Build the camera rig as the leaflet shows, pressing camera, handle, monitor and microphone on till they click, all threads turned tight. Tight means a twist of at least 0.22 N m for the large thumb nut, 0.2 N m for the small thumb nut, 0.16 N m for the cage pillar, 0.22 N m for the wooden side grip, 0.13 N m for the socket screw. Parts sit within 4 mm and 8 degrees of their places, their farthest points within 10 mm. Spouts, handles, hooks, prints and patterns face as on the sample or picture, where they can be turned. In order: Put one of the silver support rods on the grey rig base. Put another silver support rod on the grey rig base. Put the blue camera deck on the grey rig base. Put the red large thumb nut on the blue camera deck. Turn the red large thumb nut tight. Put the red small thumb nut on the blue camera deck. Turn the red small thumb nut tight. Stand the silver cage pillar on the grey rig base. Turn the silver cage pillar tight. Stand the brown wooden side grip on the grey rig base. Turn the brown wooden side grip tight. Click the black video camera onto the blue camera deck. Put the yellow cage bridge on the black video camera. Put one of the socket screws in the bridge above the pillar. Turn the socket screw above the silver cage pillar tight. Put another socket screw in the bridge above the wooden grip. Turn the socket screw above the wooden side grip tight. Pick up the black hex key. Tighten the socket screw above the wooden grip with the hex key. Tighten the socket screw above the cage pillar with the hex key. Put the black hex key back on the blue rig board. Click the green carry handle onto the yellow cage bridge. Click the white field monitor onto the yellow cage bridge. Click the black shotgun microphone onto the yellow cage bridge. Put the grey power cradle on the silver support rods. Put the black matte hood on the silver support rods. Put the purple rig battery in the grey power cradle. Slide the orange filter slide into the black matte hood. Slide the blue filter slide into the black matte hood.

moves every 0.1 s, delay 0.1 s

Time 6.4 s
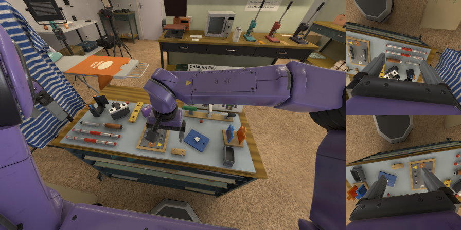C548 R495594308500600500401500513094e575529284 L391576319500600500401500513094e458508269 E507548

hold
R500497500 L500497500
R500491500e500491500 L500491500e500491500
R500481500e500482500 L500481500e500482500
R500471500e500473499 L500471500e500473499
R500465500e500469499 L500465499e500469498
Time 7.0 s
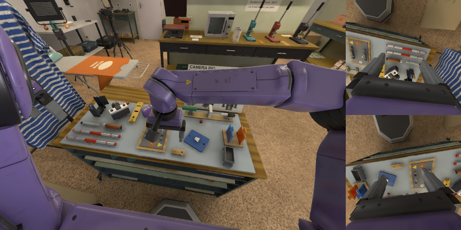C548 R495594308500600500401500513094e575529284 L391576319500600500401500513094e458508269 E507548

R500465500e500468499 L500465499e500469498
R500467500e500469499 L500467500e500469499
R500470500e500470500 L500470500e500470500
R500476500e500472502 L500476500e501471502
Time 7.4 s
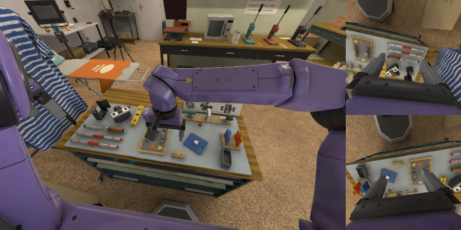C548 R495592308500600500401500513094e575529284 L391575318500600500401500513094e458508268 E507548

Re500480502 Le501479502
hold
hold
hold
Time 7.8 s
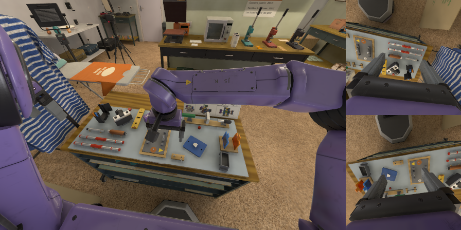C548 R495594308500600500401500513094e575529284 L391576318500600500401500513094e458508269 E507548

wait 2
L500501500
L500509499497501500500e494499501
L501522496493504499500e486498503
L502539493488508498500e476496504
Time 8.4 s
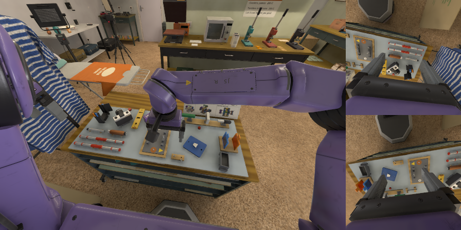C548 R495594308500600500401500513094e575529284 L391577318500600500401500513094e458508269 E507548

R500500500 L504555491484513498500e465496506
L509568492481520498500e454496507
L517575495482527498500e446498507
L526576502486534498500e440501506
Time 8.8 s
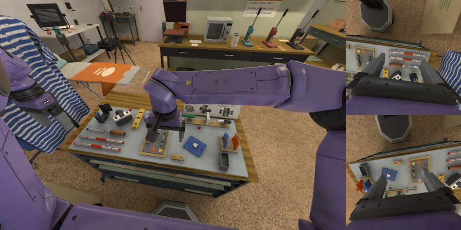C548 R495594308500600500401500513094e575529284 L392590316501599485403504523094e449507271 E507548

L537572511492540497500e437504504
L548564521500544496500e436508502
L557552530508545494500e438511500
L563539537514544492500e443513498
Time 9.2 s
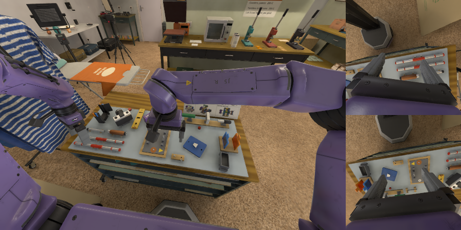C548 R495594308500600500401500513094e575529284 L401613318496596473417512555094e431508273 E507548

L565525539518539491500e450514497
L560512537519533491500e458514497
L550504530516525492500e468511496
L534499520512516494500e479508497
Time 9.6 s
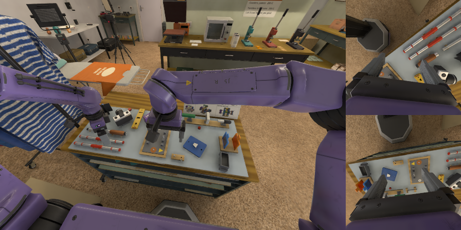C548 R495594308500600500401500513094e575529284 L419623328495599489448507585094e416512273 E507548

L519499511
hold
hold
hold
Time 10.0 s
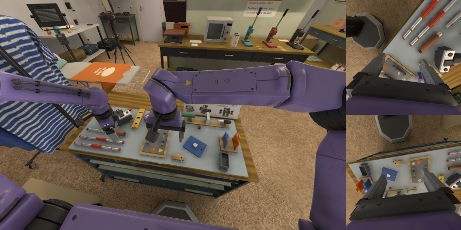C548 R495594308500600500401500513094e575529284 L428623333500600500461500592094e411514272 E507548

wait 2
R501501504502500500500
R502503513506500500500
R505506526511499500500
R508509540518499501500e503496496
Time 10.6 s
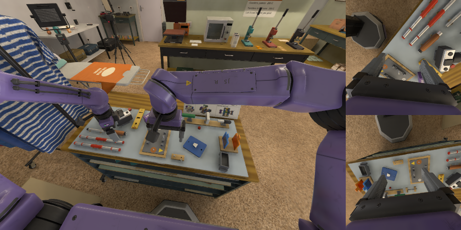C548 R495594309500600501401500513094e575529284 L428623334500600500461500592094e410514272 E507548

R511510555524497501500e505494494
R515509567531495501500e506492492
R518505577536492500500e507492491
R520499583540488500500e508491489
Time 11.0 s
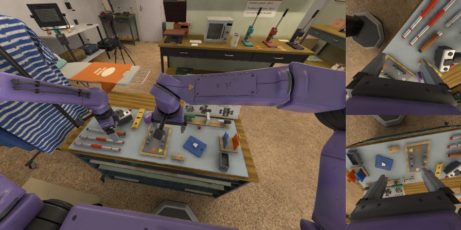C548 R498597323499598522401497510094e576528283 L428623333500600500461500592094e410514272 E507548

R521492584542483499500e509490488
R521487580542477497500e511488486
R520484571541471495500e512488485
R519484557537466493500e513487483
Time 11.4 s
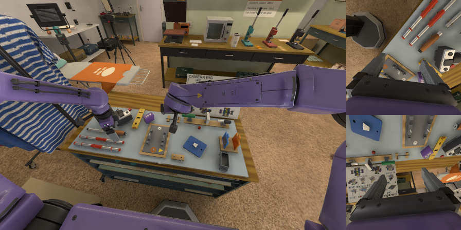C548 R504596347494581558400496495094e578525280 L428623333500600500461500592094e410514272 E507548

R520488542532463492500e514487480
R525495525524462491500e516486478
R534505510515463491500e517486475
R547516494505466490500e519486473
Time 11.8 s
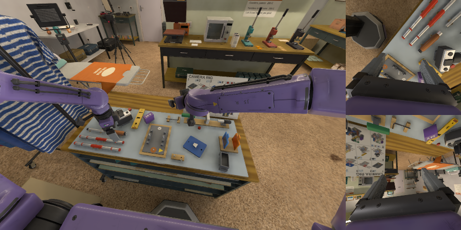C548 R509592363474557578408511462094e582522274 L428623333500600500461500592094e410514272 E507548

R561529479494470488500e519486471
R575540465485474485500e519487470
R588548452477479482500e518488469
R598551442472485479500e516490469
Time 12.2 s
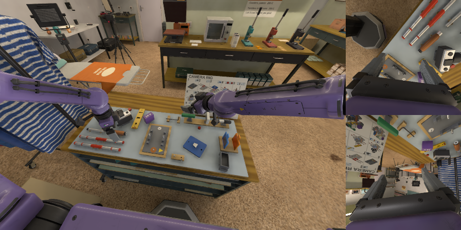C548 R525598360456560567428521434094e588518266 L428623333500600500461500592094e410514272 E507548

R606551434468490476500e515491470
R610547429467495474500e513492472
R609540427467499474500e511493475
R604531428469502474500e509494477
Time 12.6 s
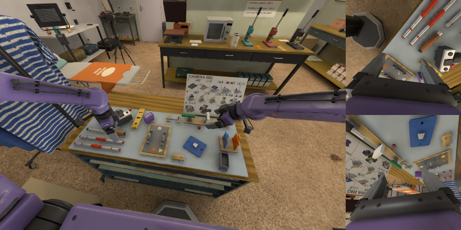C548 R554613343464584540442513420094e594515257 L428623333500600500461500592094e410514272 E507548

R594523433472504476500e507496480
R582516440476505478500e505497483
R567510450480504482500e504498487
R551506461485504486500e503498491
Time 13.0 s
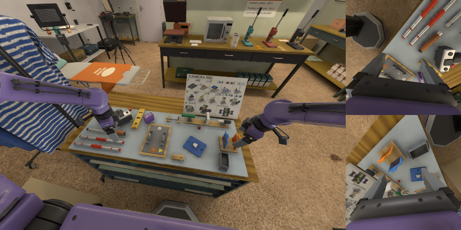C548 R583622322486598514442503419094e597514250 L428623333500600500461500592094e410514272 E507548

R533502474490502490500e501499495
R518501486
hold
hold
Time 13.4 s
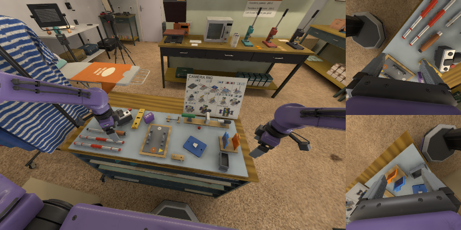C548 R596623312499600501440500420094e598514248 L428623334500600500461500592094e410514272 E507548

hold
R500500500
hold
B499500500
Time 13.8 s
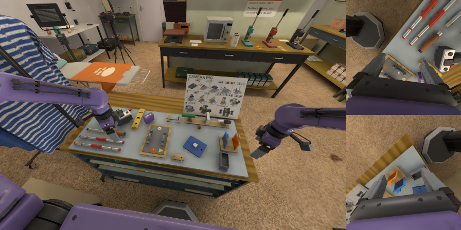C548 R596623312500600500440500420094e598514248 L428623333500600500461500592094e410514272 E507548

B490500500
B475500500
B460500500
B453500500
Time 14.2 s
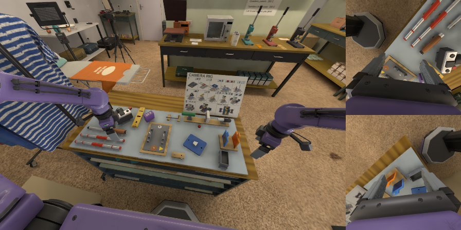C548 R596624311500600499440499420094e598513247 L428624333500600499461501592094e410513272 E507548

B457500500
B472500500
B489500501
B500500506
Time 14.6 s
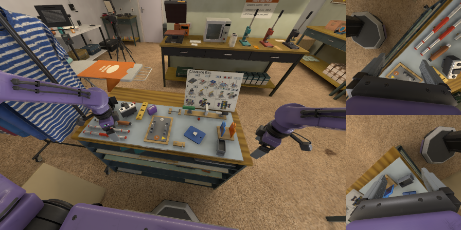C547 R597622313500600502440501420094e598514251 L428622335500600501461499592094e411514276 E507548

B502500515
B501500525
R498497496 L498498495 B500500534
B500500542
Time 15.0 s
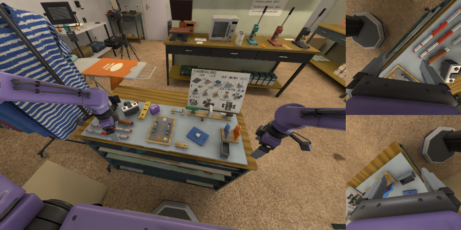C548 R596623311500600500440500420094e598514246 L428623333500600500461500592094e411514272 E507548

B500500550
R500501504 L500501502 B500500557
R500501503 B500500564
L499500499 B500500570
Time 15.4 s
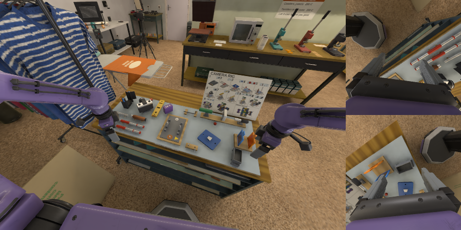C548 R596623312500600500440500420094e598514245 L427623333500600500461500592094e411513273 E507548

R498499499 B500500575
B500500580
L499500500 B500500584
B500500587
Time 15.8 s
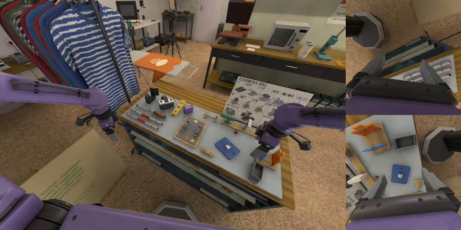C548 R596623312500600500440500420094e599514245 L427623333500600500461500592094e412514275 E507548

B500500589
B500500590
B500500591
B500500590
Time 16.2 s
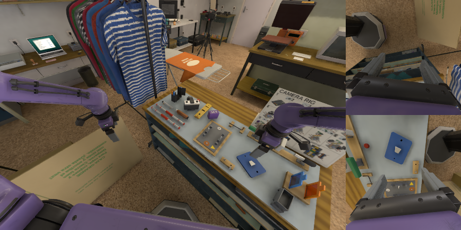C548 R596623312500600500440500420094e599514245 L427623333500600500461500592094e412514274 E507548

B500500589
B500500587
B500500583
B500500579
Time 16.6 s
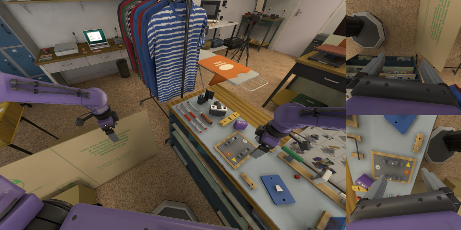C548 R596623312500600500440500420094e599514245 L427623333500600500461500592094e412514274 E507548

B500500574
B500500568
B500500561
B500500554
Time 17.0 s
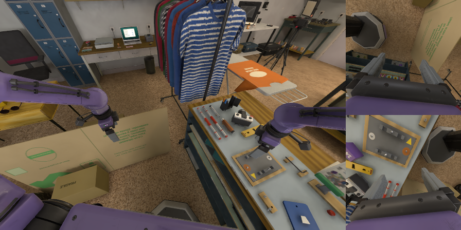C548 R596623312500600500440500420094e598514246 L427623333500600500461500592094e411514273 E507548

R501500499 L501500500 B500500548
B500500539
L501500500 B500500531
R501500499 B500500521
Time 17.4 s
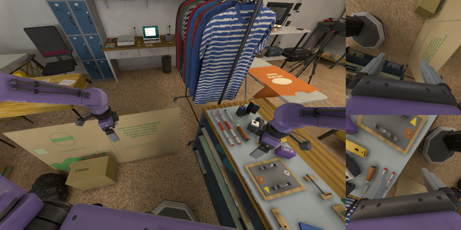C548 R596623312500600500440500420094e598514247 L427623333500600500461500592094e411514273 E507548

L502499500 B500500513
R501500499 B503500505
R501500499 B514500501
L501500501 B530500499
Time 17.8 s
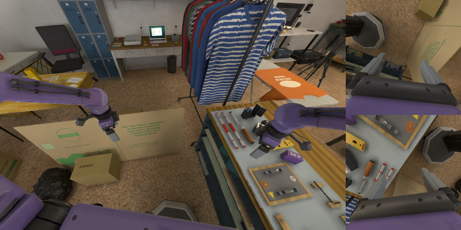C548 R596623312500600501440500420094e598514248 L428623334500600500461500592094e410514272 E507548

B544500499
B549500499
B544500499
B531500499
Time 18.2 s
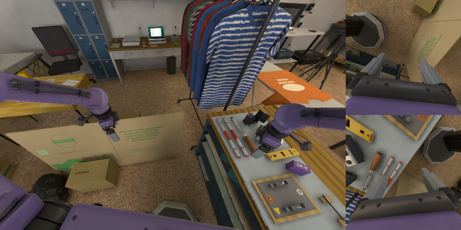C548 R596623311500600500440500420094e597513244 L428623333500600500461500592094e410513268 E507548

hold
B503500495
B501500487
B504500477
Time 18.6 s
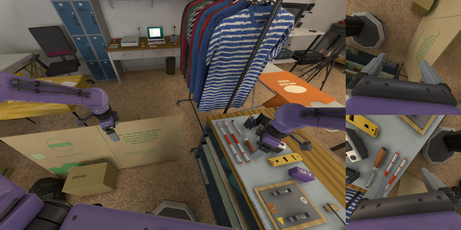C548 R596623312500600500440500420094e598514249 L428623334500600500461500592094e410514272 E507548

R502502503499501500500 B506500469
L502502505 B508500461
L502500501500501500500 B511500453
B512500445
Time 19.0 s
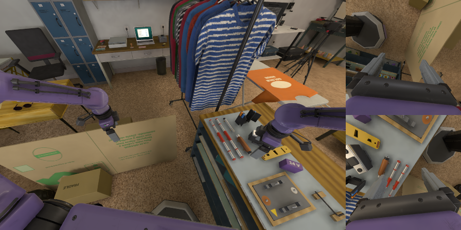C548 R596623311500600500439500421094e597513248 L428623333500600500461500592094e410513269 E507548

L501499499 B513499438
R501501500 B514499432
B516499426
L501500501 B517499422
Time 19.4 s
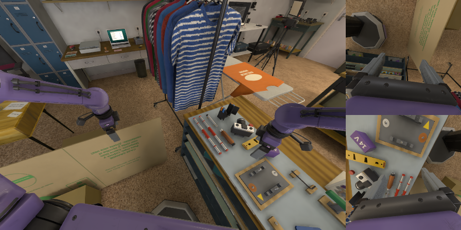C548 R597623312500600500439500421094e597514249 L428623334500600500462500592094e409514269 E507548

R501500499 B517499417
B518499414
B519499411
B520498409
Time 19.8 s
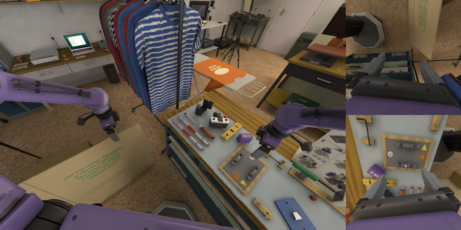C548 R597623311500600500439500421094e597514250 L428623334500600500462500592094e409514269 E507548

B519498408
B519498409
B519498411
B519498412
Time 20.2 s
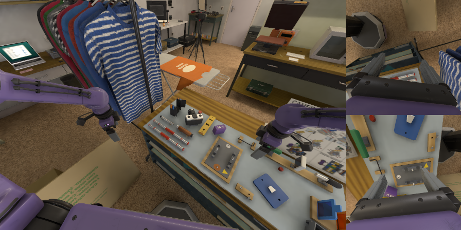C548 R597623311500600500439500421094e597514249 L428623334500600500462500592094e409514268 E507548

B518498414
B517498418
B517499423
B516499428
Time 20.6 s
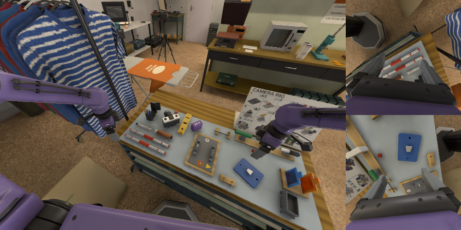C548 R597623311500600500439500421094e597514249 L428623334500600500462500592094e409514269 E507548

B514499434
B513499439
B511499446
R499499500 B510499454
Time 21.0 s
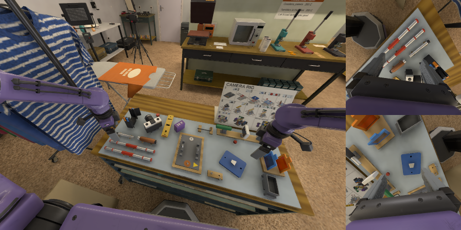C548 R597623311500600500439500421094e597514249 L428623334500600500462500592094e409514270 E507548

L499500499 B508499462
B507499471
B504499479
R499500500 B502500487
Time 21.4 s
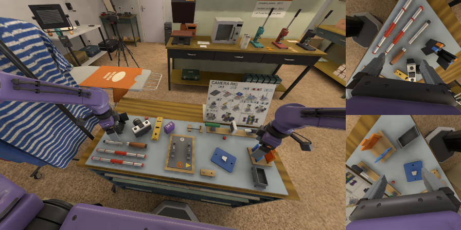C548 R596623311500600500439500421094e597514248 L428623333500600500462500592094e410514271 E507548

R499500500 L498500499
hold
hold
hold
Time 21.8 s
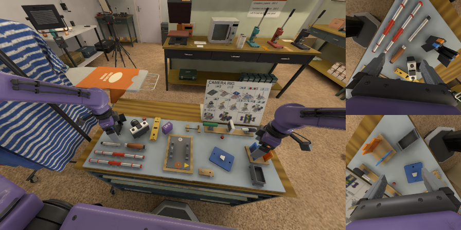C548 R596623312500600500439500421094e598514248 L428623333500600500462500592094e410514272 E507548

hold
hold
R500500500
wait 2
R500500500 E497504
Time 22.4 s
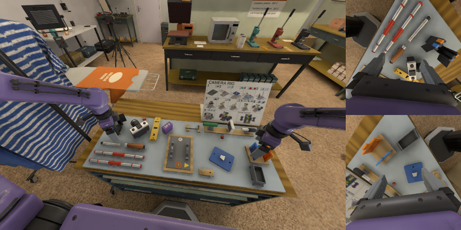C548 R596623312500600500439500421094e598514248 L428623333500600500462500592094e410514272 E507548

E485517
E471532
E467537
hold
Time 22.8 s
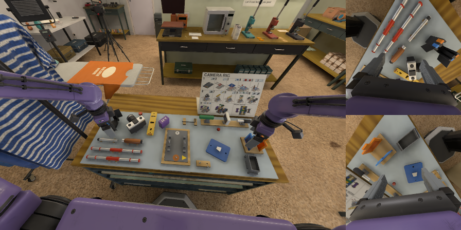C552 R591622318500600500444500417094e596512255 L421622330500600500456500590094e408512267 E504552

hold
hold
hold
hold
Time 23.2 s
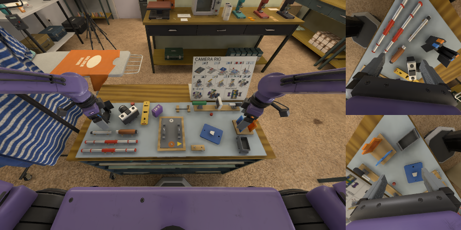C556 R585621325500600500450500414094e595511262 L415620326500600500450500587094e406511262 E500556

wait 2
L499510495500505500460
L497522490500511500460
L494540482500519500460
L492554477500526500478
L490562473500530500500
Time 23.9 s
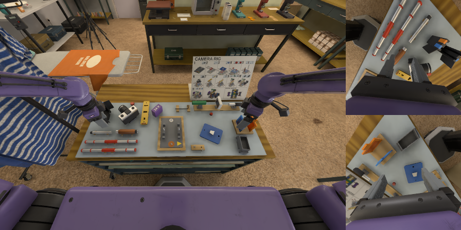C556 R585621325500600500450500414094e595511262 L414625324500600500458500591045e404512264 E500556

L491564472500531500500
L492556475500527500500
L494544480500522500500
L497529487500514500500
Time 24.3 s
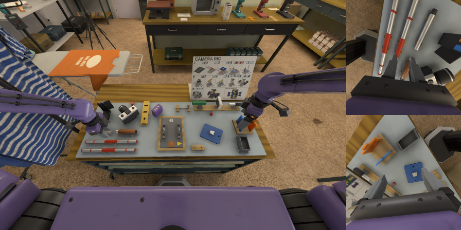C556 R585620325500600500450500414094e595511262 L412644316500600500486500599033e399519270 E500556

L498517493
L499508497
hold
hold
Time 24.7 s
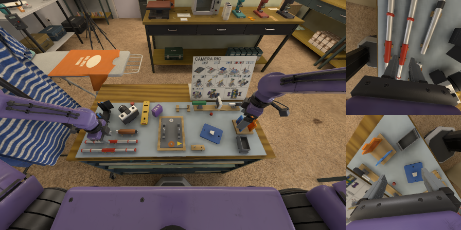C556 R585621325500600500450500414094e595511262 L411651313500600500499500600033e398523274 E500556

hold
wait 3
L500508500
L500516499e499510511
L500523499e500514517
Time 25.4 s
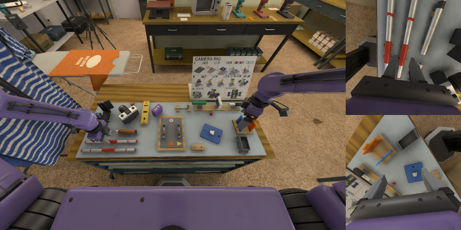C556 R585621325500600500450500414094e595511262 L411652313500600500499500600033e398523274 E500556

L500524499e501515518
L500522500e503513518
L501518500e504511516
L501513500e504507511
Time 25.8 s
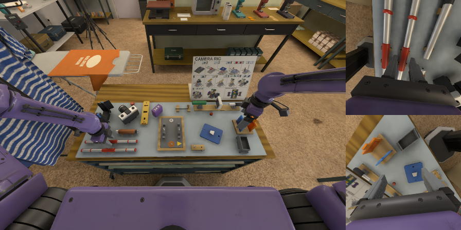C556 R585620325500600500450500414094e595511262 L411659312500600500499500600033e398527279 E500556

Le503504507
L500503500
L500501500501501499467
hold
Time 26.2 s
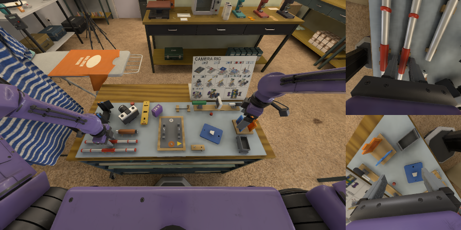C556 R585621325500600500450500414094e595511262 L411661312500600500499500600032e399529282 E500556

hold
L500500499500500500500
hold
hold
hold
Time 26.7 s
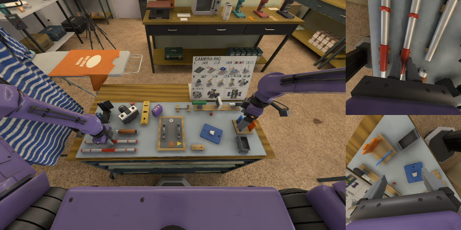C556 R585621325500600500450500414094e595511262 L411661312500600501499499600017e399529282 E500556

hold
L500490499
L501479500
L505465501
L513456503
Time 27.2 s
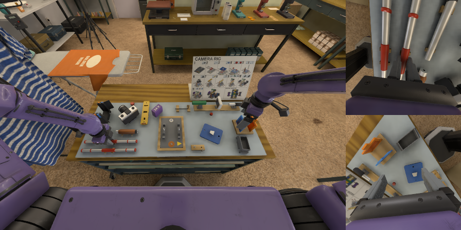C556 R585621325500600500450500414094e595511262 L411660312500600500499500600017e399528280 E500556

L532459508
L551468514
L567480518
L577489521
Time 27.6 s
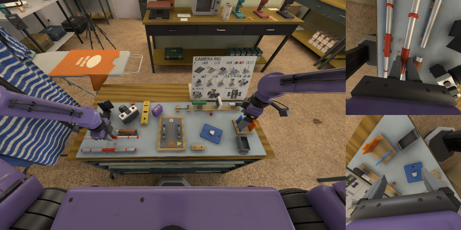C556 R585620325500600500450500414094e595511263 L418648315500600501499499600017e402521275 E500556

L581493521
L583496521
L583496521
L584497521
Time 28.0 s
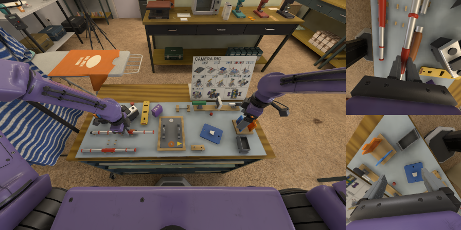C556 R585621325500600500450500414094e595511262 L440645320499600500499500600017e416519283 E500556

L584497521
L584497521
L584496522e546516519
L584497522e546519518
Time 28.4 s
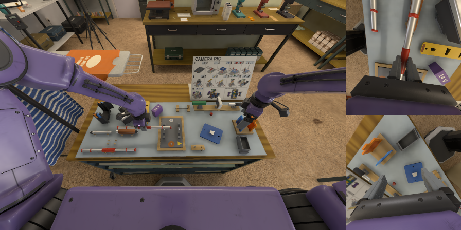C556 R585621325500600500450500414094e595511262 L464644327499600500499500600017e431521290 E500556

L582502521
L576509519
L560518515
L542524510
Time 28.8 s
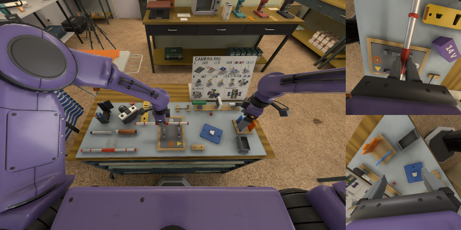C556 R585620325500600500450500414094e595511262 L488644333499600500499500600017e445527295 E500556

L523522506
L510516503
L503509502
L500504501
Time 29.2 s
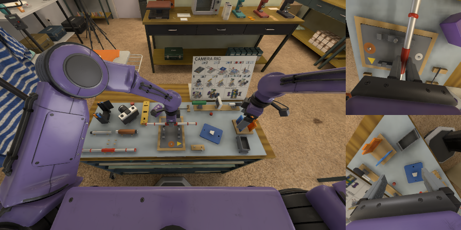C556 R585621325500600500450500414094e594511262 L498650335500600500499500600017e453534299 E500556

hold
hold
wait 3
L499502500
L499505501
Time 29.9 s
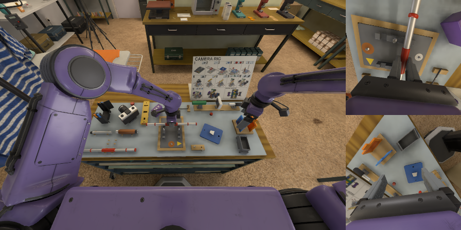C556 R585620325500600500450500414094e595511262 L499651336500600500499500600017e454535299 E500556

L499508501
L500509501
L500510500
L500511500
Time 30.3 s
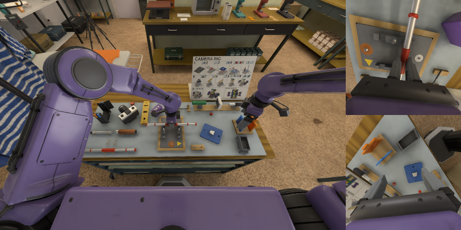C556 R585621325500600500450500414094e595511262 L498653336500600500499500600017e454536300 E500556

L500511500
L500510500
L500507500
hold
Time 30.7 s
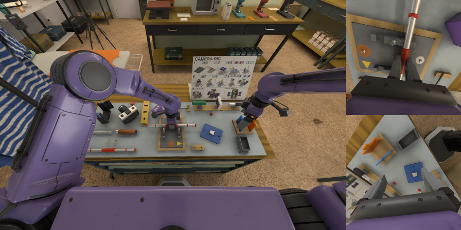C556 R585620325500600500450500414094e595511262 L498656336500600500499500600017e455538301 E500556

hold
hold
L500501500500500500512
hold
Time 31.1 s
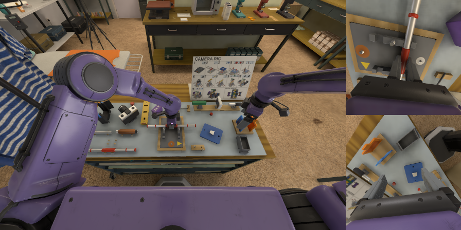C556 R585620325500600500450500414094e595511262 L498657336500600500499500600017e456539301 E500556

hold
hold
hold
hold
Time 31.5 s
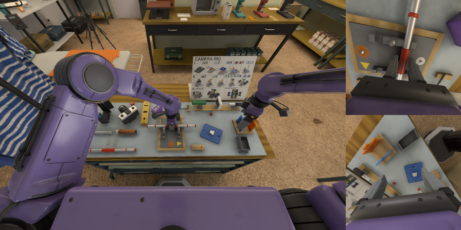C556 R585621325500600500450500414094e595511262 L498657336500600500499500600029e456539301 E500556

hold
Le488505505
L500500499e476511511
Le464520516
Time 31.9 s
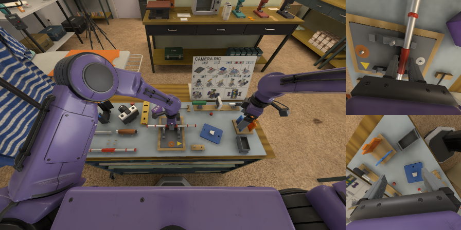C556 R585621325500600500450500414094e595511262 L498657336500600500499500600029e455539301 E500556

Le458525517
Le456531516
Le457537515
Le464533511
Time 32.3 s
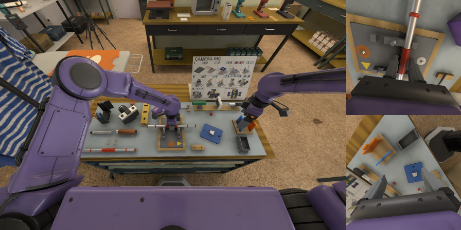C556 R585621325500600500450500414094e595511262 L499657336500600500499500600029e445545306 E500556

L499499502501499500500
hold
hold
L500500500
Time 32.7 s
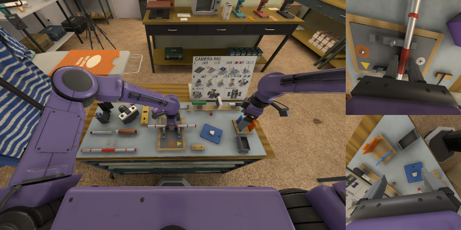C556 R585621325500600500450500414094e595511262 L498657336500600500499500600029e436553308 E500556

hold
hold
L500490500
L498478499
L489465495e481478492
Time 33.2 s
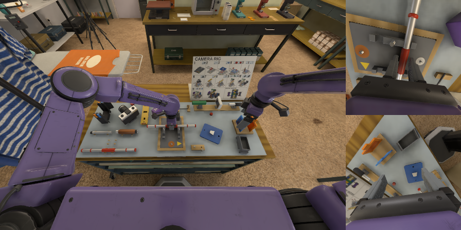C556 R585621325500600500450500414094e595511262 L498657336500600501498499600029e436553308 E500556

L475460489500500500504
L454470481
L435483474
L422497468e430483472
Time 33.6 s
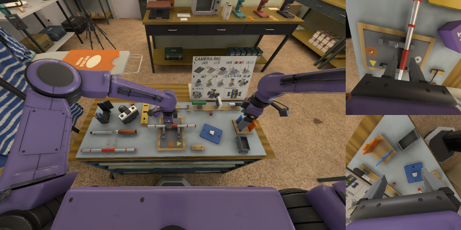C556 R585621325500600500450500414094e594511262 L493647334500600501498499600033e428546305 E500556

L416503464e427491467
L413506463499501500500e424497460
L413507462e423501452
L413508462e424507444
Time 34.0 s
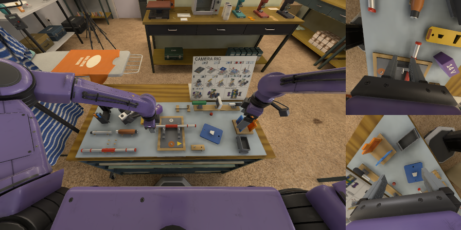C556 R585621325500600500450500414094e595511262 L470646325500600501498499600033e407541296 E500556

L413508461e425514434
L413508462e427523423
L415508462e432534412
L426507466e443542411
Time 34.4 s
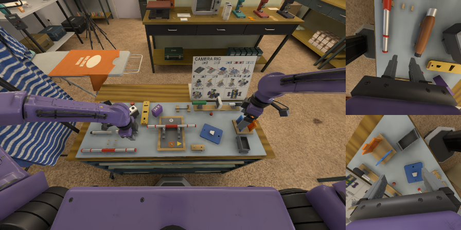C556 R585621325500600500450500414094e595511262 L443648314501600501499499600033e384544278 E500556

L440507470e461538423
L452507475e481512444
L459506478498501501500e501473470
L460505481e518443490
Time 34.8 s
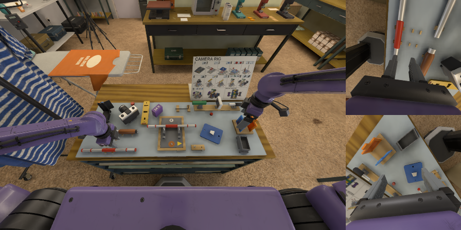C556 R586620325500600500450500414094e595511263 L423650306501600501499499600033e370555254 E500556

L464504485e525438502
L474503490e523453507
L485502495e516472508
Le508486506
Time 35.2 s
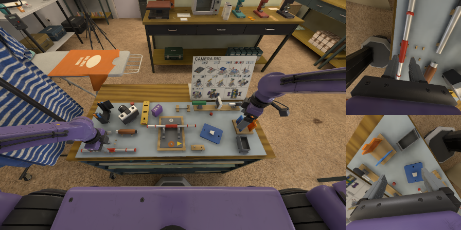C556 R585620325500600500450500414094e595511262 L412651300500600500500500600033e375539252 E500556

hold
L499501500
hold
hold
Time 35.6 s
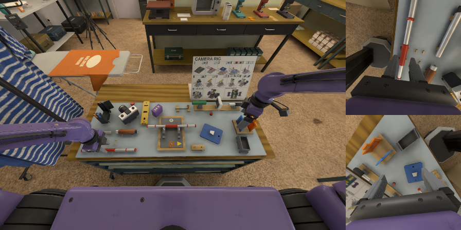C556 R585621325500600500450500414094e595511262 L411652300500600500499500600033e377536253 E500556

hold
hold
L500507500e502499508
L500515500501499500500e505499516
L500521499e508499524
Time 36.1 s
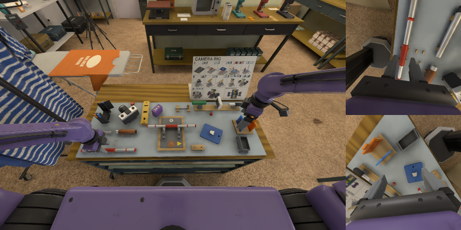C556 R585621325500600500450500414094e595511262 L411652300500600500499500600033e377536254 E500556

L500524499e509500527
L500521500e507503523
L501518500
L500512500
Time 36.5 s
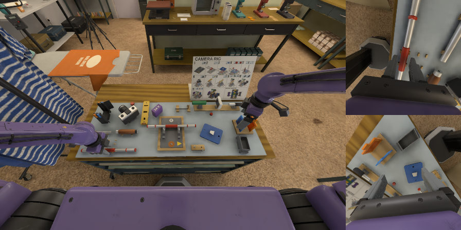C556 R585621325500600500450500414094e595511262 L411659300500600500498500600033e379536261 E500556

hold
hold
L500501500500500500467
hold
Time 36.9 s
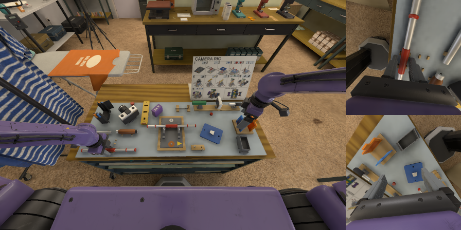C556 R585620325500600500450500414094e595511262 L411661300500600500498500600033e379538263 E500556

hold
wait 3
L500490499
L501480500
L506469501
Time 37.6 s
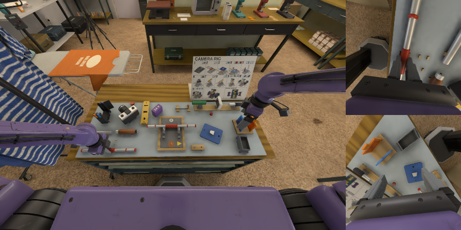C556 R585620325500600500450500414094e595511262 L411661300500600500498500600017e379537263 E500556

L515463503e517470492
L533469508e526472511
L552479513
L566490516
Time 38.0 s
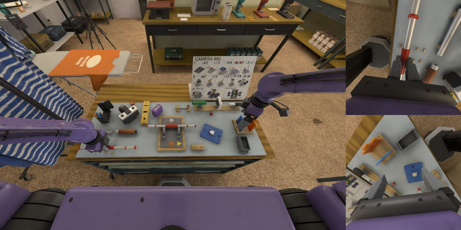C556 R585620325500600500450500414094e595511262 L414652301500600501498499600017e384529261 E500556

L575496518
L578498518
L580499518e550501552
L581499517e553504547
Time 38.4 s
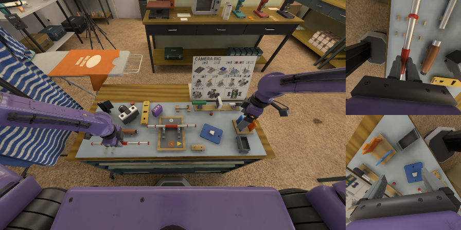C556 R585620325500600500450500414094e595511262 L434649306499600500498500600017e396525275 E500556

L581500518e554506543
L581500518e556508538
L581499519e556510533
L581499519e556512529
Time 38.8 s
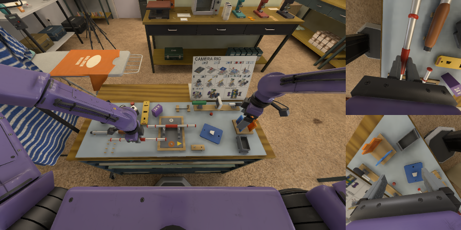C556 R585620325500600500450500414094e595511262 L457649311499600500498500600017e413526289 E500556

L581499518e555514525
L579500517e554516522
L575501517e551518518
L564503515e544519515
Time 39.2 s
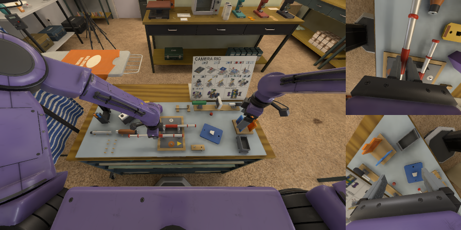C556 R585620325500600500450500414094e595511262 L480649317499600500499500600017e429530297 E500556

L550505512
L531506508
L516506505
hold
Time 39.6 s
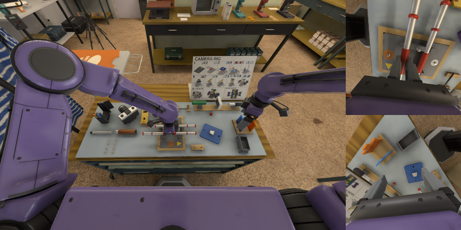C556 R585621325500600500450500414094e594511262 L497650320499600500499500600017e441535301 E500556

hold
hold
hold
hold
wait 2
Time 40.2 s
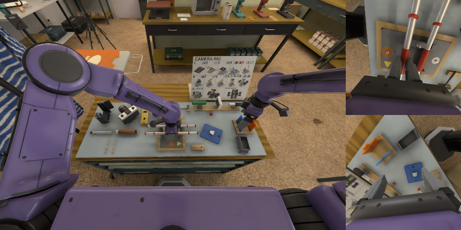C556 R585621325500600500450500414094e595511262 L498651321500600500498500600017e443536302 E500556

L500502500
L500505499
L500508499
L500509499
L500510500
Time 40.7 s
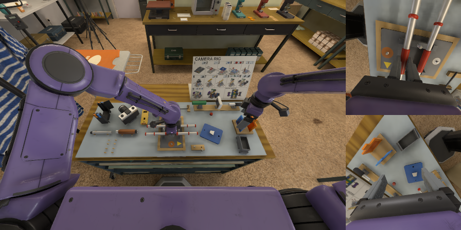C556 R585621325500600500450500414094e595511262 L498653321500600500498500600017e443537302 E500556

L499510500
L499511500
L500510500
L500508500
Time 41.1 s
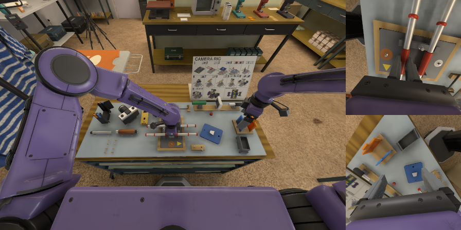C556 R585621325500600500450500414094e595511262 L498656321500600500499500600017e444538303 E500556

hold
hold
hold
L500501500500500500512
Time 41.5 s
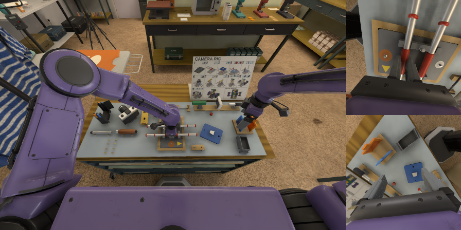C556 R585621325500600500450500414094e595511262 L498657321500600500499500600017e445539303 E500556

hold
hold
hold
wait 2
R495506500500491500460 L500489500
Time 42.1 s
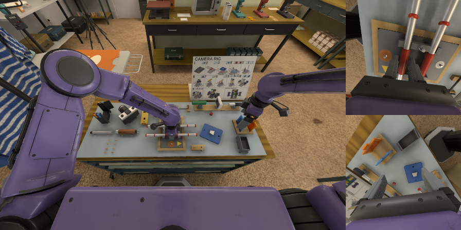C556 R585621325500600500450500414094e595511262 L498657321500600500499500600029e445540303 E500556

R489512500500480500460 L499478501
R480522500500464500460 L493465506
R473530501500452500480 L484458514500497500512
R468536501500442500500 L467463529500487500500e462484491
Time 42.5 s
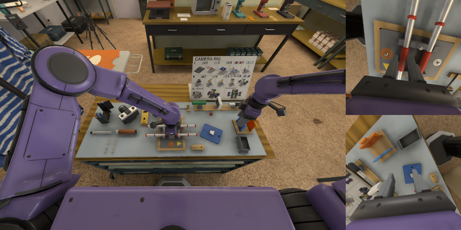C556 R583623325500600500463500407048e596512264 L498653321500600500498500600029e443537302 E500556

R465539502500437500500 L452473543500476500500
R463540502500435501500 L440485553499466500500
R463540502501434501500 L434492558499461500500
R464540502501436501500e506534534 L432495560499459500500
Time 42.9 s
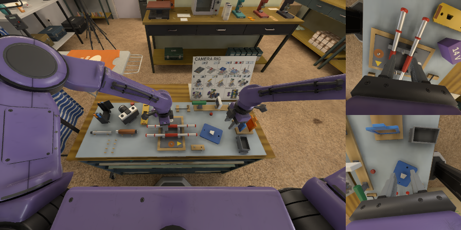C556 R574634326501600499523499403038e599520273 L487643332500600501481499598041e432533300 E500556

R466538501501439501500e503533532 L431495560500458500500
R471532501501448501500e501530528 L431495560500458500500
R477525500500459501500e498523522 L431495560501458500500
R485517500500473500500e499516514 L431495561500458500500
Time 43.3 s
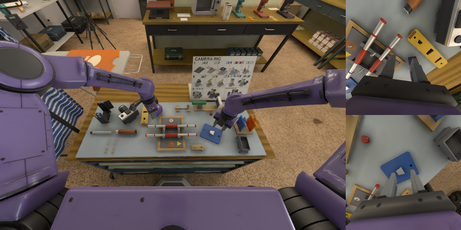C556 R563646326500600500576500435038e600529283 L467642349500600500442501581041e423535299 E500556

R492511500e499510509 L431495561500458500500
R496506500501494500500e500505504 L431496560500458501500
R499503500e500502502 L432499559501458501500
L438512554501459501500
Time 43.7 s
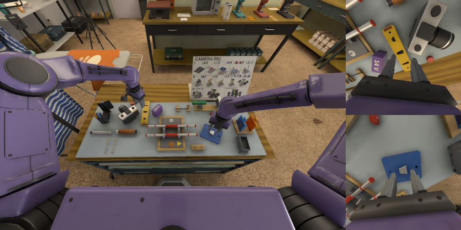C556 R560650326500600500589499455038e600533287 L447640367501600499413501550041e419541301 E500556

L446526548501461501500
L462536534501467500500
L477538521501474500500
L490528510501483500500
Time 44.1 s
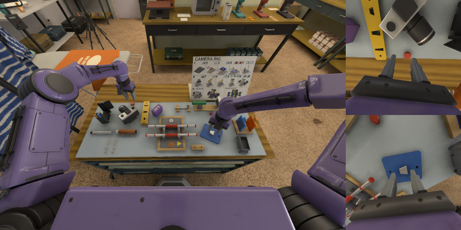C556 R560651326500600500589500455038e600533287 L429645382500600499401500511041e421555307 E500556

hold
L500507501
hold
hold
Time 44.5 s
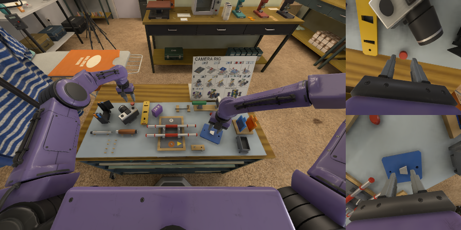C556 R560651326500600500589500455038e600533287 L427652385500600500400500496041e422562308 E500556

hold
R500508500
R500515499
R500522499
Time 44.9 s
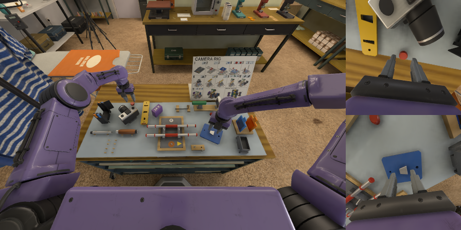C556 R560651326500600500589500455038e600533287 L427653385500600500400500496041e423563308 E500556

R500524499
R499522500
R499519500
hold
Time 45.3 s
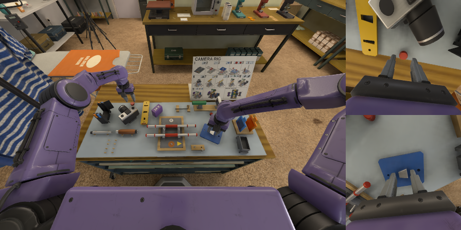C556 R560657326500600500589500455038e598537291 L427653385500600500400500496041e422563308 E500556

R500507499
hold
R500501499500500500462
R500500500
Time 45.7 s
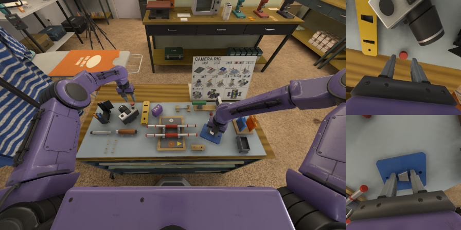C556 R560661326500600500589500455038e597538293 L427653385500600500400500496041e422563308 E500556

hold
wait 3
Re509507498
Re521516494
Re533527490
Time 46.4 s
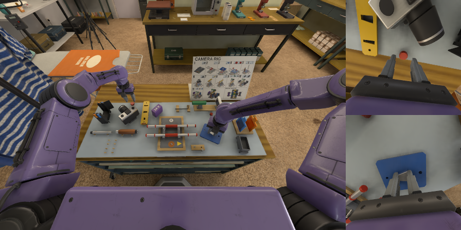C556 R560661326500600500589500455023e597539292 L427653385500600500400500496041e422563308 E500556

Re539535487
Re540540485
Re536543485
R500493500e528530485
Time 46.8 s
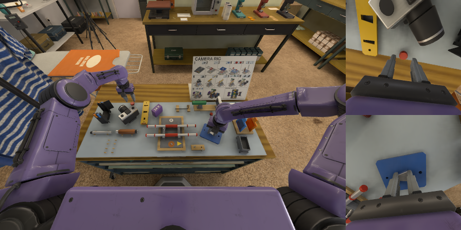C556 R559660326500600500589500455023e607547289 L427652385500600500400500496041e422562308 E500556

R500482500
R494466501
R484450501
R473446501500506500500
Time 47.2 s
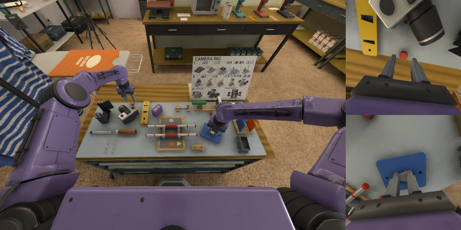C556 R559657326500600500589500455023e614553285 L427652385500600500400500496041e422562308 E500556

R463454501500518500500
R458468501499531500500e471473515
R457482501499543500500e464476520
R458491501499550500500e461479521
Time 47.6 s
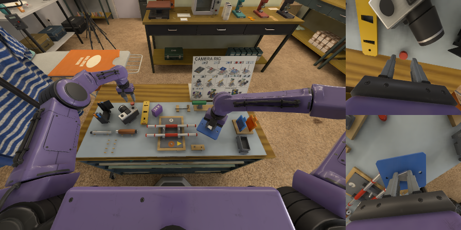C556 R550643327500600500583500444023e610544286 L427652385500600500400500496041e422562308 E500556

R459497501500555500500
R460500501500556500500
R460501501500557500500
R460502501500557500500e451482514
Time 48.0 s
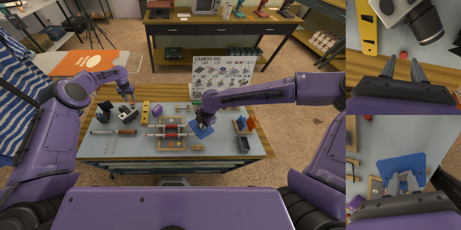C556 R538641327500600499543499410023e597538292 L427652385500600500400500496041e422562308 E500556

R460502501501557500500e450484512
R461502501501557500500
R461502501501557500500
R461502501500557500500
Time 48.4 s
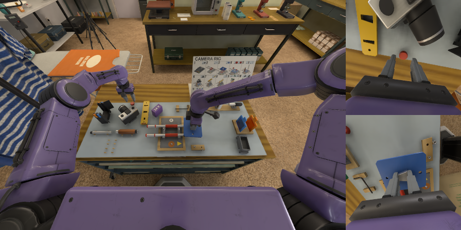C556 R528642327500600499493499400023e582533296 L427652385500600500400500496041e423562308 E500556

R460502501500557500500
R460502501500557500500e447492499
R460502501500557500500e448494497
R461502501500556500500e450496495
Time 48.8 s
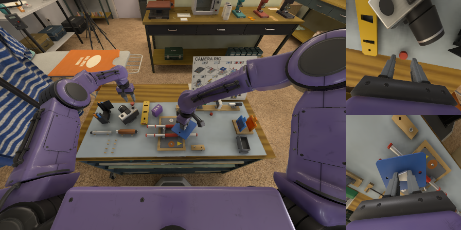C556 R516643328501600499439500420023e566529297 L427652385500600500400500496041e423562308 E500556

R461502501501555500500e451497493
R465501501501550500500e456499492
R471501501501542500500e464500492
R479501501500530501500e475501494
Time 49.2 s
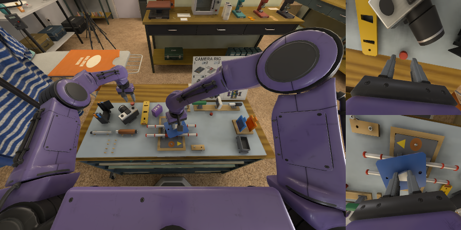C556 R503644328501600499404501472023e551528295 L427652385500600500400500496041e423562308 E500556

R488502500500518501500e485502497
R495502500
hold
hold
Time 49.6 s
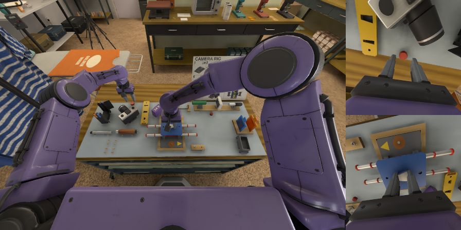C556 R498644328500600500400500498023e545528294 L427652385500600500400500496041e423562308 E500556

hold
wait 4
R500502500
R500504500
R500508500
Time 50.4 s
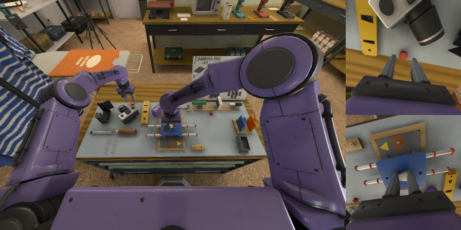C556 R498645328500600500400500499023e544529294 L427652385500600500400500496041e422562308 E500556

R500510500
R500511499
R500511499
R500511500
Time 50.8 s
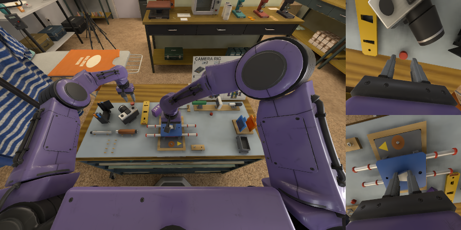C556 R498648328500600499400500499023e543530295 L427652385500600500400500496041e422562308 E500556

R500511500
R501508500
hold
hold
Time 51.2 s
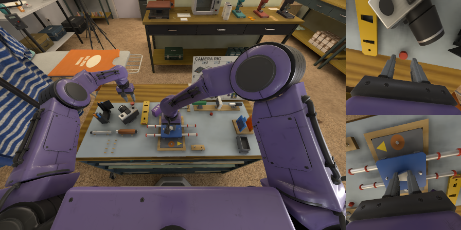C556 R498651328500600500400500499023e542532296 L427652385500600500400500496041e423562308 E500556

R500501499
hold
hold
hold
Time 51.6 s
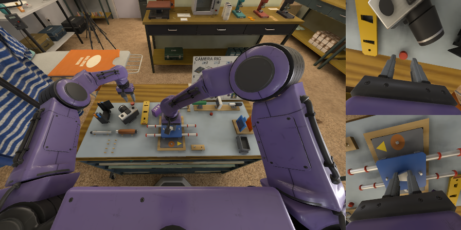C556 R498651329500600500400500499023e542532296 L427652385500600500400500496041e422562308 E500556

R500501500500500500510
hold
hold
R500501500
hold
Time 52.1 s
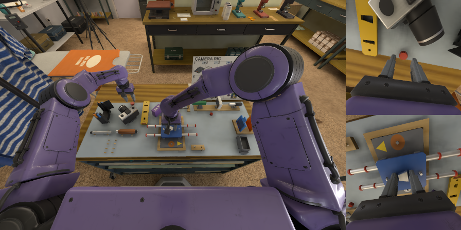C556 R498651329500600500400500499033e542533296 L427652385500600500400500496041e423562308 E500556

hold
hold
R500490500 L500499500500492500500
R502480500500499500496 L500498500500485500500
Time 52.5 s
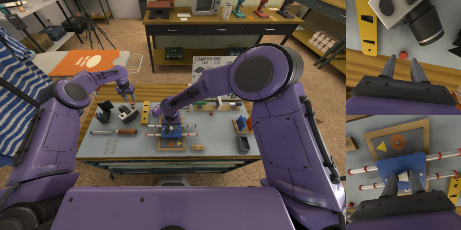C556 R498651329500600500400500499033e542532296 L427652385500600500400500496041e422562308 E500556

R510469505500493500500 L500498500500479500500
R522466510500485500500 L501497500500478500500
R536471517500469500500 L501499500500483500500
R548480522500454500500e561500510 L501501500
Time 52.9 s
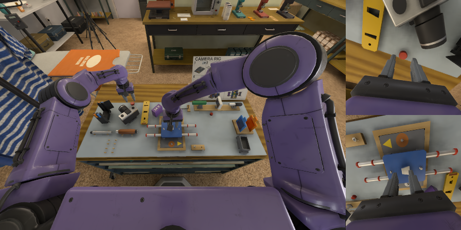C556 R502643330500600500400500491029e546528295 L427652385500600500403500477041e423562309 E500556

R555488526500442500500e569510512
R559493528500436500500e573517512
R560495528500434500500e571522508 L500501500
R560494528500433500500e568525503
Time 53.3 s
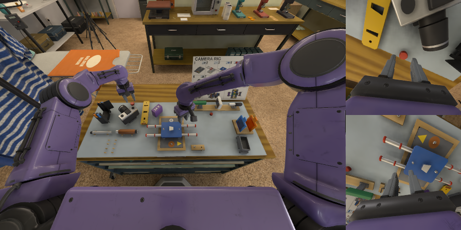C556 R517639337499600500420499439029e565529297 L427652385500600500404500471041e424562308 E500556

R560494528501433499500e564527499
R560494528501433499500
R560495528501433499500
R560495529500433499500
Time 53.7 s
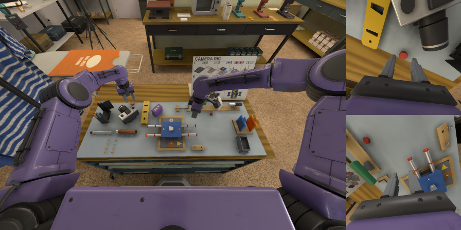C556 R534637346500600500477500403029e585537298 L427652385500600500404500471041e424562309 E500556

R560494529500433500500e545530490
R560494528500433500500e540529489
R559494527500434500500e535529489
R557495526500437500500e528526490
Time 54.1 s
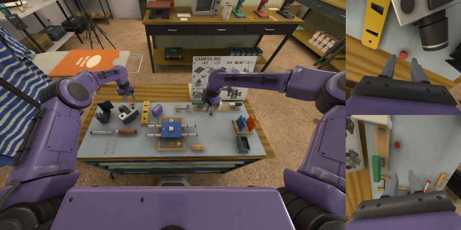C556 R552636354500600500543500410029e599545295 L427652385500600500404500471041e424562309 E500556

R548496522500446499500e521522492
R538496517501457499500
R524498511501472499500
hold
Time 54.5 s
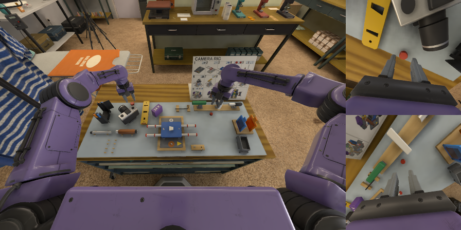C556 R566634361500600500584500446029e606552293 L427652385500600500404500471041e423562308 E500556

R505499502500494500500
hold
hold
hold
L500508500
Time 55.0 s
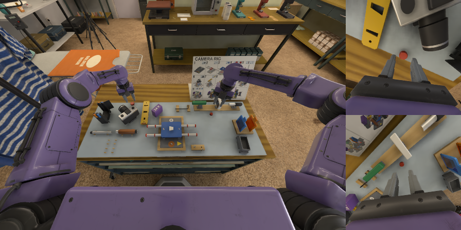C556 R568634362500600500588500453029e607554292 L427652385500600500404500471041e424562309 E500556

L500515500
L500522500
L500524500
L500522500
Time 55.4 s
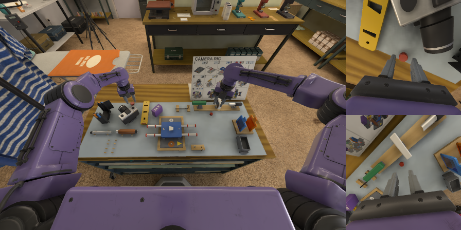C556 R568634362500600500588500453029e607554292 L427656385500600500404500471041e424564309 E500556

L500519500
R500500500 L500513500
hold
hold
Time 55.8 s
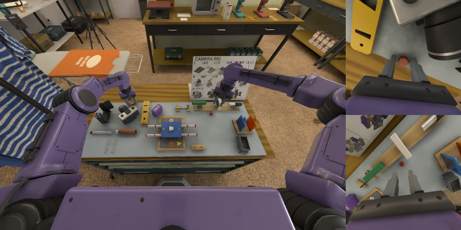C556 R568634362500600500588500453029e607554292 L427662385500600500404500471041e425569309 E500556

L500500500500499500460
hold
hold
hold
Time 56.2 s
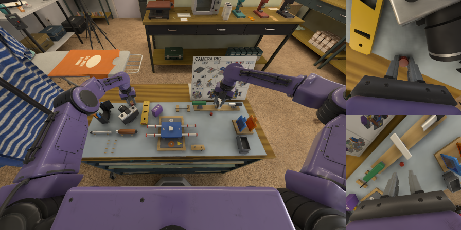C556 R568634362500600500588500453029e607554292 L427662385500600500405500470027e425570309 E500556

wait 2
Le496502500
L501500500e492504499
Le489506498
Re500501500 Le488508497
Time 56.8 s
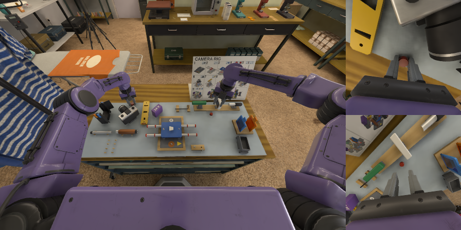C556 R568634362500600500588500453029e607554292 L427662385500600500405500470026e425570309 E500556

L499496500
L500485500
L502470498e487479497
L506452494
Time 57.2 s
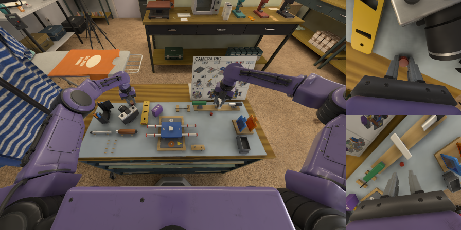C556 R568634362500600500588500453029e607554292 L427660385500600500405500470026e421571309 E500556

L514442486
L524440476500498500500
L535447466499491500500
L546461456499478500500
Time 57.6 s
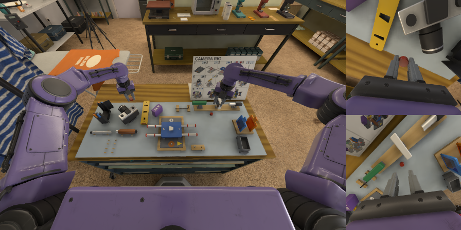C556 R568634362500600500588500453029e607554292 L431645381500600501405501469026e417558306 E500556

L552475450499466500500
L556487446499456500500e520449484
L557494444499451500500e528454485
L558498443499449500500
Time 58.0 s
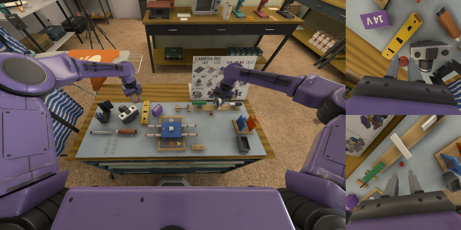C556 R568634362500600500588500453029e607554292 L446636368500600501419501441026e418540301 E500556

L557500443499449499500
L557501443499449500500
L557501444499449500500
L557501444500449500500
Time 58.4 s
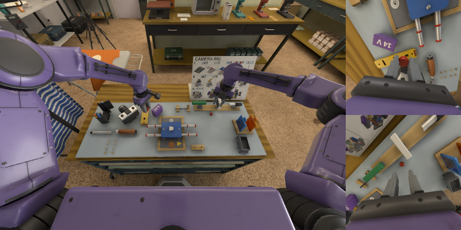C556 R568634362500600500588500453029e607554292 L464636351500600500459500409026e430528296 E500556

L555504446500450500500e558477476
L552511448500451500500
L545520455500455500500
L533527467500462500500
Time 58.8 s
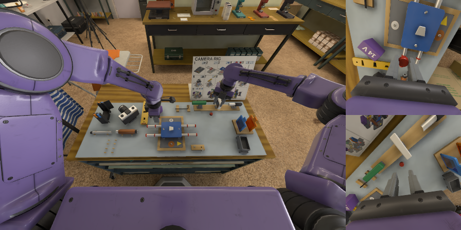C556 R568634362500600500588500453029e607554292 L480638335500600500509500400026e448520289 E500556

L520528480500471499500
L510522491500482499500
hold
L501507499
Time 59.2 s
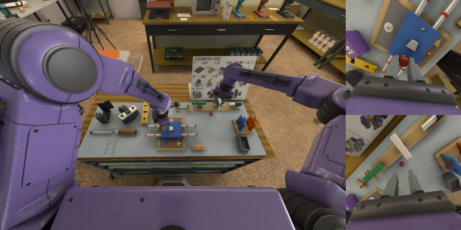C556 R568634362500600500588500453029e607554292 L487645329500600500538500407026e460522287 E500556

hold
hold
hold
hold
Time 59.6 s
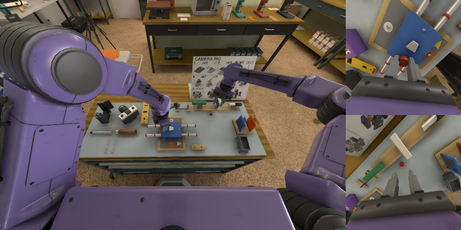C556 R568634362500600500588500453029e607554292 L487647328500600500539500408026e461523288 E500556

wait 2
L499502499
L499504499
L499507499
L499509500
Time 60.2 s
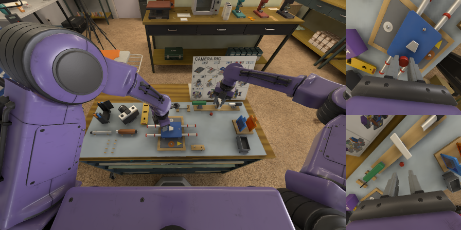C556 R568634362500600500588500453029e607554292 L487647328500600500539500408026e461523288 E500556

L499510500
L500510500
L500507500
hold
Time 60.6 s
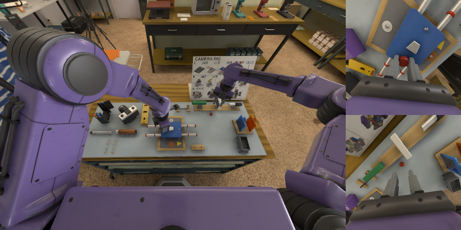C556 R568634362500600500588500453029e607554292 L487650328500600500539500408026e462525289 E500556

hold
hold
hold
L500502500500524500500
L500502500500549500500e480503511
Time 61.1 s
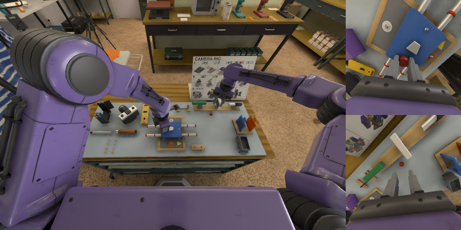C556 R568634362500600500588500453029e607554292 L487650329500600500539500408026e462525289 E500556

L500502500500571500500
L500502500500581500500e466508517
L500502500500585500500
L500502500500586500500e461513518
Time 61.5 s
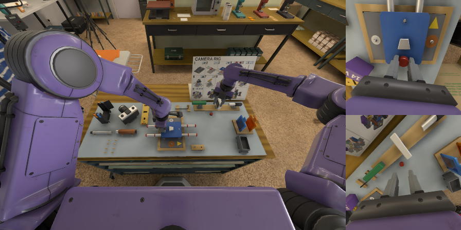C556 R568634362500600500588500453029e607554292 L487650328500600500485500401026e456526293 E500556

L500502500500587500500
L500502500500587500500
L500502500500587500500e460521517
L500502500500587500500
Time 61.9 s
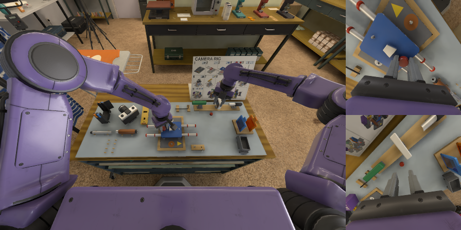C556 R568634362500600500588500453029e607554292 L487650328500600501410500457026e445529297 E500556

L500502500500587500500e460527515
L500502500500587500500
L500502500500587501500e465530512
L500502500500587501500
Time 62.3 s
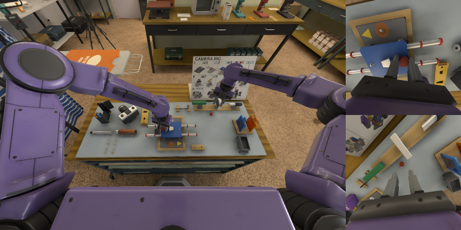C556 R568634362500600500588500453029e607554292 L487650328500600501410500543026e434536301 E500556

L500502500500587501500
L500502500500587501500e475530508
L500502500500587501500
L500501500500587501500e478529505
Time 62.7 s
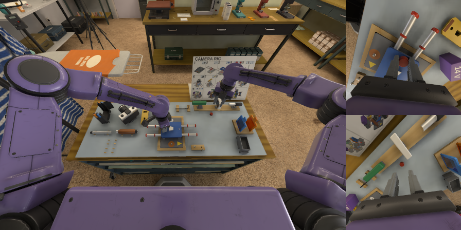C556 R568634362500600500588500453029e607554292 L487650328500600500475500597026e425544304 E500556

L500501500500587500500
L500501500500587500500e482529503
L500501500500587500500
L500501500500587500500e486527502
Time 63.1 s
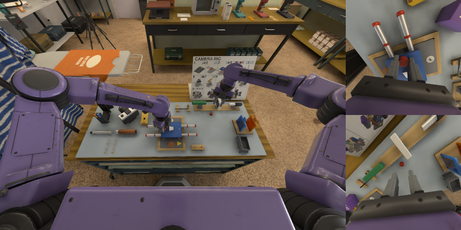C556 R568634362500600500588500453029e607554292 L487650328500600500559500581026e419552305 E500556

L500501500500587500500
L500501500500587500500e487524500
L500501500500587500500
L500501500500587501500e491525500
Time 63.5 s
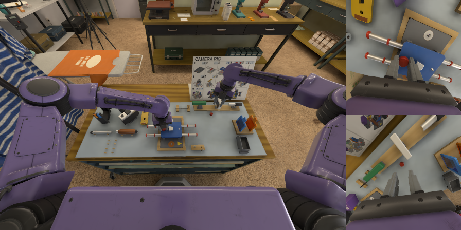C556 R568634362500600500588500453029e607554292 L487651328500600501600500507026e415559306 E500556

L500501500500587501500
L500501500500587501500
L500501500500587500500e494522499
L500501500500583500500
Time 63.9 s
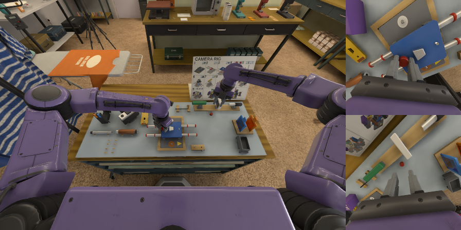C556 R568634362500600500588500453029e607554292 L487651328500600500569500427026e412565305 E500556

L500501500500563500500
L500501500500539500500
hold
hold
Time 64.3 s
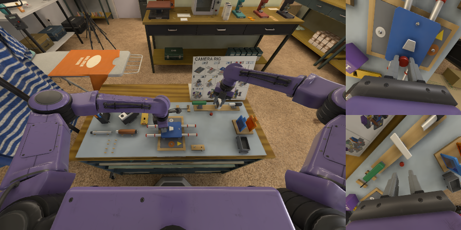C556 R568634362500600500588500453029e607554292 L487651328500600500513500401026e410570305 E500556

hold
hold
hold
L500501500500500500510
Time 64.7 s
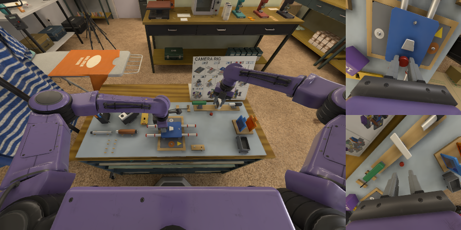C556 R568634362500600500588500453029e607554292 L487651328500600500509500400026e410570305 E500556

L500501500500500500508
L500500500500496500500
L500499500500476500500e500498500
L500499499500452500500
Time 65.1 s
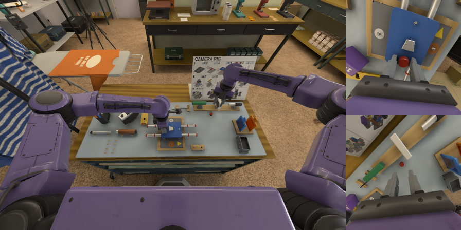C556 R568634362500600500588500453029e607554292 L487651328500600500510500401036e410570305 E500556

L500500499500431500500
L500500500500420500500e508482502
L500500500500416500500
L500500500500415500500e507483501
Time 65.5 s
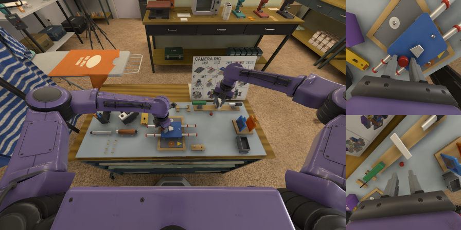C556 R568634362500600500588500453029e607554292 L487651328500600500568500427034e412566305 E500556

L500500500500414500500
L499500500500414500500e508480500
L500499500500414500500
L500500500500414500500e511479500
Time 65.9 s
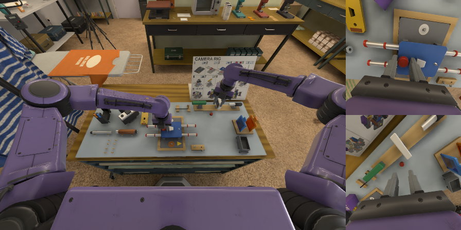C556 R568634362500600500588500453029e607554292 L487651328500600500600500505034e414561306 E500556

L500499500500414500500
L500500500500414500500e514478499
L499500500500414500500
L500500500500414500500e516475497
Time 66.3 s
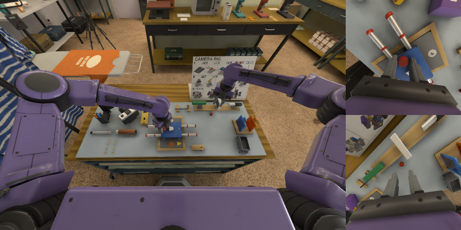C556 R568634362500600500588500453029e607554292 L487651328500600500560500580034e418554306 E500556

L500500500500414500500
L500499500500414500500e520475496
L500500500500414500500
L499499500500414500500e523475494
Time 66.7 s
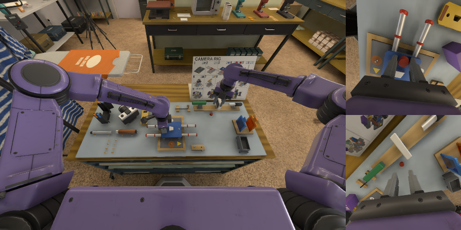C556 R568634362500600500588500453029e607554292 L487651328500600500477500597034e423546305 E500556

L499500500500414500500
L499499500500414500500
L500500500500414500500e531475490
L500499500500414500500
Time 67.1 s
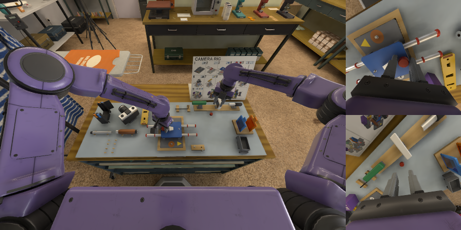C556 R568634362500600500588500453029e607554292 L487651328500600500410500544034e431539303 E500556

L500500500501414500500
L500500501501414500500e536479486
L499500501501414500500
L500499501500414499500
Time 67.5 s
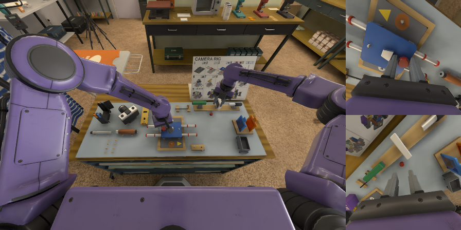C556 R568634362500600500588500453029e607554292 L487651328500600500409500459034e442532299 E500556

L499499501500414499500
L500499500500414499500e535489483
L500500500500414500500
L500500500500418500466
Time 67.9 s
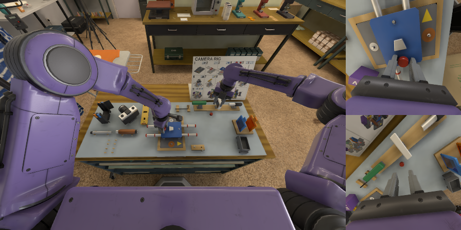C556 R568634362500600500588500453029e607554292 L487651328500600500473500404034e452527294 E500556

L500500500500439500500e524496489
L500500500500463500500
hold
L500500500500498500500
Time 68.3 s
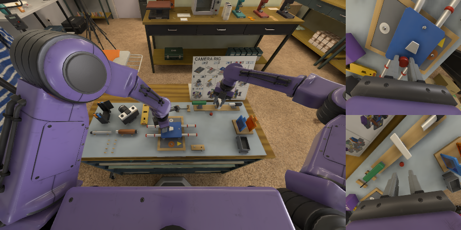C556 R568634362500600500588500453029e607554292 L487651328500600500535500406026e460526290 E500556

L500500500500523500500
L500500500500548500500e481503509
L500500500500568500500
L500500500500579500500e466507515
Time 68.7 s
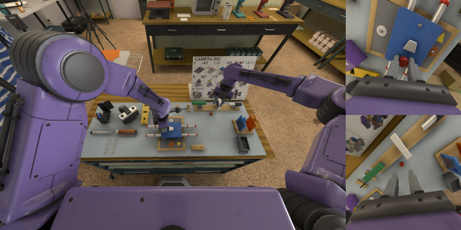C556 R568634362500600500588500453029e607554292 L487651328500600500513500401026e459526291 E500556

L500500500500583500500
L500500500500585500500e461513517
L500500501500585500500
L500500501500585500500e459518517
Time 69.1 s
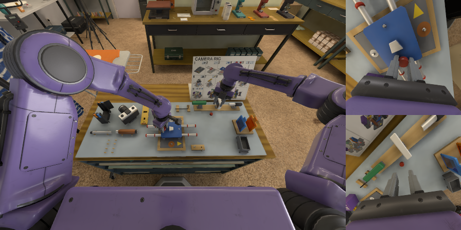C556 R568634362500600500588500453029e607554292 L487651328500600500434500425026e450528295 E500556

L500500501500585500500
L500500501500585500500
L500500501500585500500e462525513
L500500501500585500500
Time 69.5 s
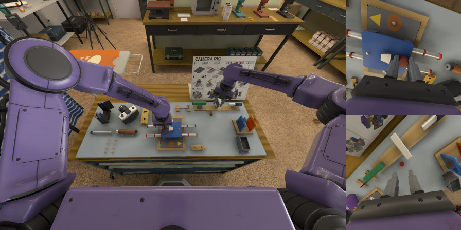C556 R568634362500600500588500453029e607554292 L487651328500600501400500502026e439533300 E500556

L500500501499585500500e465529511
L501500501499585500500
L501500501500585500500e471529508
L501500501500585500500
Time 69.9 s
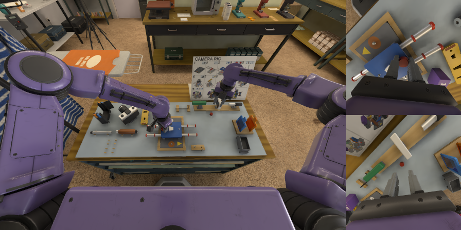C556 R568634362500600500588500453029e607554292 L487651328500600500437500577026e429541303 E500556

L501500500500586500500e476528505
L501500500500586500500
L501500500500586500500e481527503
L501500500500585500500
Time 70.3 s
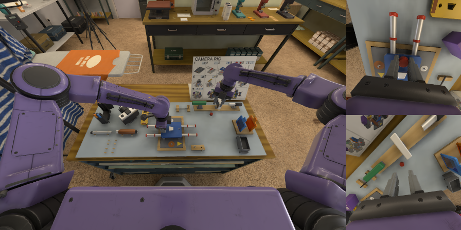C556 R568634362500600500588500453029e607554292 L487651328500600500519500598026e421549305 E500556

L501500500500585500500e483525501
L501500500500585500500
L501500500500586500500e486524500
L501500500500586500500
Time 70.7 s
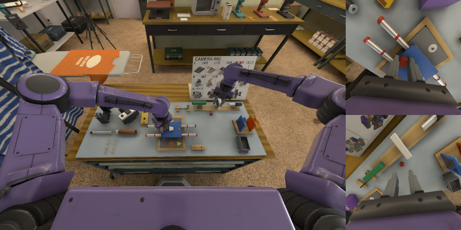C556 R568634362500600500588500453029e607554292 L487651328500600501587500549026e417556306 E500556

L501500500500586500500e490524500
L500500500500586501500
L500500500500586501500e491521499
L500500500500586501500
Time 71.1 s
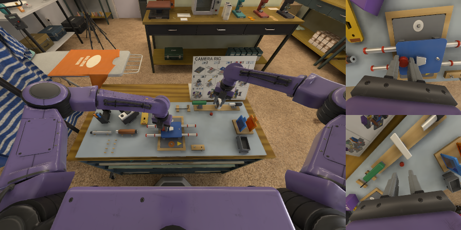C556 R568634362500600500588500453029e607554292 L487651328500600501594500465026e413562305 E500556

L500500500500585501500e494520499
L500500500500581501500
L500500500500561501500
L500500500500538500500
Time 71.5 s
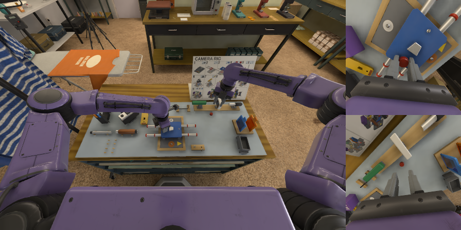C556 R568634362500600500588500453029e607554292 L487651328500600500544500410026e411568305 E500556

hold
hold
hold
hold
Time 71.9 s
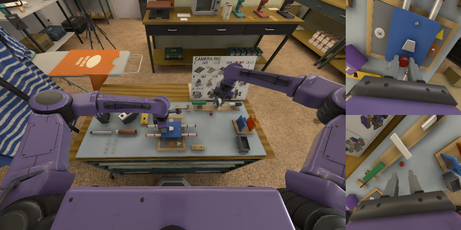C556 R568634362500600500588500453029e607554292 L487651328500600500512500401026e410570305 E500556

hold
L500500500500500500510
L500500500500500500509
hold
hold
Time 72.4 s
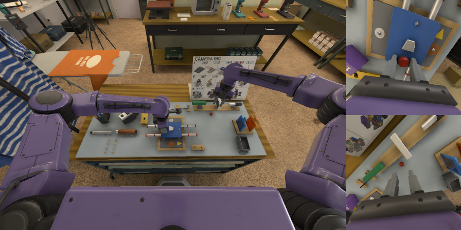C556 R568634362500600500588500453029e607554292 L487651328500600500512500401036e410570305 E500556

L500500500500496500500e500502500
L500500500500476500500e500498500
L500500500500452500500
L500500500500432500500e504485501
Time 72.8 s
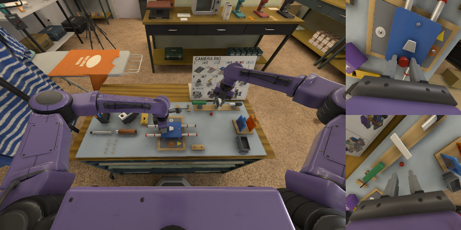C556 R568634362500600500588500453029e607554292 L487651328500600500521500402035e410570305 E500556

L500500499500421500500e507484502
L500500500500417500500
L500500499500415500500e507481501
L499500500500414500500
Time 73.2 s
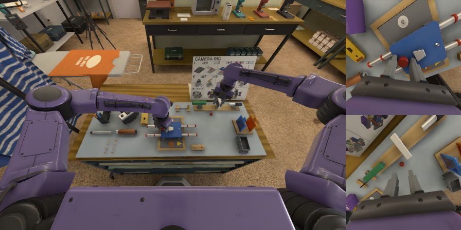C556 R568634362500600500588500453029e607554292 L487651328500600500584500445035e412566305 E500556

L499500500500414500500e508479500
L500499500500414500500
L500499500500415500500e511480500
L500499500500415500500
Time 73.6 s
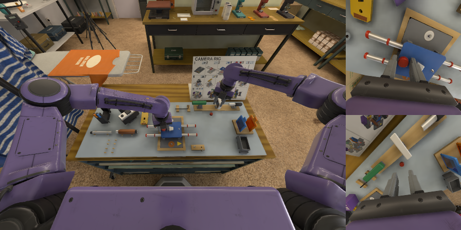C556 R568634362500600500588500453029e607554292 L487651328500600500596500529035e415559306 E500556

L500500500500415500500e513479499
L500500500500414500500
L500500500500414500500e516477498
L500499500500414500500
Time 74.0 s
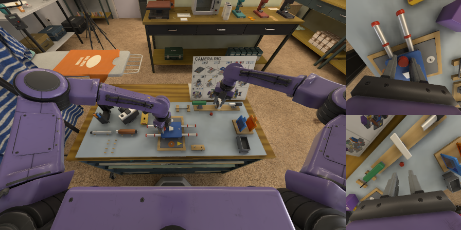C556 R568634362500600500588500453029e607554292 L487651328500600500539500592035e419553305 E500556

L500499500500414500500e518475496
L500499500500414500500
L500500500500415500500e523475494
L500500500500415500500
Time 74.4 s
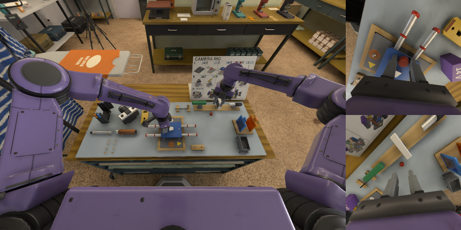C556 R568634362500600500588500453029e607554292 L487651328500600500455500589035e424545305 E500556

L500500500500415500500e528475492
L500499500500415500500
L499499500500414500500e532475489
L499499500501414500500
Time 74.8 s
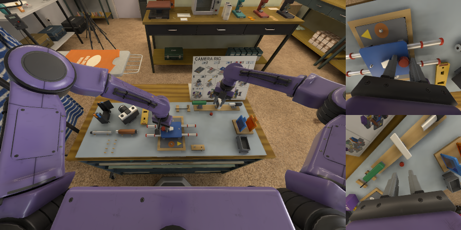C556 R568634362500600500588500453029e607554292 L487651328500600500403500523035e433538302 E500556

L499500501501414500500e535479487
L500500500501415500500
L500500501500415500500
L500500500500415499500
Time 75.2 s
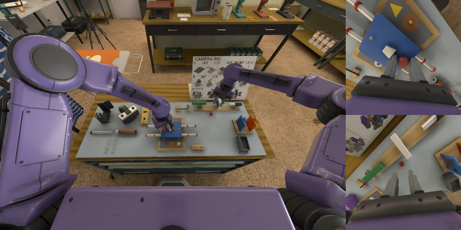C556 R568634362500600500588500453029e607554292 L487651328500600500420500440035e443531299 E500556

L500499501500415499500e535488484
L500499501501415500500
L500499500501419500465e531493485
L500500500501439500500
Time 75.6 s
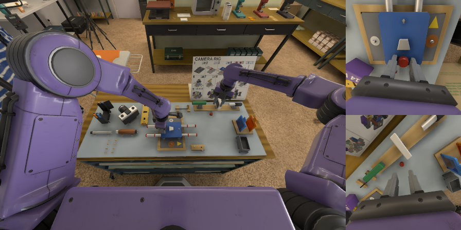C556 R568634362500600500588500453029e607554292 L487651328500600500484500401035e454527294 E500556

L500500500500463500500
L500500500500483500500
L500500500500498500500
L500500500500522500500
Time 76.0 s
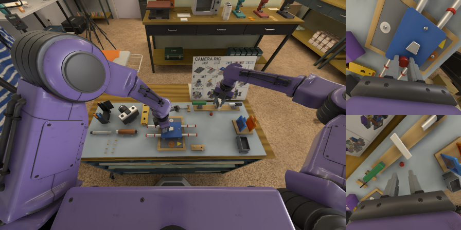C556 R568634362500600500588500453029e607554292 L487651328500600500536500407026e460526291 E500556

L500500500500547500500
L500500500500569500500
L500500500500579500500e467508515
L500500500500584500500
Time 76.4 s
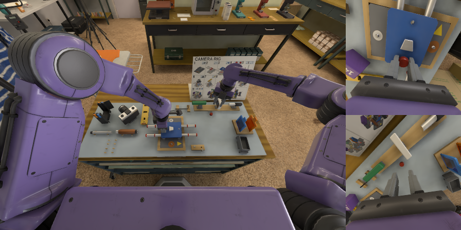C556 R568634362500600500588500453029e607554292 L487651328500600500493500400026e456527293 E500556

L500500500500584500500
L500500500500585500500e459517517
L500500500500585500500
L500500501499585500500
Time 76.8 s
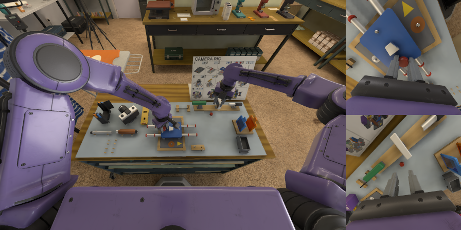C556 R568634362500600500588500453029e607554292 L487651328500600501419500441026e446529297 E500556

L500500501499585500500e461525515
L500500501499585500500
L500500501500585500500e465528512
L500500501500585500500
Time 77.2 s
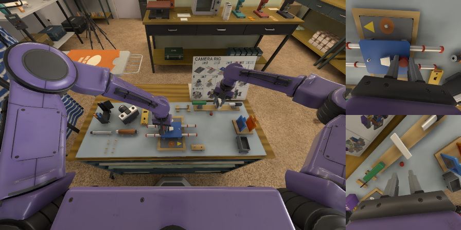C556 R568634362500600500588500453029e607554292 L487651328500600500403500524026e435536302 E500556

L501500501500585500500e470529508
L501500501500585500500
L501500500500585500500e476530506
L501500500500586500500
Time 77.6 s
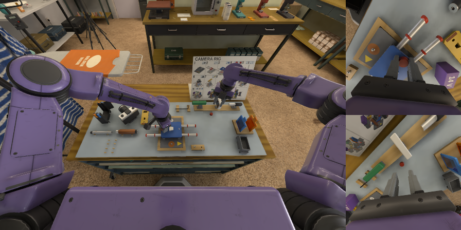C556 R568634362500600500588500453029e607554292 L487651328500600500455500589026e426544304 E500556

L501500500500586500500e480527504
L501500500500586500500
L501500500500585500500e484526502
L501500500500585500500
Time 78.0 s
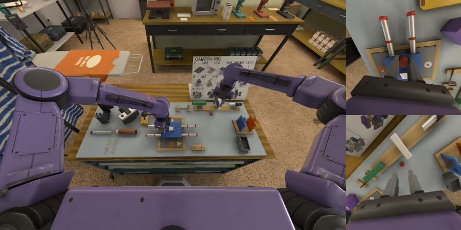C556 R568634362500600500588500453029e607554292 L487651328500600500540500592026e420552305 E500556

L501500500500585500500e487525501
L501500500500586500500
L501500500500586500500e489523500
L501500499500586501500
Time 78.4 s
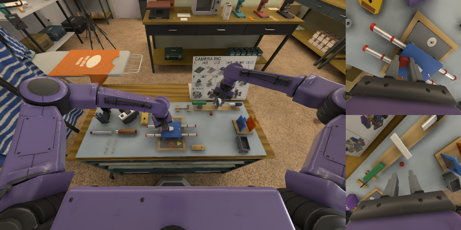C556 R568634362500600500588500453029e607554292 L487651328500600500596500529026e415559306 E500556

L500500499500585501500e490522499
L500500499500585501500
L500500499500585501500e493522499
L500500500500586501500
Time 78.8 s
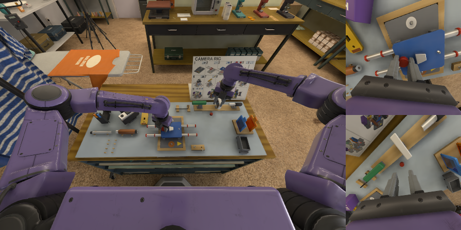C556 R568634362500600500588500453029e607554292 L487651328500600500589500455026e412565305 E500556

L500500500500582501500
L500500500500562500500
hold
L500500500500517500500
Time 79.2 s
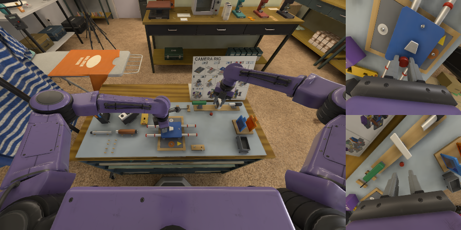C556 R568634362500600500588500453029e607554292 L487651328500600500521500402026e411570305 E500556

hold
hold
hold
hold
L500500500500500500510
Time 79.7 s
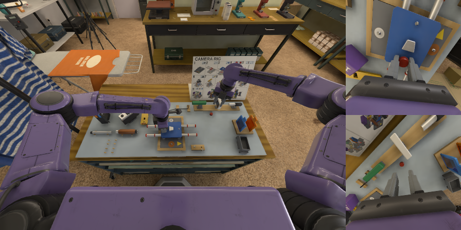C556 R568634362500600500588500453029e607554292 L487651328500600500512500401026e411570305 E500556

L500500500500500500509
hold
hold
L500500500500497500500e499503500
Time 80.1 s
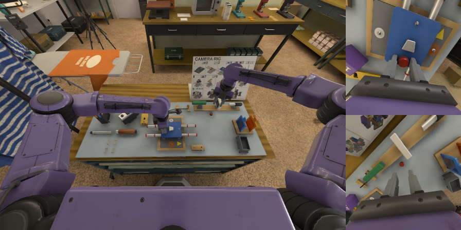C556 R568634362500600500588500453029e607554292 L487651328500600500512500401035e411570305 E500556

L500500500500478500500e500500500
L500500500500455500500
L500500500500436500500
L500500500500425500500e504483501
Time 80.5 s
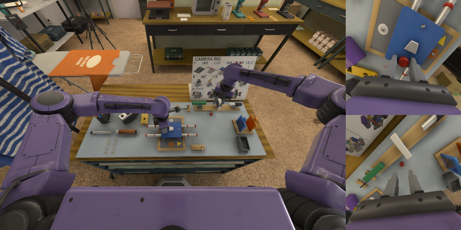C556 R568634362500600500588500453029e607554292 L487652328500600500535500406035e411571305 E500556

L500500500501422500500
L500500500501420500500e506484501
L500500500500420500500
L500500500500420500500e508483501
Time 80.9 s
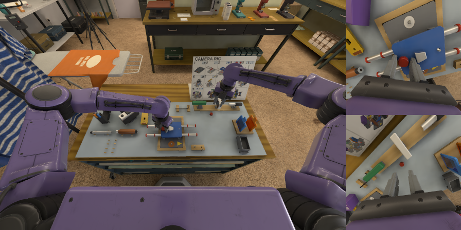C556 R568634362500600500588500453029e607554292 L487651328500600501591500459035e412565306 E500556

L500500500500419500500
L500500500500420500500e509480500
L500500500500419500500
L500500500500420500500e510479499
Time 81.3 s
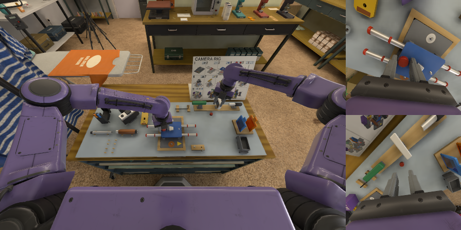C556 R568634362500600500588500453029e607554292 L487652328500600500592500538035e415559306 E500556

L500499500500420500500
L500500500500420500500e514480499
L500500500500419500500
L500500500500423500465e516480498
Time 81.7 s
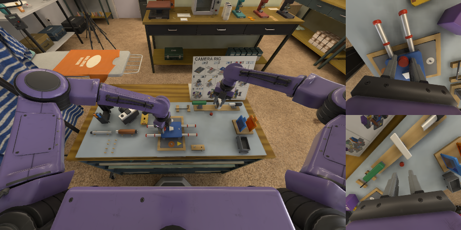C556 R568634362500600500588500453029e607554292 L487651328500600500535500594035e419553306 E500556

L500499500500442500500
hold
L500500500500484500500
L500500500500498500500
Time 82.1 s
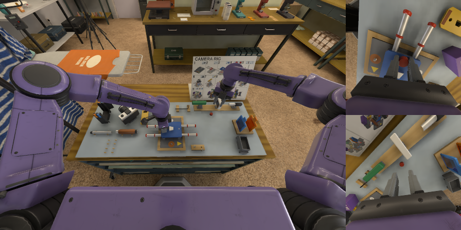C556 R568634362500600500588500453029e607554292 L487651328500600500480500598027e423548305 E500556

L500500500500519500500
L500500500500542500500e490514502
L500500500500560500500
L500500500500570500500e484522502
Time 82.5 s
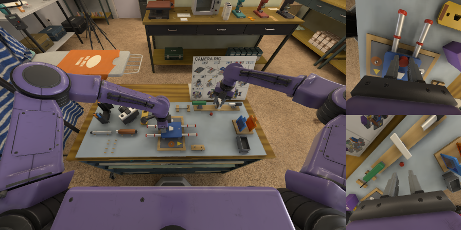C556 R568634362500600500588500453029e607554292 L487651328500600500497500600027e422548305 E500556

L500500500500574500500
L500500500500575500500e485522501
L500500500500576500500
L500500500500576500500e489523501
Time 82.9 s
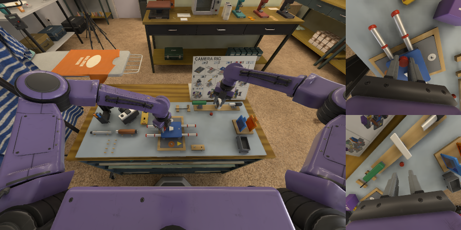C556 R568634362500600500588500453029e607554292 L487651328500600500565500576027e418554306 E500556

L500500500500576500500
L500500500500576500500e490521500
L500500500500576500500
L500500501500573501500e494518500
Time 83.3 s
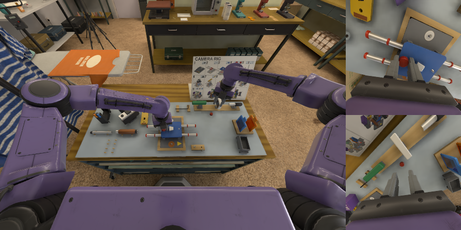C556 R568634362500600500588500453029e607554292 L487651328500600500600500510027e414560306 E500556

L500500500500556501500
L500500500500535500500
hold
hold
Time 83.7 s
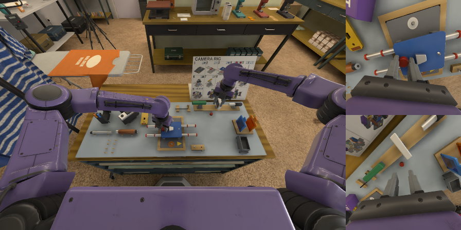C556 R568634362500600500588500453029e607554292 L487651328500600500590500457026e413565306 E500556

hold
hold
L500500500500502500510
L500500500500502500509
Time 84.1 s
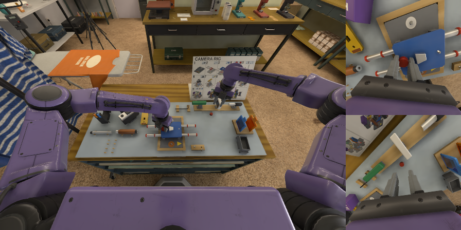C556 R568634362500600500588500453029e607554292 L487651328500600500589500454026e412565305 E500556

hold
hold
hold
hold
R499509500 L500490499
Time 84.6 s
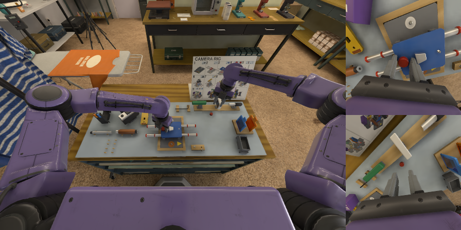C556 R568634362500600500588500453029e607554292 L487651328500600500588500453035e412565306 E500556

R497520500 L498479499500499500495
R496534500 L489469500500496502500
R495542500 L476466500501491504500e483477489
R495542500 L452476500501476510500e478475485
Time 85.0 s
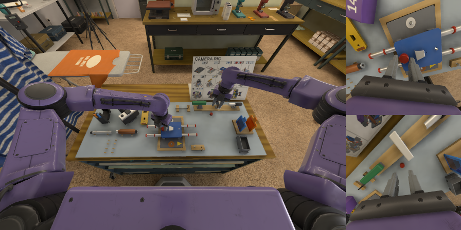C556 R567640362500600500588500453029e606555293 L486646328500600500589501454030e411562305 E500556

R496536499 L430489499503461516500e475474482
R497526499 L412499499506449521500e478473481
R499516500 L404505499510442524500e480474481
L401506499514440526500e482475481
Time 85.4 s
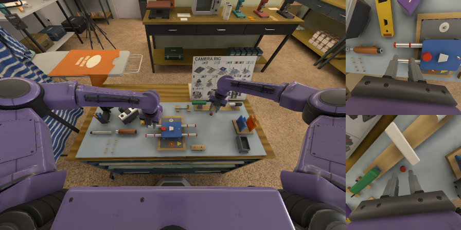C556 R566650362500600500588500453029e604560296 L466642328485599501598515489030e404555300 E500556

L400506498518440526500e485477482
L399506499522441526500e489479484
L399506498526443527500e491482486
L399505499530445527500e493485488
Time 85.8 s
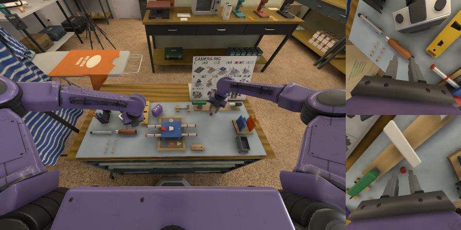C556 R566652362500600500588500453029e604561296 L437644328460592500579535550030e399548294 E500556

L400505498533447527500e495488491
L402504499536451526500e497491493
L407503499537455525500e498495496
L420502499533463522500
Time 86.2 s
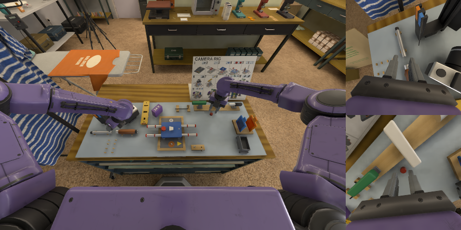C556 R566652362500600500588500453029e604561296 L409646328437578500532526591030e397544291 E500556

L437501499527472518500
L459500499518482512500
hold
hold
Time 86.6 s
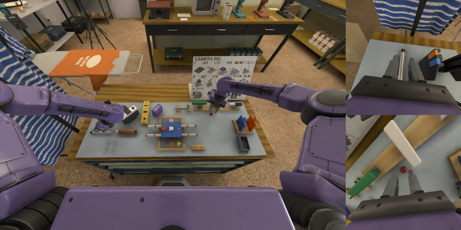C556 R566652362500600500588500453029e604561296 L390646327425566499501503600030e397544290 E500556

L497500500
hold
hold
R500508500
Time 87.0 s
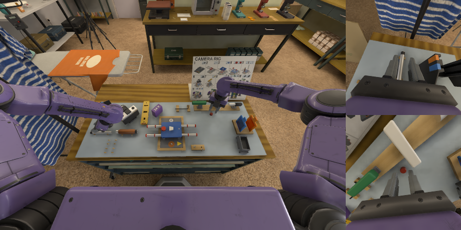C556 R566652362500600500588500453029e604561296 L389646327424564499499500600030e397544291 E500556

R500516500
R500523499
R500525500
R500523500
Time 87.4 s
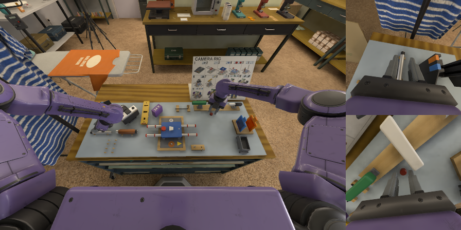C556 R566656362500600500588500453029e603562297 L389646327423564499499500600030e397544291 E500556

R500519500
R500513500
hold
hold
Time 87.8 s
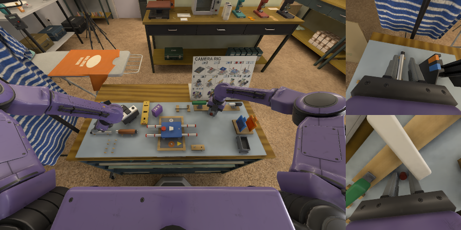C556 R566662362500600500588500453029e602565298 L389646327423564499499500600030e397544291 E500556

R500501499500500500471
hold
hold
hold
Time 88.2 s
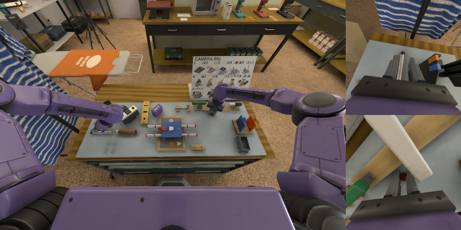C556 R566662362500600500588500453019e602566298 L389646327424564499499500600030e397544291 E500556

R500500500
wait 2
R500490500e504498497
R498480499500499500500
R489470494500493500500
R478466487500486500500
R465471479500472500500
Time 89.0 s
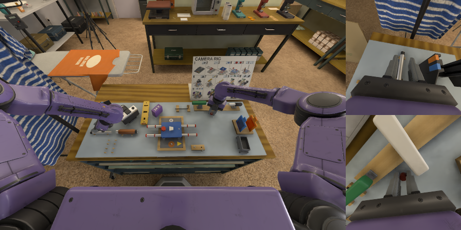C556 R565658362500600500589500454019e603564297 L389646327423564499499500600030e397544291 E500556

R455477473500460500500
R449484470500451500500e496495502
R446487468500446500500
R446488468500444500500
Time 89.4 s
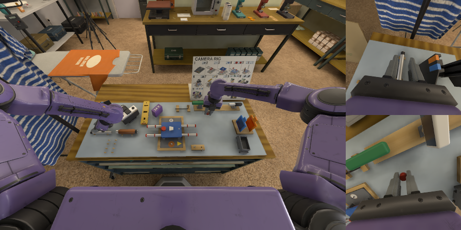C556 R554650355500600500599500486019e603560297 L389646328423564499499500600030e397544291 E500556

R446489467500444500500
R446489467499444500500e484501510
R445489467499444500500e482502511
R445489467499444500500e480503512
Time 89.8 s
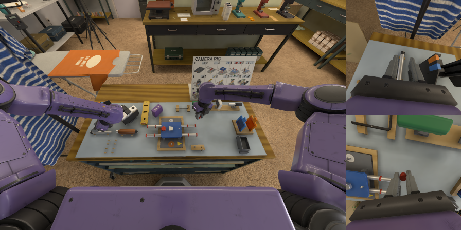C556 R538647345501600501591499542019e600559299 L389646327423564499499500600030e397544291 E500556

R445490467500444500500e476502513
R446491468500445500500e475503513
R449495469500448500500e474507513
R457502474499459500500e475509512
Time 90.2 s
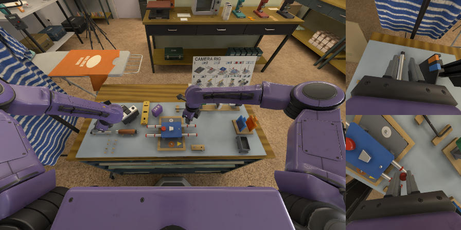C556 R522644336501600500553499584019e593560303 L389646327423564499499500600030e397544291 E500556

R467508480499472501500
R480510488500485501500
R490509494500493501500 L500500500
hold
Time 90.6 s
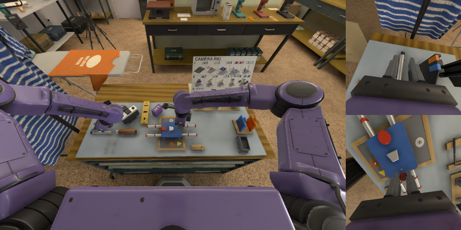C556 R511645329501600500520500598019e586562306 L389646327424564499499500600030e397544291 E500556

R499503499
hold
hold
hold
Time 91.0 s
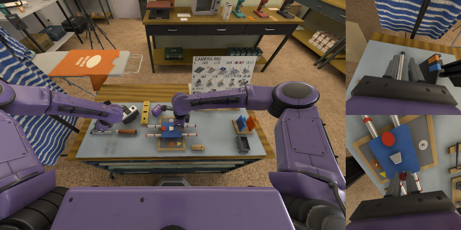C556 R510647329500600500517500598019e585563306 L389646327424564499499500600030e397544291 E500556

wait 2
R500502500
R499505500
R499508500
R499510500
R500510500
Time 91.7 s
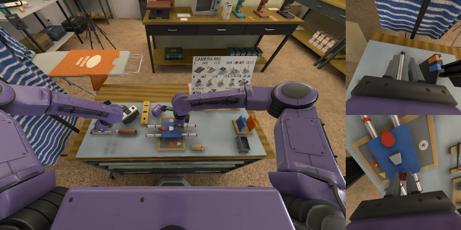C556 R509648329500600500518500598019e585564306 L389646327424564499499500600030e397544291 E500556

R500510500
hold
hold
R500503500
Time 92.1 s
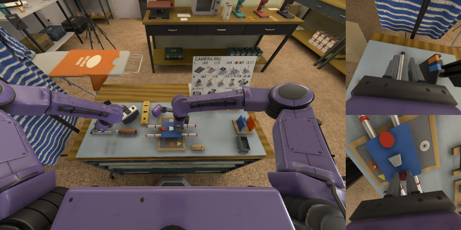C556 R509650329500600500518500598019e585565307 L389646328424564499499500600030e397544291 E500556

hold
hold
R500503500500524500500
R500503500500548500500e496489500
R500503500500569500500
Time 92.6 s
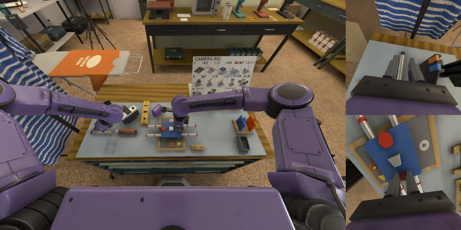C556 R509650329500600500525500597019e584565307 L389646328423564499499500600030e397544291 E500556

R500503500500579500500e492483500
R500503500500583500500
R500503500500585500500e488481500
R500503499500585500500
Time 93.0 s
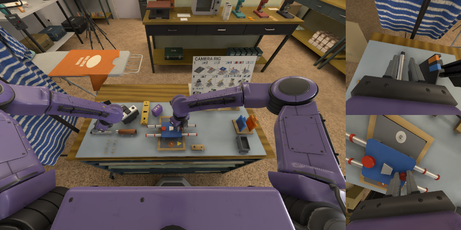C556 R509650329500600500586500551019e582559307 L389646328423564499499500600030e397544291 E500556

R500503499500585500500
R500503499500585500500e484477498
R500503499500585500500
R500503499500586500500e482477496
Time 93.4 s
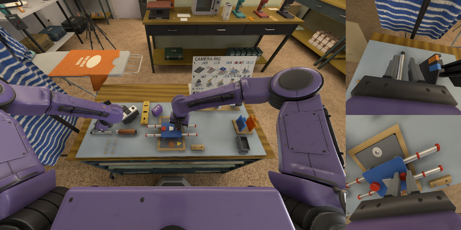C556 R509650329500600500598500479019e577553307 L389646328423564499499500600030e397544291 E500556

R500503499500586500500
R499503499500586500500e477475494
R499503499500585500500
R499502500500585500500e472475492
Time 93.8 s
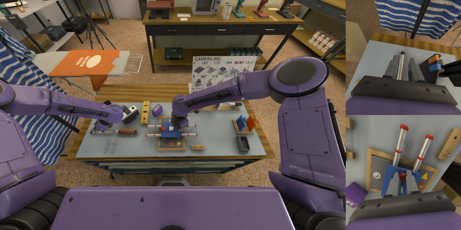C556 R509650329500600500538500407019e572545305 L389646328423564499499500600030e397544291 E500556

R499502500501585500500
R499502500501586500500e468476489
R499502500501586500500
R499502500500586500500
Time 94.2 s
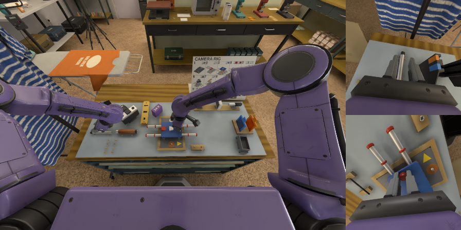C556 R509651329500600500455500411019e564537303 L389646328423564499499500600030e397544291 E500556

R499502500500585500500
R499502500500585500500
R499502500500585500500e462486484
R500502500500586500500
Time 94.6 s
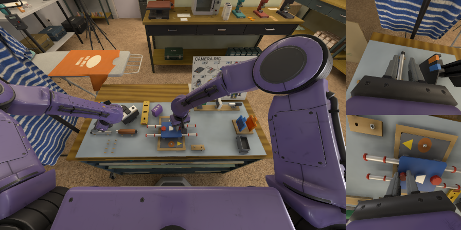C556 R509651329500600500403500476019e553531298 L389646328423564499499500600030e397544291 E500556

R500502500500586499500
R500502500500585499500e469494485
R500502501500585499500e478497490
R500502500501585499500e487499494
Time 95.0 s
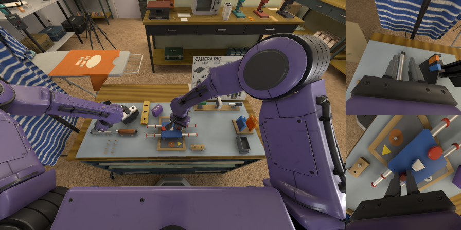C556 R509650329500600500419500558019e543527293 L389646328423564499499500600030e397544291 E500556

R500502500501586500500e491500496
R500502500500586500500e491499496
R500502500500581500500e492500497
R500502500500561500500
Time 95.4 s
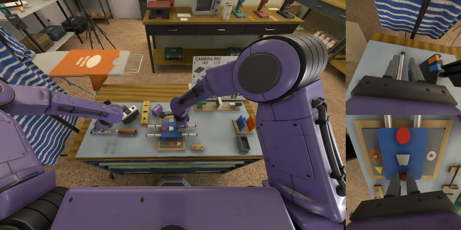C556 R509650329500600500492500600019e540527291 L389646328423564499499500600030e397544291 E500556

R500502500500538500500e498501500
hold
hold
hold
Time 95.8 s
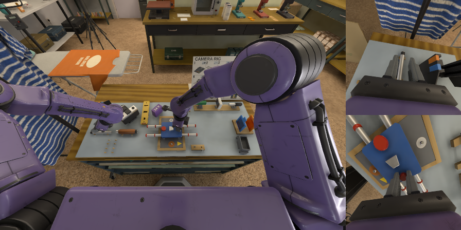C556 R509651329500600500533500594019e539527291 L389646328424564499499500600030e397544291 E500556

hold
hold
R500502500500500500510
hold
hold
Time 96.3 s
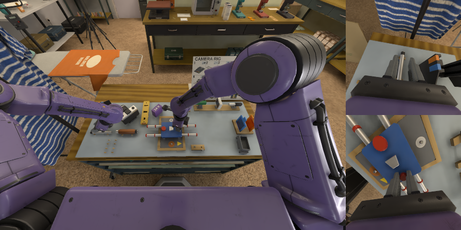C556 R509651329500600500534500594019e539527291 L389646328423564499499500600030e397544291 E500556

hold
R501500499500496500500
R501499499500476500500
R500500499500452500500
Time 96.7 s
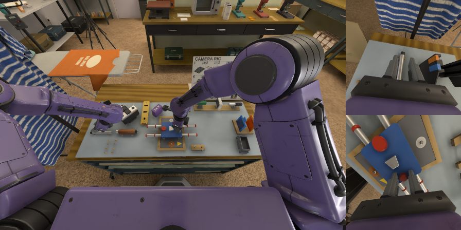C556 R509651329500600500534500594029e539527291 L389646327424564499499500600030e397544291 E500556

R500500500500432500500e527506514
R500500500500420500500
R501500501500416500500e537512518
R500500501500415500500
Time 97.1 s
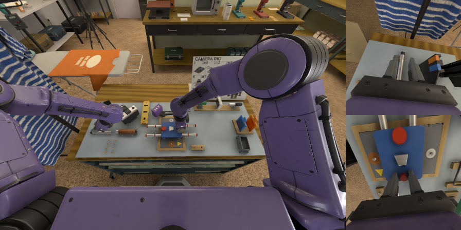C556 R509651328500600500479500598029e545528294 L389646327424564499499500600030e397544291 E500556

R500500500500415500500e538517518
R500500501500415500500
R500500501500415500500e538522516
R500500501500414500500
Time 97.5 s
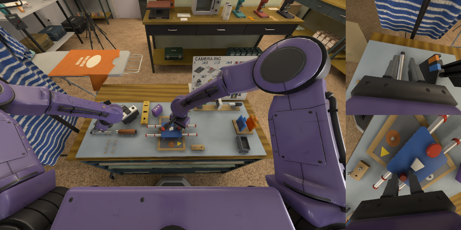C556 R509651328500600500412500547029e556533299 L389646327424564499499500600030e397544291 E500556

R500500501500414500500e535526513
R501499500500414500500
R501500500500415500500e531528510
R501500500500415500500
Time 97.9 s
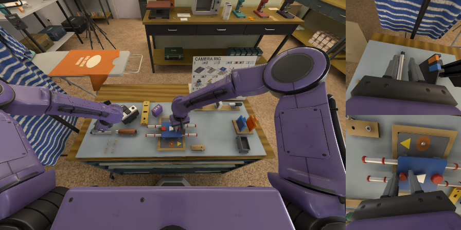C556 R509651328500600500408500462029e566540303 L389646327424564499499500600030e397544291 E500556

R500500500500415500500e526528507
R500500500500414500500
R500500500500414500500e521528505
R500500500500414500500
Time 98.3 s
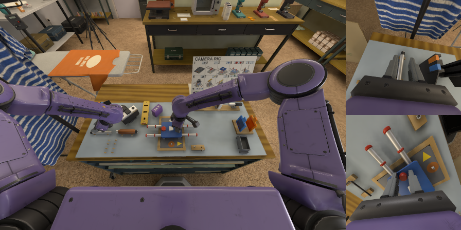C556 R509651328500600500469500405029e574548306 L389646327424564499499500600030e397544291 E500556

R500500500500414500500e518527503
R500500500500414500500
R500500500500414500500e515524501
R500500500500414500500
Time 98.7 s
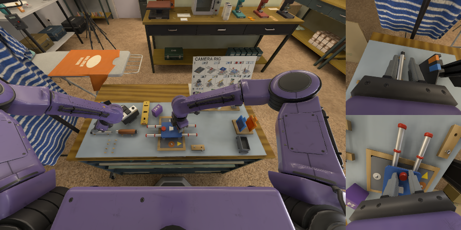C556 R509651328500600500554500416029e579556307 L389646327424564499499500600030e397544291 E500556

R500500500500414500500e513524500
R500500500500414500500
R500500500500414500500e509524500
R500500500500414500500
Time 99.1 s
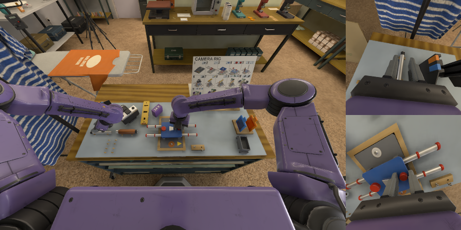C556 R509651328500600500599500488029e583562307 L389646327424564499499500600030e397544291 E500556

R501500500500414500500e507521499
R501500500500414500500e509521498
R500500500500414500500
R500500500500418500471e505521498
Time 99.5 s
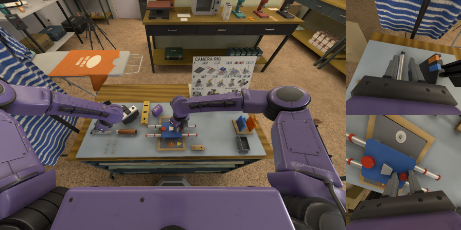C556 R509651328500600500573500568029e585569307 L389646327424564499499500600030e397544291 E500556

R500500500500439500500
R500500500500462500500
hold
R500500500500498500500
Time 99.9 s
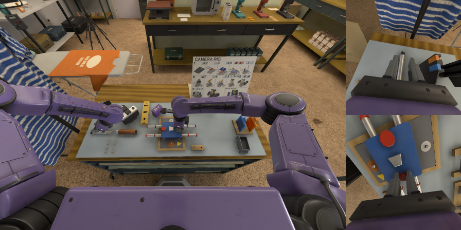C556 R509652328500600500511500599019e587574306 L389647327423564499499500600030e397544291 E500556

R500501500500523500500
R500501500500548500500e497490502
R500501500500569500500
R500501500500579500500e494485502
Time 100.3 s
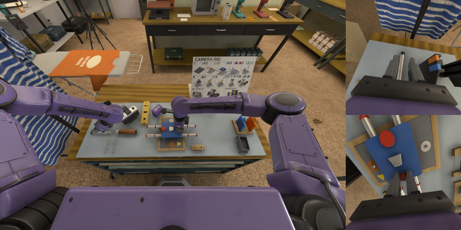C556 R509652329500600500522500597019e587573306 L389647328423564499499500600030e397544291 E500556

R500501500500584500500
R500501500500585500500e494481501
R500501500500586500500
R500501500500586500500e490480501
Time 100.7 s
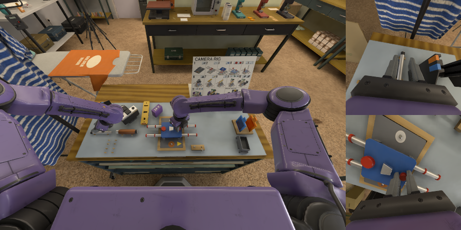C556 R509651329500600500586500550019e585567307 L389647328423564499499500600030e397544291 E500556

R500501500500586500500
R500501500500586500500e490480500
R500501500500586500500
R500501500500586500500e488478499
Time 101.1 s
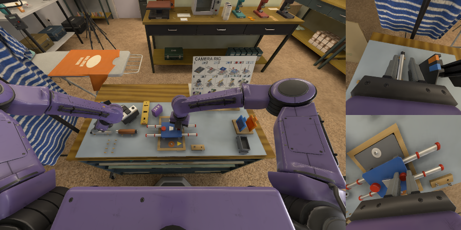C556 R509651329500600500594500466019e582560307 L389646328423564499499500600030e397544291 E500556

R500501500500586500500e486478499
R500501500500586500500
R500501500500586500500e483475497
R500501500500586500500e481474496
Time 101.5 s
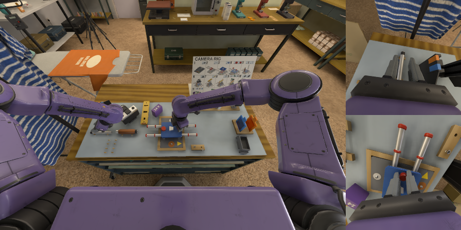C556 R509651329500600500534500406019e578554307 L389646328423564499499500600030e397544291 E500556

R500501500500587500500e478476496
R500501500500587500500
R500501500500586499500e475475494
R500501500500586500500
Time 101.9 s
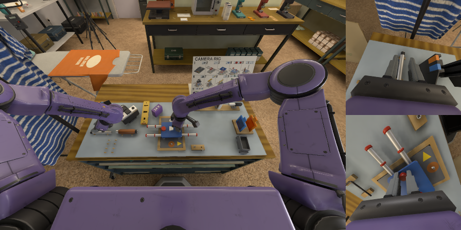C556 R509651329500600500449500414019e573546305 L389646328423564499499500600030e397544291 E500556

R500501500500586500500
R500501500500586500500e468475489
R500501500500586500500
R500501500500586500500e466479487
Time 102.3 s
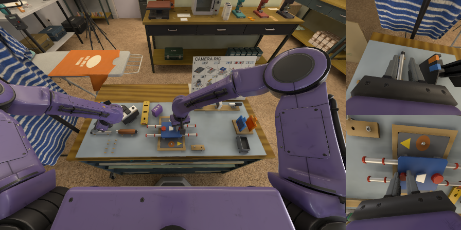C556 R509651329500600500401500484019e564538303 L389646328423564499499500600030e397544291 E500556

R500501500500586500500
R500501500500586499500
R500501500500586499500e462484483
R500501500500586499500
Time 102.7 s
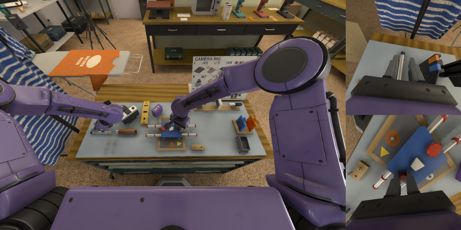C556 R509651329500600500424500566019e554532299 L389646328423564499499500600030e397544291 E500556

R500501500500586499500
R500501500500582500500e466492483
R500501500500562500500
hold
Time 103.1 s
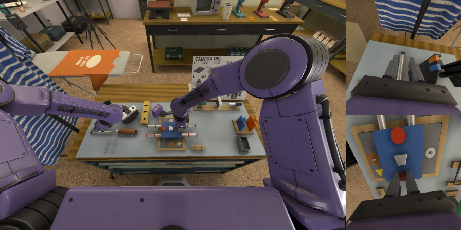C556 R509651329500600500502500600019e543528293 L389646328423564499499500600030e397544291 E500556

hold
hold
hold
hold
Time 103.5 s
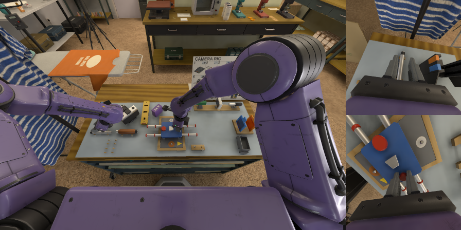C556 R509651329500600500534500594019e540527292 L389646328423564499499500600030e397544291 E500556

R500501500500500500510
hold
hold
hold
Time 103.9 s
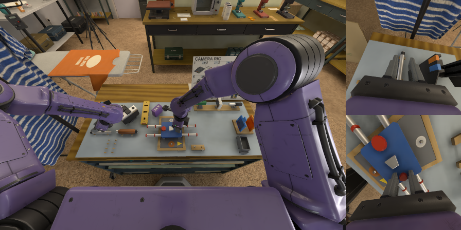C556 R509651329500600500535500594029e540527292 L389646327424564499499500600030e397544291 E500556

R500500500500495500500
R500500500500475500500
R500500500500451500500e520504511
R500500500500431500500
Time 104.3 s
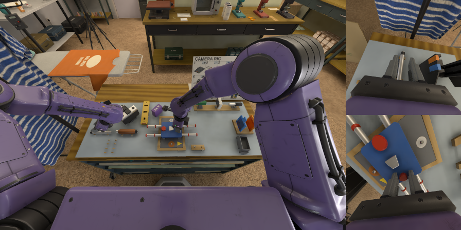C556 R509651329500600500530500595029e540527292 L389646328424564499499500600030e397544291 E500556

R500500500500420500500e534510517
R500500500500416500500
R500500500500415500500e538515518
R500500500500415500500
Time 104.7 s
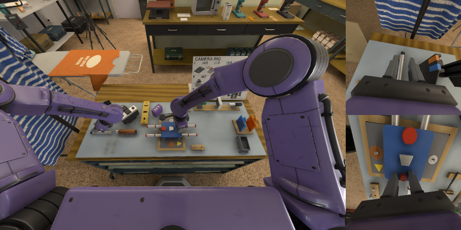C556 R509651328500600500458500591029e549530296 L389646327424564499499500600030e397544291 E500556

R500500500500415500500e538521517
R500500501500415500500
R501500501500414500500
R501500501500414500500e534526512
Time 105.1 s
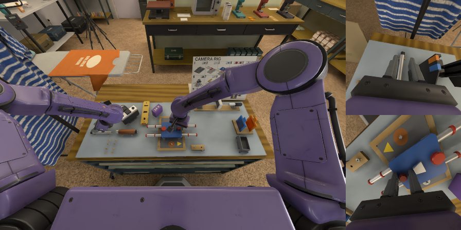C556 R509652328500600500404501527029e559535301 L389646327424564499499500600030e397544291 E500556

R500500500500414500500
R500500500500415500500e531530510
R500500500500415500500
R501500500500415500500
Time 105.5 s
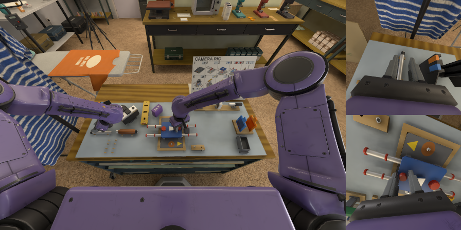C556 R509651328500600500418500443029e569543304 L389646327424564499499500600030e397544291 E500556

R501500501500414500500e522527505
R501500500500414500500
R500500500500414500500e518528504
R500500500500414500500
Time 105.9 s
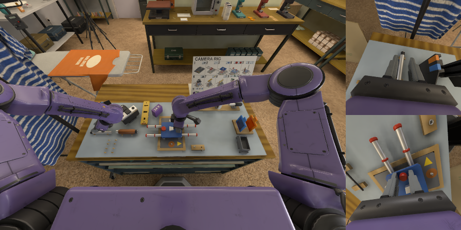C556 R509651328500600500491500400029e576551306 L389646328424564499499500600030e397544291 E500556

R500500500500414500500e515526502
R500500501500414500500
R500500500500414500500e512526501
R500500500500414500500
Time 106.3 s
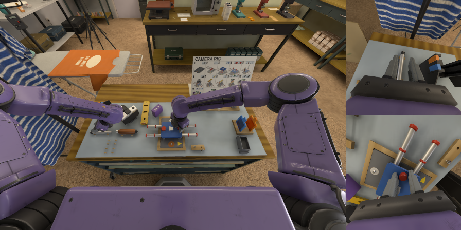C556 R509651328500600500571500429029e581558307 L389646327424564499499500600030e397544291 E500556

R501500500500414500500e510524500
R501500500500414500500
R500500500500414500500e508521499
R500500500500414500500
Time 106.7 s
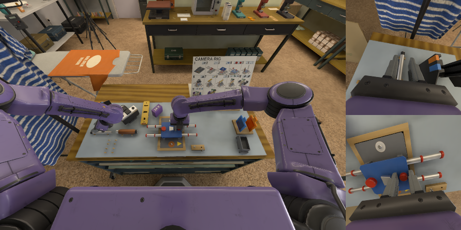C556 R509652328500600500600500509029e584565307 L389646327424564499499500600030e397544291 E500556

R500500500500414500500e507521499
R500500500500414500500
R500500500500418500471e505521498
R500500500500438500500
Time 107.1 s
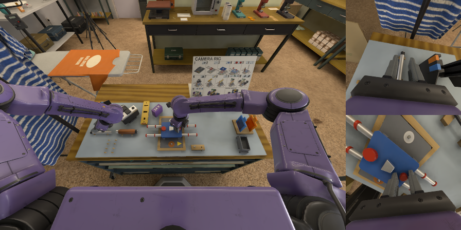C556 R509651328500600500557500582029e586570307 L389646327424564499499500600030e397544291 E500556

hold
hold
R500501500500498500500
R500501500500522500500
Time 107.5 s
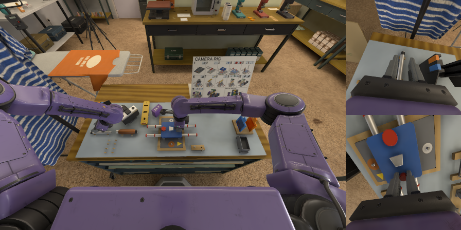C556 R509652329500600500507500600019e587574306 L389646327424564499499500600030e397544291 E500556

R500501500500548500500e497489502
R500501500500569500500
R500501500500580500500e494484502
R500501500500584500500
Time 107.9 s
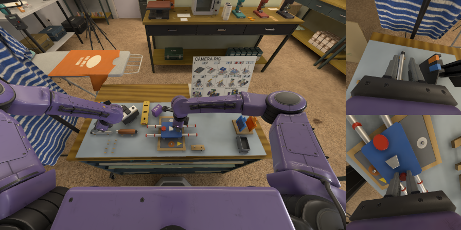C556 R509651329500600500540500592019e586572307 L389646328423564499499500600030e397544291 E500556

R500501500500585500500e495484501
R500501500500586500500
R500501500500586500500e491480501
R500501500500586500500e490480501
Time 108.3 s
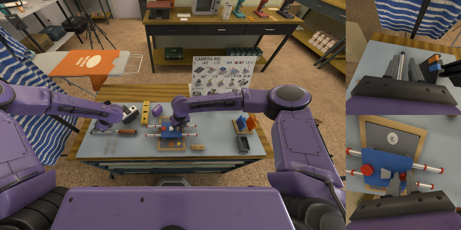C556 R509651329500600500595500530019e584566307 L389646328423564499499500600030e397544291 E500556

R500501500500586500500
R500501500500586500500e489479500
R500501500500586500500
R500501500500586500500e486478499
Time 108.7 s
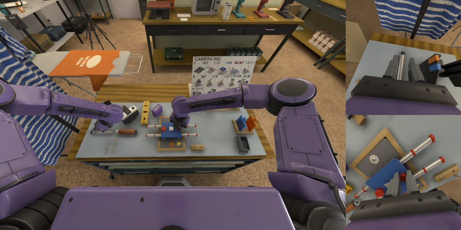C556 R509652329500600500590500456019e582560307 L389646328423564499499500600030e397544291 E500556

R500501500500586500500
R499501500500586500500e483478498
R499501500500586500500
R499501500500586500500e480476496
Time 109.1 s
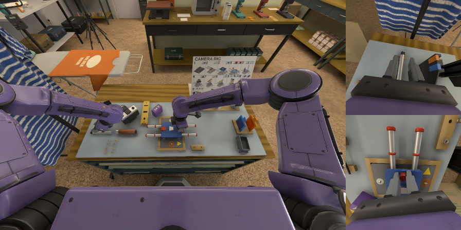C556 R509651329500600500523500403019e577553307 L389646328423564499499500600030e397544291 E500556

R499501500500586500500
R499501500500586500500e476475494
R499501500500586500500
R499501500500586500500e472475492
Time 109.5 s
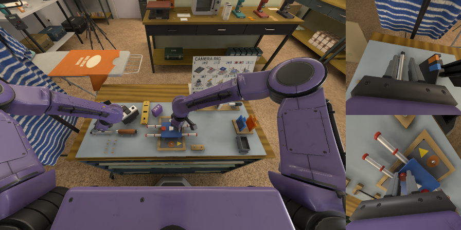C556 R509651329500600500432500427019e571545305 L389646328423564499499500600030e397544291 E500556

R500501500500586500500
R500501500500587500500e468477489
R500501500500587500500
R500501500500586500500
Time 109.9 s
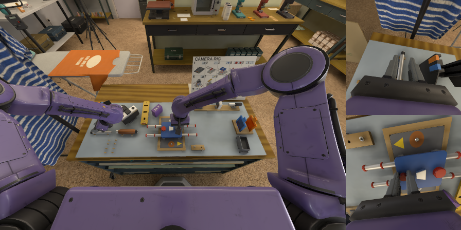C556 R509652329500600500400500505019e563537302 L389646328423564499499500600030e397544291 E500556

R500501500500586500500e463482485
R500501500500586499500
R500501500500586499500
R500501500500586499500e463489483
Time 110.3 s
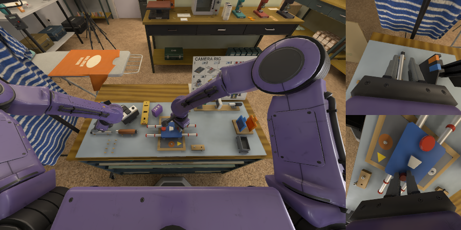C556 R509652329500600500441500581019e552531298 L389646328423564499499500600030e397544291 E500556

R500501500500582499500
R500501500500562499500
hold
hold
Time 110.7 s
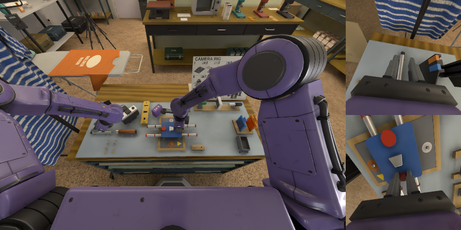C556 R509651329500600500520500598019e542528293 L389646328423564499499500600030e397544291 E500556

hold
hold
hold
R500501500500499500510
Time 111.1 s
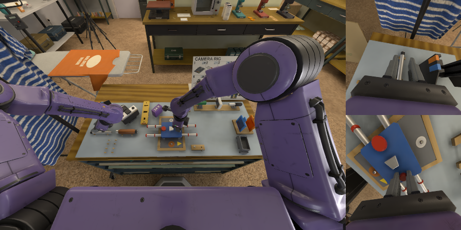C556 R509651329500600500535500594019e540528292 L389646328423564499499500600030e397544291 E500556

hold
hold
hold
R500501500500495500500
R500501500500476500500
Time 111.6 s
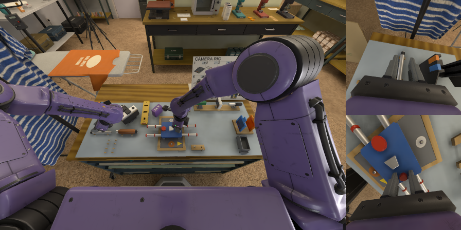C556 R509652329500600500535500594029e540528292 L389646328424564499499500600030e397544291 E500556

R500501500500453500500e519505510
R500501500500433500500
R501501500500422500500e533510517
R502501500500418500500
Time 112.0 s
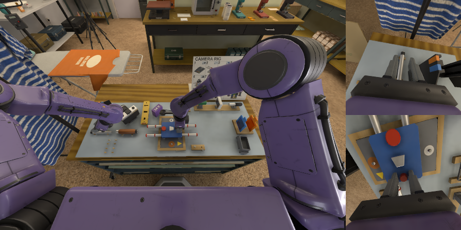C556 R509651329500600500493500600030e544528294 L389646328424564499499500600030e397544291 E500556

R502501501500416500500e537516518
R501501501500416500500
R500501501500416500500e538521516
R500501500500417500500
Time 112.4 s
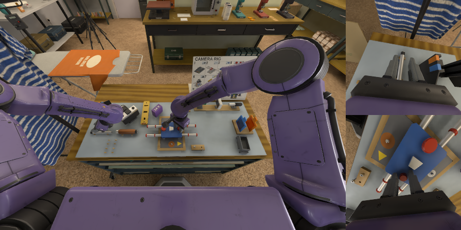C556 R509652328500600500420500561029e554532299 L389646327424564499499500600030e397544291 E500556

R501501500500417500500e535525514
R501501500500417500500
R501501500500417500500e532527511
R501501500500417500500
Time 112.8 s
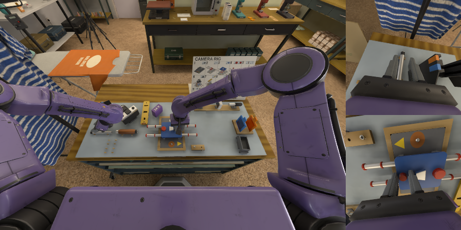C556 R509652328500600500402500481029e565539303 L389646327424564499499500600030e397544291 E500556

R501500500500417500500e527528508
R501500500500417500500
R501500501500421500470e521526505
R501500501500440500500
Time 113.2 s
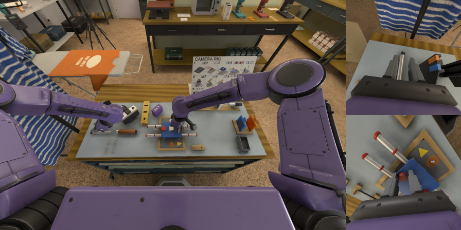C556 R509652328500600500450500414030e573547306 L389646327424564499499500600030e397544291 E500556

hold
hold
R500500500500498500500
R500501500500520500500
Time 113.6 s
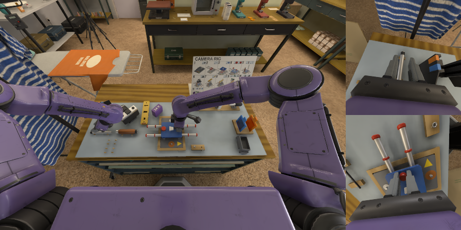C556 R509651329500600500488500401020e576551306 L389646328424564499499500600030e397544291 E500556

R500501500500543500500e490487498
R500501500500562500500
R500501500500572500500e482480496
R500501500500576500500
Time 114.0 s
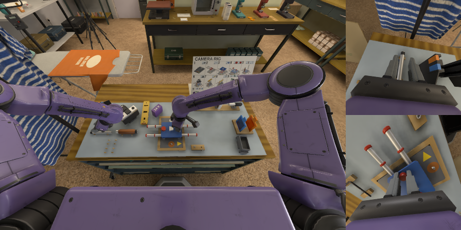C556 R509652329500600500451500413020e574548306 L389646328423564499499500600030e397544291 E500556

R500501500500577500500e477477493
R500501500500578500500
R500501500500578500500e473477491
R500501500500578500500
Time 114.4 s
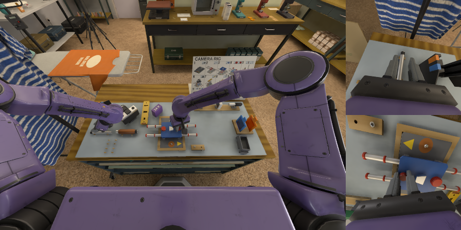C556 R509651329500600500404500473020e568541304 L389646328423564499499500600030e397544291 E500556

R500501500500579500500e470479489
R500501500500579499500
R500501500500575499500e469483487
R500501500500556499500
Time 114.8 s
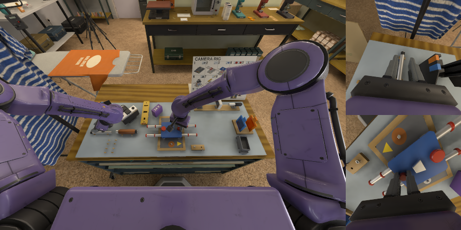C556 R509652329500600500413500550020e559535301 L389646328423564499499500600030e397544291 E500556

hold
R500501500500516500500
hold
hold
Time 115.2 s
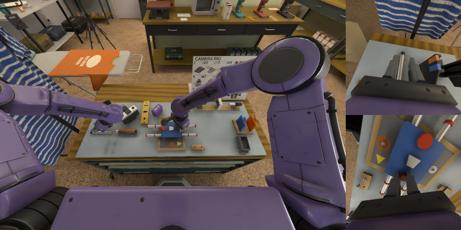C556 R509651329500600500439500579019e553532299 L389646328423564499499500600030e397543291 E500556

hold
hold
R500501500500519500500
R500501500500538500500
R500501500500556500500e475491489
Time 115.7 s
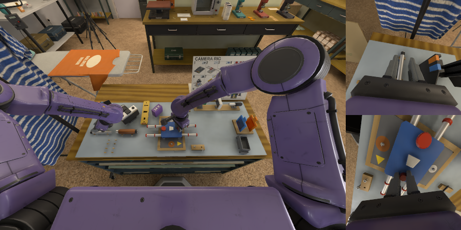C556 R509651329500600500441500581019e553531298 L389646328423564499499500600030e397543291 E500556

R500501500500561499500
R500501500500548500500
hold
hold
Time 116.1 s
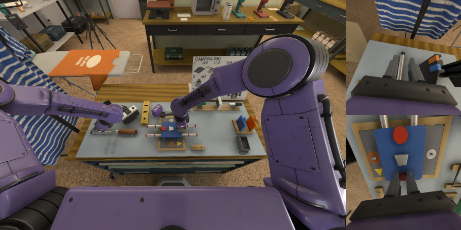C556 R509652329500600500493500600019e546529295 L389646328424564499499500600030e397544291 E500556

hold
hold
hold
R500501500500500500510
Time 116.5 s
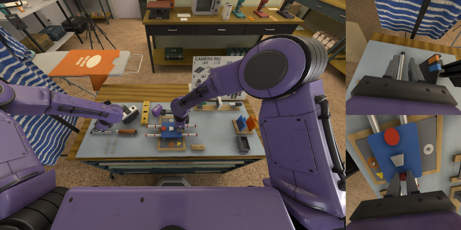C556 R509652329500600500505500600019e544528294 L389646328424564499499500600030e397544291 E500556

hold
hold
hold
R500501500500495500500
R500501500500475500500e511504506
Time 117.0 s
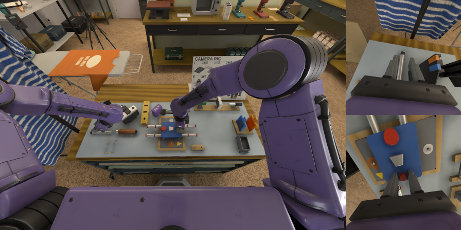C556 R509652329500600500505500600029e544528294 L389646328424564499499500600030e397544291 E500556

R500501500500451500500
R500501500500430500500e531511515
R502501500500419500500
R502501500500414500500e539518518
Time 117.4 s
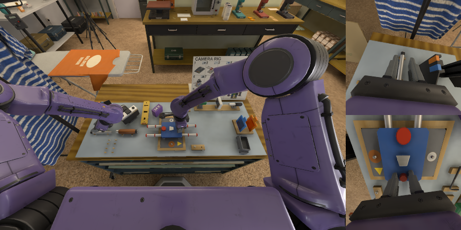C556 R509651329500600500471500596029e549530296 L389646328424564499499500600030e397544291 E500556

R502500500500412500500
R502500502501412500500e539524516
R501500502501412500500
R500500501500412500500e535527513
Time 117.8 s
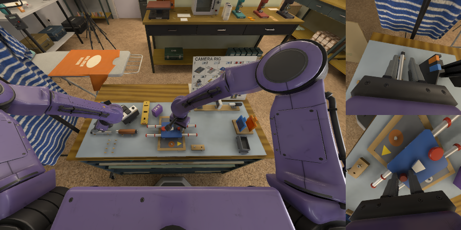C556 R509652328500600500408500539029e559535301 L389646328424564499499500600030e397544291 E500556

R500500501500413500500
R500500500500413500500e530529510
R501500501500418500471
R501500501500438500500
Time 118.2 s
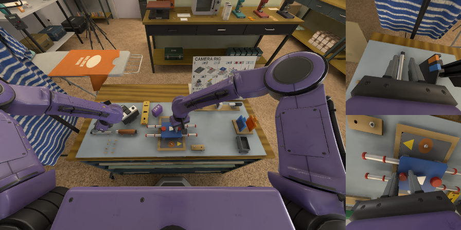C556 R509652328500600500412500453029e569543305 L389646327424564499499500600030e397544291 E500556

R501500501500462500500
hold
R500500500501496500500
R500500500501517500500e497497499
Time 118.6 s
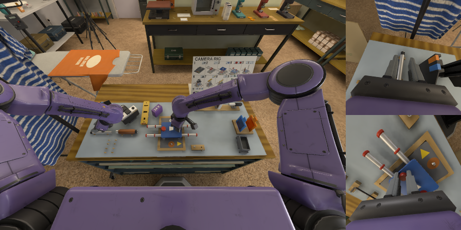C556 R509652329500600500447500415019e573547306 L389646328424564499499500600030e397544291 E500556

R500500500500537500500
R500501500500555500500
R500501500500562500500e481481495
R500501500500549499500
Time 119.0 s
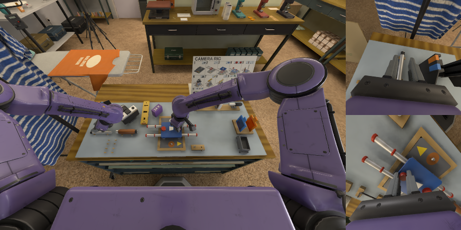C556 R509651328500600500429500430020e572545305 L389646327423564499499500600030e397543291 E500556

R500500500500530500500
R500500500500514500500
hold
hold
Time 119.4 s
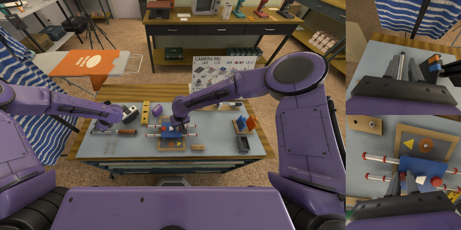C556 R509652329500600500406500465020e568542304 L389646327423564499499500600030e397544291 E500556

hold
R500500500500520500500
R500500500500539500500e486489496
R500500500500557500500
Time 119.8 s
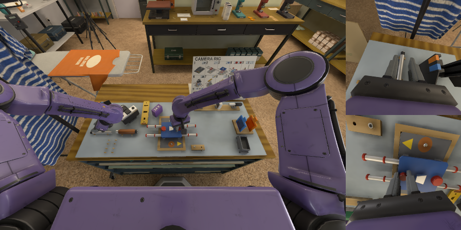C556 R509652329500600500405500468020e568541304 L389646327423564499499500600030e397544291 E500556

R500500500500561500500e478483492
R500500500500548500500
hold
hold
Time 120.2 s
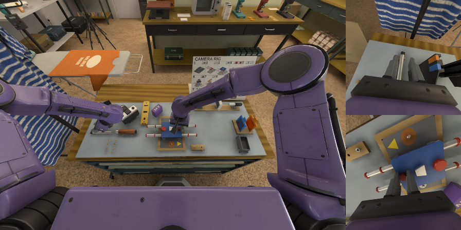C556 R509652329500600500403500523019e562537302 L389646328423564499499500600030e397544291 E500556

R500500500500506500500
hold
hold
hold
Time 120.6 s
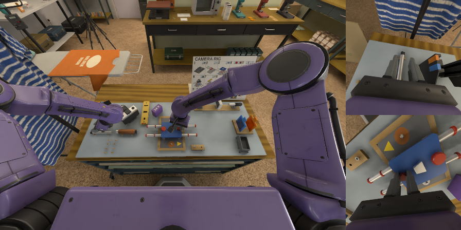C556 R509652329500600500406500535019e560536301 L389646328423564499499500600030e397544291 E500556

R500500500500520500500
R500500500500539500500e483491494
R500500500500556500500
R500500500500562500500
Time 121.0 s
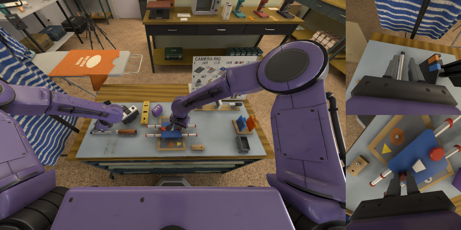C556 R509652328500600500415500552019e559535301 L389646327423564499499500600030e397544291 E500556

R500500500500549500500e479490491
hold
hold
hold
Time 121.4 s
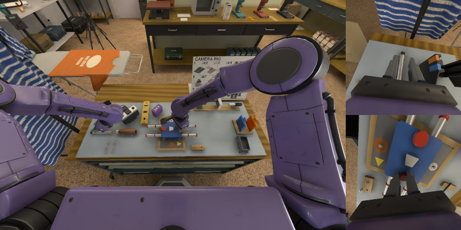C556 R509652329500600500448500585020e552531298 L389646328424564499499500600030e397544291 E500556

hold
hold
R500500500500521499500
R500500500500540499500e482494492
R500500500500557499500
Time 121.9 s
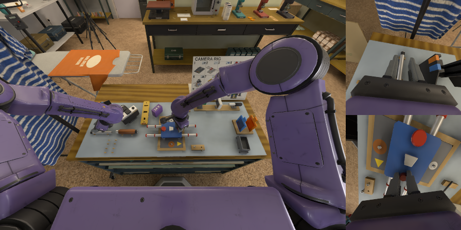C556 R509652328500600500452500588020e552531298 L389646328423564499499500600030e397544291 E500556

R500500500500562500500
R500500501501548500500
R500501501501531500500
hold
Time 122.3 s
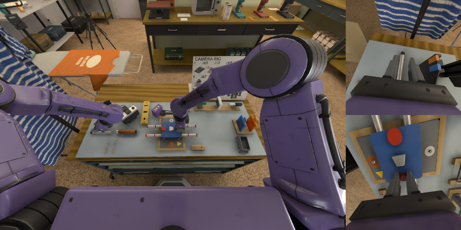C556 R509652328500600499506501600020e545529294 L389646327424564499499500600030e397544291 E500556

R501500500
hold
hold
R501500500500500500510
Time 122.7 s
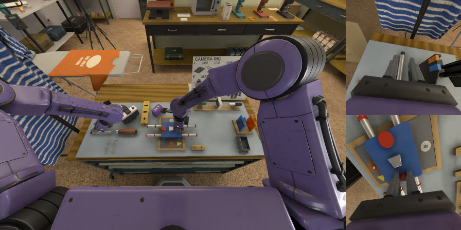C556 R509652328500600500518500598019e543528293 L389646327423564499499500600030e397544291 E500556

hold
hold
hold
R500500500500497500500
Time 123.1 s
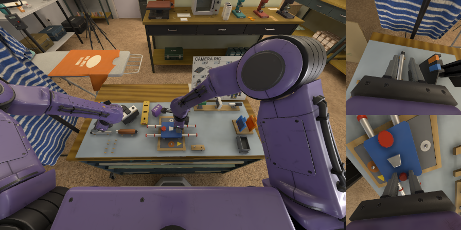C556 R509652329500600500518500598029e543528293 L389646327423564499499500600030e397544291 E500556

R500500500500478500500e510504506
R500500500500456500500
R500500500500437500500e528509514
R500500500500427500500
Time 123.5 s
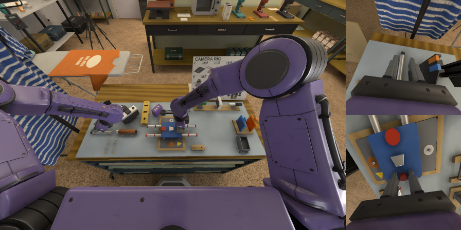C556 R509652329500600500495500600029e545529295 L389646328424564499499500600030e397544291 E500556

R501500500500423500500e534515516
R501500500500422500500
R501500501500422500500e535519515
R500500501500422500500
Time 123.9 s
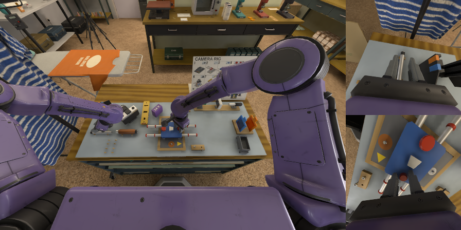C556 R509652328500600500426500567029e554532299 L389646328424564499499500600030e397544291 E500556

R500500501500422500500e534523513
R500500500500422500500
R500500500500421500500e531526511
R500500500500421500500
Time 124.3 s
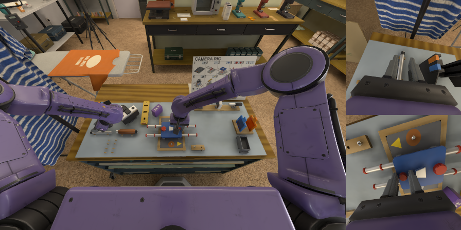C556 R509651328500600500400500494029e564538303 L389646327424564499499500600030e397544291 E500556

R500500500500421500500e526526508
R500500500500425500470
R500500500500444500500
R501500500500466500500
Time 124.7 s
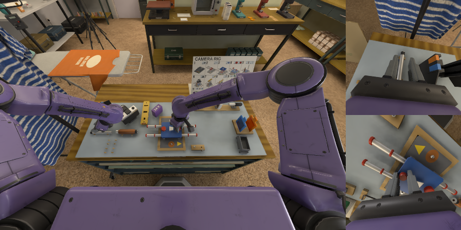C556 R509652328500600500434500425020e572546305 L389646327424564499499500600030e397544291 E500556

hold
R500500500500497500500
R500500500500517500500e496496499
R500500500500537500500
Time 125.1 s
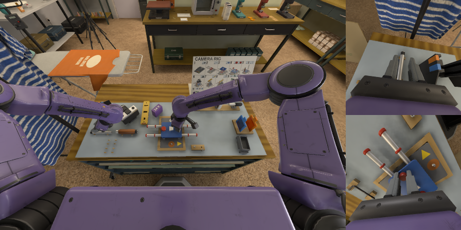C556 R509651328500600500450500413019e574548306 L389646328424564499499500600030e397544291 E500556

R500500500500556500500e485484496
R500500500500562500500
R500500500500548500500
R500500500500531500500
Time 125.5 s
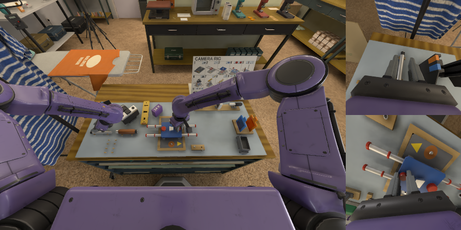C556 R509651328500600500415500447020e571544305 L389646327423564499499500600030e397544291 E500556

hold
hold
hold
hold
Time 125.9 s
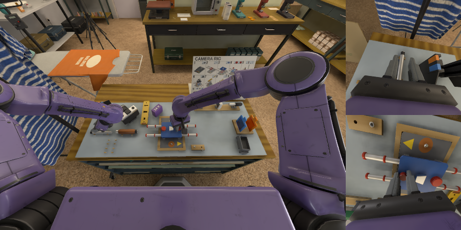C556 R509651329500600500407500464020e568542304 L389646327423564499499500600030e397543291 E500556

R500500500500520500500e494495499
R500500500500539500500
R500500500500557499500e480484494
R500500500501561499500
R500500500501548500500
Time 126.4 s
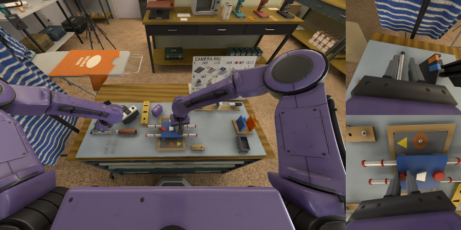C556 R509652329500600500400500491020e565540303 L389646327423564499499500600030e397544291 E500556

R500500500501531500500
hold
hold
hold
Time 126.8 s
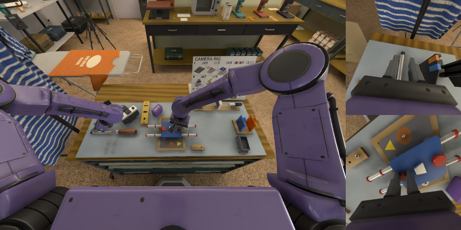C556 R509652329500600500405500531019e561536302 L389646328423564499499500600030e397544291 E500556

hold
R500500500500501500511
hold
hold
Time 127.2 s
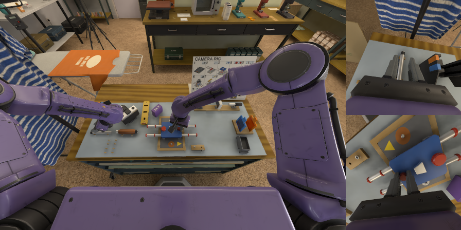C556 R509652329500600500405500532021e561536302 L389646327423564499499500600030e397544291 E500556

hold
hold
hold
hold
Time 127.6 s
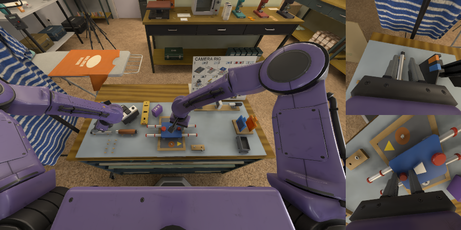C556 R509652329500600500406500533030e561536302 L389646327424564499499500600030e397544291 E500556

R500490500
R501480500500499500488e509491494
R508469500500494500500e520486491
R517466498500486500500e531485489
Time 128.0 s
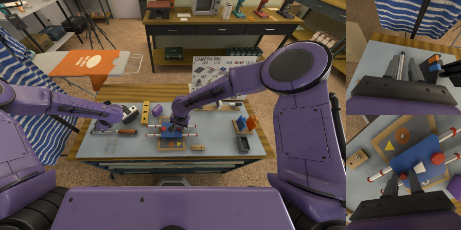C556 R509650329500600500406500533028e561535301 L389646327424564499499500600030e397544291 E500556

R526471498500471500500e542491491
R533481497500456499500e549501493
R537489498500444499500e554511495
R539494499499438499500
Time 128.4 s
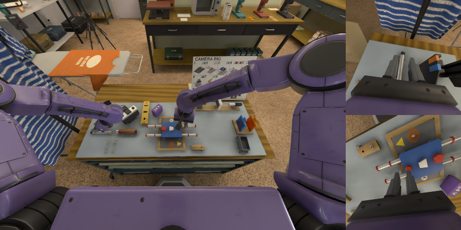C556 R515641328500600501401500511018e572532298 L389646328424564499499500600030e397544291 E500556

R540495499499436500500
R540495498499435500500e553520489
R540495497500435500500e552521486
R539495497500434500500e550522484
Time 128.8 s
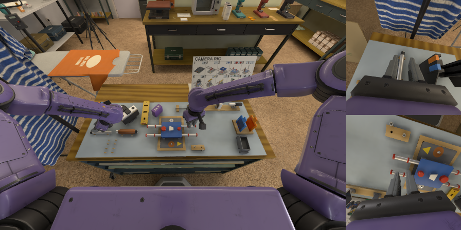C556 R527639328500600500413500450018e588536296 L389646327424564499499500600030e397544291 E500556

R540496498500434499500e547523482
R540496498500434499500e545523479
R540496498500434499500e542523477
R540496498500435500500e540522474
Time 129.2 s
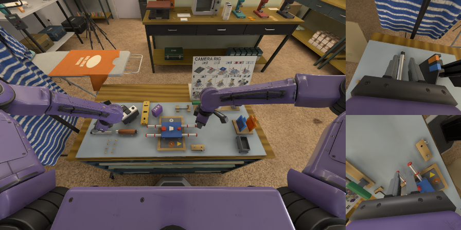C556 R538638327500600500463500407018e603543291 L389646327424564499499500600030e397544291 E500556

R539496498500435500500e537522473
R539495498500435500500e535522471 L500501500
R539495498500434500500e533523470 L500510500
R540495498500434499500 L500520500
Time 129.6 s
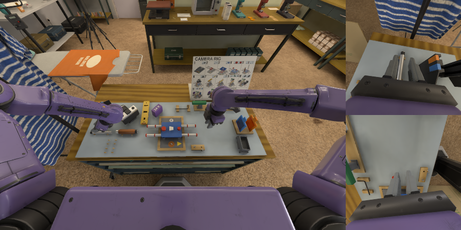C556 R550636326500600500528500404018e615550283 L389646328424564499499500600030e397544291 E500556

R539496498500436499500 L500529500e505520513
R537496498500439499500 L500533500e506522514
R531497498500448500500 L501531500e504523512
R524497498500459500500 L501526499501501500470
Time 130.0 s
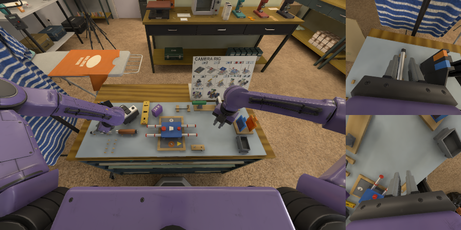C556 R562635326500600500581500442018e623556274 L389653328423564499499501600030e398548294 E500556

R516498498500474500500 L500517499
R508499499
L500508500500500499500
hold
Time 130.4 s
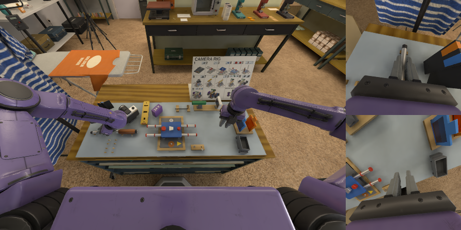C556 R567634326500600500596500473018e626559270 L388658328423563500499499600014e399553297 E500556

hold
hold
hold
hold
R498500503
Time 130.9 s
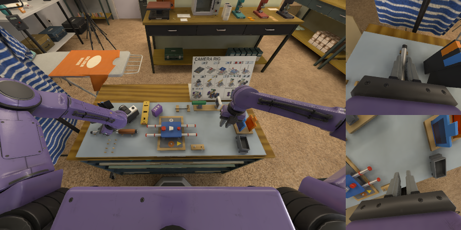C556 R568634326500600500597500475018e626559270 L388658328422563500499499600014e399553298 E500556

R497500504
hold
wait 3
L500498500
L500487500
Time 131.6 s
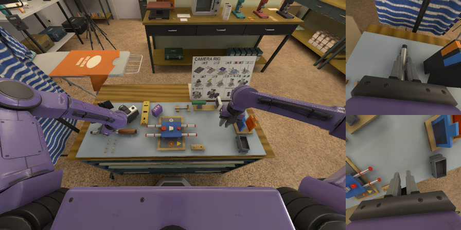C556 R567634326500600500597500475018e626559270 L388658328422563500499500600014e399553298 E500556

L500475500
R500499500500499500500 L500461501e491473482
R501499499 L505447500e493467479
L513438501e496462477
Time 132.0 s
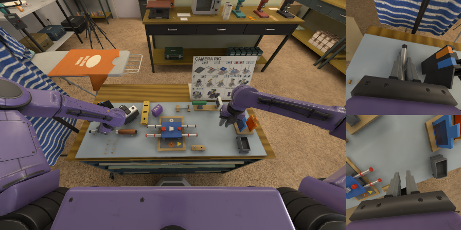C556 R568634326500600500597500475018e627559269 L389653327424565499499500600014e398548293 E500556

R500500500500500500500 L526435505500500499500e507460482
L541439509500500497500e515462487
L559453513500500487500e512472490
L573469515500500477500e504485492
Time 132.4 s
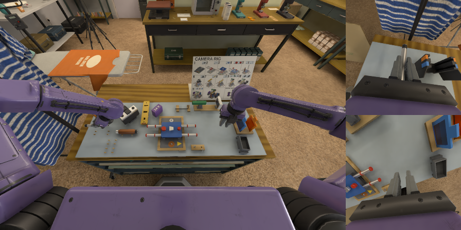C556 R568634326500600500597500475018e626559269 L395635329424565500499499600014e398537287 E500556

L583485516500500467500e496498495
L589496517500500462500e492508499
L591503518500500460500e492515504
L593505519500500459500e493520508
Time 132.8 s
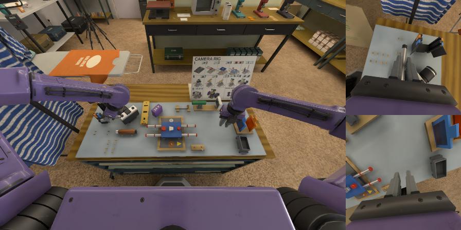C556 R567634326500600500597500475018e626559270 L417628333444583500499500600014e399533286 E500556

L595505519501500458500e494523511
L595504519501500458500e495526513
L595503519501500458500e497528515
L595502519501500458500e499531516
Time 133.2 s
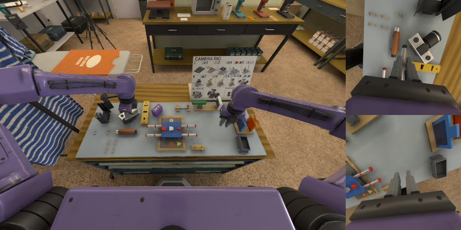C556 R567634326500600500597500475018e626559269 L444629338481598500499500600014e397539289 E500556

L595501519501499458500e501534517
L594502519501499458500e504539519
L590510518501499458500e504546519
L581519516501499460500e504553518
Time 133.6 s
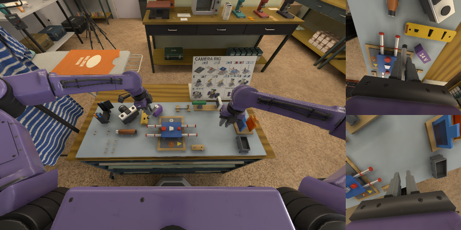C556 R568634326500600500597500475018e626559269 L468630343517599500499500600014e398548294 E500556

L561527512501499465500
L540530508501499472500
L521525505501499481500
L509518502
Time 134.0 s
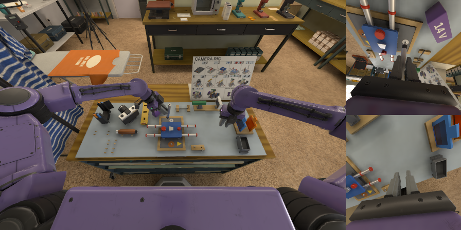C556 R567634326500600500597500475018e626559269 L492636348555583500499500600014e399563298 E500556

hold
L501505500
hold
hold
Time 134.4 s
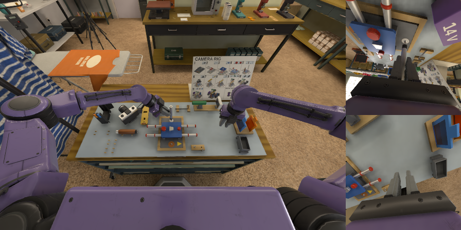C556 R568634326500600500597500475018e626559269 L495640348563578501498500600014e398569299 E500556

hold
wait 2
L501502500
L501504500
L501507500
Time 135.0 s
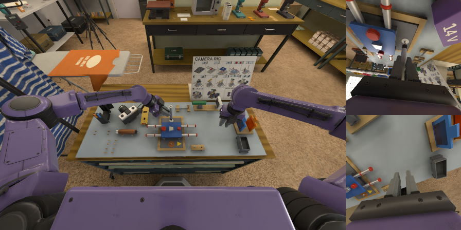C556 R568634326500600500597500475018e626559269 L495641348563578501498500600014e398569299 E500556

L500509500
L500511499
L500511499
hold
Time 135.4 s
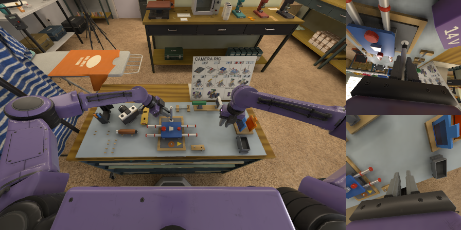C556 R568634326500600500597500475018e626559269 L495643348563578501498500600014e399570299 E500556

L500505500
hold
hold
hold
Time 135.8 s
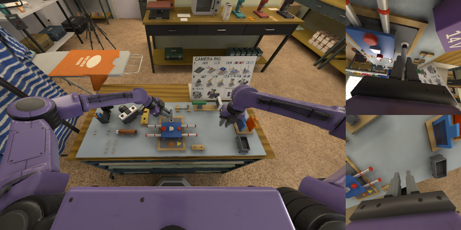C556 R568634326500600500597500475018e626559270 L495644349563577502498500600014e399571299 E500556

L500503501500513501500
L500503502500525501500
L501503504500535501500
L501503504501540501500
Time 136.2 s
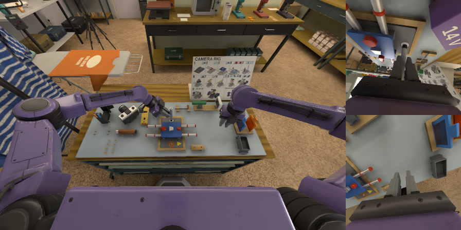C556 R568634326500600500597500475018e626559270 L495644349563578493511500599014e400573300 E500556

L502503504501542500500
L502503504501542500500e549517519
L503503504501543500500e557515518
L503502503501541500500e559514515
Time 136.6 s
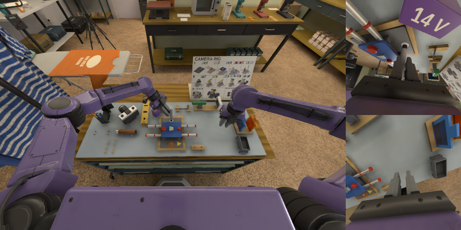C556 R568634326500600500597500475018e626559270 L495644350554578468551500586014e412577305 E500556

L503502502501531500500
hold
hold
hold
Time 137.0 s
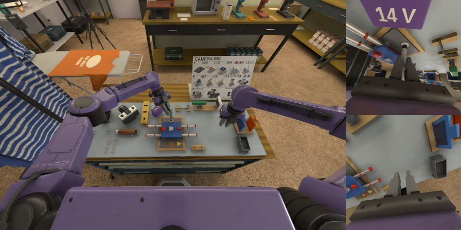C556 R567634326500600500597500475018e626559269 L496644351542578453575500567013e427581309 E500556

R500500500
L500502500501501500500
hold
hold
L501502499501500500512
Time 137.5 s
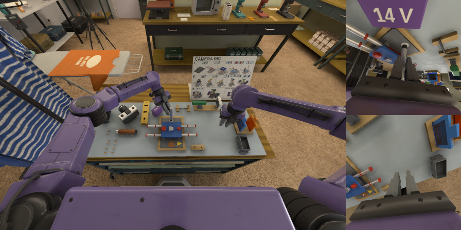C556 R568634326500600500597500475018e626559270 L496644351541578453575500566013e428581309 E500556

hold
hold
L500500500
L500499500501499501500
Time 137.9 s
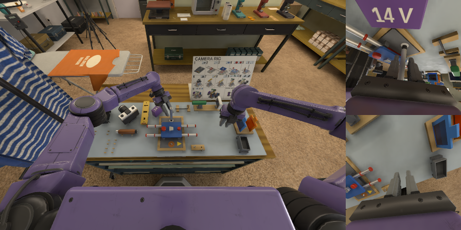C556 R568634326500600500597500475018e626559269 L496645350541578453575499566025e427581309 E500556

L501498500506490507500
L502496499511478513500
L503493498515464520500
L503491497516453524500e471447493
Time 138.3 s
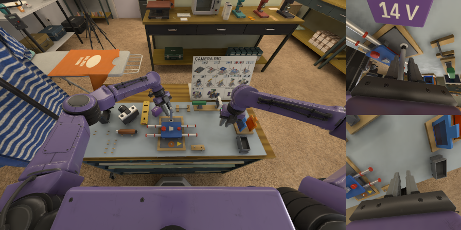C556 R568634326500600500597500475018e626559269 L496645350540584462568501574025e424578309 E500556

L503490496513443527500e489440494
L503490496509434528500
L504490496504428529500
L505490496499424529500e558439496
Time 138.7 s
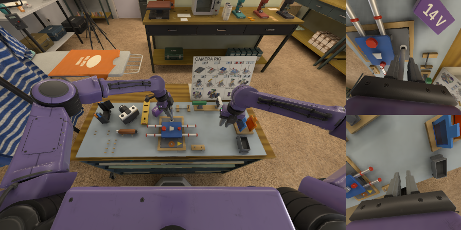C556 R568634326500600500597500475018e627559270 L498642349526596494517502599026e419562307 E500556

L503492498495422525500e562452495
L501494498493421518500e555465493
L499496499495421510500e542473492
L498497499497421505500e533477490
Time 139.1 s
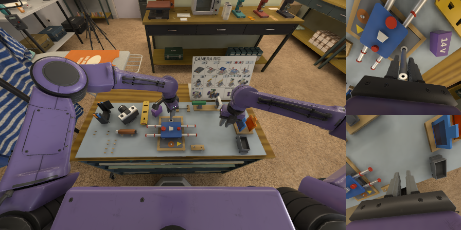C556 R567634326500600500597500475018e625559269 L498640348503600501442501581025e434546306 E500556

L499499499499420502500
L500499500500419501500
L501500501500421500500e526482488
L500499501500424500500
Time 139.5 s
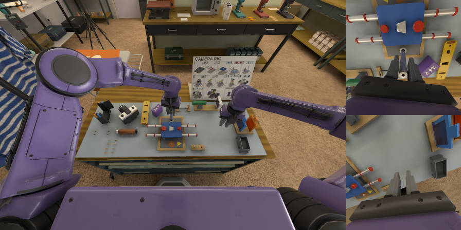C556 R568634326500600500597500475018e626559269 L498640348500600500401500513025e444539303 E500556

L499500500500427500500
L499500500500429500500e524488488
L500500500500430500500
L501499500500430500500
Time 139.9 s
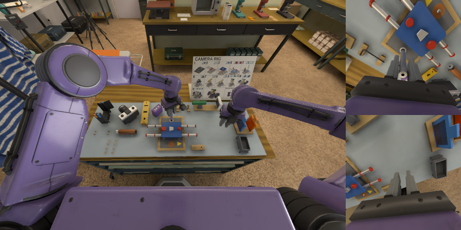C556 R568634326500600500597500475018e626559269 L498640348500600500419500442025e452534299 E500556

L500499500500430500500e519493490
L500499500501430500500e516495491
L499500500501430500500
L499500500501433500475
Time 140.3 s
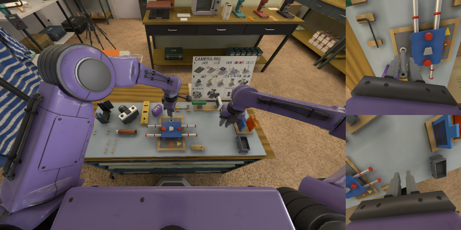C556 R568634326500600500597500475018e626559269 L498640348500600500477500403025e458532296 E500556

L500500500500450500500
L500500500500469500500
hold
L500500500500499500500
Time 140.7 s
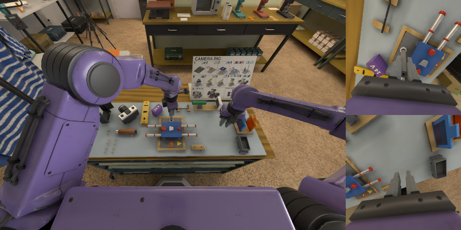C556 R568634326500600500597500475018e626559269 L498639348500600500527500404015e463531294 E500556

L500500500500523500500
L500500500500547500500e481503510
L500500500500567500500
L500500500500577500500
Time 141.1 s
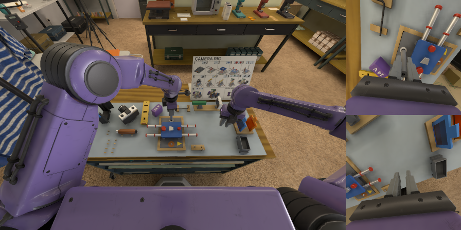C556 R568634326500600500597500475018e626559269 L498639348499600500505500400015e462531294 E500556

L500500500499581499500e468510516
L501500500500583500500
L500500499499584500500e467515516
L500500499499584500500
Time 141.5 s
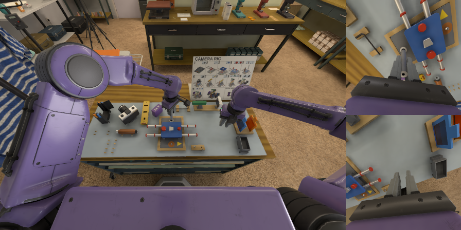C556 R568634326500600500597500475018e626559269 L498640348500600500430500428015e454533298 E500556

L500500499499584500500
L500500499499583500500e470521514
L500500499499583500500
L500500499499583500500
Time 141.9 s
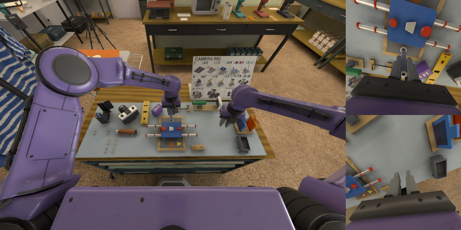C556 R568634326500600500597500475018e626559269 L498640348500600501400500506015e445538302 E500556

L499500499499584500500e475525511
L499500499499584500500
L499500499500584500500e478526509
L499500499500583501500
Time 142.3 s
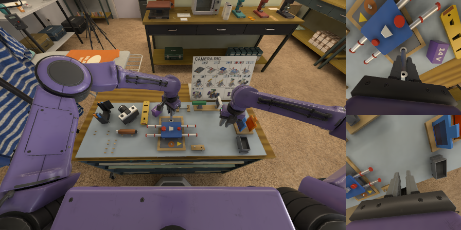C556 R568634326500600500597500475018e626559269 L498640348500600500439500579015e437545306 E500556

L499500499500583501500e482527507
L499500500500583501500
L499500500500584501500
L499500500500584500500e487525504
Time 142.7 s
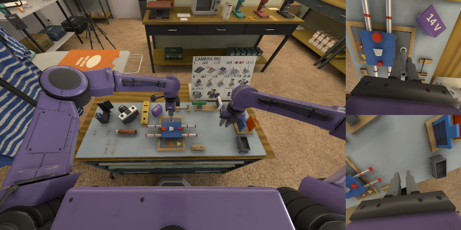C556 R568634326500600500597500475018e626559269 L498640348500600500519500598015e432552308 E500556

L499500500500584500500
L499500500500584500500e489526503
L499500500500584500500
L499500500500584500500
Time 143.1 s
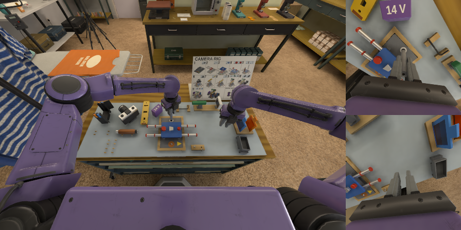C556 R568634326500600500597500475018e626559269 L498640348500600500587500550015e428559309 E500556

L499500501500583500500e493522501
L500500501500583500500
L500500501500583500500e494523500
L500500501500584500500
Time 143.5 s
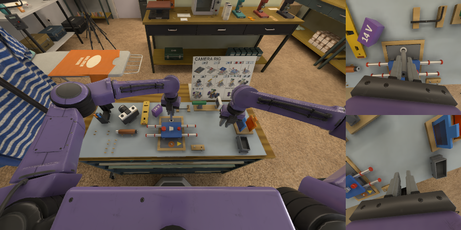C556 R568634326500600500597500475018e626559270 L498640348500600500595500468015e426566310 E500556

Re500502500 L500500501500584500500e496524499
L500500500500580500500
L500500500500560500500
L500500500500537500500
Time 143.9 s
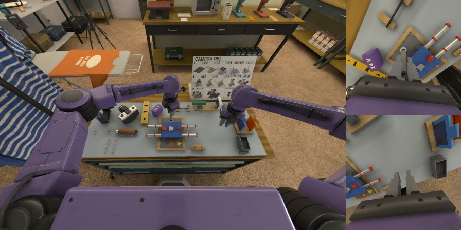C556 R568634326500600500597500475018e626559269 L498640348500600500539500408015e425572309 E500556

hold
hold
hold
hold
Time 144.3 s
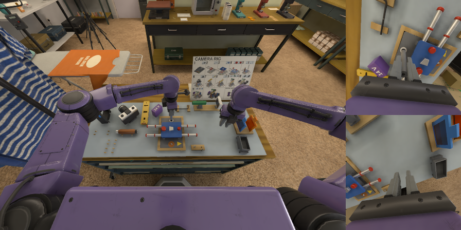C556 R568634326500600500597500475018e626559269 L498640348500600500518500402015e424574309 E500556

hold
L501500500500500500510
hold
hold
L500500500
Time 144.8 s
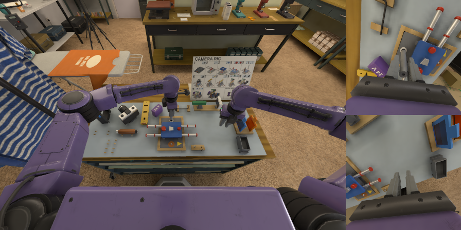C556 R568634326500600500597500475018e626559269 L498640348500600500518500402025e424574309 E500556

L500500500500496500500
L499500500500476500500e500496500
L500500500500453500500
L500500500500433500500e501486501
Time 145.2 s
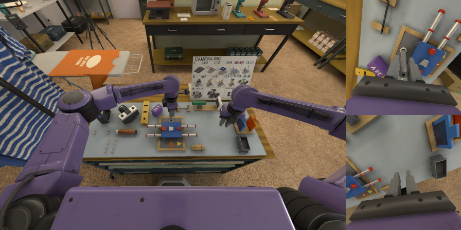C556 R568634326500600500597500475018e626559269 L498640348500600500527500404025e425574309 E500556

L500500500500422500500
L500500500500418500500e503481500
L500500499500416500500
L500500500500416500500e504479499
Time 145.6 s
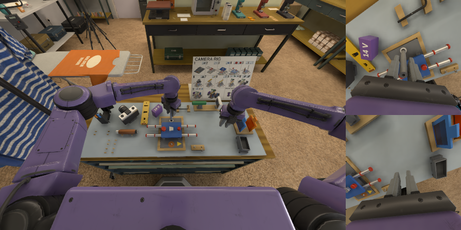C556 R568635326500600500597500475018e626559269 L498640348500600500586500449025e425570309 E500556

L500499500500415500500
L500499500500415500500e507479499
L499499500500415500500
L500500500500416500500
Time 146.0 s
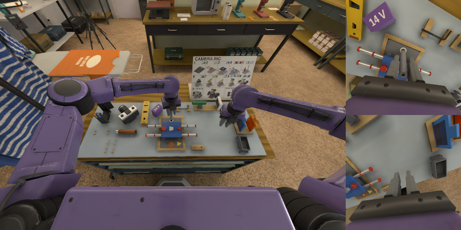C556 R568634326500600500597500475018e626559269 L498640348500600500595500533025e427563309 E500556

L500500500500416500500e512477498
L500500500500416500500
L499499500500415500500e512477496
L499499500500415500500
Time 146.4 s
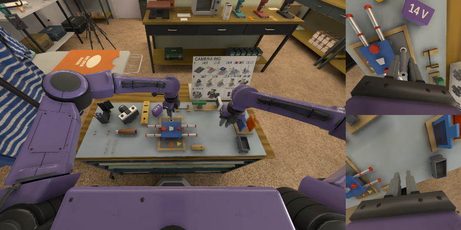C556 R568634326500600500597500475018e626559269 L498640348500600500537500593025e430556309 E500556

L499499500500415500500e516477495
L500499500500416500500
L500500500500416500500e519477493
L500500500500416500500
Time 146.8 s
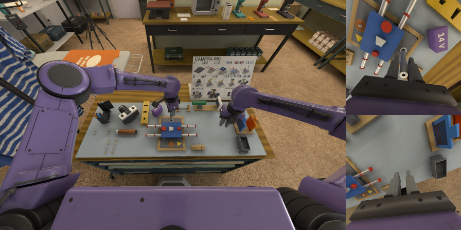C556 R568634326500600500597500475018e626559269 L498640348500600500454500589025e434549307 E500556

L500500500500416500500
L499499500500416500500e524478490
L499499500500415500500
L499499500500415500500
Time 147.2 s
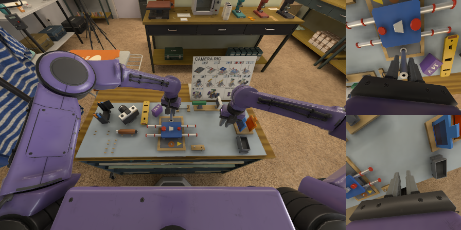C556 R568634326500600500597500475018e626559269 L498640348500600500403500523025e441541304 E500556

L500500500500415500500e527483488
L500500501500416500500
L500500501500416500500
L499499501500416500500e529487485
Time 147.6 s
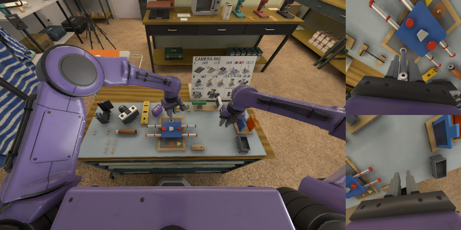C556 R568634326500600500597500475018e626559269 L498640348500600500419500441025e449536301 E500556

L500499500501416500500
L500499500501416500500e529491485
L500499500501420500475
L500500500500440500500
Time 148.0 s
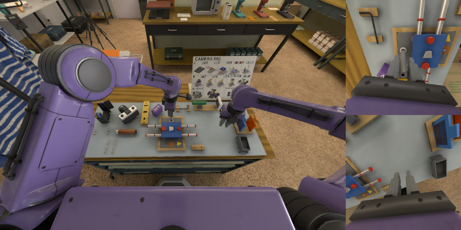C556 R568634326500600500597500475018e626559269 L498640348500600500492500400024e458532296 E500556

L500500500500463500500
hold
L500500500500498500500
L500500500500522500500
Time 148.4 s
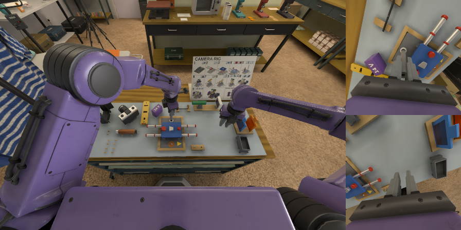C556 R568634326500600500597500475018e626559269 L498640348500600500533500406015e463531294 E500556

L500500500500547500500
L499500500500567500500e474505513
L499500500500577500500
L499500500500581500500
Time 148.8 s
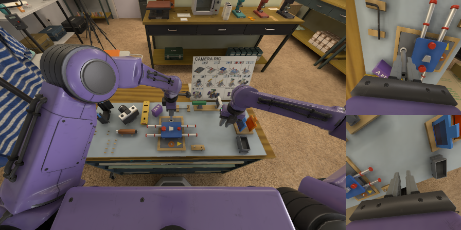C556 R568634326500600500597500475018e626559269 L498640348500600500490500400015e460532295 E500556

L500500500500583500500e468512516
L500500500500584500500
L500500500499584500500
L500500500499584500500e470519514
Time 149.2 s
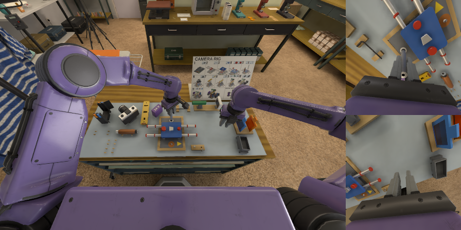C556 R568634326500600500597500475018e626559269 L498640348500600501419500441015e451535300 E500556

L500500500499583500500
L500500500499583500500
L500500500499583500500e473525512
L500500500499584500500
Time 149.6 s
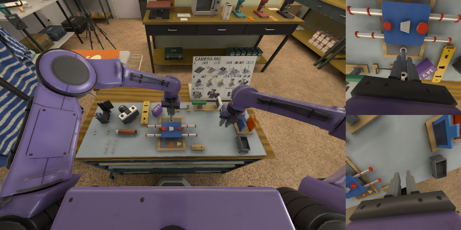C556 R568634326500600500597500475018e626559269 L498640348500600500402500522015e443540304 E500556

L500500500499584500500
L500500500500584500500e478525508
L500500500500584500500
L500500500500584501500e483526507
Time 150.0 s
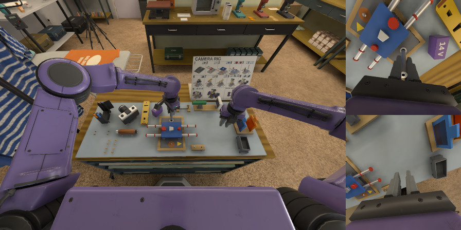C556 R568634326500600500597500475018e626559269 L498640348500600500453500588015e436547306 E500556

L500500500500584501500
L500500500500583501500e486527505
L500500500500583500500
L500500500500584500500
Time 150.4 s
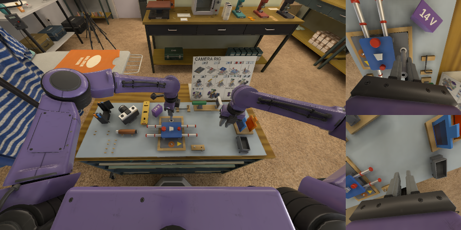C556 R568634326500600500597500475018e626559269 L498640348500600500536500593015e431554308 E500556

L500500500500584500500e489524502
L500500500500584500500
L500500500500584500500
L500500500500584500500e493523501
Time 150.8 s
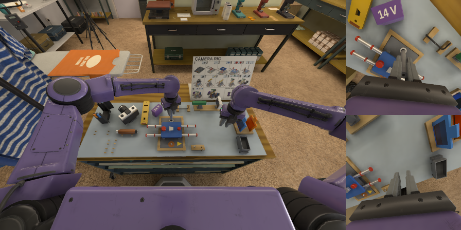C556 R568634326500600500597500475018e626559269 L498640348500600500594500535015e427561309 E500556

L500500500500584500500
L500500500500584500500e493525500
L500500500500584500500
L500500500500584500500
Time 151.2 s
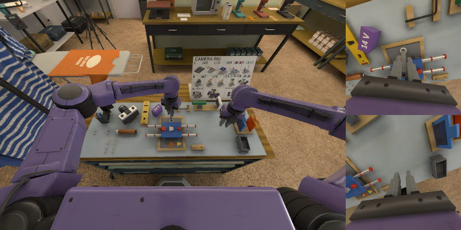C556 R568634326500600500597500475018e626559269 L498640348500600500588500452015e426568309 E500556

L500500500500580500500e497520499
L499500500500560500500
L499500500500537500500
hold
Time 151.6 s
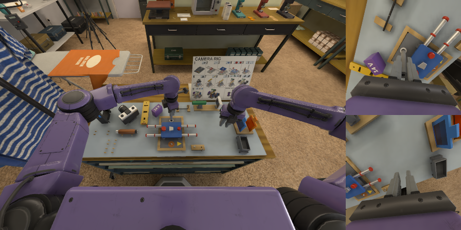C556 R568634326500600500597500475018e626559269 L498640348500600500530500405015e425574309 E500556

hold
hold
hold
hold
L500500500500500500510
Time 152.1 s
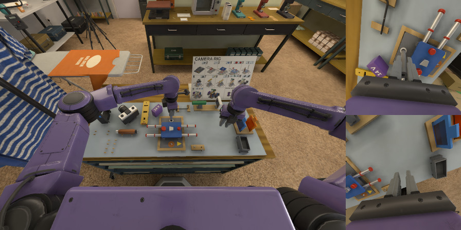C556 R568634326500600500597500475018e626559269 L498640348500600500521500402015e424575309 E500556

hold
hold
hold
L500500499500496500500
L500500499500476500500
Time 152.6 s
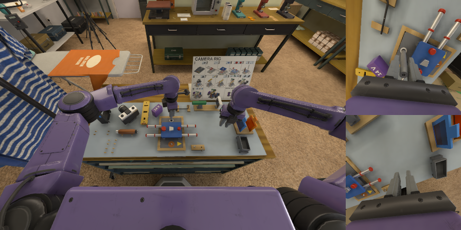C556 R568634326500600500597500475018e626559269 L498640348500600500521500402025e424575309 E500556

L500500500500453500500e500489500
L500500500500433500500
L500500500500423500500e504483501
L500499500500418500500
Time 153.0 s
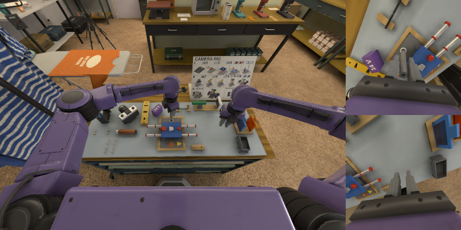C556 R568634326500600500597500475018e626559269 L498641348500600500553500415025e425573309 E500556

L500500500500417500500e505479500
L500499500500416500500e506479500
L500500500500417500500
L499499500500416500500e507478499
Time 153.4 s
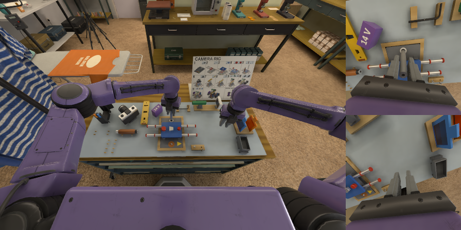C556 R568634326500600500597500475018e626559269 L498640348500600500598500482025e426566309 E500556

L499500500500416500500
L500500500500416500500e509478498
L500500500500417500500
L500499500500417500500e511478497
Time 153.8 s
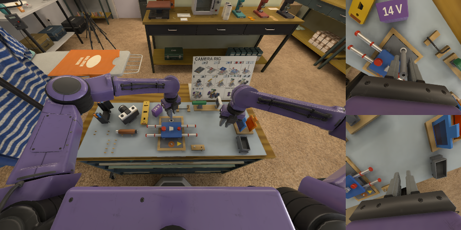C556 R568634326500600500597500475018e626559269 L498640348500600500584500554025e428559309 E500556

L500499500500417500500
L500499500500416500500e514478496
L499500500500416500500
L499500500500416500500
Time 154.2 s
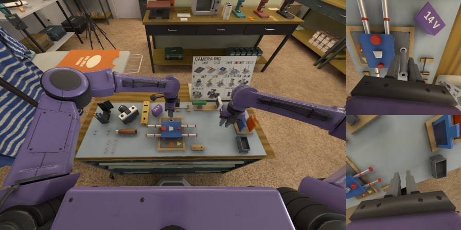C556 R568634326500600500597500475018e626559269 L498640348500600500505500600025e432553308 E500556

L499500500500416500500e519476493
L500499500500416500500
L500499500500417500500e521479492
L500499500500417500500
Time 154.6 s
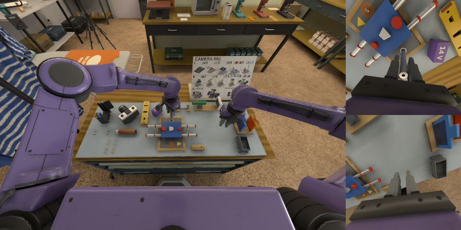C556 R568634326500600500597500475018e626559269 L498640348500600500428500569025e437546306 E500556

L500500500500417500500
L500500500500416500500e526480488
L499500500500416500500
L499499501500416500500
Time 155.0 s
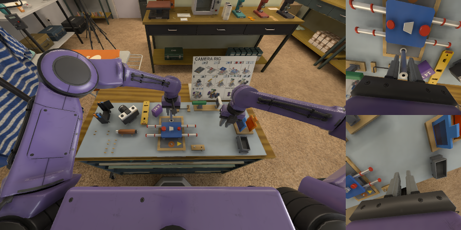C556 R568634326500600500597500475018e626559269 L498641348500600500400500491025e445539303 E500556

L499499500500417500500e528485487
L500499501501417500500
L500499500501417500500
L500500500501416500500e529491485
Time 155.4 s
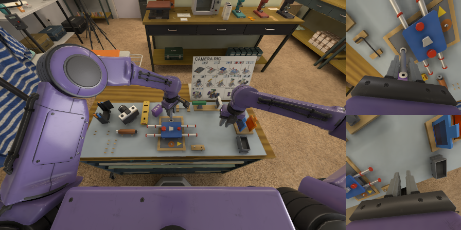C556 R568634326500600500597500475018e626559269 L498640348500600500441500419025e453534299 E500556

L500500500500420500475
L500500500500440500500
L500499500500464500500
hold
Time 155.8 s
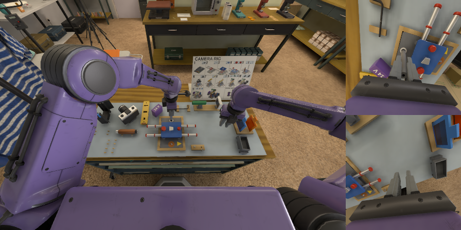C556 R568634326500600500597500475018e626559269 L498640348500600500518500402015e461532295 E500556

L500499500500498500500
L500500500500522500500
L500500500500546500500
L499500500500567500500e474505513
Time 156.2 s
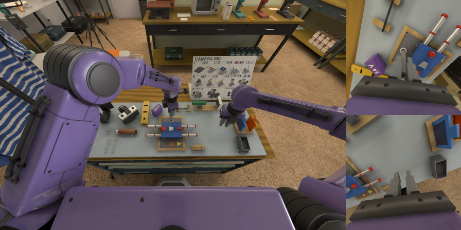C556 R568634326500600500597500475018e626559269 L498640348500600500528500404015e462532294 E500556

L499500500500577500500
L499500500500582500500
L500500500500583500500e468513515
L500500500500583500500
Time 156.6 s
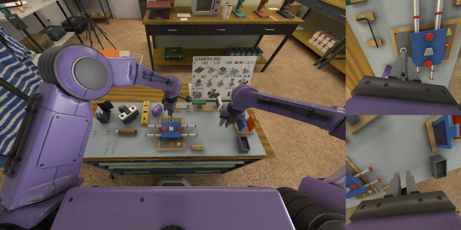C556 R568634326500600500597500475018e626559269 L498641348500600500459500409015e455534298 E500556

L500500500499583500500
L500500500499583500500e470519514
L500500500499583500500
L500500500499583500500
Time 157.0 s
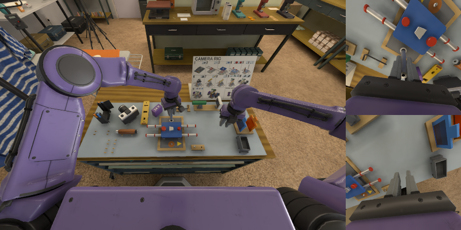C556 R568634326500600500597500475018e626559269 L498640348500600500404500471015e447538302 E500556

L500500500499583500500e474523511
L500500500499584500500
L500500500500584500500e477525509
L500500500500584500500
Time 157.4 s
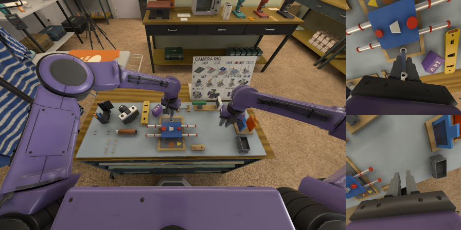C556 R568634326500600500597500475018e626559269 L498641348500600500415500553015e439544306 E500556

L500500500500583501500e481526507
L500500500500583501500
L500500500500583501500
L500500500500584500500e486525504
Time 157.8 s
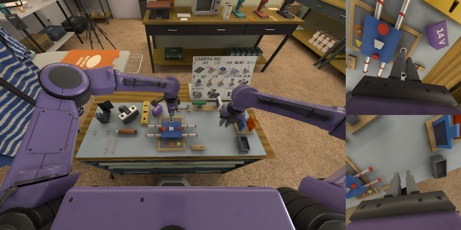C556 R568634326500600500597500475018e626559269 L498641348500600500484500599015e433552308 E500556

L500500500500584500500
L500500500500584500500e488526503
L500500500500583500500
L500500500500583500500e491525502
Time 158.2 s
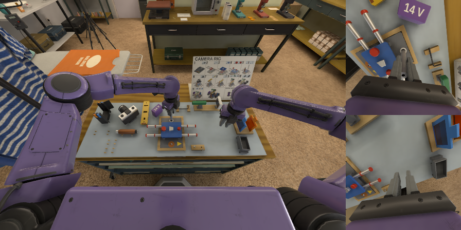C556 R568634326500600500597500475018e626559269 L498641348500600500564500577015e429558309 E500556

L500500500500583500500
L500500500500584500500e493525501
L500500500500584500500
L500500500500584500500
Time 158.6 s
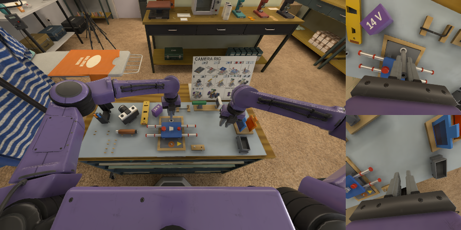C556 R568634326500600500597500475018e626559269 L498641348500600500600500503015e426565309 E500556

Re500500500 L500500500500584500500e495521499
L500500500500584500500
L500500500500580500500e497520499
L500500500500560500500
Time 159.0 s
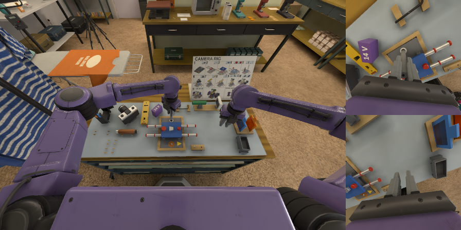C556 R568634326500600500597500475018e626559269 L498641348500600500568500427015e425571309 E500556

hold
hold
L500500500500506500500
hold
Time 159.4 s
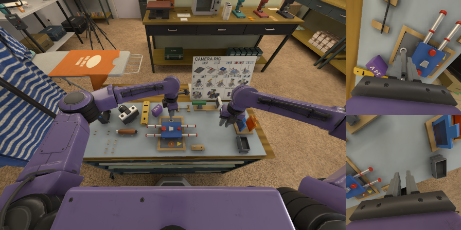C556 R568634326500600500597500475018e626559269 L498641348500600500523500403015e425575309 E500556

hold
hold
L500500500500500500510
hold
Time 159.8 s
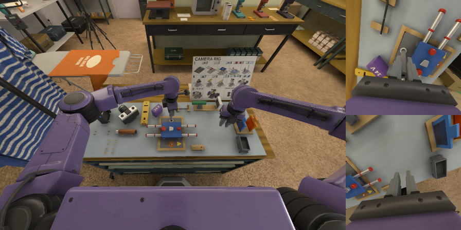C556 R568634326500600500597500475018e626559269 L498641348500600500521500402015e425575309 E500556

L500500500500496500500
L500500499500476500500e500497500
L500499499500452500500
L500499500500432500500
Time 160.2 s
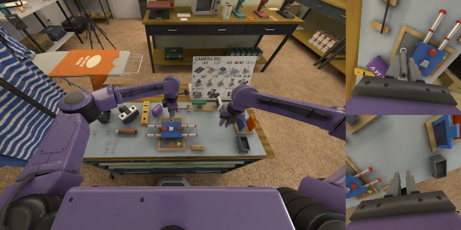C556 R568634326500600500597500475018e626559269 L498641348500600500526500403025e425575309 E500556

L500499500501421500500e501481500
L499500500501417500500
L500500500500416500500
L500499500500415500500e506479500
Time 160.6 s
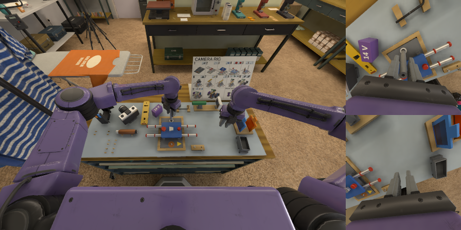C556 R568635326500600500597500475018e626559269 L498641348500600500583500444025e425570310 E500556

L500499500500415500500
L499499500500415500500e506479499
L499500500500415500500
L500500500500415500500e509478498
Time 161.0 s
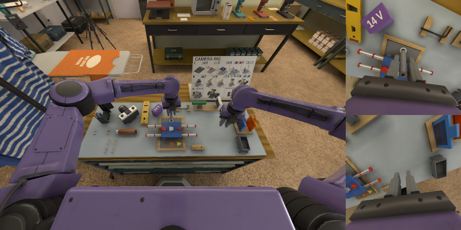C556 R568634326500600500597500475018e626559269 L498641348500600500596500527025e427563309 E500556

L500500500500414500500
L500499500500414500500e511478497
L500499500500418500475
L499499500500439500500
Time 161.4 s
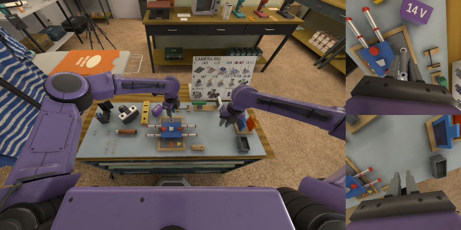C556 R568634326500600500597500475018e626559269 L498641348500600500541500591025e430556309 E500556

L499499500500463500500
L499499500500483500500
L499499500500498500500
L499500500500522500500
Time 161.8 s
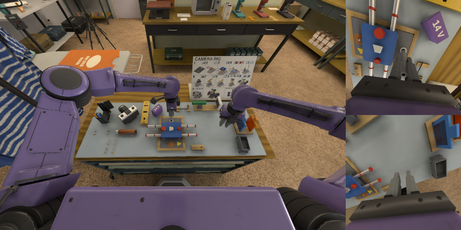C556 R568634326500600500597500475018e626559269 L498641348500600500490500600015e432552308 E500556

L500500500500547500500e492515503
L500500500500567500500
L499500500500574500500e488524504
L499500500500558500500
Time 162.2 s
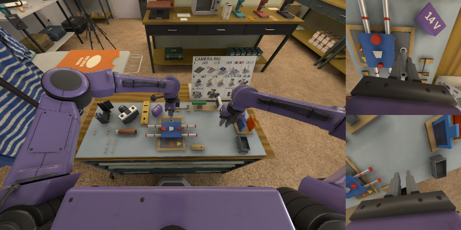C556 R568634326500600500597500475018e626559269 L498641348500600500523500597015e431555308 E500556

L499500500500536500500
hold
hold
hold
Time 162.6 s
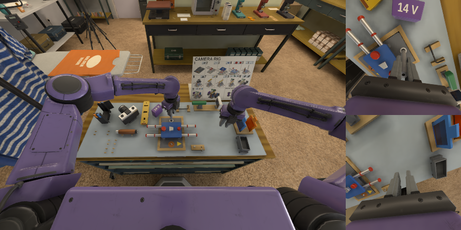C556 R568634326500600500597500475018e626559269 L498641348500600500566500575015e428559309 E500556

hold
L500500500500520500500
L500500500500539500500e496511501
L500500500500557500500
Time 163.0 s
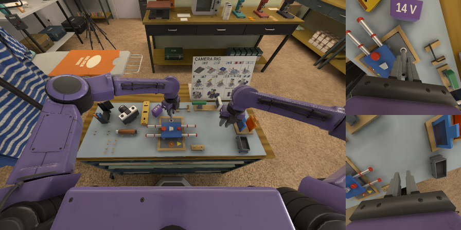C556 R568634326500600500597500475018e626559269 L498641348500600500569500572015e428560309 E500556

L500500500500561500500e494517501
L500500500500548500500
L500500500500531500500
hold
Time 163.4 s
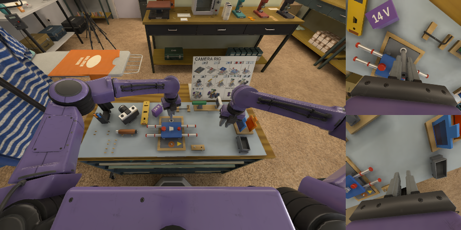C556 R568634326500600500597500475018e626559269 L498641348500600500597500526016e427564309 E500556

hold
hold
hold
L500500500500520500500
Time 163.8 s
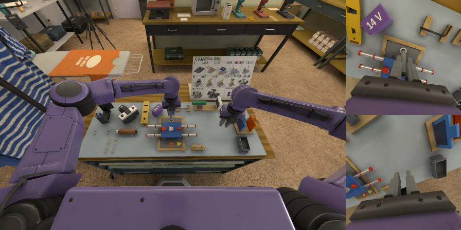C556 R568634326500600500597500475018e626559269 L498641348500600500599500513015e427565309 E500556

L500500500500539500500e496512500
L500500500500557500500
L500500500500561500500
L500500500500548500500
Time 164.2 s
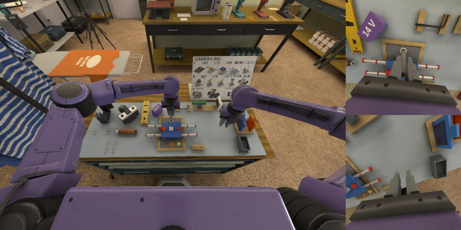C556 R568634326500600500597500475018e626559269 L498641348500600500599500486016e426567309 E500556

L500500500500530500500
hold
hold
L500500500500503500500
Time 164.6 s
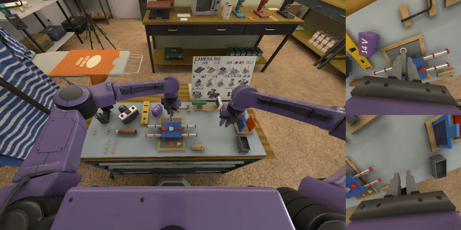C556 R568634326500600500597500475018e626559269 L498641348500600500586500448016e425569310 E500556

hold
hold
L500500500500501500511
hold
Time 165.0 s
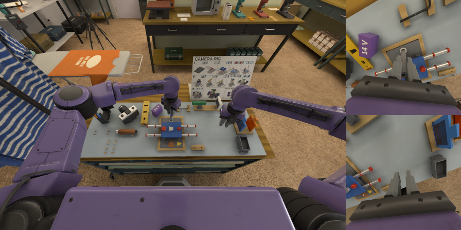C556 R568634326500600500597500475018e626559269 L498641348500600500585500447015e425569310 E500556

hold
hold
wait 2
L500490499e499499500
L500480500
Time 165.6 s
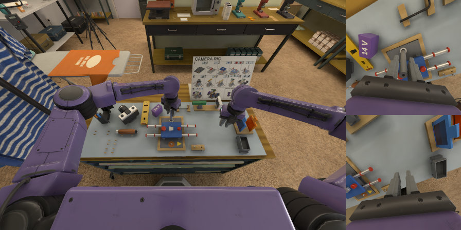C556 R568634326500600500597500475018e626559269 L498641348500600500584500446026e425569310 E500556

L500469500
L500463500
L500461500
L498461499500498500517
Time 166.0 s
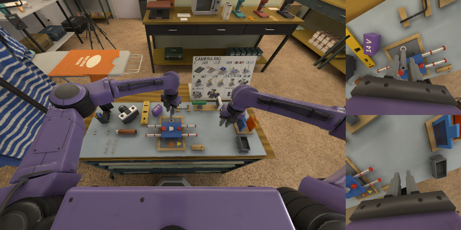C556 R568634326500600500597500475018e626559269 L498634348500600500584500446026e425566309 E500556

L492466497500489498500e488481495
L486473495499477496500e480484493
L479485493498462494500e470488490
L475497492497450492500e466490488
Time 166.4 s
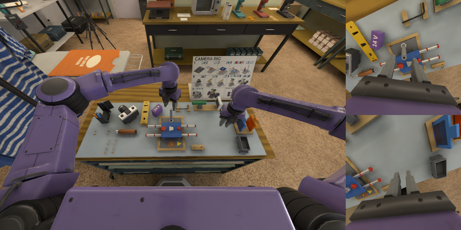C556 R568634326500600500597500475018e626559269 L496623348501600500588499453043e422560308 E500556

L473505492496442491500e461493485
L473510492494438490500e460495483
L473511492492436490500e462495482
L473512491490436489500e463497481
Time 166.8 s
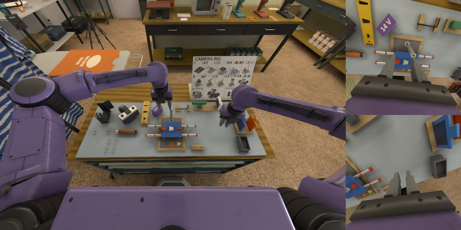C556 R568634326500600500597500475018e626559269 L489623346510599500599490505043e411557304 E500556

L473512491489436490500e463498479
L473511491487436490500e465498478
L473511491485437490500e466500477
L473511491483437489500e467502476
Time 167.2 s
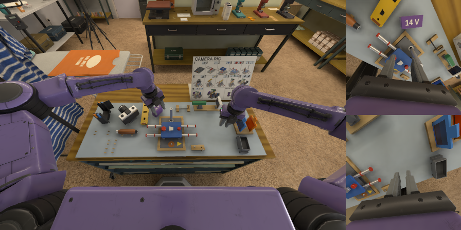C556 R568634326500600500597500475018e626559269 L481627343521598500574484565043e401557298 E500556

L473511491482438489500
L473512491480438489500
L473511491478439490500
L473511492476440490500e474505475
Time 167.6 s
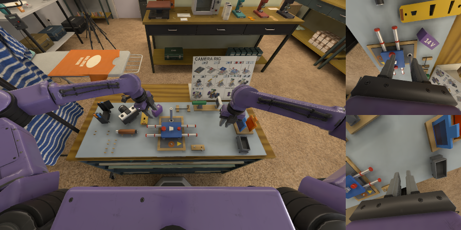C556 R568634326500600500597500475018e626559269 L473630341532595501518493598043e391557291 E500556

L473511492475441490500
L473511491474441489500
L473511491472441489500
L472511491470442489500
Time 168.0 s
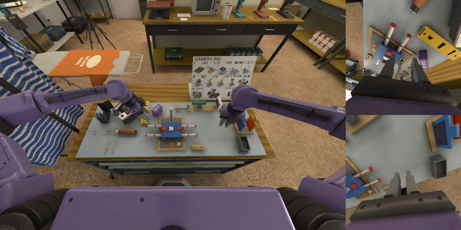C556 R568634326500600500597500475018e626559269 L465633338542591500459518589043e383558284 E500556

L473510491468443489500e481508474
L473510491467445489500e482510474
L473510492466446490500e483510474
L472511492465446490500
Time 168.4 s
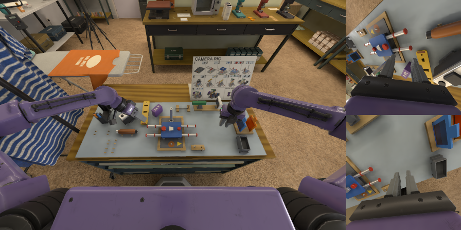C556 R568634326500600500597500475018e626559269 L457636336552586500422547542043e377560276 E500556

L472511491463447490500
L472511491461448489500
L473510491460449489500
L473510492459450489500
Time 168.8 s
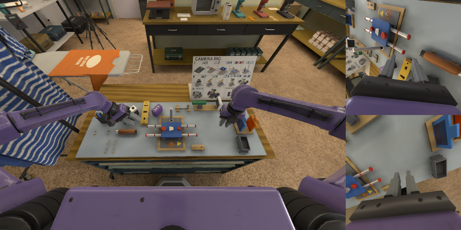C556 R568634326500600500597500475018e626559269 L449639333560580501422559477043e373563268 E500556

L473510492457452489500
L472510491456453489500
L473510491456455489500e494510485
L474510492457458490500e494510484
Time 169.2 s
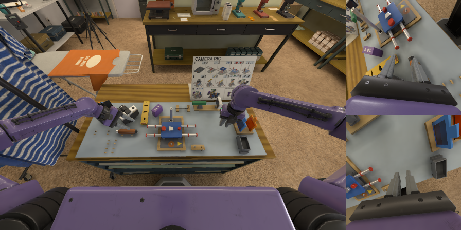C556 R568634326500600500597500475018e626559269 L441642331569572501455544422043e370565263 E500556

L478508493463465491500e496509489
L483507495470473493500
L489505497481483496500
L494504498
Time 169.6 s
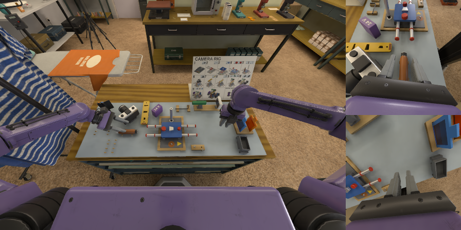C556 R568634326500600500597500475018e626559269 L434645328575566501494509401043e369568259 E500556

L498503499
hold
L500501500
hold
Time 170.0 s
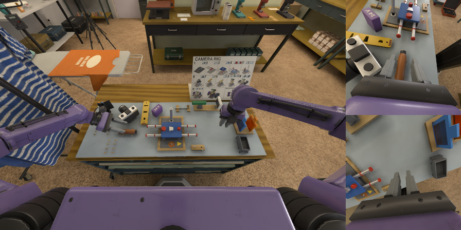C556 R568634326500600500597500475018e626559269 L432646328576565501501500400043e369568258 E500556

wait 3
L500510500
L500520500
L500530500
L500534500
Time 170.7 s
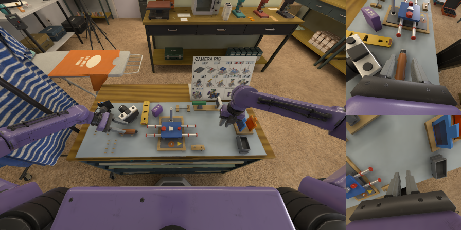C556 R568634326500600500597500475018e626559270 L432648328576565501501500400043e369568260 E500556

L500531500
L500526500
L500517500500500500500
L500509500
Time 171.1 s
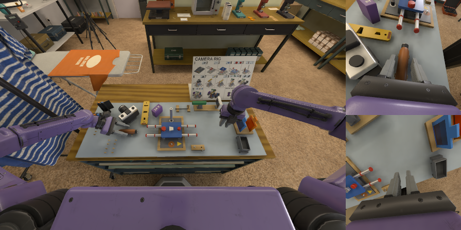C556 R568634326500600500597500475018e626559269 L432658328577564501501500400043e371569265 E500556

hold
L500501500500500500460
L500500500500500500460
L500500500500500500462
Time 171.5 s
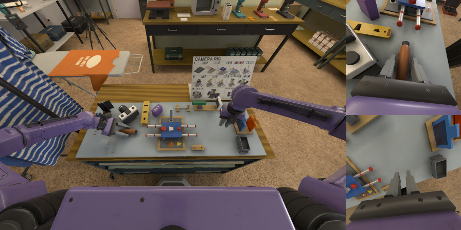C556 R568634326500600500597500475018e626559269 L432660328577564501501500400038e372570266 E500556

hold
L500501500
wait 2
L500491500
L500480500
L501467500
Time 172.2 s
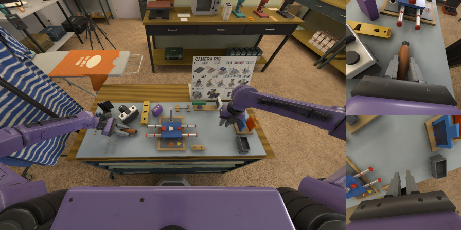C556 R568634326500600500597500475018e626559270 L432660328576564501501500400029e372570266 E500556

L503458499
L512452496503503500500
L523450494507507500500e493499477
L532460491518517501500
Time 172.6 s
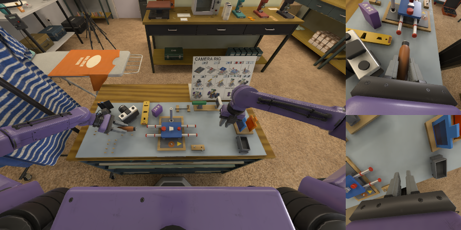C556 R568634326500600500597500475018e626559269 L433649328576565501501501400029e370567260 E500556

L537473489529528502500
L539486488537536503500
L539493488541540502500
L540497488542542502500
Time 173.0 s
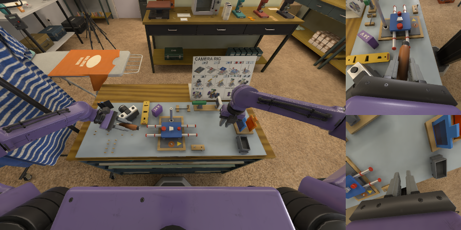C556 R568634326500600500597500475018e626559269 L443639325575566500479523405029e369567257 E500556

L539499488543543501500
L540499488543544501500
L540500488542544501500
L540499488542545500500
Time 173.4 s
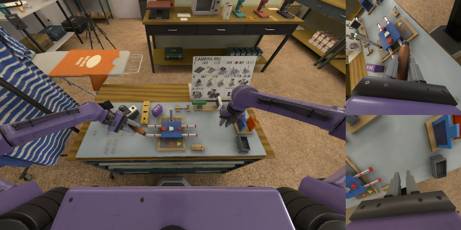C556 R568634326500600500597500475018e626559269 L454638322573568496444557440029e370566261 E500556

L539499488542545500500e509499522
L539499488541545499500e510501523
L539499487541545498500e511501523
L540499488540546498500e512502525
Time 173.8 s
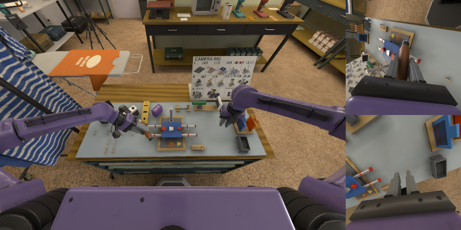C556 R568634326500600500597500475018e626559269 L466638318570571493429570499029e373565268 E500556

L540499488540546498500
L540499488539547497500
L539499488539547497500
L539500488538547496500
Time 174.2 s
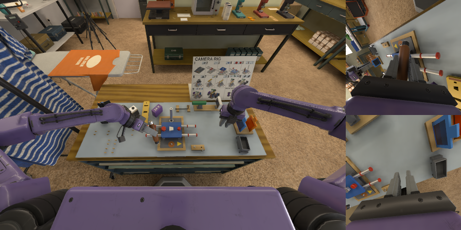C556 R568634326500600500597500475018e626559269 L478638315567573490444559558029e377565276 E500556

L539500488538547495500
L539501488537547495500e522507528
L538502488536546495500e524511527
L532504490530540495500e521511523
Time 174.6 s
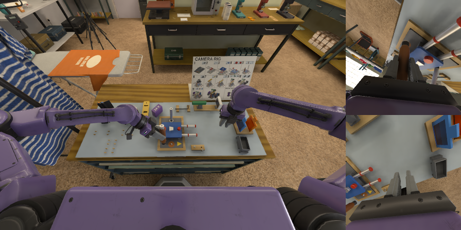C556 R568634326500600500597500475018e626559269 L489639311565575487484531594029e383566285 E500556

L524505492524532496500e516509517
L515505495515521497500
L507505498
L503504499
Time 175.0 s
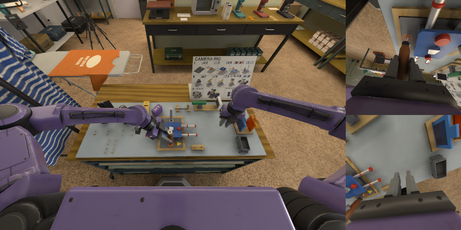C556 R568634326500600500597500475018e626559269 L498640308563576484521503598029e389569291 E500556

hold
hold
hold
hold
hold
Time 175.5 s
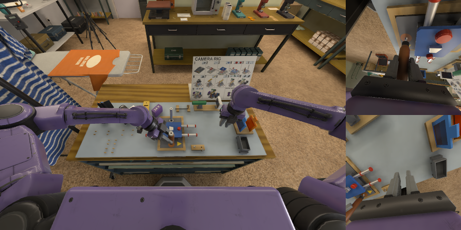C556 R568634326500600500597500475018e626559269 L499641308562576484525500597029e390570292 E500556

hold
L499502499
L499504499
L499508499
L500509500
L500511500
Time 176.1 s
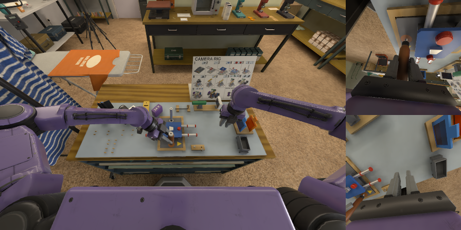C556 R568634326500600500597500475018e626559269 L499642308562576484525500597029e390570292 E500556

L500510500
L500508499
hold
hold
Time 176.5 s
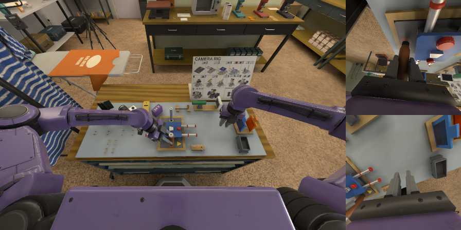C556 R568634326500600500597500475018e626559269 L499645308563576484525500597029e390571292 E500556

hold
L500502500500512500500
L500502500500524500500
L500502499500535500500e520514516
L500502499501540500500
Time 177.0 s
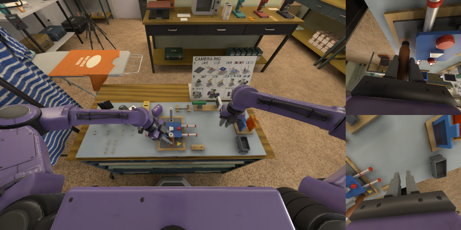C556 R568634326500600500597500475018e626559270 L499645308561576479532500595029e391572293 E500556

L500502499501542500500
L500502499501543500500
L500502500501543500500e541510523
L500502500501541499500
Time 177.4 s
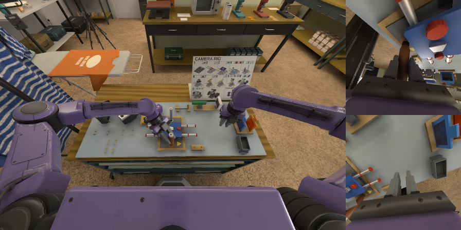C556 R568634326500600500597500475018e626559269 L498644308547576456568500574029e400575299 E500556

L500502500501531499500
hold
hold
hold
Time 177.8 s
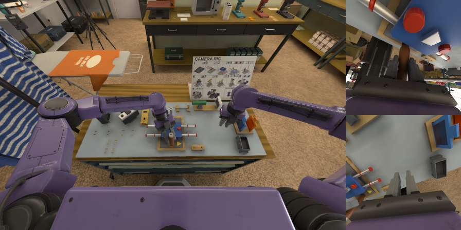C556 R568634326500600500597500475018e626559269 L498645308530576443588500547029e410577305 E500556

hold
hold
L500502500500500500510
hold
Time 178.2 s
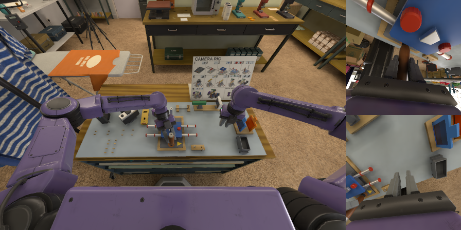C556 R568634326500600500597500475018e626559270 L498645308528576442590500543029e411577305 E500556

hold
hold
L500500500502498500500
L500498500508490504500
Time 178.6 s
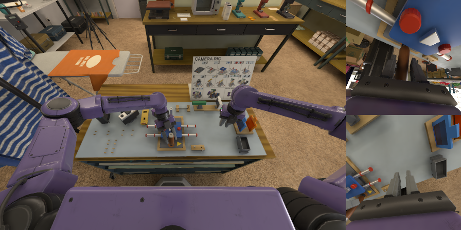C556 R568634326500600500597500475018e626559269 L498645308528576442590500544039e411578305 E500556

L501496501515478510500
L501493501520465515500
L501491501522454519500e487449492
L501490500520444523500e502440495
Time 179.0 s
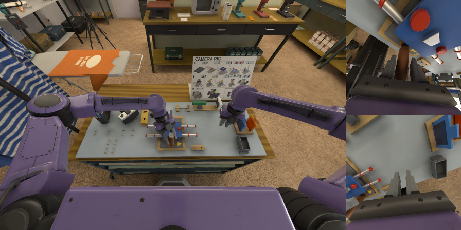C556 R568634326500600500597500475018e626559269 L499644308530586460578501562039e408572304 E500556

L501490500516435525500
L500490500512429527500
L499491500507424528500e563425498
L498492500502422526500e566437495
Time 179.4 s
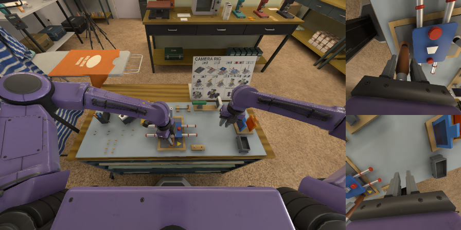C556 R568634326500600500597500475018e626559269 L499641308521597493525502597039e411553303 E500556

L497494500498421521500
L498496500497421513500
L498498500497421507500e539466485
L499499500498421503500
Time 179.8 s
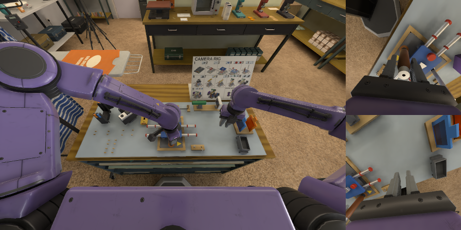C556 R568634326500600500597500475018e626559269 L498640308502600500448501585039e429536301 E500556

L499499500499421501500e530472482
L500499500500421500500
L500499501500421500500e531475479
L500500501500423500500
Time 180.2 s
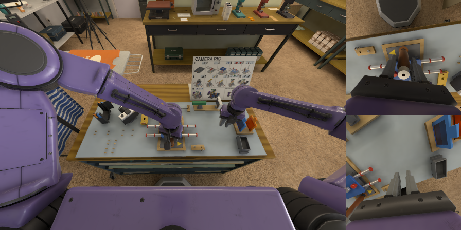C556 R568634326500600500597500475018e626559269 L498640308500600500402500522039e439527296 E500556

L500500501500425500500e530481478
L500500500500427500500
L500500500500429500500
L500500500500429500500e529487477
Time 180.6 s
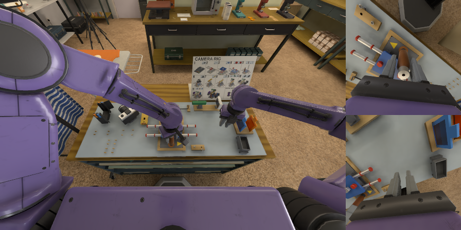C556 R568634326500600500597500475018e626559269 L498640308500600500415500447039e448520289 E500556

L500500500501430500500
L500500500501430500500
L499500500500433500486e526493480
L500500501500450500500
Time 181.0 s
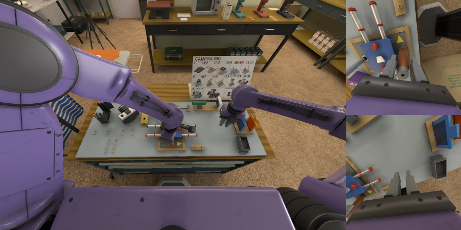C556 R568634326500600500597500475018e626559269 L498640308500600500471500404038e457516282 E500556

L499500500500469500500
hold
L499500500500499500495
L499500499500524500500
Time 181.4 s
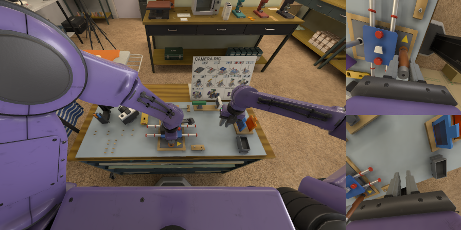C556 R568634326500600500597500475018e626559269 L498640308500600500506500400029e462515278 E500556

L499500499500549500500e480505516
L499500499500570500500
L499500500500580500500e465512527
L500500500500585500500
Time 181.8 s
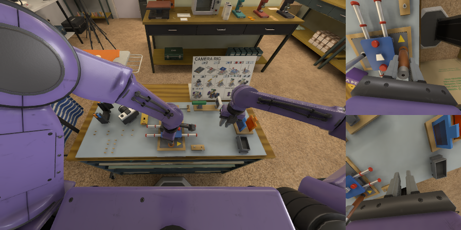C556 R568634326500600500597500475018e626559269 L498640308500600500461500408029e458516281 E500556

L500500500499586500500e460519531
L500500500499586500500
L500500500499586500500e460526530
L500500500499586500500
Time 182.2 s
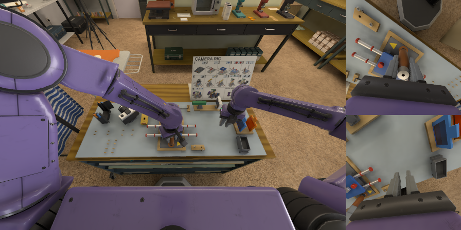C556 R568634326500600500597500475018e626559269 L498640308500600500404500471029e448520289 E500556

L500500500500586500500e462531526
L500500500500586500500
L501500500500586500500e467535522
L501500500499586500500
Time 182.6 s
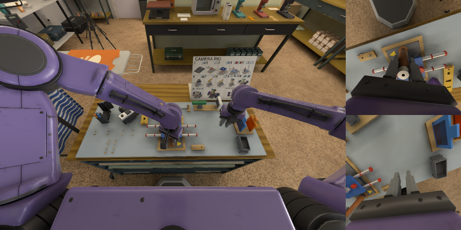C556 R568634326500600500597500475018e626559269 L498640308500600500417500555029e437528297 E500556

L501500500499586500500
L501500500499586500500e476534514
L501500500500587500500
L501500500500587500500e479534511
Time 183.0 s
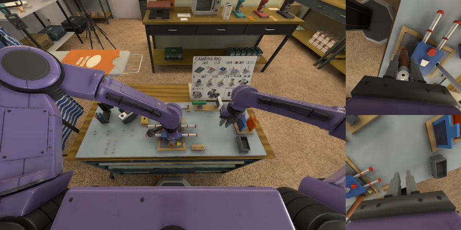C556 R568634326500600500597500475018e626559269 L498640308500600500489500599029e429538302 E500556

L501500499499587499500
L501500499499586500500e483534509
L501500499499586500500
L501500499499586500500e486531506
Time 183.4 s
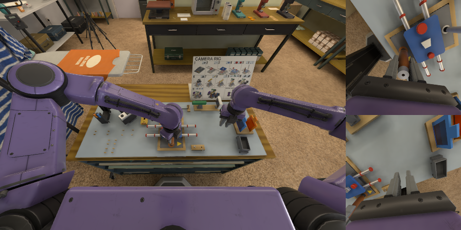C556 R568634326500600500597500475018e626559269 L498640308500600500570500571029e423547305 E500556

L501500499499587500500
L501500499499587500500e489531504
L501500498499587500500
L500500498499587500500e492530502
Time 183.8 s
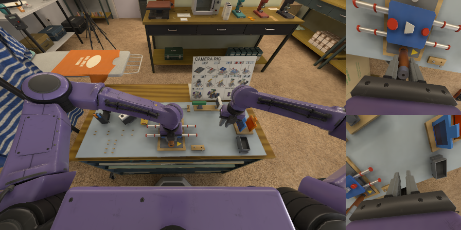C556 R568634326500600500597500475018e626559269 L498640308500600501600500491029e419556306 E500556

L500500498499586500500
L500500499499586500500e493527500
Re500500500 L500500499500586500500
L500500499500587500500e494528500
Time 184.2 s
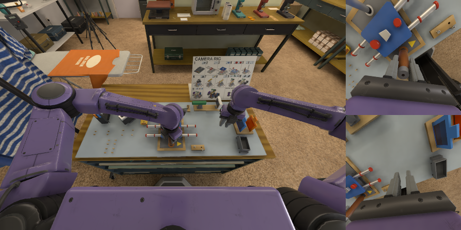C556 R568634326500600500597500475018e626559269 L498640308500600500557500418029e417564307 E500556

L500500499500583500500
L500500499500563500500
hold
hold
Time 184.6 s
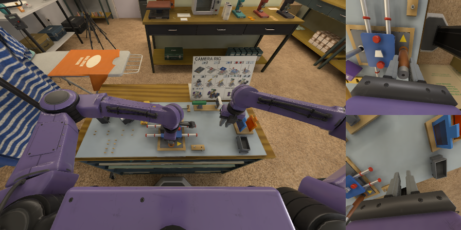C556 R568634326500600500597500475018e626559269 L498640308500600500482500402029e416571307 E500556

hold
hold
hold
L499500500500500500510
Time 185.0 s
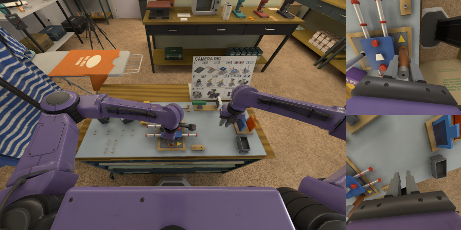C556 R568634326500600500597500475018e626559269 L498640308500600500473500404029e415572307 E500556

hold
hold
L500500500
L500500500500496500500
L500500500500476500500e501495501
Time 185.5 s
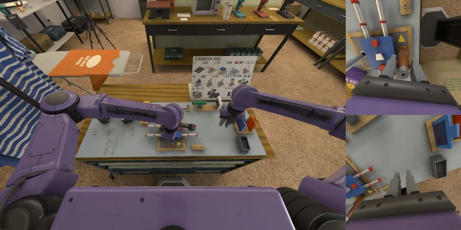C556 R568634326500600500597500475018e626559269 L498640308500600500473500404039e415572307 E500556

L500500500500452500500
L500500500500432500500e504483501
L500500500500420500500
L500500500500416500500e504476500
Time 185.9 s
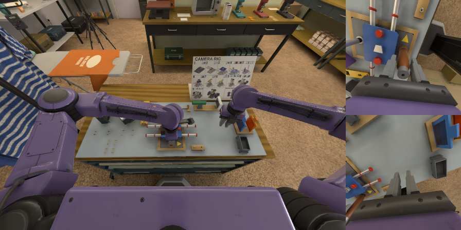C556 R568634326500600500597500475018e626559269 L498640308500600500517500402039e416570307 E500556

L500499500500414500500
L500499500500414500500e506475499
L500499500500414500500
L500500500500414500500e507475498
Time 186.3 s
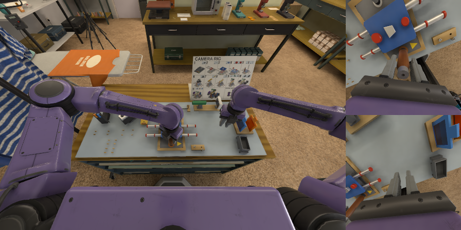C556 R568634326500600500597500475018e626559269 L498640308500600500586500450039e418562307 E500556

L500500500501414500500
L500500500501414500500e510473496
L500499500500413500500
L500499500500413500500e512473495
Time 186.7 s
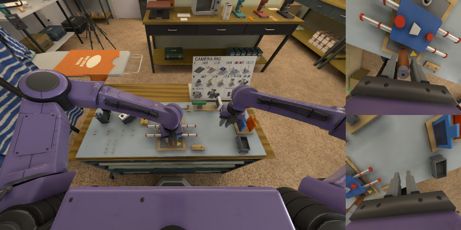C556 R568634326500600500597500475018e626559269 L498640308500600500594500534039e420554306 E500556

L500499500500413500500
L500500500500414500500e515471493
L500500500500414500500
L500500500500414500500e518470490
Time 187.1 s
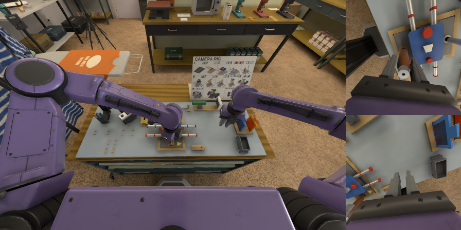C556 R568634326500600500597500475018e626559269 L498640308500600500533500594039e424546305 E500556

L500499500500414500500
L500500500500414500500e522470487
L500500500500414500500
L499500500500414500500e527469483
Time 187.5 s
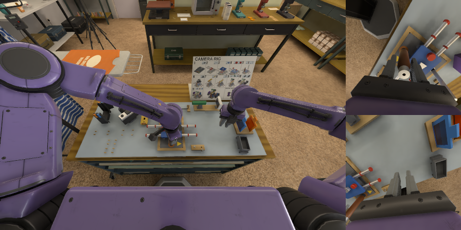C556 R568634326500600500597500475018e626559269 L498640308500600500449500586039e430536301 E500556

L499499500500413500500
L499499500500413500500e531471478
L500499500500413500500
L500500501500414500500e534475475
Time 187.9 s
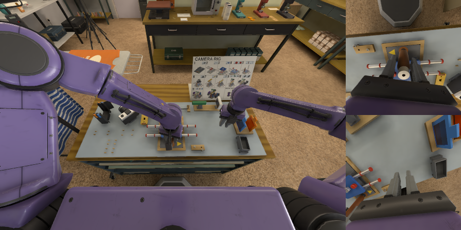C556 R568634326500600500597500475018e626559269 L498640308500600500401500515039e439527296 E500556

L500500501500414500500
L500500501500414500500e535480474
L500500501501414500500
L500499501501414500500e534486473
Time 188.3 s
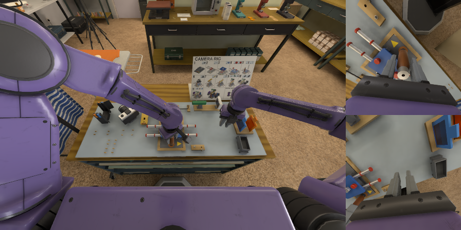C556 R568634326500600500597500475018e626559269 L498640308500600499426500433039e450520288 E500556

L500500501501418500486
L500500500500439500500
L499500500500463500500
hold
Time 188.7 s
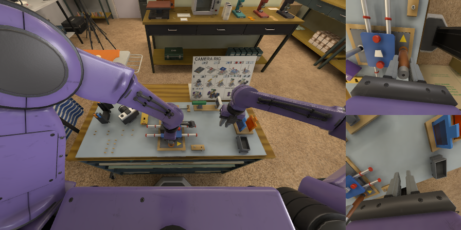C556 R568634326500600500597500475018e626559269 L498640308500600500494500400029e459516281 E500556

L499500500500498500495
L499500500500522500500
L499500499500548500500e481505515
L499500500500569500500
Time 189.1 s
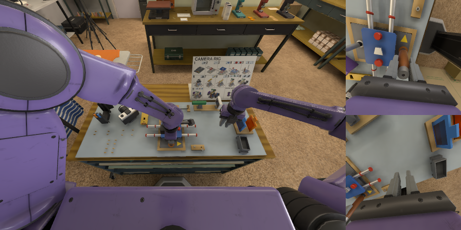C556 R568634326500600500597500475018e626559269 L498640308500600500494500400029e460516280 E500556

L499500500500580500500e466512527
L500500500500584500500
L500500500499585500500e460520530
L500500500499586500500
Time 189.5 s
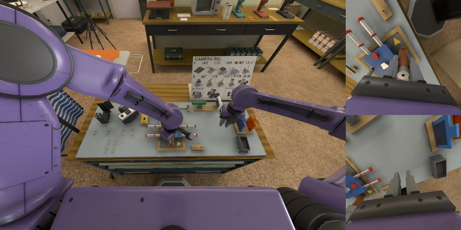C556 R568634326500600500597500475018e626559269 L498640308499600501425500434029e453518286 E500556

L500500500499586500500e459528529
L500500500499586500500
L500500500499586500500e462532526
L500500500499586500500
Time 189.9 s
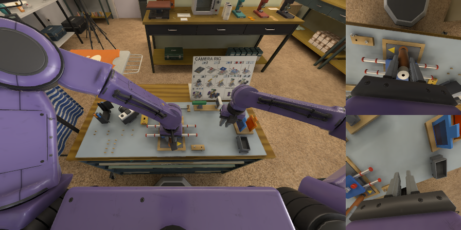C556 R568634326500600500597500475018e626559269 L498640308500600501401500516029e441525294 E500556

L501500500499586500500e468534521
L501500500499586500500
L501500500499586500500e474535516
L501500500499586500500
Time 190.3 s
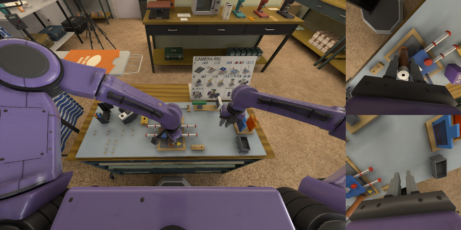C556 R568634326500600500597500475018e626559269 L498640308500600500449500586029e432534300 E500556

L501500500499586500500e478534512
L501500500500586500500
L501500499499586500500e482533509
L501500499499586500500
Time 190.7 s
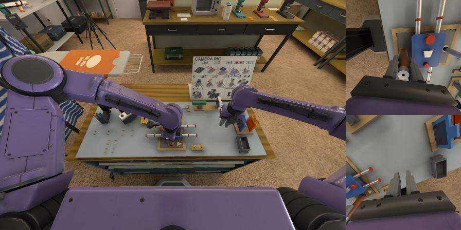C556 R568634326500600500597500475018e626559269 L498640308500600500534500594029e425544304 E500556

L501500499499586500500e485534507
L501500499499586500500
L501500499499586500500
L501500498499586500500e489529503
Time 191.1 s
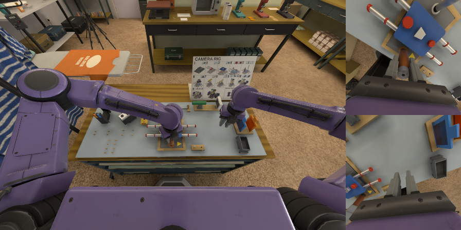C556 R568634326500600500597500475018e626559269 L498640308500600501594500534029e421553306 E500556

L501500498499586500500
L500500498499586500500e492531502
L500500498499587500500
L500500499499587500500e492528500
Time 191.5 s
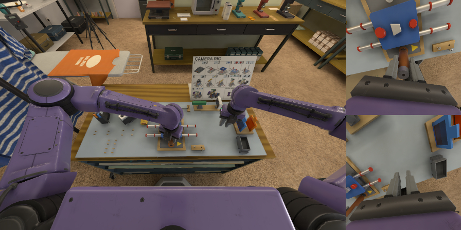C556 R568634326500600500597500475018e626559269 L498640308500600501586500450029e418561307 E500556

Re500501500 L500501499499587500500
L500501499500586500500e495526500
L500501499500582500500
L499500499500562500500e497518499
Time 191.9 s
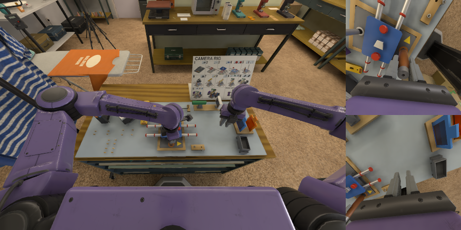C556 R568634326500600500597500475018e626559269 L498640308500600500516500401029e416568307 E500556

L499500500500538500500
hold
hold
hold
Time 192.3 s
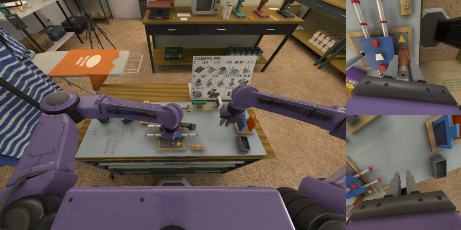C556 R568634326500600500597500475018e626559269 L498640308500600500473500404029e415573307 E500556

hold
hold
L499500500500500500510
hold
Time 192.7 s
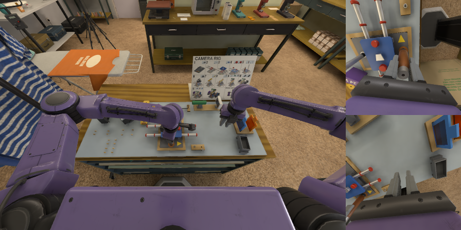C556 R568634326500600500597500475018e626559269 L498640308500600500472500404032e415573307 E500556

L500500500500496500500
L500500499500476500500
L501500499500452500500e502487501
L500500500500431500500
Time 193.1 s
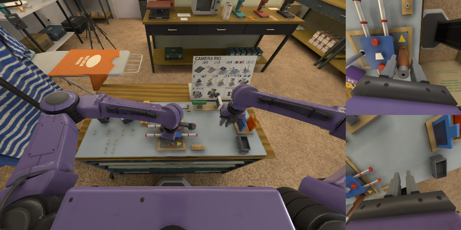C556 R568634326500600500597500475018e626559269 L498640308500600500482500402039e415572307 E500556

L500500500500420500500e505478501
L500500500500416500500
L500500500500415500500e506477500
L500500500500414500500
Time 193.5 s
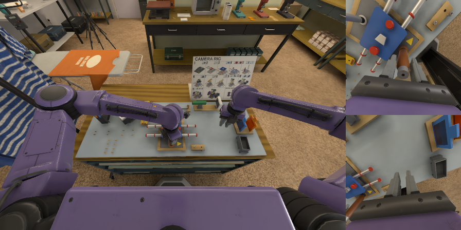C556 R568634326500600500597500475018e626559269 L498640308500600500556500417039e417567307 E500556

L500500500500414500500e507477499
L500499500500414500500
L500499500500414500500e509475498
L500499500500414500500
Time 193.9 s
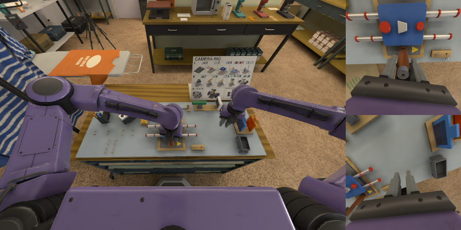C556 R568634326500600500597500475018e626559269 L498641308500600500600500490039e419559307 E500556

L500500500500414500500e511473496
L500500500500414500500
L500500500500414500500e514472494
L499500500500413500500
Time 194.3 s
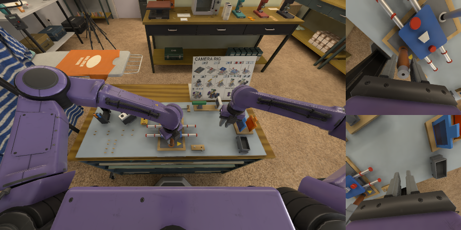C556 R568634326500600500597500475018e626559269 L498641308500600500571500570039e422551306 E500556

L499500500500414500500e516471492
L499500500500414500500
L500499500500414500500e520470489
L500499500500414500500
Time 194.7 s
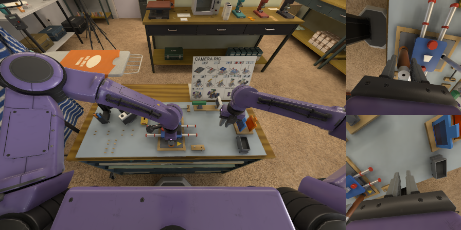C556 R568634326500600500597500475018e626559269 L498641308500600500491500600039e426542304 E500556

L500499500500414500500e524470485
L500500500500414500500
L500500500500414500500e529470482
L500500500500414500500
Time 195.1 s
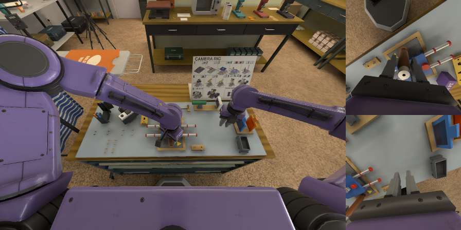C556 R568634326500600500597500475018e626559269 L498640308500600500418500557039e434532299 E500556

L500499501500414500500e532472478
L500500501500414500500
L500499501500414500500e535476475
L500500500500414500500
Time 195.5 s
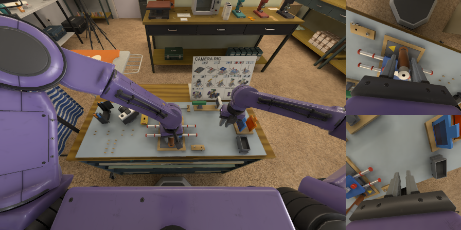C556 R568634326500600500597500475018e626559269 L498640308500600500404500473039e443524293 E500556

L499499500500414500500e535482473
L499500500501414500500
L499500501501418500486e532488474
L500500501501439500500
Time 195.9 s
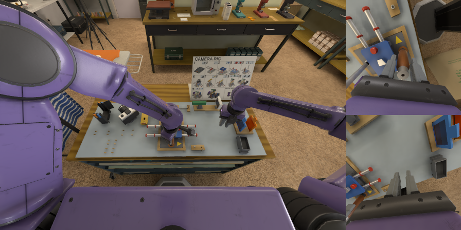C556 R568634326500600500597500475018e626559269 L498640308500600500460500409038e454518285 E500556

L499500500500463500500
L499500500500483500500
L499500500500498500495
L499500500500522500500
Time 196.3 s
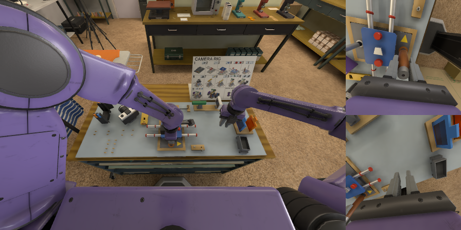C556 R568634326500600500597500475018e626559269 L498640308500600500501500400029e460516281 E500556

L499500500500548500500
L499500500500569500500e472510522
L499500500500580500500
L500500500500583500500e461518529
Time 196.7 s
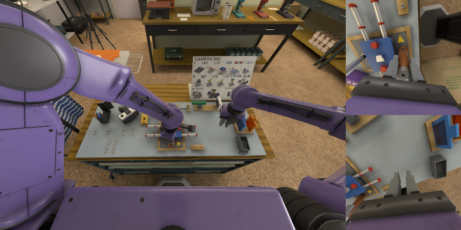C556 R568634326500600500597500475018e626559269 L498640308500600500458500409029e457517283 E500556

L500500500499584500500
L500500500499585500500
L500500500499585500500e461527528
L500500500499585500500
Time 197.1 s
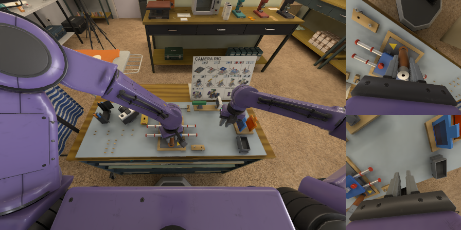C556 R568634326500600500597500475018e626559269 L498640308500600501404500473029e446522291 E500556

L500500500499585500500e464532525
L500500500499585500500
L501500500499586500500e469534519
L501500500499586500500
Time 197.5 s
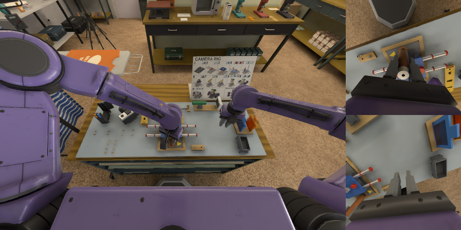C556 R568634326500600500597500475018e626559269 L498641308500600500417500556029e436531298 E500556

L501500500500586500500e474535515
L501500500500585500500
L501500500500585500500e478534512
L501500500499585500500
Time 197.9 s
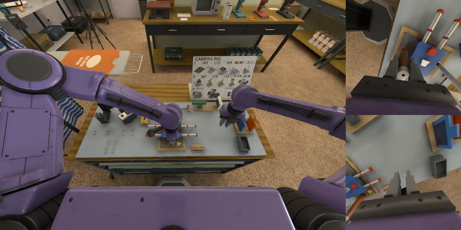C556 R568634326500600500597500475018e626559269 L498640308500600500490500600029e428540303 E500556

L501500500499586500500e483532508
L501500499499586500500
L501500499499586500500e486532506
L501500499499585500500
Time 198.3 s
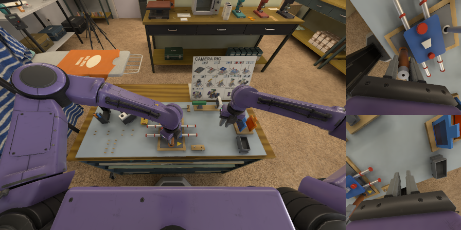C556 R568634326500600500597500475018e626559269 L498640308499600500562500579029e423549305 E500556

L501500499499585500500e487530504
L501500499499585500500
L501500499499586500500e489528502
L500500498499586500500
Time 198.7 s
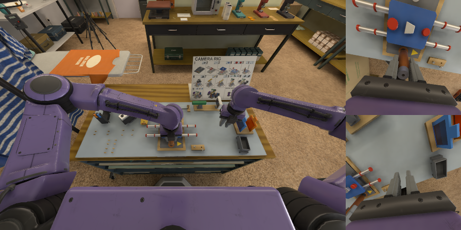C556 R568634326500600500597500475018e626559269 L498640308500600501600500493029e419558307 E500556

L500500499499586500500e492528501
L500500499499586500500
L500500499499586500500e494528500
L500500499500586500500
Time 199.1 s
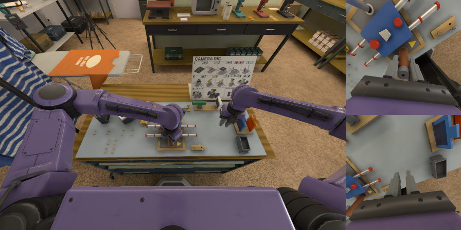C556 R568634326500600500597500475018e626559269 L498641308500600500559500419029e417565307 E500556

L500500499500582500500e496525499
Re500499500 L500501499500563500500
hold
hold
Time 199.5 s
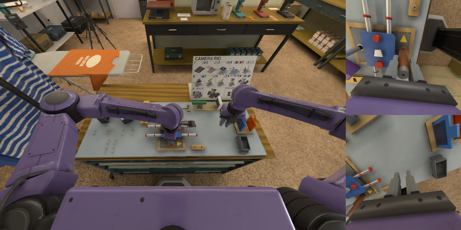C556 R568634326500600500597500475018e626559269 L498640308500600500486500401030e415572307 E500556

hold
L500501500500503500500
hold
hold
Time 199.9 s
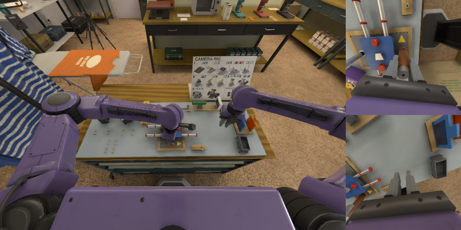C556 R568634326500600500597500475018e626559269 L498641308500600500476500403029e415573307 E500556

hold
L499500500500501500510
hold
hold
L500500500500500500500
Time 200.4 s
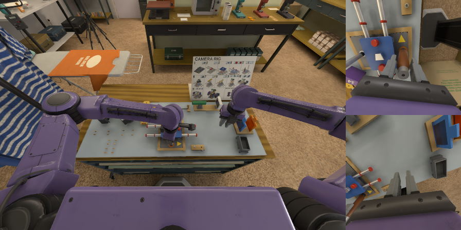C556 R568634326500600500597500475018e626559269 L498641308500600500475500403039e415573307 E500556

L500500500500496500500
L500500500500477500500e501495501
L500500500500454500500
L500500500500435500500e503484501
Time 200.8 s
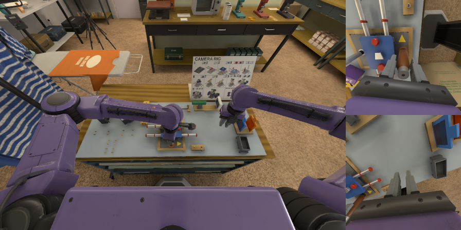C556 R568634326500600500597500475018e626559269 L498641308500600500484500401039e415573307 E500556

L500499500500425500500
L500499500500422500500e506479501
L500500500500420500500
L500500499500420500500e507479500
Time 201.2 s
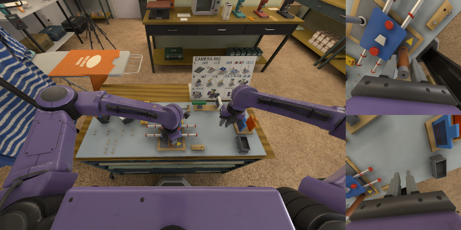C556 R568635326500600500597500475018e626559269 L498641308500600500554500416039e416568307 E500556

L500500500500419500500
L500499500500419500500e507476498
L500499500500419500500
L500499500500419500500e509474497
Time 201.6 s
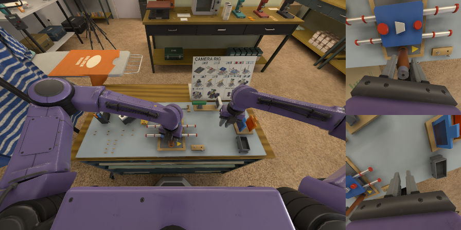C556 R568634326500600500597500475018e626559269 L498641308500600500599500483039e418561307 E500556

L500500499500419500500
L500499500500419500500e510475496
L500500500500423500461
L500500500500442500500
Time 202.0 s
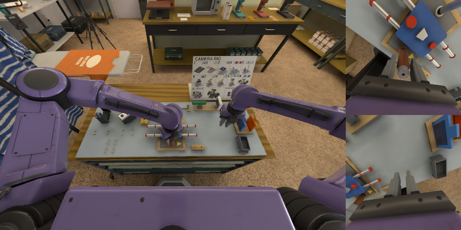C556 R568634326500600500597500475018e626559269 L498640308500600500579500561039e421552306 E500556

hold
hold
L499500500500497500500
L499500500500517500500e496508502
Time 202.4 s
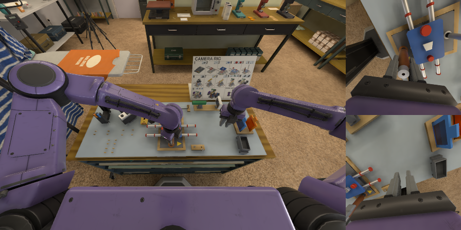C556 R568634326500600500597500475018e626559269 L498640308500600500550500587029e423548305 E500556

L499500500500538500500
L499500500500555500500e491521504
L499500500500561500500
L500500500500548500500
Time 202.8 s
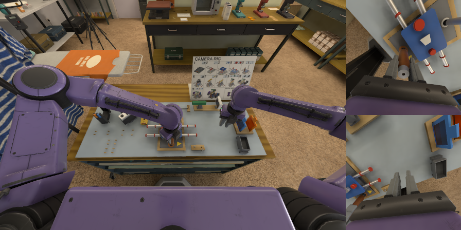C556 R568634326500600500597500475018e626559269 L498641308500600500576500565029e422550306 E500556

L500500500
hold
L500500500500508500500
hold
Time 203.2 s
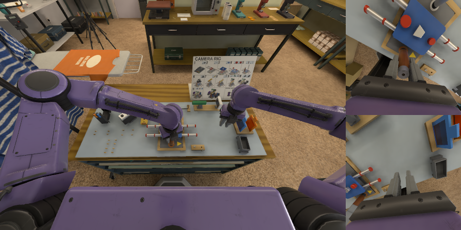C556 R568634326500600500597500475018e626559269 L498640308500600500592500538029e420554306 E500556

hold
hold
L500500500500502500511
hold
hold
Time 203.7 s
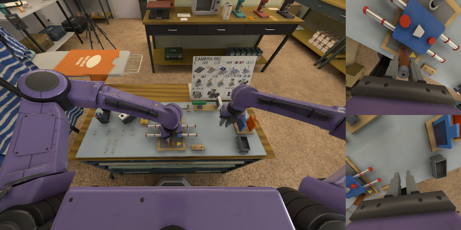C556 R568634326500600500597500475018e626559269 L498640308500600500593500537035e420554306 E500556

hold
hold
hold
L500490500e498498499
L500480500e496492497
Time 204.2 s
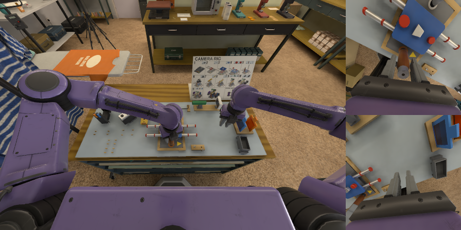C556 R568634326500600500597500475018e626559269 L498640308500600500594500535040e420554306 E500556

L500470500e495486495
L500465500e495482493
L500462500e495480492
L498462501500498500500e494480491
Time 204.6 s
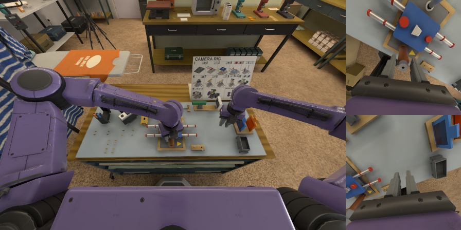C556 R568634326500600500597500475018e626559269 L498634308500600500594500535040e419551305 E500556

L490466506500488500500e488479488
L481473512500475500500e483481486
L471485519500460500500e477482483
L464495523500449500500e476486483
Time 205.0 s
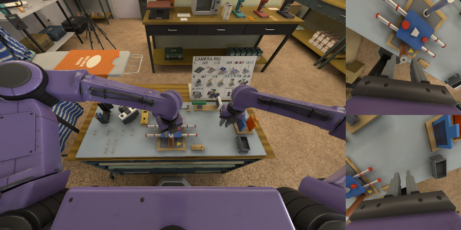C556 R568634326500600500597500475018e626559269 L496623310500600500590500543040e416545302 E500556

L461502526500441500500e476487483
L459506527500438500500e477489483
L459507528500436500500e479489483
L459508528500436500500e482490484
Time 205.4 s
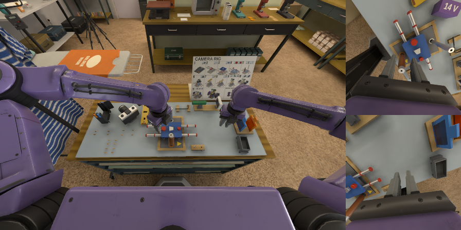C556 R568634326500600500597500475018e626559269 L486623317500600500555500584040e408541297 E500556

L459507528500436501500e484491485
L459507528500436501500
L459507528500436501500
L459508527500436500500e490492487
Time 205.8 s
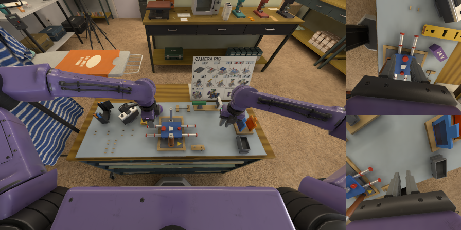C556 R568634326500600500597500475018e626559269 L475625324500600500500500600040e403538292 E500556

L459508527500436500500e491493489
L458507527500435500500e492494490
L458507527500435500500e495493492
L458507528500436500500e498493493
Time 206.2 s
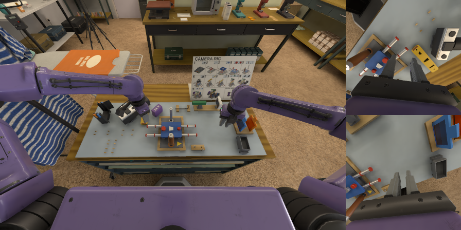C556 R568634326500600500597500475018e626559269 L462627333500600500433500574040e400536289 E500556

L459508528500436500500e500494495
L459508528500436501500e502494497
L459508527500436501500e504495499
L459507527500436501500e506495501
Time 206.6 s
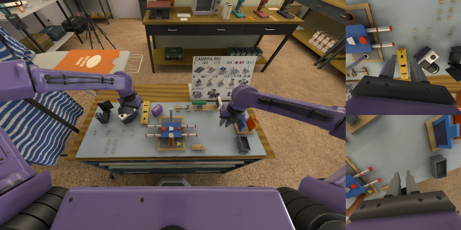C556 R568634326500600500597500475018e626559269 L449629341501600500401501517040e400534287 E500556

L460507527500438501500e507496502
L462506525500441500500e508497504
L468506522501450500500e507498504
L475505517501460500500e506499504
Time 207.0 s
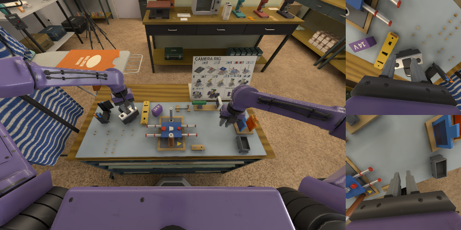C556 R568634326500600500597500475018e626559269 L438632349500600499411500454040e401533288 E500556

L484504511501475501500
L491504505
hold
L499502500500498500500
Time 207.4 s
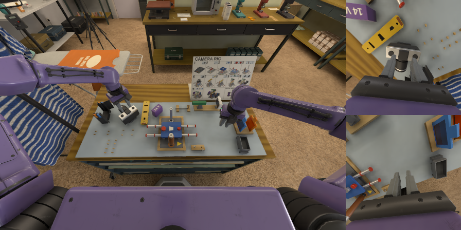C556 R568634326500600500597500475018e626559269 L431633354500600500432500427040e403533289 E500556

hold
hold
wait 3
L500507500
L500515500
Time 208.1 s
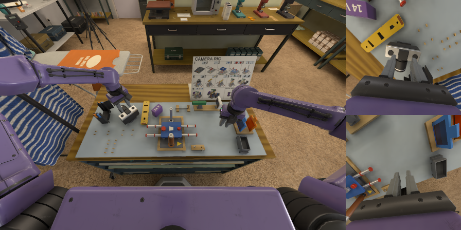C556 R568634326500600500597500475018e626559269 L431634354500600500433500426040e403533289 E500556

L500522500
L500524501
L500522501
L500518500
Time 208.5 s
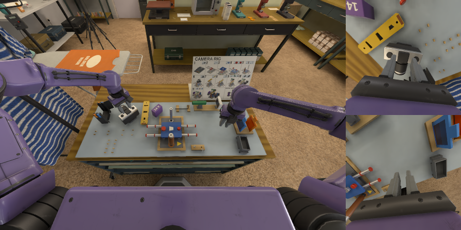C556 R568634326500600500597500475018e626559269 L431639354500600500433500426040e404535291 E500556

L501512499
L500507499
hold
L500501500500500500460
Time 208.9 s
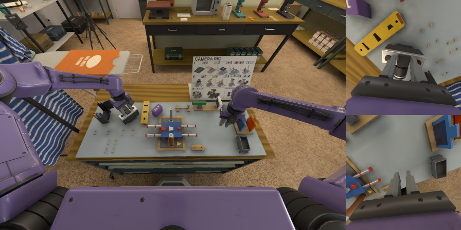C556 R568634326500600500597500475018e626559269 L431643354500600500433500426040e405537293 E500556

hold
L500500500
hold
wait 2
L500486500e495496494
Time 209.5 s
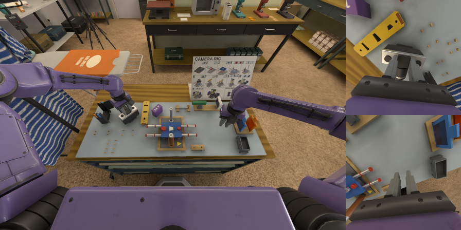C556 R568634326500600500597500475018e626559269 L431644354500600500433500426032e405537293 E500556

L502471499
L507449498
L515432495
L527424490501501500500e505464475
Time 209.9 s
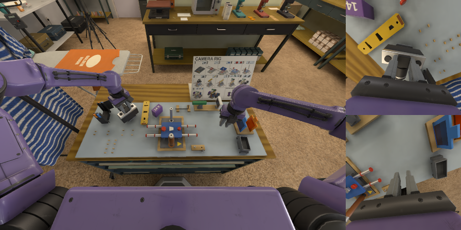C556 R568634326500600500597500475018e627559269 L432636353500600499433500426032e404535290 E500556

L539426485501505500500e509466476
L546439483501520500500e508475482
L549455481501536500500e506485489
L550469481501550500500e503495497
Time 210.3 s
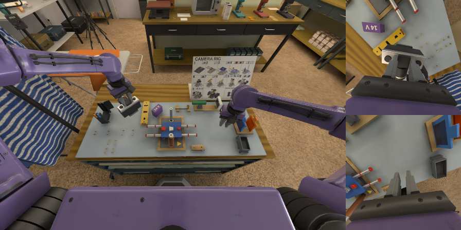C556 R568634326500600500597500475018e626559269 L442616350500600500427500432032e406525284 E500556

L551478480501557500500e502501503
L551485480500560500500e504505508
L552489479500561500500e506507511
L552492479500561500500e509508514
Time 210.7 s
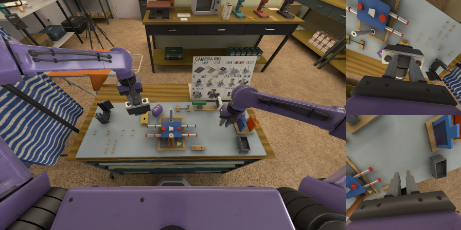C556 R568634326500600500597500475018e626559269 L457610344500600500402500482032e407524283 E500556

L553494479501561500500e511509515
L553494480501561500500e514510517
L552495480501561500500
L552495479500561500500
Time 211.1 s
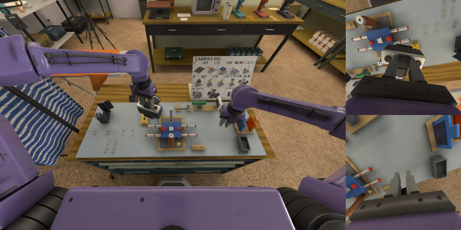C556 R568634326500600500597500475018e626559269 L472609338500600500410500543032e409527288 E500556

L552496479500561500500
L551502480500561500500e522517522
L549510481500559499500
L542525483500553499500
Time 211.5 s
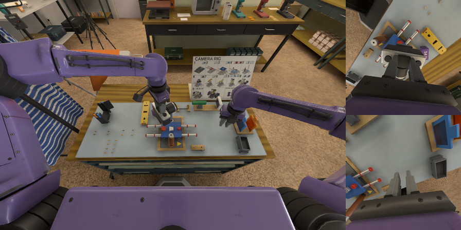C556 R568634326500600500597500475018e626559269 L488609332499600500453500588032e416530293 E500556

L533538487500544499500
L521545491500530499500e515531521
L511543495
L504532497
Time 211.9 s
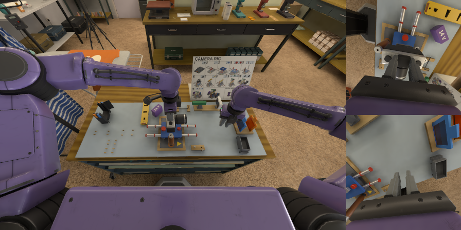C556 R568634326500600500597500475018e626559269 L498620328500600500496500600032e422538300 E500556

L500519498500502500500
hold
L500502499
hold
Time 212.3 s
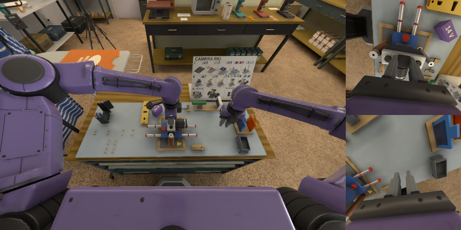C556 R568634326500600500597500475018e626559269 L498626328500600500499500600032e423543303 E500556

hold
hold
hold
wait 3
L500497499
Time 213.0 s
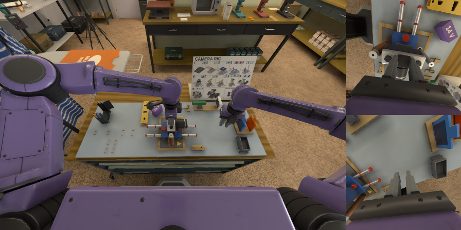C556 R568634326500600500597500475018e626559269 L498627328499600500499500600032e424543303 E500556

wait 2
L499499499500500499500
L499502499
L499505499
L499507499
L500508499
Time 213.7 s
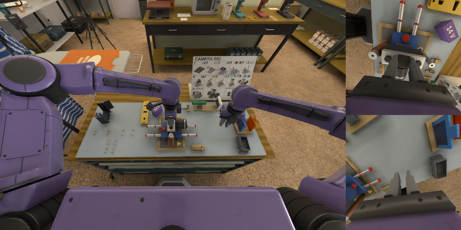C556 R568634326500600500597500475018e626559269 L498628328500600500499500600032e423544303 E500556

L500508499
L500508499
L500507499
L500505499
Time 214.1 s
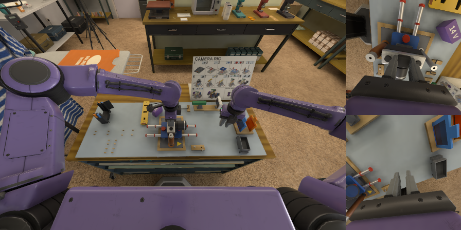C556 R568634326500600500597500475018e626559269 L498631328500600500499500600032e424545304 E500556

hold
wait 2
L500502499
L500505499
L500508499
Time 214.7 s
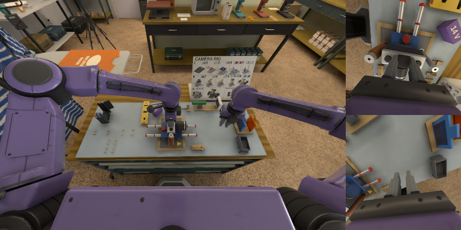C556 R568634326500600500597500475018e626559269 L498632328500600500499500600032e424545304 E500556

L500511499
L500514499e501511504
L500517499
hold
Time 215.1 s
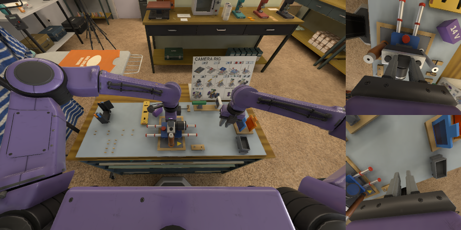C556 R568634326500600500597500475018e626559270 L498633329500600500499500600032e424546305 E500556

hold
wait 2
L500511498
L500505498
L500500498
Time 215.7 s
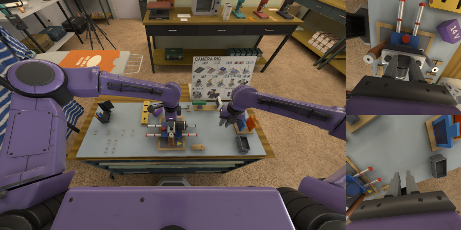C556 R568634326500600500597500475018e626559270 L498633329500600500499500600032e424547306 E500556

L500495498
L500494498
hold
hold
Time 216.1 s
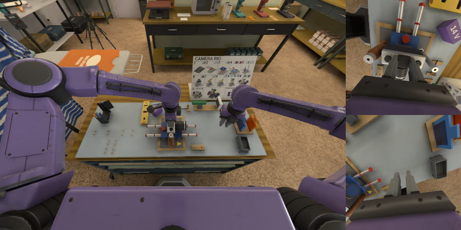C556 R568634326500600500597500475018e626559269 L498632328500600500499500600032e424545304 E500556

hold
hold
L500496498500500500510
L500496498500500500506
hold
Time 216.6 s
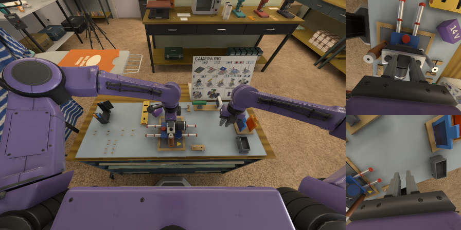C556 R568634326500600500597500475018e626559269 L498632328500600500499500600041e424545304 E500556

hold
hold
hold
hold
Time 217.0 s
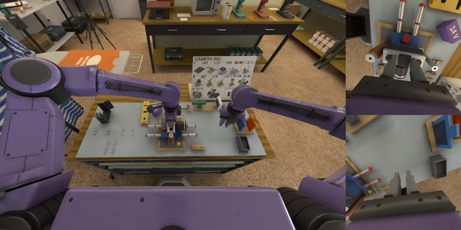C556 R568634326500600500597500475018e626559269 L498631328500600500499500600038e424545304 E500556

hold
hold
hold
L500500501
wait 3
L500490500
L497481502500502500520
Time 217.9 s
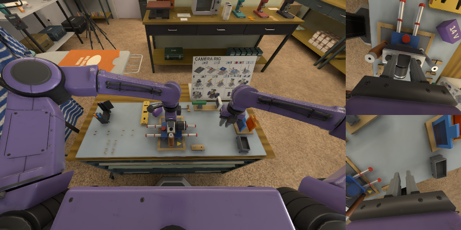C556 R568634326500600500597500475018e626559269 L498631328500600500499500600038e424545304 E500556

L486477512500510500500
L471482524500520500500e473507495
L455495537500534500500e463523497
L443508547500547500500e457535497
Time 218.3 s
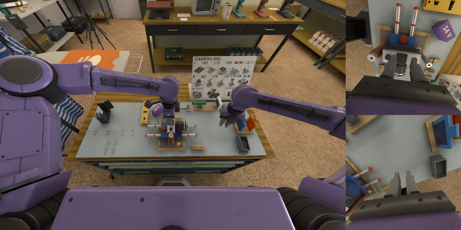C556 R567634326500600500597500475018e626559270 L495626331500600501506499600047e420544303 E500556

L435518553500555500500e459542497
L432523556500560500500e463542495
L432525556500561501500e470542495
L433527555500562501500e477540495
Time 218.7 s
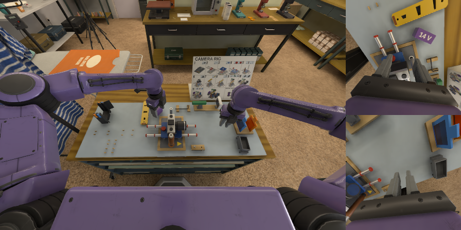C556 R568634326500600500597500475018e626559269 L479629345501600500553500585058e409555302 E500556

L438534551501561501500e485539497
L444541545501558500500e491539499
Re500500500 L459544532501550500500e496536500
L474541521501539500500
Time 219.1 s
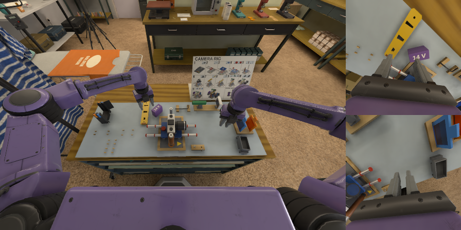C556 R568634326500600500597500475018e626559269 L460638360500600499593500538058e403566301 E500556

L488531510501525500500
L496520504501514500500
hold
hold
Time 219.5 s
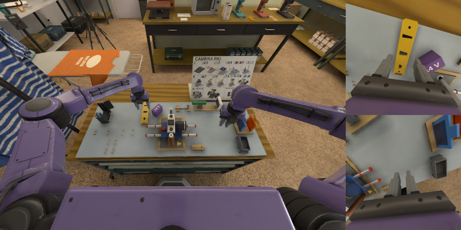C556 R568634326500600500597500475018e626559269 L453649366500600500600500505058e403574301 E500556

hold
hold
L500500500
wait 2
L500510500
L500519500
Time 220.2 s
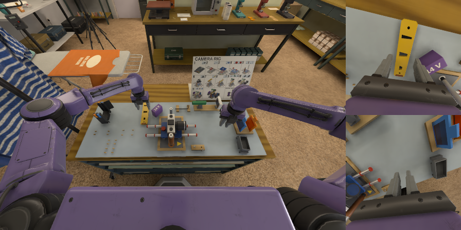C556 R568634326500600500597500475018e626559269 L453650366500600500600500503058e403574301 E500556

L500528499
L500531500
L500529500
L500524500e504514500
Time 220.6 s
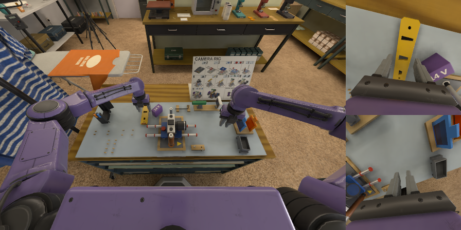C556 R568634326500600500597500475018e626559269 L453657366500600500600500503058e404577302 E500556

L500515500
hold
hold
L500501500500500500460
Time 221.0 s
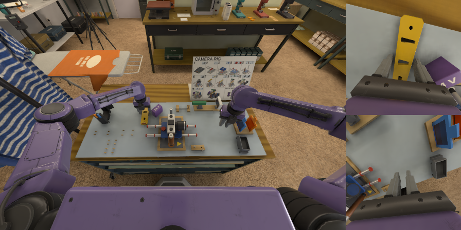C556 R568634326500600500597500475018e626559269 L453662366500600500600500503058e405581302 E500556

L500501500500500500460
L500500500500500500460
L500500500500500500490
L500500500500500500490
L500500500500500500490
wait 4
L500488499
L501475499
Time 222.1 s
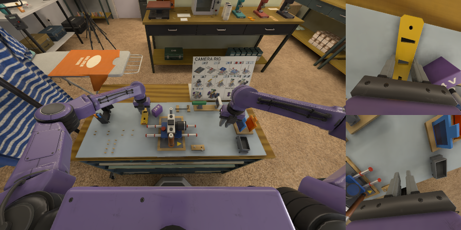C556 R568634326500600500597500475018e626559269 L453663366500600500600500503043e405581302 E500556

L504455497
L507440493e491472498
L516431486e491469496
L524430479
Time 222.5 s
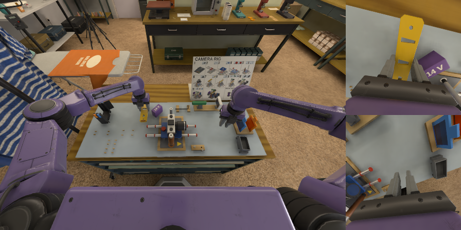C556 R568634326500600500597500475018e626559269 L454650365501600500600499503043e403575301 E500556

L534436471
L543445464
L551458457499501501500
L556468453e515477505
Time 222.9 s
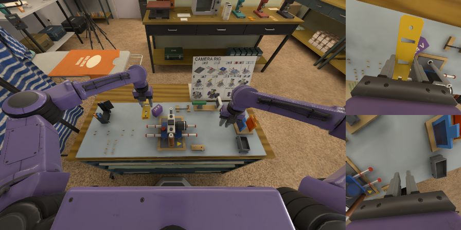C556 R568634326500600500597500475018e626559269 L464632357501600501600499503043e402566300 E500556

L559478450499502500500e521481508
L561484449e524485509
L561488449e528485510
L558491450500501500500e532488511
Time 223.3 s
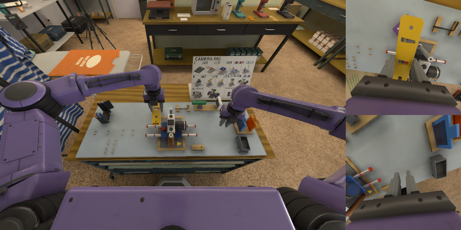C556 R568634326500600500597500475018e626559269 L481625343500600500600500502043e407559302 E500556

L550495457500501500500e528490509
L539500466e523493507
L524503479
L512504489
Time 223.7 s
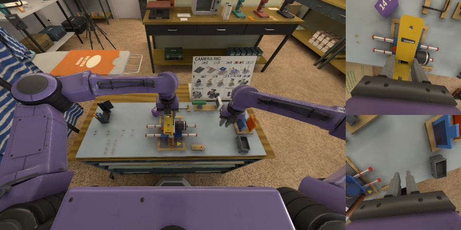C556 R568634326500600500597500475018e626559269 L496623330500600500600500501043e416556305 E500556

hold
hold
hold
hold
hold
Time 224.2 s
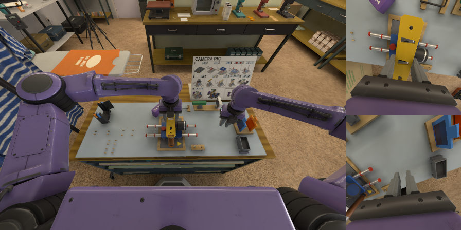C556 R568634326500600500597500475018e626559269 L498624328500600500600500501043e418556306 E500556

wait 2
L500502500
L500505499
L500507499
L500508499
L500509500
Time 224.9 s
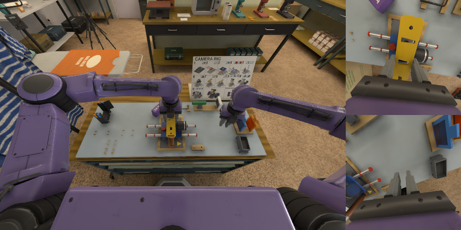C556 R568634326500600500597500475018e626559269 L498626328500600500600500501043e418556306 E500556

L500509500
L500507500
hold
hold
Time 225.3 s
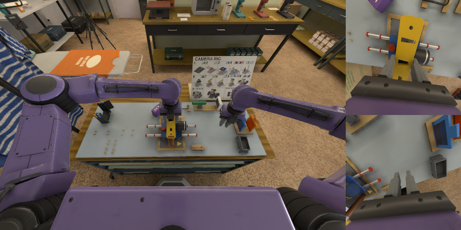C556 R568634326500600500597500475018e626559269 L498628328500600500600500501043e418557306 E500556

hold
L500502500500500500511
hold
hold
hold
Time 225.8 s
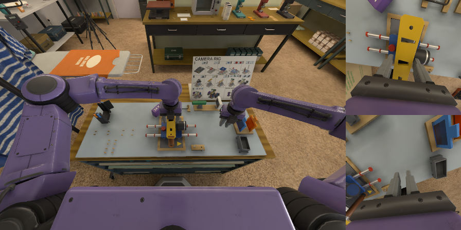C556 R568634326500600500597500475018e626559269 L498629328500600500600500501054e418558307 E500556

hold
hold
R491503494500494500500 L499490500
R480507488500488500500 L498480500
R464514479500478500500 L492470501500499500500
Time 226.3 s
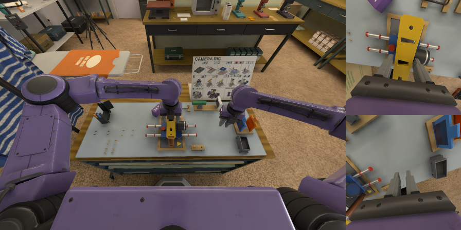C556 R567635325500600500597500477018e626559269 L498628328500600500600500501054e418558306 E500556

R451518472500471500500 L482466502500497500473e482484490
R441522465500465500500 L462475506500488500500e467487484
R436524462500461500500 L442487509500478500500e453494478
R435525461500461500500 L425500512500469500500e443499471
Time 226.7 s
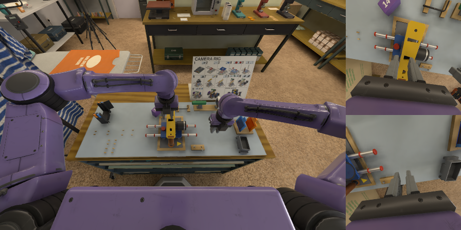C556 R553640318500600500600500506018e622558276 L492619329500600500600500506027e414553304 E500556

R438523463500462501500 L417506513500464500500e441503466
R447520468500468501500 L414509513499462500500e442506462
R459515475500475501500 L414509513499462500500e446508459
R474511484500484501500 L415509513499462501500e451509458
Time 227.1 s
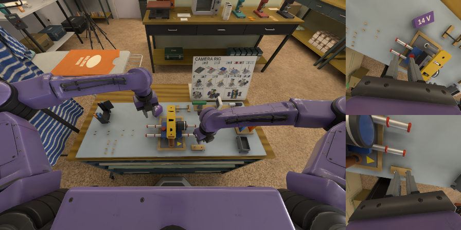C556 R536647307501600500591499542018e612558289 L469620333501600500591499540027e397553295 E500556

R486508492 L414509513500462501500e456511457
L414509513500462501500e461513458
L413509513500461501500
L413510513499461501500
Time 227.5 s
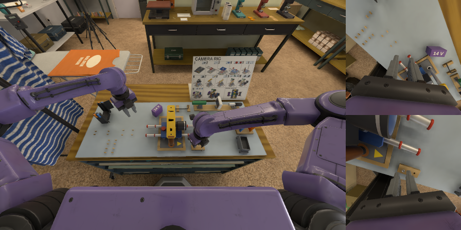C556 R531649304500600500586500551018e607560294 L443623337501600500570499572027e383556282 E500556

L413510513499461501500
L413510513500462501500
L414510513500462501500
L416509513500463501500e487513476
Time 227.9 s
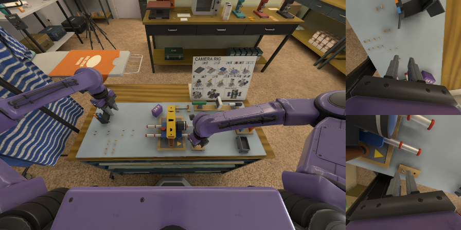C556 R531649304500600500586500551018e607560294 L418626341500600500536500593027e375560271 E500556

L420509512500465500500
L432507510500470500500
L447505508500477501500
L467503505500485501500
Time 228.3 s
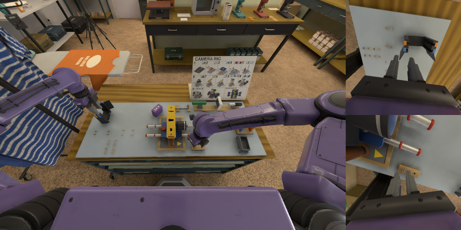C556 R531649304500600500586500551018e607560294 L395628345501600500502500600027e372563265 E500556

hold
L493501501
hold
hold
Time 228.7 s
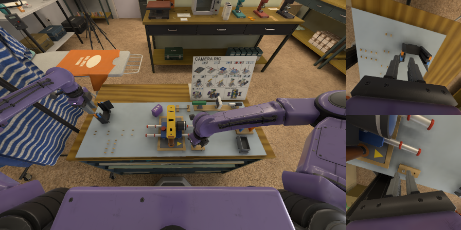C556 R531649304500600500586500551018e607560294 L389629346500600500492500600027e371563264 E500556

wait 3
R501500499
R502500497
hold
hold
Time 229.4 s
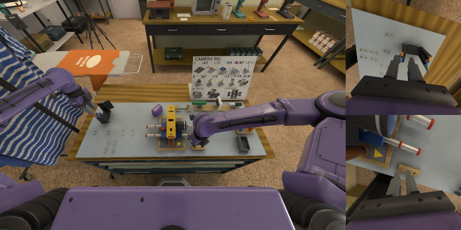C556 R531649304500600500586500551018e607560294 L389629346500600500492500600027e371563264 E500556

hold
hold
R500507500
R500515500
R500522500
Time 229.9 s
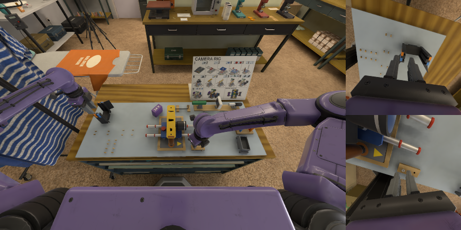C556 R531650304500600500586500551018e607560294 L389629346500600500492500600027e371563264 E500556

R500524500e497515505
R500522500e498515504
R501518500
R501512500
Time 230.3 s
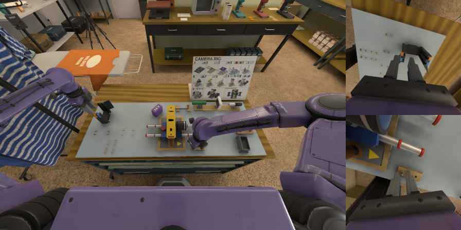C556 R531657304500600500586500551018e606564295 L389629346500600500492500600027e371563264 E500556

hold
R500503500
R500501499500500500482
hold
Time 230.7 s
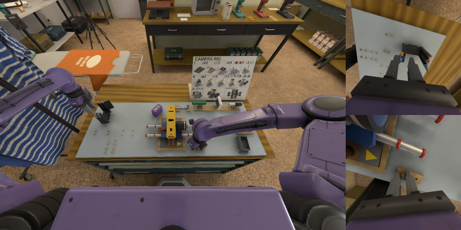C556 R531659304500600500586500551017e606566296 L389629346500600500492500600027e371563264 E500556

hold
R500500500
hold
hold
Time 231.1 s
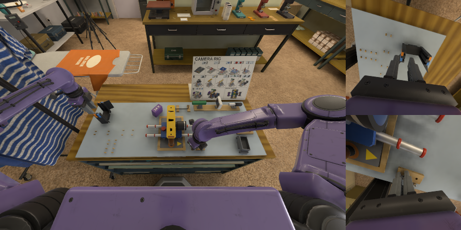C556 R531659304500600500586500551008e606566296 L389629346500600500492500600027e371563264 E500556

R500491500
R500480500
R500467500
R499457501e506477491
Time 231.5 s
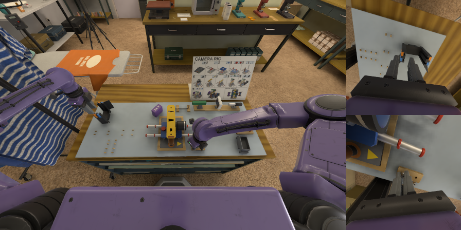C556 R531656304500600500586500551008e606565295 L389629346500600500492500600027e371563264 E500556

R496445504e505471490
R493436509e502467490
R488431516e495464493
R483431523500498499500e488465498
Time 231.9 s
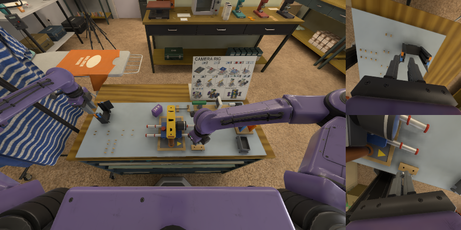C556 R530640305500600500586500551008e608557293 L389629346500600500492500600027e371564264 E500556

R475438533500490499500e479472506
R468446542500479500500e470481514
R461460551499471500500e462493523
R457471556499466501500
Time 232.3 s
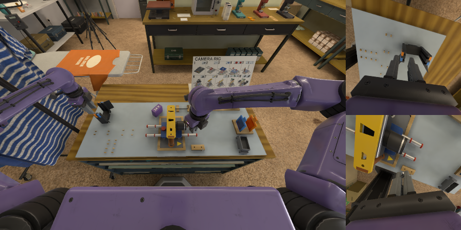C556 R523622315501600500580499560008e603548293 L389629346500600500492500600027e371563265 E500556

R454482560500464501500
R453489561500463501500
R454495561501463501500
R456500558501465501500
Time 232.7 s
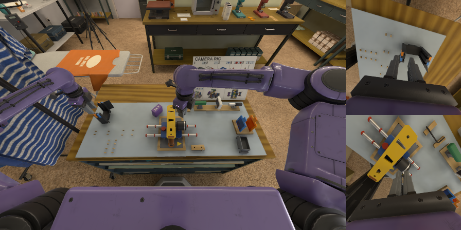C556 R510616332500600499553501585008e589549301 L389629346500600500492500600027e371563264 E500556

R464507548501473501500e453525519
R473512536501482501500
R485514522501490500500
R493512511
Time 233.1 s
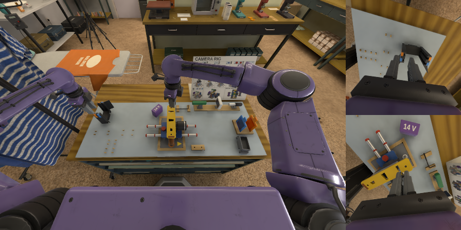C556 R499617346500600499528501596008e575555307 L389629346500600500492500600027e372563264 E500556

hold
hold
hold
hold
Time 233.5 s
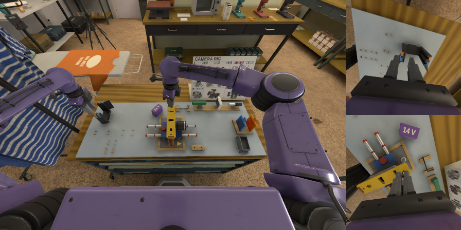C556 R498620348500600500525500597008e572557309 L389629346500600500492500600027e371563264 E500556

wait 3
R501502500
R501503501
R501506501
R500507501
R500509500
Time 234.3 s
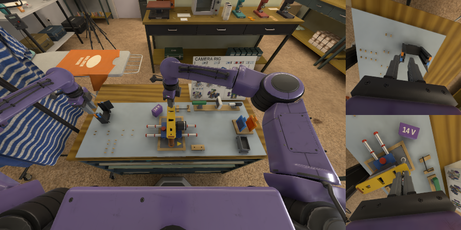C556 R498620348500600500526500597008e572558309 L389629346500600500492500600027e371563264 E500556

R500509500
hold
hold
hold
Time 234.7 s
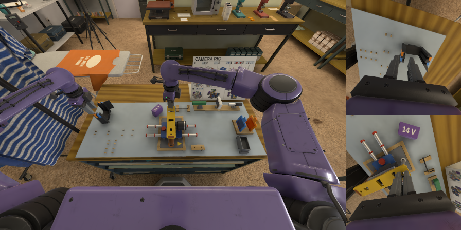C556 R498623348500600500526500597008e572559309 L389629346500600500492500600027e371563264 E500556

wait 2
R500501500
R500502500
R500505500
R500508500
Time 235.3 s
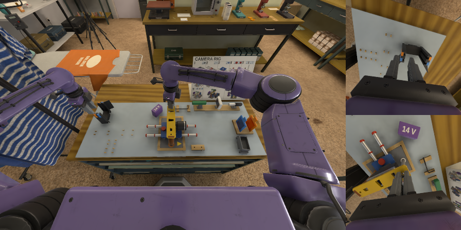C556 R498624348500600500526500597008e572559309 L389629346500600500492500600027e371563264 E500556

hold
R500505499
R500502500
hold
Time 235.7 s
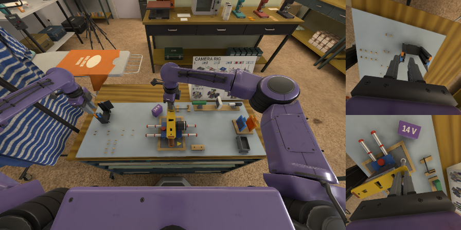C556 R498625348500600500526500597008e571560309 L389629346500600500492500600027e371564265 E500556

hold
R500502500500524500500
R500502500500547500500e498489498
R500502500500568500500
R500502500500577500500
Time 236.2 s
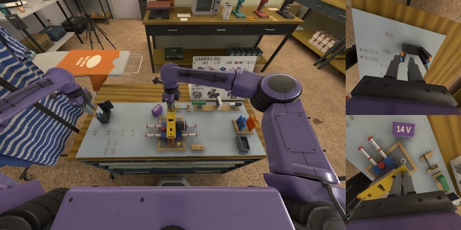C556 R498625348500600500548500588008e571559309 L389629346500600500492500600027e371563265 E500556

R500502500500581500500e492478496
R500502501500582500500
R501502501500583500500
R501502501500583500500
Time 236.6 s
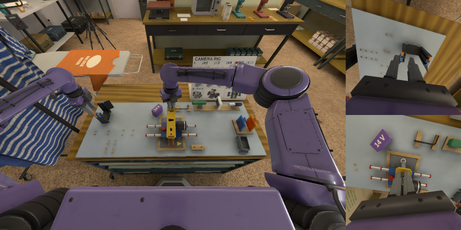C556 R498625348500600500597500526008e569552308 L389629346500600500492500600027e371564265 E500556

R501502501500583500500e487475492
R501502501500583500500
R501502501500583500500
R501502501500583500500
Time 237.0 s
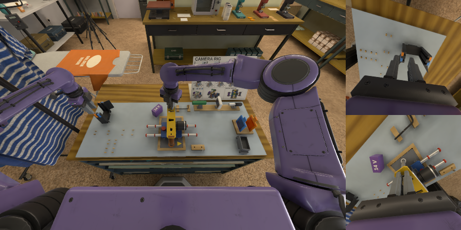C556 R498625348500600500584500446008e566544306 L389629346500600500492500600027e372563265 E500556

R501502501500583499500e480477489
R502502500500583499500
R502502500499583500500
R502501500500582500500
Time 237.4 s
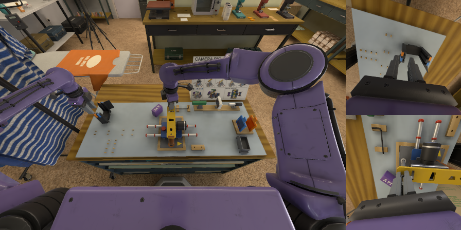C556 R498625348500600500516500401008e560537302 L389629346500600500492500600027e372564265 E500556

R502501500499582500500
R502501500499582499500e473483485
R502501500499583500500
R502501499500583499500
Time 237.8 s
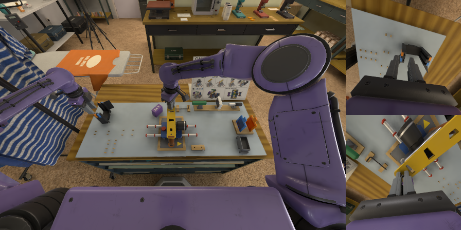C556 R498625348499600500437500422008e553531298 L389629346500600500492500600027e372563264 E500556

R502501499500583499500
R501501499500583499500e473491484
R501501499500583500500e481495489
R501501499500583500500e490498495
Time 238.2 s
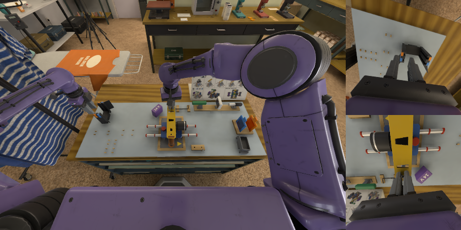C556 R498625348500600500400500495008e544527293 L389629346500600500492500600027e372563264 E500556

R501501499500582500500e496499498
R501501499499582500500e499500500
R501501499499582500500e500501501
R500501499499582500500e498500499
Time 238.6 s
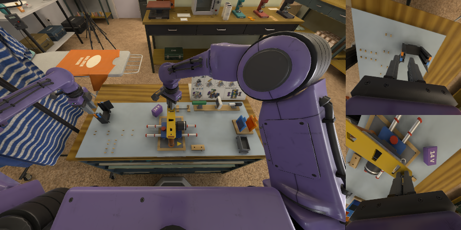C556 R498625348500600500429500571008e542526292 L389629346500600500492500600027e371563264 E500556

R500501499500582500500
R500501499500578500500e490499495
R500501500500559500500
R500501500500536500500
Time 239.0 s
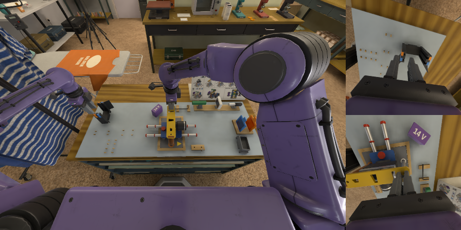C556 R498625348500600500504500600008e540526291 L389629346500600500492500600027e371563265 E500556

R500501500500517500500
hold
hold
hold
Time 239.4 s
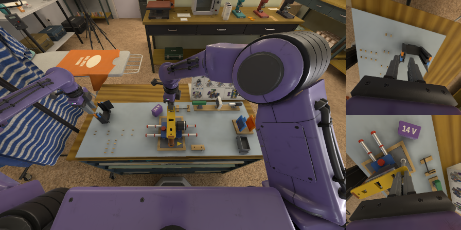C556 R498625348500600500526500597008e539526290 L389629346500600500492500600027e371563265 E500556

hold
R500501500500499500510
hold
hold
R500500500500500500500
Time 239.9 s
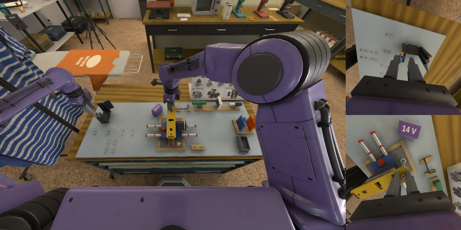C556 R498626348500600500526500597018e539526290 L389629346500600500492500600027e371563264 E500556

R500500500500496500500
R500500500500476500500e511502507
R500500500500452500500
R500499500500432500500
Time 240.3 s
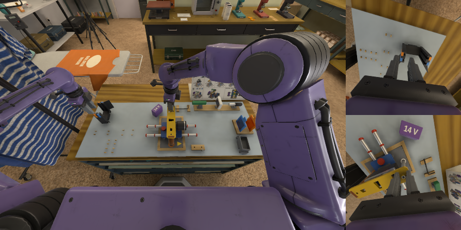C556 R498626348500600500517500599018e539526290 L389629346500600500492500600027e372564265 E500556

R501499500500422500500e530510517
R501499500500418500500
R501500500500417500500
R500499501500416500500e530517517
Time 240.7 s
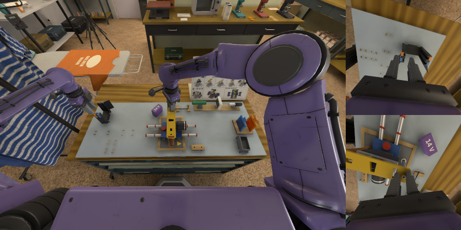C556 R498625348500600500443500582018e547528295 L389629346500600500492500600027e371563264 E500556

R500500501500416500500
R500499501500415500500
R501500501500415500500e526522515
R500499500500415500500
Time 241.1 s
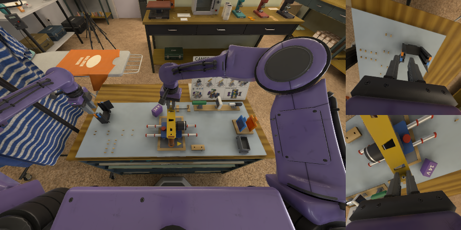C556 R498625348500600500401500510018e555533300 L389629346500600500492500600027e371563264 E500556

R500500500500416500500e524525514
R500500500500416500500
R500500500500416500500
R501500500500416500500e518527510
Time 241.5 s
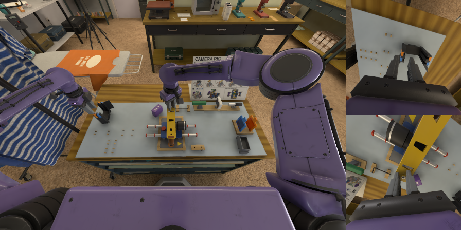C556 R498626348500600500428500431018e562540304 L389629346500600500492500600027e371564264 E500556

R501499500500416500500
R500499500500415500500e516530509
R500499501500415500500
R500500500500415500500
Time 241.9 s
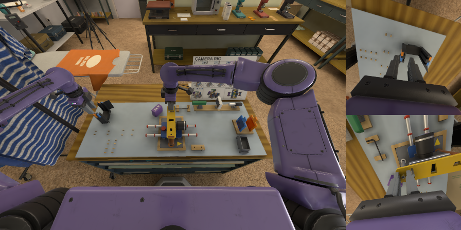C556 R498625348500600500505500400018e567548306 L389629346500600500492500600027e371563264 E500556

R501500500500416500500e510527506
R501500500500416500500
R501500500500416500500e507528505
R500500500500416500500
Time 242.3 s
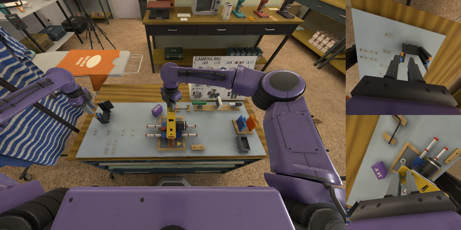C556 R498625348500600500579500439018e571556308 L389629346500600500492500600027e371564264 E500556

R500500500500415500500e505527503
R500500500500415500500
R500500500500415501500e504527502
R500500500500416501500
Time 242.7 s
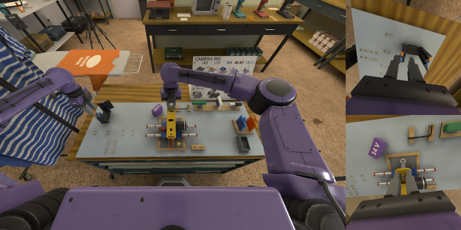C556 R498625348500600500598500521018e572563309 L389629346500600500492500600027e371563264 E500556

R500499500500416501500e502525501
R501499500500416500500
R501499500500419500482e499524500
R500500500500439500500
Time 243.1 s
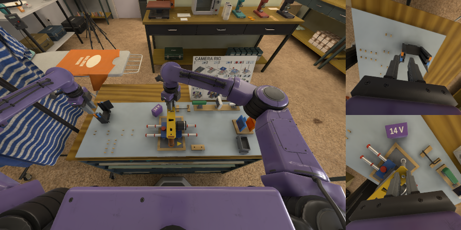C556 R498625348500600500557501582018e573570310 L389629346500600500492500600027e371563264 E500556

R500500500500462500500
hold
R500501500500498500500
R500501500500523500500
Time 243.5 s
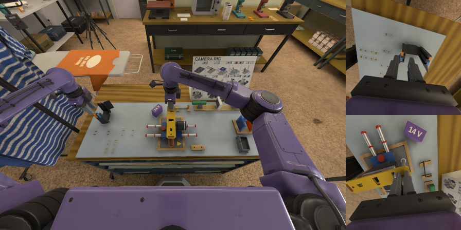C556 R498625348500600500508500600008e572575310 L389629346500600500492500600027e371564265 E500556

R500501500500548500500e502487500
R500501500500568500500
R500501500500579500500e500480500
R500501500500583500500
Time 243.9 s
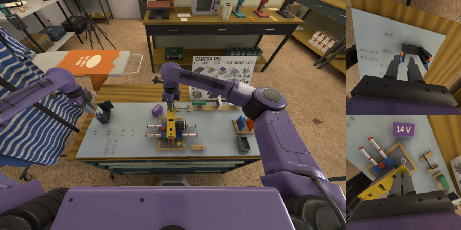C556 R498625348500600500550500587008e573572310 L389629346500600500492500600027e371563265 E500556

R500501501500584500500e498476499
R500501501500585500500e499477498
R501501501500585500500
R501501501500586500500e497475497
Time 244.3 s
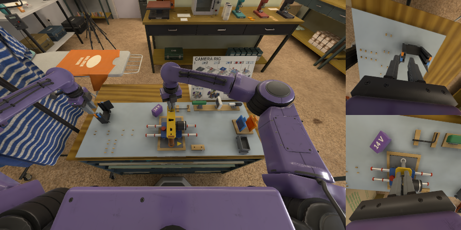C556 R498625348500600500598500519008e572565310 L389629346500600500492500600027e371563265 E500556

R501501501500585500500
R501501501500585500500e494475496
R501501501500585500500
R501501501500586500500e491475495
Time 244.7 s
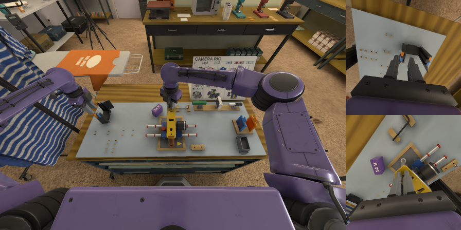C556 R498625348499600500578500438008e571557309 L389629346500600500492500600027e372563265 E500556

R502501501500586499500
R502501501499586500500e489475494
R502501500499585500500
R502501500500585500500e486475492
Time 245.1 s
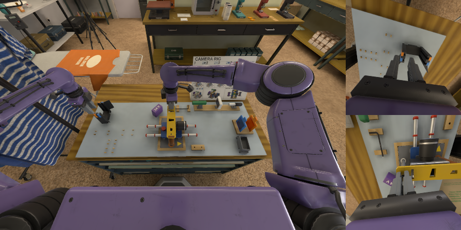C556 R498625348500600500502500400008e568549307 L389629346500600500492500600027e372564265 E500556

R502501500500585499500
R502501500499585499500e482476490
R502501499499585499500
R502501499499585500500e479476488
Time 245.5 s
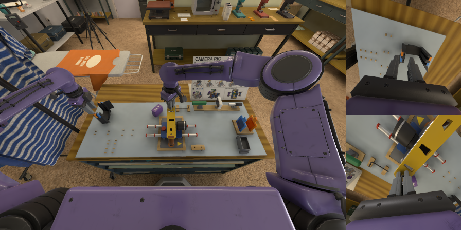C556 R498625349500600500425500433008e564542304 L389629346500600500492500600027e372563265 E500556

R501501499500585500500
R501501499500585500500e476478486
R501501499500585499500
R501501499499585500500e474483485
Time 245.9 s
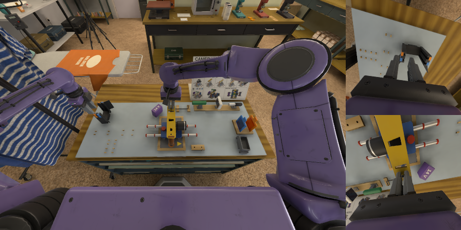C556 R498625349500600500401500514008e557534300 L389629346500600500492500600027e371563265 E500556

R501501499499585500500
R500501499500585500500e472486484
R500501499500585500500
R500501499500586500500
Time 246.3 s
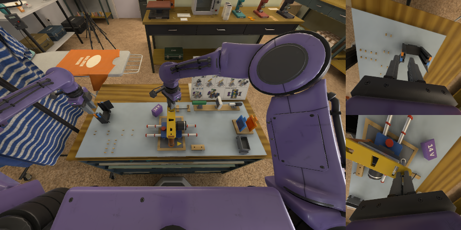C556 R498625349500600500447500584008e549529296 L389629346500600500492500600027e371563265 E500556

R500501499500582500500
R500501500500561500500
R500501500500537500500
hold
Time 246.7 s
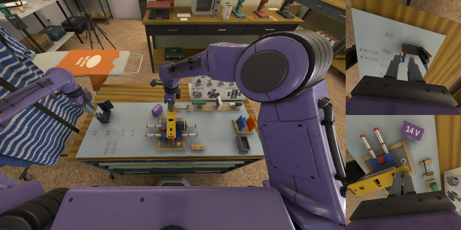C556 R498625348500600500516500599008e540526291 L389629346500600500492500600027e371563265 E500556

hold
hold
hold
R500501500500500500510
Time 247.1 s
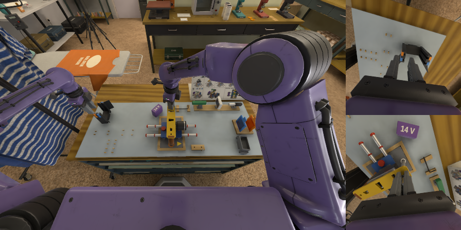C556 R498625348500600500530500595008e539525290 L389629346500600500492500600027e371563265 E500556

hold
hold
hold
R500500500500496500500
R500500500500476500500e511503507
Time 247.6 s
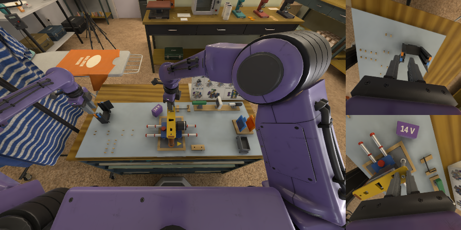C556 R498625348500600500530500595018e539526289 L389629346500600500492500600027e371563264 E500556

R500500500500452500500
R500500500500432500500
R501499500500421500500e530510518
R501500500500417500500
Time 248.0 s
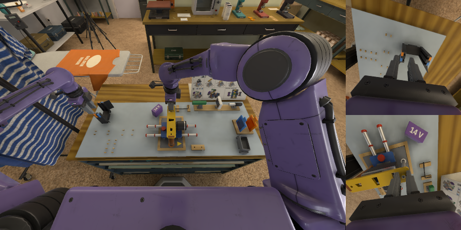C556 R498625348500600500496500600018e543526292 L389629346500600500492500600027e372563264 E500556

R500499500500416500500
R500500501500415500500e530517518
R500500500500415500500
R500500500500415500500
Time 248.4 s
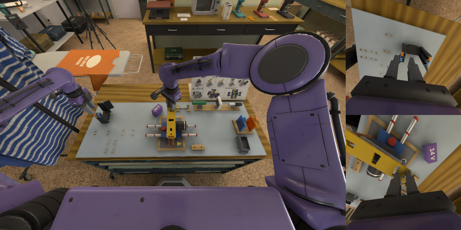C556 R498625348500600500422500563018e551530297 L389629346500600500492500600027e371563264 E500556

R501500501500415500500e527523515
R500500500500415500500
R500500500500415500500
R500500501500415500500e522526512
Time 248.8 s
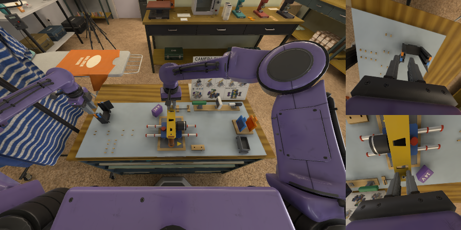C556 R498625348500600500402500481018e559536302 L389629346500600500492500600027e371564264 E500556

R500500500500415500500
R501500500500415501500e519527511
R501500500500415501500e517528510
R500500500500415500500
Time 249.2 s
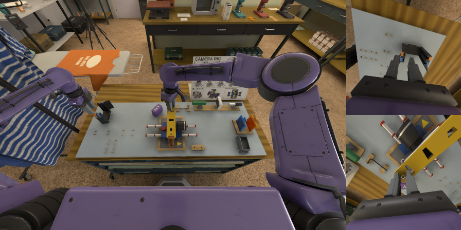C556 R498625348500600500451500413018e565544305 L389629346500600500492500600027e371563264 E500556

R500500500500415500500e514528507
R500500500500415500500
R500500500500415500500e510528506
R501500501500415500500
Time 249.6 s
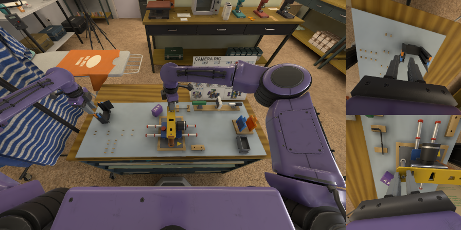C556 R498625348500600500535500407018e569552308 L389629346500600500492500600027e371563264 E500556

R501500501500415500500e508527504
R501500500500415500500
R500500500500415501500e506527503
R500500500500415501500
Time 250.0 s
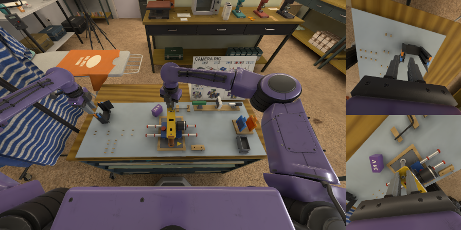C556 R498625348500600499594500467018e571560309 L389629346500600500492500600027e371563264 E500556

R500500500500415501500e504527502
R500500500501415500500
R500500500501415500500e502526501
R500500500501415500500
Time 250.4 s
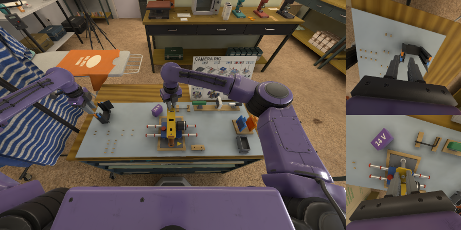C556 R498625348500600500586500550018e573567310 L389629346500600500492500600027e371563264 E500556

R500500500500418500482e501526499
R500500500500439500500
R501500500500462500500
hold
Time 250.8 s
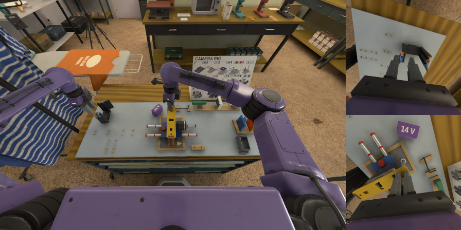C556 R498625348500600500521500598008e573574310 L389629346500600500492500600027e371563264 E500556

R501500500500498500500
R501500500500522500500
R501500500500547500500e500486501
R501501500500568500500
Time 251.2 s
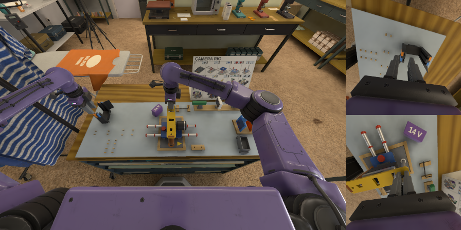C556 R498625348500600500511500599008e573575310 L389629346500600500492500600027e372563264 E500556

R501501500500579500500e500478500
R501501500500584500500
R501501500499585500500e499478499
R501501500499585500500
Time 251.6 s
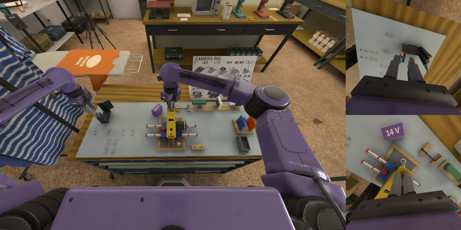C556 R498625348500600500574500568008e573568310 L389629346500600500492500600027e372563265 E500556

R501501500499585500500e497477498
R501501500500585500500
R501501500500586500500e495475497
R501501500500586499500
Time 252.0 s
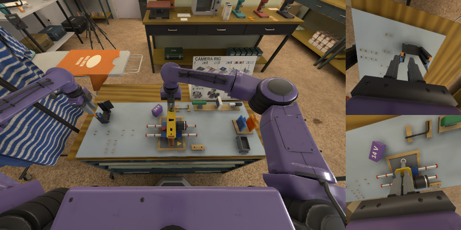C556 R498625348500600500599500487008e572561309 L389629346500600500492500600027e372563265 E500556

R501501500499586500500e492475496
R501501500499585500500
R501501500500585500500e490476495
R501501500500585500500
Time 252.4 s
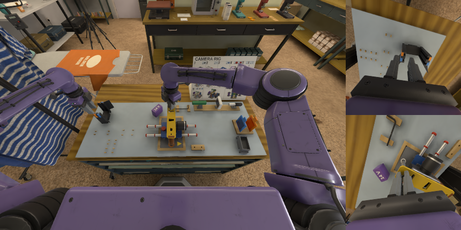C556 R498625348500600500554500416008e570554308 L389629346500600500492500600027e372564265 E500556

R501501500500585499500e487476493
R501501500499585500500
R501501500499585500500
R501501500500585500500e482475490
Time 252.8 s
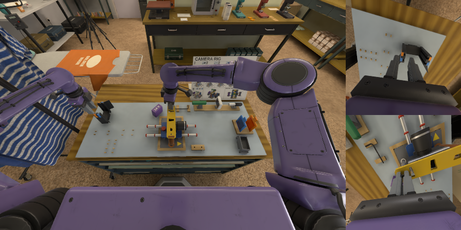C556 R498625348500600500471500404008e567546306 L389629346500600500492500600027e372564265 E500556

R501501500500586499500
R501501500500586499500e480478489
R501501500499586500500
R501501500500585500500
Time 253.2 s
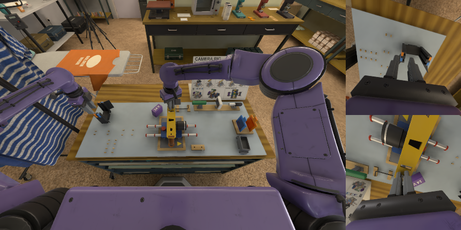C556 R498625348500600500408500461008e561538303 L389629346500600500492500600027e372563265 E500556

R501501500500585500500
R501501499500585500500e472480484
R501501499500585500500
R501501499500585500500
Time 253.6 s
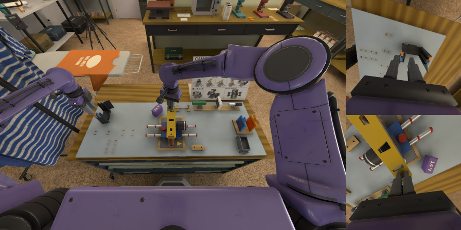C556 R498625348500600500411500545008e554532299 L389629346500600500492500600027e371563265 E500556

R501501500499585500500e471487484
R501501500499585500500
R500501500499581500500
R500501500500561499500e478495488
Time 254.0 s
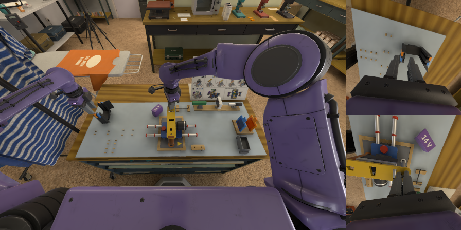C556 R498625348499600500477500597008e545527294 L389629346500600500492500600027e372563265 E500556

R500501500500538499500
hold
hold
hold
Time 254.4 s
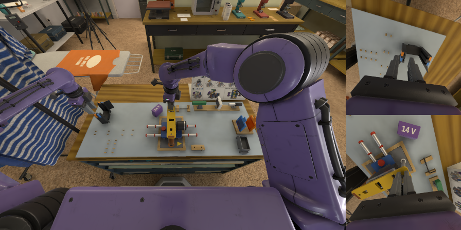C556 R498626349500600500529500596008e540526291 L389629346500600500492500600027e372564265 E500556

hold
R501501500500499500500
hold
hold
R500501500500499500510
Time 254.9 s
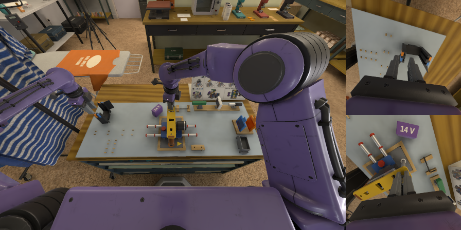C556 R498626349500600500531500595008e540526291 L389629346500600500492500600027e372564265 E500556

hold
R500500500500495500500
R500500499500476500500
R500500499500453500500
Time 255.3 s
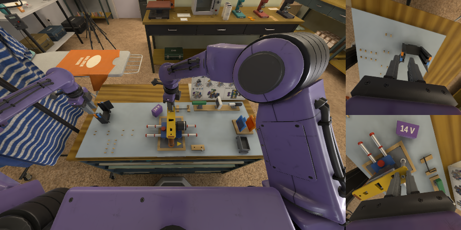C556 R498626348500600500529500596018e540526291 L389629346500600500492500600027e371564264 E500556

R500500499500434500500
R500500500500423500500e528510516
R500500500500419500500
R500500501500418500500
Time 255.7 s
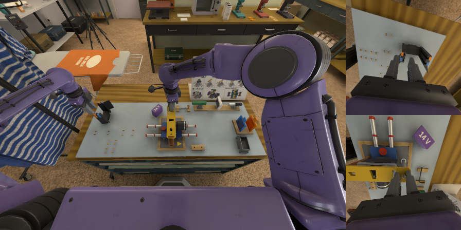C556 R498626348500600500467500594018e545527293 L389629346500600500492500600027e371563264 E500556

R500500501500418500500e530517517
R500500501500418500500
R500500500500418500500
R501500500500418500500e526522515
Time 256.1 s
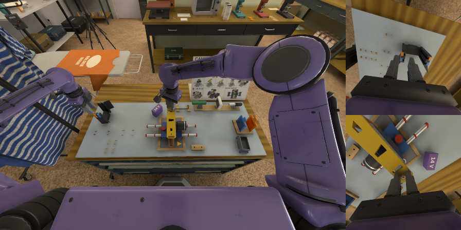C556 R498626348500600500408500539018e553532298 L389629346500600500492500600027e371563264 E500556

R501500500500418500500
R501500500500417500500
R501500500500417500500e521525513
R500500500500417500500
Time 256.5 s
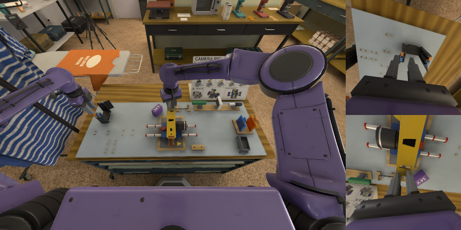C556 R498626348500600500410500457018e561538303 L389629346500600500492500600027e371563264 E500556

R500500500500418500500e518527511
R500500501500418500500
R501500501500418500500e515529509
R501500500500418500500
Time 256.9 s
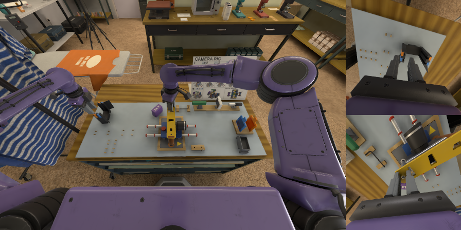C556 R498626348500600500472500404018e566545306 L389629346500600500492500600027e371563264 E500556

R500500500500418500500
R500500500500418500500e509526506
R500500500500417500500
R500500500500417500500e509526504
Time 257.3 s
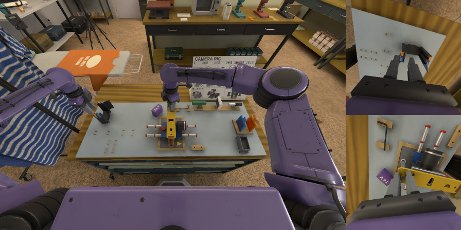C556 R498626348500600500553500415018e569553308 L389629346500600500492500600027e371564264 E500556

R501500500500417500500
R500500500500421500482e505524503
R500500500500441500500
R501500500500464500500
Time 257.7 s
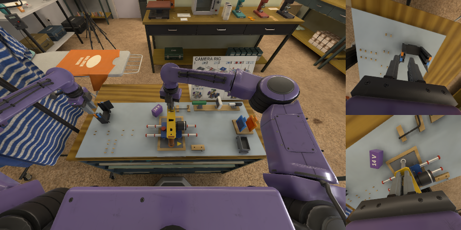C556 R498626348500600500598500482009e571560309 L389629346500600500492500600027e371563264 E500556

hold
R501500500500498501500
R501500500500521500500
R501500500500544500500e498489499
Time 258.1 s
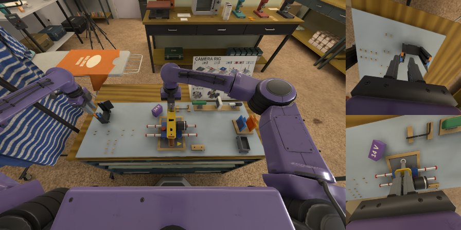C556 R498626348500600500600500502008e572563309 L389629346500600500492500600027e372563264 E500556

R501500500500564500500
R501500500500574500500
R501500500500578500500e495477496
R500500500500579500500
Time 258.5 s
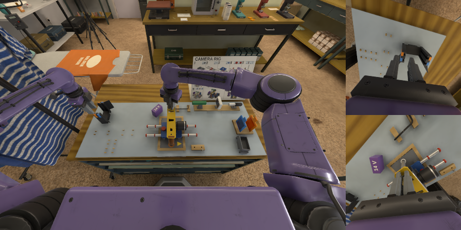C556 R498626348500600500584500445008e571559309 L389629346500600500492500600027e372564265 E500556

R500500500500579500500e492477495
R500500500500579500500
R501500500500580500500e491477494
R501500500500580500500
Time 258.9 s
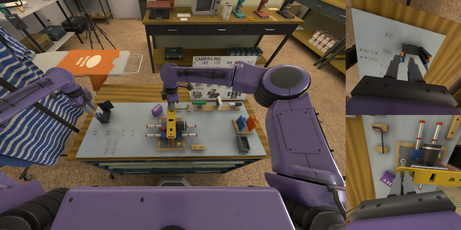C556 R498626348500600500519500402008e569552308 L389629346500600500492500600027e371563265 E500556

R501501500500580500500
R501501500500580500500e485476492
R500501500500580499500
R501501500500576499500e484479491
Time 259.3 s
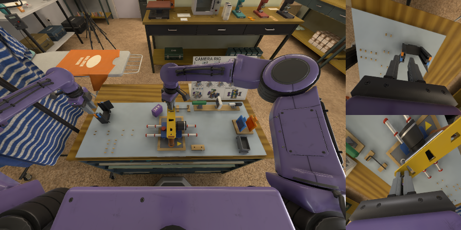C556 R498626348499600500441500419008e565544305 L389629346500600500492500600027e371563265 E500556

R501501500500557499500
R501501500500535500500
hold
hold
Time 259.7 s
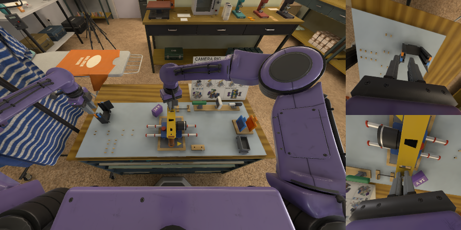C556 R498626348500600500407500464008e561539303 L389629346500600500492500600027e372564265 E500556

hold
hold
R500500501500519500500
R500500501500538500500
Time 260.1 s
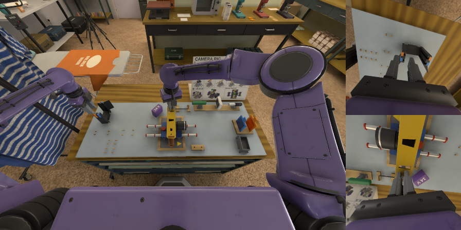C556 R498626348500600500405500468008e561538303 L389629346500600500492500600027e372564265 E500556

R500500501500556500500e484485491
R501500500500561500500
R501500500500548500500
hold
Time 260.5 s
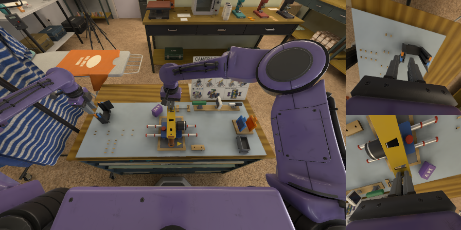C556 R498626348500600500401500510008e557535301 L389629346500600500492500600027e372564265 E500556

hold
hold
hold
hold
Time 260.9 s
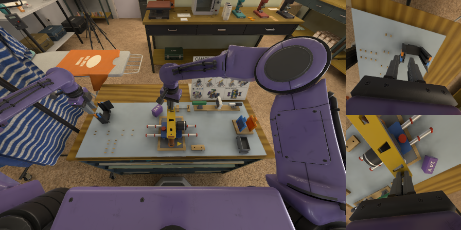C556 R498626348500600500406500535008e555533299 L389629346500600500492500600027e372563264 E500556

R501500500500520500500
R501500500500536500500e488493494
R501500500500538500500
hold
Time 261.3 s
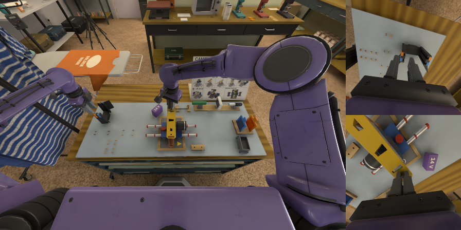C556 R498626348499600500414500551008e554532299 L389629346500600500492500600027e372563264 E500556

hold
hold
hold
hold
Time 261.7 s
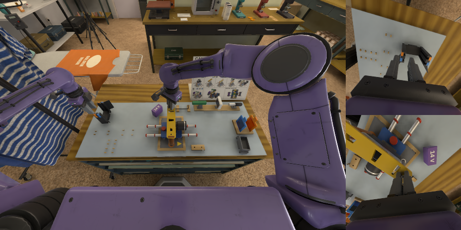C556 R498626348499600500424499565008e552531297 L389629346500600500492500600027e372563264 E500556

R501501500500520499500
R501501500499536499500
R501500500500538500500
hold
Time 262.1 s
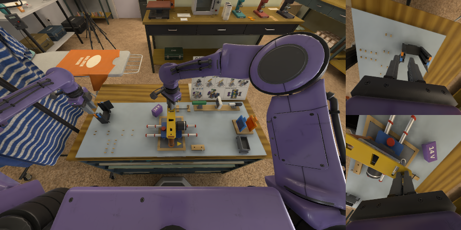C556 R498626348500600500437500578009e550530297 L389629346500600500492500600027e371563264 E500556

R500500500500513500500
hold
hold
hold
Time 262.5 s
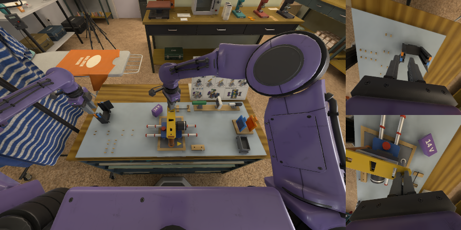C556 R498626348500600500451500587008e548529295 L389629346500600500492500600027e371563264 E500556

R500500500500500500511
hold
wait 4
R501490499e505497499
R502481498500499500500
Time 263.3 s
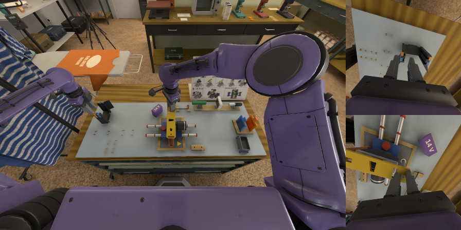C556 R498626348500600500451500587019e548529295 L389629346500600500492500600027e371563264 E500556

R508476492500491500500
R514479484500480500500
R520489477500465500500
R523499474500452500500e539492498
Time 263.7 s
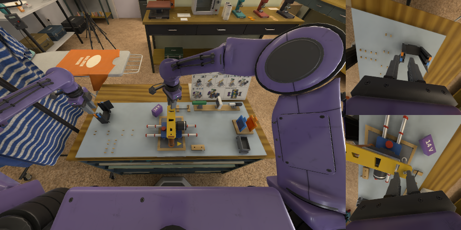C556 R500620347500600500446500584019e551525293 L389629346500600500492500600027e372563264 E500556

R524507473500442500500e543499502
R525510473500438500500e545504504
R524512473500436500500e545508504
R524512472500436500500e544511504
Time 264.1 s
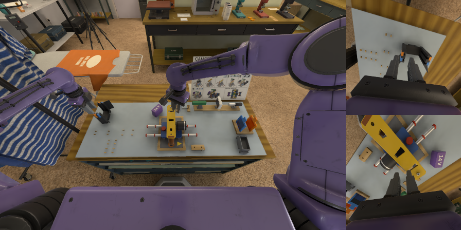C556 R506621339500600500411500546019e563524293 L389629346500600500492500600027e371563264 E500556

R524512472500435500500e544514503
R524512473500435500500e543516503
R524512473500435499500e543518502
R525512473500436499500e542520500
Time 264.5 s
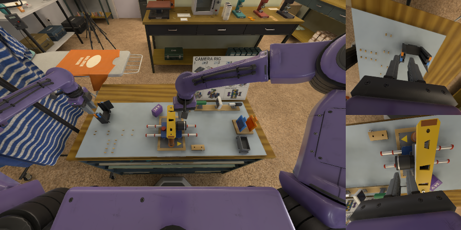C556 R514624331499600500402500481019e576527294 L389629346500600500492500600027e371563265 E500556

R525513473500436499500e541522499
R525513473500436500500e540523497
R524513473499435500500e539524496
R524512473500435500500e538524494
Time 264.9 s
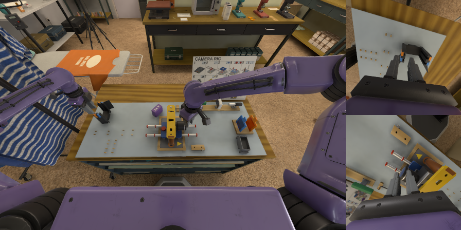C556 R521628323500600500434500425019e589533294 L389629346500600500492500600027e371563264 E500556

R524512473500435500500e537525492
R524512472500436499500e536525490
R524512473500436499500e534527489
R524513473500436499500
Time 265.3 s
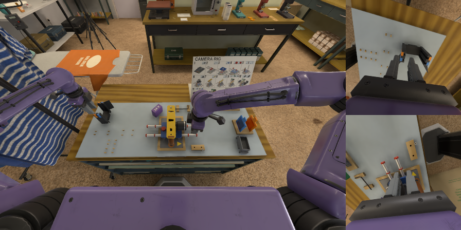C556 R528632315500600500494500400019e600540292 L389629346500600500492500600027e371564264 E500556

R524515474500435500500
R524517474500435500500
R522520475500435500500e526527485
R520522477500436500500e523528486
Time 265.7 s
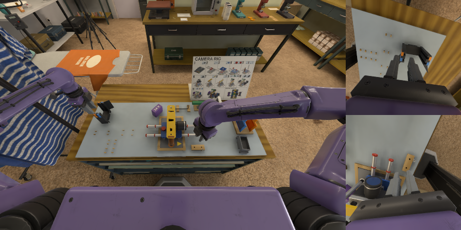C556 R535636307500600500556500417019e610548287 L389629346500600500492500600027e371563264 E500556

R517526481500437499500e519529490
R513527485500440500500
R509526490500449500500
R505521494500460500500
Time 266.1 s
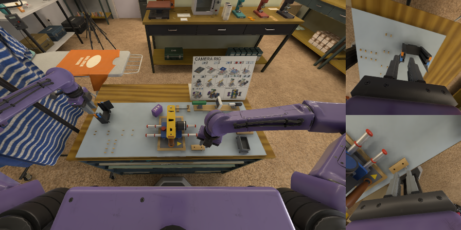C556 R540643301500600500595500468019e616556284 L389629346500600500492500600027e371564265 E500556

R502515497500474500500
R501510499
hold
hold
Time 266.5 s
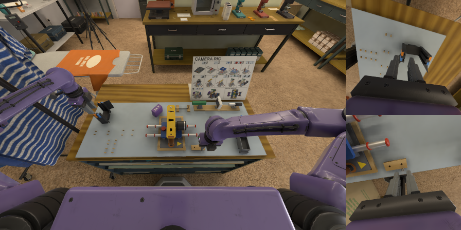C556 R542649300500600500600500503019e617560284 L389629346500600500492500600027e371564264 E500556

hold
hold
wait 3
R500508500
R499516500
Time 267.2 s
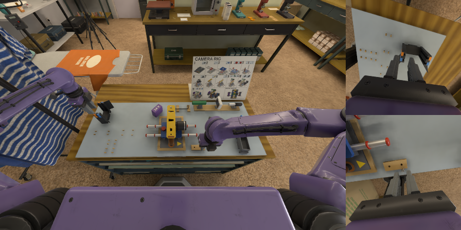C556 R542649300500600500600500504019e617560284 L389629346500600500492500600027e371564264 E500556

R499522500e494513508
R499524499
R500521500
R500518500
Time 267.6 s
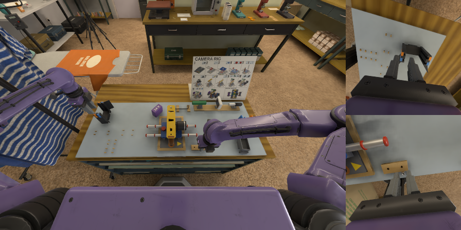C556 R541655300500600500600500504019e616563286 L389629346500600500492500600027e371563264 E500556

R500512500
R500507500
hold
R500501500500500500481
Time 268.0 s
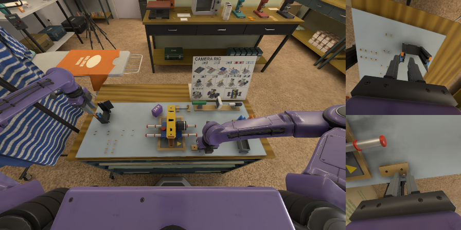C556 R541659300500600500600500504019e615565287 L389629346500600500492500600027e371563264 E500556

hold
hold
hold
hold
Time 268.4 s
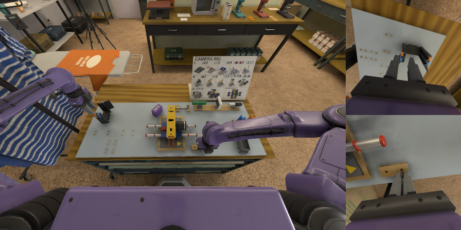C556 R541659300500600500600500504008e615565287 L389629346500600500492500600027e371563264 E500556

hold
R500490500
R500480500
R497466501
R492457501500498500500e500479495
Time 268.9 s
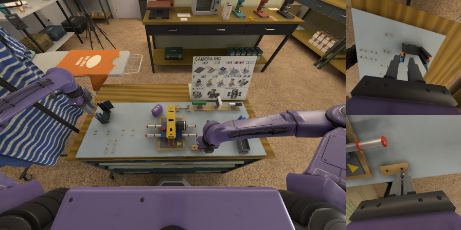C556 R541656300500600500600500504008e615564287 L389629346500600500492500600027e371563264 E500556

R482454503500485499500e493478504
R472455505500470499500e483478513
R464459507500456499500e474481521
R459461508499448500500e471483523
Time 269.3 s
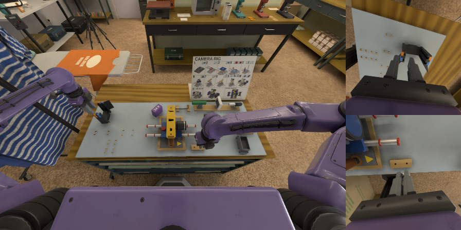C556 R536643301500600500598500520008e614558287 L389629346500600500492500600027e371563265 E500556

R457463508499444500500e468487524
R456463508499443501500e466490523
R456464508500443501500e466490521
R456464508500443501500e466493520
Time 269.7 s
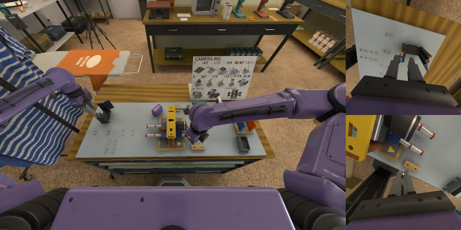C556 R524632303501600500572500569008e605553294 L389629346500600500492500600027e371564264 E500556

R456464508500443500500e465496520
R456464508500443500500
R455467508499445500500
R455473508499450501500
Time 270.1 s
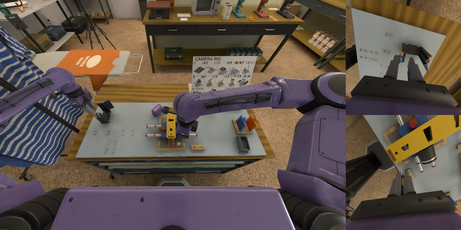C556 R511621306501600500522500597008e594551300 L389629346500600500492500600027e371564264 E500556

R461488506499464501500
R470503505500479501500
R482510503
R491511502
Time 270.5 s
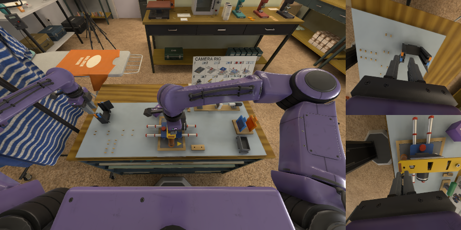C556 R500617308501600499485501599008e584552305 L389629346500600500492500600027e372564264 E500556

hold
hold
hold
hold
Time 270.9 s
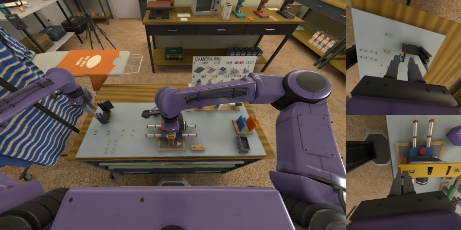C556 R498620308500600500484500599008e581554306 L389629346500600500492500600027e371564264 E500556

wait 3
R500502500
R500504501
R500506501
R500507501
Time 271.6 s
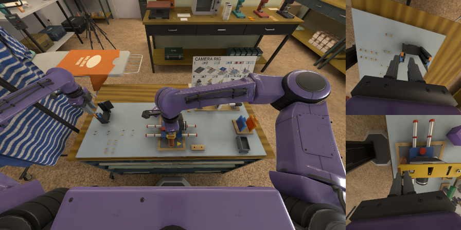C556 R498620308500600500484500599008e581554306 L389629346500600500492500600027e371564265 E500556

R500508501e500509502
R500509500
hold
hold
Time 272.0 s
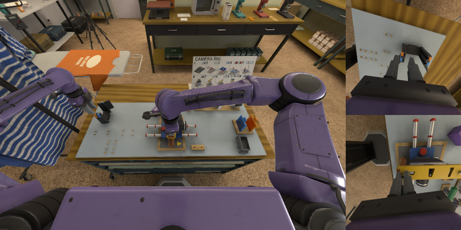C556 R498623309500600500484500599008e581556306 L389629346500600500492500600027e371563264 E500556

hold
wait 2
R500501500
R500502500
R500505500
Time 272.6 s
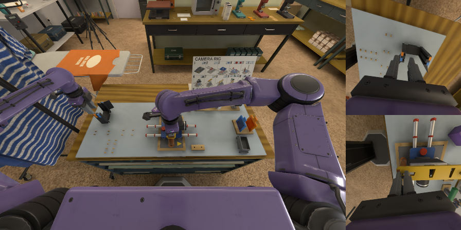C556 R498623308500600500484500599008e581557307 L389629346500600500492500600027e371564264 E500556

R500508500
hold
R500505500
hold
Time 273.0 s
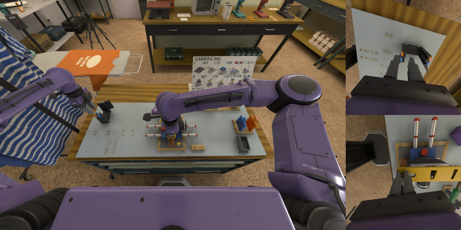C556 R498625308500600500484500599008e581558307 L389629346500600500492500600027e371564265 E500556

hold
hold
R500502500500524500500
R500502500500549500500e496482497
R500502500500571500500
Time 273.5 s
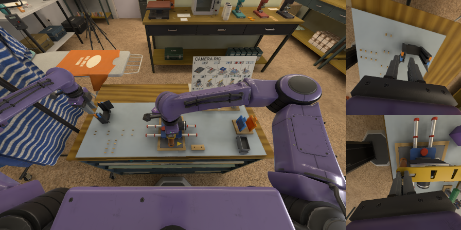C556 R498625308500600500487500599008e581558307 L389629346500600500492500600027e371564265 E500556

R500502500500582500500
R500502500500586500500e490466491
R500502500500587500500
R500502500500588500500e488467489
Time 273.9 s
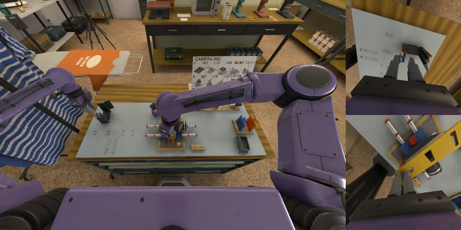C556 R498625309500600500557500582008e579548305 L389629346500600500492500600027e371564265 E500556

R500501500500588500500
R500501500500588500500
R500501500500588500500e481464484
R500501500500588500500
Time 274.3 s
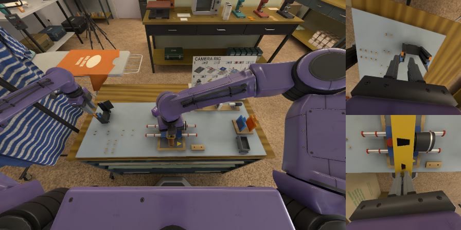C556 R498625309500600500600500507008e575538301 L389629346500600500492500600027e371563265 E500556

R500501500500588500500
R499501500500588500500e475466478
R499501500500587500500
R499501500500587500500
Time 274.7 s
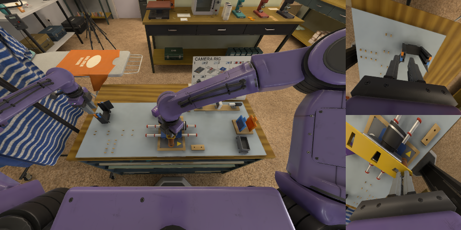C556 R498626309500600500568500427008e568527296 L389629346500600500492500600027e371564265 E500556

R499501500500587500500
R499501500500588500500
R499501500500588500500e464475468
R499501500500587500500
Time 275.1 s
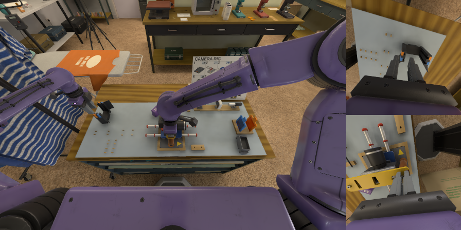C556 R498625308500600500486500401008e559518287 L389629346500600500492500600027e371563265 E500556

R499501500501587500500
R499501501501587500500e464486469
R499501501501587500500e472491476
R499501501500587500500e485496488
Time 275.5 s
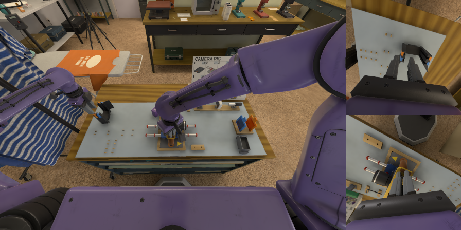C556 R498625308500600500414500448008e549511277 L389629346500600500492500600027e371563265 E500556

R500501501500587500500e492499494
R500501501500587500500e496500498
R500501501500587500500e499500500
R500501501500587499500e499500500
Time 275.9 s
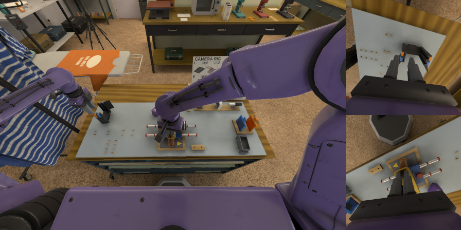C556 R498625308500600500406500534008e545510274 L389629346500600500492500600027e371564265 E500556

R500501501500587499500e492499494
R500501501500587499500
R500501500501583499500
R500501500501563499500e477497480
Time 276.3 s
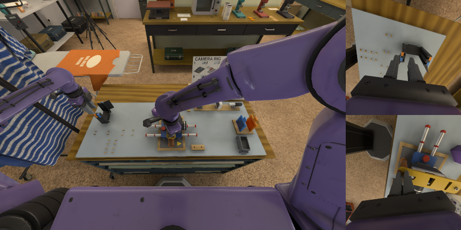C556 R498625308500600499467501594008e543510273 L389629346500600500492500600027e371564265 E500556

hold
R500501500500517500500
hold
hold
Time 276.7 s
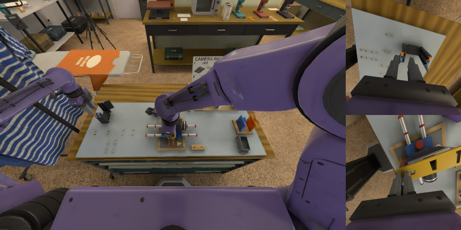C556 R498626309501600500520500598008e538509268 L389629346500600500492500600027e371564265 E500556

hold
R500501500500499500510
hold
hold
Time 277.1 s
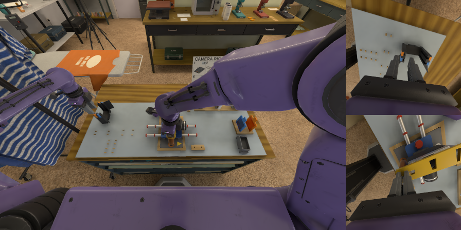C556 R498626309500600500522500597008e538509268 L389629346500600500492500600027e371564265 E500556

hold
R500500500500496500500
R500500500500476500500
R500500500500452500500
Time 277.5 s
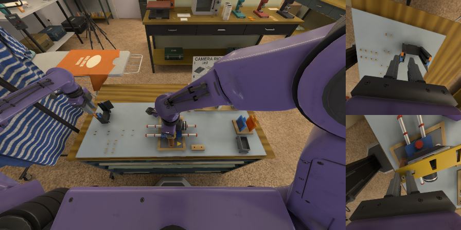C556 R498626309500600500520500598018e538509268 L389629346500600500492500600027e371564265 E500556

R500500500499432500500
R501500500499422500500e533507530
R501500500499418500500
R500500500500416501500
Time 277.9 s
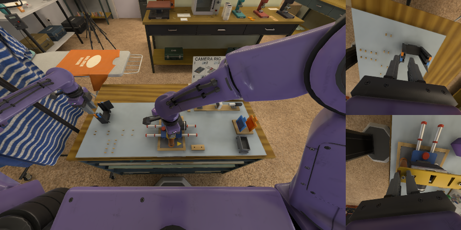C556 R498626308501600499458501591018e544510273 L389629346500600500492500600027e371564264 E500556

R500500500500416501500e537517533
R500499500500415501500
R500499501500416500500e537524533
R500499501500416500500
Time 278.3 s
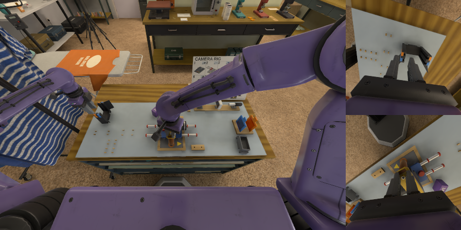C556 R498626308500600499404500526018e555514283 L389629346500600500492500600027e371564264 E500556

R500500501500416500500
R500500501500416500500e531532529
R500500501500416500500
R501500500500416500500e529536526
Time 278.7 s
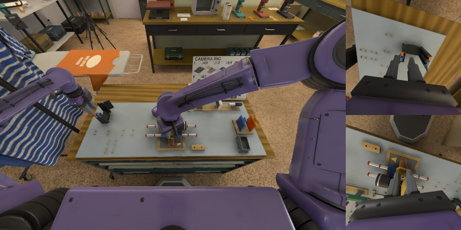C556 R498625308501600500417500444018e564522291 L389629346500600500492500600027e371564264 E500556

R501500501500416501500
R501500500500416500500e523536520
R500500500500415500500
R500499500500415500500e517537516
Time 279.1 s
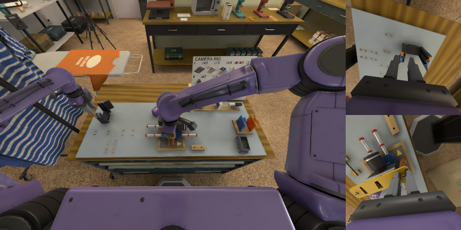C556 R498625308500600500489500401018e572533299 L389629346500600500492500600027e371563264 E500556

R500499500500415500500
R500499501499416500500e515536513
R500500500500416500500
R500500500500416500500e511535510
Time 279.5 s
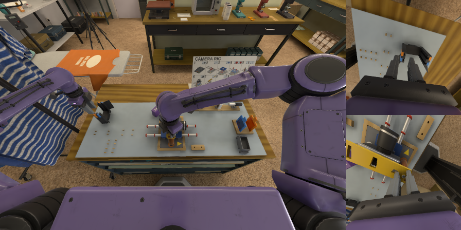C556 R498625308500600500568499427018e577543303 L389629346500600500492500600027e371563264 E500556

R500500500500415500500
R500500500500415500500e510536508
R501500500500415500500
R500500500499416500500e506536506
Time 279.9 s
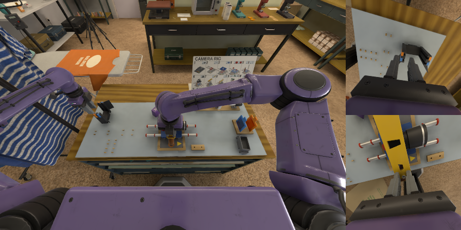C556 R498625308501600500600499505018e580553306 L389629346500600500492500600027e371563264 E500556

R501500500499416500500
R500500500499416500500e503535504
R500500500500415501500 Le500500500
R500500500500415501500
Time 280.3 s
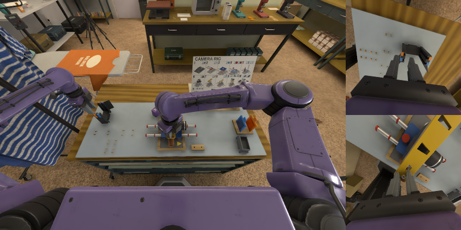C556 R498625308501600499562500579018e581563307 L389629346500600500492500600027e371564264 E500556

R500500500500415501500
R501499500500419500482e498529500
R500500500500439500500
hold
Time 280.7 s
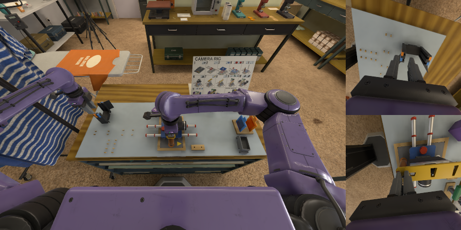C556 R498625308500600500481500598009e582572308 L389629346500600500492500600027e371563264 E500556

R500500501500483500500
R500500501500498500500
R500500501500522500500
R500500501500547500500e501482500
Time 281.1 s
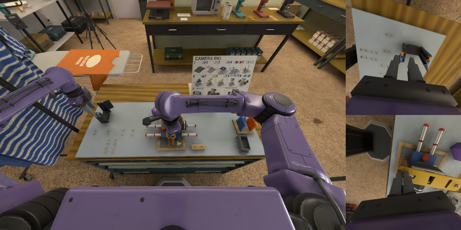C556 R498624308500600500461500592009e582576308 L389628346500600500492500600027e371563265 E500556

R500500501500568500500
R500500500500579500500e500470499
R500500500500583500500e499469499 Le500500500
R500500500500584499500
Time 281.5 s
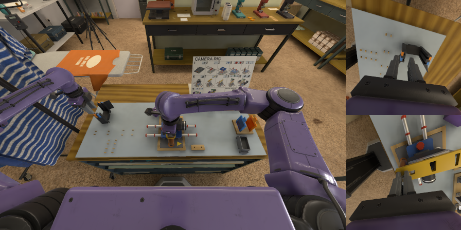C556 R498625309500600500524500597009e582570308 L389629346500600500492500600027e371563265 E500556

R500500500500585499500e497469498
R500500500500585500500
R500500500500585500500
R500500500500585500500e495467494
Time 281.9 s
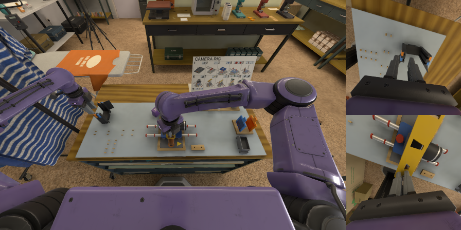C556 R498625309500600500589500545009e581561307 L389629346500600500492500600027e371564265 E500556

R500500500500585500500
R500500500500585500500e492468492
R500500500500584500500
R500500500500584500500e489467490
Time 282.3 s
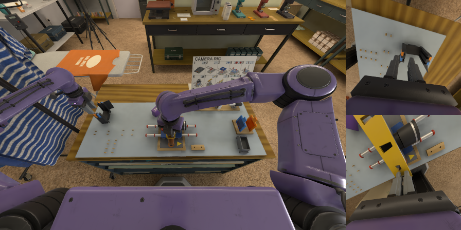C556 R498625308500600500592500461009e579550305 L389629346500600500492500600027e371564265 E500556

R499500500500585500500
R499500500500585499500e485465487
R499500500500585499500
R499500500500585500500e482467484
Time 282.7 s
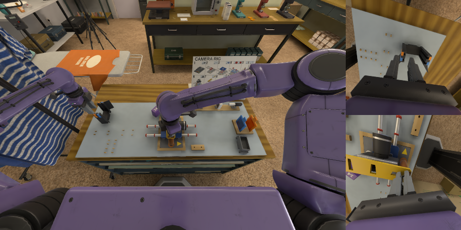C556 R498625308500600500531500405009e576540302 L389629346500600500492500600027e371564265 E500556

R499500500501585500500
R499501500501585500500e479467481
R499501500500585500500
R499501500500585500500
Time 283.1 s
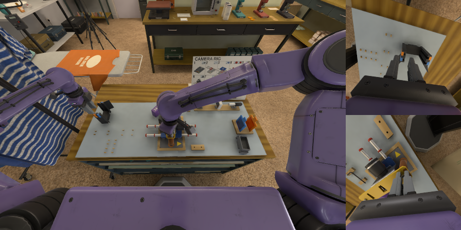C556 R498625308500600500447500415009e570529297 L389629346500600500492500600027e371564265 E500556

R499501501500585500500e471469474
R499501501500584500500
R500501501500584500500e468474471
R500501501500584500500
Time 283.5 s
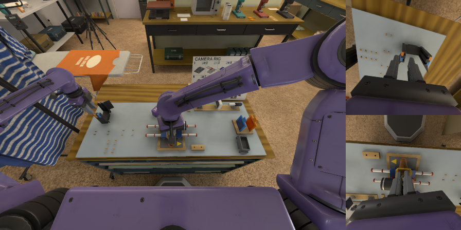C556 R498625308500600499401500485009e562520290 L389629346500600500492500600027e371564265 E500556

R500501501500585499500e465478468
R500501501500585499500
R500501501501585499500e464485468
R500501501501585499500
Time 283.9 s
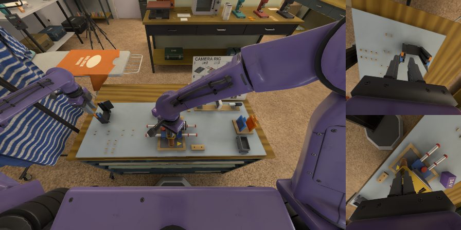C556 R498625308500600499424501565009e552513280 L389629346500600500492500600027e371564265 E500556

R500501500501584499500
R500501500500580499500
R500501500500560500500
R500501500500537500500
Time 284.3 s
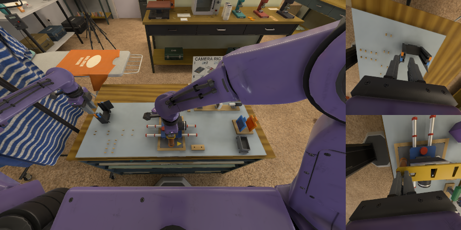C556 R498625308500600500499500600009e542509271 L389629346500600500492500600027e371564265 E500556

hold
hold
hold
hold
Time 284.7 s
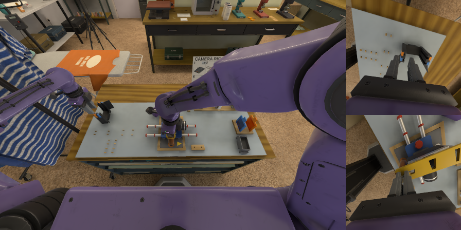C556 R498625309500600500522500598009e537509267 L389629346500600500492500600027e371564265 E500556

R500501500500499500510
hold
hold
hold
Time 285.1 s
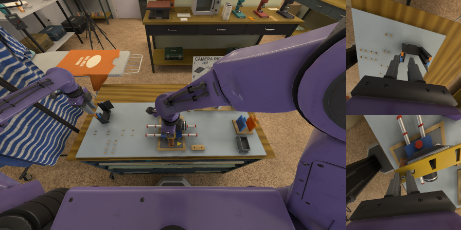C556 R498625309500600500522500598019e537509267 L389629346500600500492500600027e371564264 E500556

R501499499500496500500
R501499499500476500500e512501511
R500500500500452500500
R500500500500432500500
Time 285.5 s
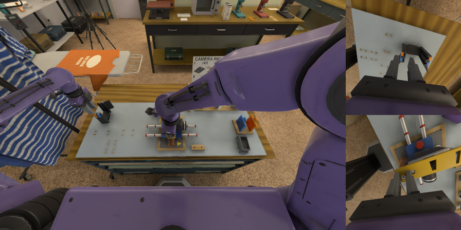C556 R498625308500600500512500599019e538509267 L389629346500600500492500600027e371564265 E500556

R500500501500421500500e534508532
R500500501500418500500
R500500500500416500500
R500500500500416500500e537518534
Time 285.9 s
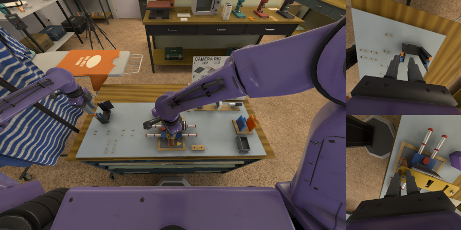C556 R498625308500600500439500579019e547511275 L389629346500600500492500600027e371564264 E500556

R500500500499416500500
R500500501499416500500
R500500501499416500500e535527532
R501500501500416501500
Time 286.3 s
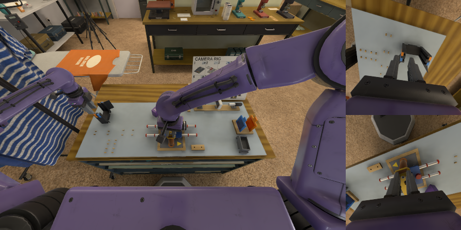C556 R498625308501600499400501505019e557516285 L389629346500600500492500600027e371564264 E500556

R500500500500416501500e532532528
R501500500500416501500
R500500500500416500500e526535524
R500500501500416500500
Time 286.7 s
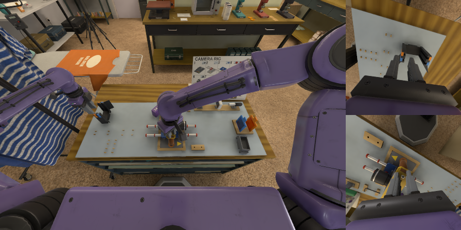C556 R498625308500600499431500428019e567525294 L389629346500600500492500600027e371564264 E500556

R500500501500416500500e522537521
R500500501500416500500
R501500500500415500500e518537517
R500500500500415500500
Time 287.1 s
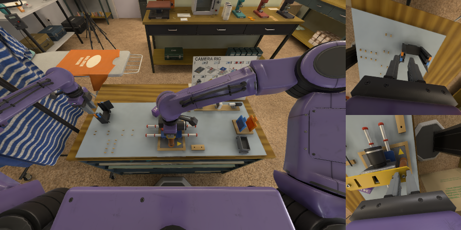C556 R498625308500600500510499400019e574535300 L389629346500600500492500600027e371564264 E500556

R500500500500415500500e515537513
R500500500500416501500
R500500500500416500500e512537510
R501500500500416500500
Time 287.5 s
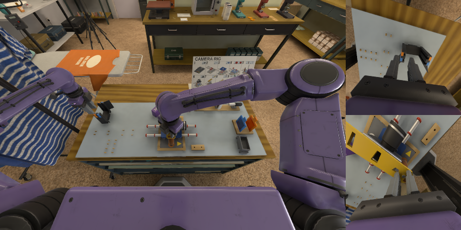C556 R498625308500600500582500443019e578546304 L389629346500600500492500600027e371564264 E500556

R501500500500415500500e509534507
R500500500500415500500
R500500500499415500500e506534505
R500500500499416500500
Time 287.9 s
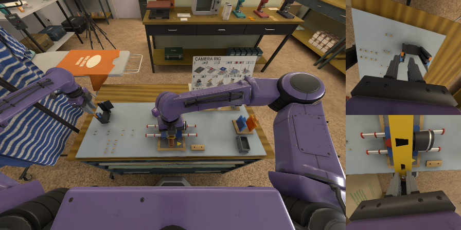C556 R498625308500600500597500526019e581556307 L389629346500600500492500600027e371564264 E500556

R500501500499416500500e503536504
R500500500500416500500
R500500500500415501500e502534502
R501501500500415501500e500534500
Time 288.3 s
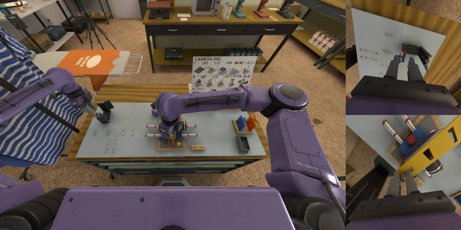C556 R498626308501600500544500590019e582566308 L389630346500600500492500600027e371564264 E500556

R501501500500419500481
R500500500500439500500
R500500500500463500500
hold
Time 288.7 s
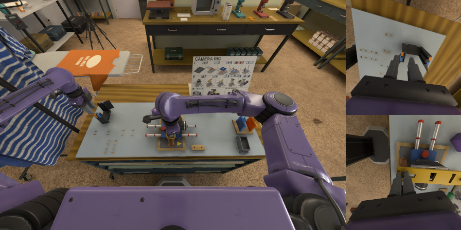C556 R498625308500600500469500595008e582575308 L389629346500600500492500600027e371564265 E500556

R500500501500498500500e499503500
R500500501500522500500e501496500
R500500500500547500500
R500500500500568500500e500475500
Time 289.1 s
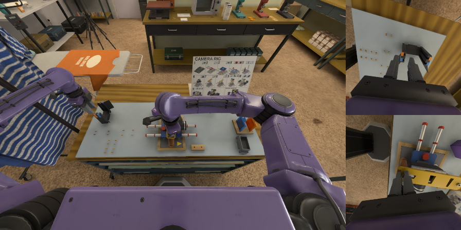C556 R498625308500600500469500595008e582576308 L389629346500600500492500600027e371564265 E500556

R500500500500579500500
R500500500500583500500e500469499 L500500500
R500500500500584500500
R500500500500584500500e498468497
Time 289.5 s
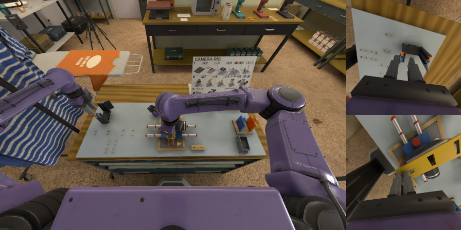C556 R498626308500600500544500590008e582568308 L389629346500600500492500600027e371564265 E500556

R500500500500584499500e496468497
R500500500500585499500
R500500500500585499500e494468495
R500500500501585500500
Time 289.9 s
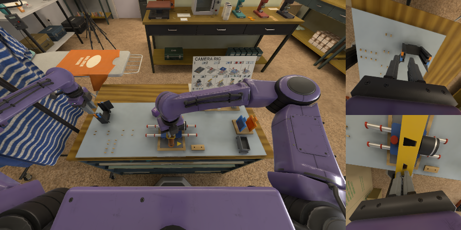C556 R498626308500600499597500525008e581559307 L389629346500600500492500600027e371564264 E500556

R500500500501585500500e492467492
R500500500501585500500
R500501500500585500500e489467490
R500501500500585500500
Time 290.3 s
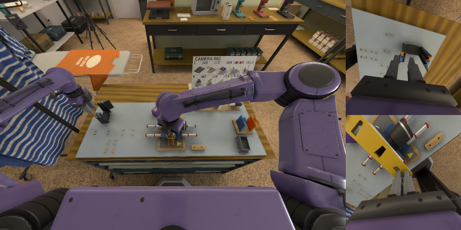C556 R498625308500600500582500442008e579548305 L389629346500600500492500600027e371564264 E500556

R500501500500584500500e486467488
R500501500500584499500
R500501500500585500500e482467485
R500501500500585500500
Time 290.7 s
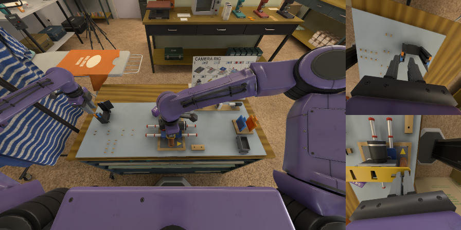C556 R498625308500600500510500400008e575538301 L389629346500600500492500600027e371564265 E500556

R500501500500585500500e479467481
R500501500500585500500
R500501500500585500500e473468477
R499501500500585500500
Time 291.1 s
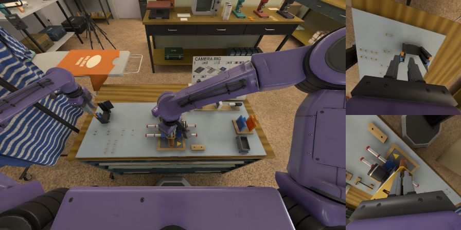C556 R498625308500600500430500428008e569527296 L389629346500600500492500600027e371564265 E500556

R500501500500584500500
R500501500500584500500e468473471
R500501500500584500500
R500501500500585500500e466479470
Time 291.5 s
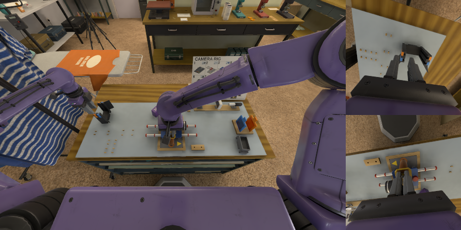C556 R498626308500600500400500506008e560518288 L389629346500600500492500600027e371564265 E500556

R500501500500585500500
R500501500500585500500e464485469
R500501500500585499500
R500501500500584499500e464491469
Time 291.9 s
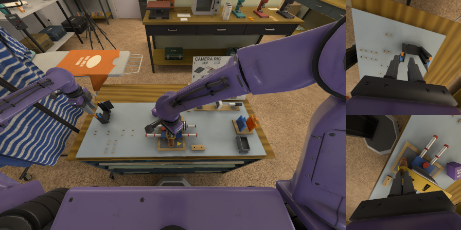C556 R498626308500600499440501580008e550512278 L389629346500600500492500600027e371564265 E500556

R500501500501580499500
R500501500501560500500
R500501500501537500500
R500501500500517500500
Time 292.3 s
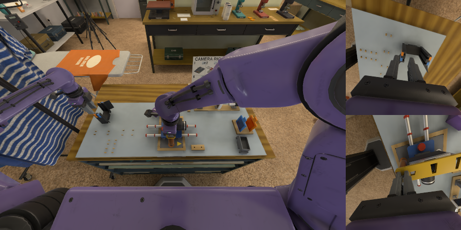C556 R498626309500600500513500599008e540509269 L389629346500600500492500600027e371564265 E500556

hold
hold
hold
R500501500500499500510
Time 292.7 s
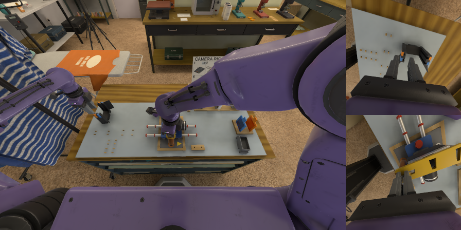C556 R498626308500600500523500597008e538509268 L389629346500600500492500600027e371564265 E500556

hold
hold
hold
R500500500500495500500
R500500500500476500500e511502510
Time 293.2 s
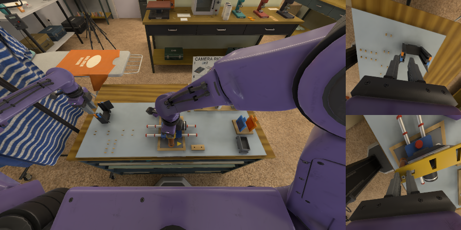C556 R498626308500600500522500597018e538509268 L389629346500600500492500600027e371564264 E500556

R500500500500453500500
R500500500500433500500
R500500500500422500500e533508531
R501500500500418500500
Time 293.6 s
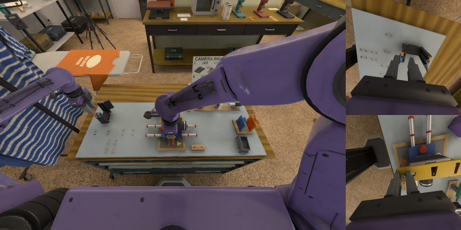C556 R498626308500600500488500599018e542510271 L389629346500600500492500600027e371564264 E500556

R500500500499417500500
R500500501500416500500e537518534
R500500501500416500500
R500500501500416501500
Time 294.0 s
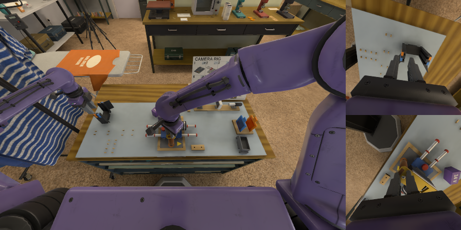C556 R498626308501600500418501557018e552513281 L389629346500600500492500600027e371564264 E500556

R500500500500417500500e535527531
R500500500500417500500
R500500500500417500500
R500500501500417500500e529534526
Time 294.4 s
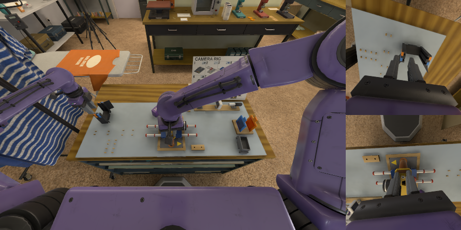C556 R498626308500600500403500475018e563520290 L389629346500600500492500600027e371564264 E500556

R501500501499416500500
R501500501499416500500e525537523
R501499501500416500500
R500499500500417500500e520536518
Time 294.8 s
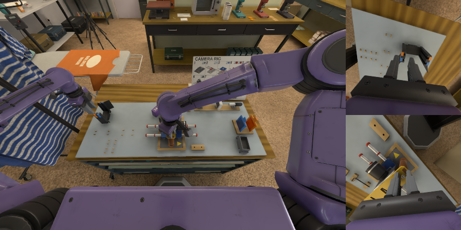C556 R498626308500600499455500411018e571530297 L389629346500600500492500600027e371564264 E500556

R500500500500421501482
R500500500500440500500
hold
hold
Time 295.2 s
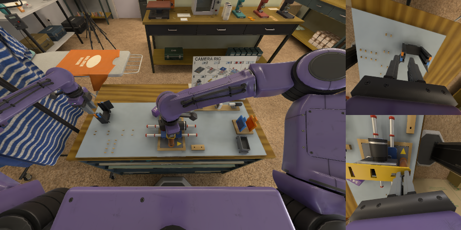C556 R498625308500600499534499406008e576540302 L389629346500600500492500600027e371564264 E500556

R500500501500498500500
R500500501500521500500e497492497
R500501500500546500500
R500501500501566500500e488473489
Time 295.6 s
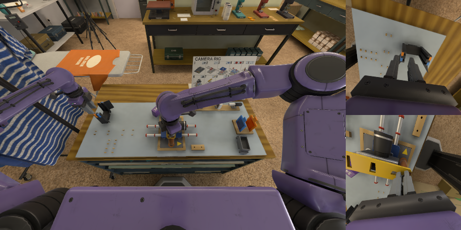C556 R498625308500600499544499410008e576541303 L389629346500600500492500600027e371564265 E500556

R500501500501577500500
R500501500500581500500e482467483
R500501500500581500500
R500501500500582500500e477468479
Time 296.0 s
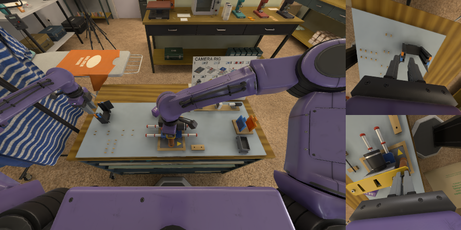C556 R498626308500600500476500403008e572533299 L389629346500600500492500600027e371564265 E500556

R500501500500578500500
R500501500500559500500
R500501500500536500500
R500501500500517500500
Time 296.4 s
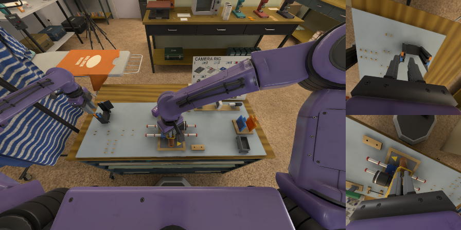C556 R498625308500600500414500449008e566524293 L389629346500600500492500600027e371564265 E500556

hold
hold
hold
R500501500500500500511
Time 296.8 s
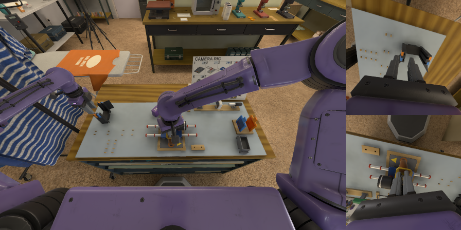C556 R498625308500600500408500462008e564522291 L389629346500600500492500600027e371564264 E500556

hold
hold
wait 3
R500489500
R501479504500499500500e510495495
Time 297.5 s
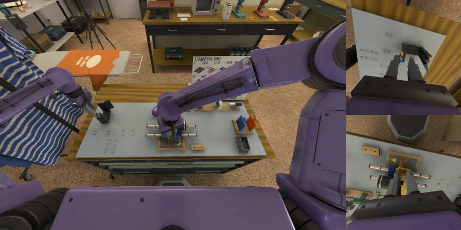C556 R498626308500600500408500462019e564522291 L389629346500600500492500600027e371564264 E500556

R507474519503494500500e517498497
R514478539506487500500e521504502
R521489561510478499500e523514509
R527501577513470497500e523522515
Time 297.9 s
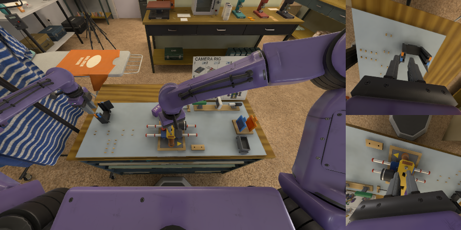C556 R500619315500600503410501456019e568521291 L389629346500600500492500600027e371564265 E500556

R530509586515465496500e522528518
R531512590517463494500e521531519
R532514591518462492500e519533519
R532515590518462491500e516535519
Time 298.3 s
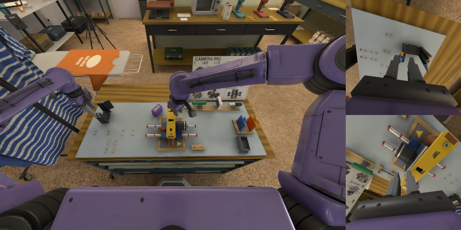C556 R508621339500599517430512429019e575528295 L389629346500600500492500600027e371564264 E500556

R531525586518462489500e511538520
R528537579518463488500e507541520
R521554561518464486500e500543520
R514565542518466485500e494541518
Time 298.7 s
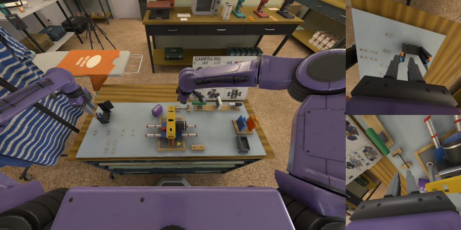C556 R517628364500594534464532412019e579539301 L389629346500600500492500600027e371564264 E500556

R507564522515471487500
R502554510512477489500
R499537503508485493500
R498523500
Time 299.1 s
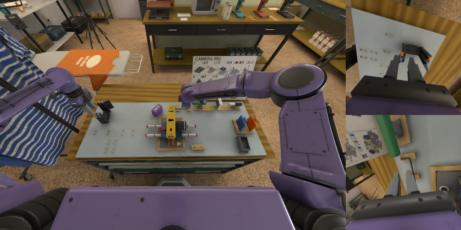C556 R520646372501588547495547412019e577550306 L389629346500600500492500600027e371564264 E500556

R499511500
hold
hold
hold
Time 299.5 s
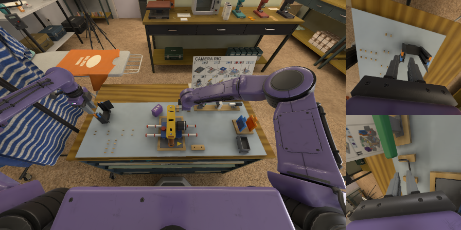C556 R519650372500587550500550413019e575552307 L389629346500600500492500600027e371564264 E500556

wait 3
R499508500500499500500
R498516500
R498523500
R498525500e495518505
R499524500
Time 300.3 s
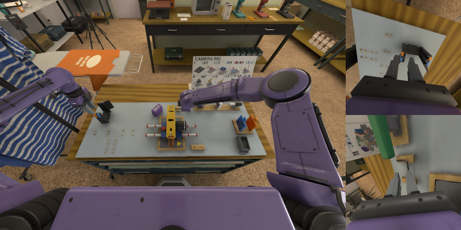C556 R519653372500587550501550413019e574554308 L389629346500600500492500600027e371564264 E500556

R500520500
R500513500
hold
hold
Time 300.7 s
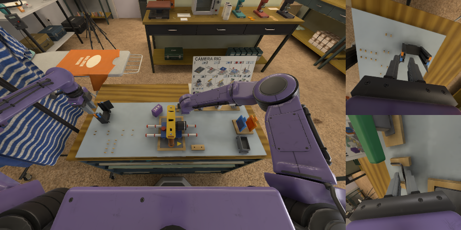C556 R519660372500587550501550413019e573559309 L389629346500600500492500600027e371564264 E500556

R500502500500499500481
hold
R500501500
R500501500500500500500
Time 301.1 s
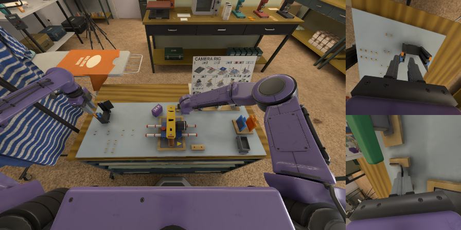C556 R519660372500587550501550413004e573559309 L389629346500600500492500600027e371564265 E500556

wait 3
R500491500
R500480500
R499461499
R498447496e512467490
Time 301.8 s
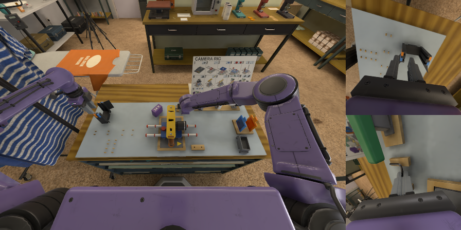C556 R519659372500586550501550414004e573558308 L389629346500600500492500600027e371564264 E500556

R496435491e514461486
R493429484e514458483
R488429475498500500500e511457481
R483433466493501501500e508459480
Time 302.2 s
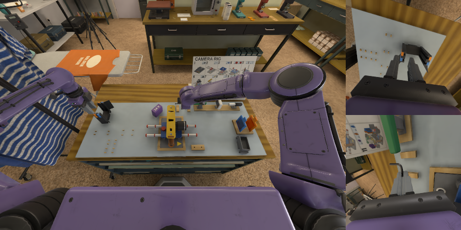C556 R518642370499586550501550414004e577548305 L389629346500600500492500600027e371564264 E500556

R479444456480503504500e508472485
R476455448466504507500e506488492
R473466440454505510500e502502500
R470473436447506511500e496512507
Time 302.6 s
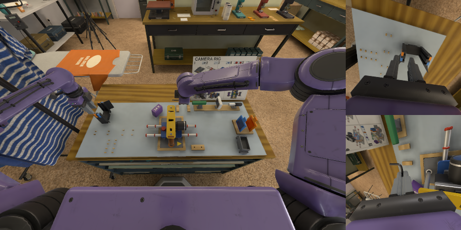C556 R513624360498592539498539408004e580538300 L389629346500600500492500600027e371564265 E500556

R468478432444506511500e488518512
R467481430443506510500e483523515
R467484429443506509500e479527516
R467486429443505508500e477532517
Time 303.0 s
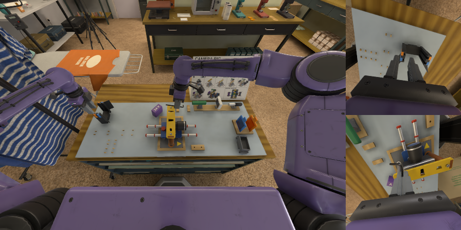C556 R504617341489599487489486402004e577541302 L389629346500600500492500600027e371564264 E500556

R468487431444505506500e477535516
R470488436446504505500
R474489446453503504500
R480491458462502503500
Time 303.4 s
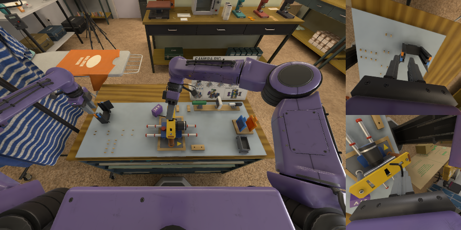C556 R495613320481576438487435425004e571550307 L389629346500600500492500600027e371564264 E500556

R487495473475502502500
R493499485
hold
hold
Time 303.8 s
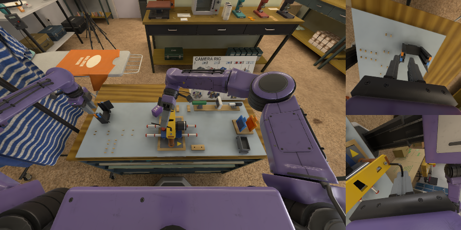C556 R490611310478551417488414450004e568558309 L389629346500600500492500600027e371564264 E500556

R500501499
hold
hold
hold
hold
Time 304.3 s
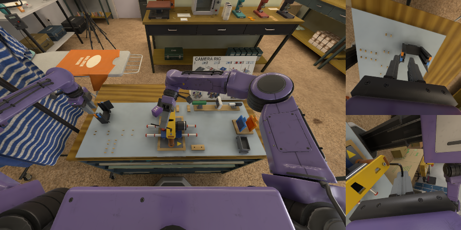C556 R490612309477550416488413452004e567559309 L389629346500600500492500600027e371564264 E500556

R500505500
R500509500500499499500
R500512500
R500510500
R500509501
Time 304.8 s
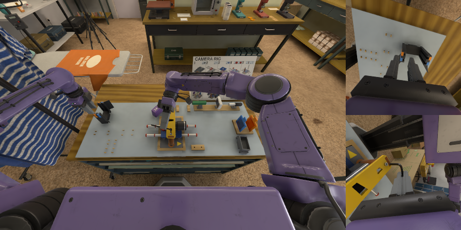C556 R489614309478550416487413452004e567560310 L389629346500600500492500600027e371564264 E500556

R501507500
R501508500
R501507500
R500506500
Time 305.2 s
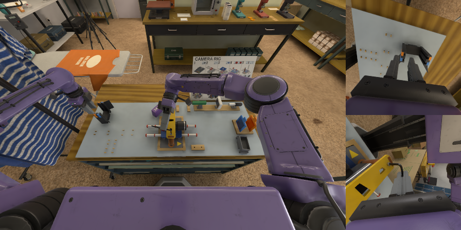C556 R490616309479550416487413451004e566561310 L389629346500600500492500600027e371564264 E500556

hold
hold
hold
R501503502501507501500
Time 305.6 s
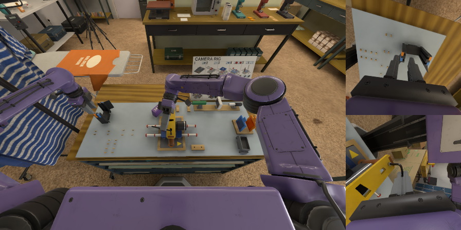C556 R489617309479550416487413452004e566561310 L389629346500600500492500600027e371564265 E500556

R501503504501514501500
R502503506501520501500
R503503507501523501500
R503503507501524500500e540497492
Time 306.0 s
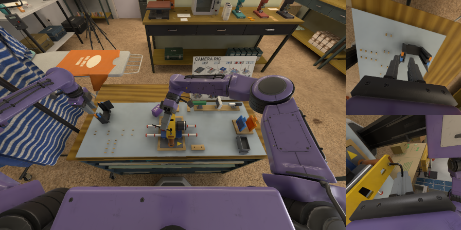C556 R489617310468550419481413454004e570561310 L389629346500600500492500600027e371564265 E500556

R503503507501524500500e539497491
R504503507501524500500
R504503506501523500500
R504503505501517500500
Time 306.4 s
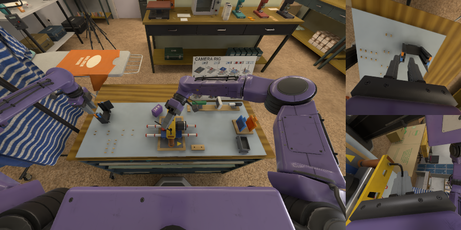C556 R490617312450550429470413460004e581559307 L389629346500600500492500600027e371564265 E500556

hold
hold
hold
R501503500
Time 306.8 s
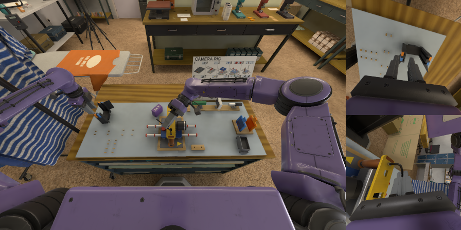C556 R491617313442550436466413464004e587558305 L389629346500600500492500600027e371564265 E500556

hold
R501503500501501500500
R502503502501507500500
R503503503501513500500
R505503504501519500500
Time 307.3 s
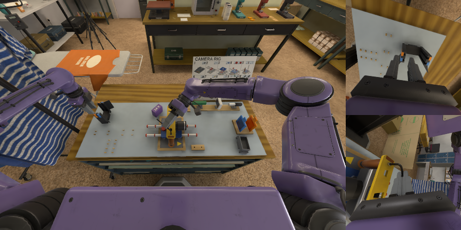C556 R491617313440550437465413465004e588558305 L389629346500600500492500600027e371564265 E500556

R506503505501522500500
R506503505501523500500
R506503504501524500500
R507503504501524500500
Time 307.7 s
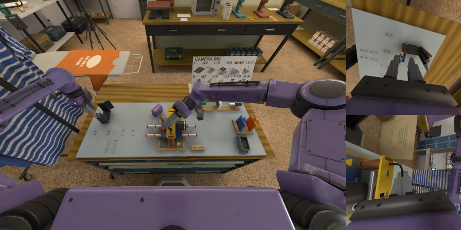C556 R492617315428550452458413473004e596557301 L389629346500600500492500600027e371564265 E500556

R507503504501523500500
R505500503500517500500
hold
R502501500
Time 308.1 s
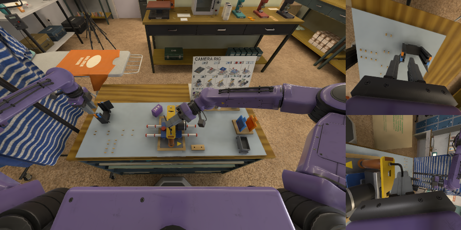C556 R494618316419550470454413482004e604555295 L389629346500600500492500600027e371564265 E500556

hold
hold
hold
R500501499501496499500
R498500498501493499500
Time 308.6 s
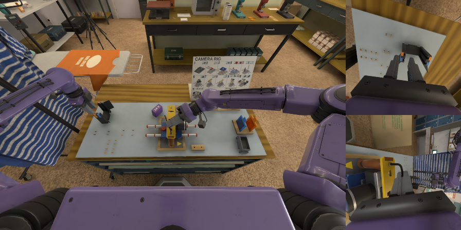C556 R494618316418549471453413484004e605555294 L389629346500600500492500600027e371564264 E500556

R498499498500492499500
R499497499
R500495499
R500493499500497500500
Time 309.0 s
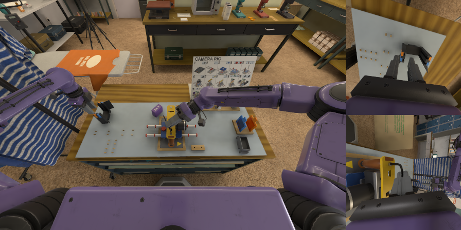C556 R493618316421550466454413480004e603555295 L389629346500600500492500600027e371564264 E500556

R497494497500486500500
R493496494500472500500
R491499492500460500500
R490500490500453500500
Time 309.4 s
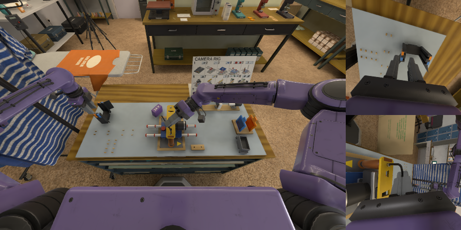C556 R492616315427550454457414474004e599554298 L389629346500600500492500600027e371564265 E500556

R491500488500451500500e431516530
R493499486500450500500e427517525
R495499485500450500500
R497500485500452500500
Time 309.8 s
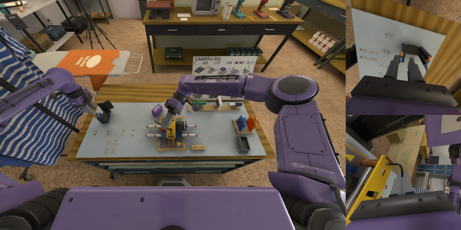C556 R490616311457550425475413457004e581558307 L389629346500600500492500600027e371564264 E500556

R499503489500463500500
R499505493
R501506497
R502506499500498500500
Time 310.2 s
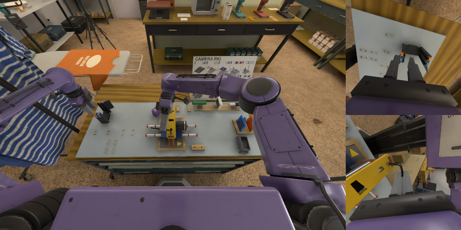C556 R489616308487550414492413451004e563562310 L389629346500600500492500600027e372564264 E500556

R502505502500507500500
R501503505501515500500
R501502507501521500500
R502502508501525500500
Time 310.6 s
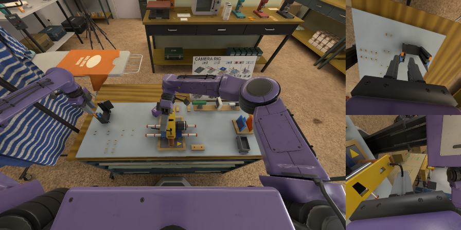C556 R489617309482550415489413451004e563562310 L389629346500600500492500600027e371564265 E500556

R502502508501527501500
R503502508500527501500
R504502508500527500500e544495490
R504502508500527500500e543497489
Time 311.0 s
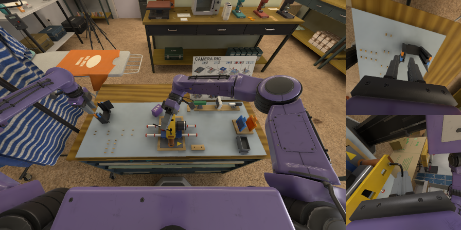C556 R490617311461550423478413456004e574560309 L389629346500600500492500600027e371564265 E500556

R505502508501528500500
R505502508501526500500
R505502506501520500500
hold
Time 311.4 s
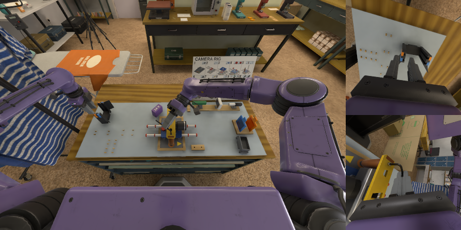C556 R490618313442550436467413463004e586559306 L389629346500600500492500600027e371564265 E500556

hold
hold
hold
hold
R501502500501497499500
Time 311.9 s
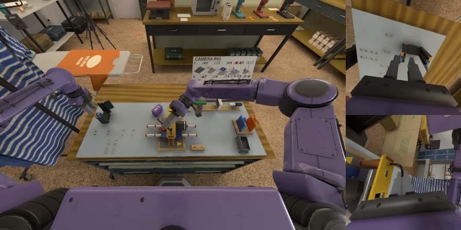C556 R491618314437550440464413465004e590559304 L389629346500600500492500600027e372564265 E500556

R500502499501494499500
R500500499
R500497499500495500500
R501494500
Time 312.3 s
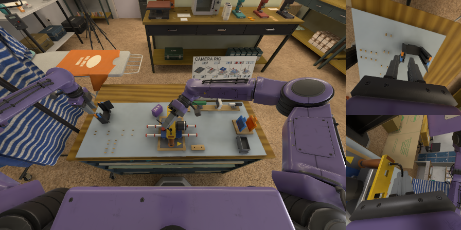C556 R491618313441550437465414463004e589559304 L389629346500600500492500600027e372564264 E500556

R501492500500499500500
hold
hold
hold
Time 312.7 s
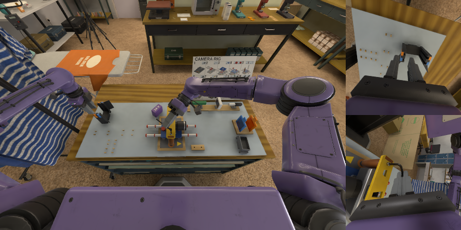C556 R491616313441550436466414463004e588558304 L389629346500600500492500600027e371564264 E500556

hold
hold
R500488502
R500479507
R500476526500501500500
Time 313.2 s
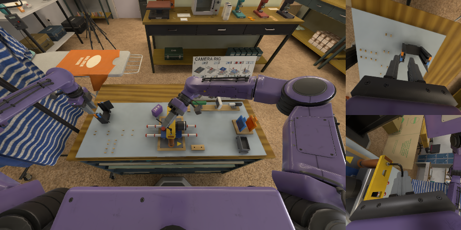C556 R491615313441550437466414463004e588557304 L389629346500600500492500600027e371564264 E500556

R500482546500503500500
R500492564500504500500
R500500574500505500500
R500504578500506500500
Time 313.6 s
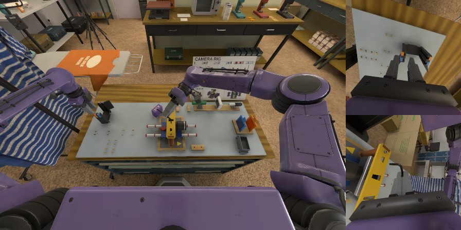C556 R491609326440550438465414464004e584556306 L389629346500600500492500600027e371564265 E500556

R500505576500506500500
R500505565500506500500
R500504550501505500500
R500504532
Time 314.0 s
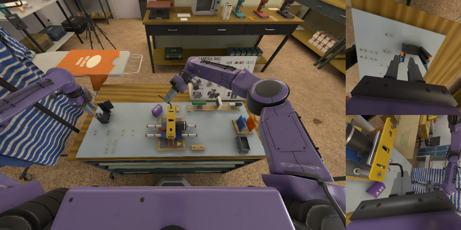C556 R491611348437550441463413466004e570564310 L389629346500600500492500600027e371564264 E500556

R500504517
hold
R500502502
hold
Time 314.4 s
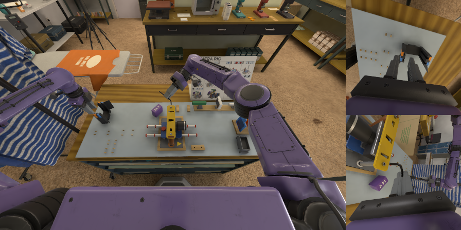C556 R491612354435550443462414467004e562569311 L389629346500600500492500600027e371564264 E500556

hold
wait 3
R501505500500502502500
R501509500501504503500
R502512500
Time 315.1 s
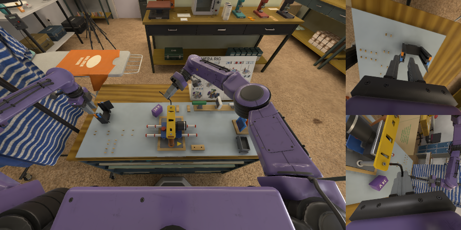C556 R491612354435550443462414467004e562569311 L389629346500600500492500600027e371564264 E500556

R501510500
R501509500
R500507500
R500508500
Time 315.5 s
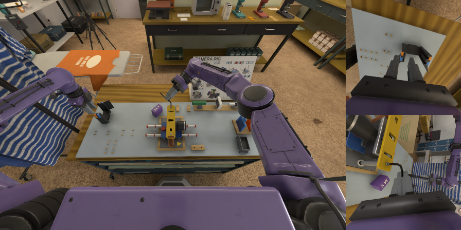C556 R491616354432549446463413467004e565570311 L389629346500600500492500600027e371564264 E500556

R500507500
hold
R500503500
hold
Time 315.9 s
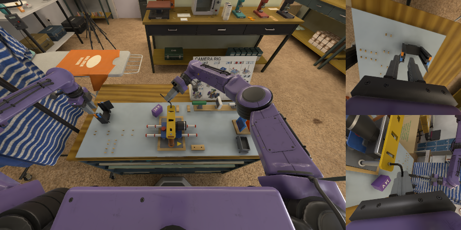C556 R491618354432549446463413467004e565571311 L389629346500600500492500600027e371564264 E500556

hold
hold
R502500501500507500500e519495499
R503501503500514500500
R505501504500520500500
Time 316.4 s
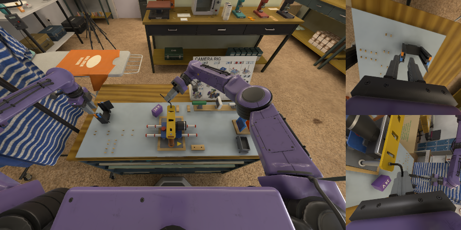C556 R491618354432549446463413467004e565571311 L389629346500600500492500600027e371564264 E500556

R506501504500523500500
R506501504500524500500
R506501504500524500500
R507501503500524500500
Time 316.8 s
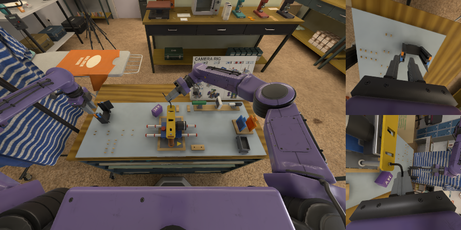C556 R492618355422549461457413476004e578566309 L389629346500600500492500600027e371564264 E500556

R507501503500524500500
R507501503500525500500
R508501502499525500500
R508501502499525500500
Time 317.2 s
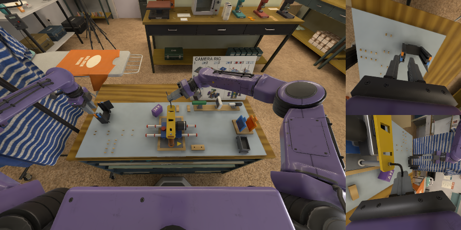C556 R494618356415549481453413486004e589561305 L389629346500600500492500600027e371564264 E500556

R508501501499523499500
R506501500499517499500
hold
hold
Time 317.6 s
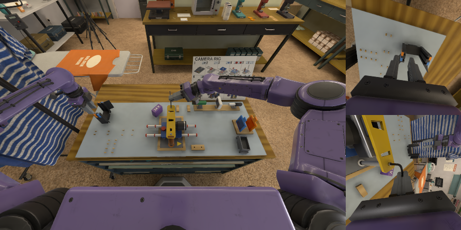C556 R496618357413549500451413497004e597557300 L389629346500600500492500600027e371564264 E500556

hold
hold
hold
R500500499500497500500
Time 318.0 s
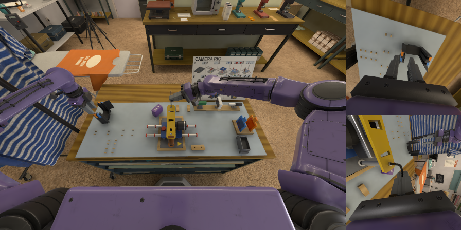C556 R497618357413549505451413500004e598557299 L389629346500600500492500600027e371564264 E500556

R499500499500494500500
R498498499500493500500
R499496499
R499494499
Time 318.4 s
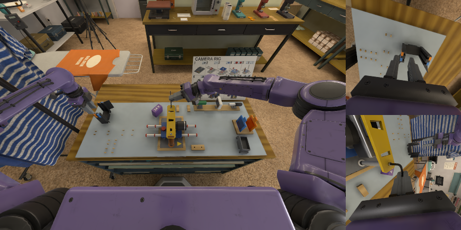C556 R496618357413549501451413497004e597557300 L389629346500600500492500600027e371564264 E500556

R500492499
hold
hold
hold
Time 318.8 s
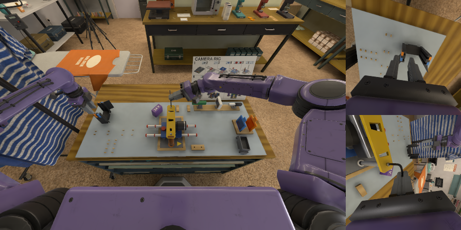C556 R496616357413549500451413497004e596556300 L389629346500600500492500600027e371564265 E500556

hold
R503488502
R506480504502499498500
R516482512512496492500
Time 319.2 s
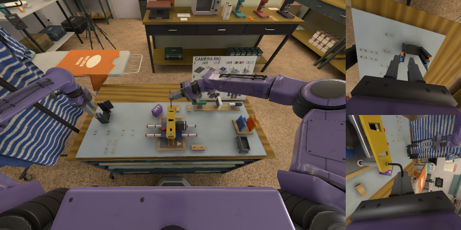C556 R496615357413549500451413497004e597556300 L389629346500600500492500600027e371564264 E500556

R526495519524491485500e501483494
R534509524534486478500
R538521526540483474500
R536529525541480471500
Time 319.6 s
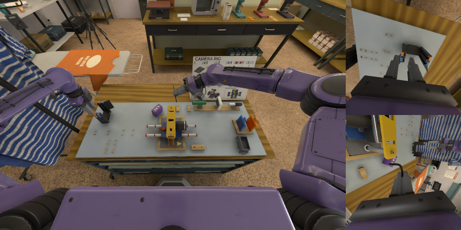C556 R503613362420560505441424473004e597551299 L389629346500600500492500600027e371564264 E500556

R532536523541478469500
R526542518539476467500
R520546514538474465500
R515548510535473464500
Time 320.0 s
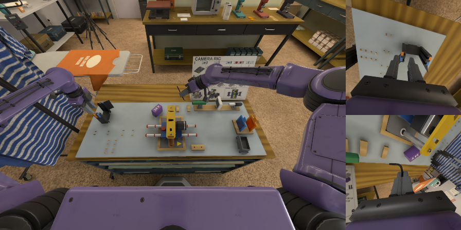C556 R513623369440578518434463435004e594547298 L389629346500600500492500600027e371564264 E500556

R511549507533472462500
R508549505531471461500
R507549504528470460500
R507548503525470459500
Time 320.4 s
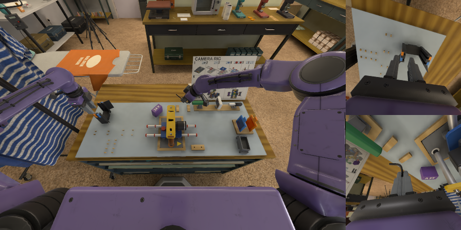C556 R516638371464588532451512414004e581540301 L389629346500600500492500600027e371564264 E500556

R507545503522471460500
R506538503517476465500
R505528503513481471500
R503519502508488481500e440511488
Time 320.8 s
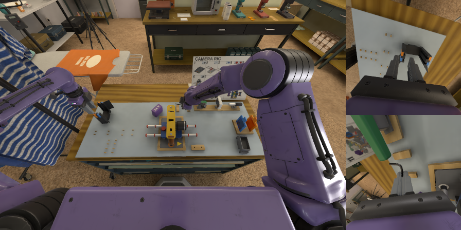C556 R518651372488589545488544411004e551536301 L389629346500600500492500600027e372564264 E500556

R501512500e465509493
Re485505497
hold
hold
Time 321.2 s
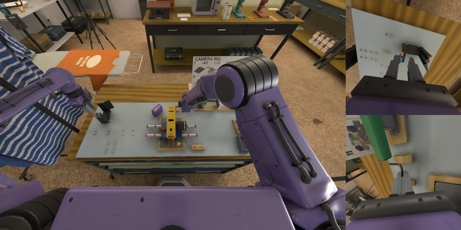C556 R519655372496587549501549413004e536539298 L389629346500600500492500600027e371564264 E500556

hold
R500500500
hold
hold
R501505500500499501500
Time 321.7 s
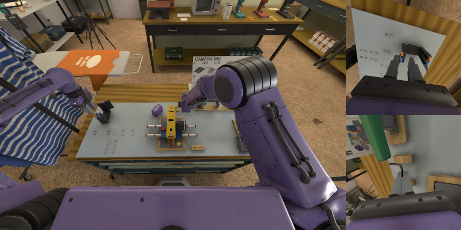C556 R519655372496587549501549413004e536540298 L389629346500600500492500600027e371564264 E500556

R501509499
R501514499499498502500
R500515499
hold
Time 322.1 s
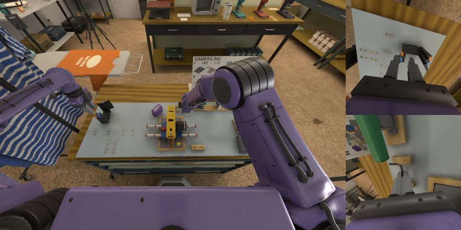C556 R519657372495587549501549413004e535541299 L389629346500600500492500600027e371564264 E500556

R500507500500500501511
hold
hold
hold
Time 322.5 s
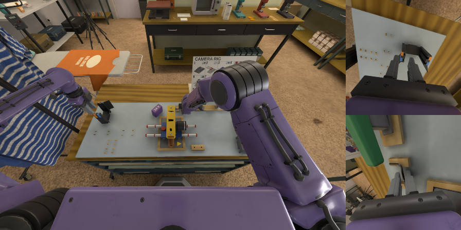C556 R519660372493587548501548412015e535543299 L389629346500600500492500600027e371564264 E500556

hold
hold
R501490500
R501479500e520483500
R503464501e533473498
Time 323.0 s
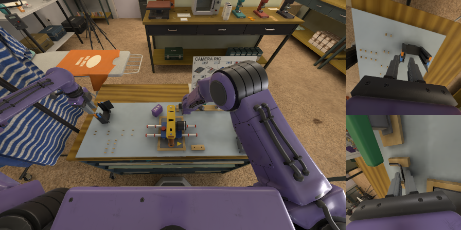C556 R519660372493587548501548412015e535543299 L389629346500600500492500600027e371564264 E500556

R507455502499500500521e548469499
R519455503493500499500e574477504
R531458505486500498500
R545465506478500497500
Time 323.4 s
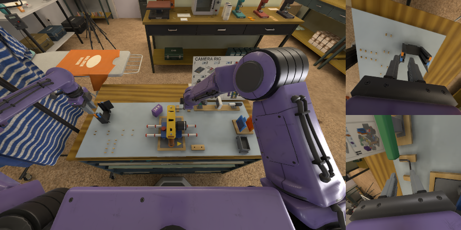C556 R522647373494588546501546411036e546535299 L389629346500600500492500600027e372564265 E500556

R559473507470501496500
R566480506465501496500
R562486504466500497500
R548491502472500498500
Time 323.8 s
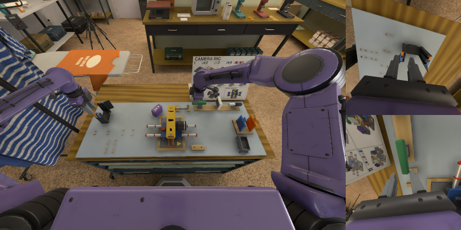C556 R537639375499598520501520402036e572539302 L389629346500600500492500600027e371564264 E500556

R530496500
R516500500
hold
hold
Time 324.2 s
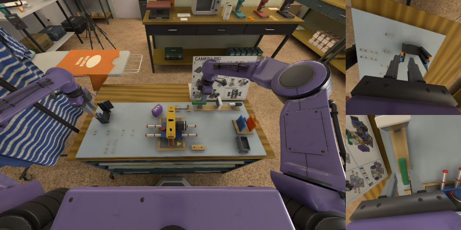C556 R547638375500600501502501400036e577547305 L389629346500600500492500600027e371564264 E500556

hold
R500501500
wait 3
R500509499
R500517499499501500500
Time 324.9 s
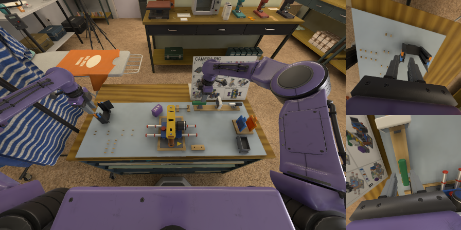C556 R548638375500600501502501400036e577548305 L389629346500600500492500600027e371564264 E500556

R500526499
R500528500
R500526501
R500522500
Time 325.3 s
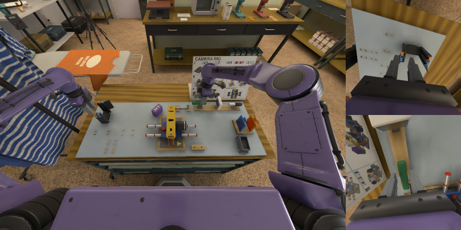C556 R548644375500600500501500400036e576551306 L389629346500600500492500600027e371564264 E500556

R500515500
hold
R500503500
R500501500501500500464
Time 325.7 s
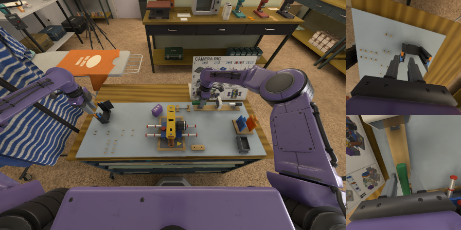C556 R547649375500600500501500400036e575554307 L389629346500600500492500600027e371564264 E500556

hold
hold
hold
hold
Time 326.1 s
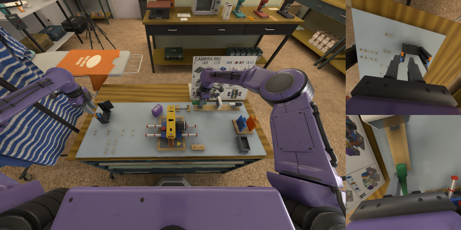C556 R547650375500600500501500400021e575554307 L389629346500600500492500600027e371564264 E500556

hold
R500489500
R500477500
R499460499
R497446496e508471489
R491434491
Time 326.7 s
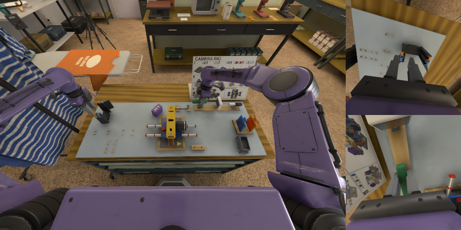C556 R547645375500600501501501400021e576551306 L389629346500600500492500600027e371564264 E500556

R485427485
R476428476
R466433467
R456445458499500500500
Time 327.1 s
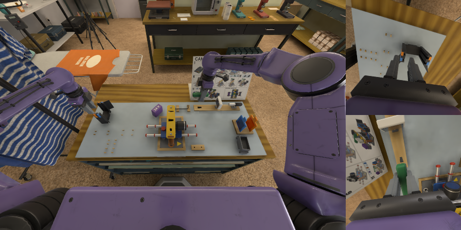C556 R544625372500600501501501400021e578539301 L389629346500600500492500600027e371564264 E500556

R449458450
R444472445e486467479
R441483442
R439491441
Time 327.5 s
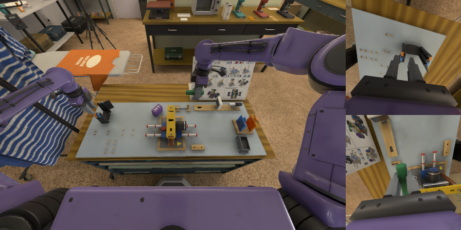C556 R531611360500600501501501400021e575527294 L389629346500600500492500600027e371564264 E500556

R438495440
R439498441
R441500442
R450503451
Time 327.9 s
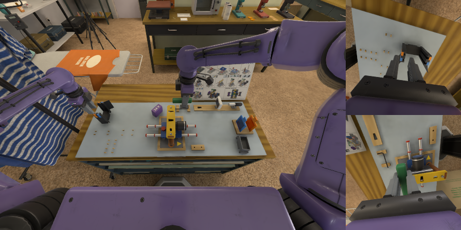C556 R512609342500600501501501400021e568520289 L389629346500600500492500600027e371564264 E500556

R461506461
R476507476
R487507487
hold
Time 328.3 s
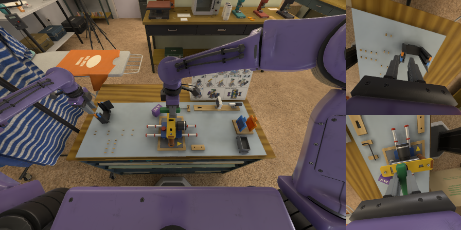C556 R499610330501600500501500400021e560516286 L389629346500600500492500600027e372564265 E500556

hold
hold
hold
hold
hold
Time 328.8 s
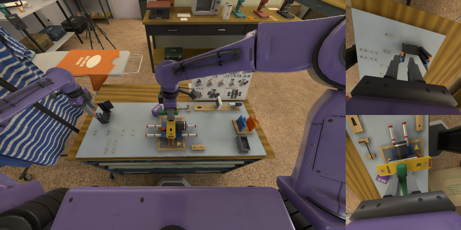C556 R498611328500600500501500400021e559516286 L389629346500600500492500600027e371564264 E500556

hold
R501501500
R500503499
R500506499
R500509499
R500511500
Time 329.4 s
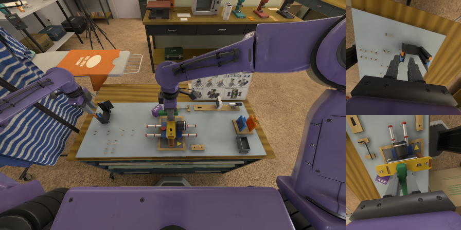C556 R498612328500600500501500400021e558517286 L389629346500600500492500600027e371564264 E500556

R500511500
hold
hold
hold
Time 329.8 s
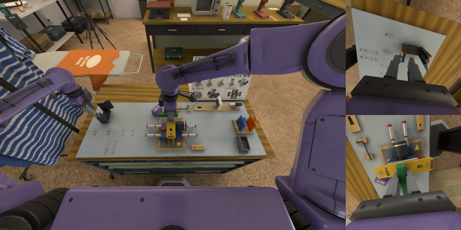C556 R498615328500600500501500400021e558518287 L389629346500600500492500600027e371564264 E500556

hold
R500504500
R500506500
R500509500
R500512500e500506506
R500515500
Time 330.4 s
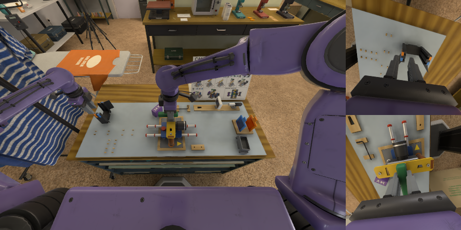C556 R498615329500600500501500400021e557518288 L389629346500600500492500600027e371564265 E500556

R501517500
hold
hold
hold
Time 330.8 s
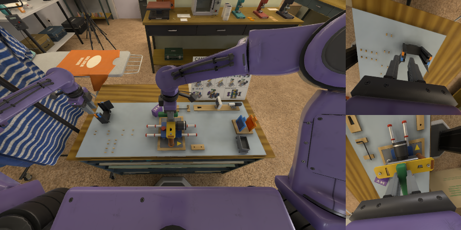C556 R498615329500600501501501400021e558519289 L389629346500600500492500600027e371564265 E500556

hold
R500511500
R500506500
R500501500
R500497500
R500496500
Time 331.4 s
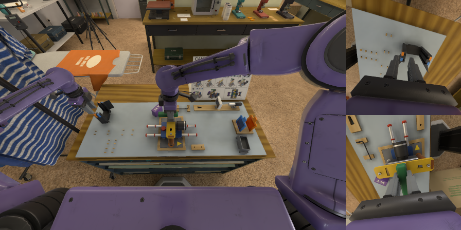C556 R498615329500600500501500400021e558518288 L389629346500600500492500600027e371564265 E500556

hold
hold
hold
R500497500500500500511
hold
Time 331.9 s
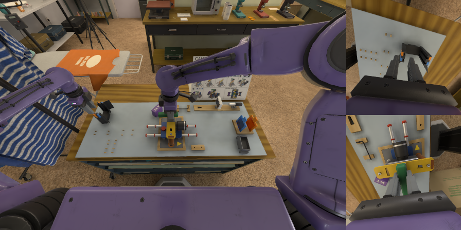C556 R498615328500600500501500400021e558518287 L389629346500600500492500600027e371564264 E500556

hold
R501500499
hold
hold
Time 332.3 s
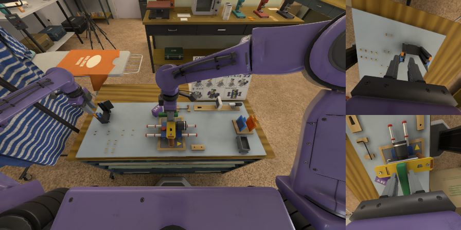C556 R498614328500600501501501400032e558518287 L389629346500600500492500600027e371564264 E500556

hold
R500490499
R501480500
R505468503
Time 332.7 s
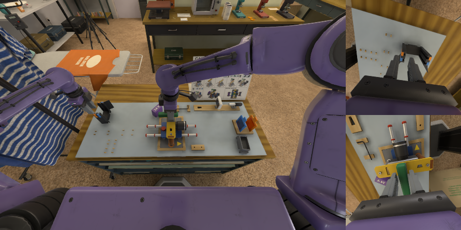C556 R498613328500600500501500400032e558518287 L389629346500600500492500600027e371564264 E500556

R513465507500503500500
R531477518500513500500
R549493529500524500500
R565509538499533500500
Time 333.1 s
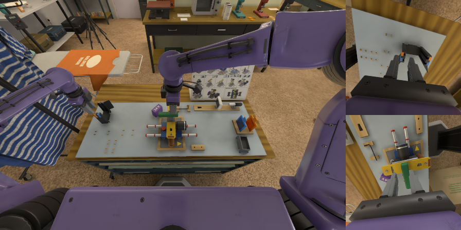C556 R502605331500600501495501400032e562515284 L389629346500600500492500600027e372564265 E500556

R573516544500538500500
R576519545500540500500e525509507
R577520545500541500500
R577521545500542500500
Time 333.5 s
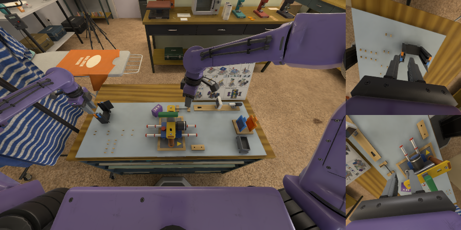C556 R523609343500600500459500409032e569516284 L389629346500600500492500600027e371564264 E500556

R578521545500542500500
R577521546500542499500
R577521546500542499500
R577522546501541499500
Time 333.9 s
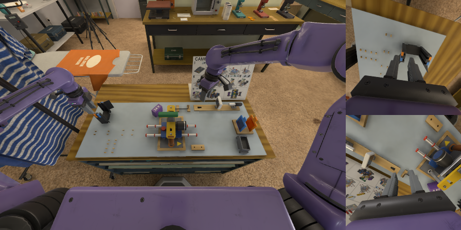C556 R545615357499600499425499434032e575520288 L389629346500600500492500600027e371564264 E500556

R576523545501541499500
R572529542501540499500
R564536538501539499500
R548540528501533500500
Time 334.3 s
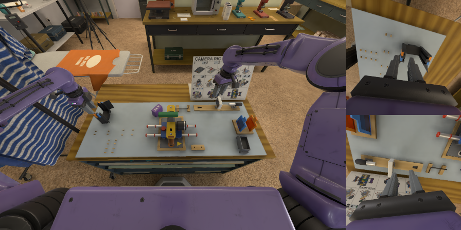C556 R568622370500600499404500471032e578528295 L389629346500600500492500600027e371564264 E500556

R530539518501526500500
R515530509501516500500
R506519504
hold
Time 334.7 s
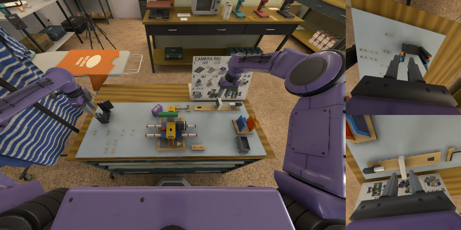C556 R577633375500600500400500497032e579539300 L389629346500600500492500600027e371564264 E500556

hold
R500501500500501500500
hold
hold
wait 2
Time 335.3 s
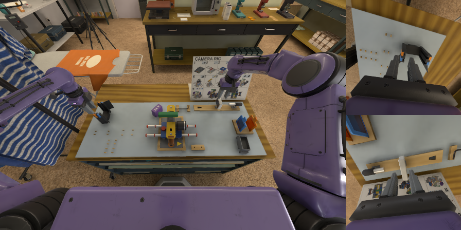C556 R578634376500600500400500499032e579540301 L389629346500600500492500600027e371564264 E500556

R499510500
R499520500
R500530500
R500534500
R500532500e502518506
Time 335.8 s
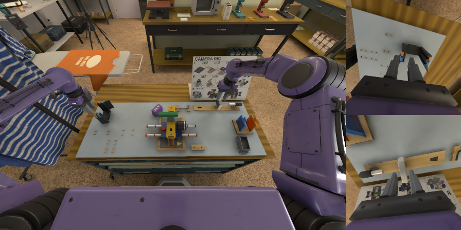C556 R578640376500600500400500499032e579542303 L389629346500600500492500600027e371564264 E500556

R500526499
R500517499
hold
hold
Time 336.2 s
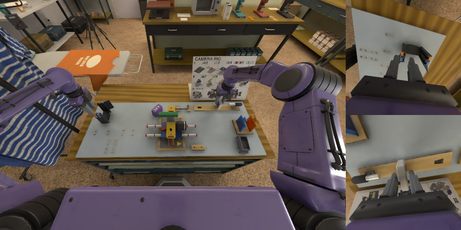C556 R577647376500600500400500499032e579548304 L389629346500600500492500600027e371564264 E500556

R500501500500500500468
hold
hold
hold
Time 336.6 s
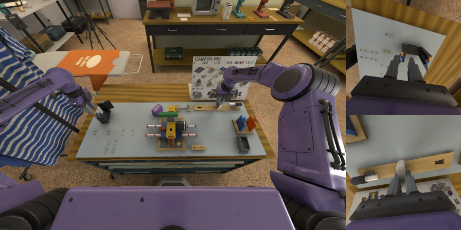C556 R577648376500600500400500499017e579548305 L389629346500600500492500600027e371564264 E500556

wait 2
R500490500
R500478500
R499461499
R497447497
R492435493
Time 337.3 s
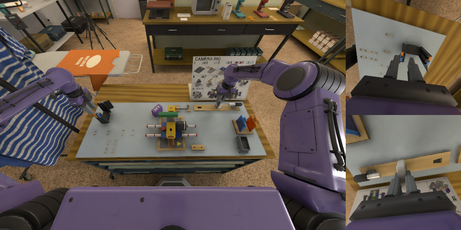C556 R577644376500600500400500499017e579545303 L389629346500600500492500600027e371564264 E500556

R486427489
R477426482
R469429475
R459436467
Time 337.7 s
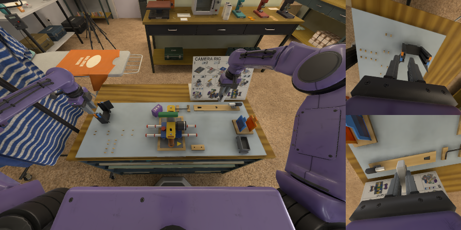C556 R575627374500600500400500499017e578533297 L389629346500600500492500600027e371564264 E500556

R452445461
R445456456e482459463
R440465453e480464463
R437474451e478469465
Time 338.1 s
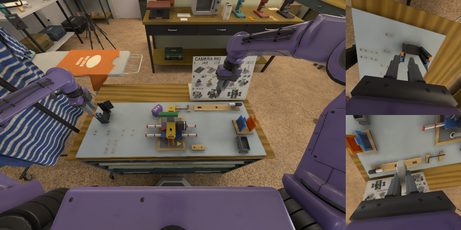C556 R562606364500600501400500499017e574519287 L389629346500600500492500600027e371564264 E500556

R435479449e475472465
R433483448e473476466
R433485448e473479467
R433486448
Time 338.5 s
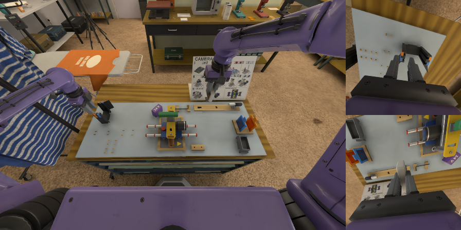C556 R543599349500600501400500499017e567509276 L389629346500600500492500600027e371564264 E500556

R434486448
R434486448
R433487447e483491476
R433491447e493495487
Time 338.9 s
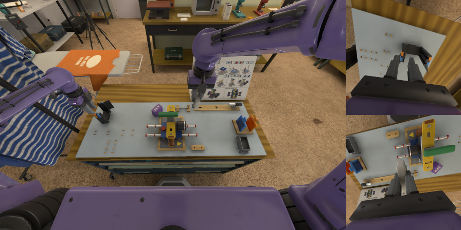C556 R524594334500600501400500499017e559504266 L389629346500600500492500600027e371564264 E500556

R435500449e500500501
R446519458e501506516
R459539468e494510523
R474548480e489512524
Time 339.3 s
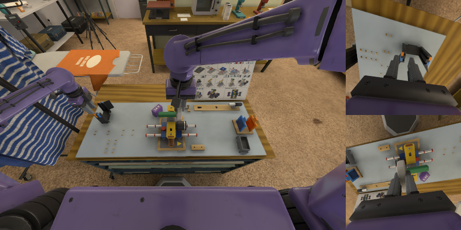C556 R505593320501600500400501499017e557503264 L389629346500600500492500600027e371564265 E500556

R485546489
R493533494
R498521497
hold
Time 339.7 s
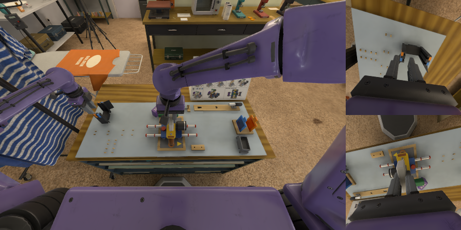C556 R498607315500600500400500499017e553506270 L389629346500600500492500600027e371564264 E500556

hold
hold
hold
hold
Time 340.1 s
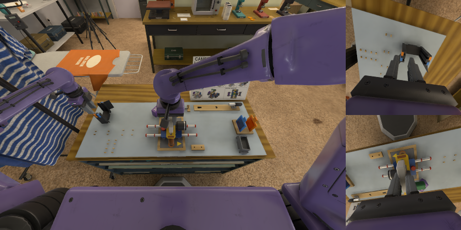C556 R498609315500600500400500499017e552507271 L389629346500600500492500600027e371564264 E500556

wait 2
R500502500
R499504500
R499507500
R499509500
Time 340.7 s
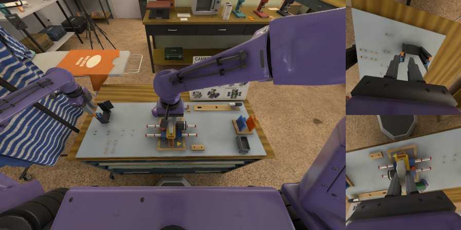C556 R498610315500600500400500499017e552507271 L389629346500600500492500600027e371564264 E500556

R500510500
R500510500
R501508500
hold
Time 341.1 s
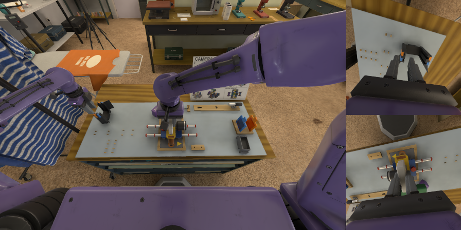C556 R498613315500600500400500499017e551508272 L389629346500600500492500600027e371564264 E500556

hold
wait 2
R500504500
R500507500
R500510500
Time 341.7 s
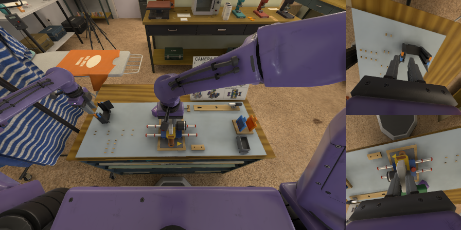C556 R498613315500600500400500499017e551508273 L389629346500600500492500600027e371564265 E500556

R500512500
R500515500
R500517500
hold
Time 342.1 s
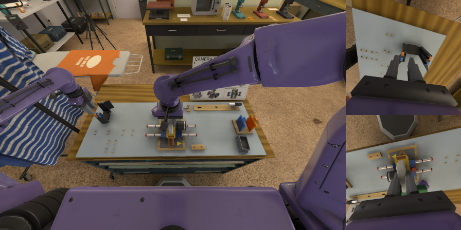C556 R498614315500600500400500499017e550508274 L389629346500600500492500600027e371564265 E500556

hold
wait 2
R500512500
R500507500
R500502500
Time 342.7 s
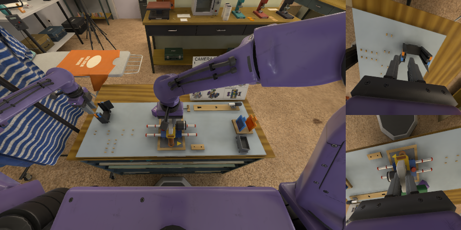C556 R498614315500600500400500499017e550509274 L389629346500600500492500600027e371564265 E500556

R500497500
hold
R500496500
hold
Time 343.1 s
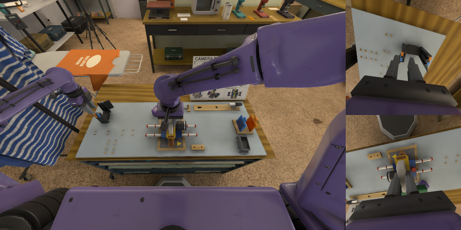C556 R498613314500600500400500499017e551508272 L389629346500600500492500600027e371564264 E500556

hold
hold
R500497500500500500511
hold
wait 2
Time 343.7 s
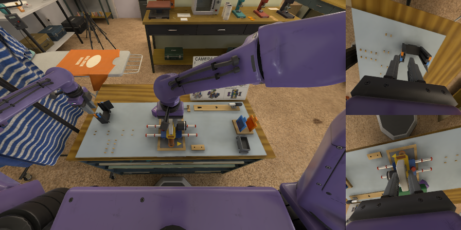C556 R498613315500600500400500499028e551508272 L389629346500600500492500600027e371564264 E500556

hold
hold
hold
R500490499
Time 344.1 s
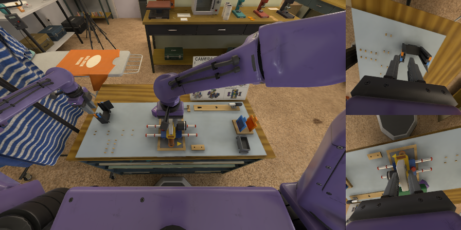C556 R498613315500600500400500499028e551508272 L389629346500600500492500600027e371564264 E500556

R500480500
R501468501
R505464503500499500511
R521472511500495500500e526495496
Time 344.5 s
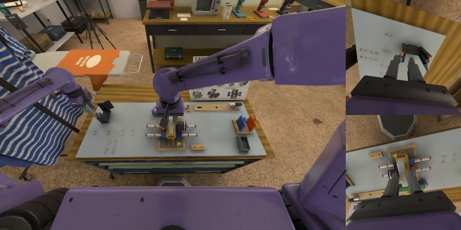C556 R498607315500600500400500499028e552507270 L389629346500600500492500600027e371564264 E500556

R539485521500489500500e537500506
R556502531500481500500
R566516537500475500500
R571525539500471500500
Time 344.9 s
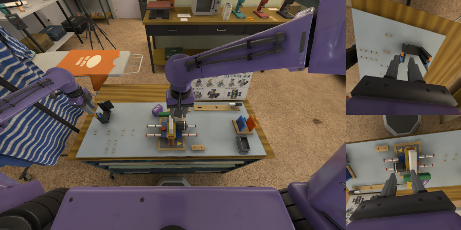C556 R506602319500600500400500491039e562506271 L389629346500600500492500600027e372564265 E500556

R572529540500470499500
R573530540500469499500e553528524
R573530540500469499500e553532522
R574531541500469499500e552535520
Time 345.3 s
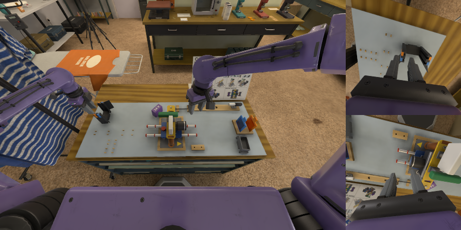C556 R529610332499600500409499459039e576512278 L389629346500600500492500600027e371564264 E500556

R574531541501469500500e549537517
R575531541501469499500e546539514
R574531540501469499500
R574530540501469499500
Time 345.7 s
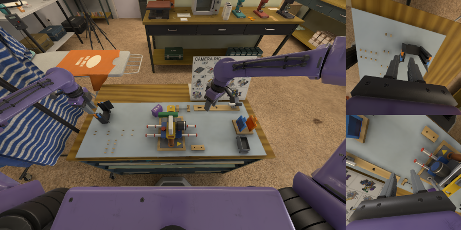C556 R551619344499600500427499432039e592523283 L389629346500600500492500600027e371564264 E500556

R574530541501469499500
R575530541501469499500
R575530541500469499500
R574530541500469500500e518547513
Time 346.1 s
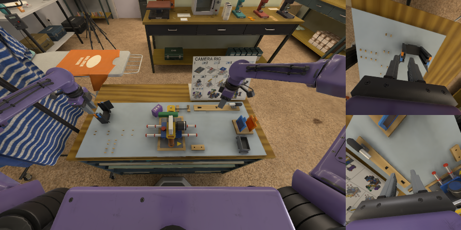C556 R570627355500600500448500415039e602535287 L389629346500600500492500600027e371564264 E500556

R574530541501470500500e512548516
R572529540501470500500e507549516
R569528538501472499500
R558523532501476499500
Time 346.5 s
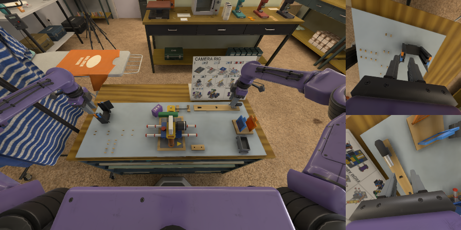C556 R594637368499600499481499402039e606549291 L389629346500600500492500600027e371564264 E500556

R545518526501481499500
R528512517501488500500
R514508510501493500500
hold
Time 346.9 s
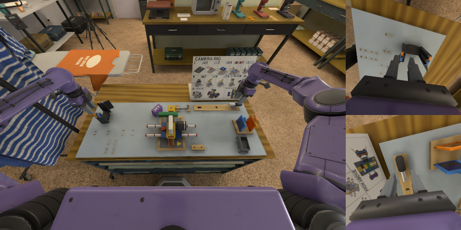C556 R607642375500600499500499400039e604560296 L389629346500600500492500600027e371564264 E500556

R501502502
hold
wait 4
R500509500
R500517499
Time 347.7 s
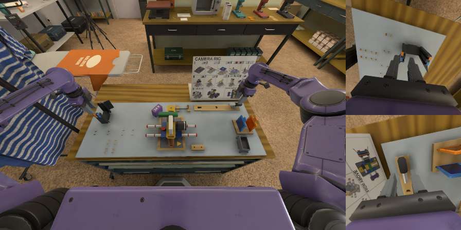C556 R608643376500600500501500400039e603562297 L389629346500600500492500600027e371564264 E500556

R500526499
R500528499
R500526500
R500521500
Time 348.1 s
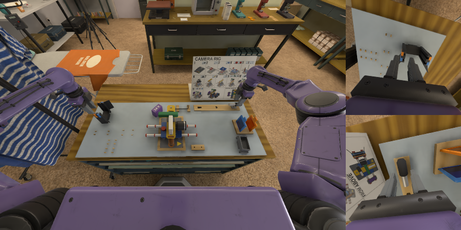C556 R608649376500600500501500400039e603565298 L389629346500600500492500600027e371564264 E500556

R500514500
hold
hold
R500501500501500500461
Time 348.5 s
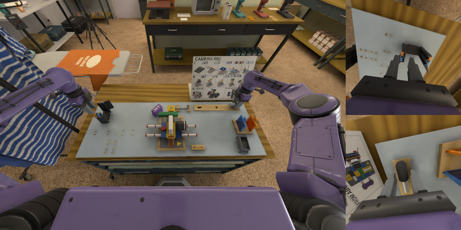C556 R608654376500600500501500400039e602568299 L389629346500600500492500600027e371564264 E500556

hold
hold
hold
hold
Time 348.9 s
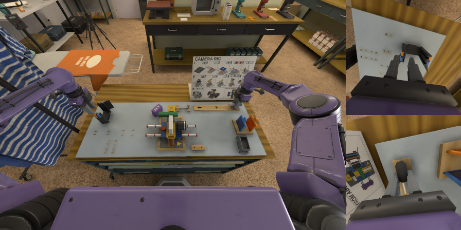C556 R608655376500600501501501400024e602567299 L389629346500600500492500600027e371564264 E500556

hold
R500490500
R498480499
R491467497
R479460493
R461462487e508466488
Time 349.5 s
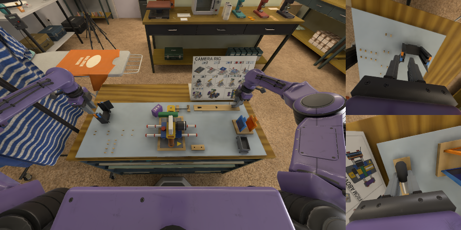C556 R607651376500600501501501400024e603564297 L389629346500600500492500600027e371564264 E500556

R444467482e505465488
R433473478e501468491
R427475477e495469494
R425477476e490470497
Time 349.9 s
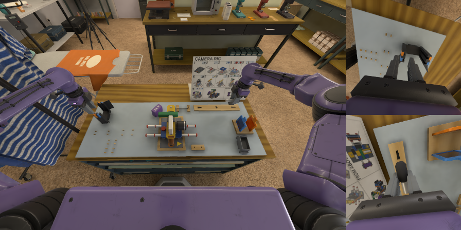C556 R594640372500600501501501400024e605554294 L389629346500600500492500600027e371564264 E500556

R424477476e485471499
R423478475e481472501
R423478475e477474503
R423478475e474475504
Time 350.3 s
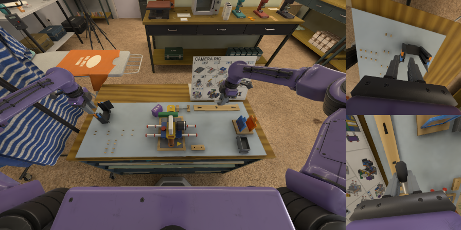C556 R572633365500600501501501400024e601545293 L389629346500600500492500600027e371564264 E500556

R423477476e470476505
R424478476e467477506
R424478476e464479506
R424478475e462480505
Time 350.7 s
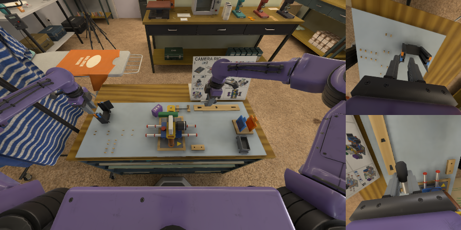C556 R550627358500600501501501400024e593538294 L389629346500600500492500600027e371564264 E500556

R424478475500501500500e459481504
R424477475
R425478476
R426479476
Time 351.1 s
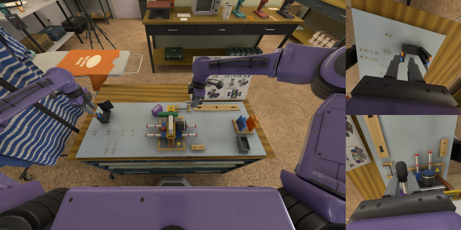C556 R527620351500600501501501400024e581532296 L389629346500600500492500600027e371564264 E500556

R429482477
R440490480500500501500
R453498485
R471503491e482504504
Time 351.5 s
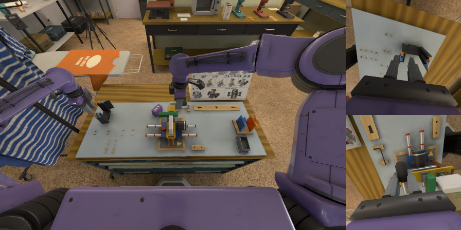C556 R506615344501600501500501400024e567528296 L389629346500600500492500600027e371564264 E500556

R485505495
R494504498
hold
hold
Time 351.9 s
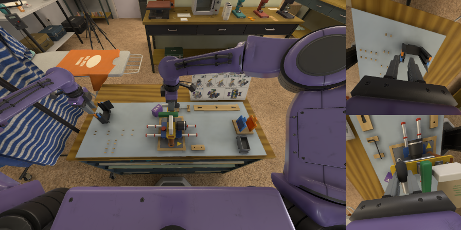C556 R499616342500600501500501400024e563529297 L389629346500600500492500600027e371564264 E500556

R500500500
hold
hold
hold
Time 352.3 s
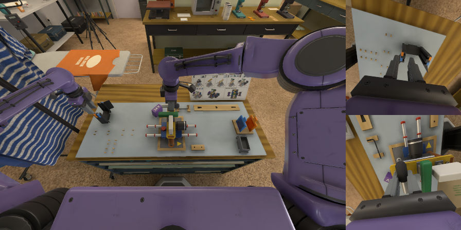C556 R498616342500600501500501400024e562529297 L389629346500600500492500600027e371564264 E500556

hold
R500502500
R500504500500499500500
R500507500
R501509500
R501511499
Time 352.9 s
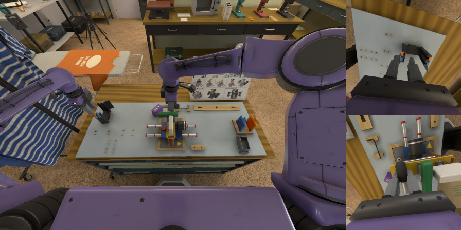C556 R498617342500600501501501400024e562529297 L389629346500600500492500600027e371564264 E500556

R500511499
R500508499
R500505500
hold
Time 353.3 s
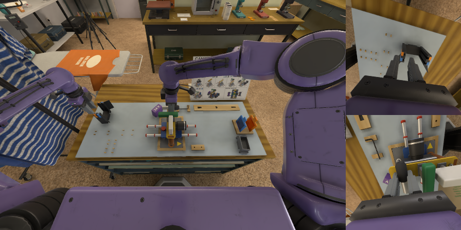C556 R498620342500600501501501400024e562530298 L389629346500600500492500600027e371564264 E500556

hold
R500505500
R500507500
R500510500
R500513500
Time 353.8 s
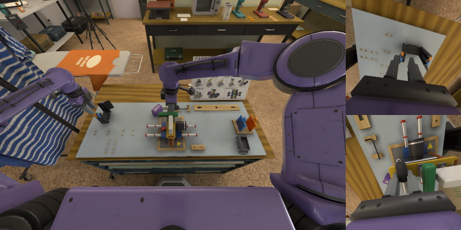C556 R498620342500600501501501400024e562531299 L389629346500600500492500600027e371564265 E500556

R500515500
R500517500
R500518500
hold
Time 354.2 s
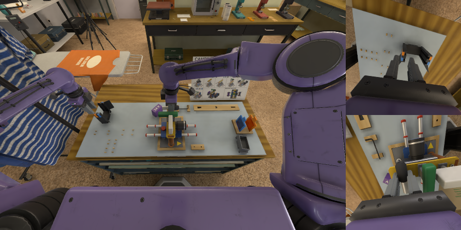C556 R498620343500600502501502400024e561531300 L389629346500600500492500600027e371564266 E500556

R500517500
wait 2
R500512500
R500507500
R500502500
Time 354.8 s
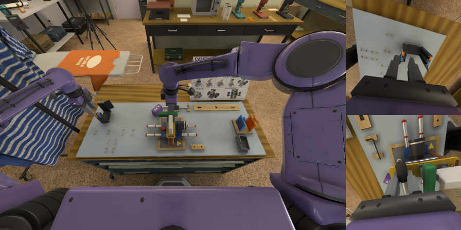C556 R498620343500600502501502400024e561531300 L389629346500600500492500600027e371564266 E500556

R500497499
hold
R500496499
hold
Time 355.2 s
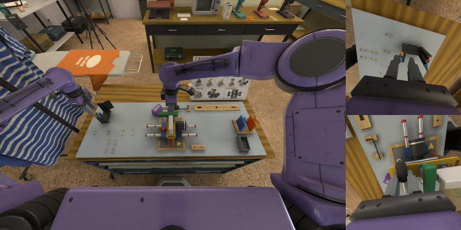C556 R498620342500600502501502400024e562530298 L389629346500600500492500600027e371564264 E500556

hold
hold
R500496499499500500511
hold
hold
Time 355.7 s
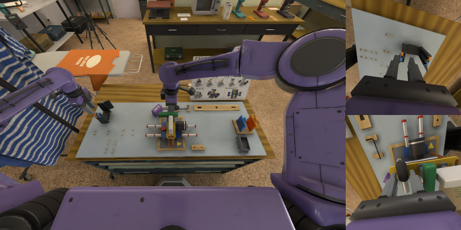C556 R498619342500600502501502400035e562530297 L389629346500600500492500600027e371564264 E500556

hold
R500502501499500500500
hold
R500501500
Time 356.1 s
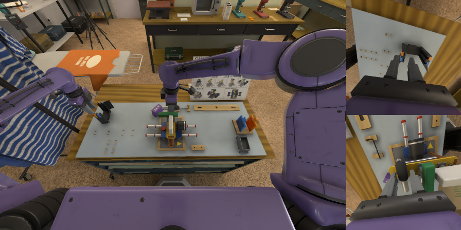C556 R498619342500600501501501400035e562530298 L389629346500600500492500600027e371564264 E500556

hold
hold
R501490500
R501478500
R504462499
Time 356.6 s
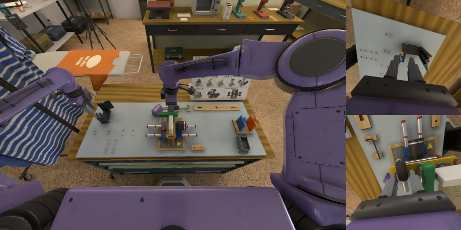C556 R498619342500600501501501400035e562530298 L389629346500600500492500600027e371564264 E500556

R510454496500499500521e515483486
R528458489500495500500e533482483
R549471483500489500500e552485480
R567493477500481499500e567494480
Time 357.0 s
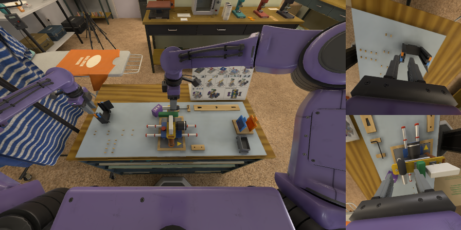C556 R502606341500600501503501400056e566525294 L389629346500600500492500600027e372564264 E500556

R577513474500473499500
R581527472499468499500
R582534472499465499500
R581536471499463499500
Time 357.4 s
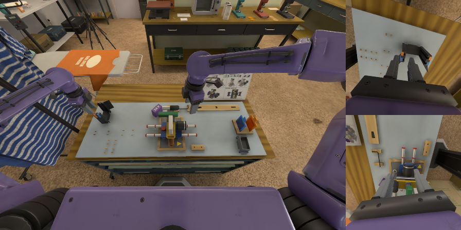C556 R521607335500600501524501403056e586524288 L389629346500600500492500600027e371564264 E500556

R581537471499463499500e578539467
R581537470499463499500e577547460
R582538470499463499500
R582538470500463499500
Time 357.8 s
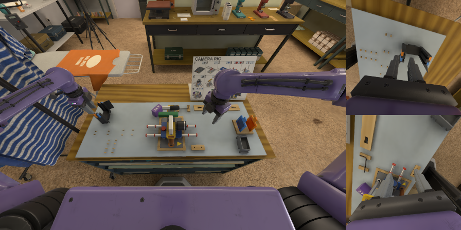C556 R548619326500600501561501421056e609534279 L389629346500600500492500600027e371564264 E500556

R582538470500463499500
R581537470500463499500
R580537470499463499500
R578537471499464499500
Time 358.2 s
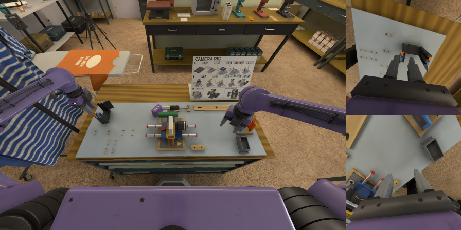C556 R572629317500600501586501448056e628553261 L389629346500600500492500600027e371564264 E500556

R574537473499465499500e508597421
R562533476499470499500
R549528481499477499500
R532520487499485498500
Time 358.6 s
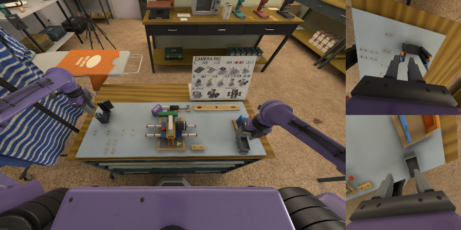C556 R593639310499600501598501480056e634581238 L389629346500600500492500600027e371564264 E500556

R518514493
hold
hold
hold
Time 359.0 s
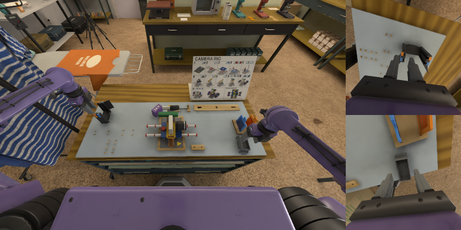C556 R599643308500600500599500490056e632589230 L389629346500600500492500600027e371564264 E500556

R501500499500500500500
hold
R500500500
hold
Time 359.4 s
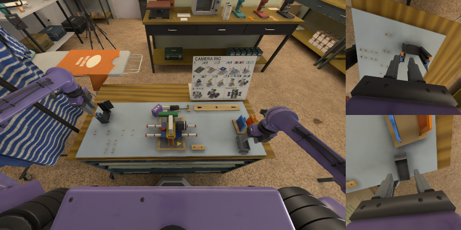C556 R599643307500600500599500490056e632589230 L389629346500600500492500600027e371564264 E500556

hold
R500500500
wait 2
R500509500
R499517500
R499526500
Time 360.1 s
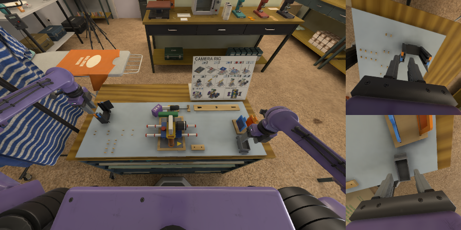C556 R599644308500600500599500490056e632589230 L389629346500600500492500600027e371564264 E500556

R500528500e498506501
R500526500e499505499
R500521500
R500514500
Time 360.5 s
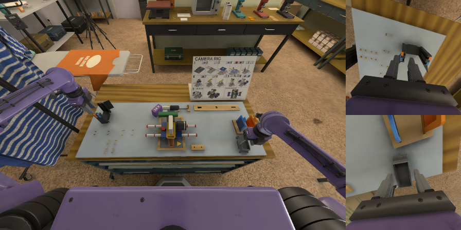C556 R599652308500600500599500490056e632590230 L389629346500600500492500600027e371564264 E500556

hold
hold
R500501500500500500460
R500500500500500500460
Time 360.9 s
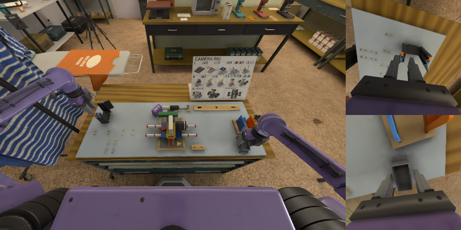C556 R599655308500600500599500490051e632591231 L389629346500600500492500600027e371564264 E500556

R500500500500500500460
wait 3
R499487500
R499472500
R496451500
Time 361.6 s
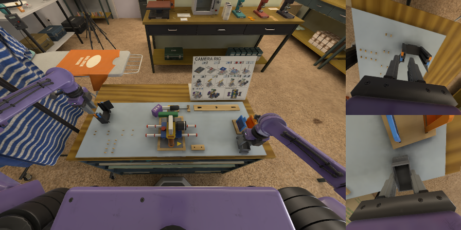C556 R599655308500600500599500490041e632590231 L389629346500600500492500600027e371564264 E500556

R493436501
R487425502
R481421503
R473421504
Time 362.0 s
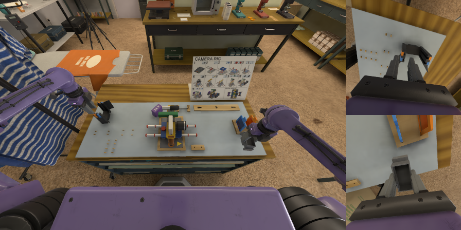C556 R598639308500600500599500490041e632587231 L389629346500600500492500600027e371564265 E500556

R464423505
R454429506
R444436508
R436445509
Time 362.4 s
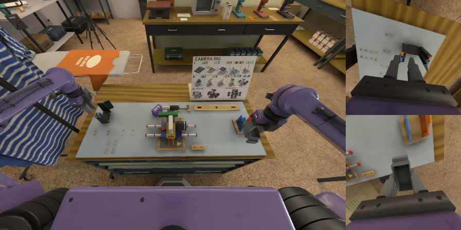C556 R589616309500600500599500490041e634576240 L389629346500600500492500600027e371564264 E500556

R429454510
R423464511500499501500
R419472512
R416481512500498501500
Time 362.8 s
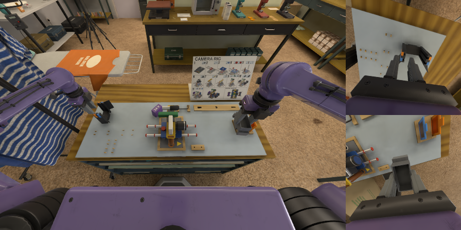C556 R570601312501600500600499490041e630555256 L389629346500600500492500600027e371564264 E500556

R415487512500498501500
R413492512500498501500
R413495513
R413497513500498501500
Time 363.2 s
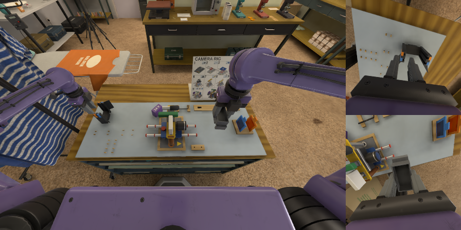C556 R546596316501600500600499492041e616537272 L389629346500600500492500600027e371564264 E500556

R413497513501498501500e429477545
R413497512501498501500
R413497512
R413497512500498501500
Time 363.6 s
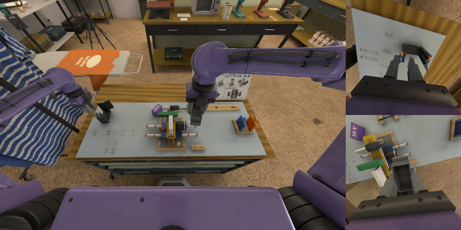C556 R521595320501600500600499494041e596528286 L389629346500600500492500600027e371564264 E500556

R413497513
R413497513500498501500e420505521
R414500513501498502500
R417511512501498502500
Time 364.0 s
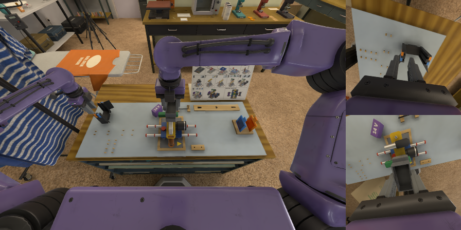C556 R496594324501600499600498496041e572526294 L389629346500600500492500600027e371564264 E500556

R425525511
R442545508501498501500
R462563506
R480576503501498501500e476537516
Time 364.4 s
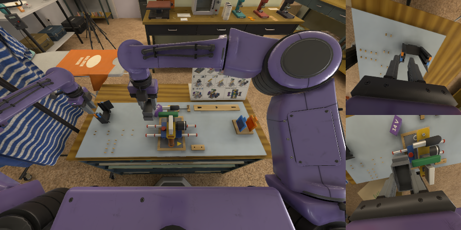C556 R473599327501600499600499498041e550532298 L389629346500600500492500600027e372564264 E500556

R492583502e486538516
R497584501501498501500e489541516
R500582500
R500571500501498500500
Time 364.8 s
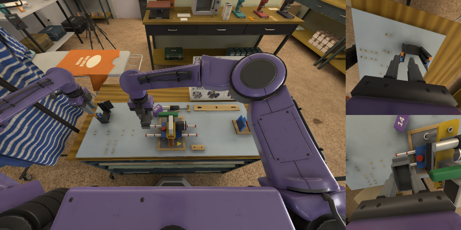C556 R468622328500600499600500499041e544543302 L389629346500600500492500600027e371564264 E500556

R500557500
R500538500
R501522500
R501510500
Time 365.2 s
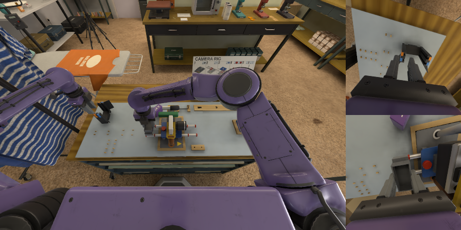C556 R468641328500600500600500501041e541552305 L389629346500600500492500600027e372564264 E500556

hold
hold
hold
R500500500
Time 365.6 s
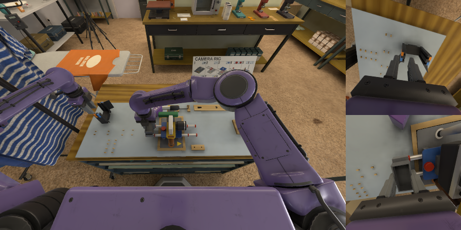C556 R468643328500600500600500501041e540553305 L389629346500600500492500600027e371564264 E500556

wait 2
R500502500
R500505501
R500508501
R500510501
R500511500
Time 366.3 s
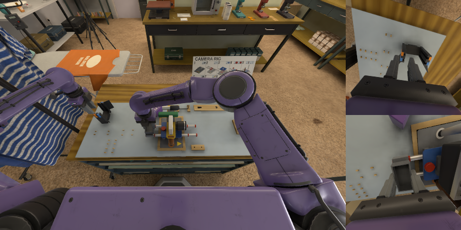C556 R467645328500600500600500501041e540554305 L389629346500600500492500600027e371564264 E500556

R501511500
hold
R500505500
hold
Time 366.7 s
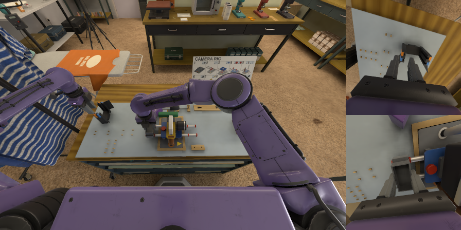C556 R468648328500600500600500501041e539556305 L389629346500600500492500600027e371564264 E500556

hold
hold
hold
R500504500
R500509500
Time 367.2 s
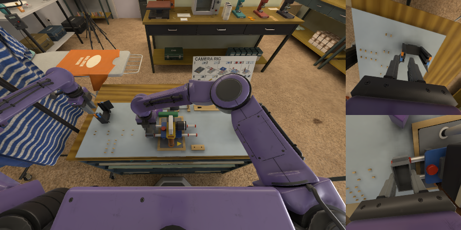C556 R467648328500600500600500501041e539556305 L389629346500600500492500600027e371564264 E500556

R500512500
R500513500
R500513500
R501514500
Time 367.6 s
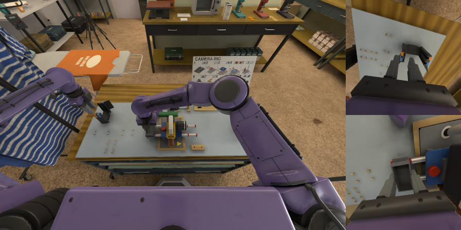C556 R467651328500600500600500501041e539557306 L389629346500600500492500600027e371564264 E500556

hold
hold
hold
hold
hold
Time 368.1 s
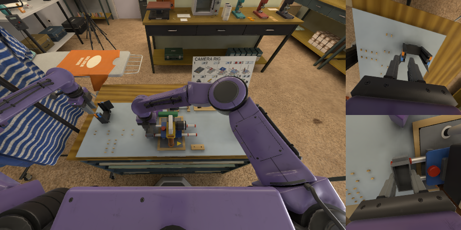C556 R467651329500600500600500501041e538558306 L389629346500600500492500600027e371564265 E500556

R501508500
R501502500500500500511e503503502
R500501500e503501501
hold
hold
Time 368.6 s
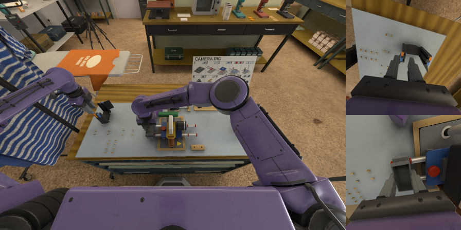C556 R467650328500600500600500501041e539558306 L389629346500600500492500600027e371564264 E500556

hold
R500500500
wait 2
R501489500 L500500511
R501478500 L499499523
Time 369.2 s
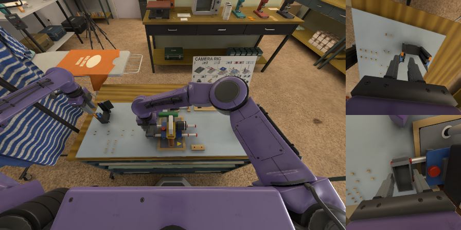C556 R467651328500600500600500501052e539558306 L389629346500600500492500600027e371564264 E500556

R501463500 L497499540
R501452500 L497498551
R503438500 L497498552
R504425500e516463492 L498498545
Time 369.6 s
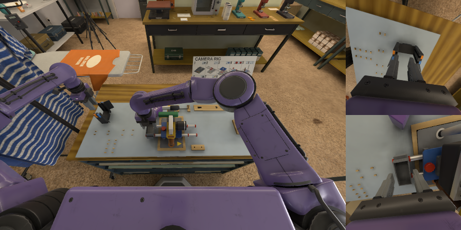C556 R468643328500600500600500501052e541553305 L388629355500600499492501600027e376562273 E500556

R508415500 L499500530
R512410500 L499501516
R518408500
R524409500
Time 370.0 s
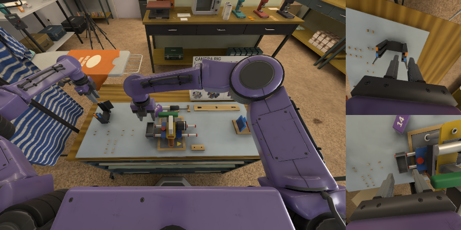C556 R469620328500600500600500501052e546541302 L387629366500600499492501600027e383561283 E500556

R533412501e533463482
R542417502e539467482
R554425503e547471482
R565435504499500499467e555475480
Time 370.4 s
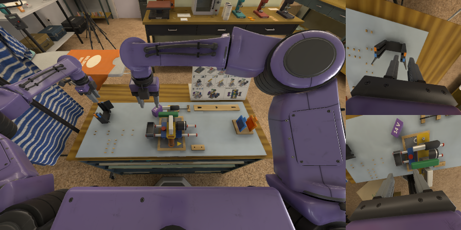C556 R478594329500600501600500501052e555529297 L387629366500600500492500600027e383561284 E500556

R576450504e563483481 L501500500
R585465505
R590481505
R593495506
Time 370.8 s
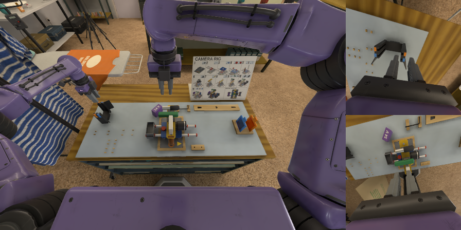C556 R497576330500600500600500501019e572523292 L387629366500600500492500600027e383561284 E500556

R594508505
R593518505e573525477
R592526505
R590532505500500500500
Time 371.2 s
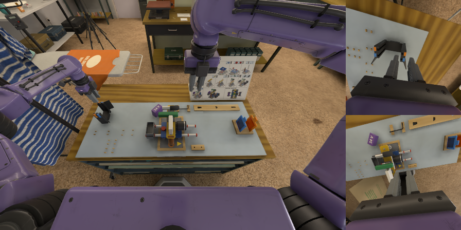C556 R524576332500600500600500501019e594526285 L387629366500600500492500600027e383561283 E500556

R590536505
R589538505
R588539504
R588540504
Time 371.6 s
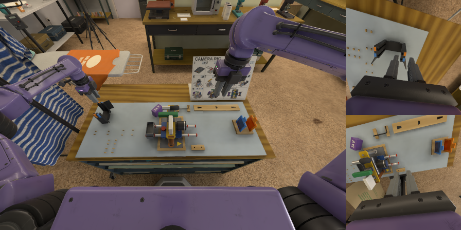C556 R550585333499600501600501501019e613537277 L387629366500600500492500600027e383561283 E500556

R588540504e538546467
R588540505
R588540505
R588540505
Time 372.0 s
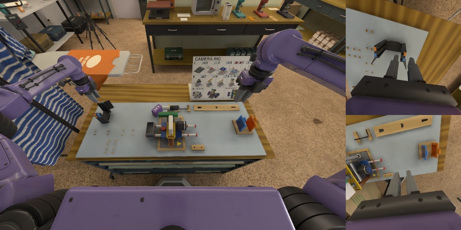C556 R576596335499600501600501501019e625550267 L387629366500600500492500600027e383561283 E500556

R588541504
R585544504
R576553503
R563560502
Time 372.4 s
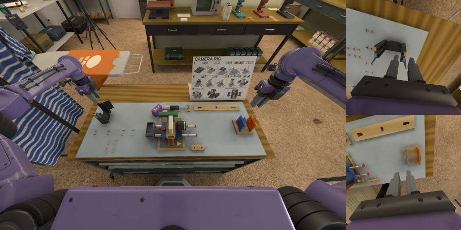C556 R601607337499600500600501501019e631560258 L387629366500600500492500600027e383561284 E500556

R545560501
R527552500
R514536499
R506521499
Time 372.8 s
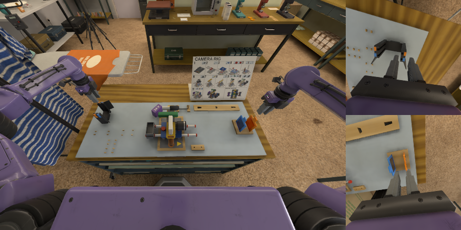C556 R616624337499600500600501501019e632565255 L387629366500600500492500600027e383561283 E500556

hold
hold
hold
hold
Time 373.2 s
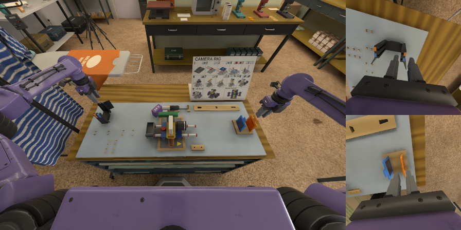C556 R618629337500600500600500501019e632566255 L387629366500600500492500600027e383561284 E500556

L500510500
L500520500
L500529500
L500533500e501514503
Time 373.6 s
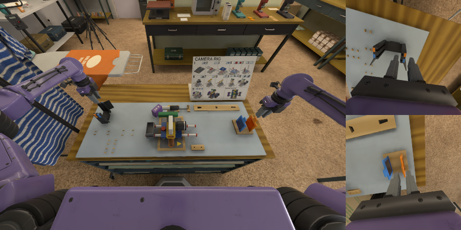C556 R618629337500600500600500501019e632566255 L387632366500600500492500600027e383562284 E500556

L500530500
L500525500
L500517500
L500509500
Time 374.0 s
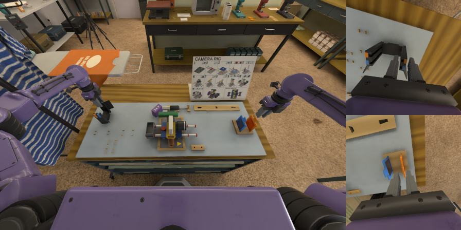C556 R618629337500600500600500501019e633566255 L387641366500600500492500600027e383565285 E500556

hold
L500501500500500500473
hold
hold
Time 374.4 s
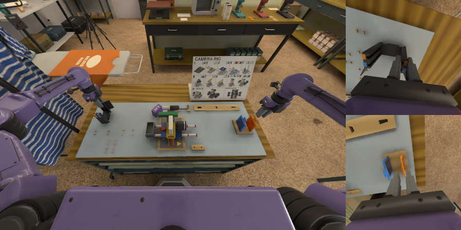C556 R618629337500600500600500501019e632566255 L387642366500600500492500600013e384566285 E500556

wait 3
L500487500
L501473500
L503452499
L506435498
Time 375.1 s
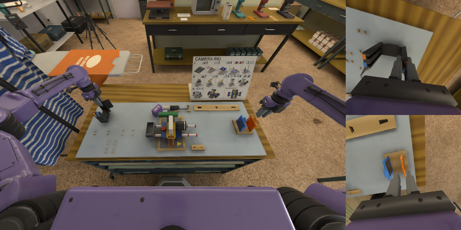C556 R618629337500600500600500501019e633566254 L388639366500600500492500600014e384565285 E500556

L512424496e498474491
L519420496e500474491
L527421494
L536425493
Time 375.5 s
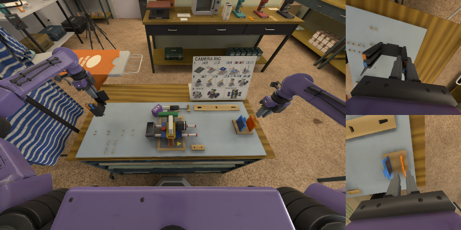C556 R618629337500600500600500501019e632566255 L391618366500600500492500600014e383558282 E500556

L546430491
L555437489
L563446487500501500500
L570455486e515475503
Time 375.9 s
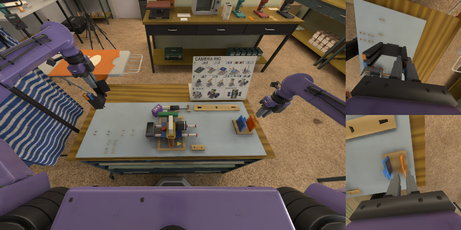C556 R618629337500600500600500501019e633566255 L404598363500600500492500600014e385549281 E500556

L575465485
L578473484
L581480483499501500500
L583486483e528480514
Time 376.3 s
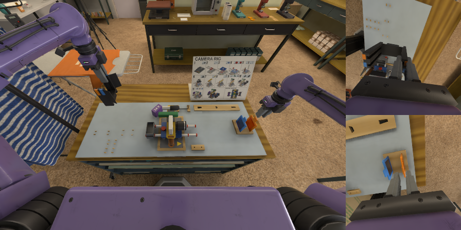C556 R618629337500600500600500501019e633566255 L425587359500600501493499600014e389542283 E500556

L584491483
L584494483500501500500
L583496483
L583496483500502499500e540485517
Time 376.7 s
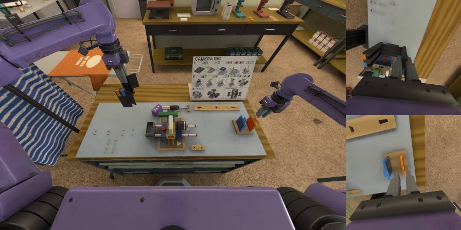C556 R618629337500600500600500501019e632566255 L450584354499600500494500600014e398536287 E500556

L583496482e544486518
L583496482e548488518
L583496483e553488516
L583496483500501500500e557490514
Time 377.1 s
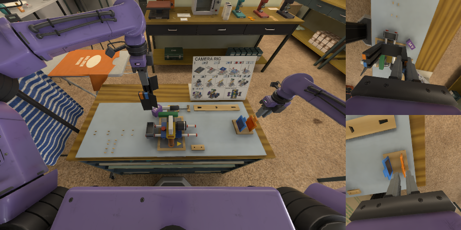C556 R618629337500600500600500501019e632566255 L474583349500600500495500600014e410531292 E500556

L583495483e560492512
L583496483500501500500e563495510
L583496483e566498507
L582499483500501499500e568502505
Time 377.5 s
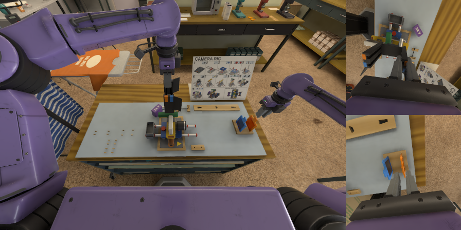C556 R618629337500600500600500501019e632566255 L498582345499600500496500600014e427528296 E500556

L579510484500501499500e565508504
L572524485
L554545489500502499500
L535562493
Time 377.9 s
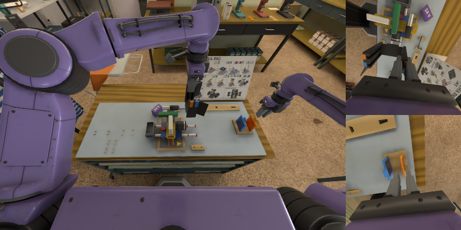C556 R618629337500600500600500501019e632566255 L521585340500600500497500600014e447530297 E500556

L518574496e513529515
L507580498e506533517
L501581499499501500500e503535517
L499579500e503535515
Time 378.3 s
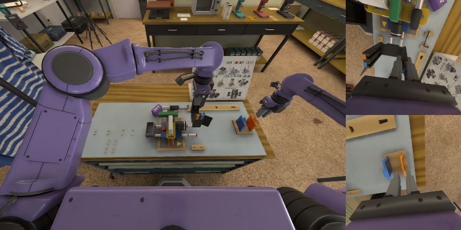C556 R618629337500600500600500501019e632566255 L528606339500600501498499600014e454537300 E500556

L499568500e504531512
L499555500500501500500
L499536500
L499521499
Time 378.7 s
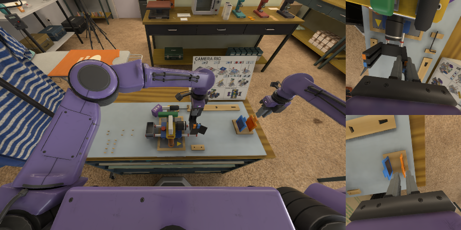C556 R618629337500600500600500501019e632566254 L528627339500600500498500600014e455546304 E500556

L499510499
hold
hold
hold
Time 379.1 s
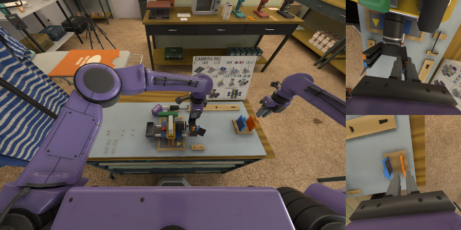C556 R618629337500600500600500501019e632566255 L528631339500600500499500600014e455549305 E500556

hold
hold
L499499500499500500500
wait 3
L500501500
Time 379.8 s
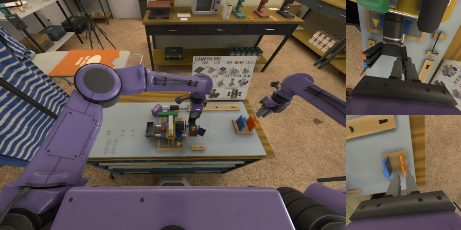C556 R618629337500600500600500501019e632566255 L528631339500600500499500600014e455549305 E500556

L500504500
L500507500
L500509500
L500510499
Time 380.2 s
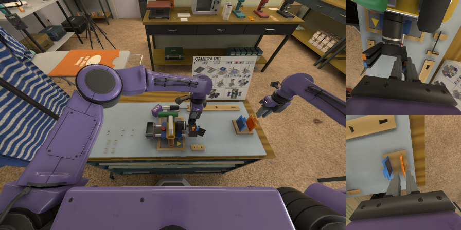C556 R618629337500600500600500501019e632566255 L528632339500600500499500600014e456550305 E500556

L500510499
hold
L499504499
L499502500500501500500
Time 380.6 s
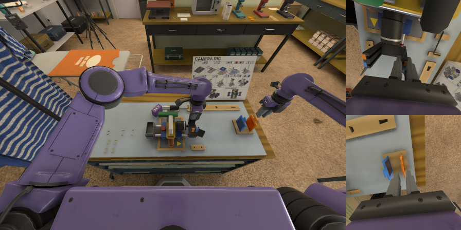C556 R618629337500600500600500501019e632566255 L528635339500600500499500600014e456551306 E500556

hold
hold
hold
L499505500500500500500
L499509500
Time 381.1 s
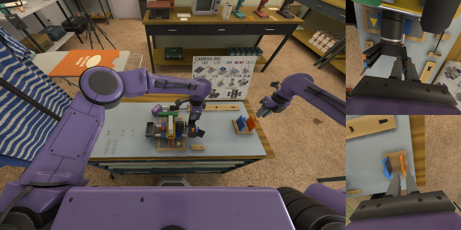C556 R618629337500600500600500501019e632566255 L528635339500600499500501600014e456551306 E500556

L499512501501500500500
L499513501503500500500
L499513501505500501500
L499512501506500501500
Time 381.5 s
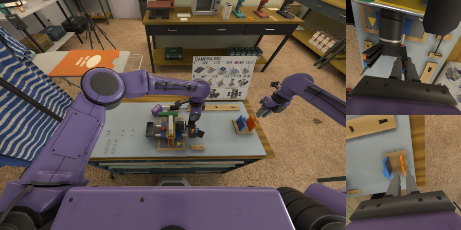C556 R618629337500600500600500501019e632566255 L528638339501600500499500600014e456552306 E500556

L499513501
hold
hold
hold
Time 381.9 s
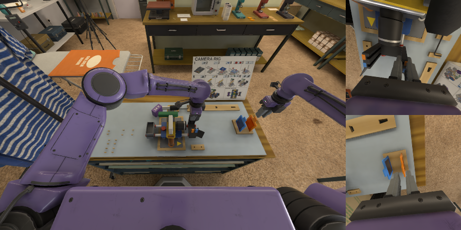C556 R618629337500600500600500501019e632566255 L528638340500600502499498600014e457552307 E500556

hold
R500500502 L499506501502500500500
L499502500500500500510
L499501500e497501501
hold
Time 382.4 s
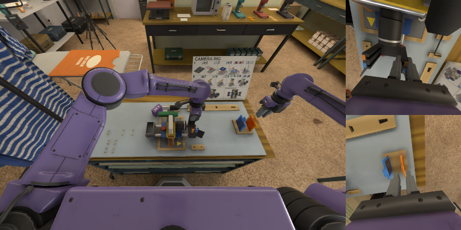C556 R618629337500600500600500501019e632566255 L528639339500600501499499600024e457552306 E500556

hold
L500497499
hold
hold
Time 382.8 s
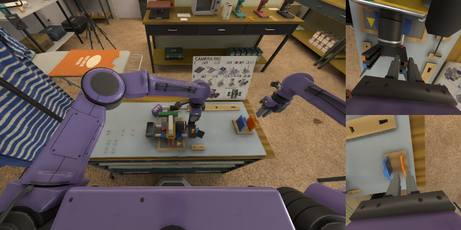C556 R618629337500600500600500501019e632566255 L528638339500600502499498600024e456552306 E500556

hold
hold
hold
L500490500
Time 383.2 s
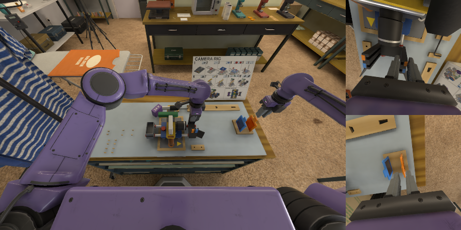C556 R618629337500600500600500501019e632566255 L528638339500600502499498600024e456552306 E500556

L500480500
L500470500
L499463500
L495453502e489479495
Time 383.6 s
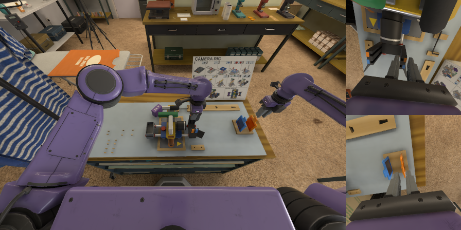C556 R618629337500600500600500501019e632566255 L528632339500600502499498600024e456550305 E500556

L487444506500499500524
L472443513500495500500
L456449521499490500500
L440464528499483500500
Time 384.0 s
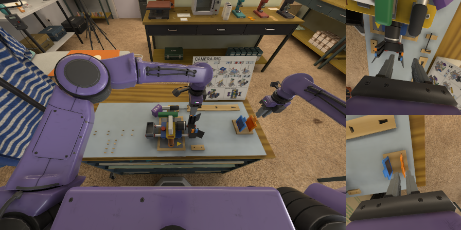C556 R618629337500600500600500501019e632566255 L523617341500600502497498600048e451543304 E500556

L430480534499478499500e452488497
L424494536499474500500e451495498
L422502537499472500500e453500498
L422507537499471500500e457503498
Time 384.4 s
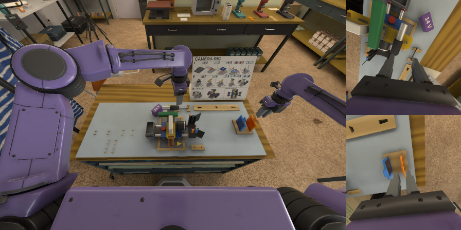C556 R618629337500600500600500501019e632566255 L504610351501600501476499597048e438537303 E500556

L424513536499470500500
L431528532499470500500
L442545527499470500500
L460561519500472501500e489524508
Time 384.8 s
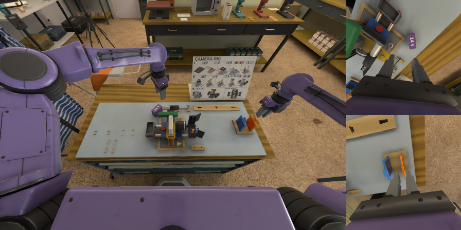C556 R618629337500600500600500501019e632566255 L482615361501600500448500585048e426539302 E500556

L477568511500473501500
L490563505500478501500
L496551501500482500500
L499534500
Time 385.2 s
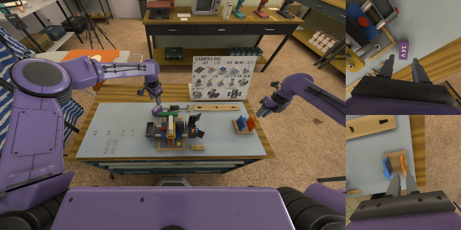C556 R618629337500600500600500501019e632566255 L474634365500600500427500568048e425546305 E500556

L500520499
L500510500
L500504500500499500500
hold
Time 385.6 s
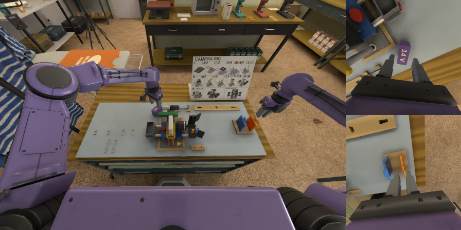C556 R618629337500600500600500501019e632566255 L474640365500600500422500563048e426549306 E500556

hold
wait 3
L500509499
L500518499
L500526499
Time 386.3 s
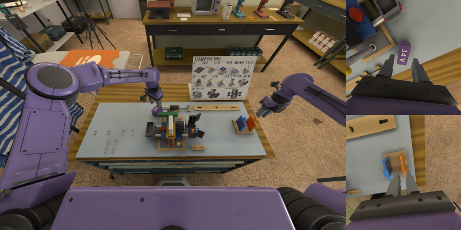C556 R618629337500600500600500501019e632566255 L474641365500600500422500562048e426550306 E500556

L500528500e502517505
L499526500
L500522500
hold
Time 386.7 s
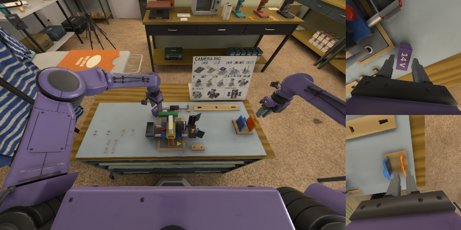C556 R618629337500600500600500501019e632566255 L474649365500600500422500562048e427554308 E500556

L500508500
hold
L500501500501500500460
L500500500500500500460
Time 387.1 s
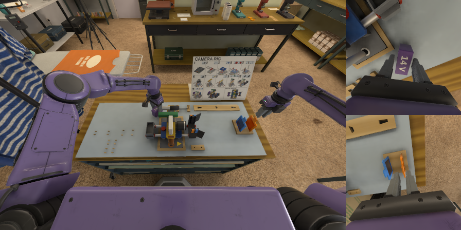C556 R618629337500600500600500501019e632566255 L474652365500600500422500562048e428556308 E500556

L500500500500500500461
hold
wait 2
L500489499
L499477498
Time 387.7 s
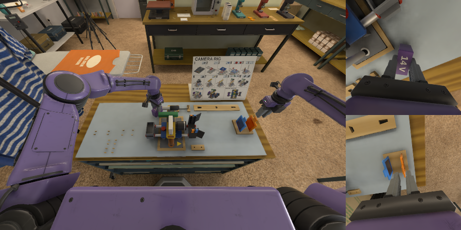C556 R618629337500600500600500501019e632566255 L474652365500600500422500562033e428556308 E500556

L498459493
L497447485500499500500e483465486
L494444470500492500500
L492449456500483500500
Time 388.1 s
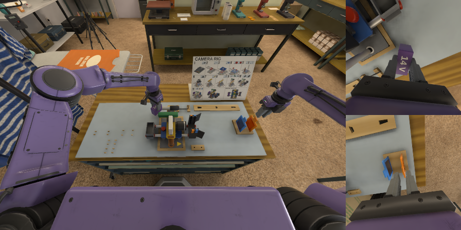C556 R618629337500600500600500501019e632566254 L474644363500600500422500562033e425550306 E500556

L489462442500472500500
L487476433499464500500e479450465
L487488429499460500500e483455465
L487497431499460500500
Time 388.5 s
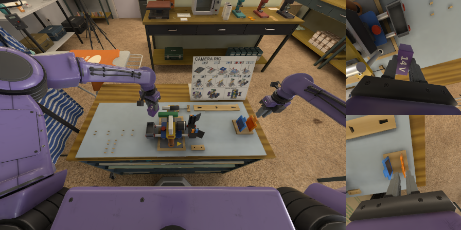C556 R618629337500600500600500501019e632566255 L471631350500600501410500544033e419535298 E500556

L489505443499465500500
L492511457499472500500
L495512474499481500500
L497510486
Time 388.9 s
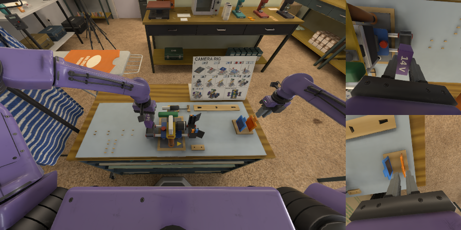C556 R618629337500600500600500501019e632566255 L468631332500600501400500509033e416525290 E500556

hold
hold
hold
hold
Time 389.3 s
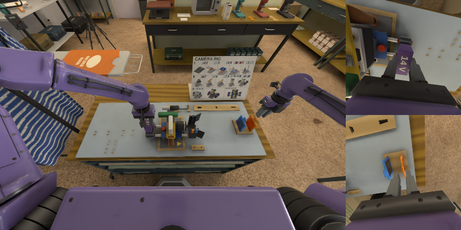C556 R618629337500600500600500501019e632566255 L467634328500600500400500499033e417524289 E500556

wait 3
L500501500
L500503499
L500506499
L500508499
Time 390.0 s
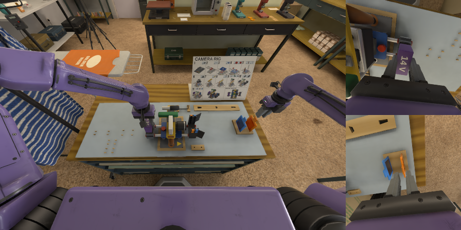C556 R618629337500600500600500501019e632566255 L467634328500600500400500499033e417524289 E500556

L500509500
L500510500
L500510500
L500509500
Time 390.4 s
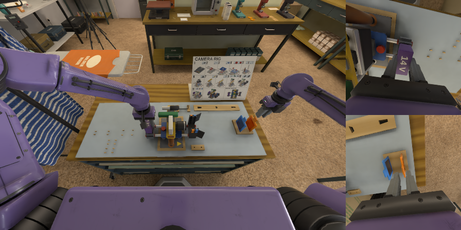C556 R618629337500600500600500501019e632566255 L467637328500600500400500499033e418525290 E500556

L500508500
hold
hold
hold
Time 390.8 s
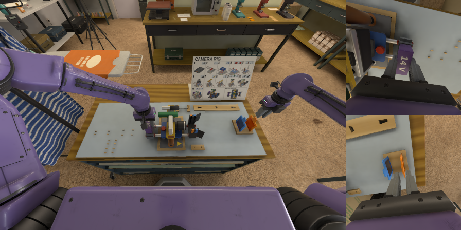C556 R618629337500600500600500501019e632566255 L467639328500600500400500499033e419525292 E500556

hold
hold
L499508500e498506504
L499512500
L499515500
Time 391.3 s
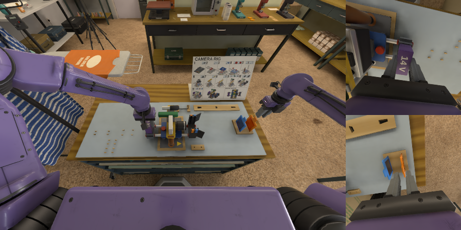C556 R618629337500600500600500501019e632566255 L467639328500600500400500499033e419526292 E500556

L500516500
L500516500
L500515500
hold
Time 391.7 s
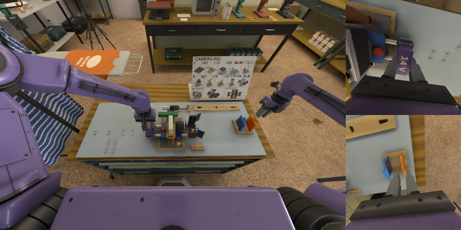C556 R618629337500600500600500501019e632566255 L467642329500600500400500499033e419528293 E500556

hold
L499514499
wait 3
L499507500
L499502500500500500510
L499501500
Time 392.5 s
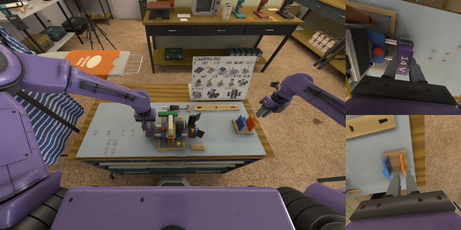C556 R618629338500600500600500501019e632566256 L467642329500600500400500499033e419528294 E500556

L500500500
hold
hold
hold
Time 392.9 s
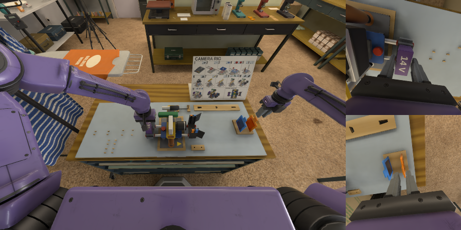C556 R618629337500600500600500501019e632566254 L467642328500600500400500499043e420527293 E500556

hold
hold
hold
L500489500
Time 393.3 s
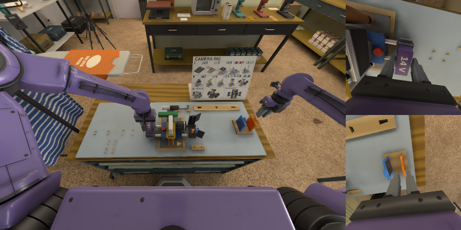C556 R618629337500600500600500501019e632566255 L467642328500600500400500499043e420527293 E500556

L499478500
L495466500e484487482
R500501500 L486461500500500500540
R500509500 L464471500500500500540
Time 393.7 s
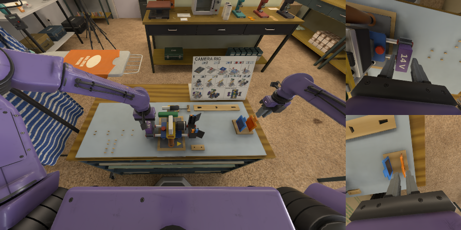C556 R618629337500600500600500501019e632566255 L467637328500600500400500499043e418525290 E500556

R499517500 L441486500500500500540e453500471
R499525500 L424501500500501500517e445508471
R499528501 L419510500e445514471
R499526500 L428512499e454515474
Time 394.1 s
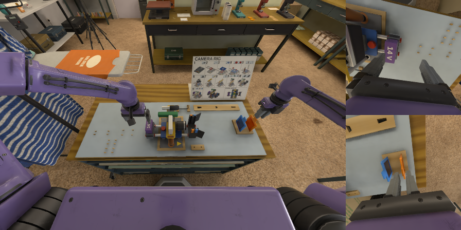C556 R618633337500600500600500501019e632566255 L454630328501600500400501499094e406523282 E500556

R500522500500500500481 L443511498e466513479
R501515500 L463508498e479509486
R501508500 Le490505493
hold
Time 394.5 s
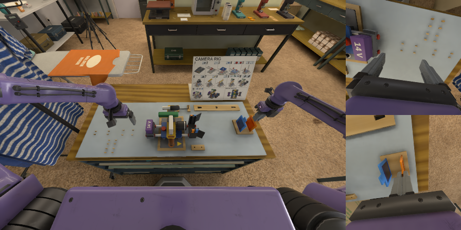C556 R618639338500600500600500501004e632567257 L435634328501600500400501500094e394528275 E500556

hold
hold
hold
hold
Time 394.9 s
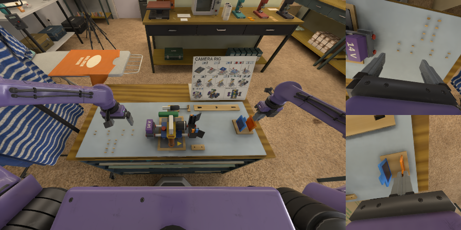C556 R618639338500600500600500501004e632567257 L433634328501600500400501500094e393528275 E500556

hold
L502500502
L502499503
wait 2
L502500502
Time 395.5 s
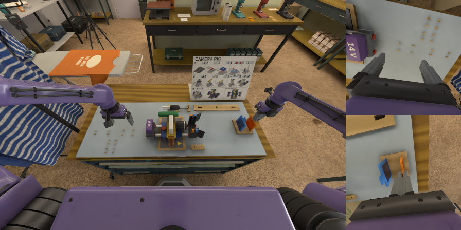C556 R618639338500600500600500501004e632567257 L433634328501600500400501500094e393528275 E500556

hold
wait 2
R501497500
R501486500
R501474500
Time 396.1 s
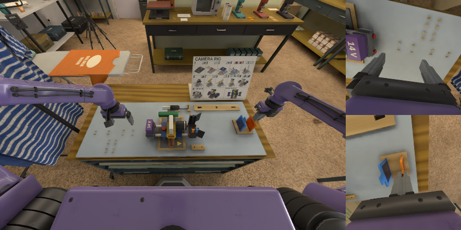C556 R618639338500600500600500501004e632567257 L433634329501600500400501500094e393528275 E500556

R499460500
R495446499
R488435498
R475430498
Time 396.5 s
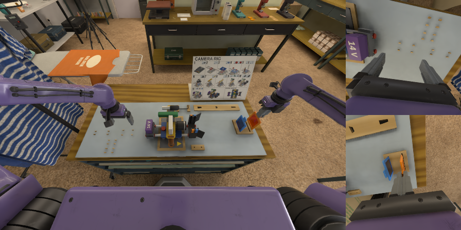C556 R617627338500600500600500501004e632566255 L433634329500600500400500500094e393528275 E500556

R461432497
R444443495e494482514
R432456493
R422472491
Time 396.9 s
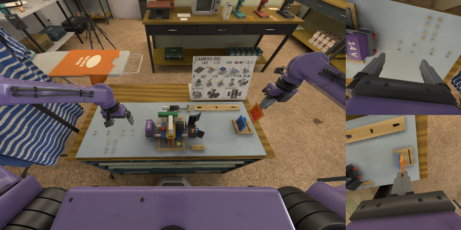C556 R609610337500600500600500501004e631562256 L433634328500600500400500500094e393528275 E500556

R417485491
R414494491
R413499491
R412501490
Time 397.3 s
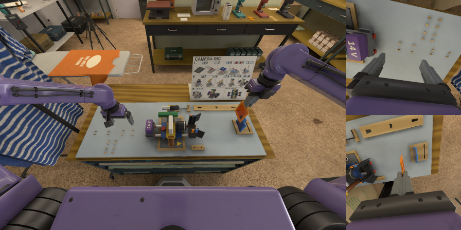C556 R582603334501600500600499501004e628555263 L433634328500600500400500500094e393528275 E500556

R412501490e469473540
R412501490e464474542
R412502490e459475543
R413502491e453475543
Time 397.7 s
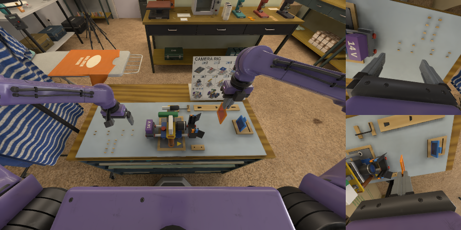C556 R557603332501600500600499501004e620547274 L433634328500600500400500500094e393528275 E500556

R416503491e449477541
R427503492e453482535
R442505493e461488527
R462505495e474494517
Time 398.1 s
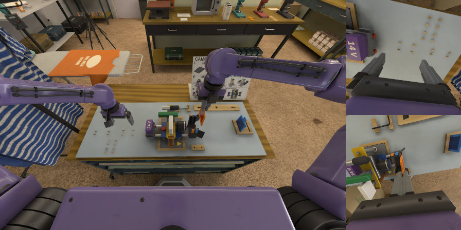C556 R534604329501600500600499501004e607540286 L433634328500600500400500500094e393528275 E500556

R479506497e485499510
hold
hold
R499501500
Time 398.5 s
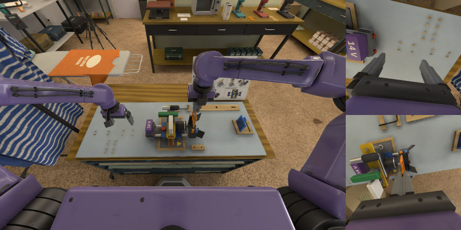C556 R526605328500600500600500501004e600538290 L433634328500600500400500500094e393528275 E500556

hold
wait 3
R500502500
R500505500
R500508500
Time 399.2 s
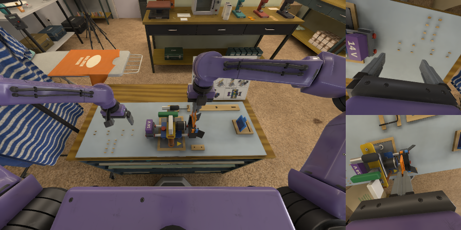C556 R526605329500600500600500501004e600538290 L433634328500600500400500500094e393528275 E500556

R500510500
R501510500
R501510500
R500508500
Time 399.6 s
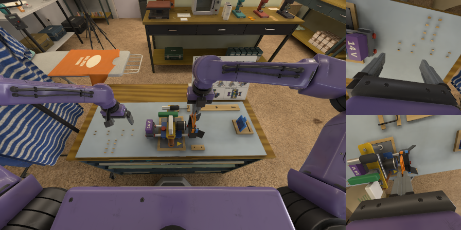C556 R526608329500600500600500501004e600539291 L433634328500600500400500500094e393528275 E500556

hold
R500502500
hold
hold
R500508500
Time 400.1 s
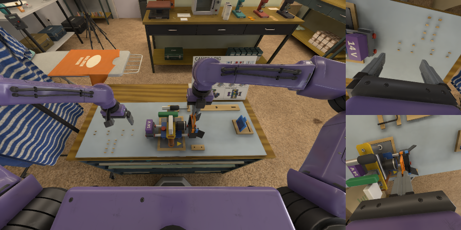C556 R526610329500600500600500501004e600540291 L433634328500600500400500500094e393528275 E500556

R500517500
R500526500
R500531500
R500532500e500515508
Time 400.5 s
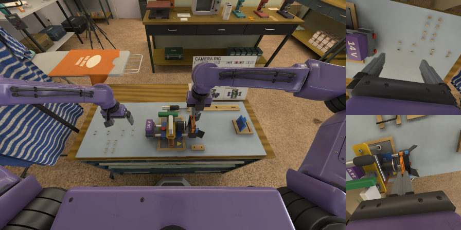C556 R526614329500600500600500501004e600541292 L433634328500600500400500500094e393528275 E500556

R500531499e500516508
R500527499
R500522499
R500518500
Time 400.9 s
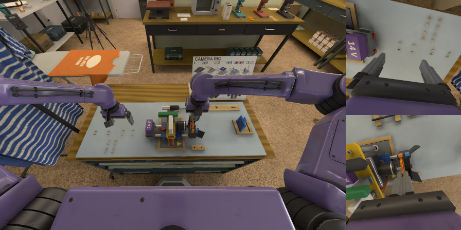C556 R526623329500600500600500501004e600546294 L433634328500600500400500500094e393528275 E500556

R500515500
R500510500
hold
hold
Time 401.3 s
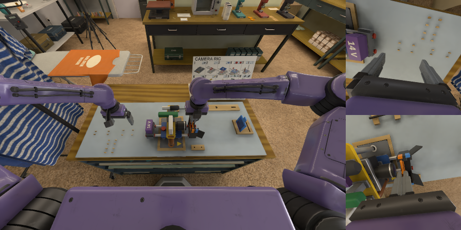C556 R526628329500600500600500501004e600548296 L433634328500600500400500500094e393528275 E500556

hold
R500501500500501499510
R500501500500501499506
hold
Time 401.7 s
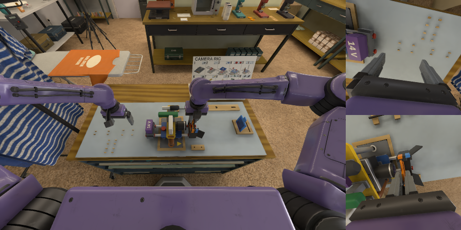C556 R526628329500600500600500501014e599548296 L433634329500600500400500500094e393528275 E500556

R500500500500500500500
hold
hold
hold
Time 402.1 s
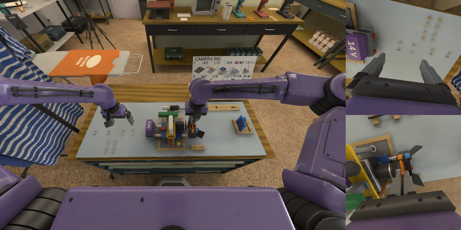C556 R526628329501600500600499500009e599548296 L433634328500600500400500500094e393528275 E500556

hold
hold
hold
R500490500
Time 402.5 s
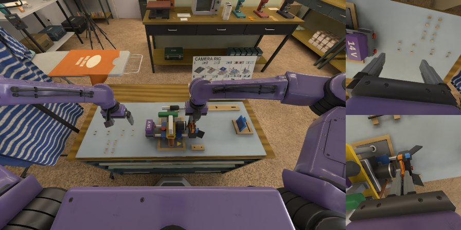C556 R526628329500600500600500500009e599548296 L433634328500600500400500500094e393528275 E500556

R502479500500500500510
R510469501
R523468502e520492482
R545478505e534502474
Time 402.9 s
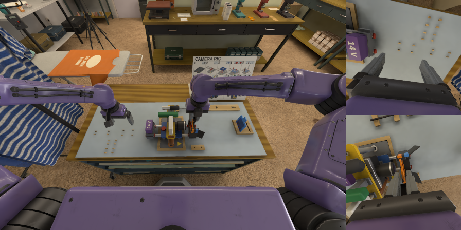C556 R527623329500600500600500500019e600546295 L433634328500600500400500500094e393528275 E500556

R565492507e546513466
R581504509e552521459
R588511509e551526455
R591513509e547529452
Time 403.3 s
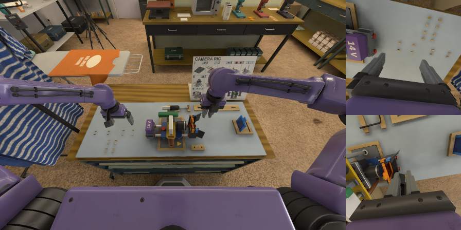C556 R545620331500600500600500500019e611548286 L433634328501600500400501500094e393528275 E500556

R591514509
R591514509
R591514510
R590514509
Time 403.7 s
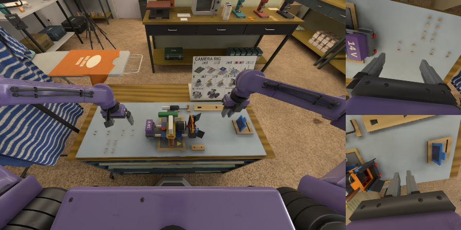C556 R572623334500600500600500500019e624556272 L433634328501600500400501500094e393528275 E500556

R587514509
R574512507
R558510506
R537507503
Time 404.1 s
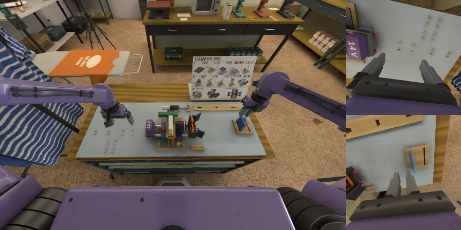C556 R594627336500600500600500500019e630562261 L433634328500600500400500500094e393528275 E500556

R520506502
hold
hold
hold
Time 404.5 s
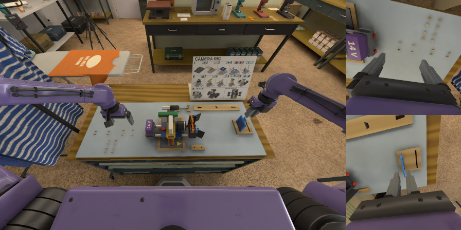C556 R603629337500600500600500500019e631564259 L433634328500600500400500500094e393528275 E500556

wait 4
R500509500
R500517500500499500500
R500526500
R499528500
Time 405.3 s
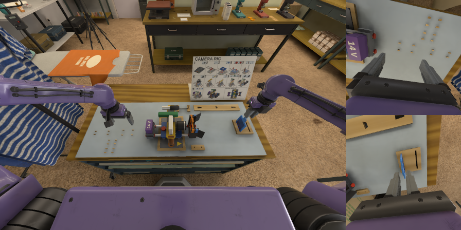C556 R603631337501600500600499501019e631564259 L433634329500600500400500500094e393528275 E500556

R500526500
R500522500
R500515500
hold
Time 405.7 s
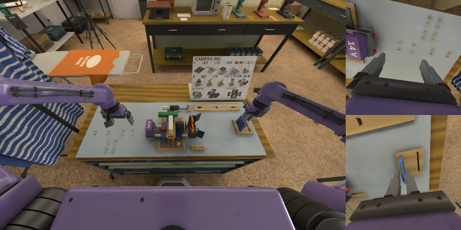C556 R603639337501600500600499501019e631565260 L433634328500600500400500500094e393528275 E500556

hold
R500501500501500500481
hold
hold
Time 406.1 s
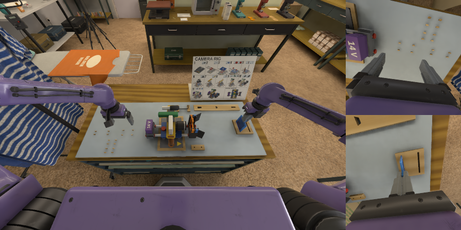C556 R603641337500600500600500501004e631565261 L433634328500600500400500500094e393528275 E500556

hold
L500500500
hold
R500500500500500500500
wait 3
R500490500
R500480500
R498468499
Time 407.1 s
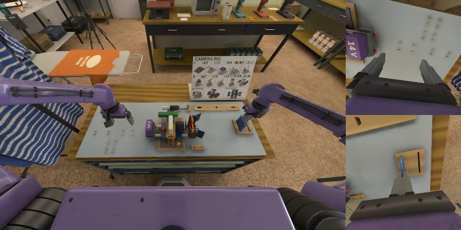C556 R603640337500600500600500501004e631565260 L433634328500600500400500500094e393528275 E500556

R492462498
R475461496e499495502
R456463495e496490509
R440467493
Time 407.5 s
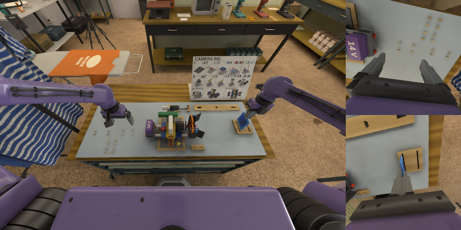C556 R601631337500600501600500501004e631564259 L433634328500600500400500500094e393528275 E500556

R430471492
R426473491
R425475490
R425475490
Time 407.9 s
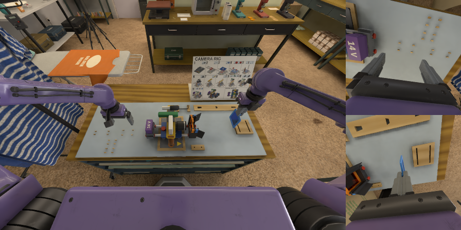C556 R585622335501600501600499501004e628559265 L433634328500600500400500500094e393528275 E500556

R424476490e473472535
R424475490e468471536
R424476490e464471536
R425477490500501501500e461471534
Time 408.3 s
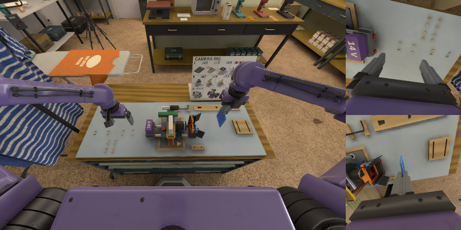C556 R560614332501600500600499501004e621550275 L433634328500600500400500500094e393528275 E500556

R428479490e458472532
R438484492e462477527
R451490494e468484521
R469496496
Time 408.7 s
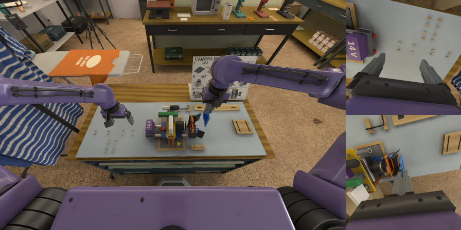C556 R539608329501600500600499500004e609542285 L433634328500600500400500500094e393528275 E500556

R484501498
hold
hold
hold
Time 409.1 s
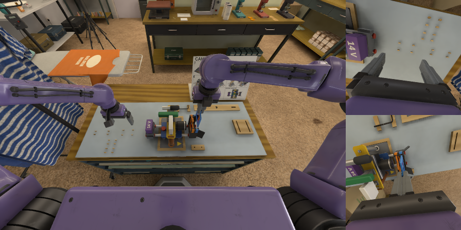C556 R532607329500600500600500500004e604540288 L433634328500600500400500500094e393528275 E500556

hold
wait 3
R500502500
R500505500
R499508500
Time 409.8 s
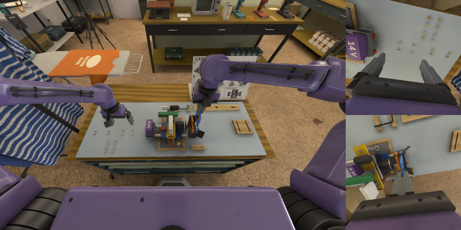C556 R531607329500600500600500500004e604540288 L433634328500600500400500500094e393528275 E500556

R500510500
R500511500
R500510500
R500508499
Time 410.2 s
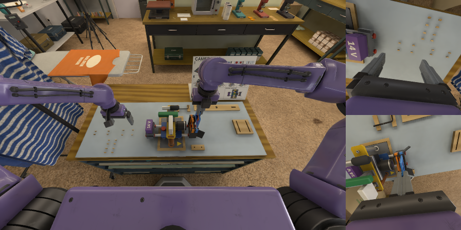C556 R531610329500600500600500500004e604541289 L433634328500600500400500500094e393528275 E500556

hold
hold
hold
R500500500
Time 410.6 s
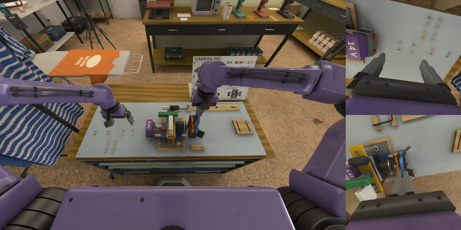C556 R531612329500600500600500500004e604541289 L433634328500600500400500500094e393528275 E500556

hold
R500501500
R500508500
R500517500
R500526500
R500530500
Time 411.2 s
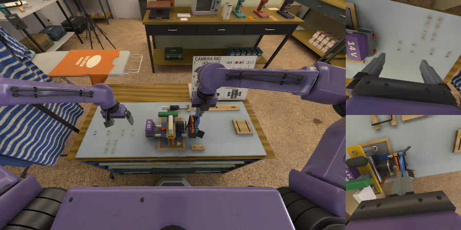C556 R531614329500600500600500500004e604542290 L433634328500600500400500500094e393528275 E500556

R500531500
R500530499e500514507
R500526500e500514507
R500522500
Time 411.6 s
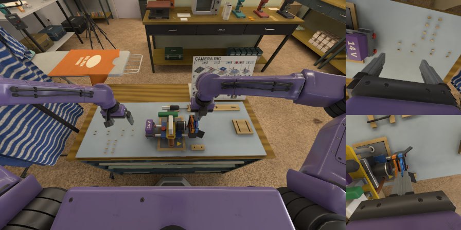C556 R531623329500600500600500500004e603546292 L433634328500600500400500500094e393528275 E500556

R500518500
R500515500
R500511499
hold
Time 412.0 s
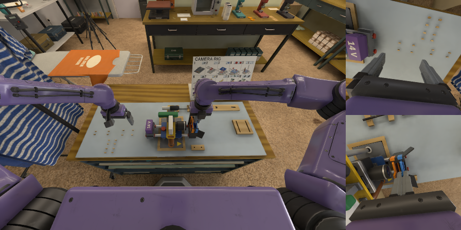C556 R531629329500600500600500500004e603549293 L433634328500600500400500500094e393528275 E500556

hold
hold
hold
R500501500500500500510
R500501500500500500506
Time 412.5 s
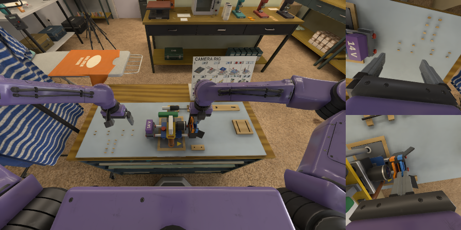C556 R531630329500600500600500500004e603550294 L433634328500600500400500500094e393528275 E500556

hold
hold
hold
hold
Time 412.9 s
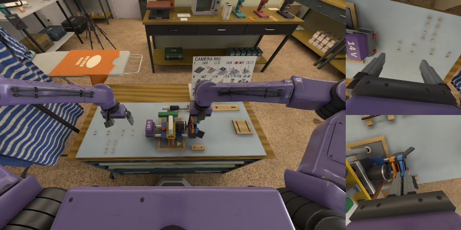C556 R531630329500600500600500500009e603550294 L433634328500600500400500500094e393528275 E500556

R500491500
R500481500
R501470500
R505464500500500500540
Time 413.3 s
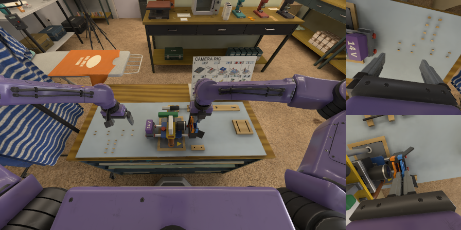C556 R531628329500600501600500500009e603549293 L433634328500600500400500500094e393528275 E500556

R522465500500500500540e518491480
R541469500499500500540e531498471
R561476500499500500540e543509461
R574482499499500500530
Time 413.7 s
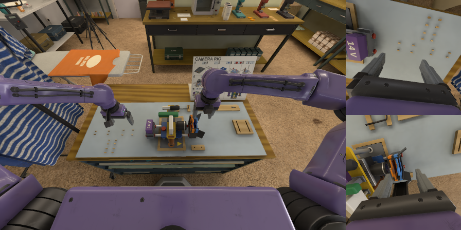C556 R538617329500600501600500500079e608545288 L433634328501600500400501500094e394528275 E500556

R582487499
R584489499
R582490499
R578491499
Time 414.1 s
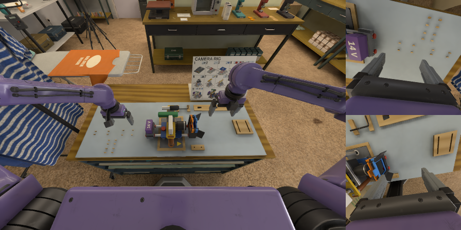C556 R561613329499600500600501500094e621550274 L433634328501600500400501500094e393528275 E500556

R566493499
R552495499
R533497499
R518499500
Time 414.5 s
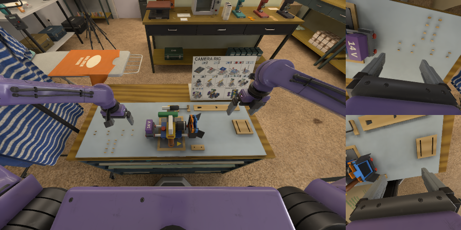C556 R580611329499600500600501500094e629557261 L433634329500600500400500500094e393528275 E500556

hold
hold
R501500500
hold
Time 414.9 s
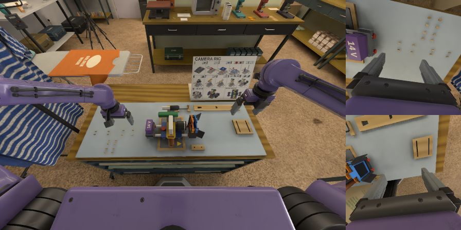C556 R583610329500600500600500500094e630558259 L433634328500600500400500500094e393528275 E500556

hold
hold
hold
hold
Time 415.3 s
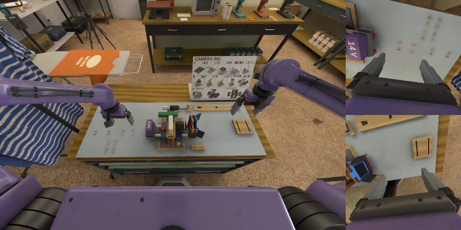C556 R583610329500600500600500500094e630558259 L433634328500600500400500500094e393528275 E500556

hold
hold
hold
hold
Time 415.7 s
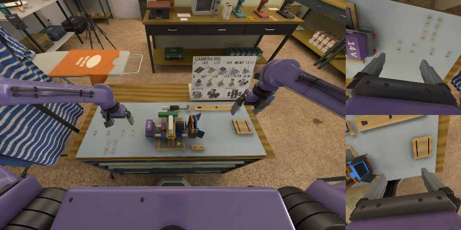C556 R583610329500600500600500500094e630558259 L433634328500600500400500500094e393528275 E500556

done
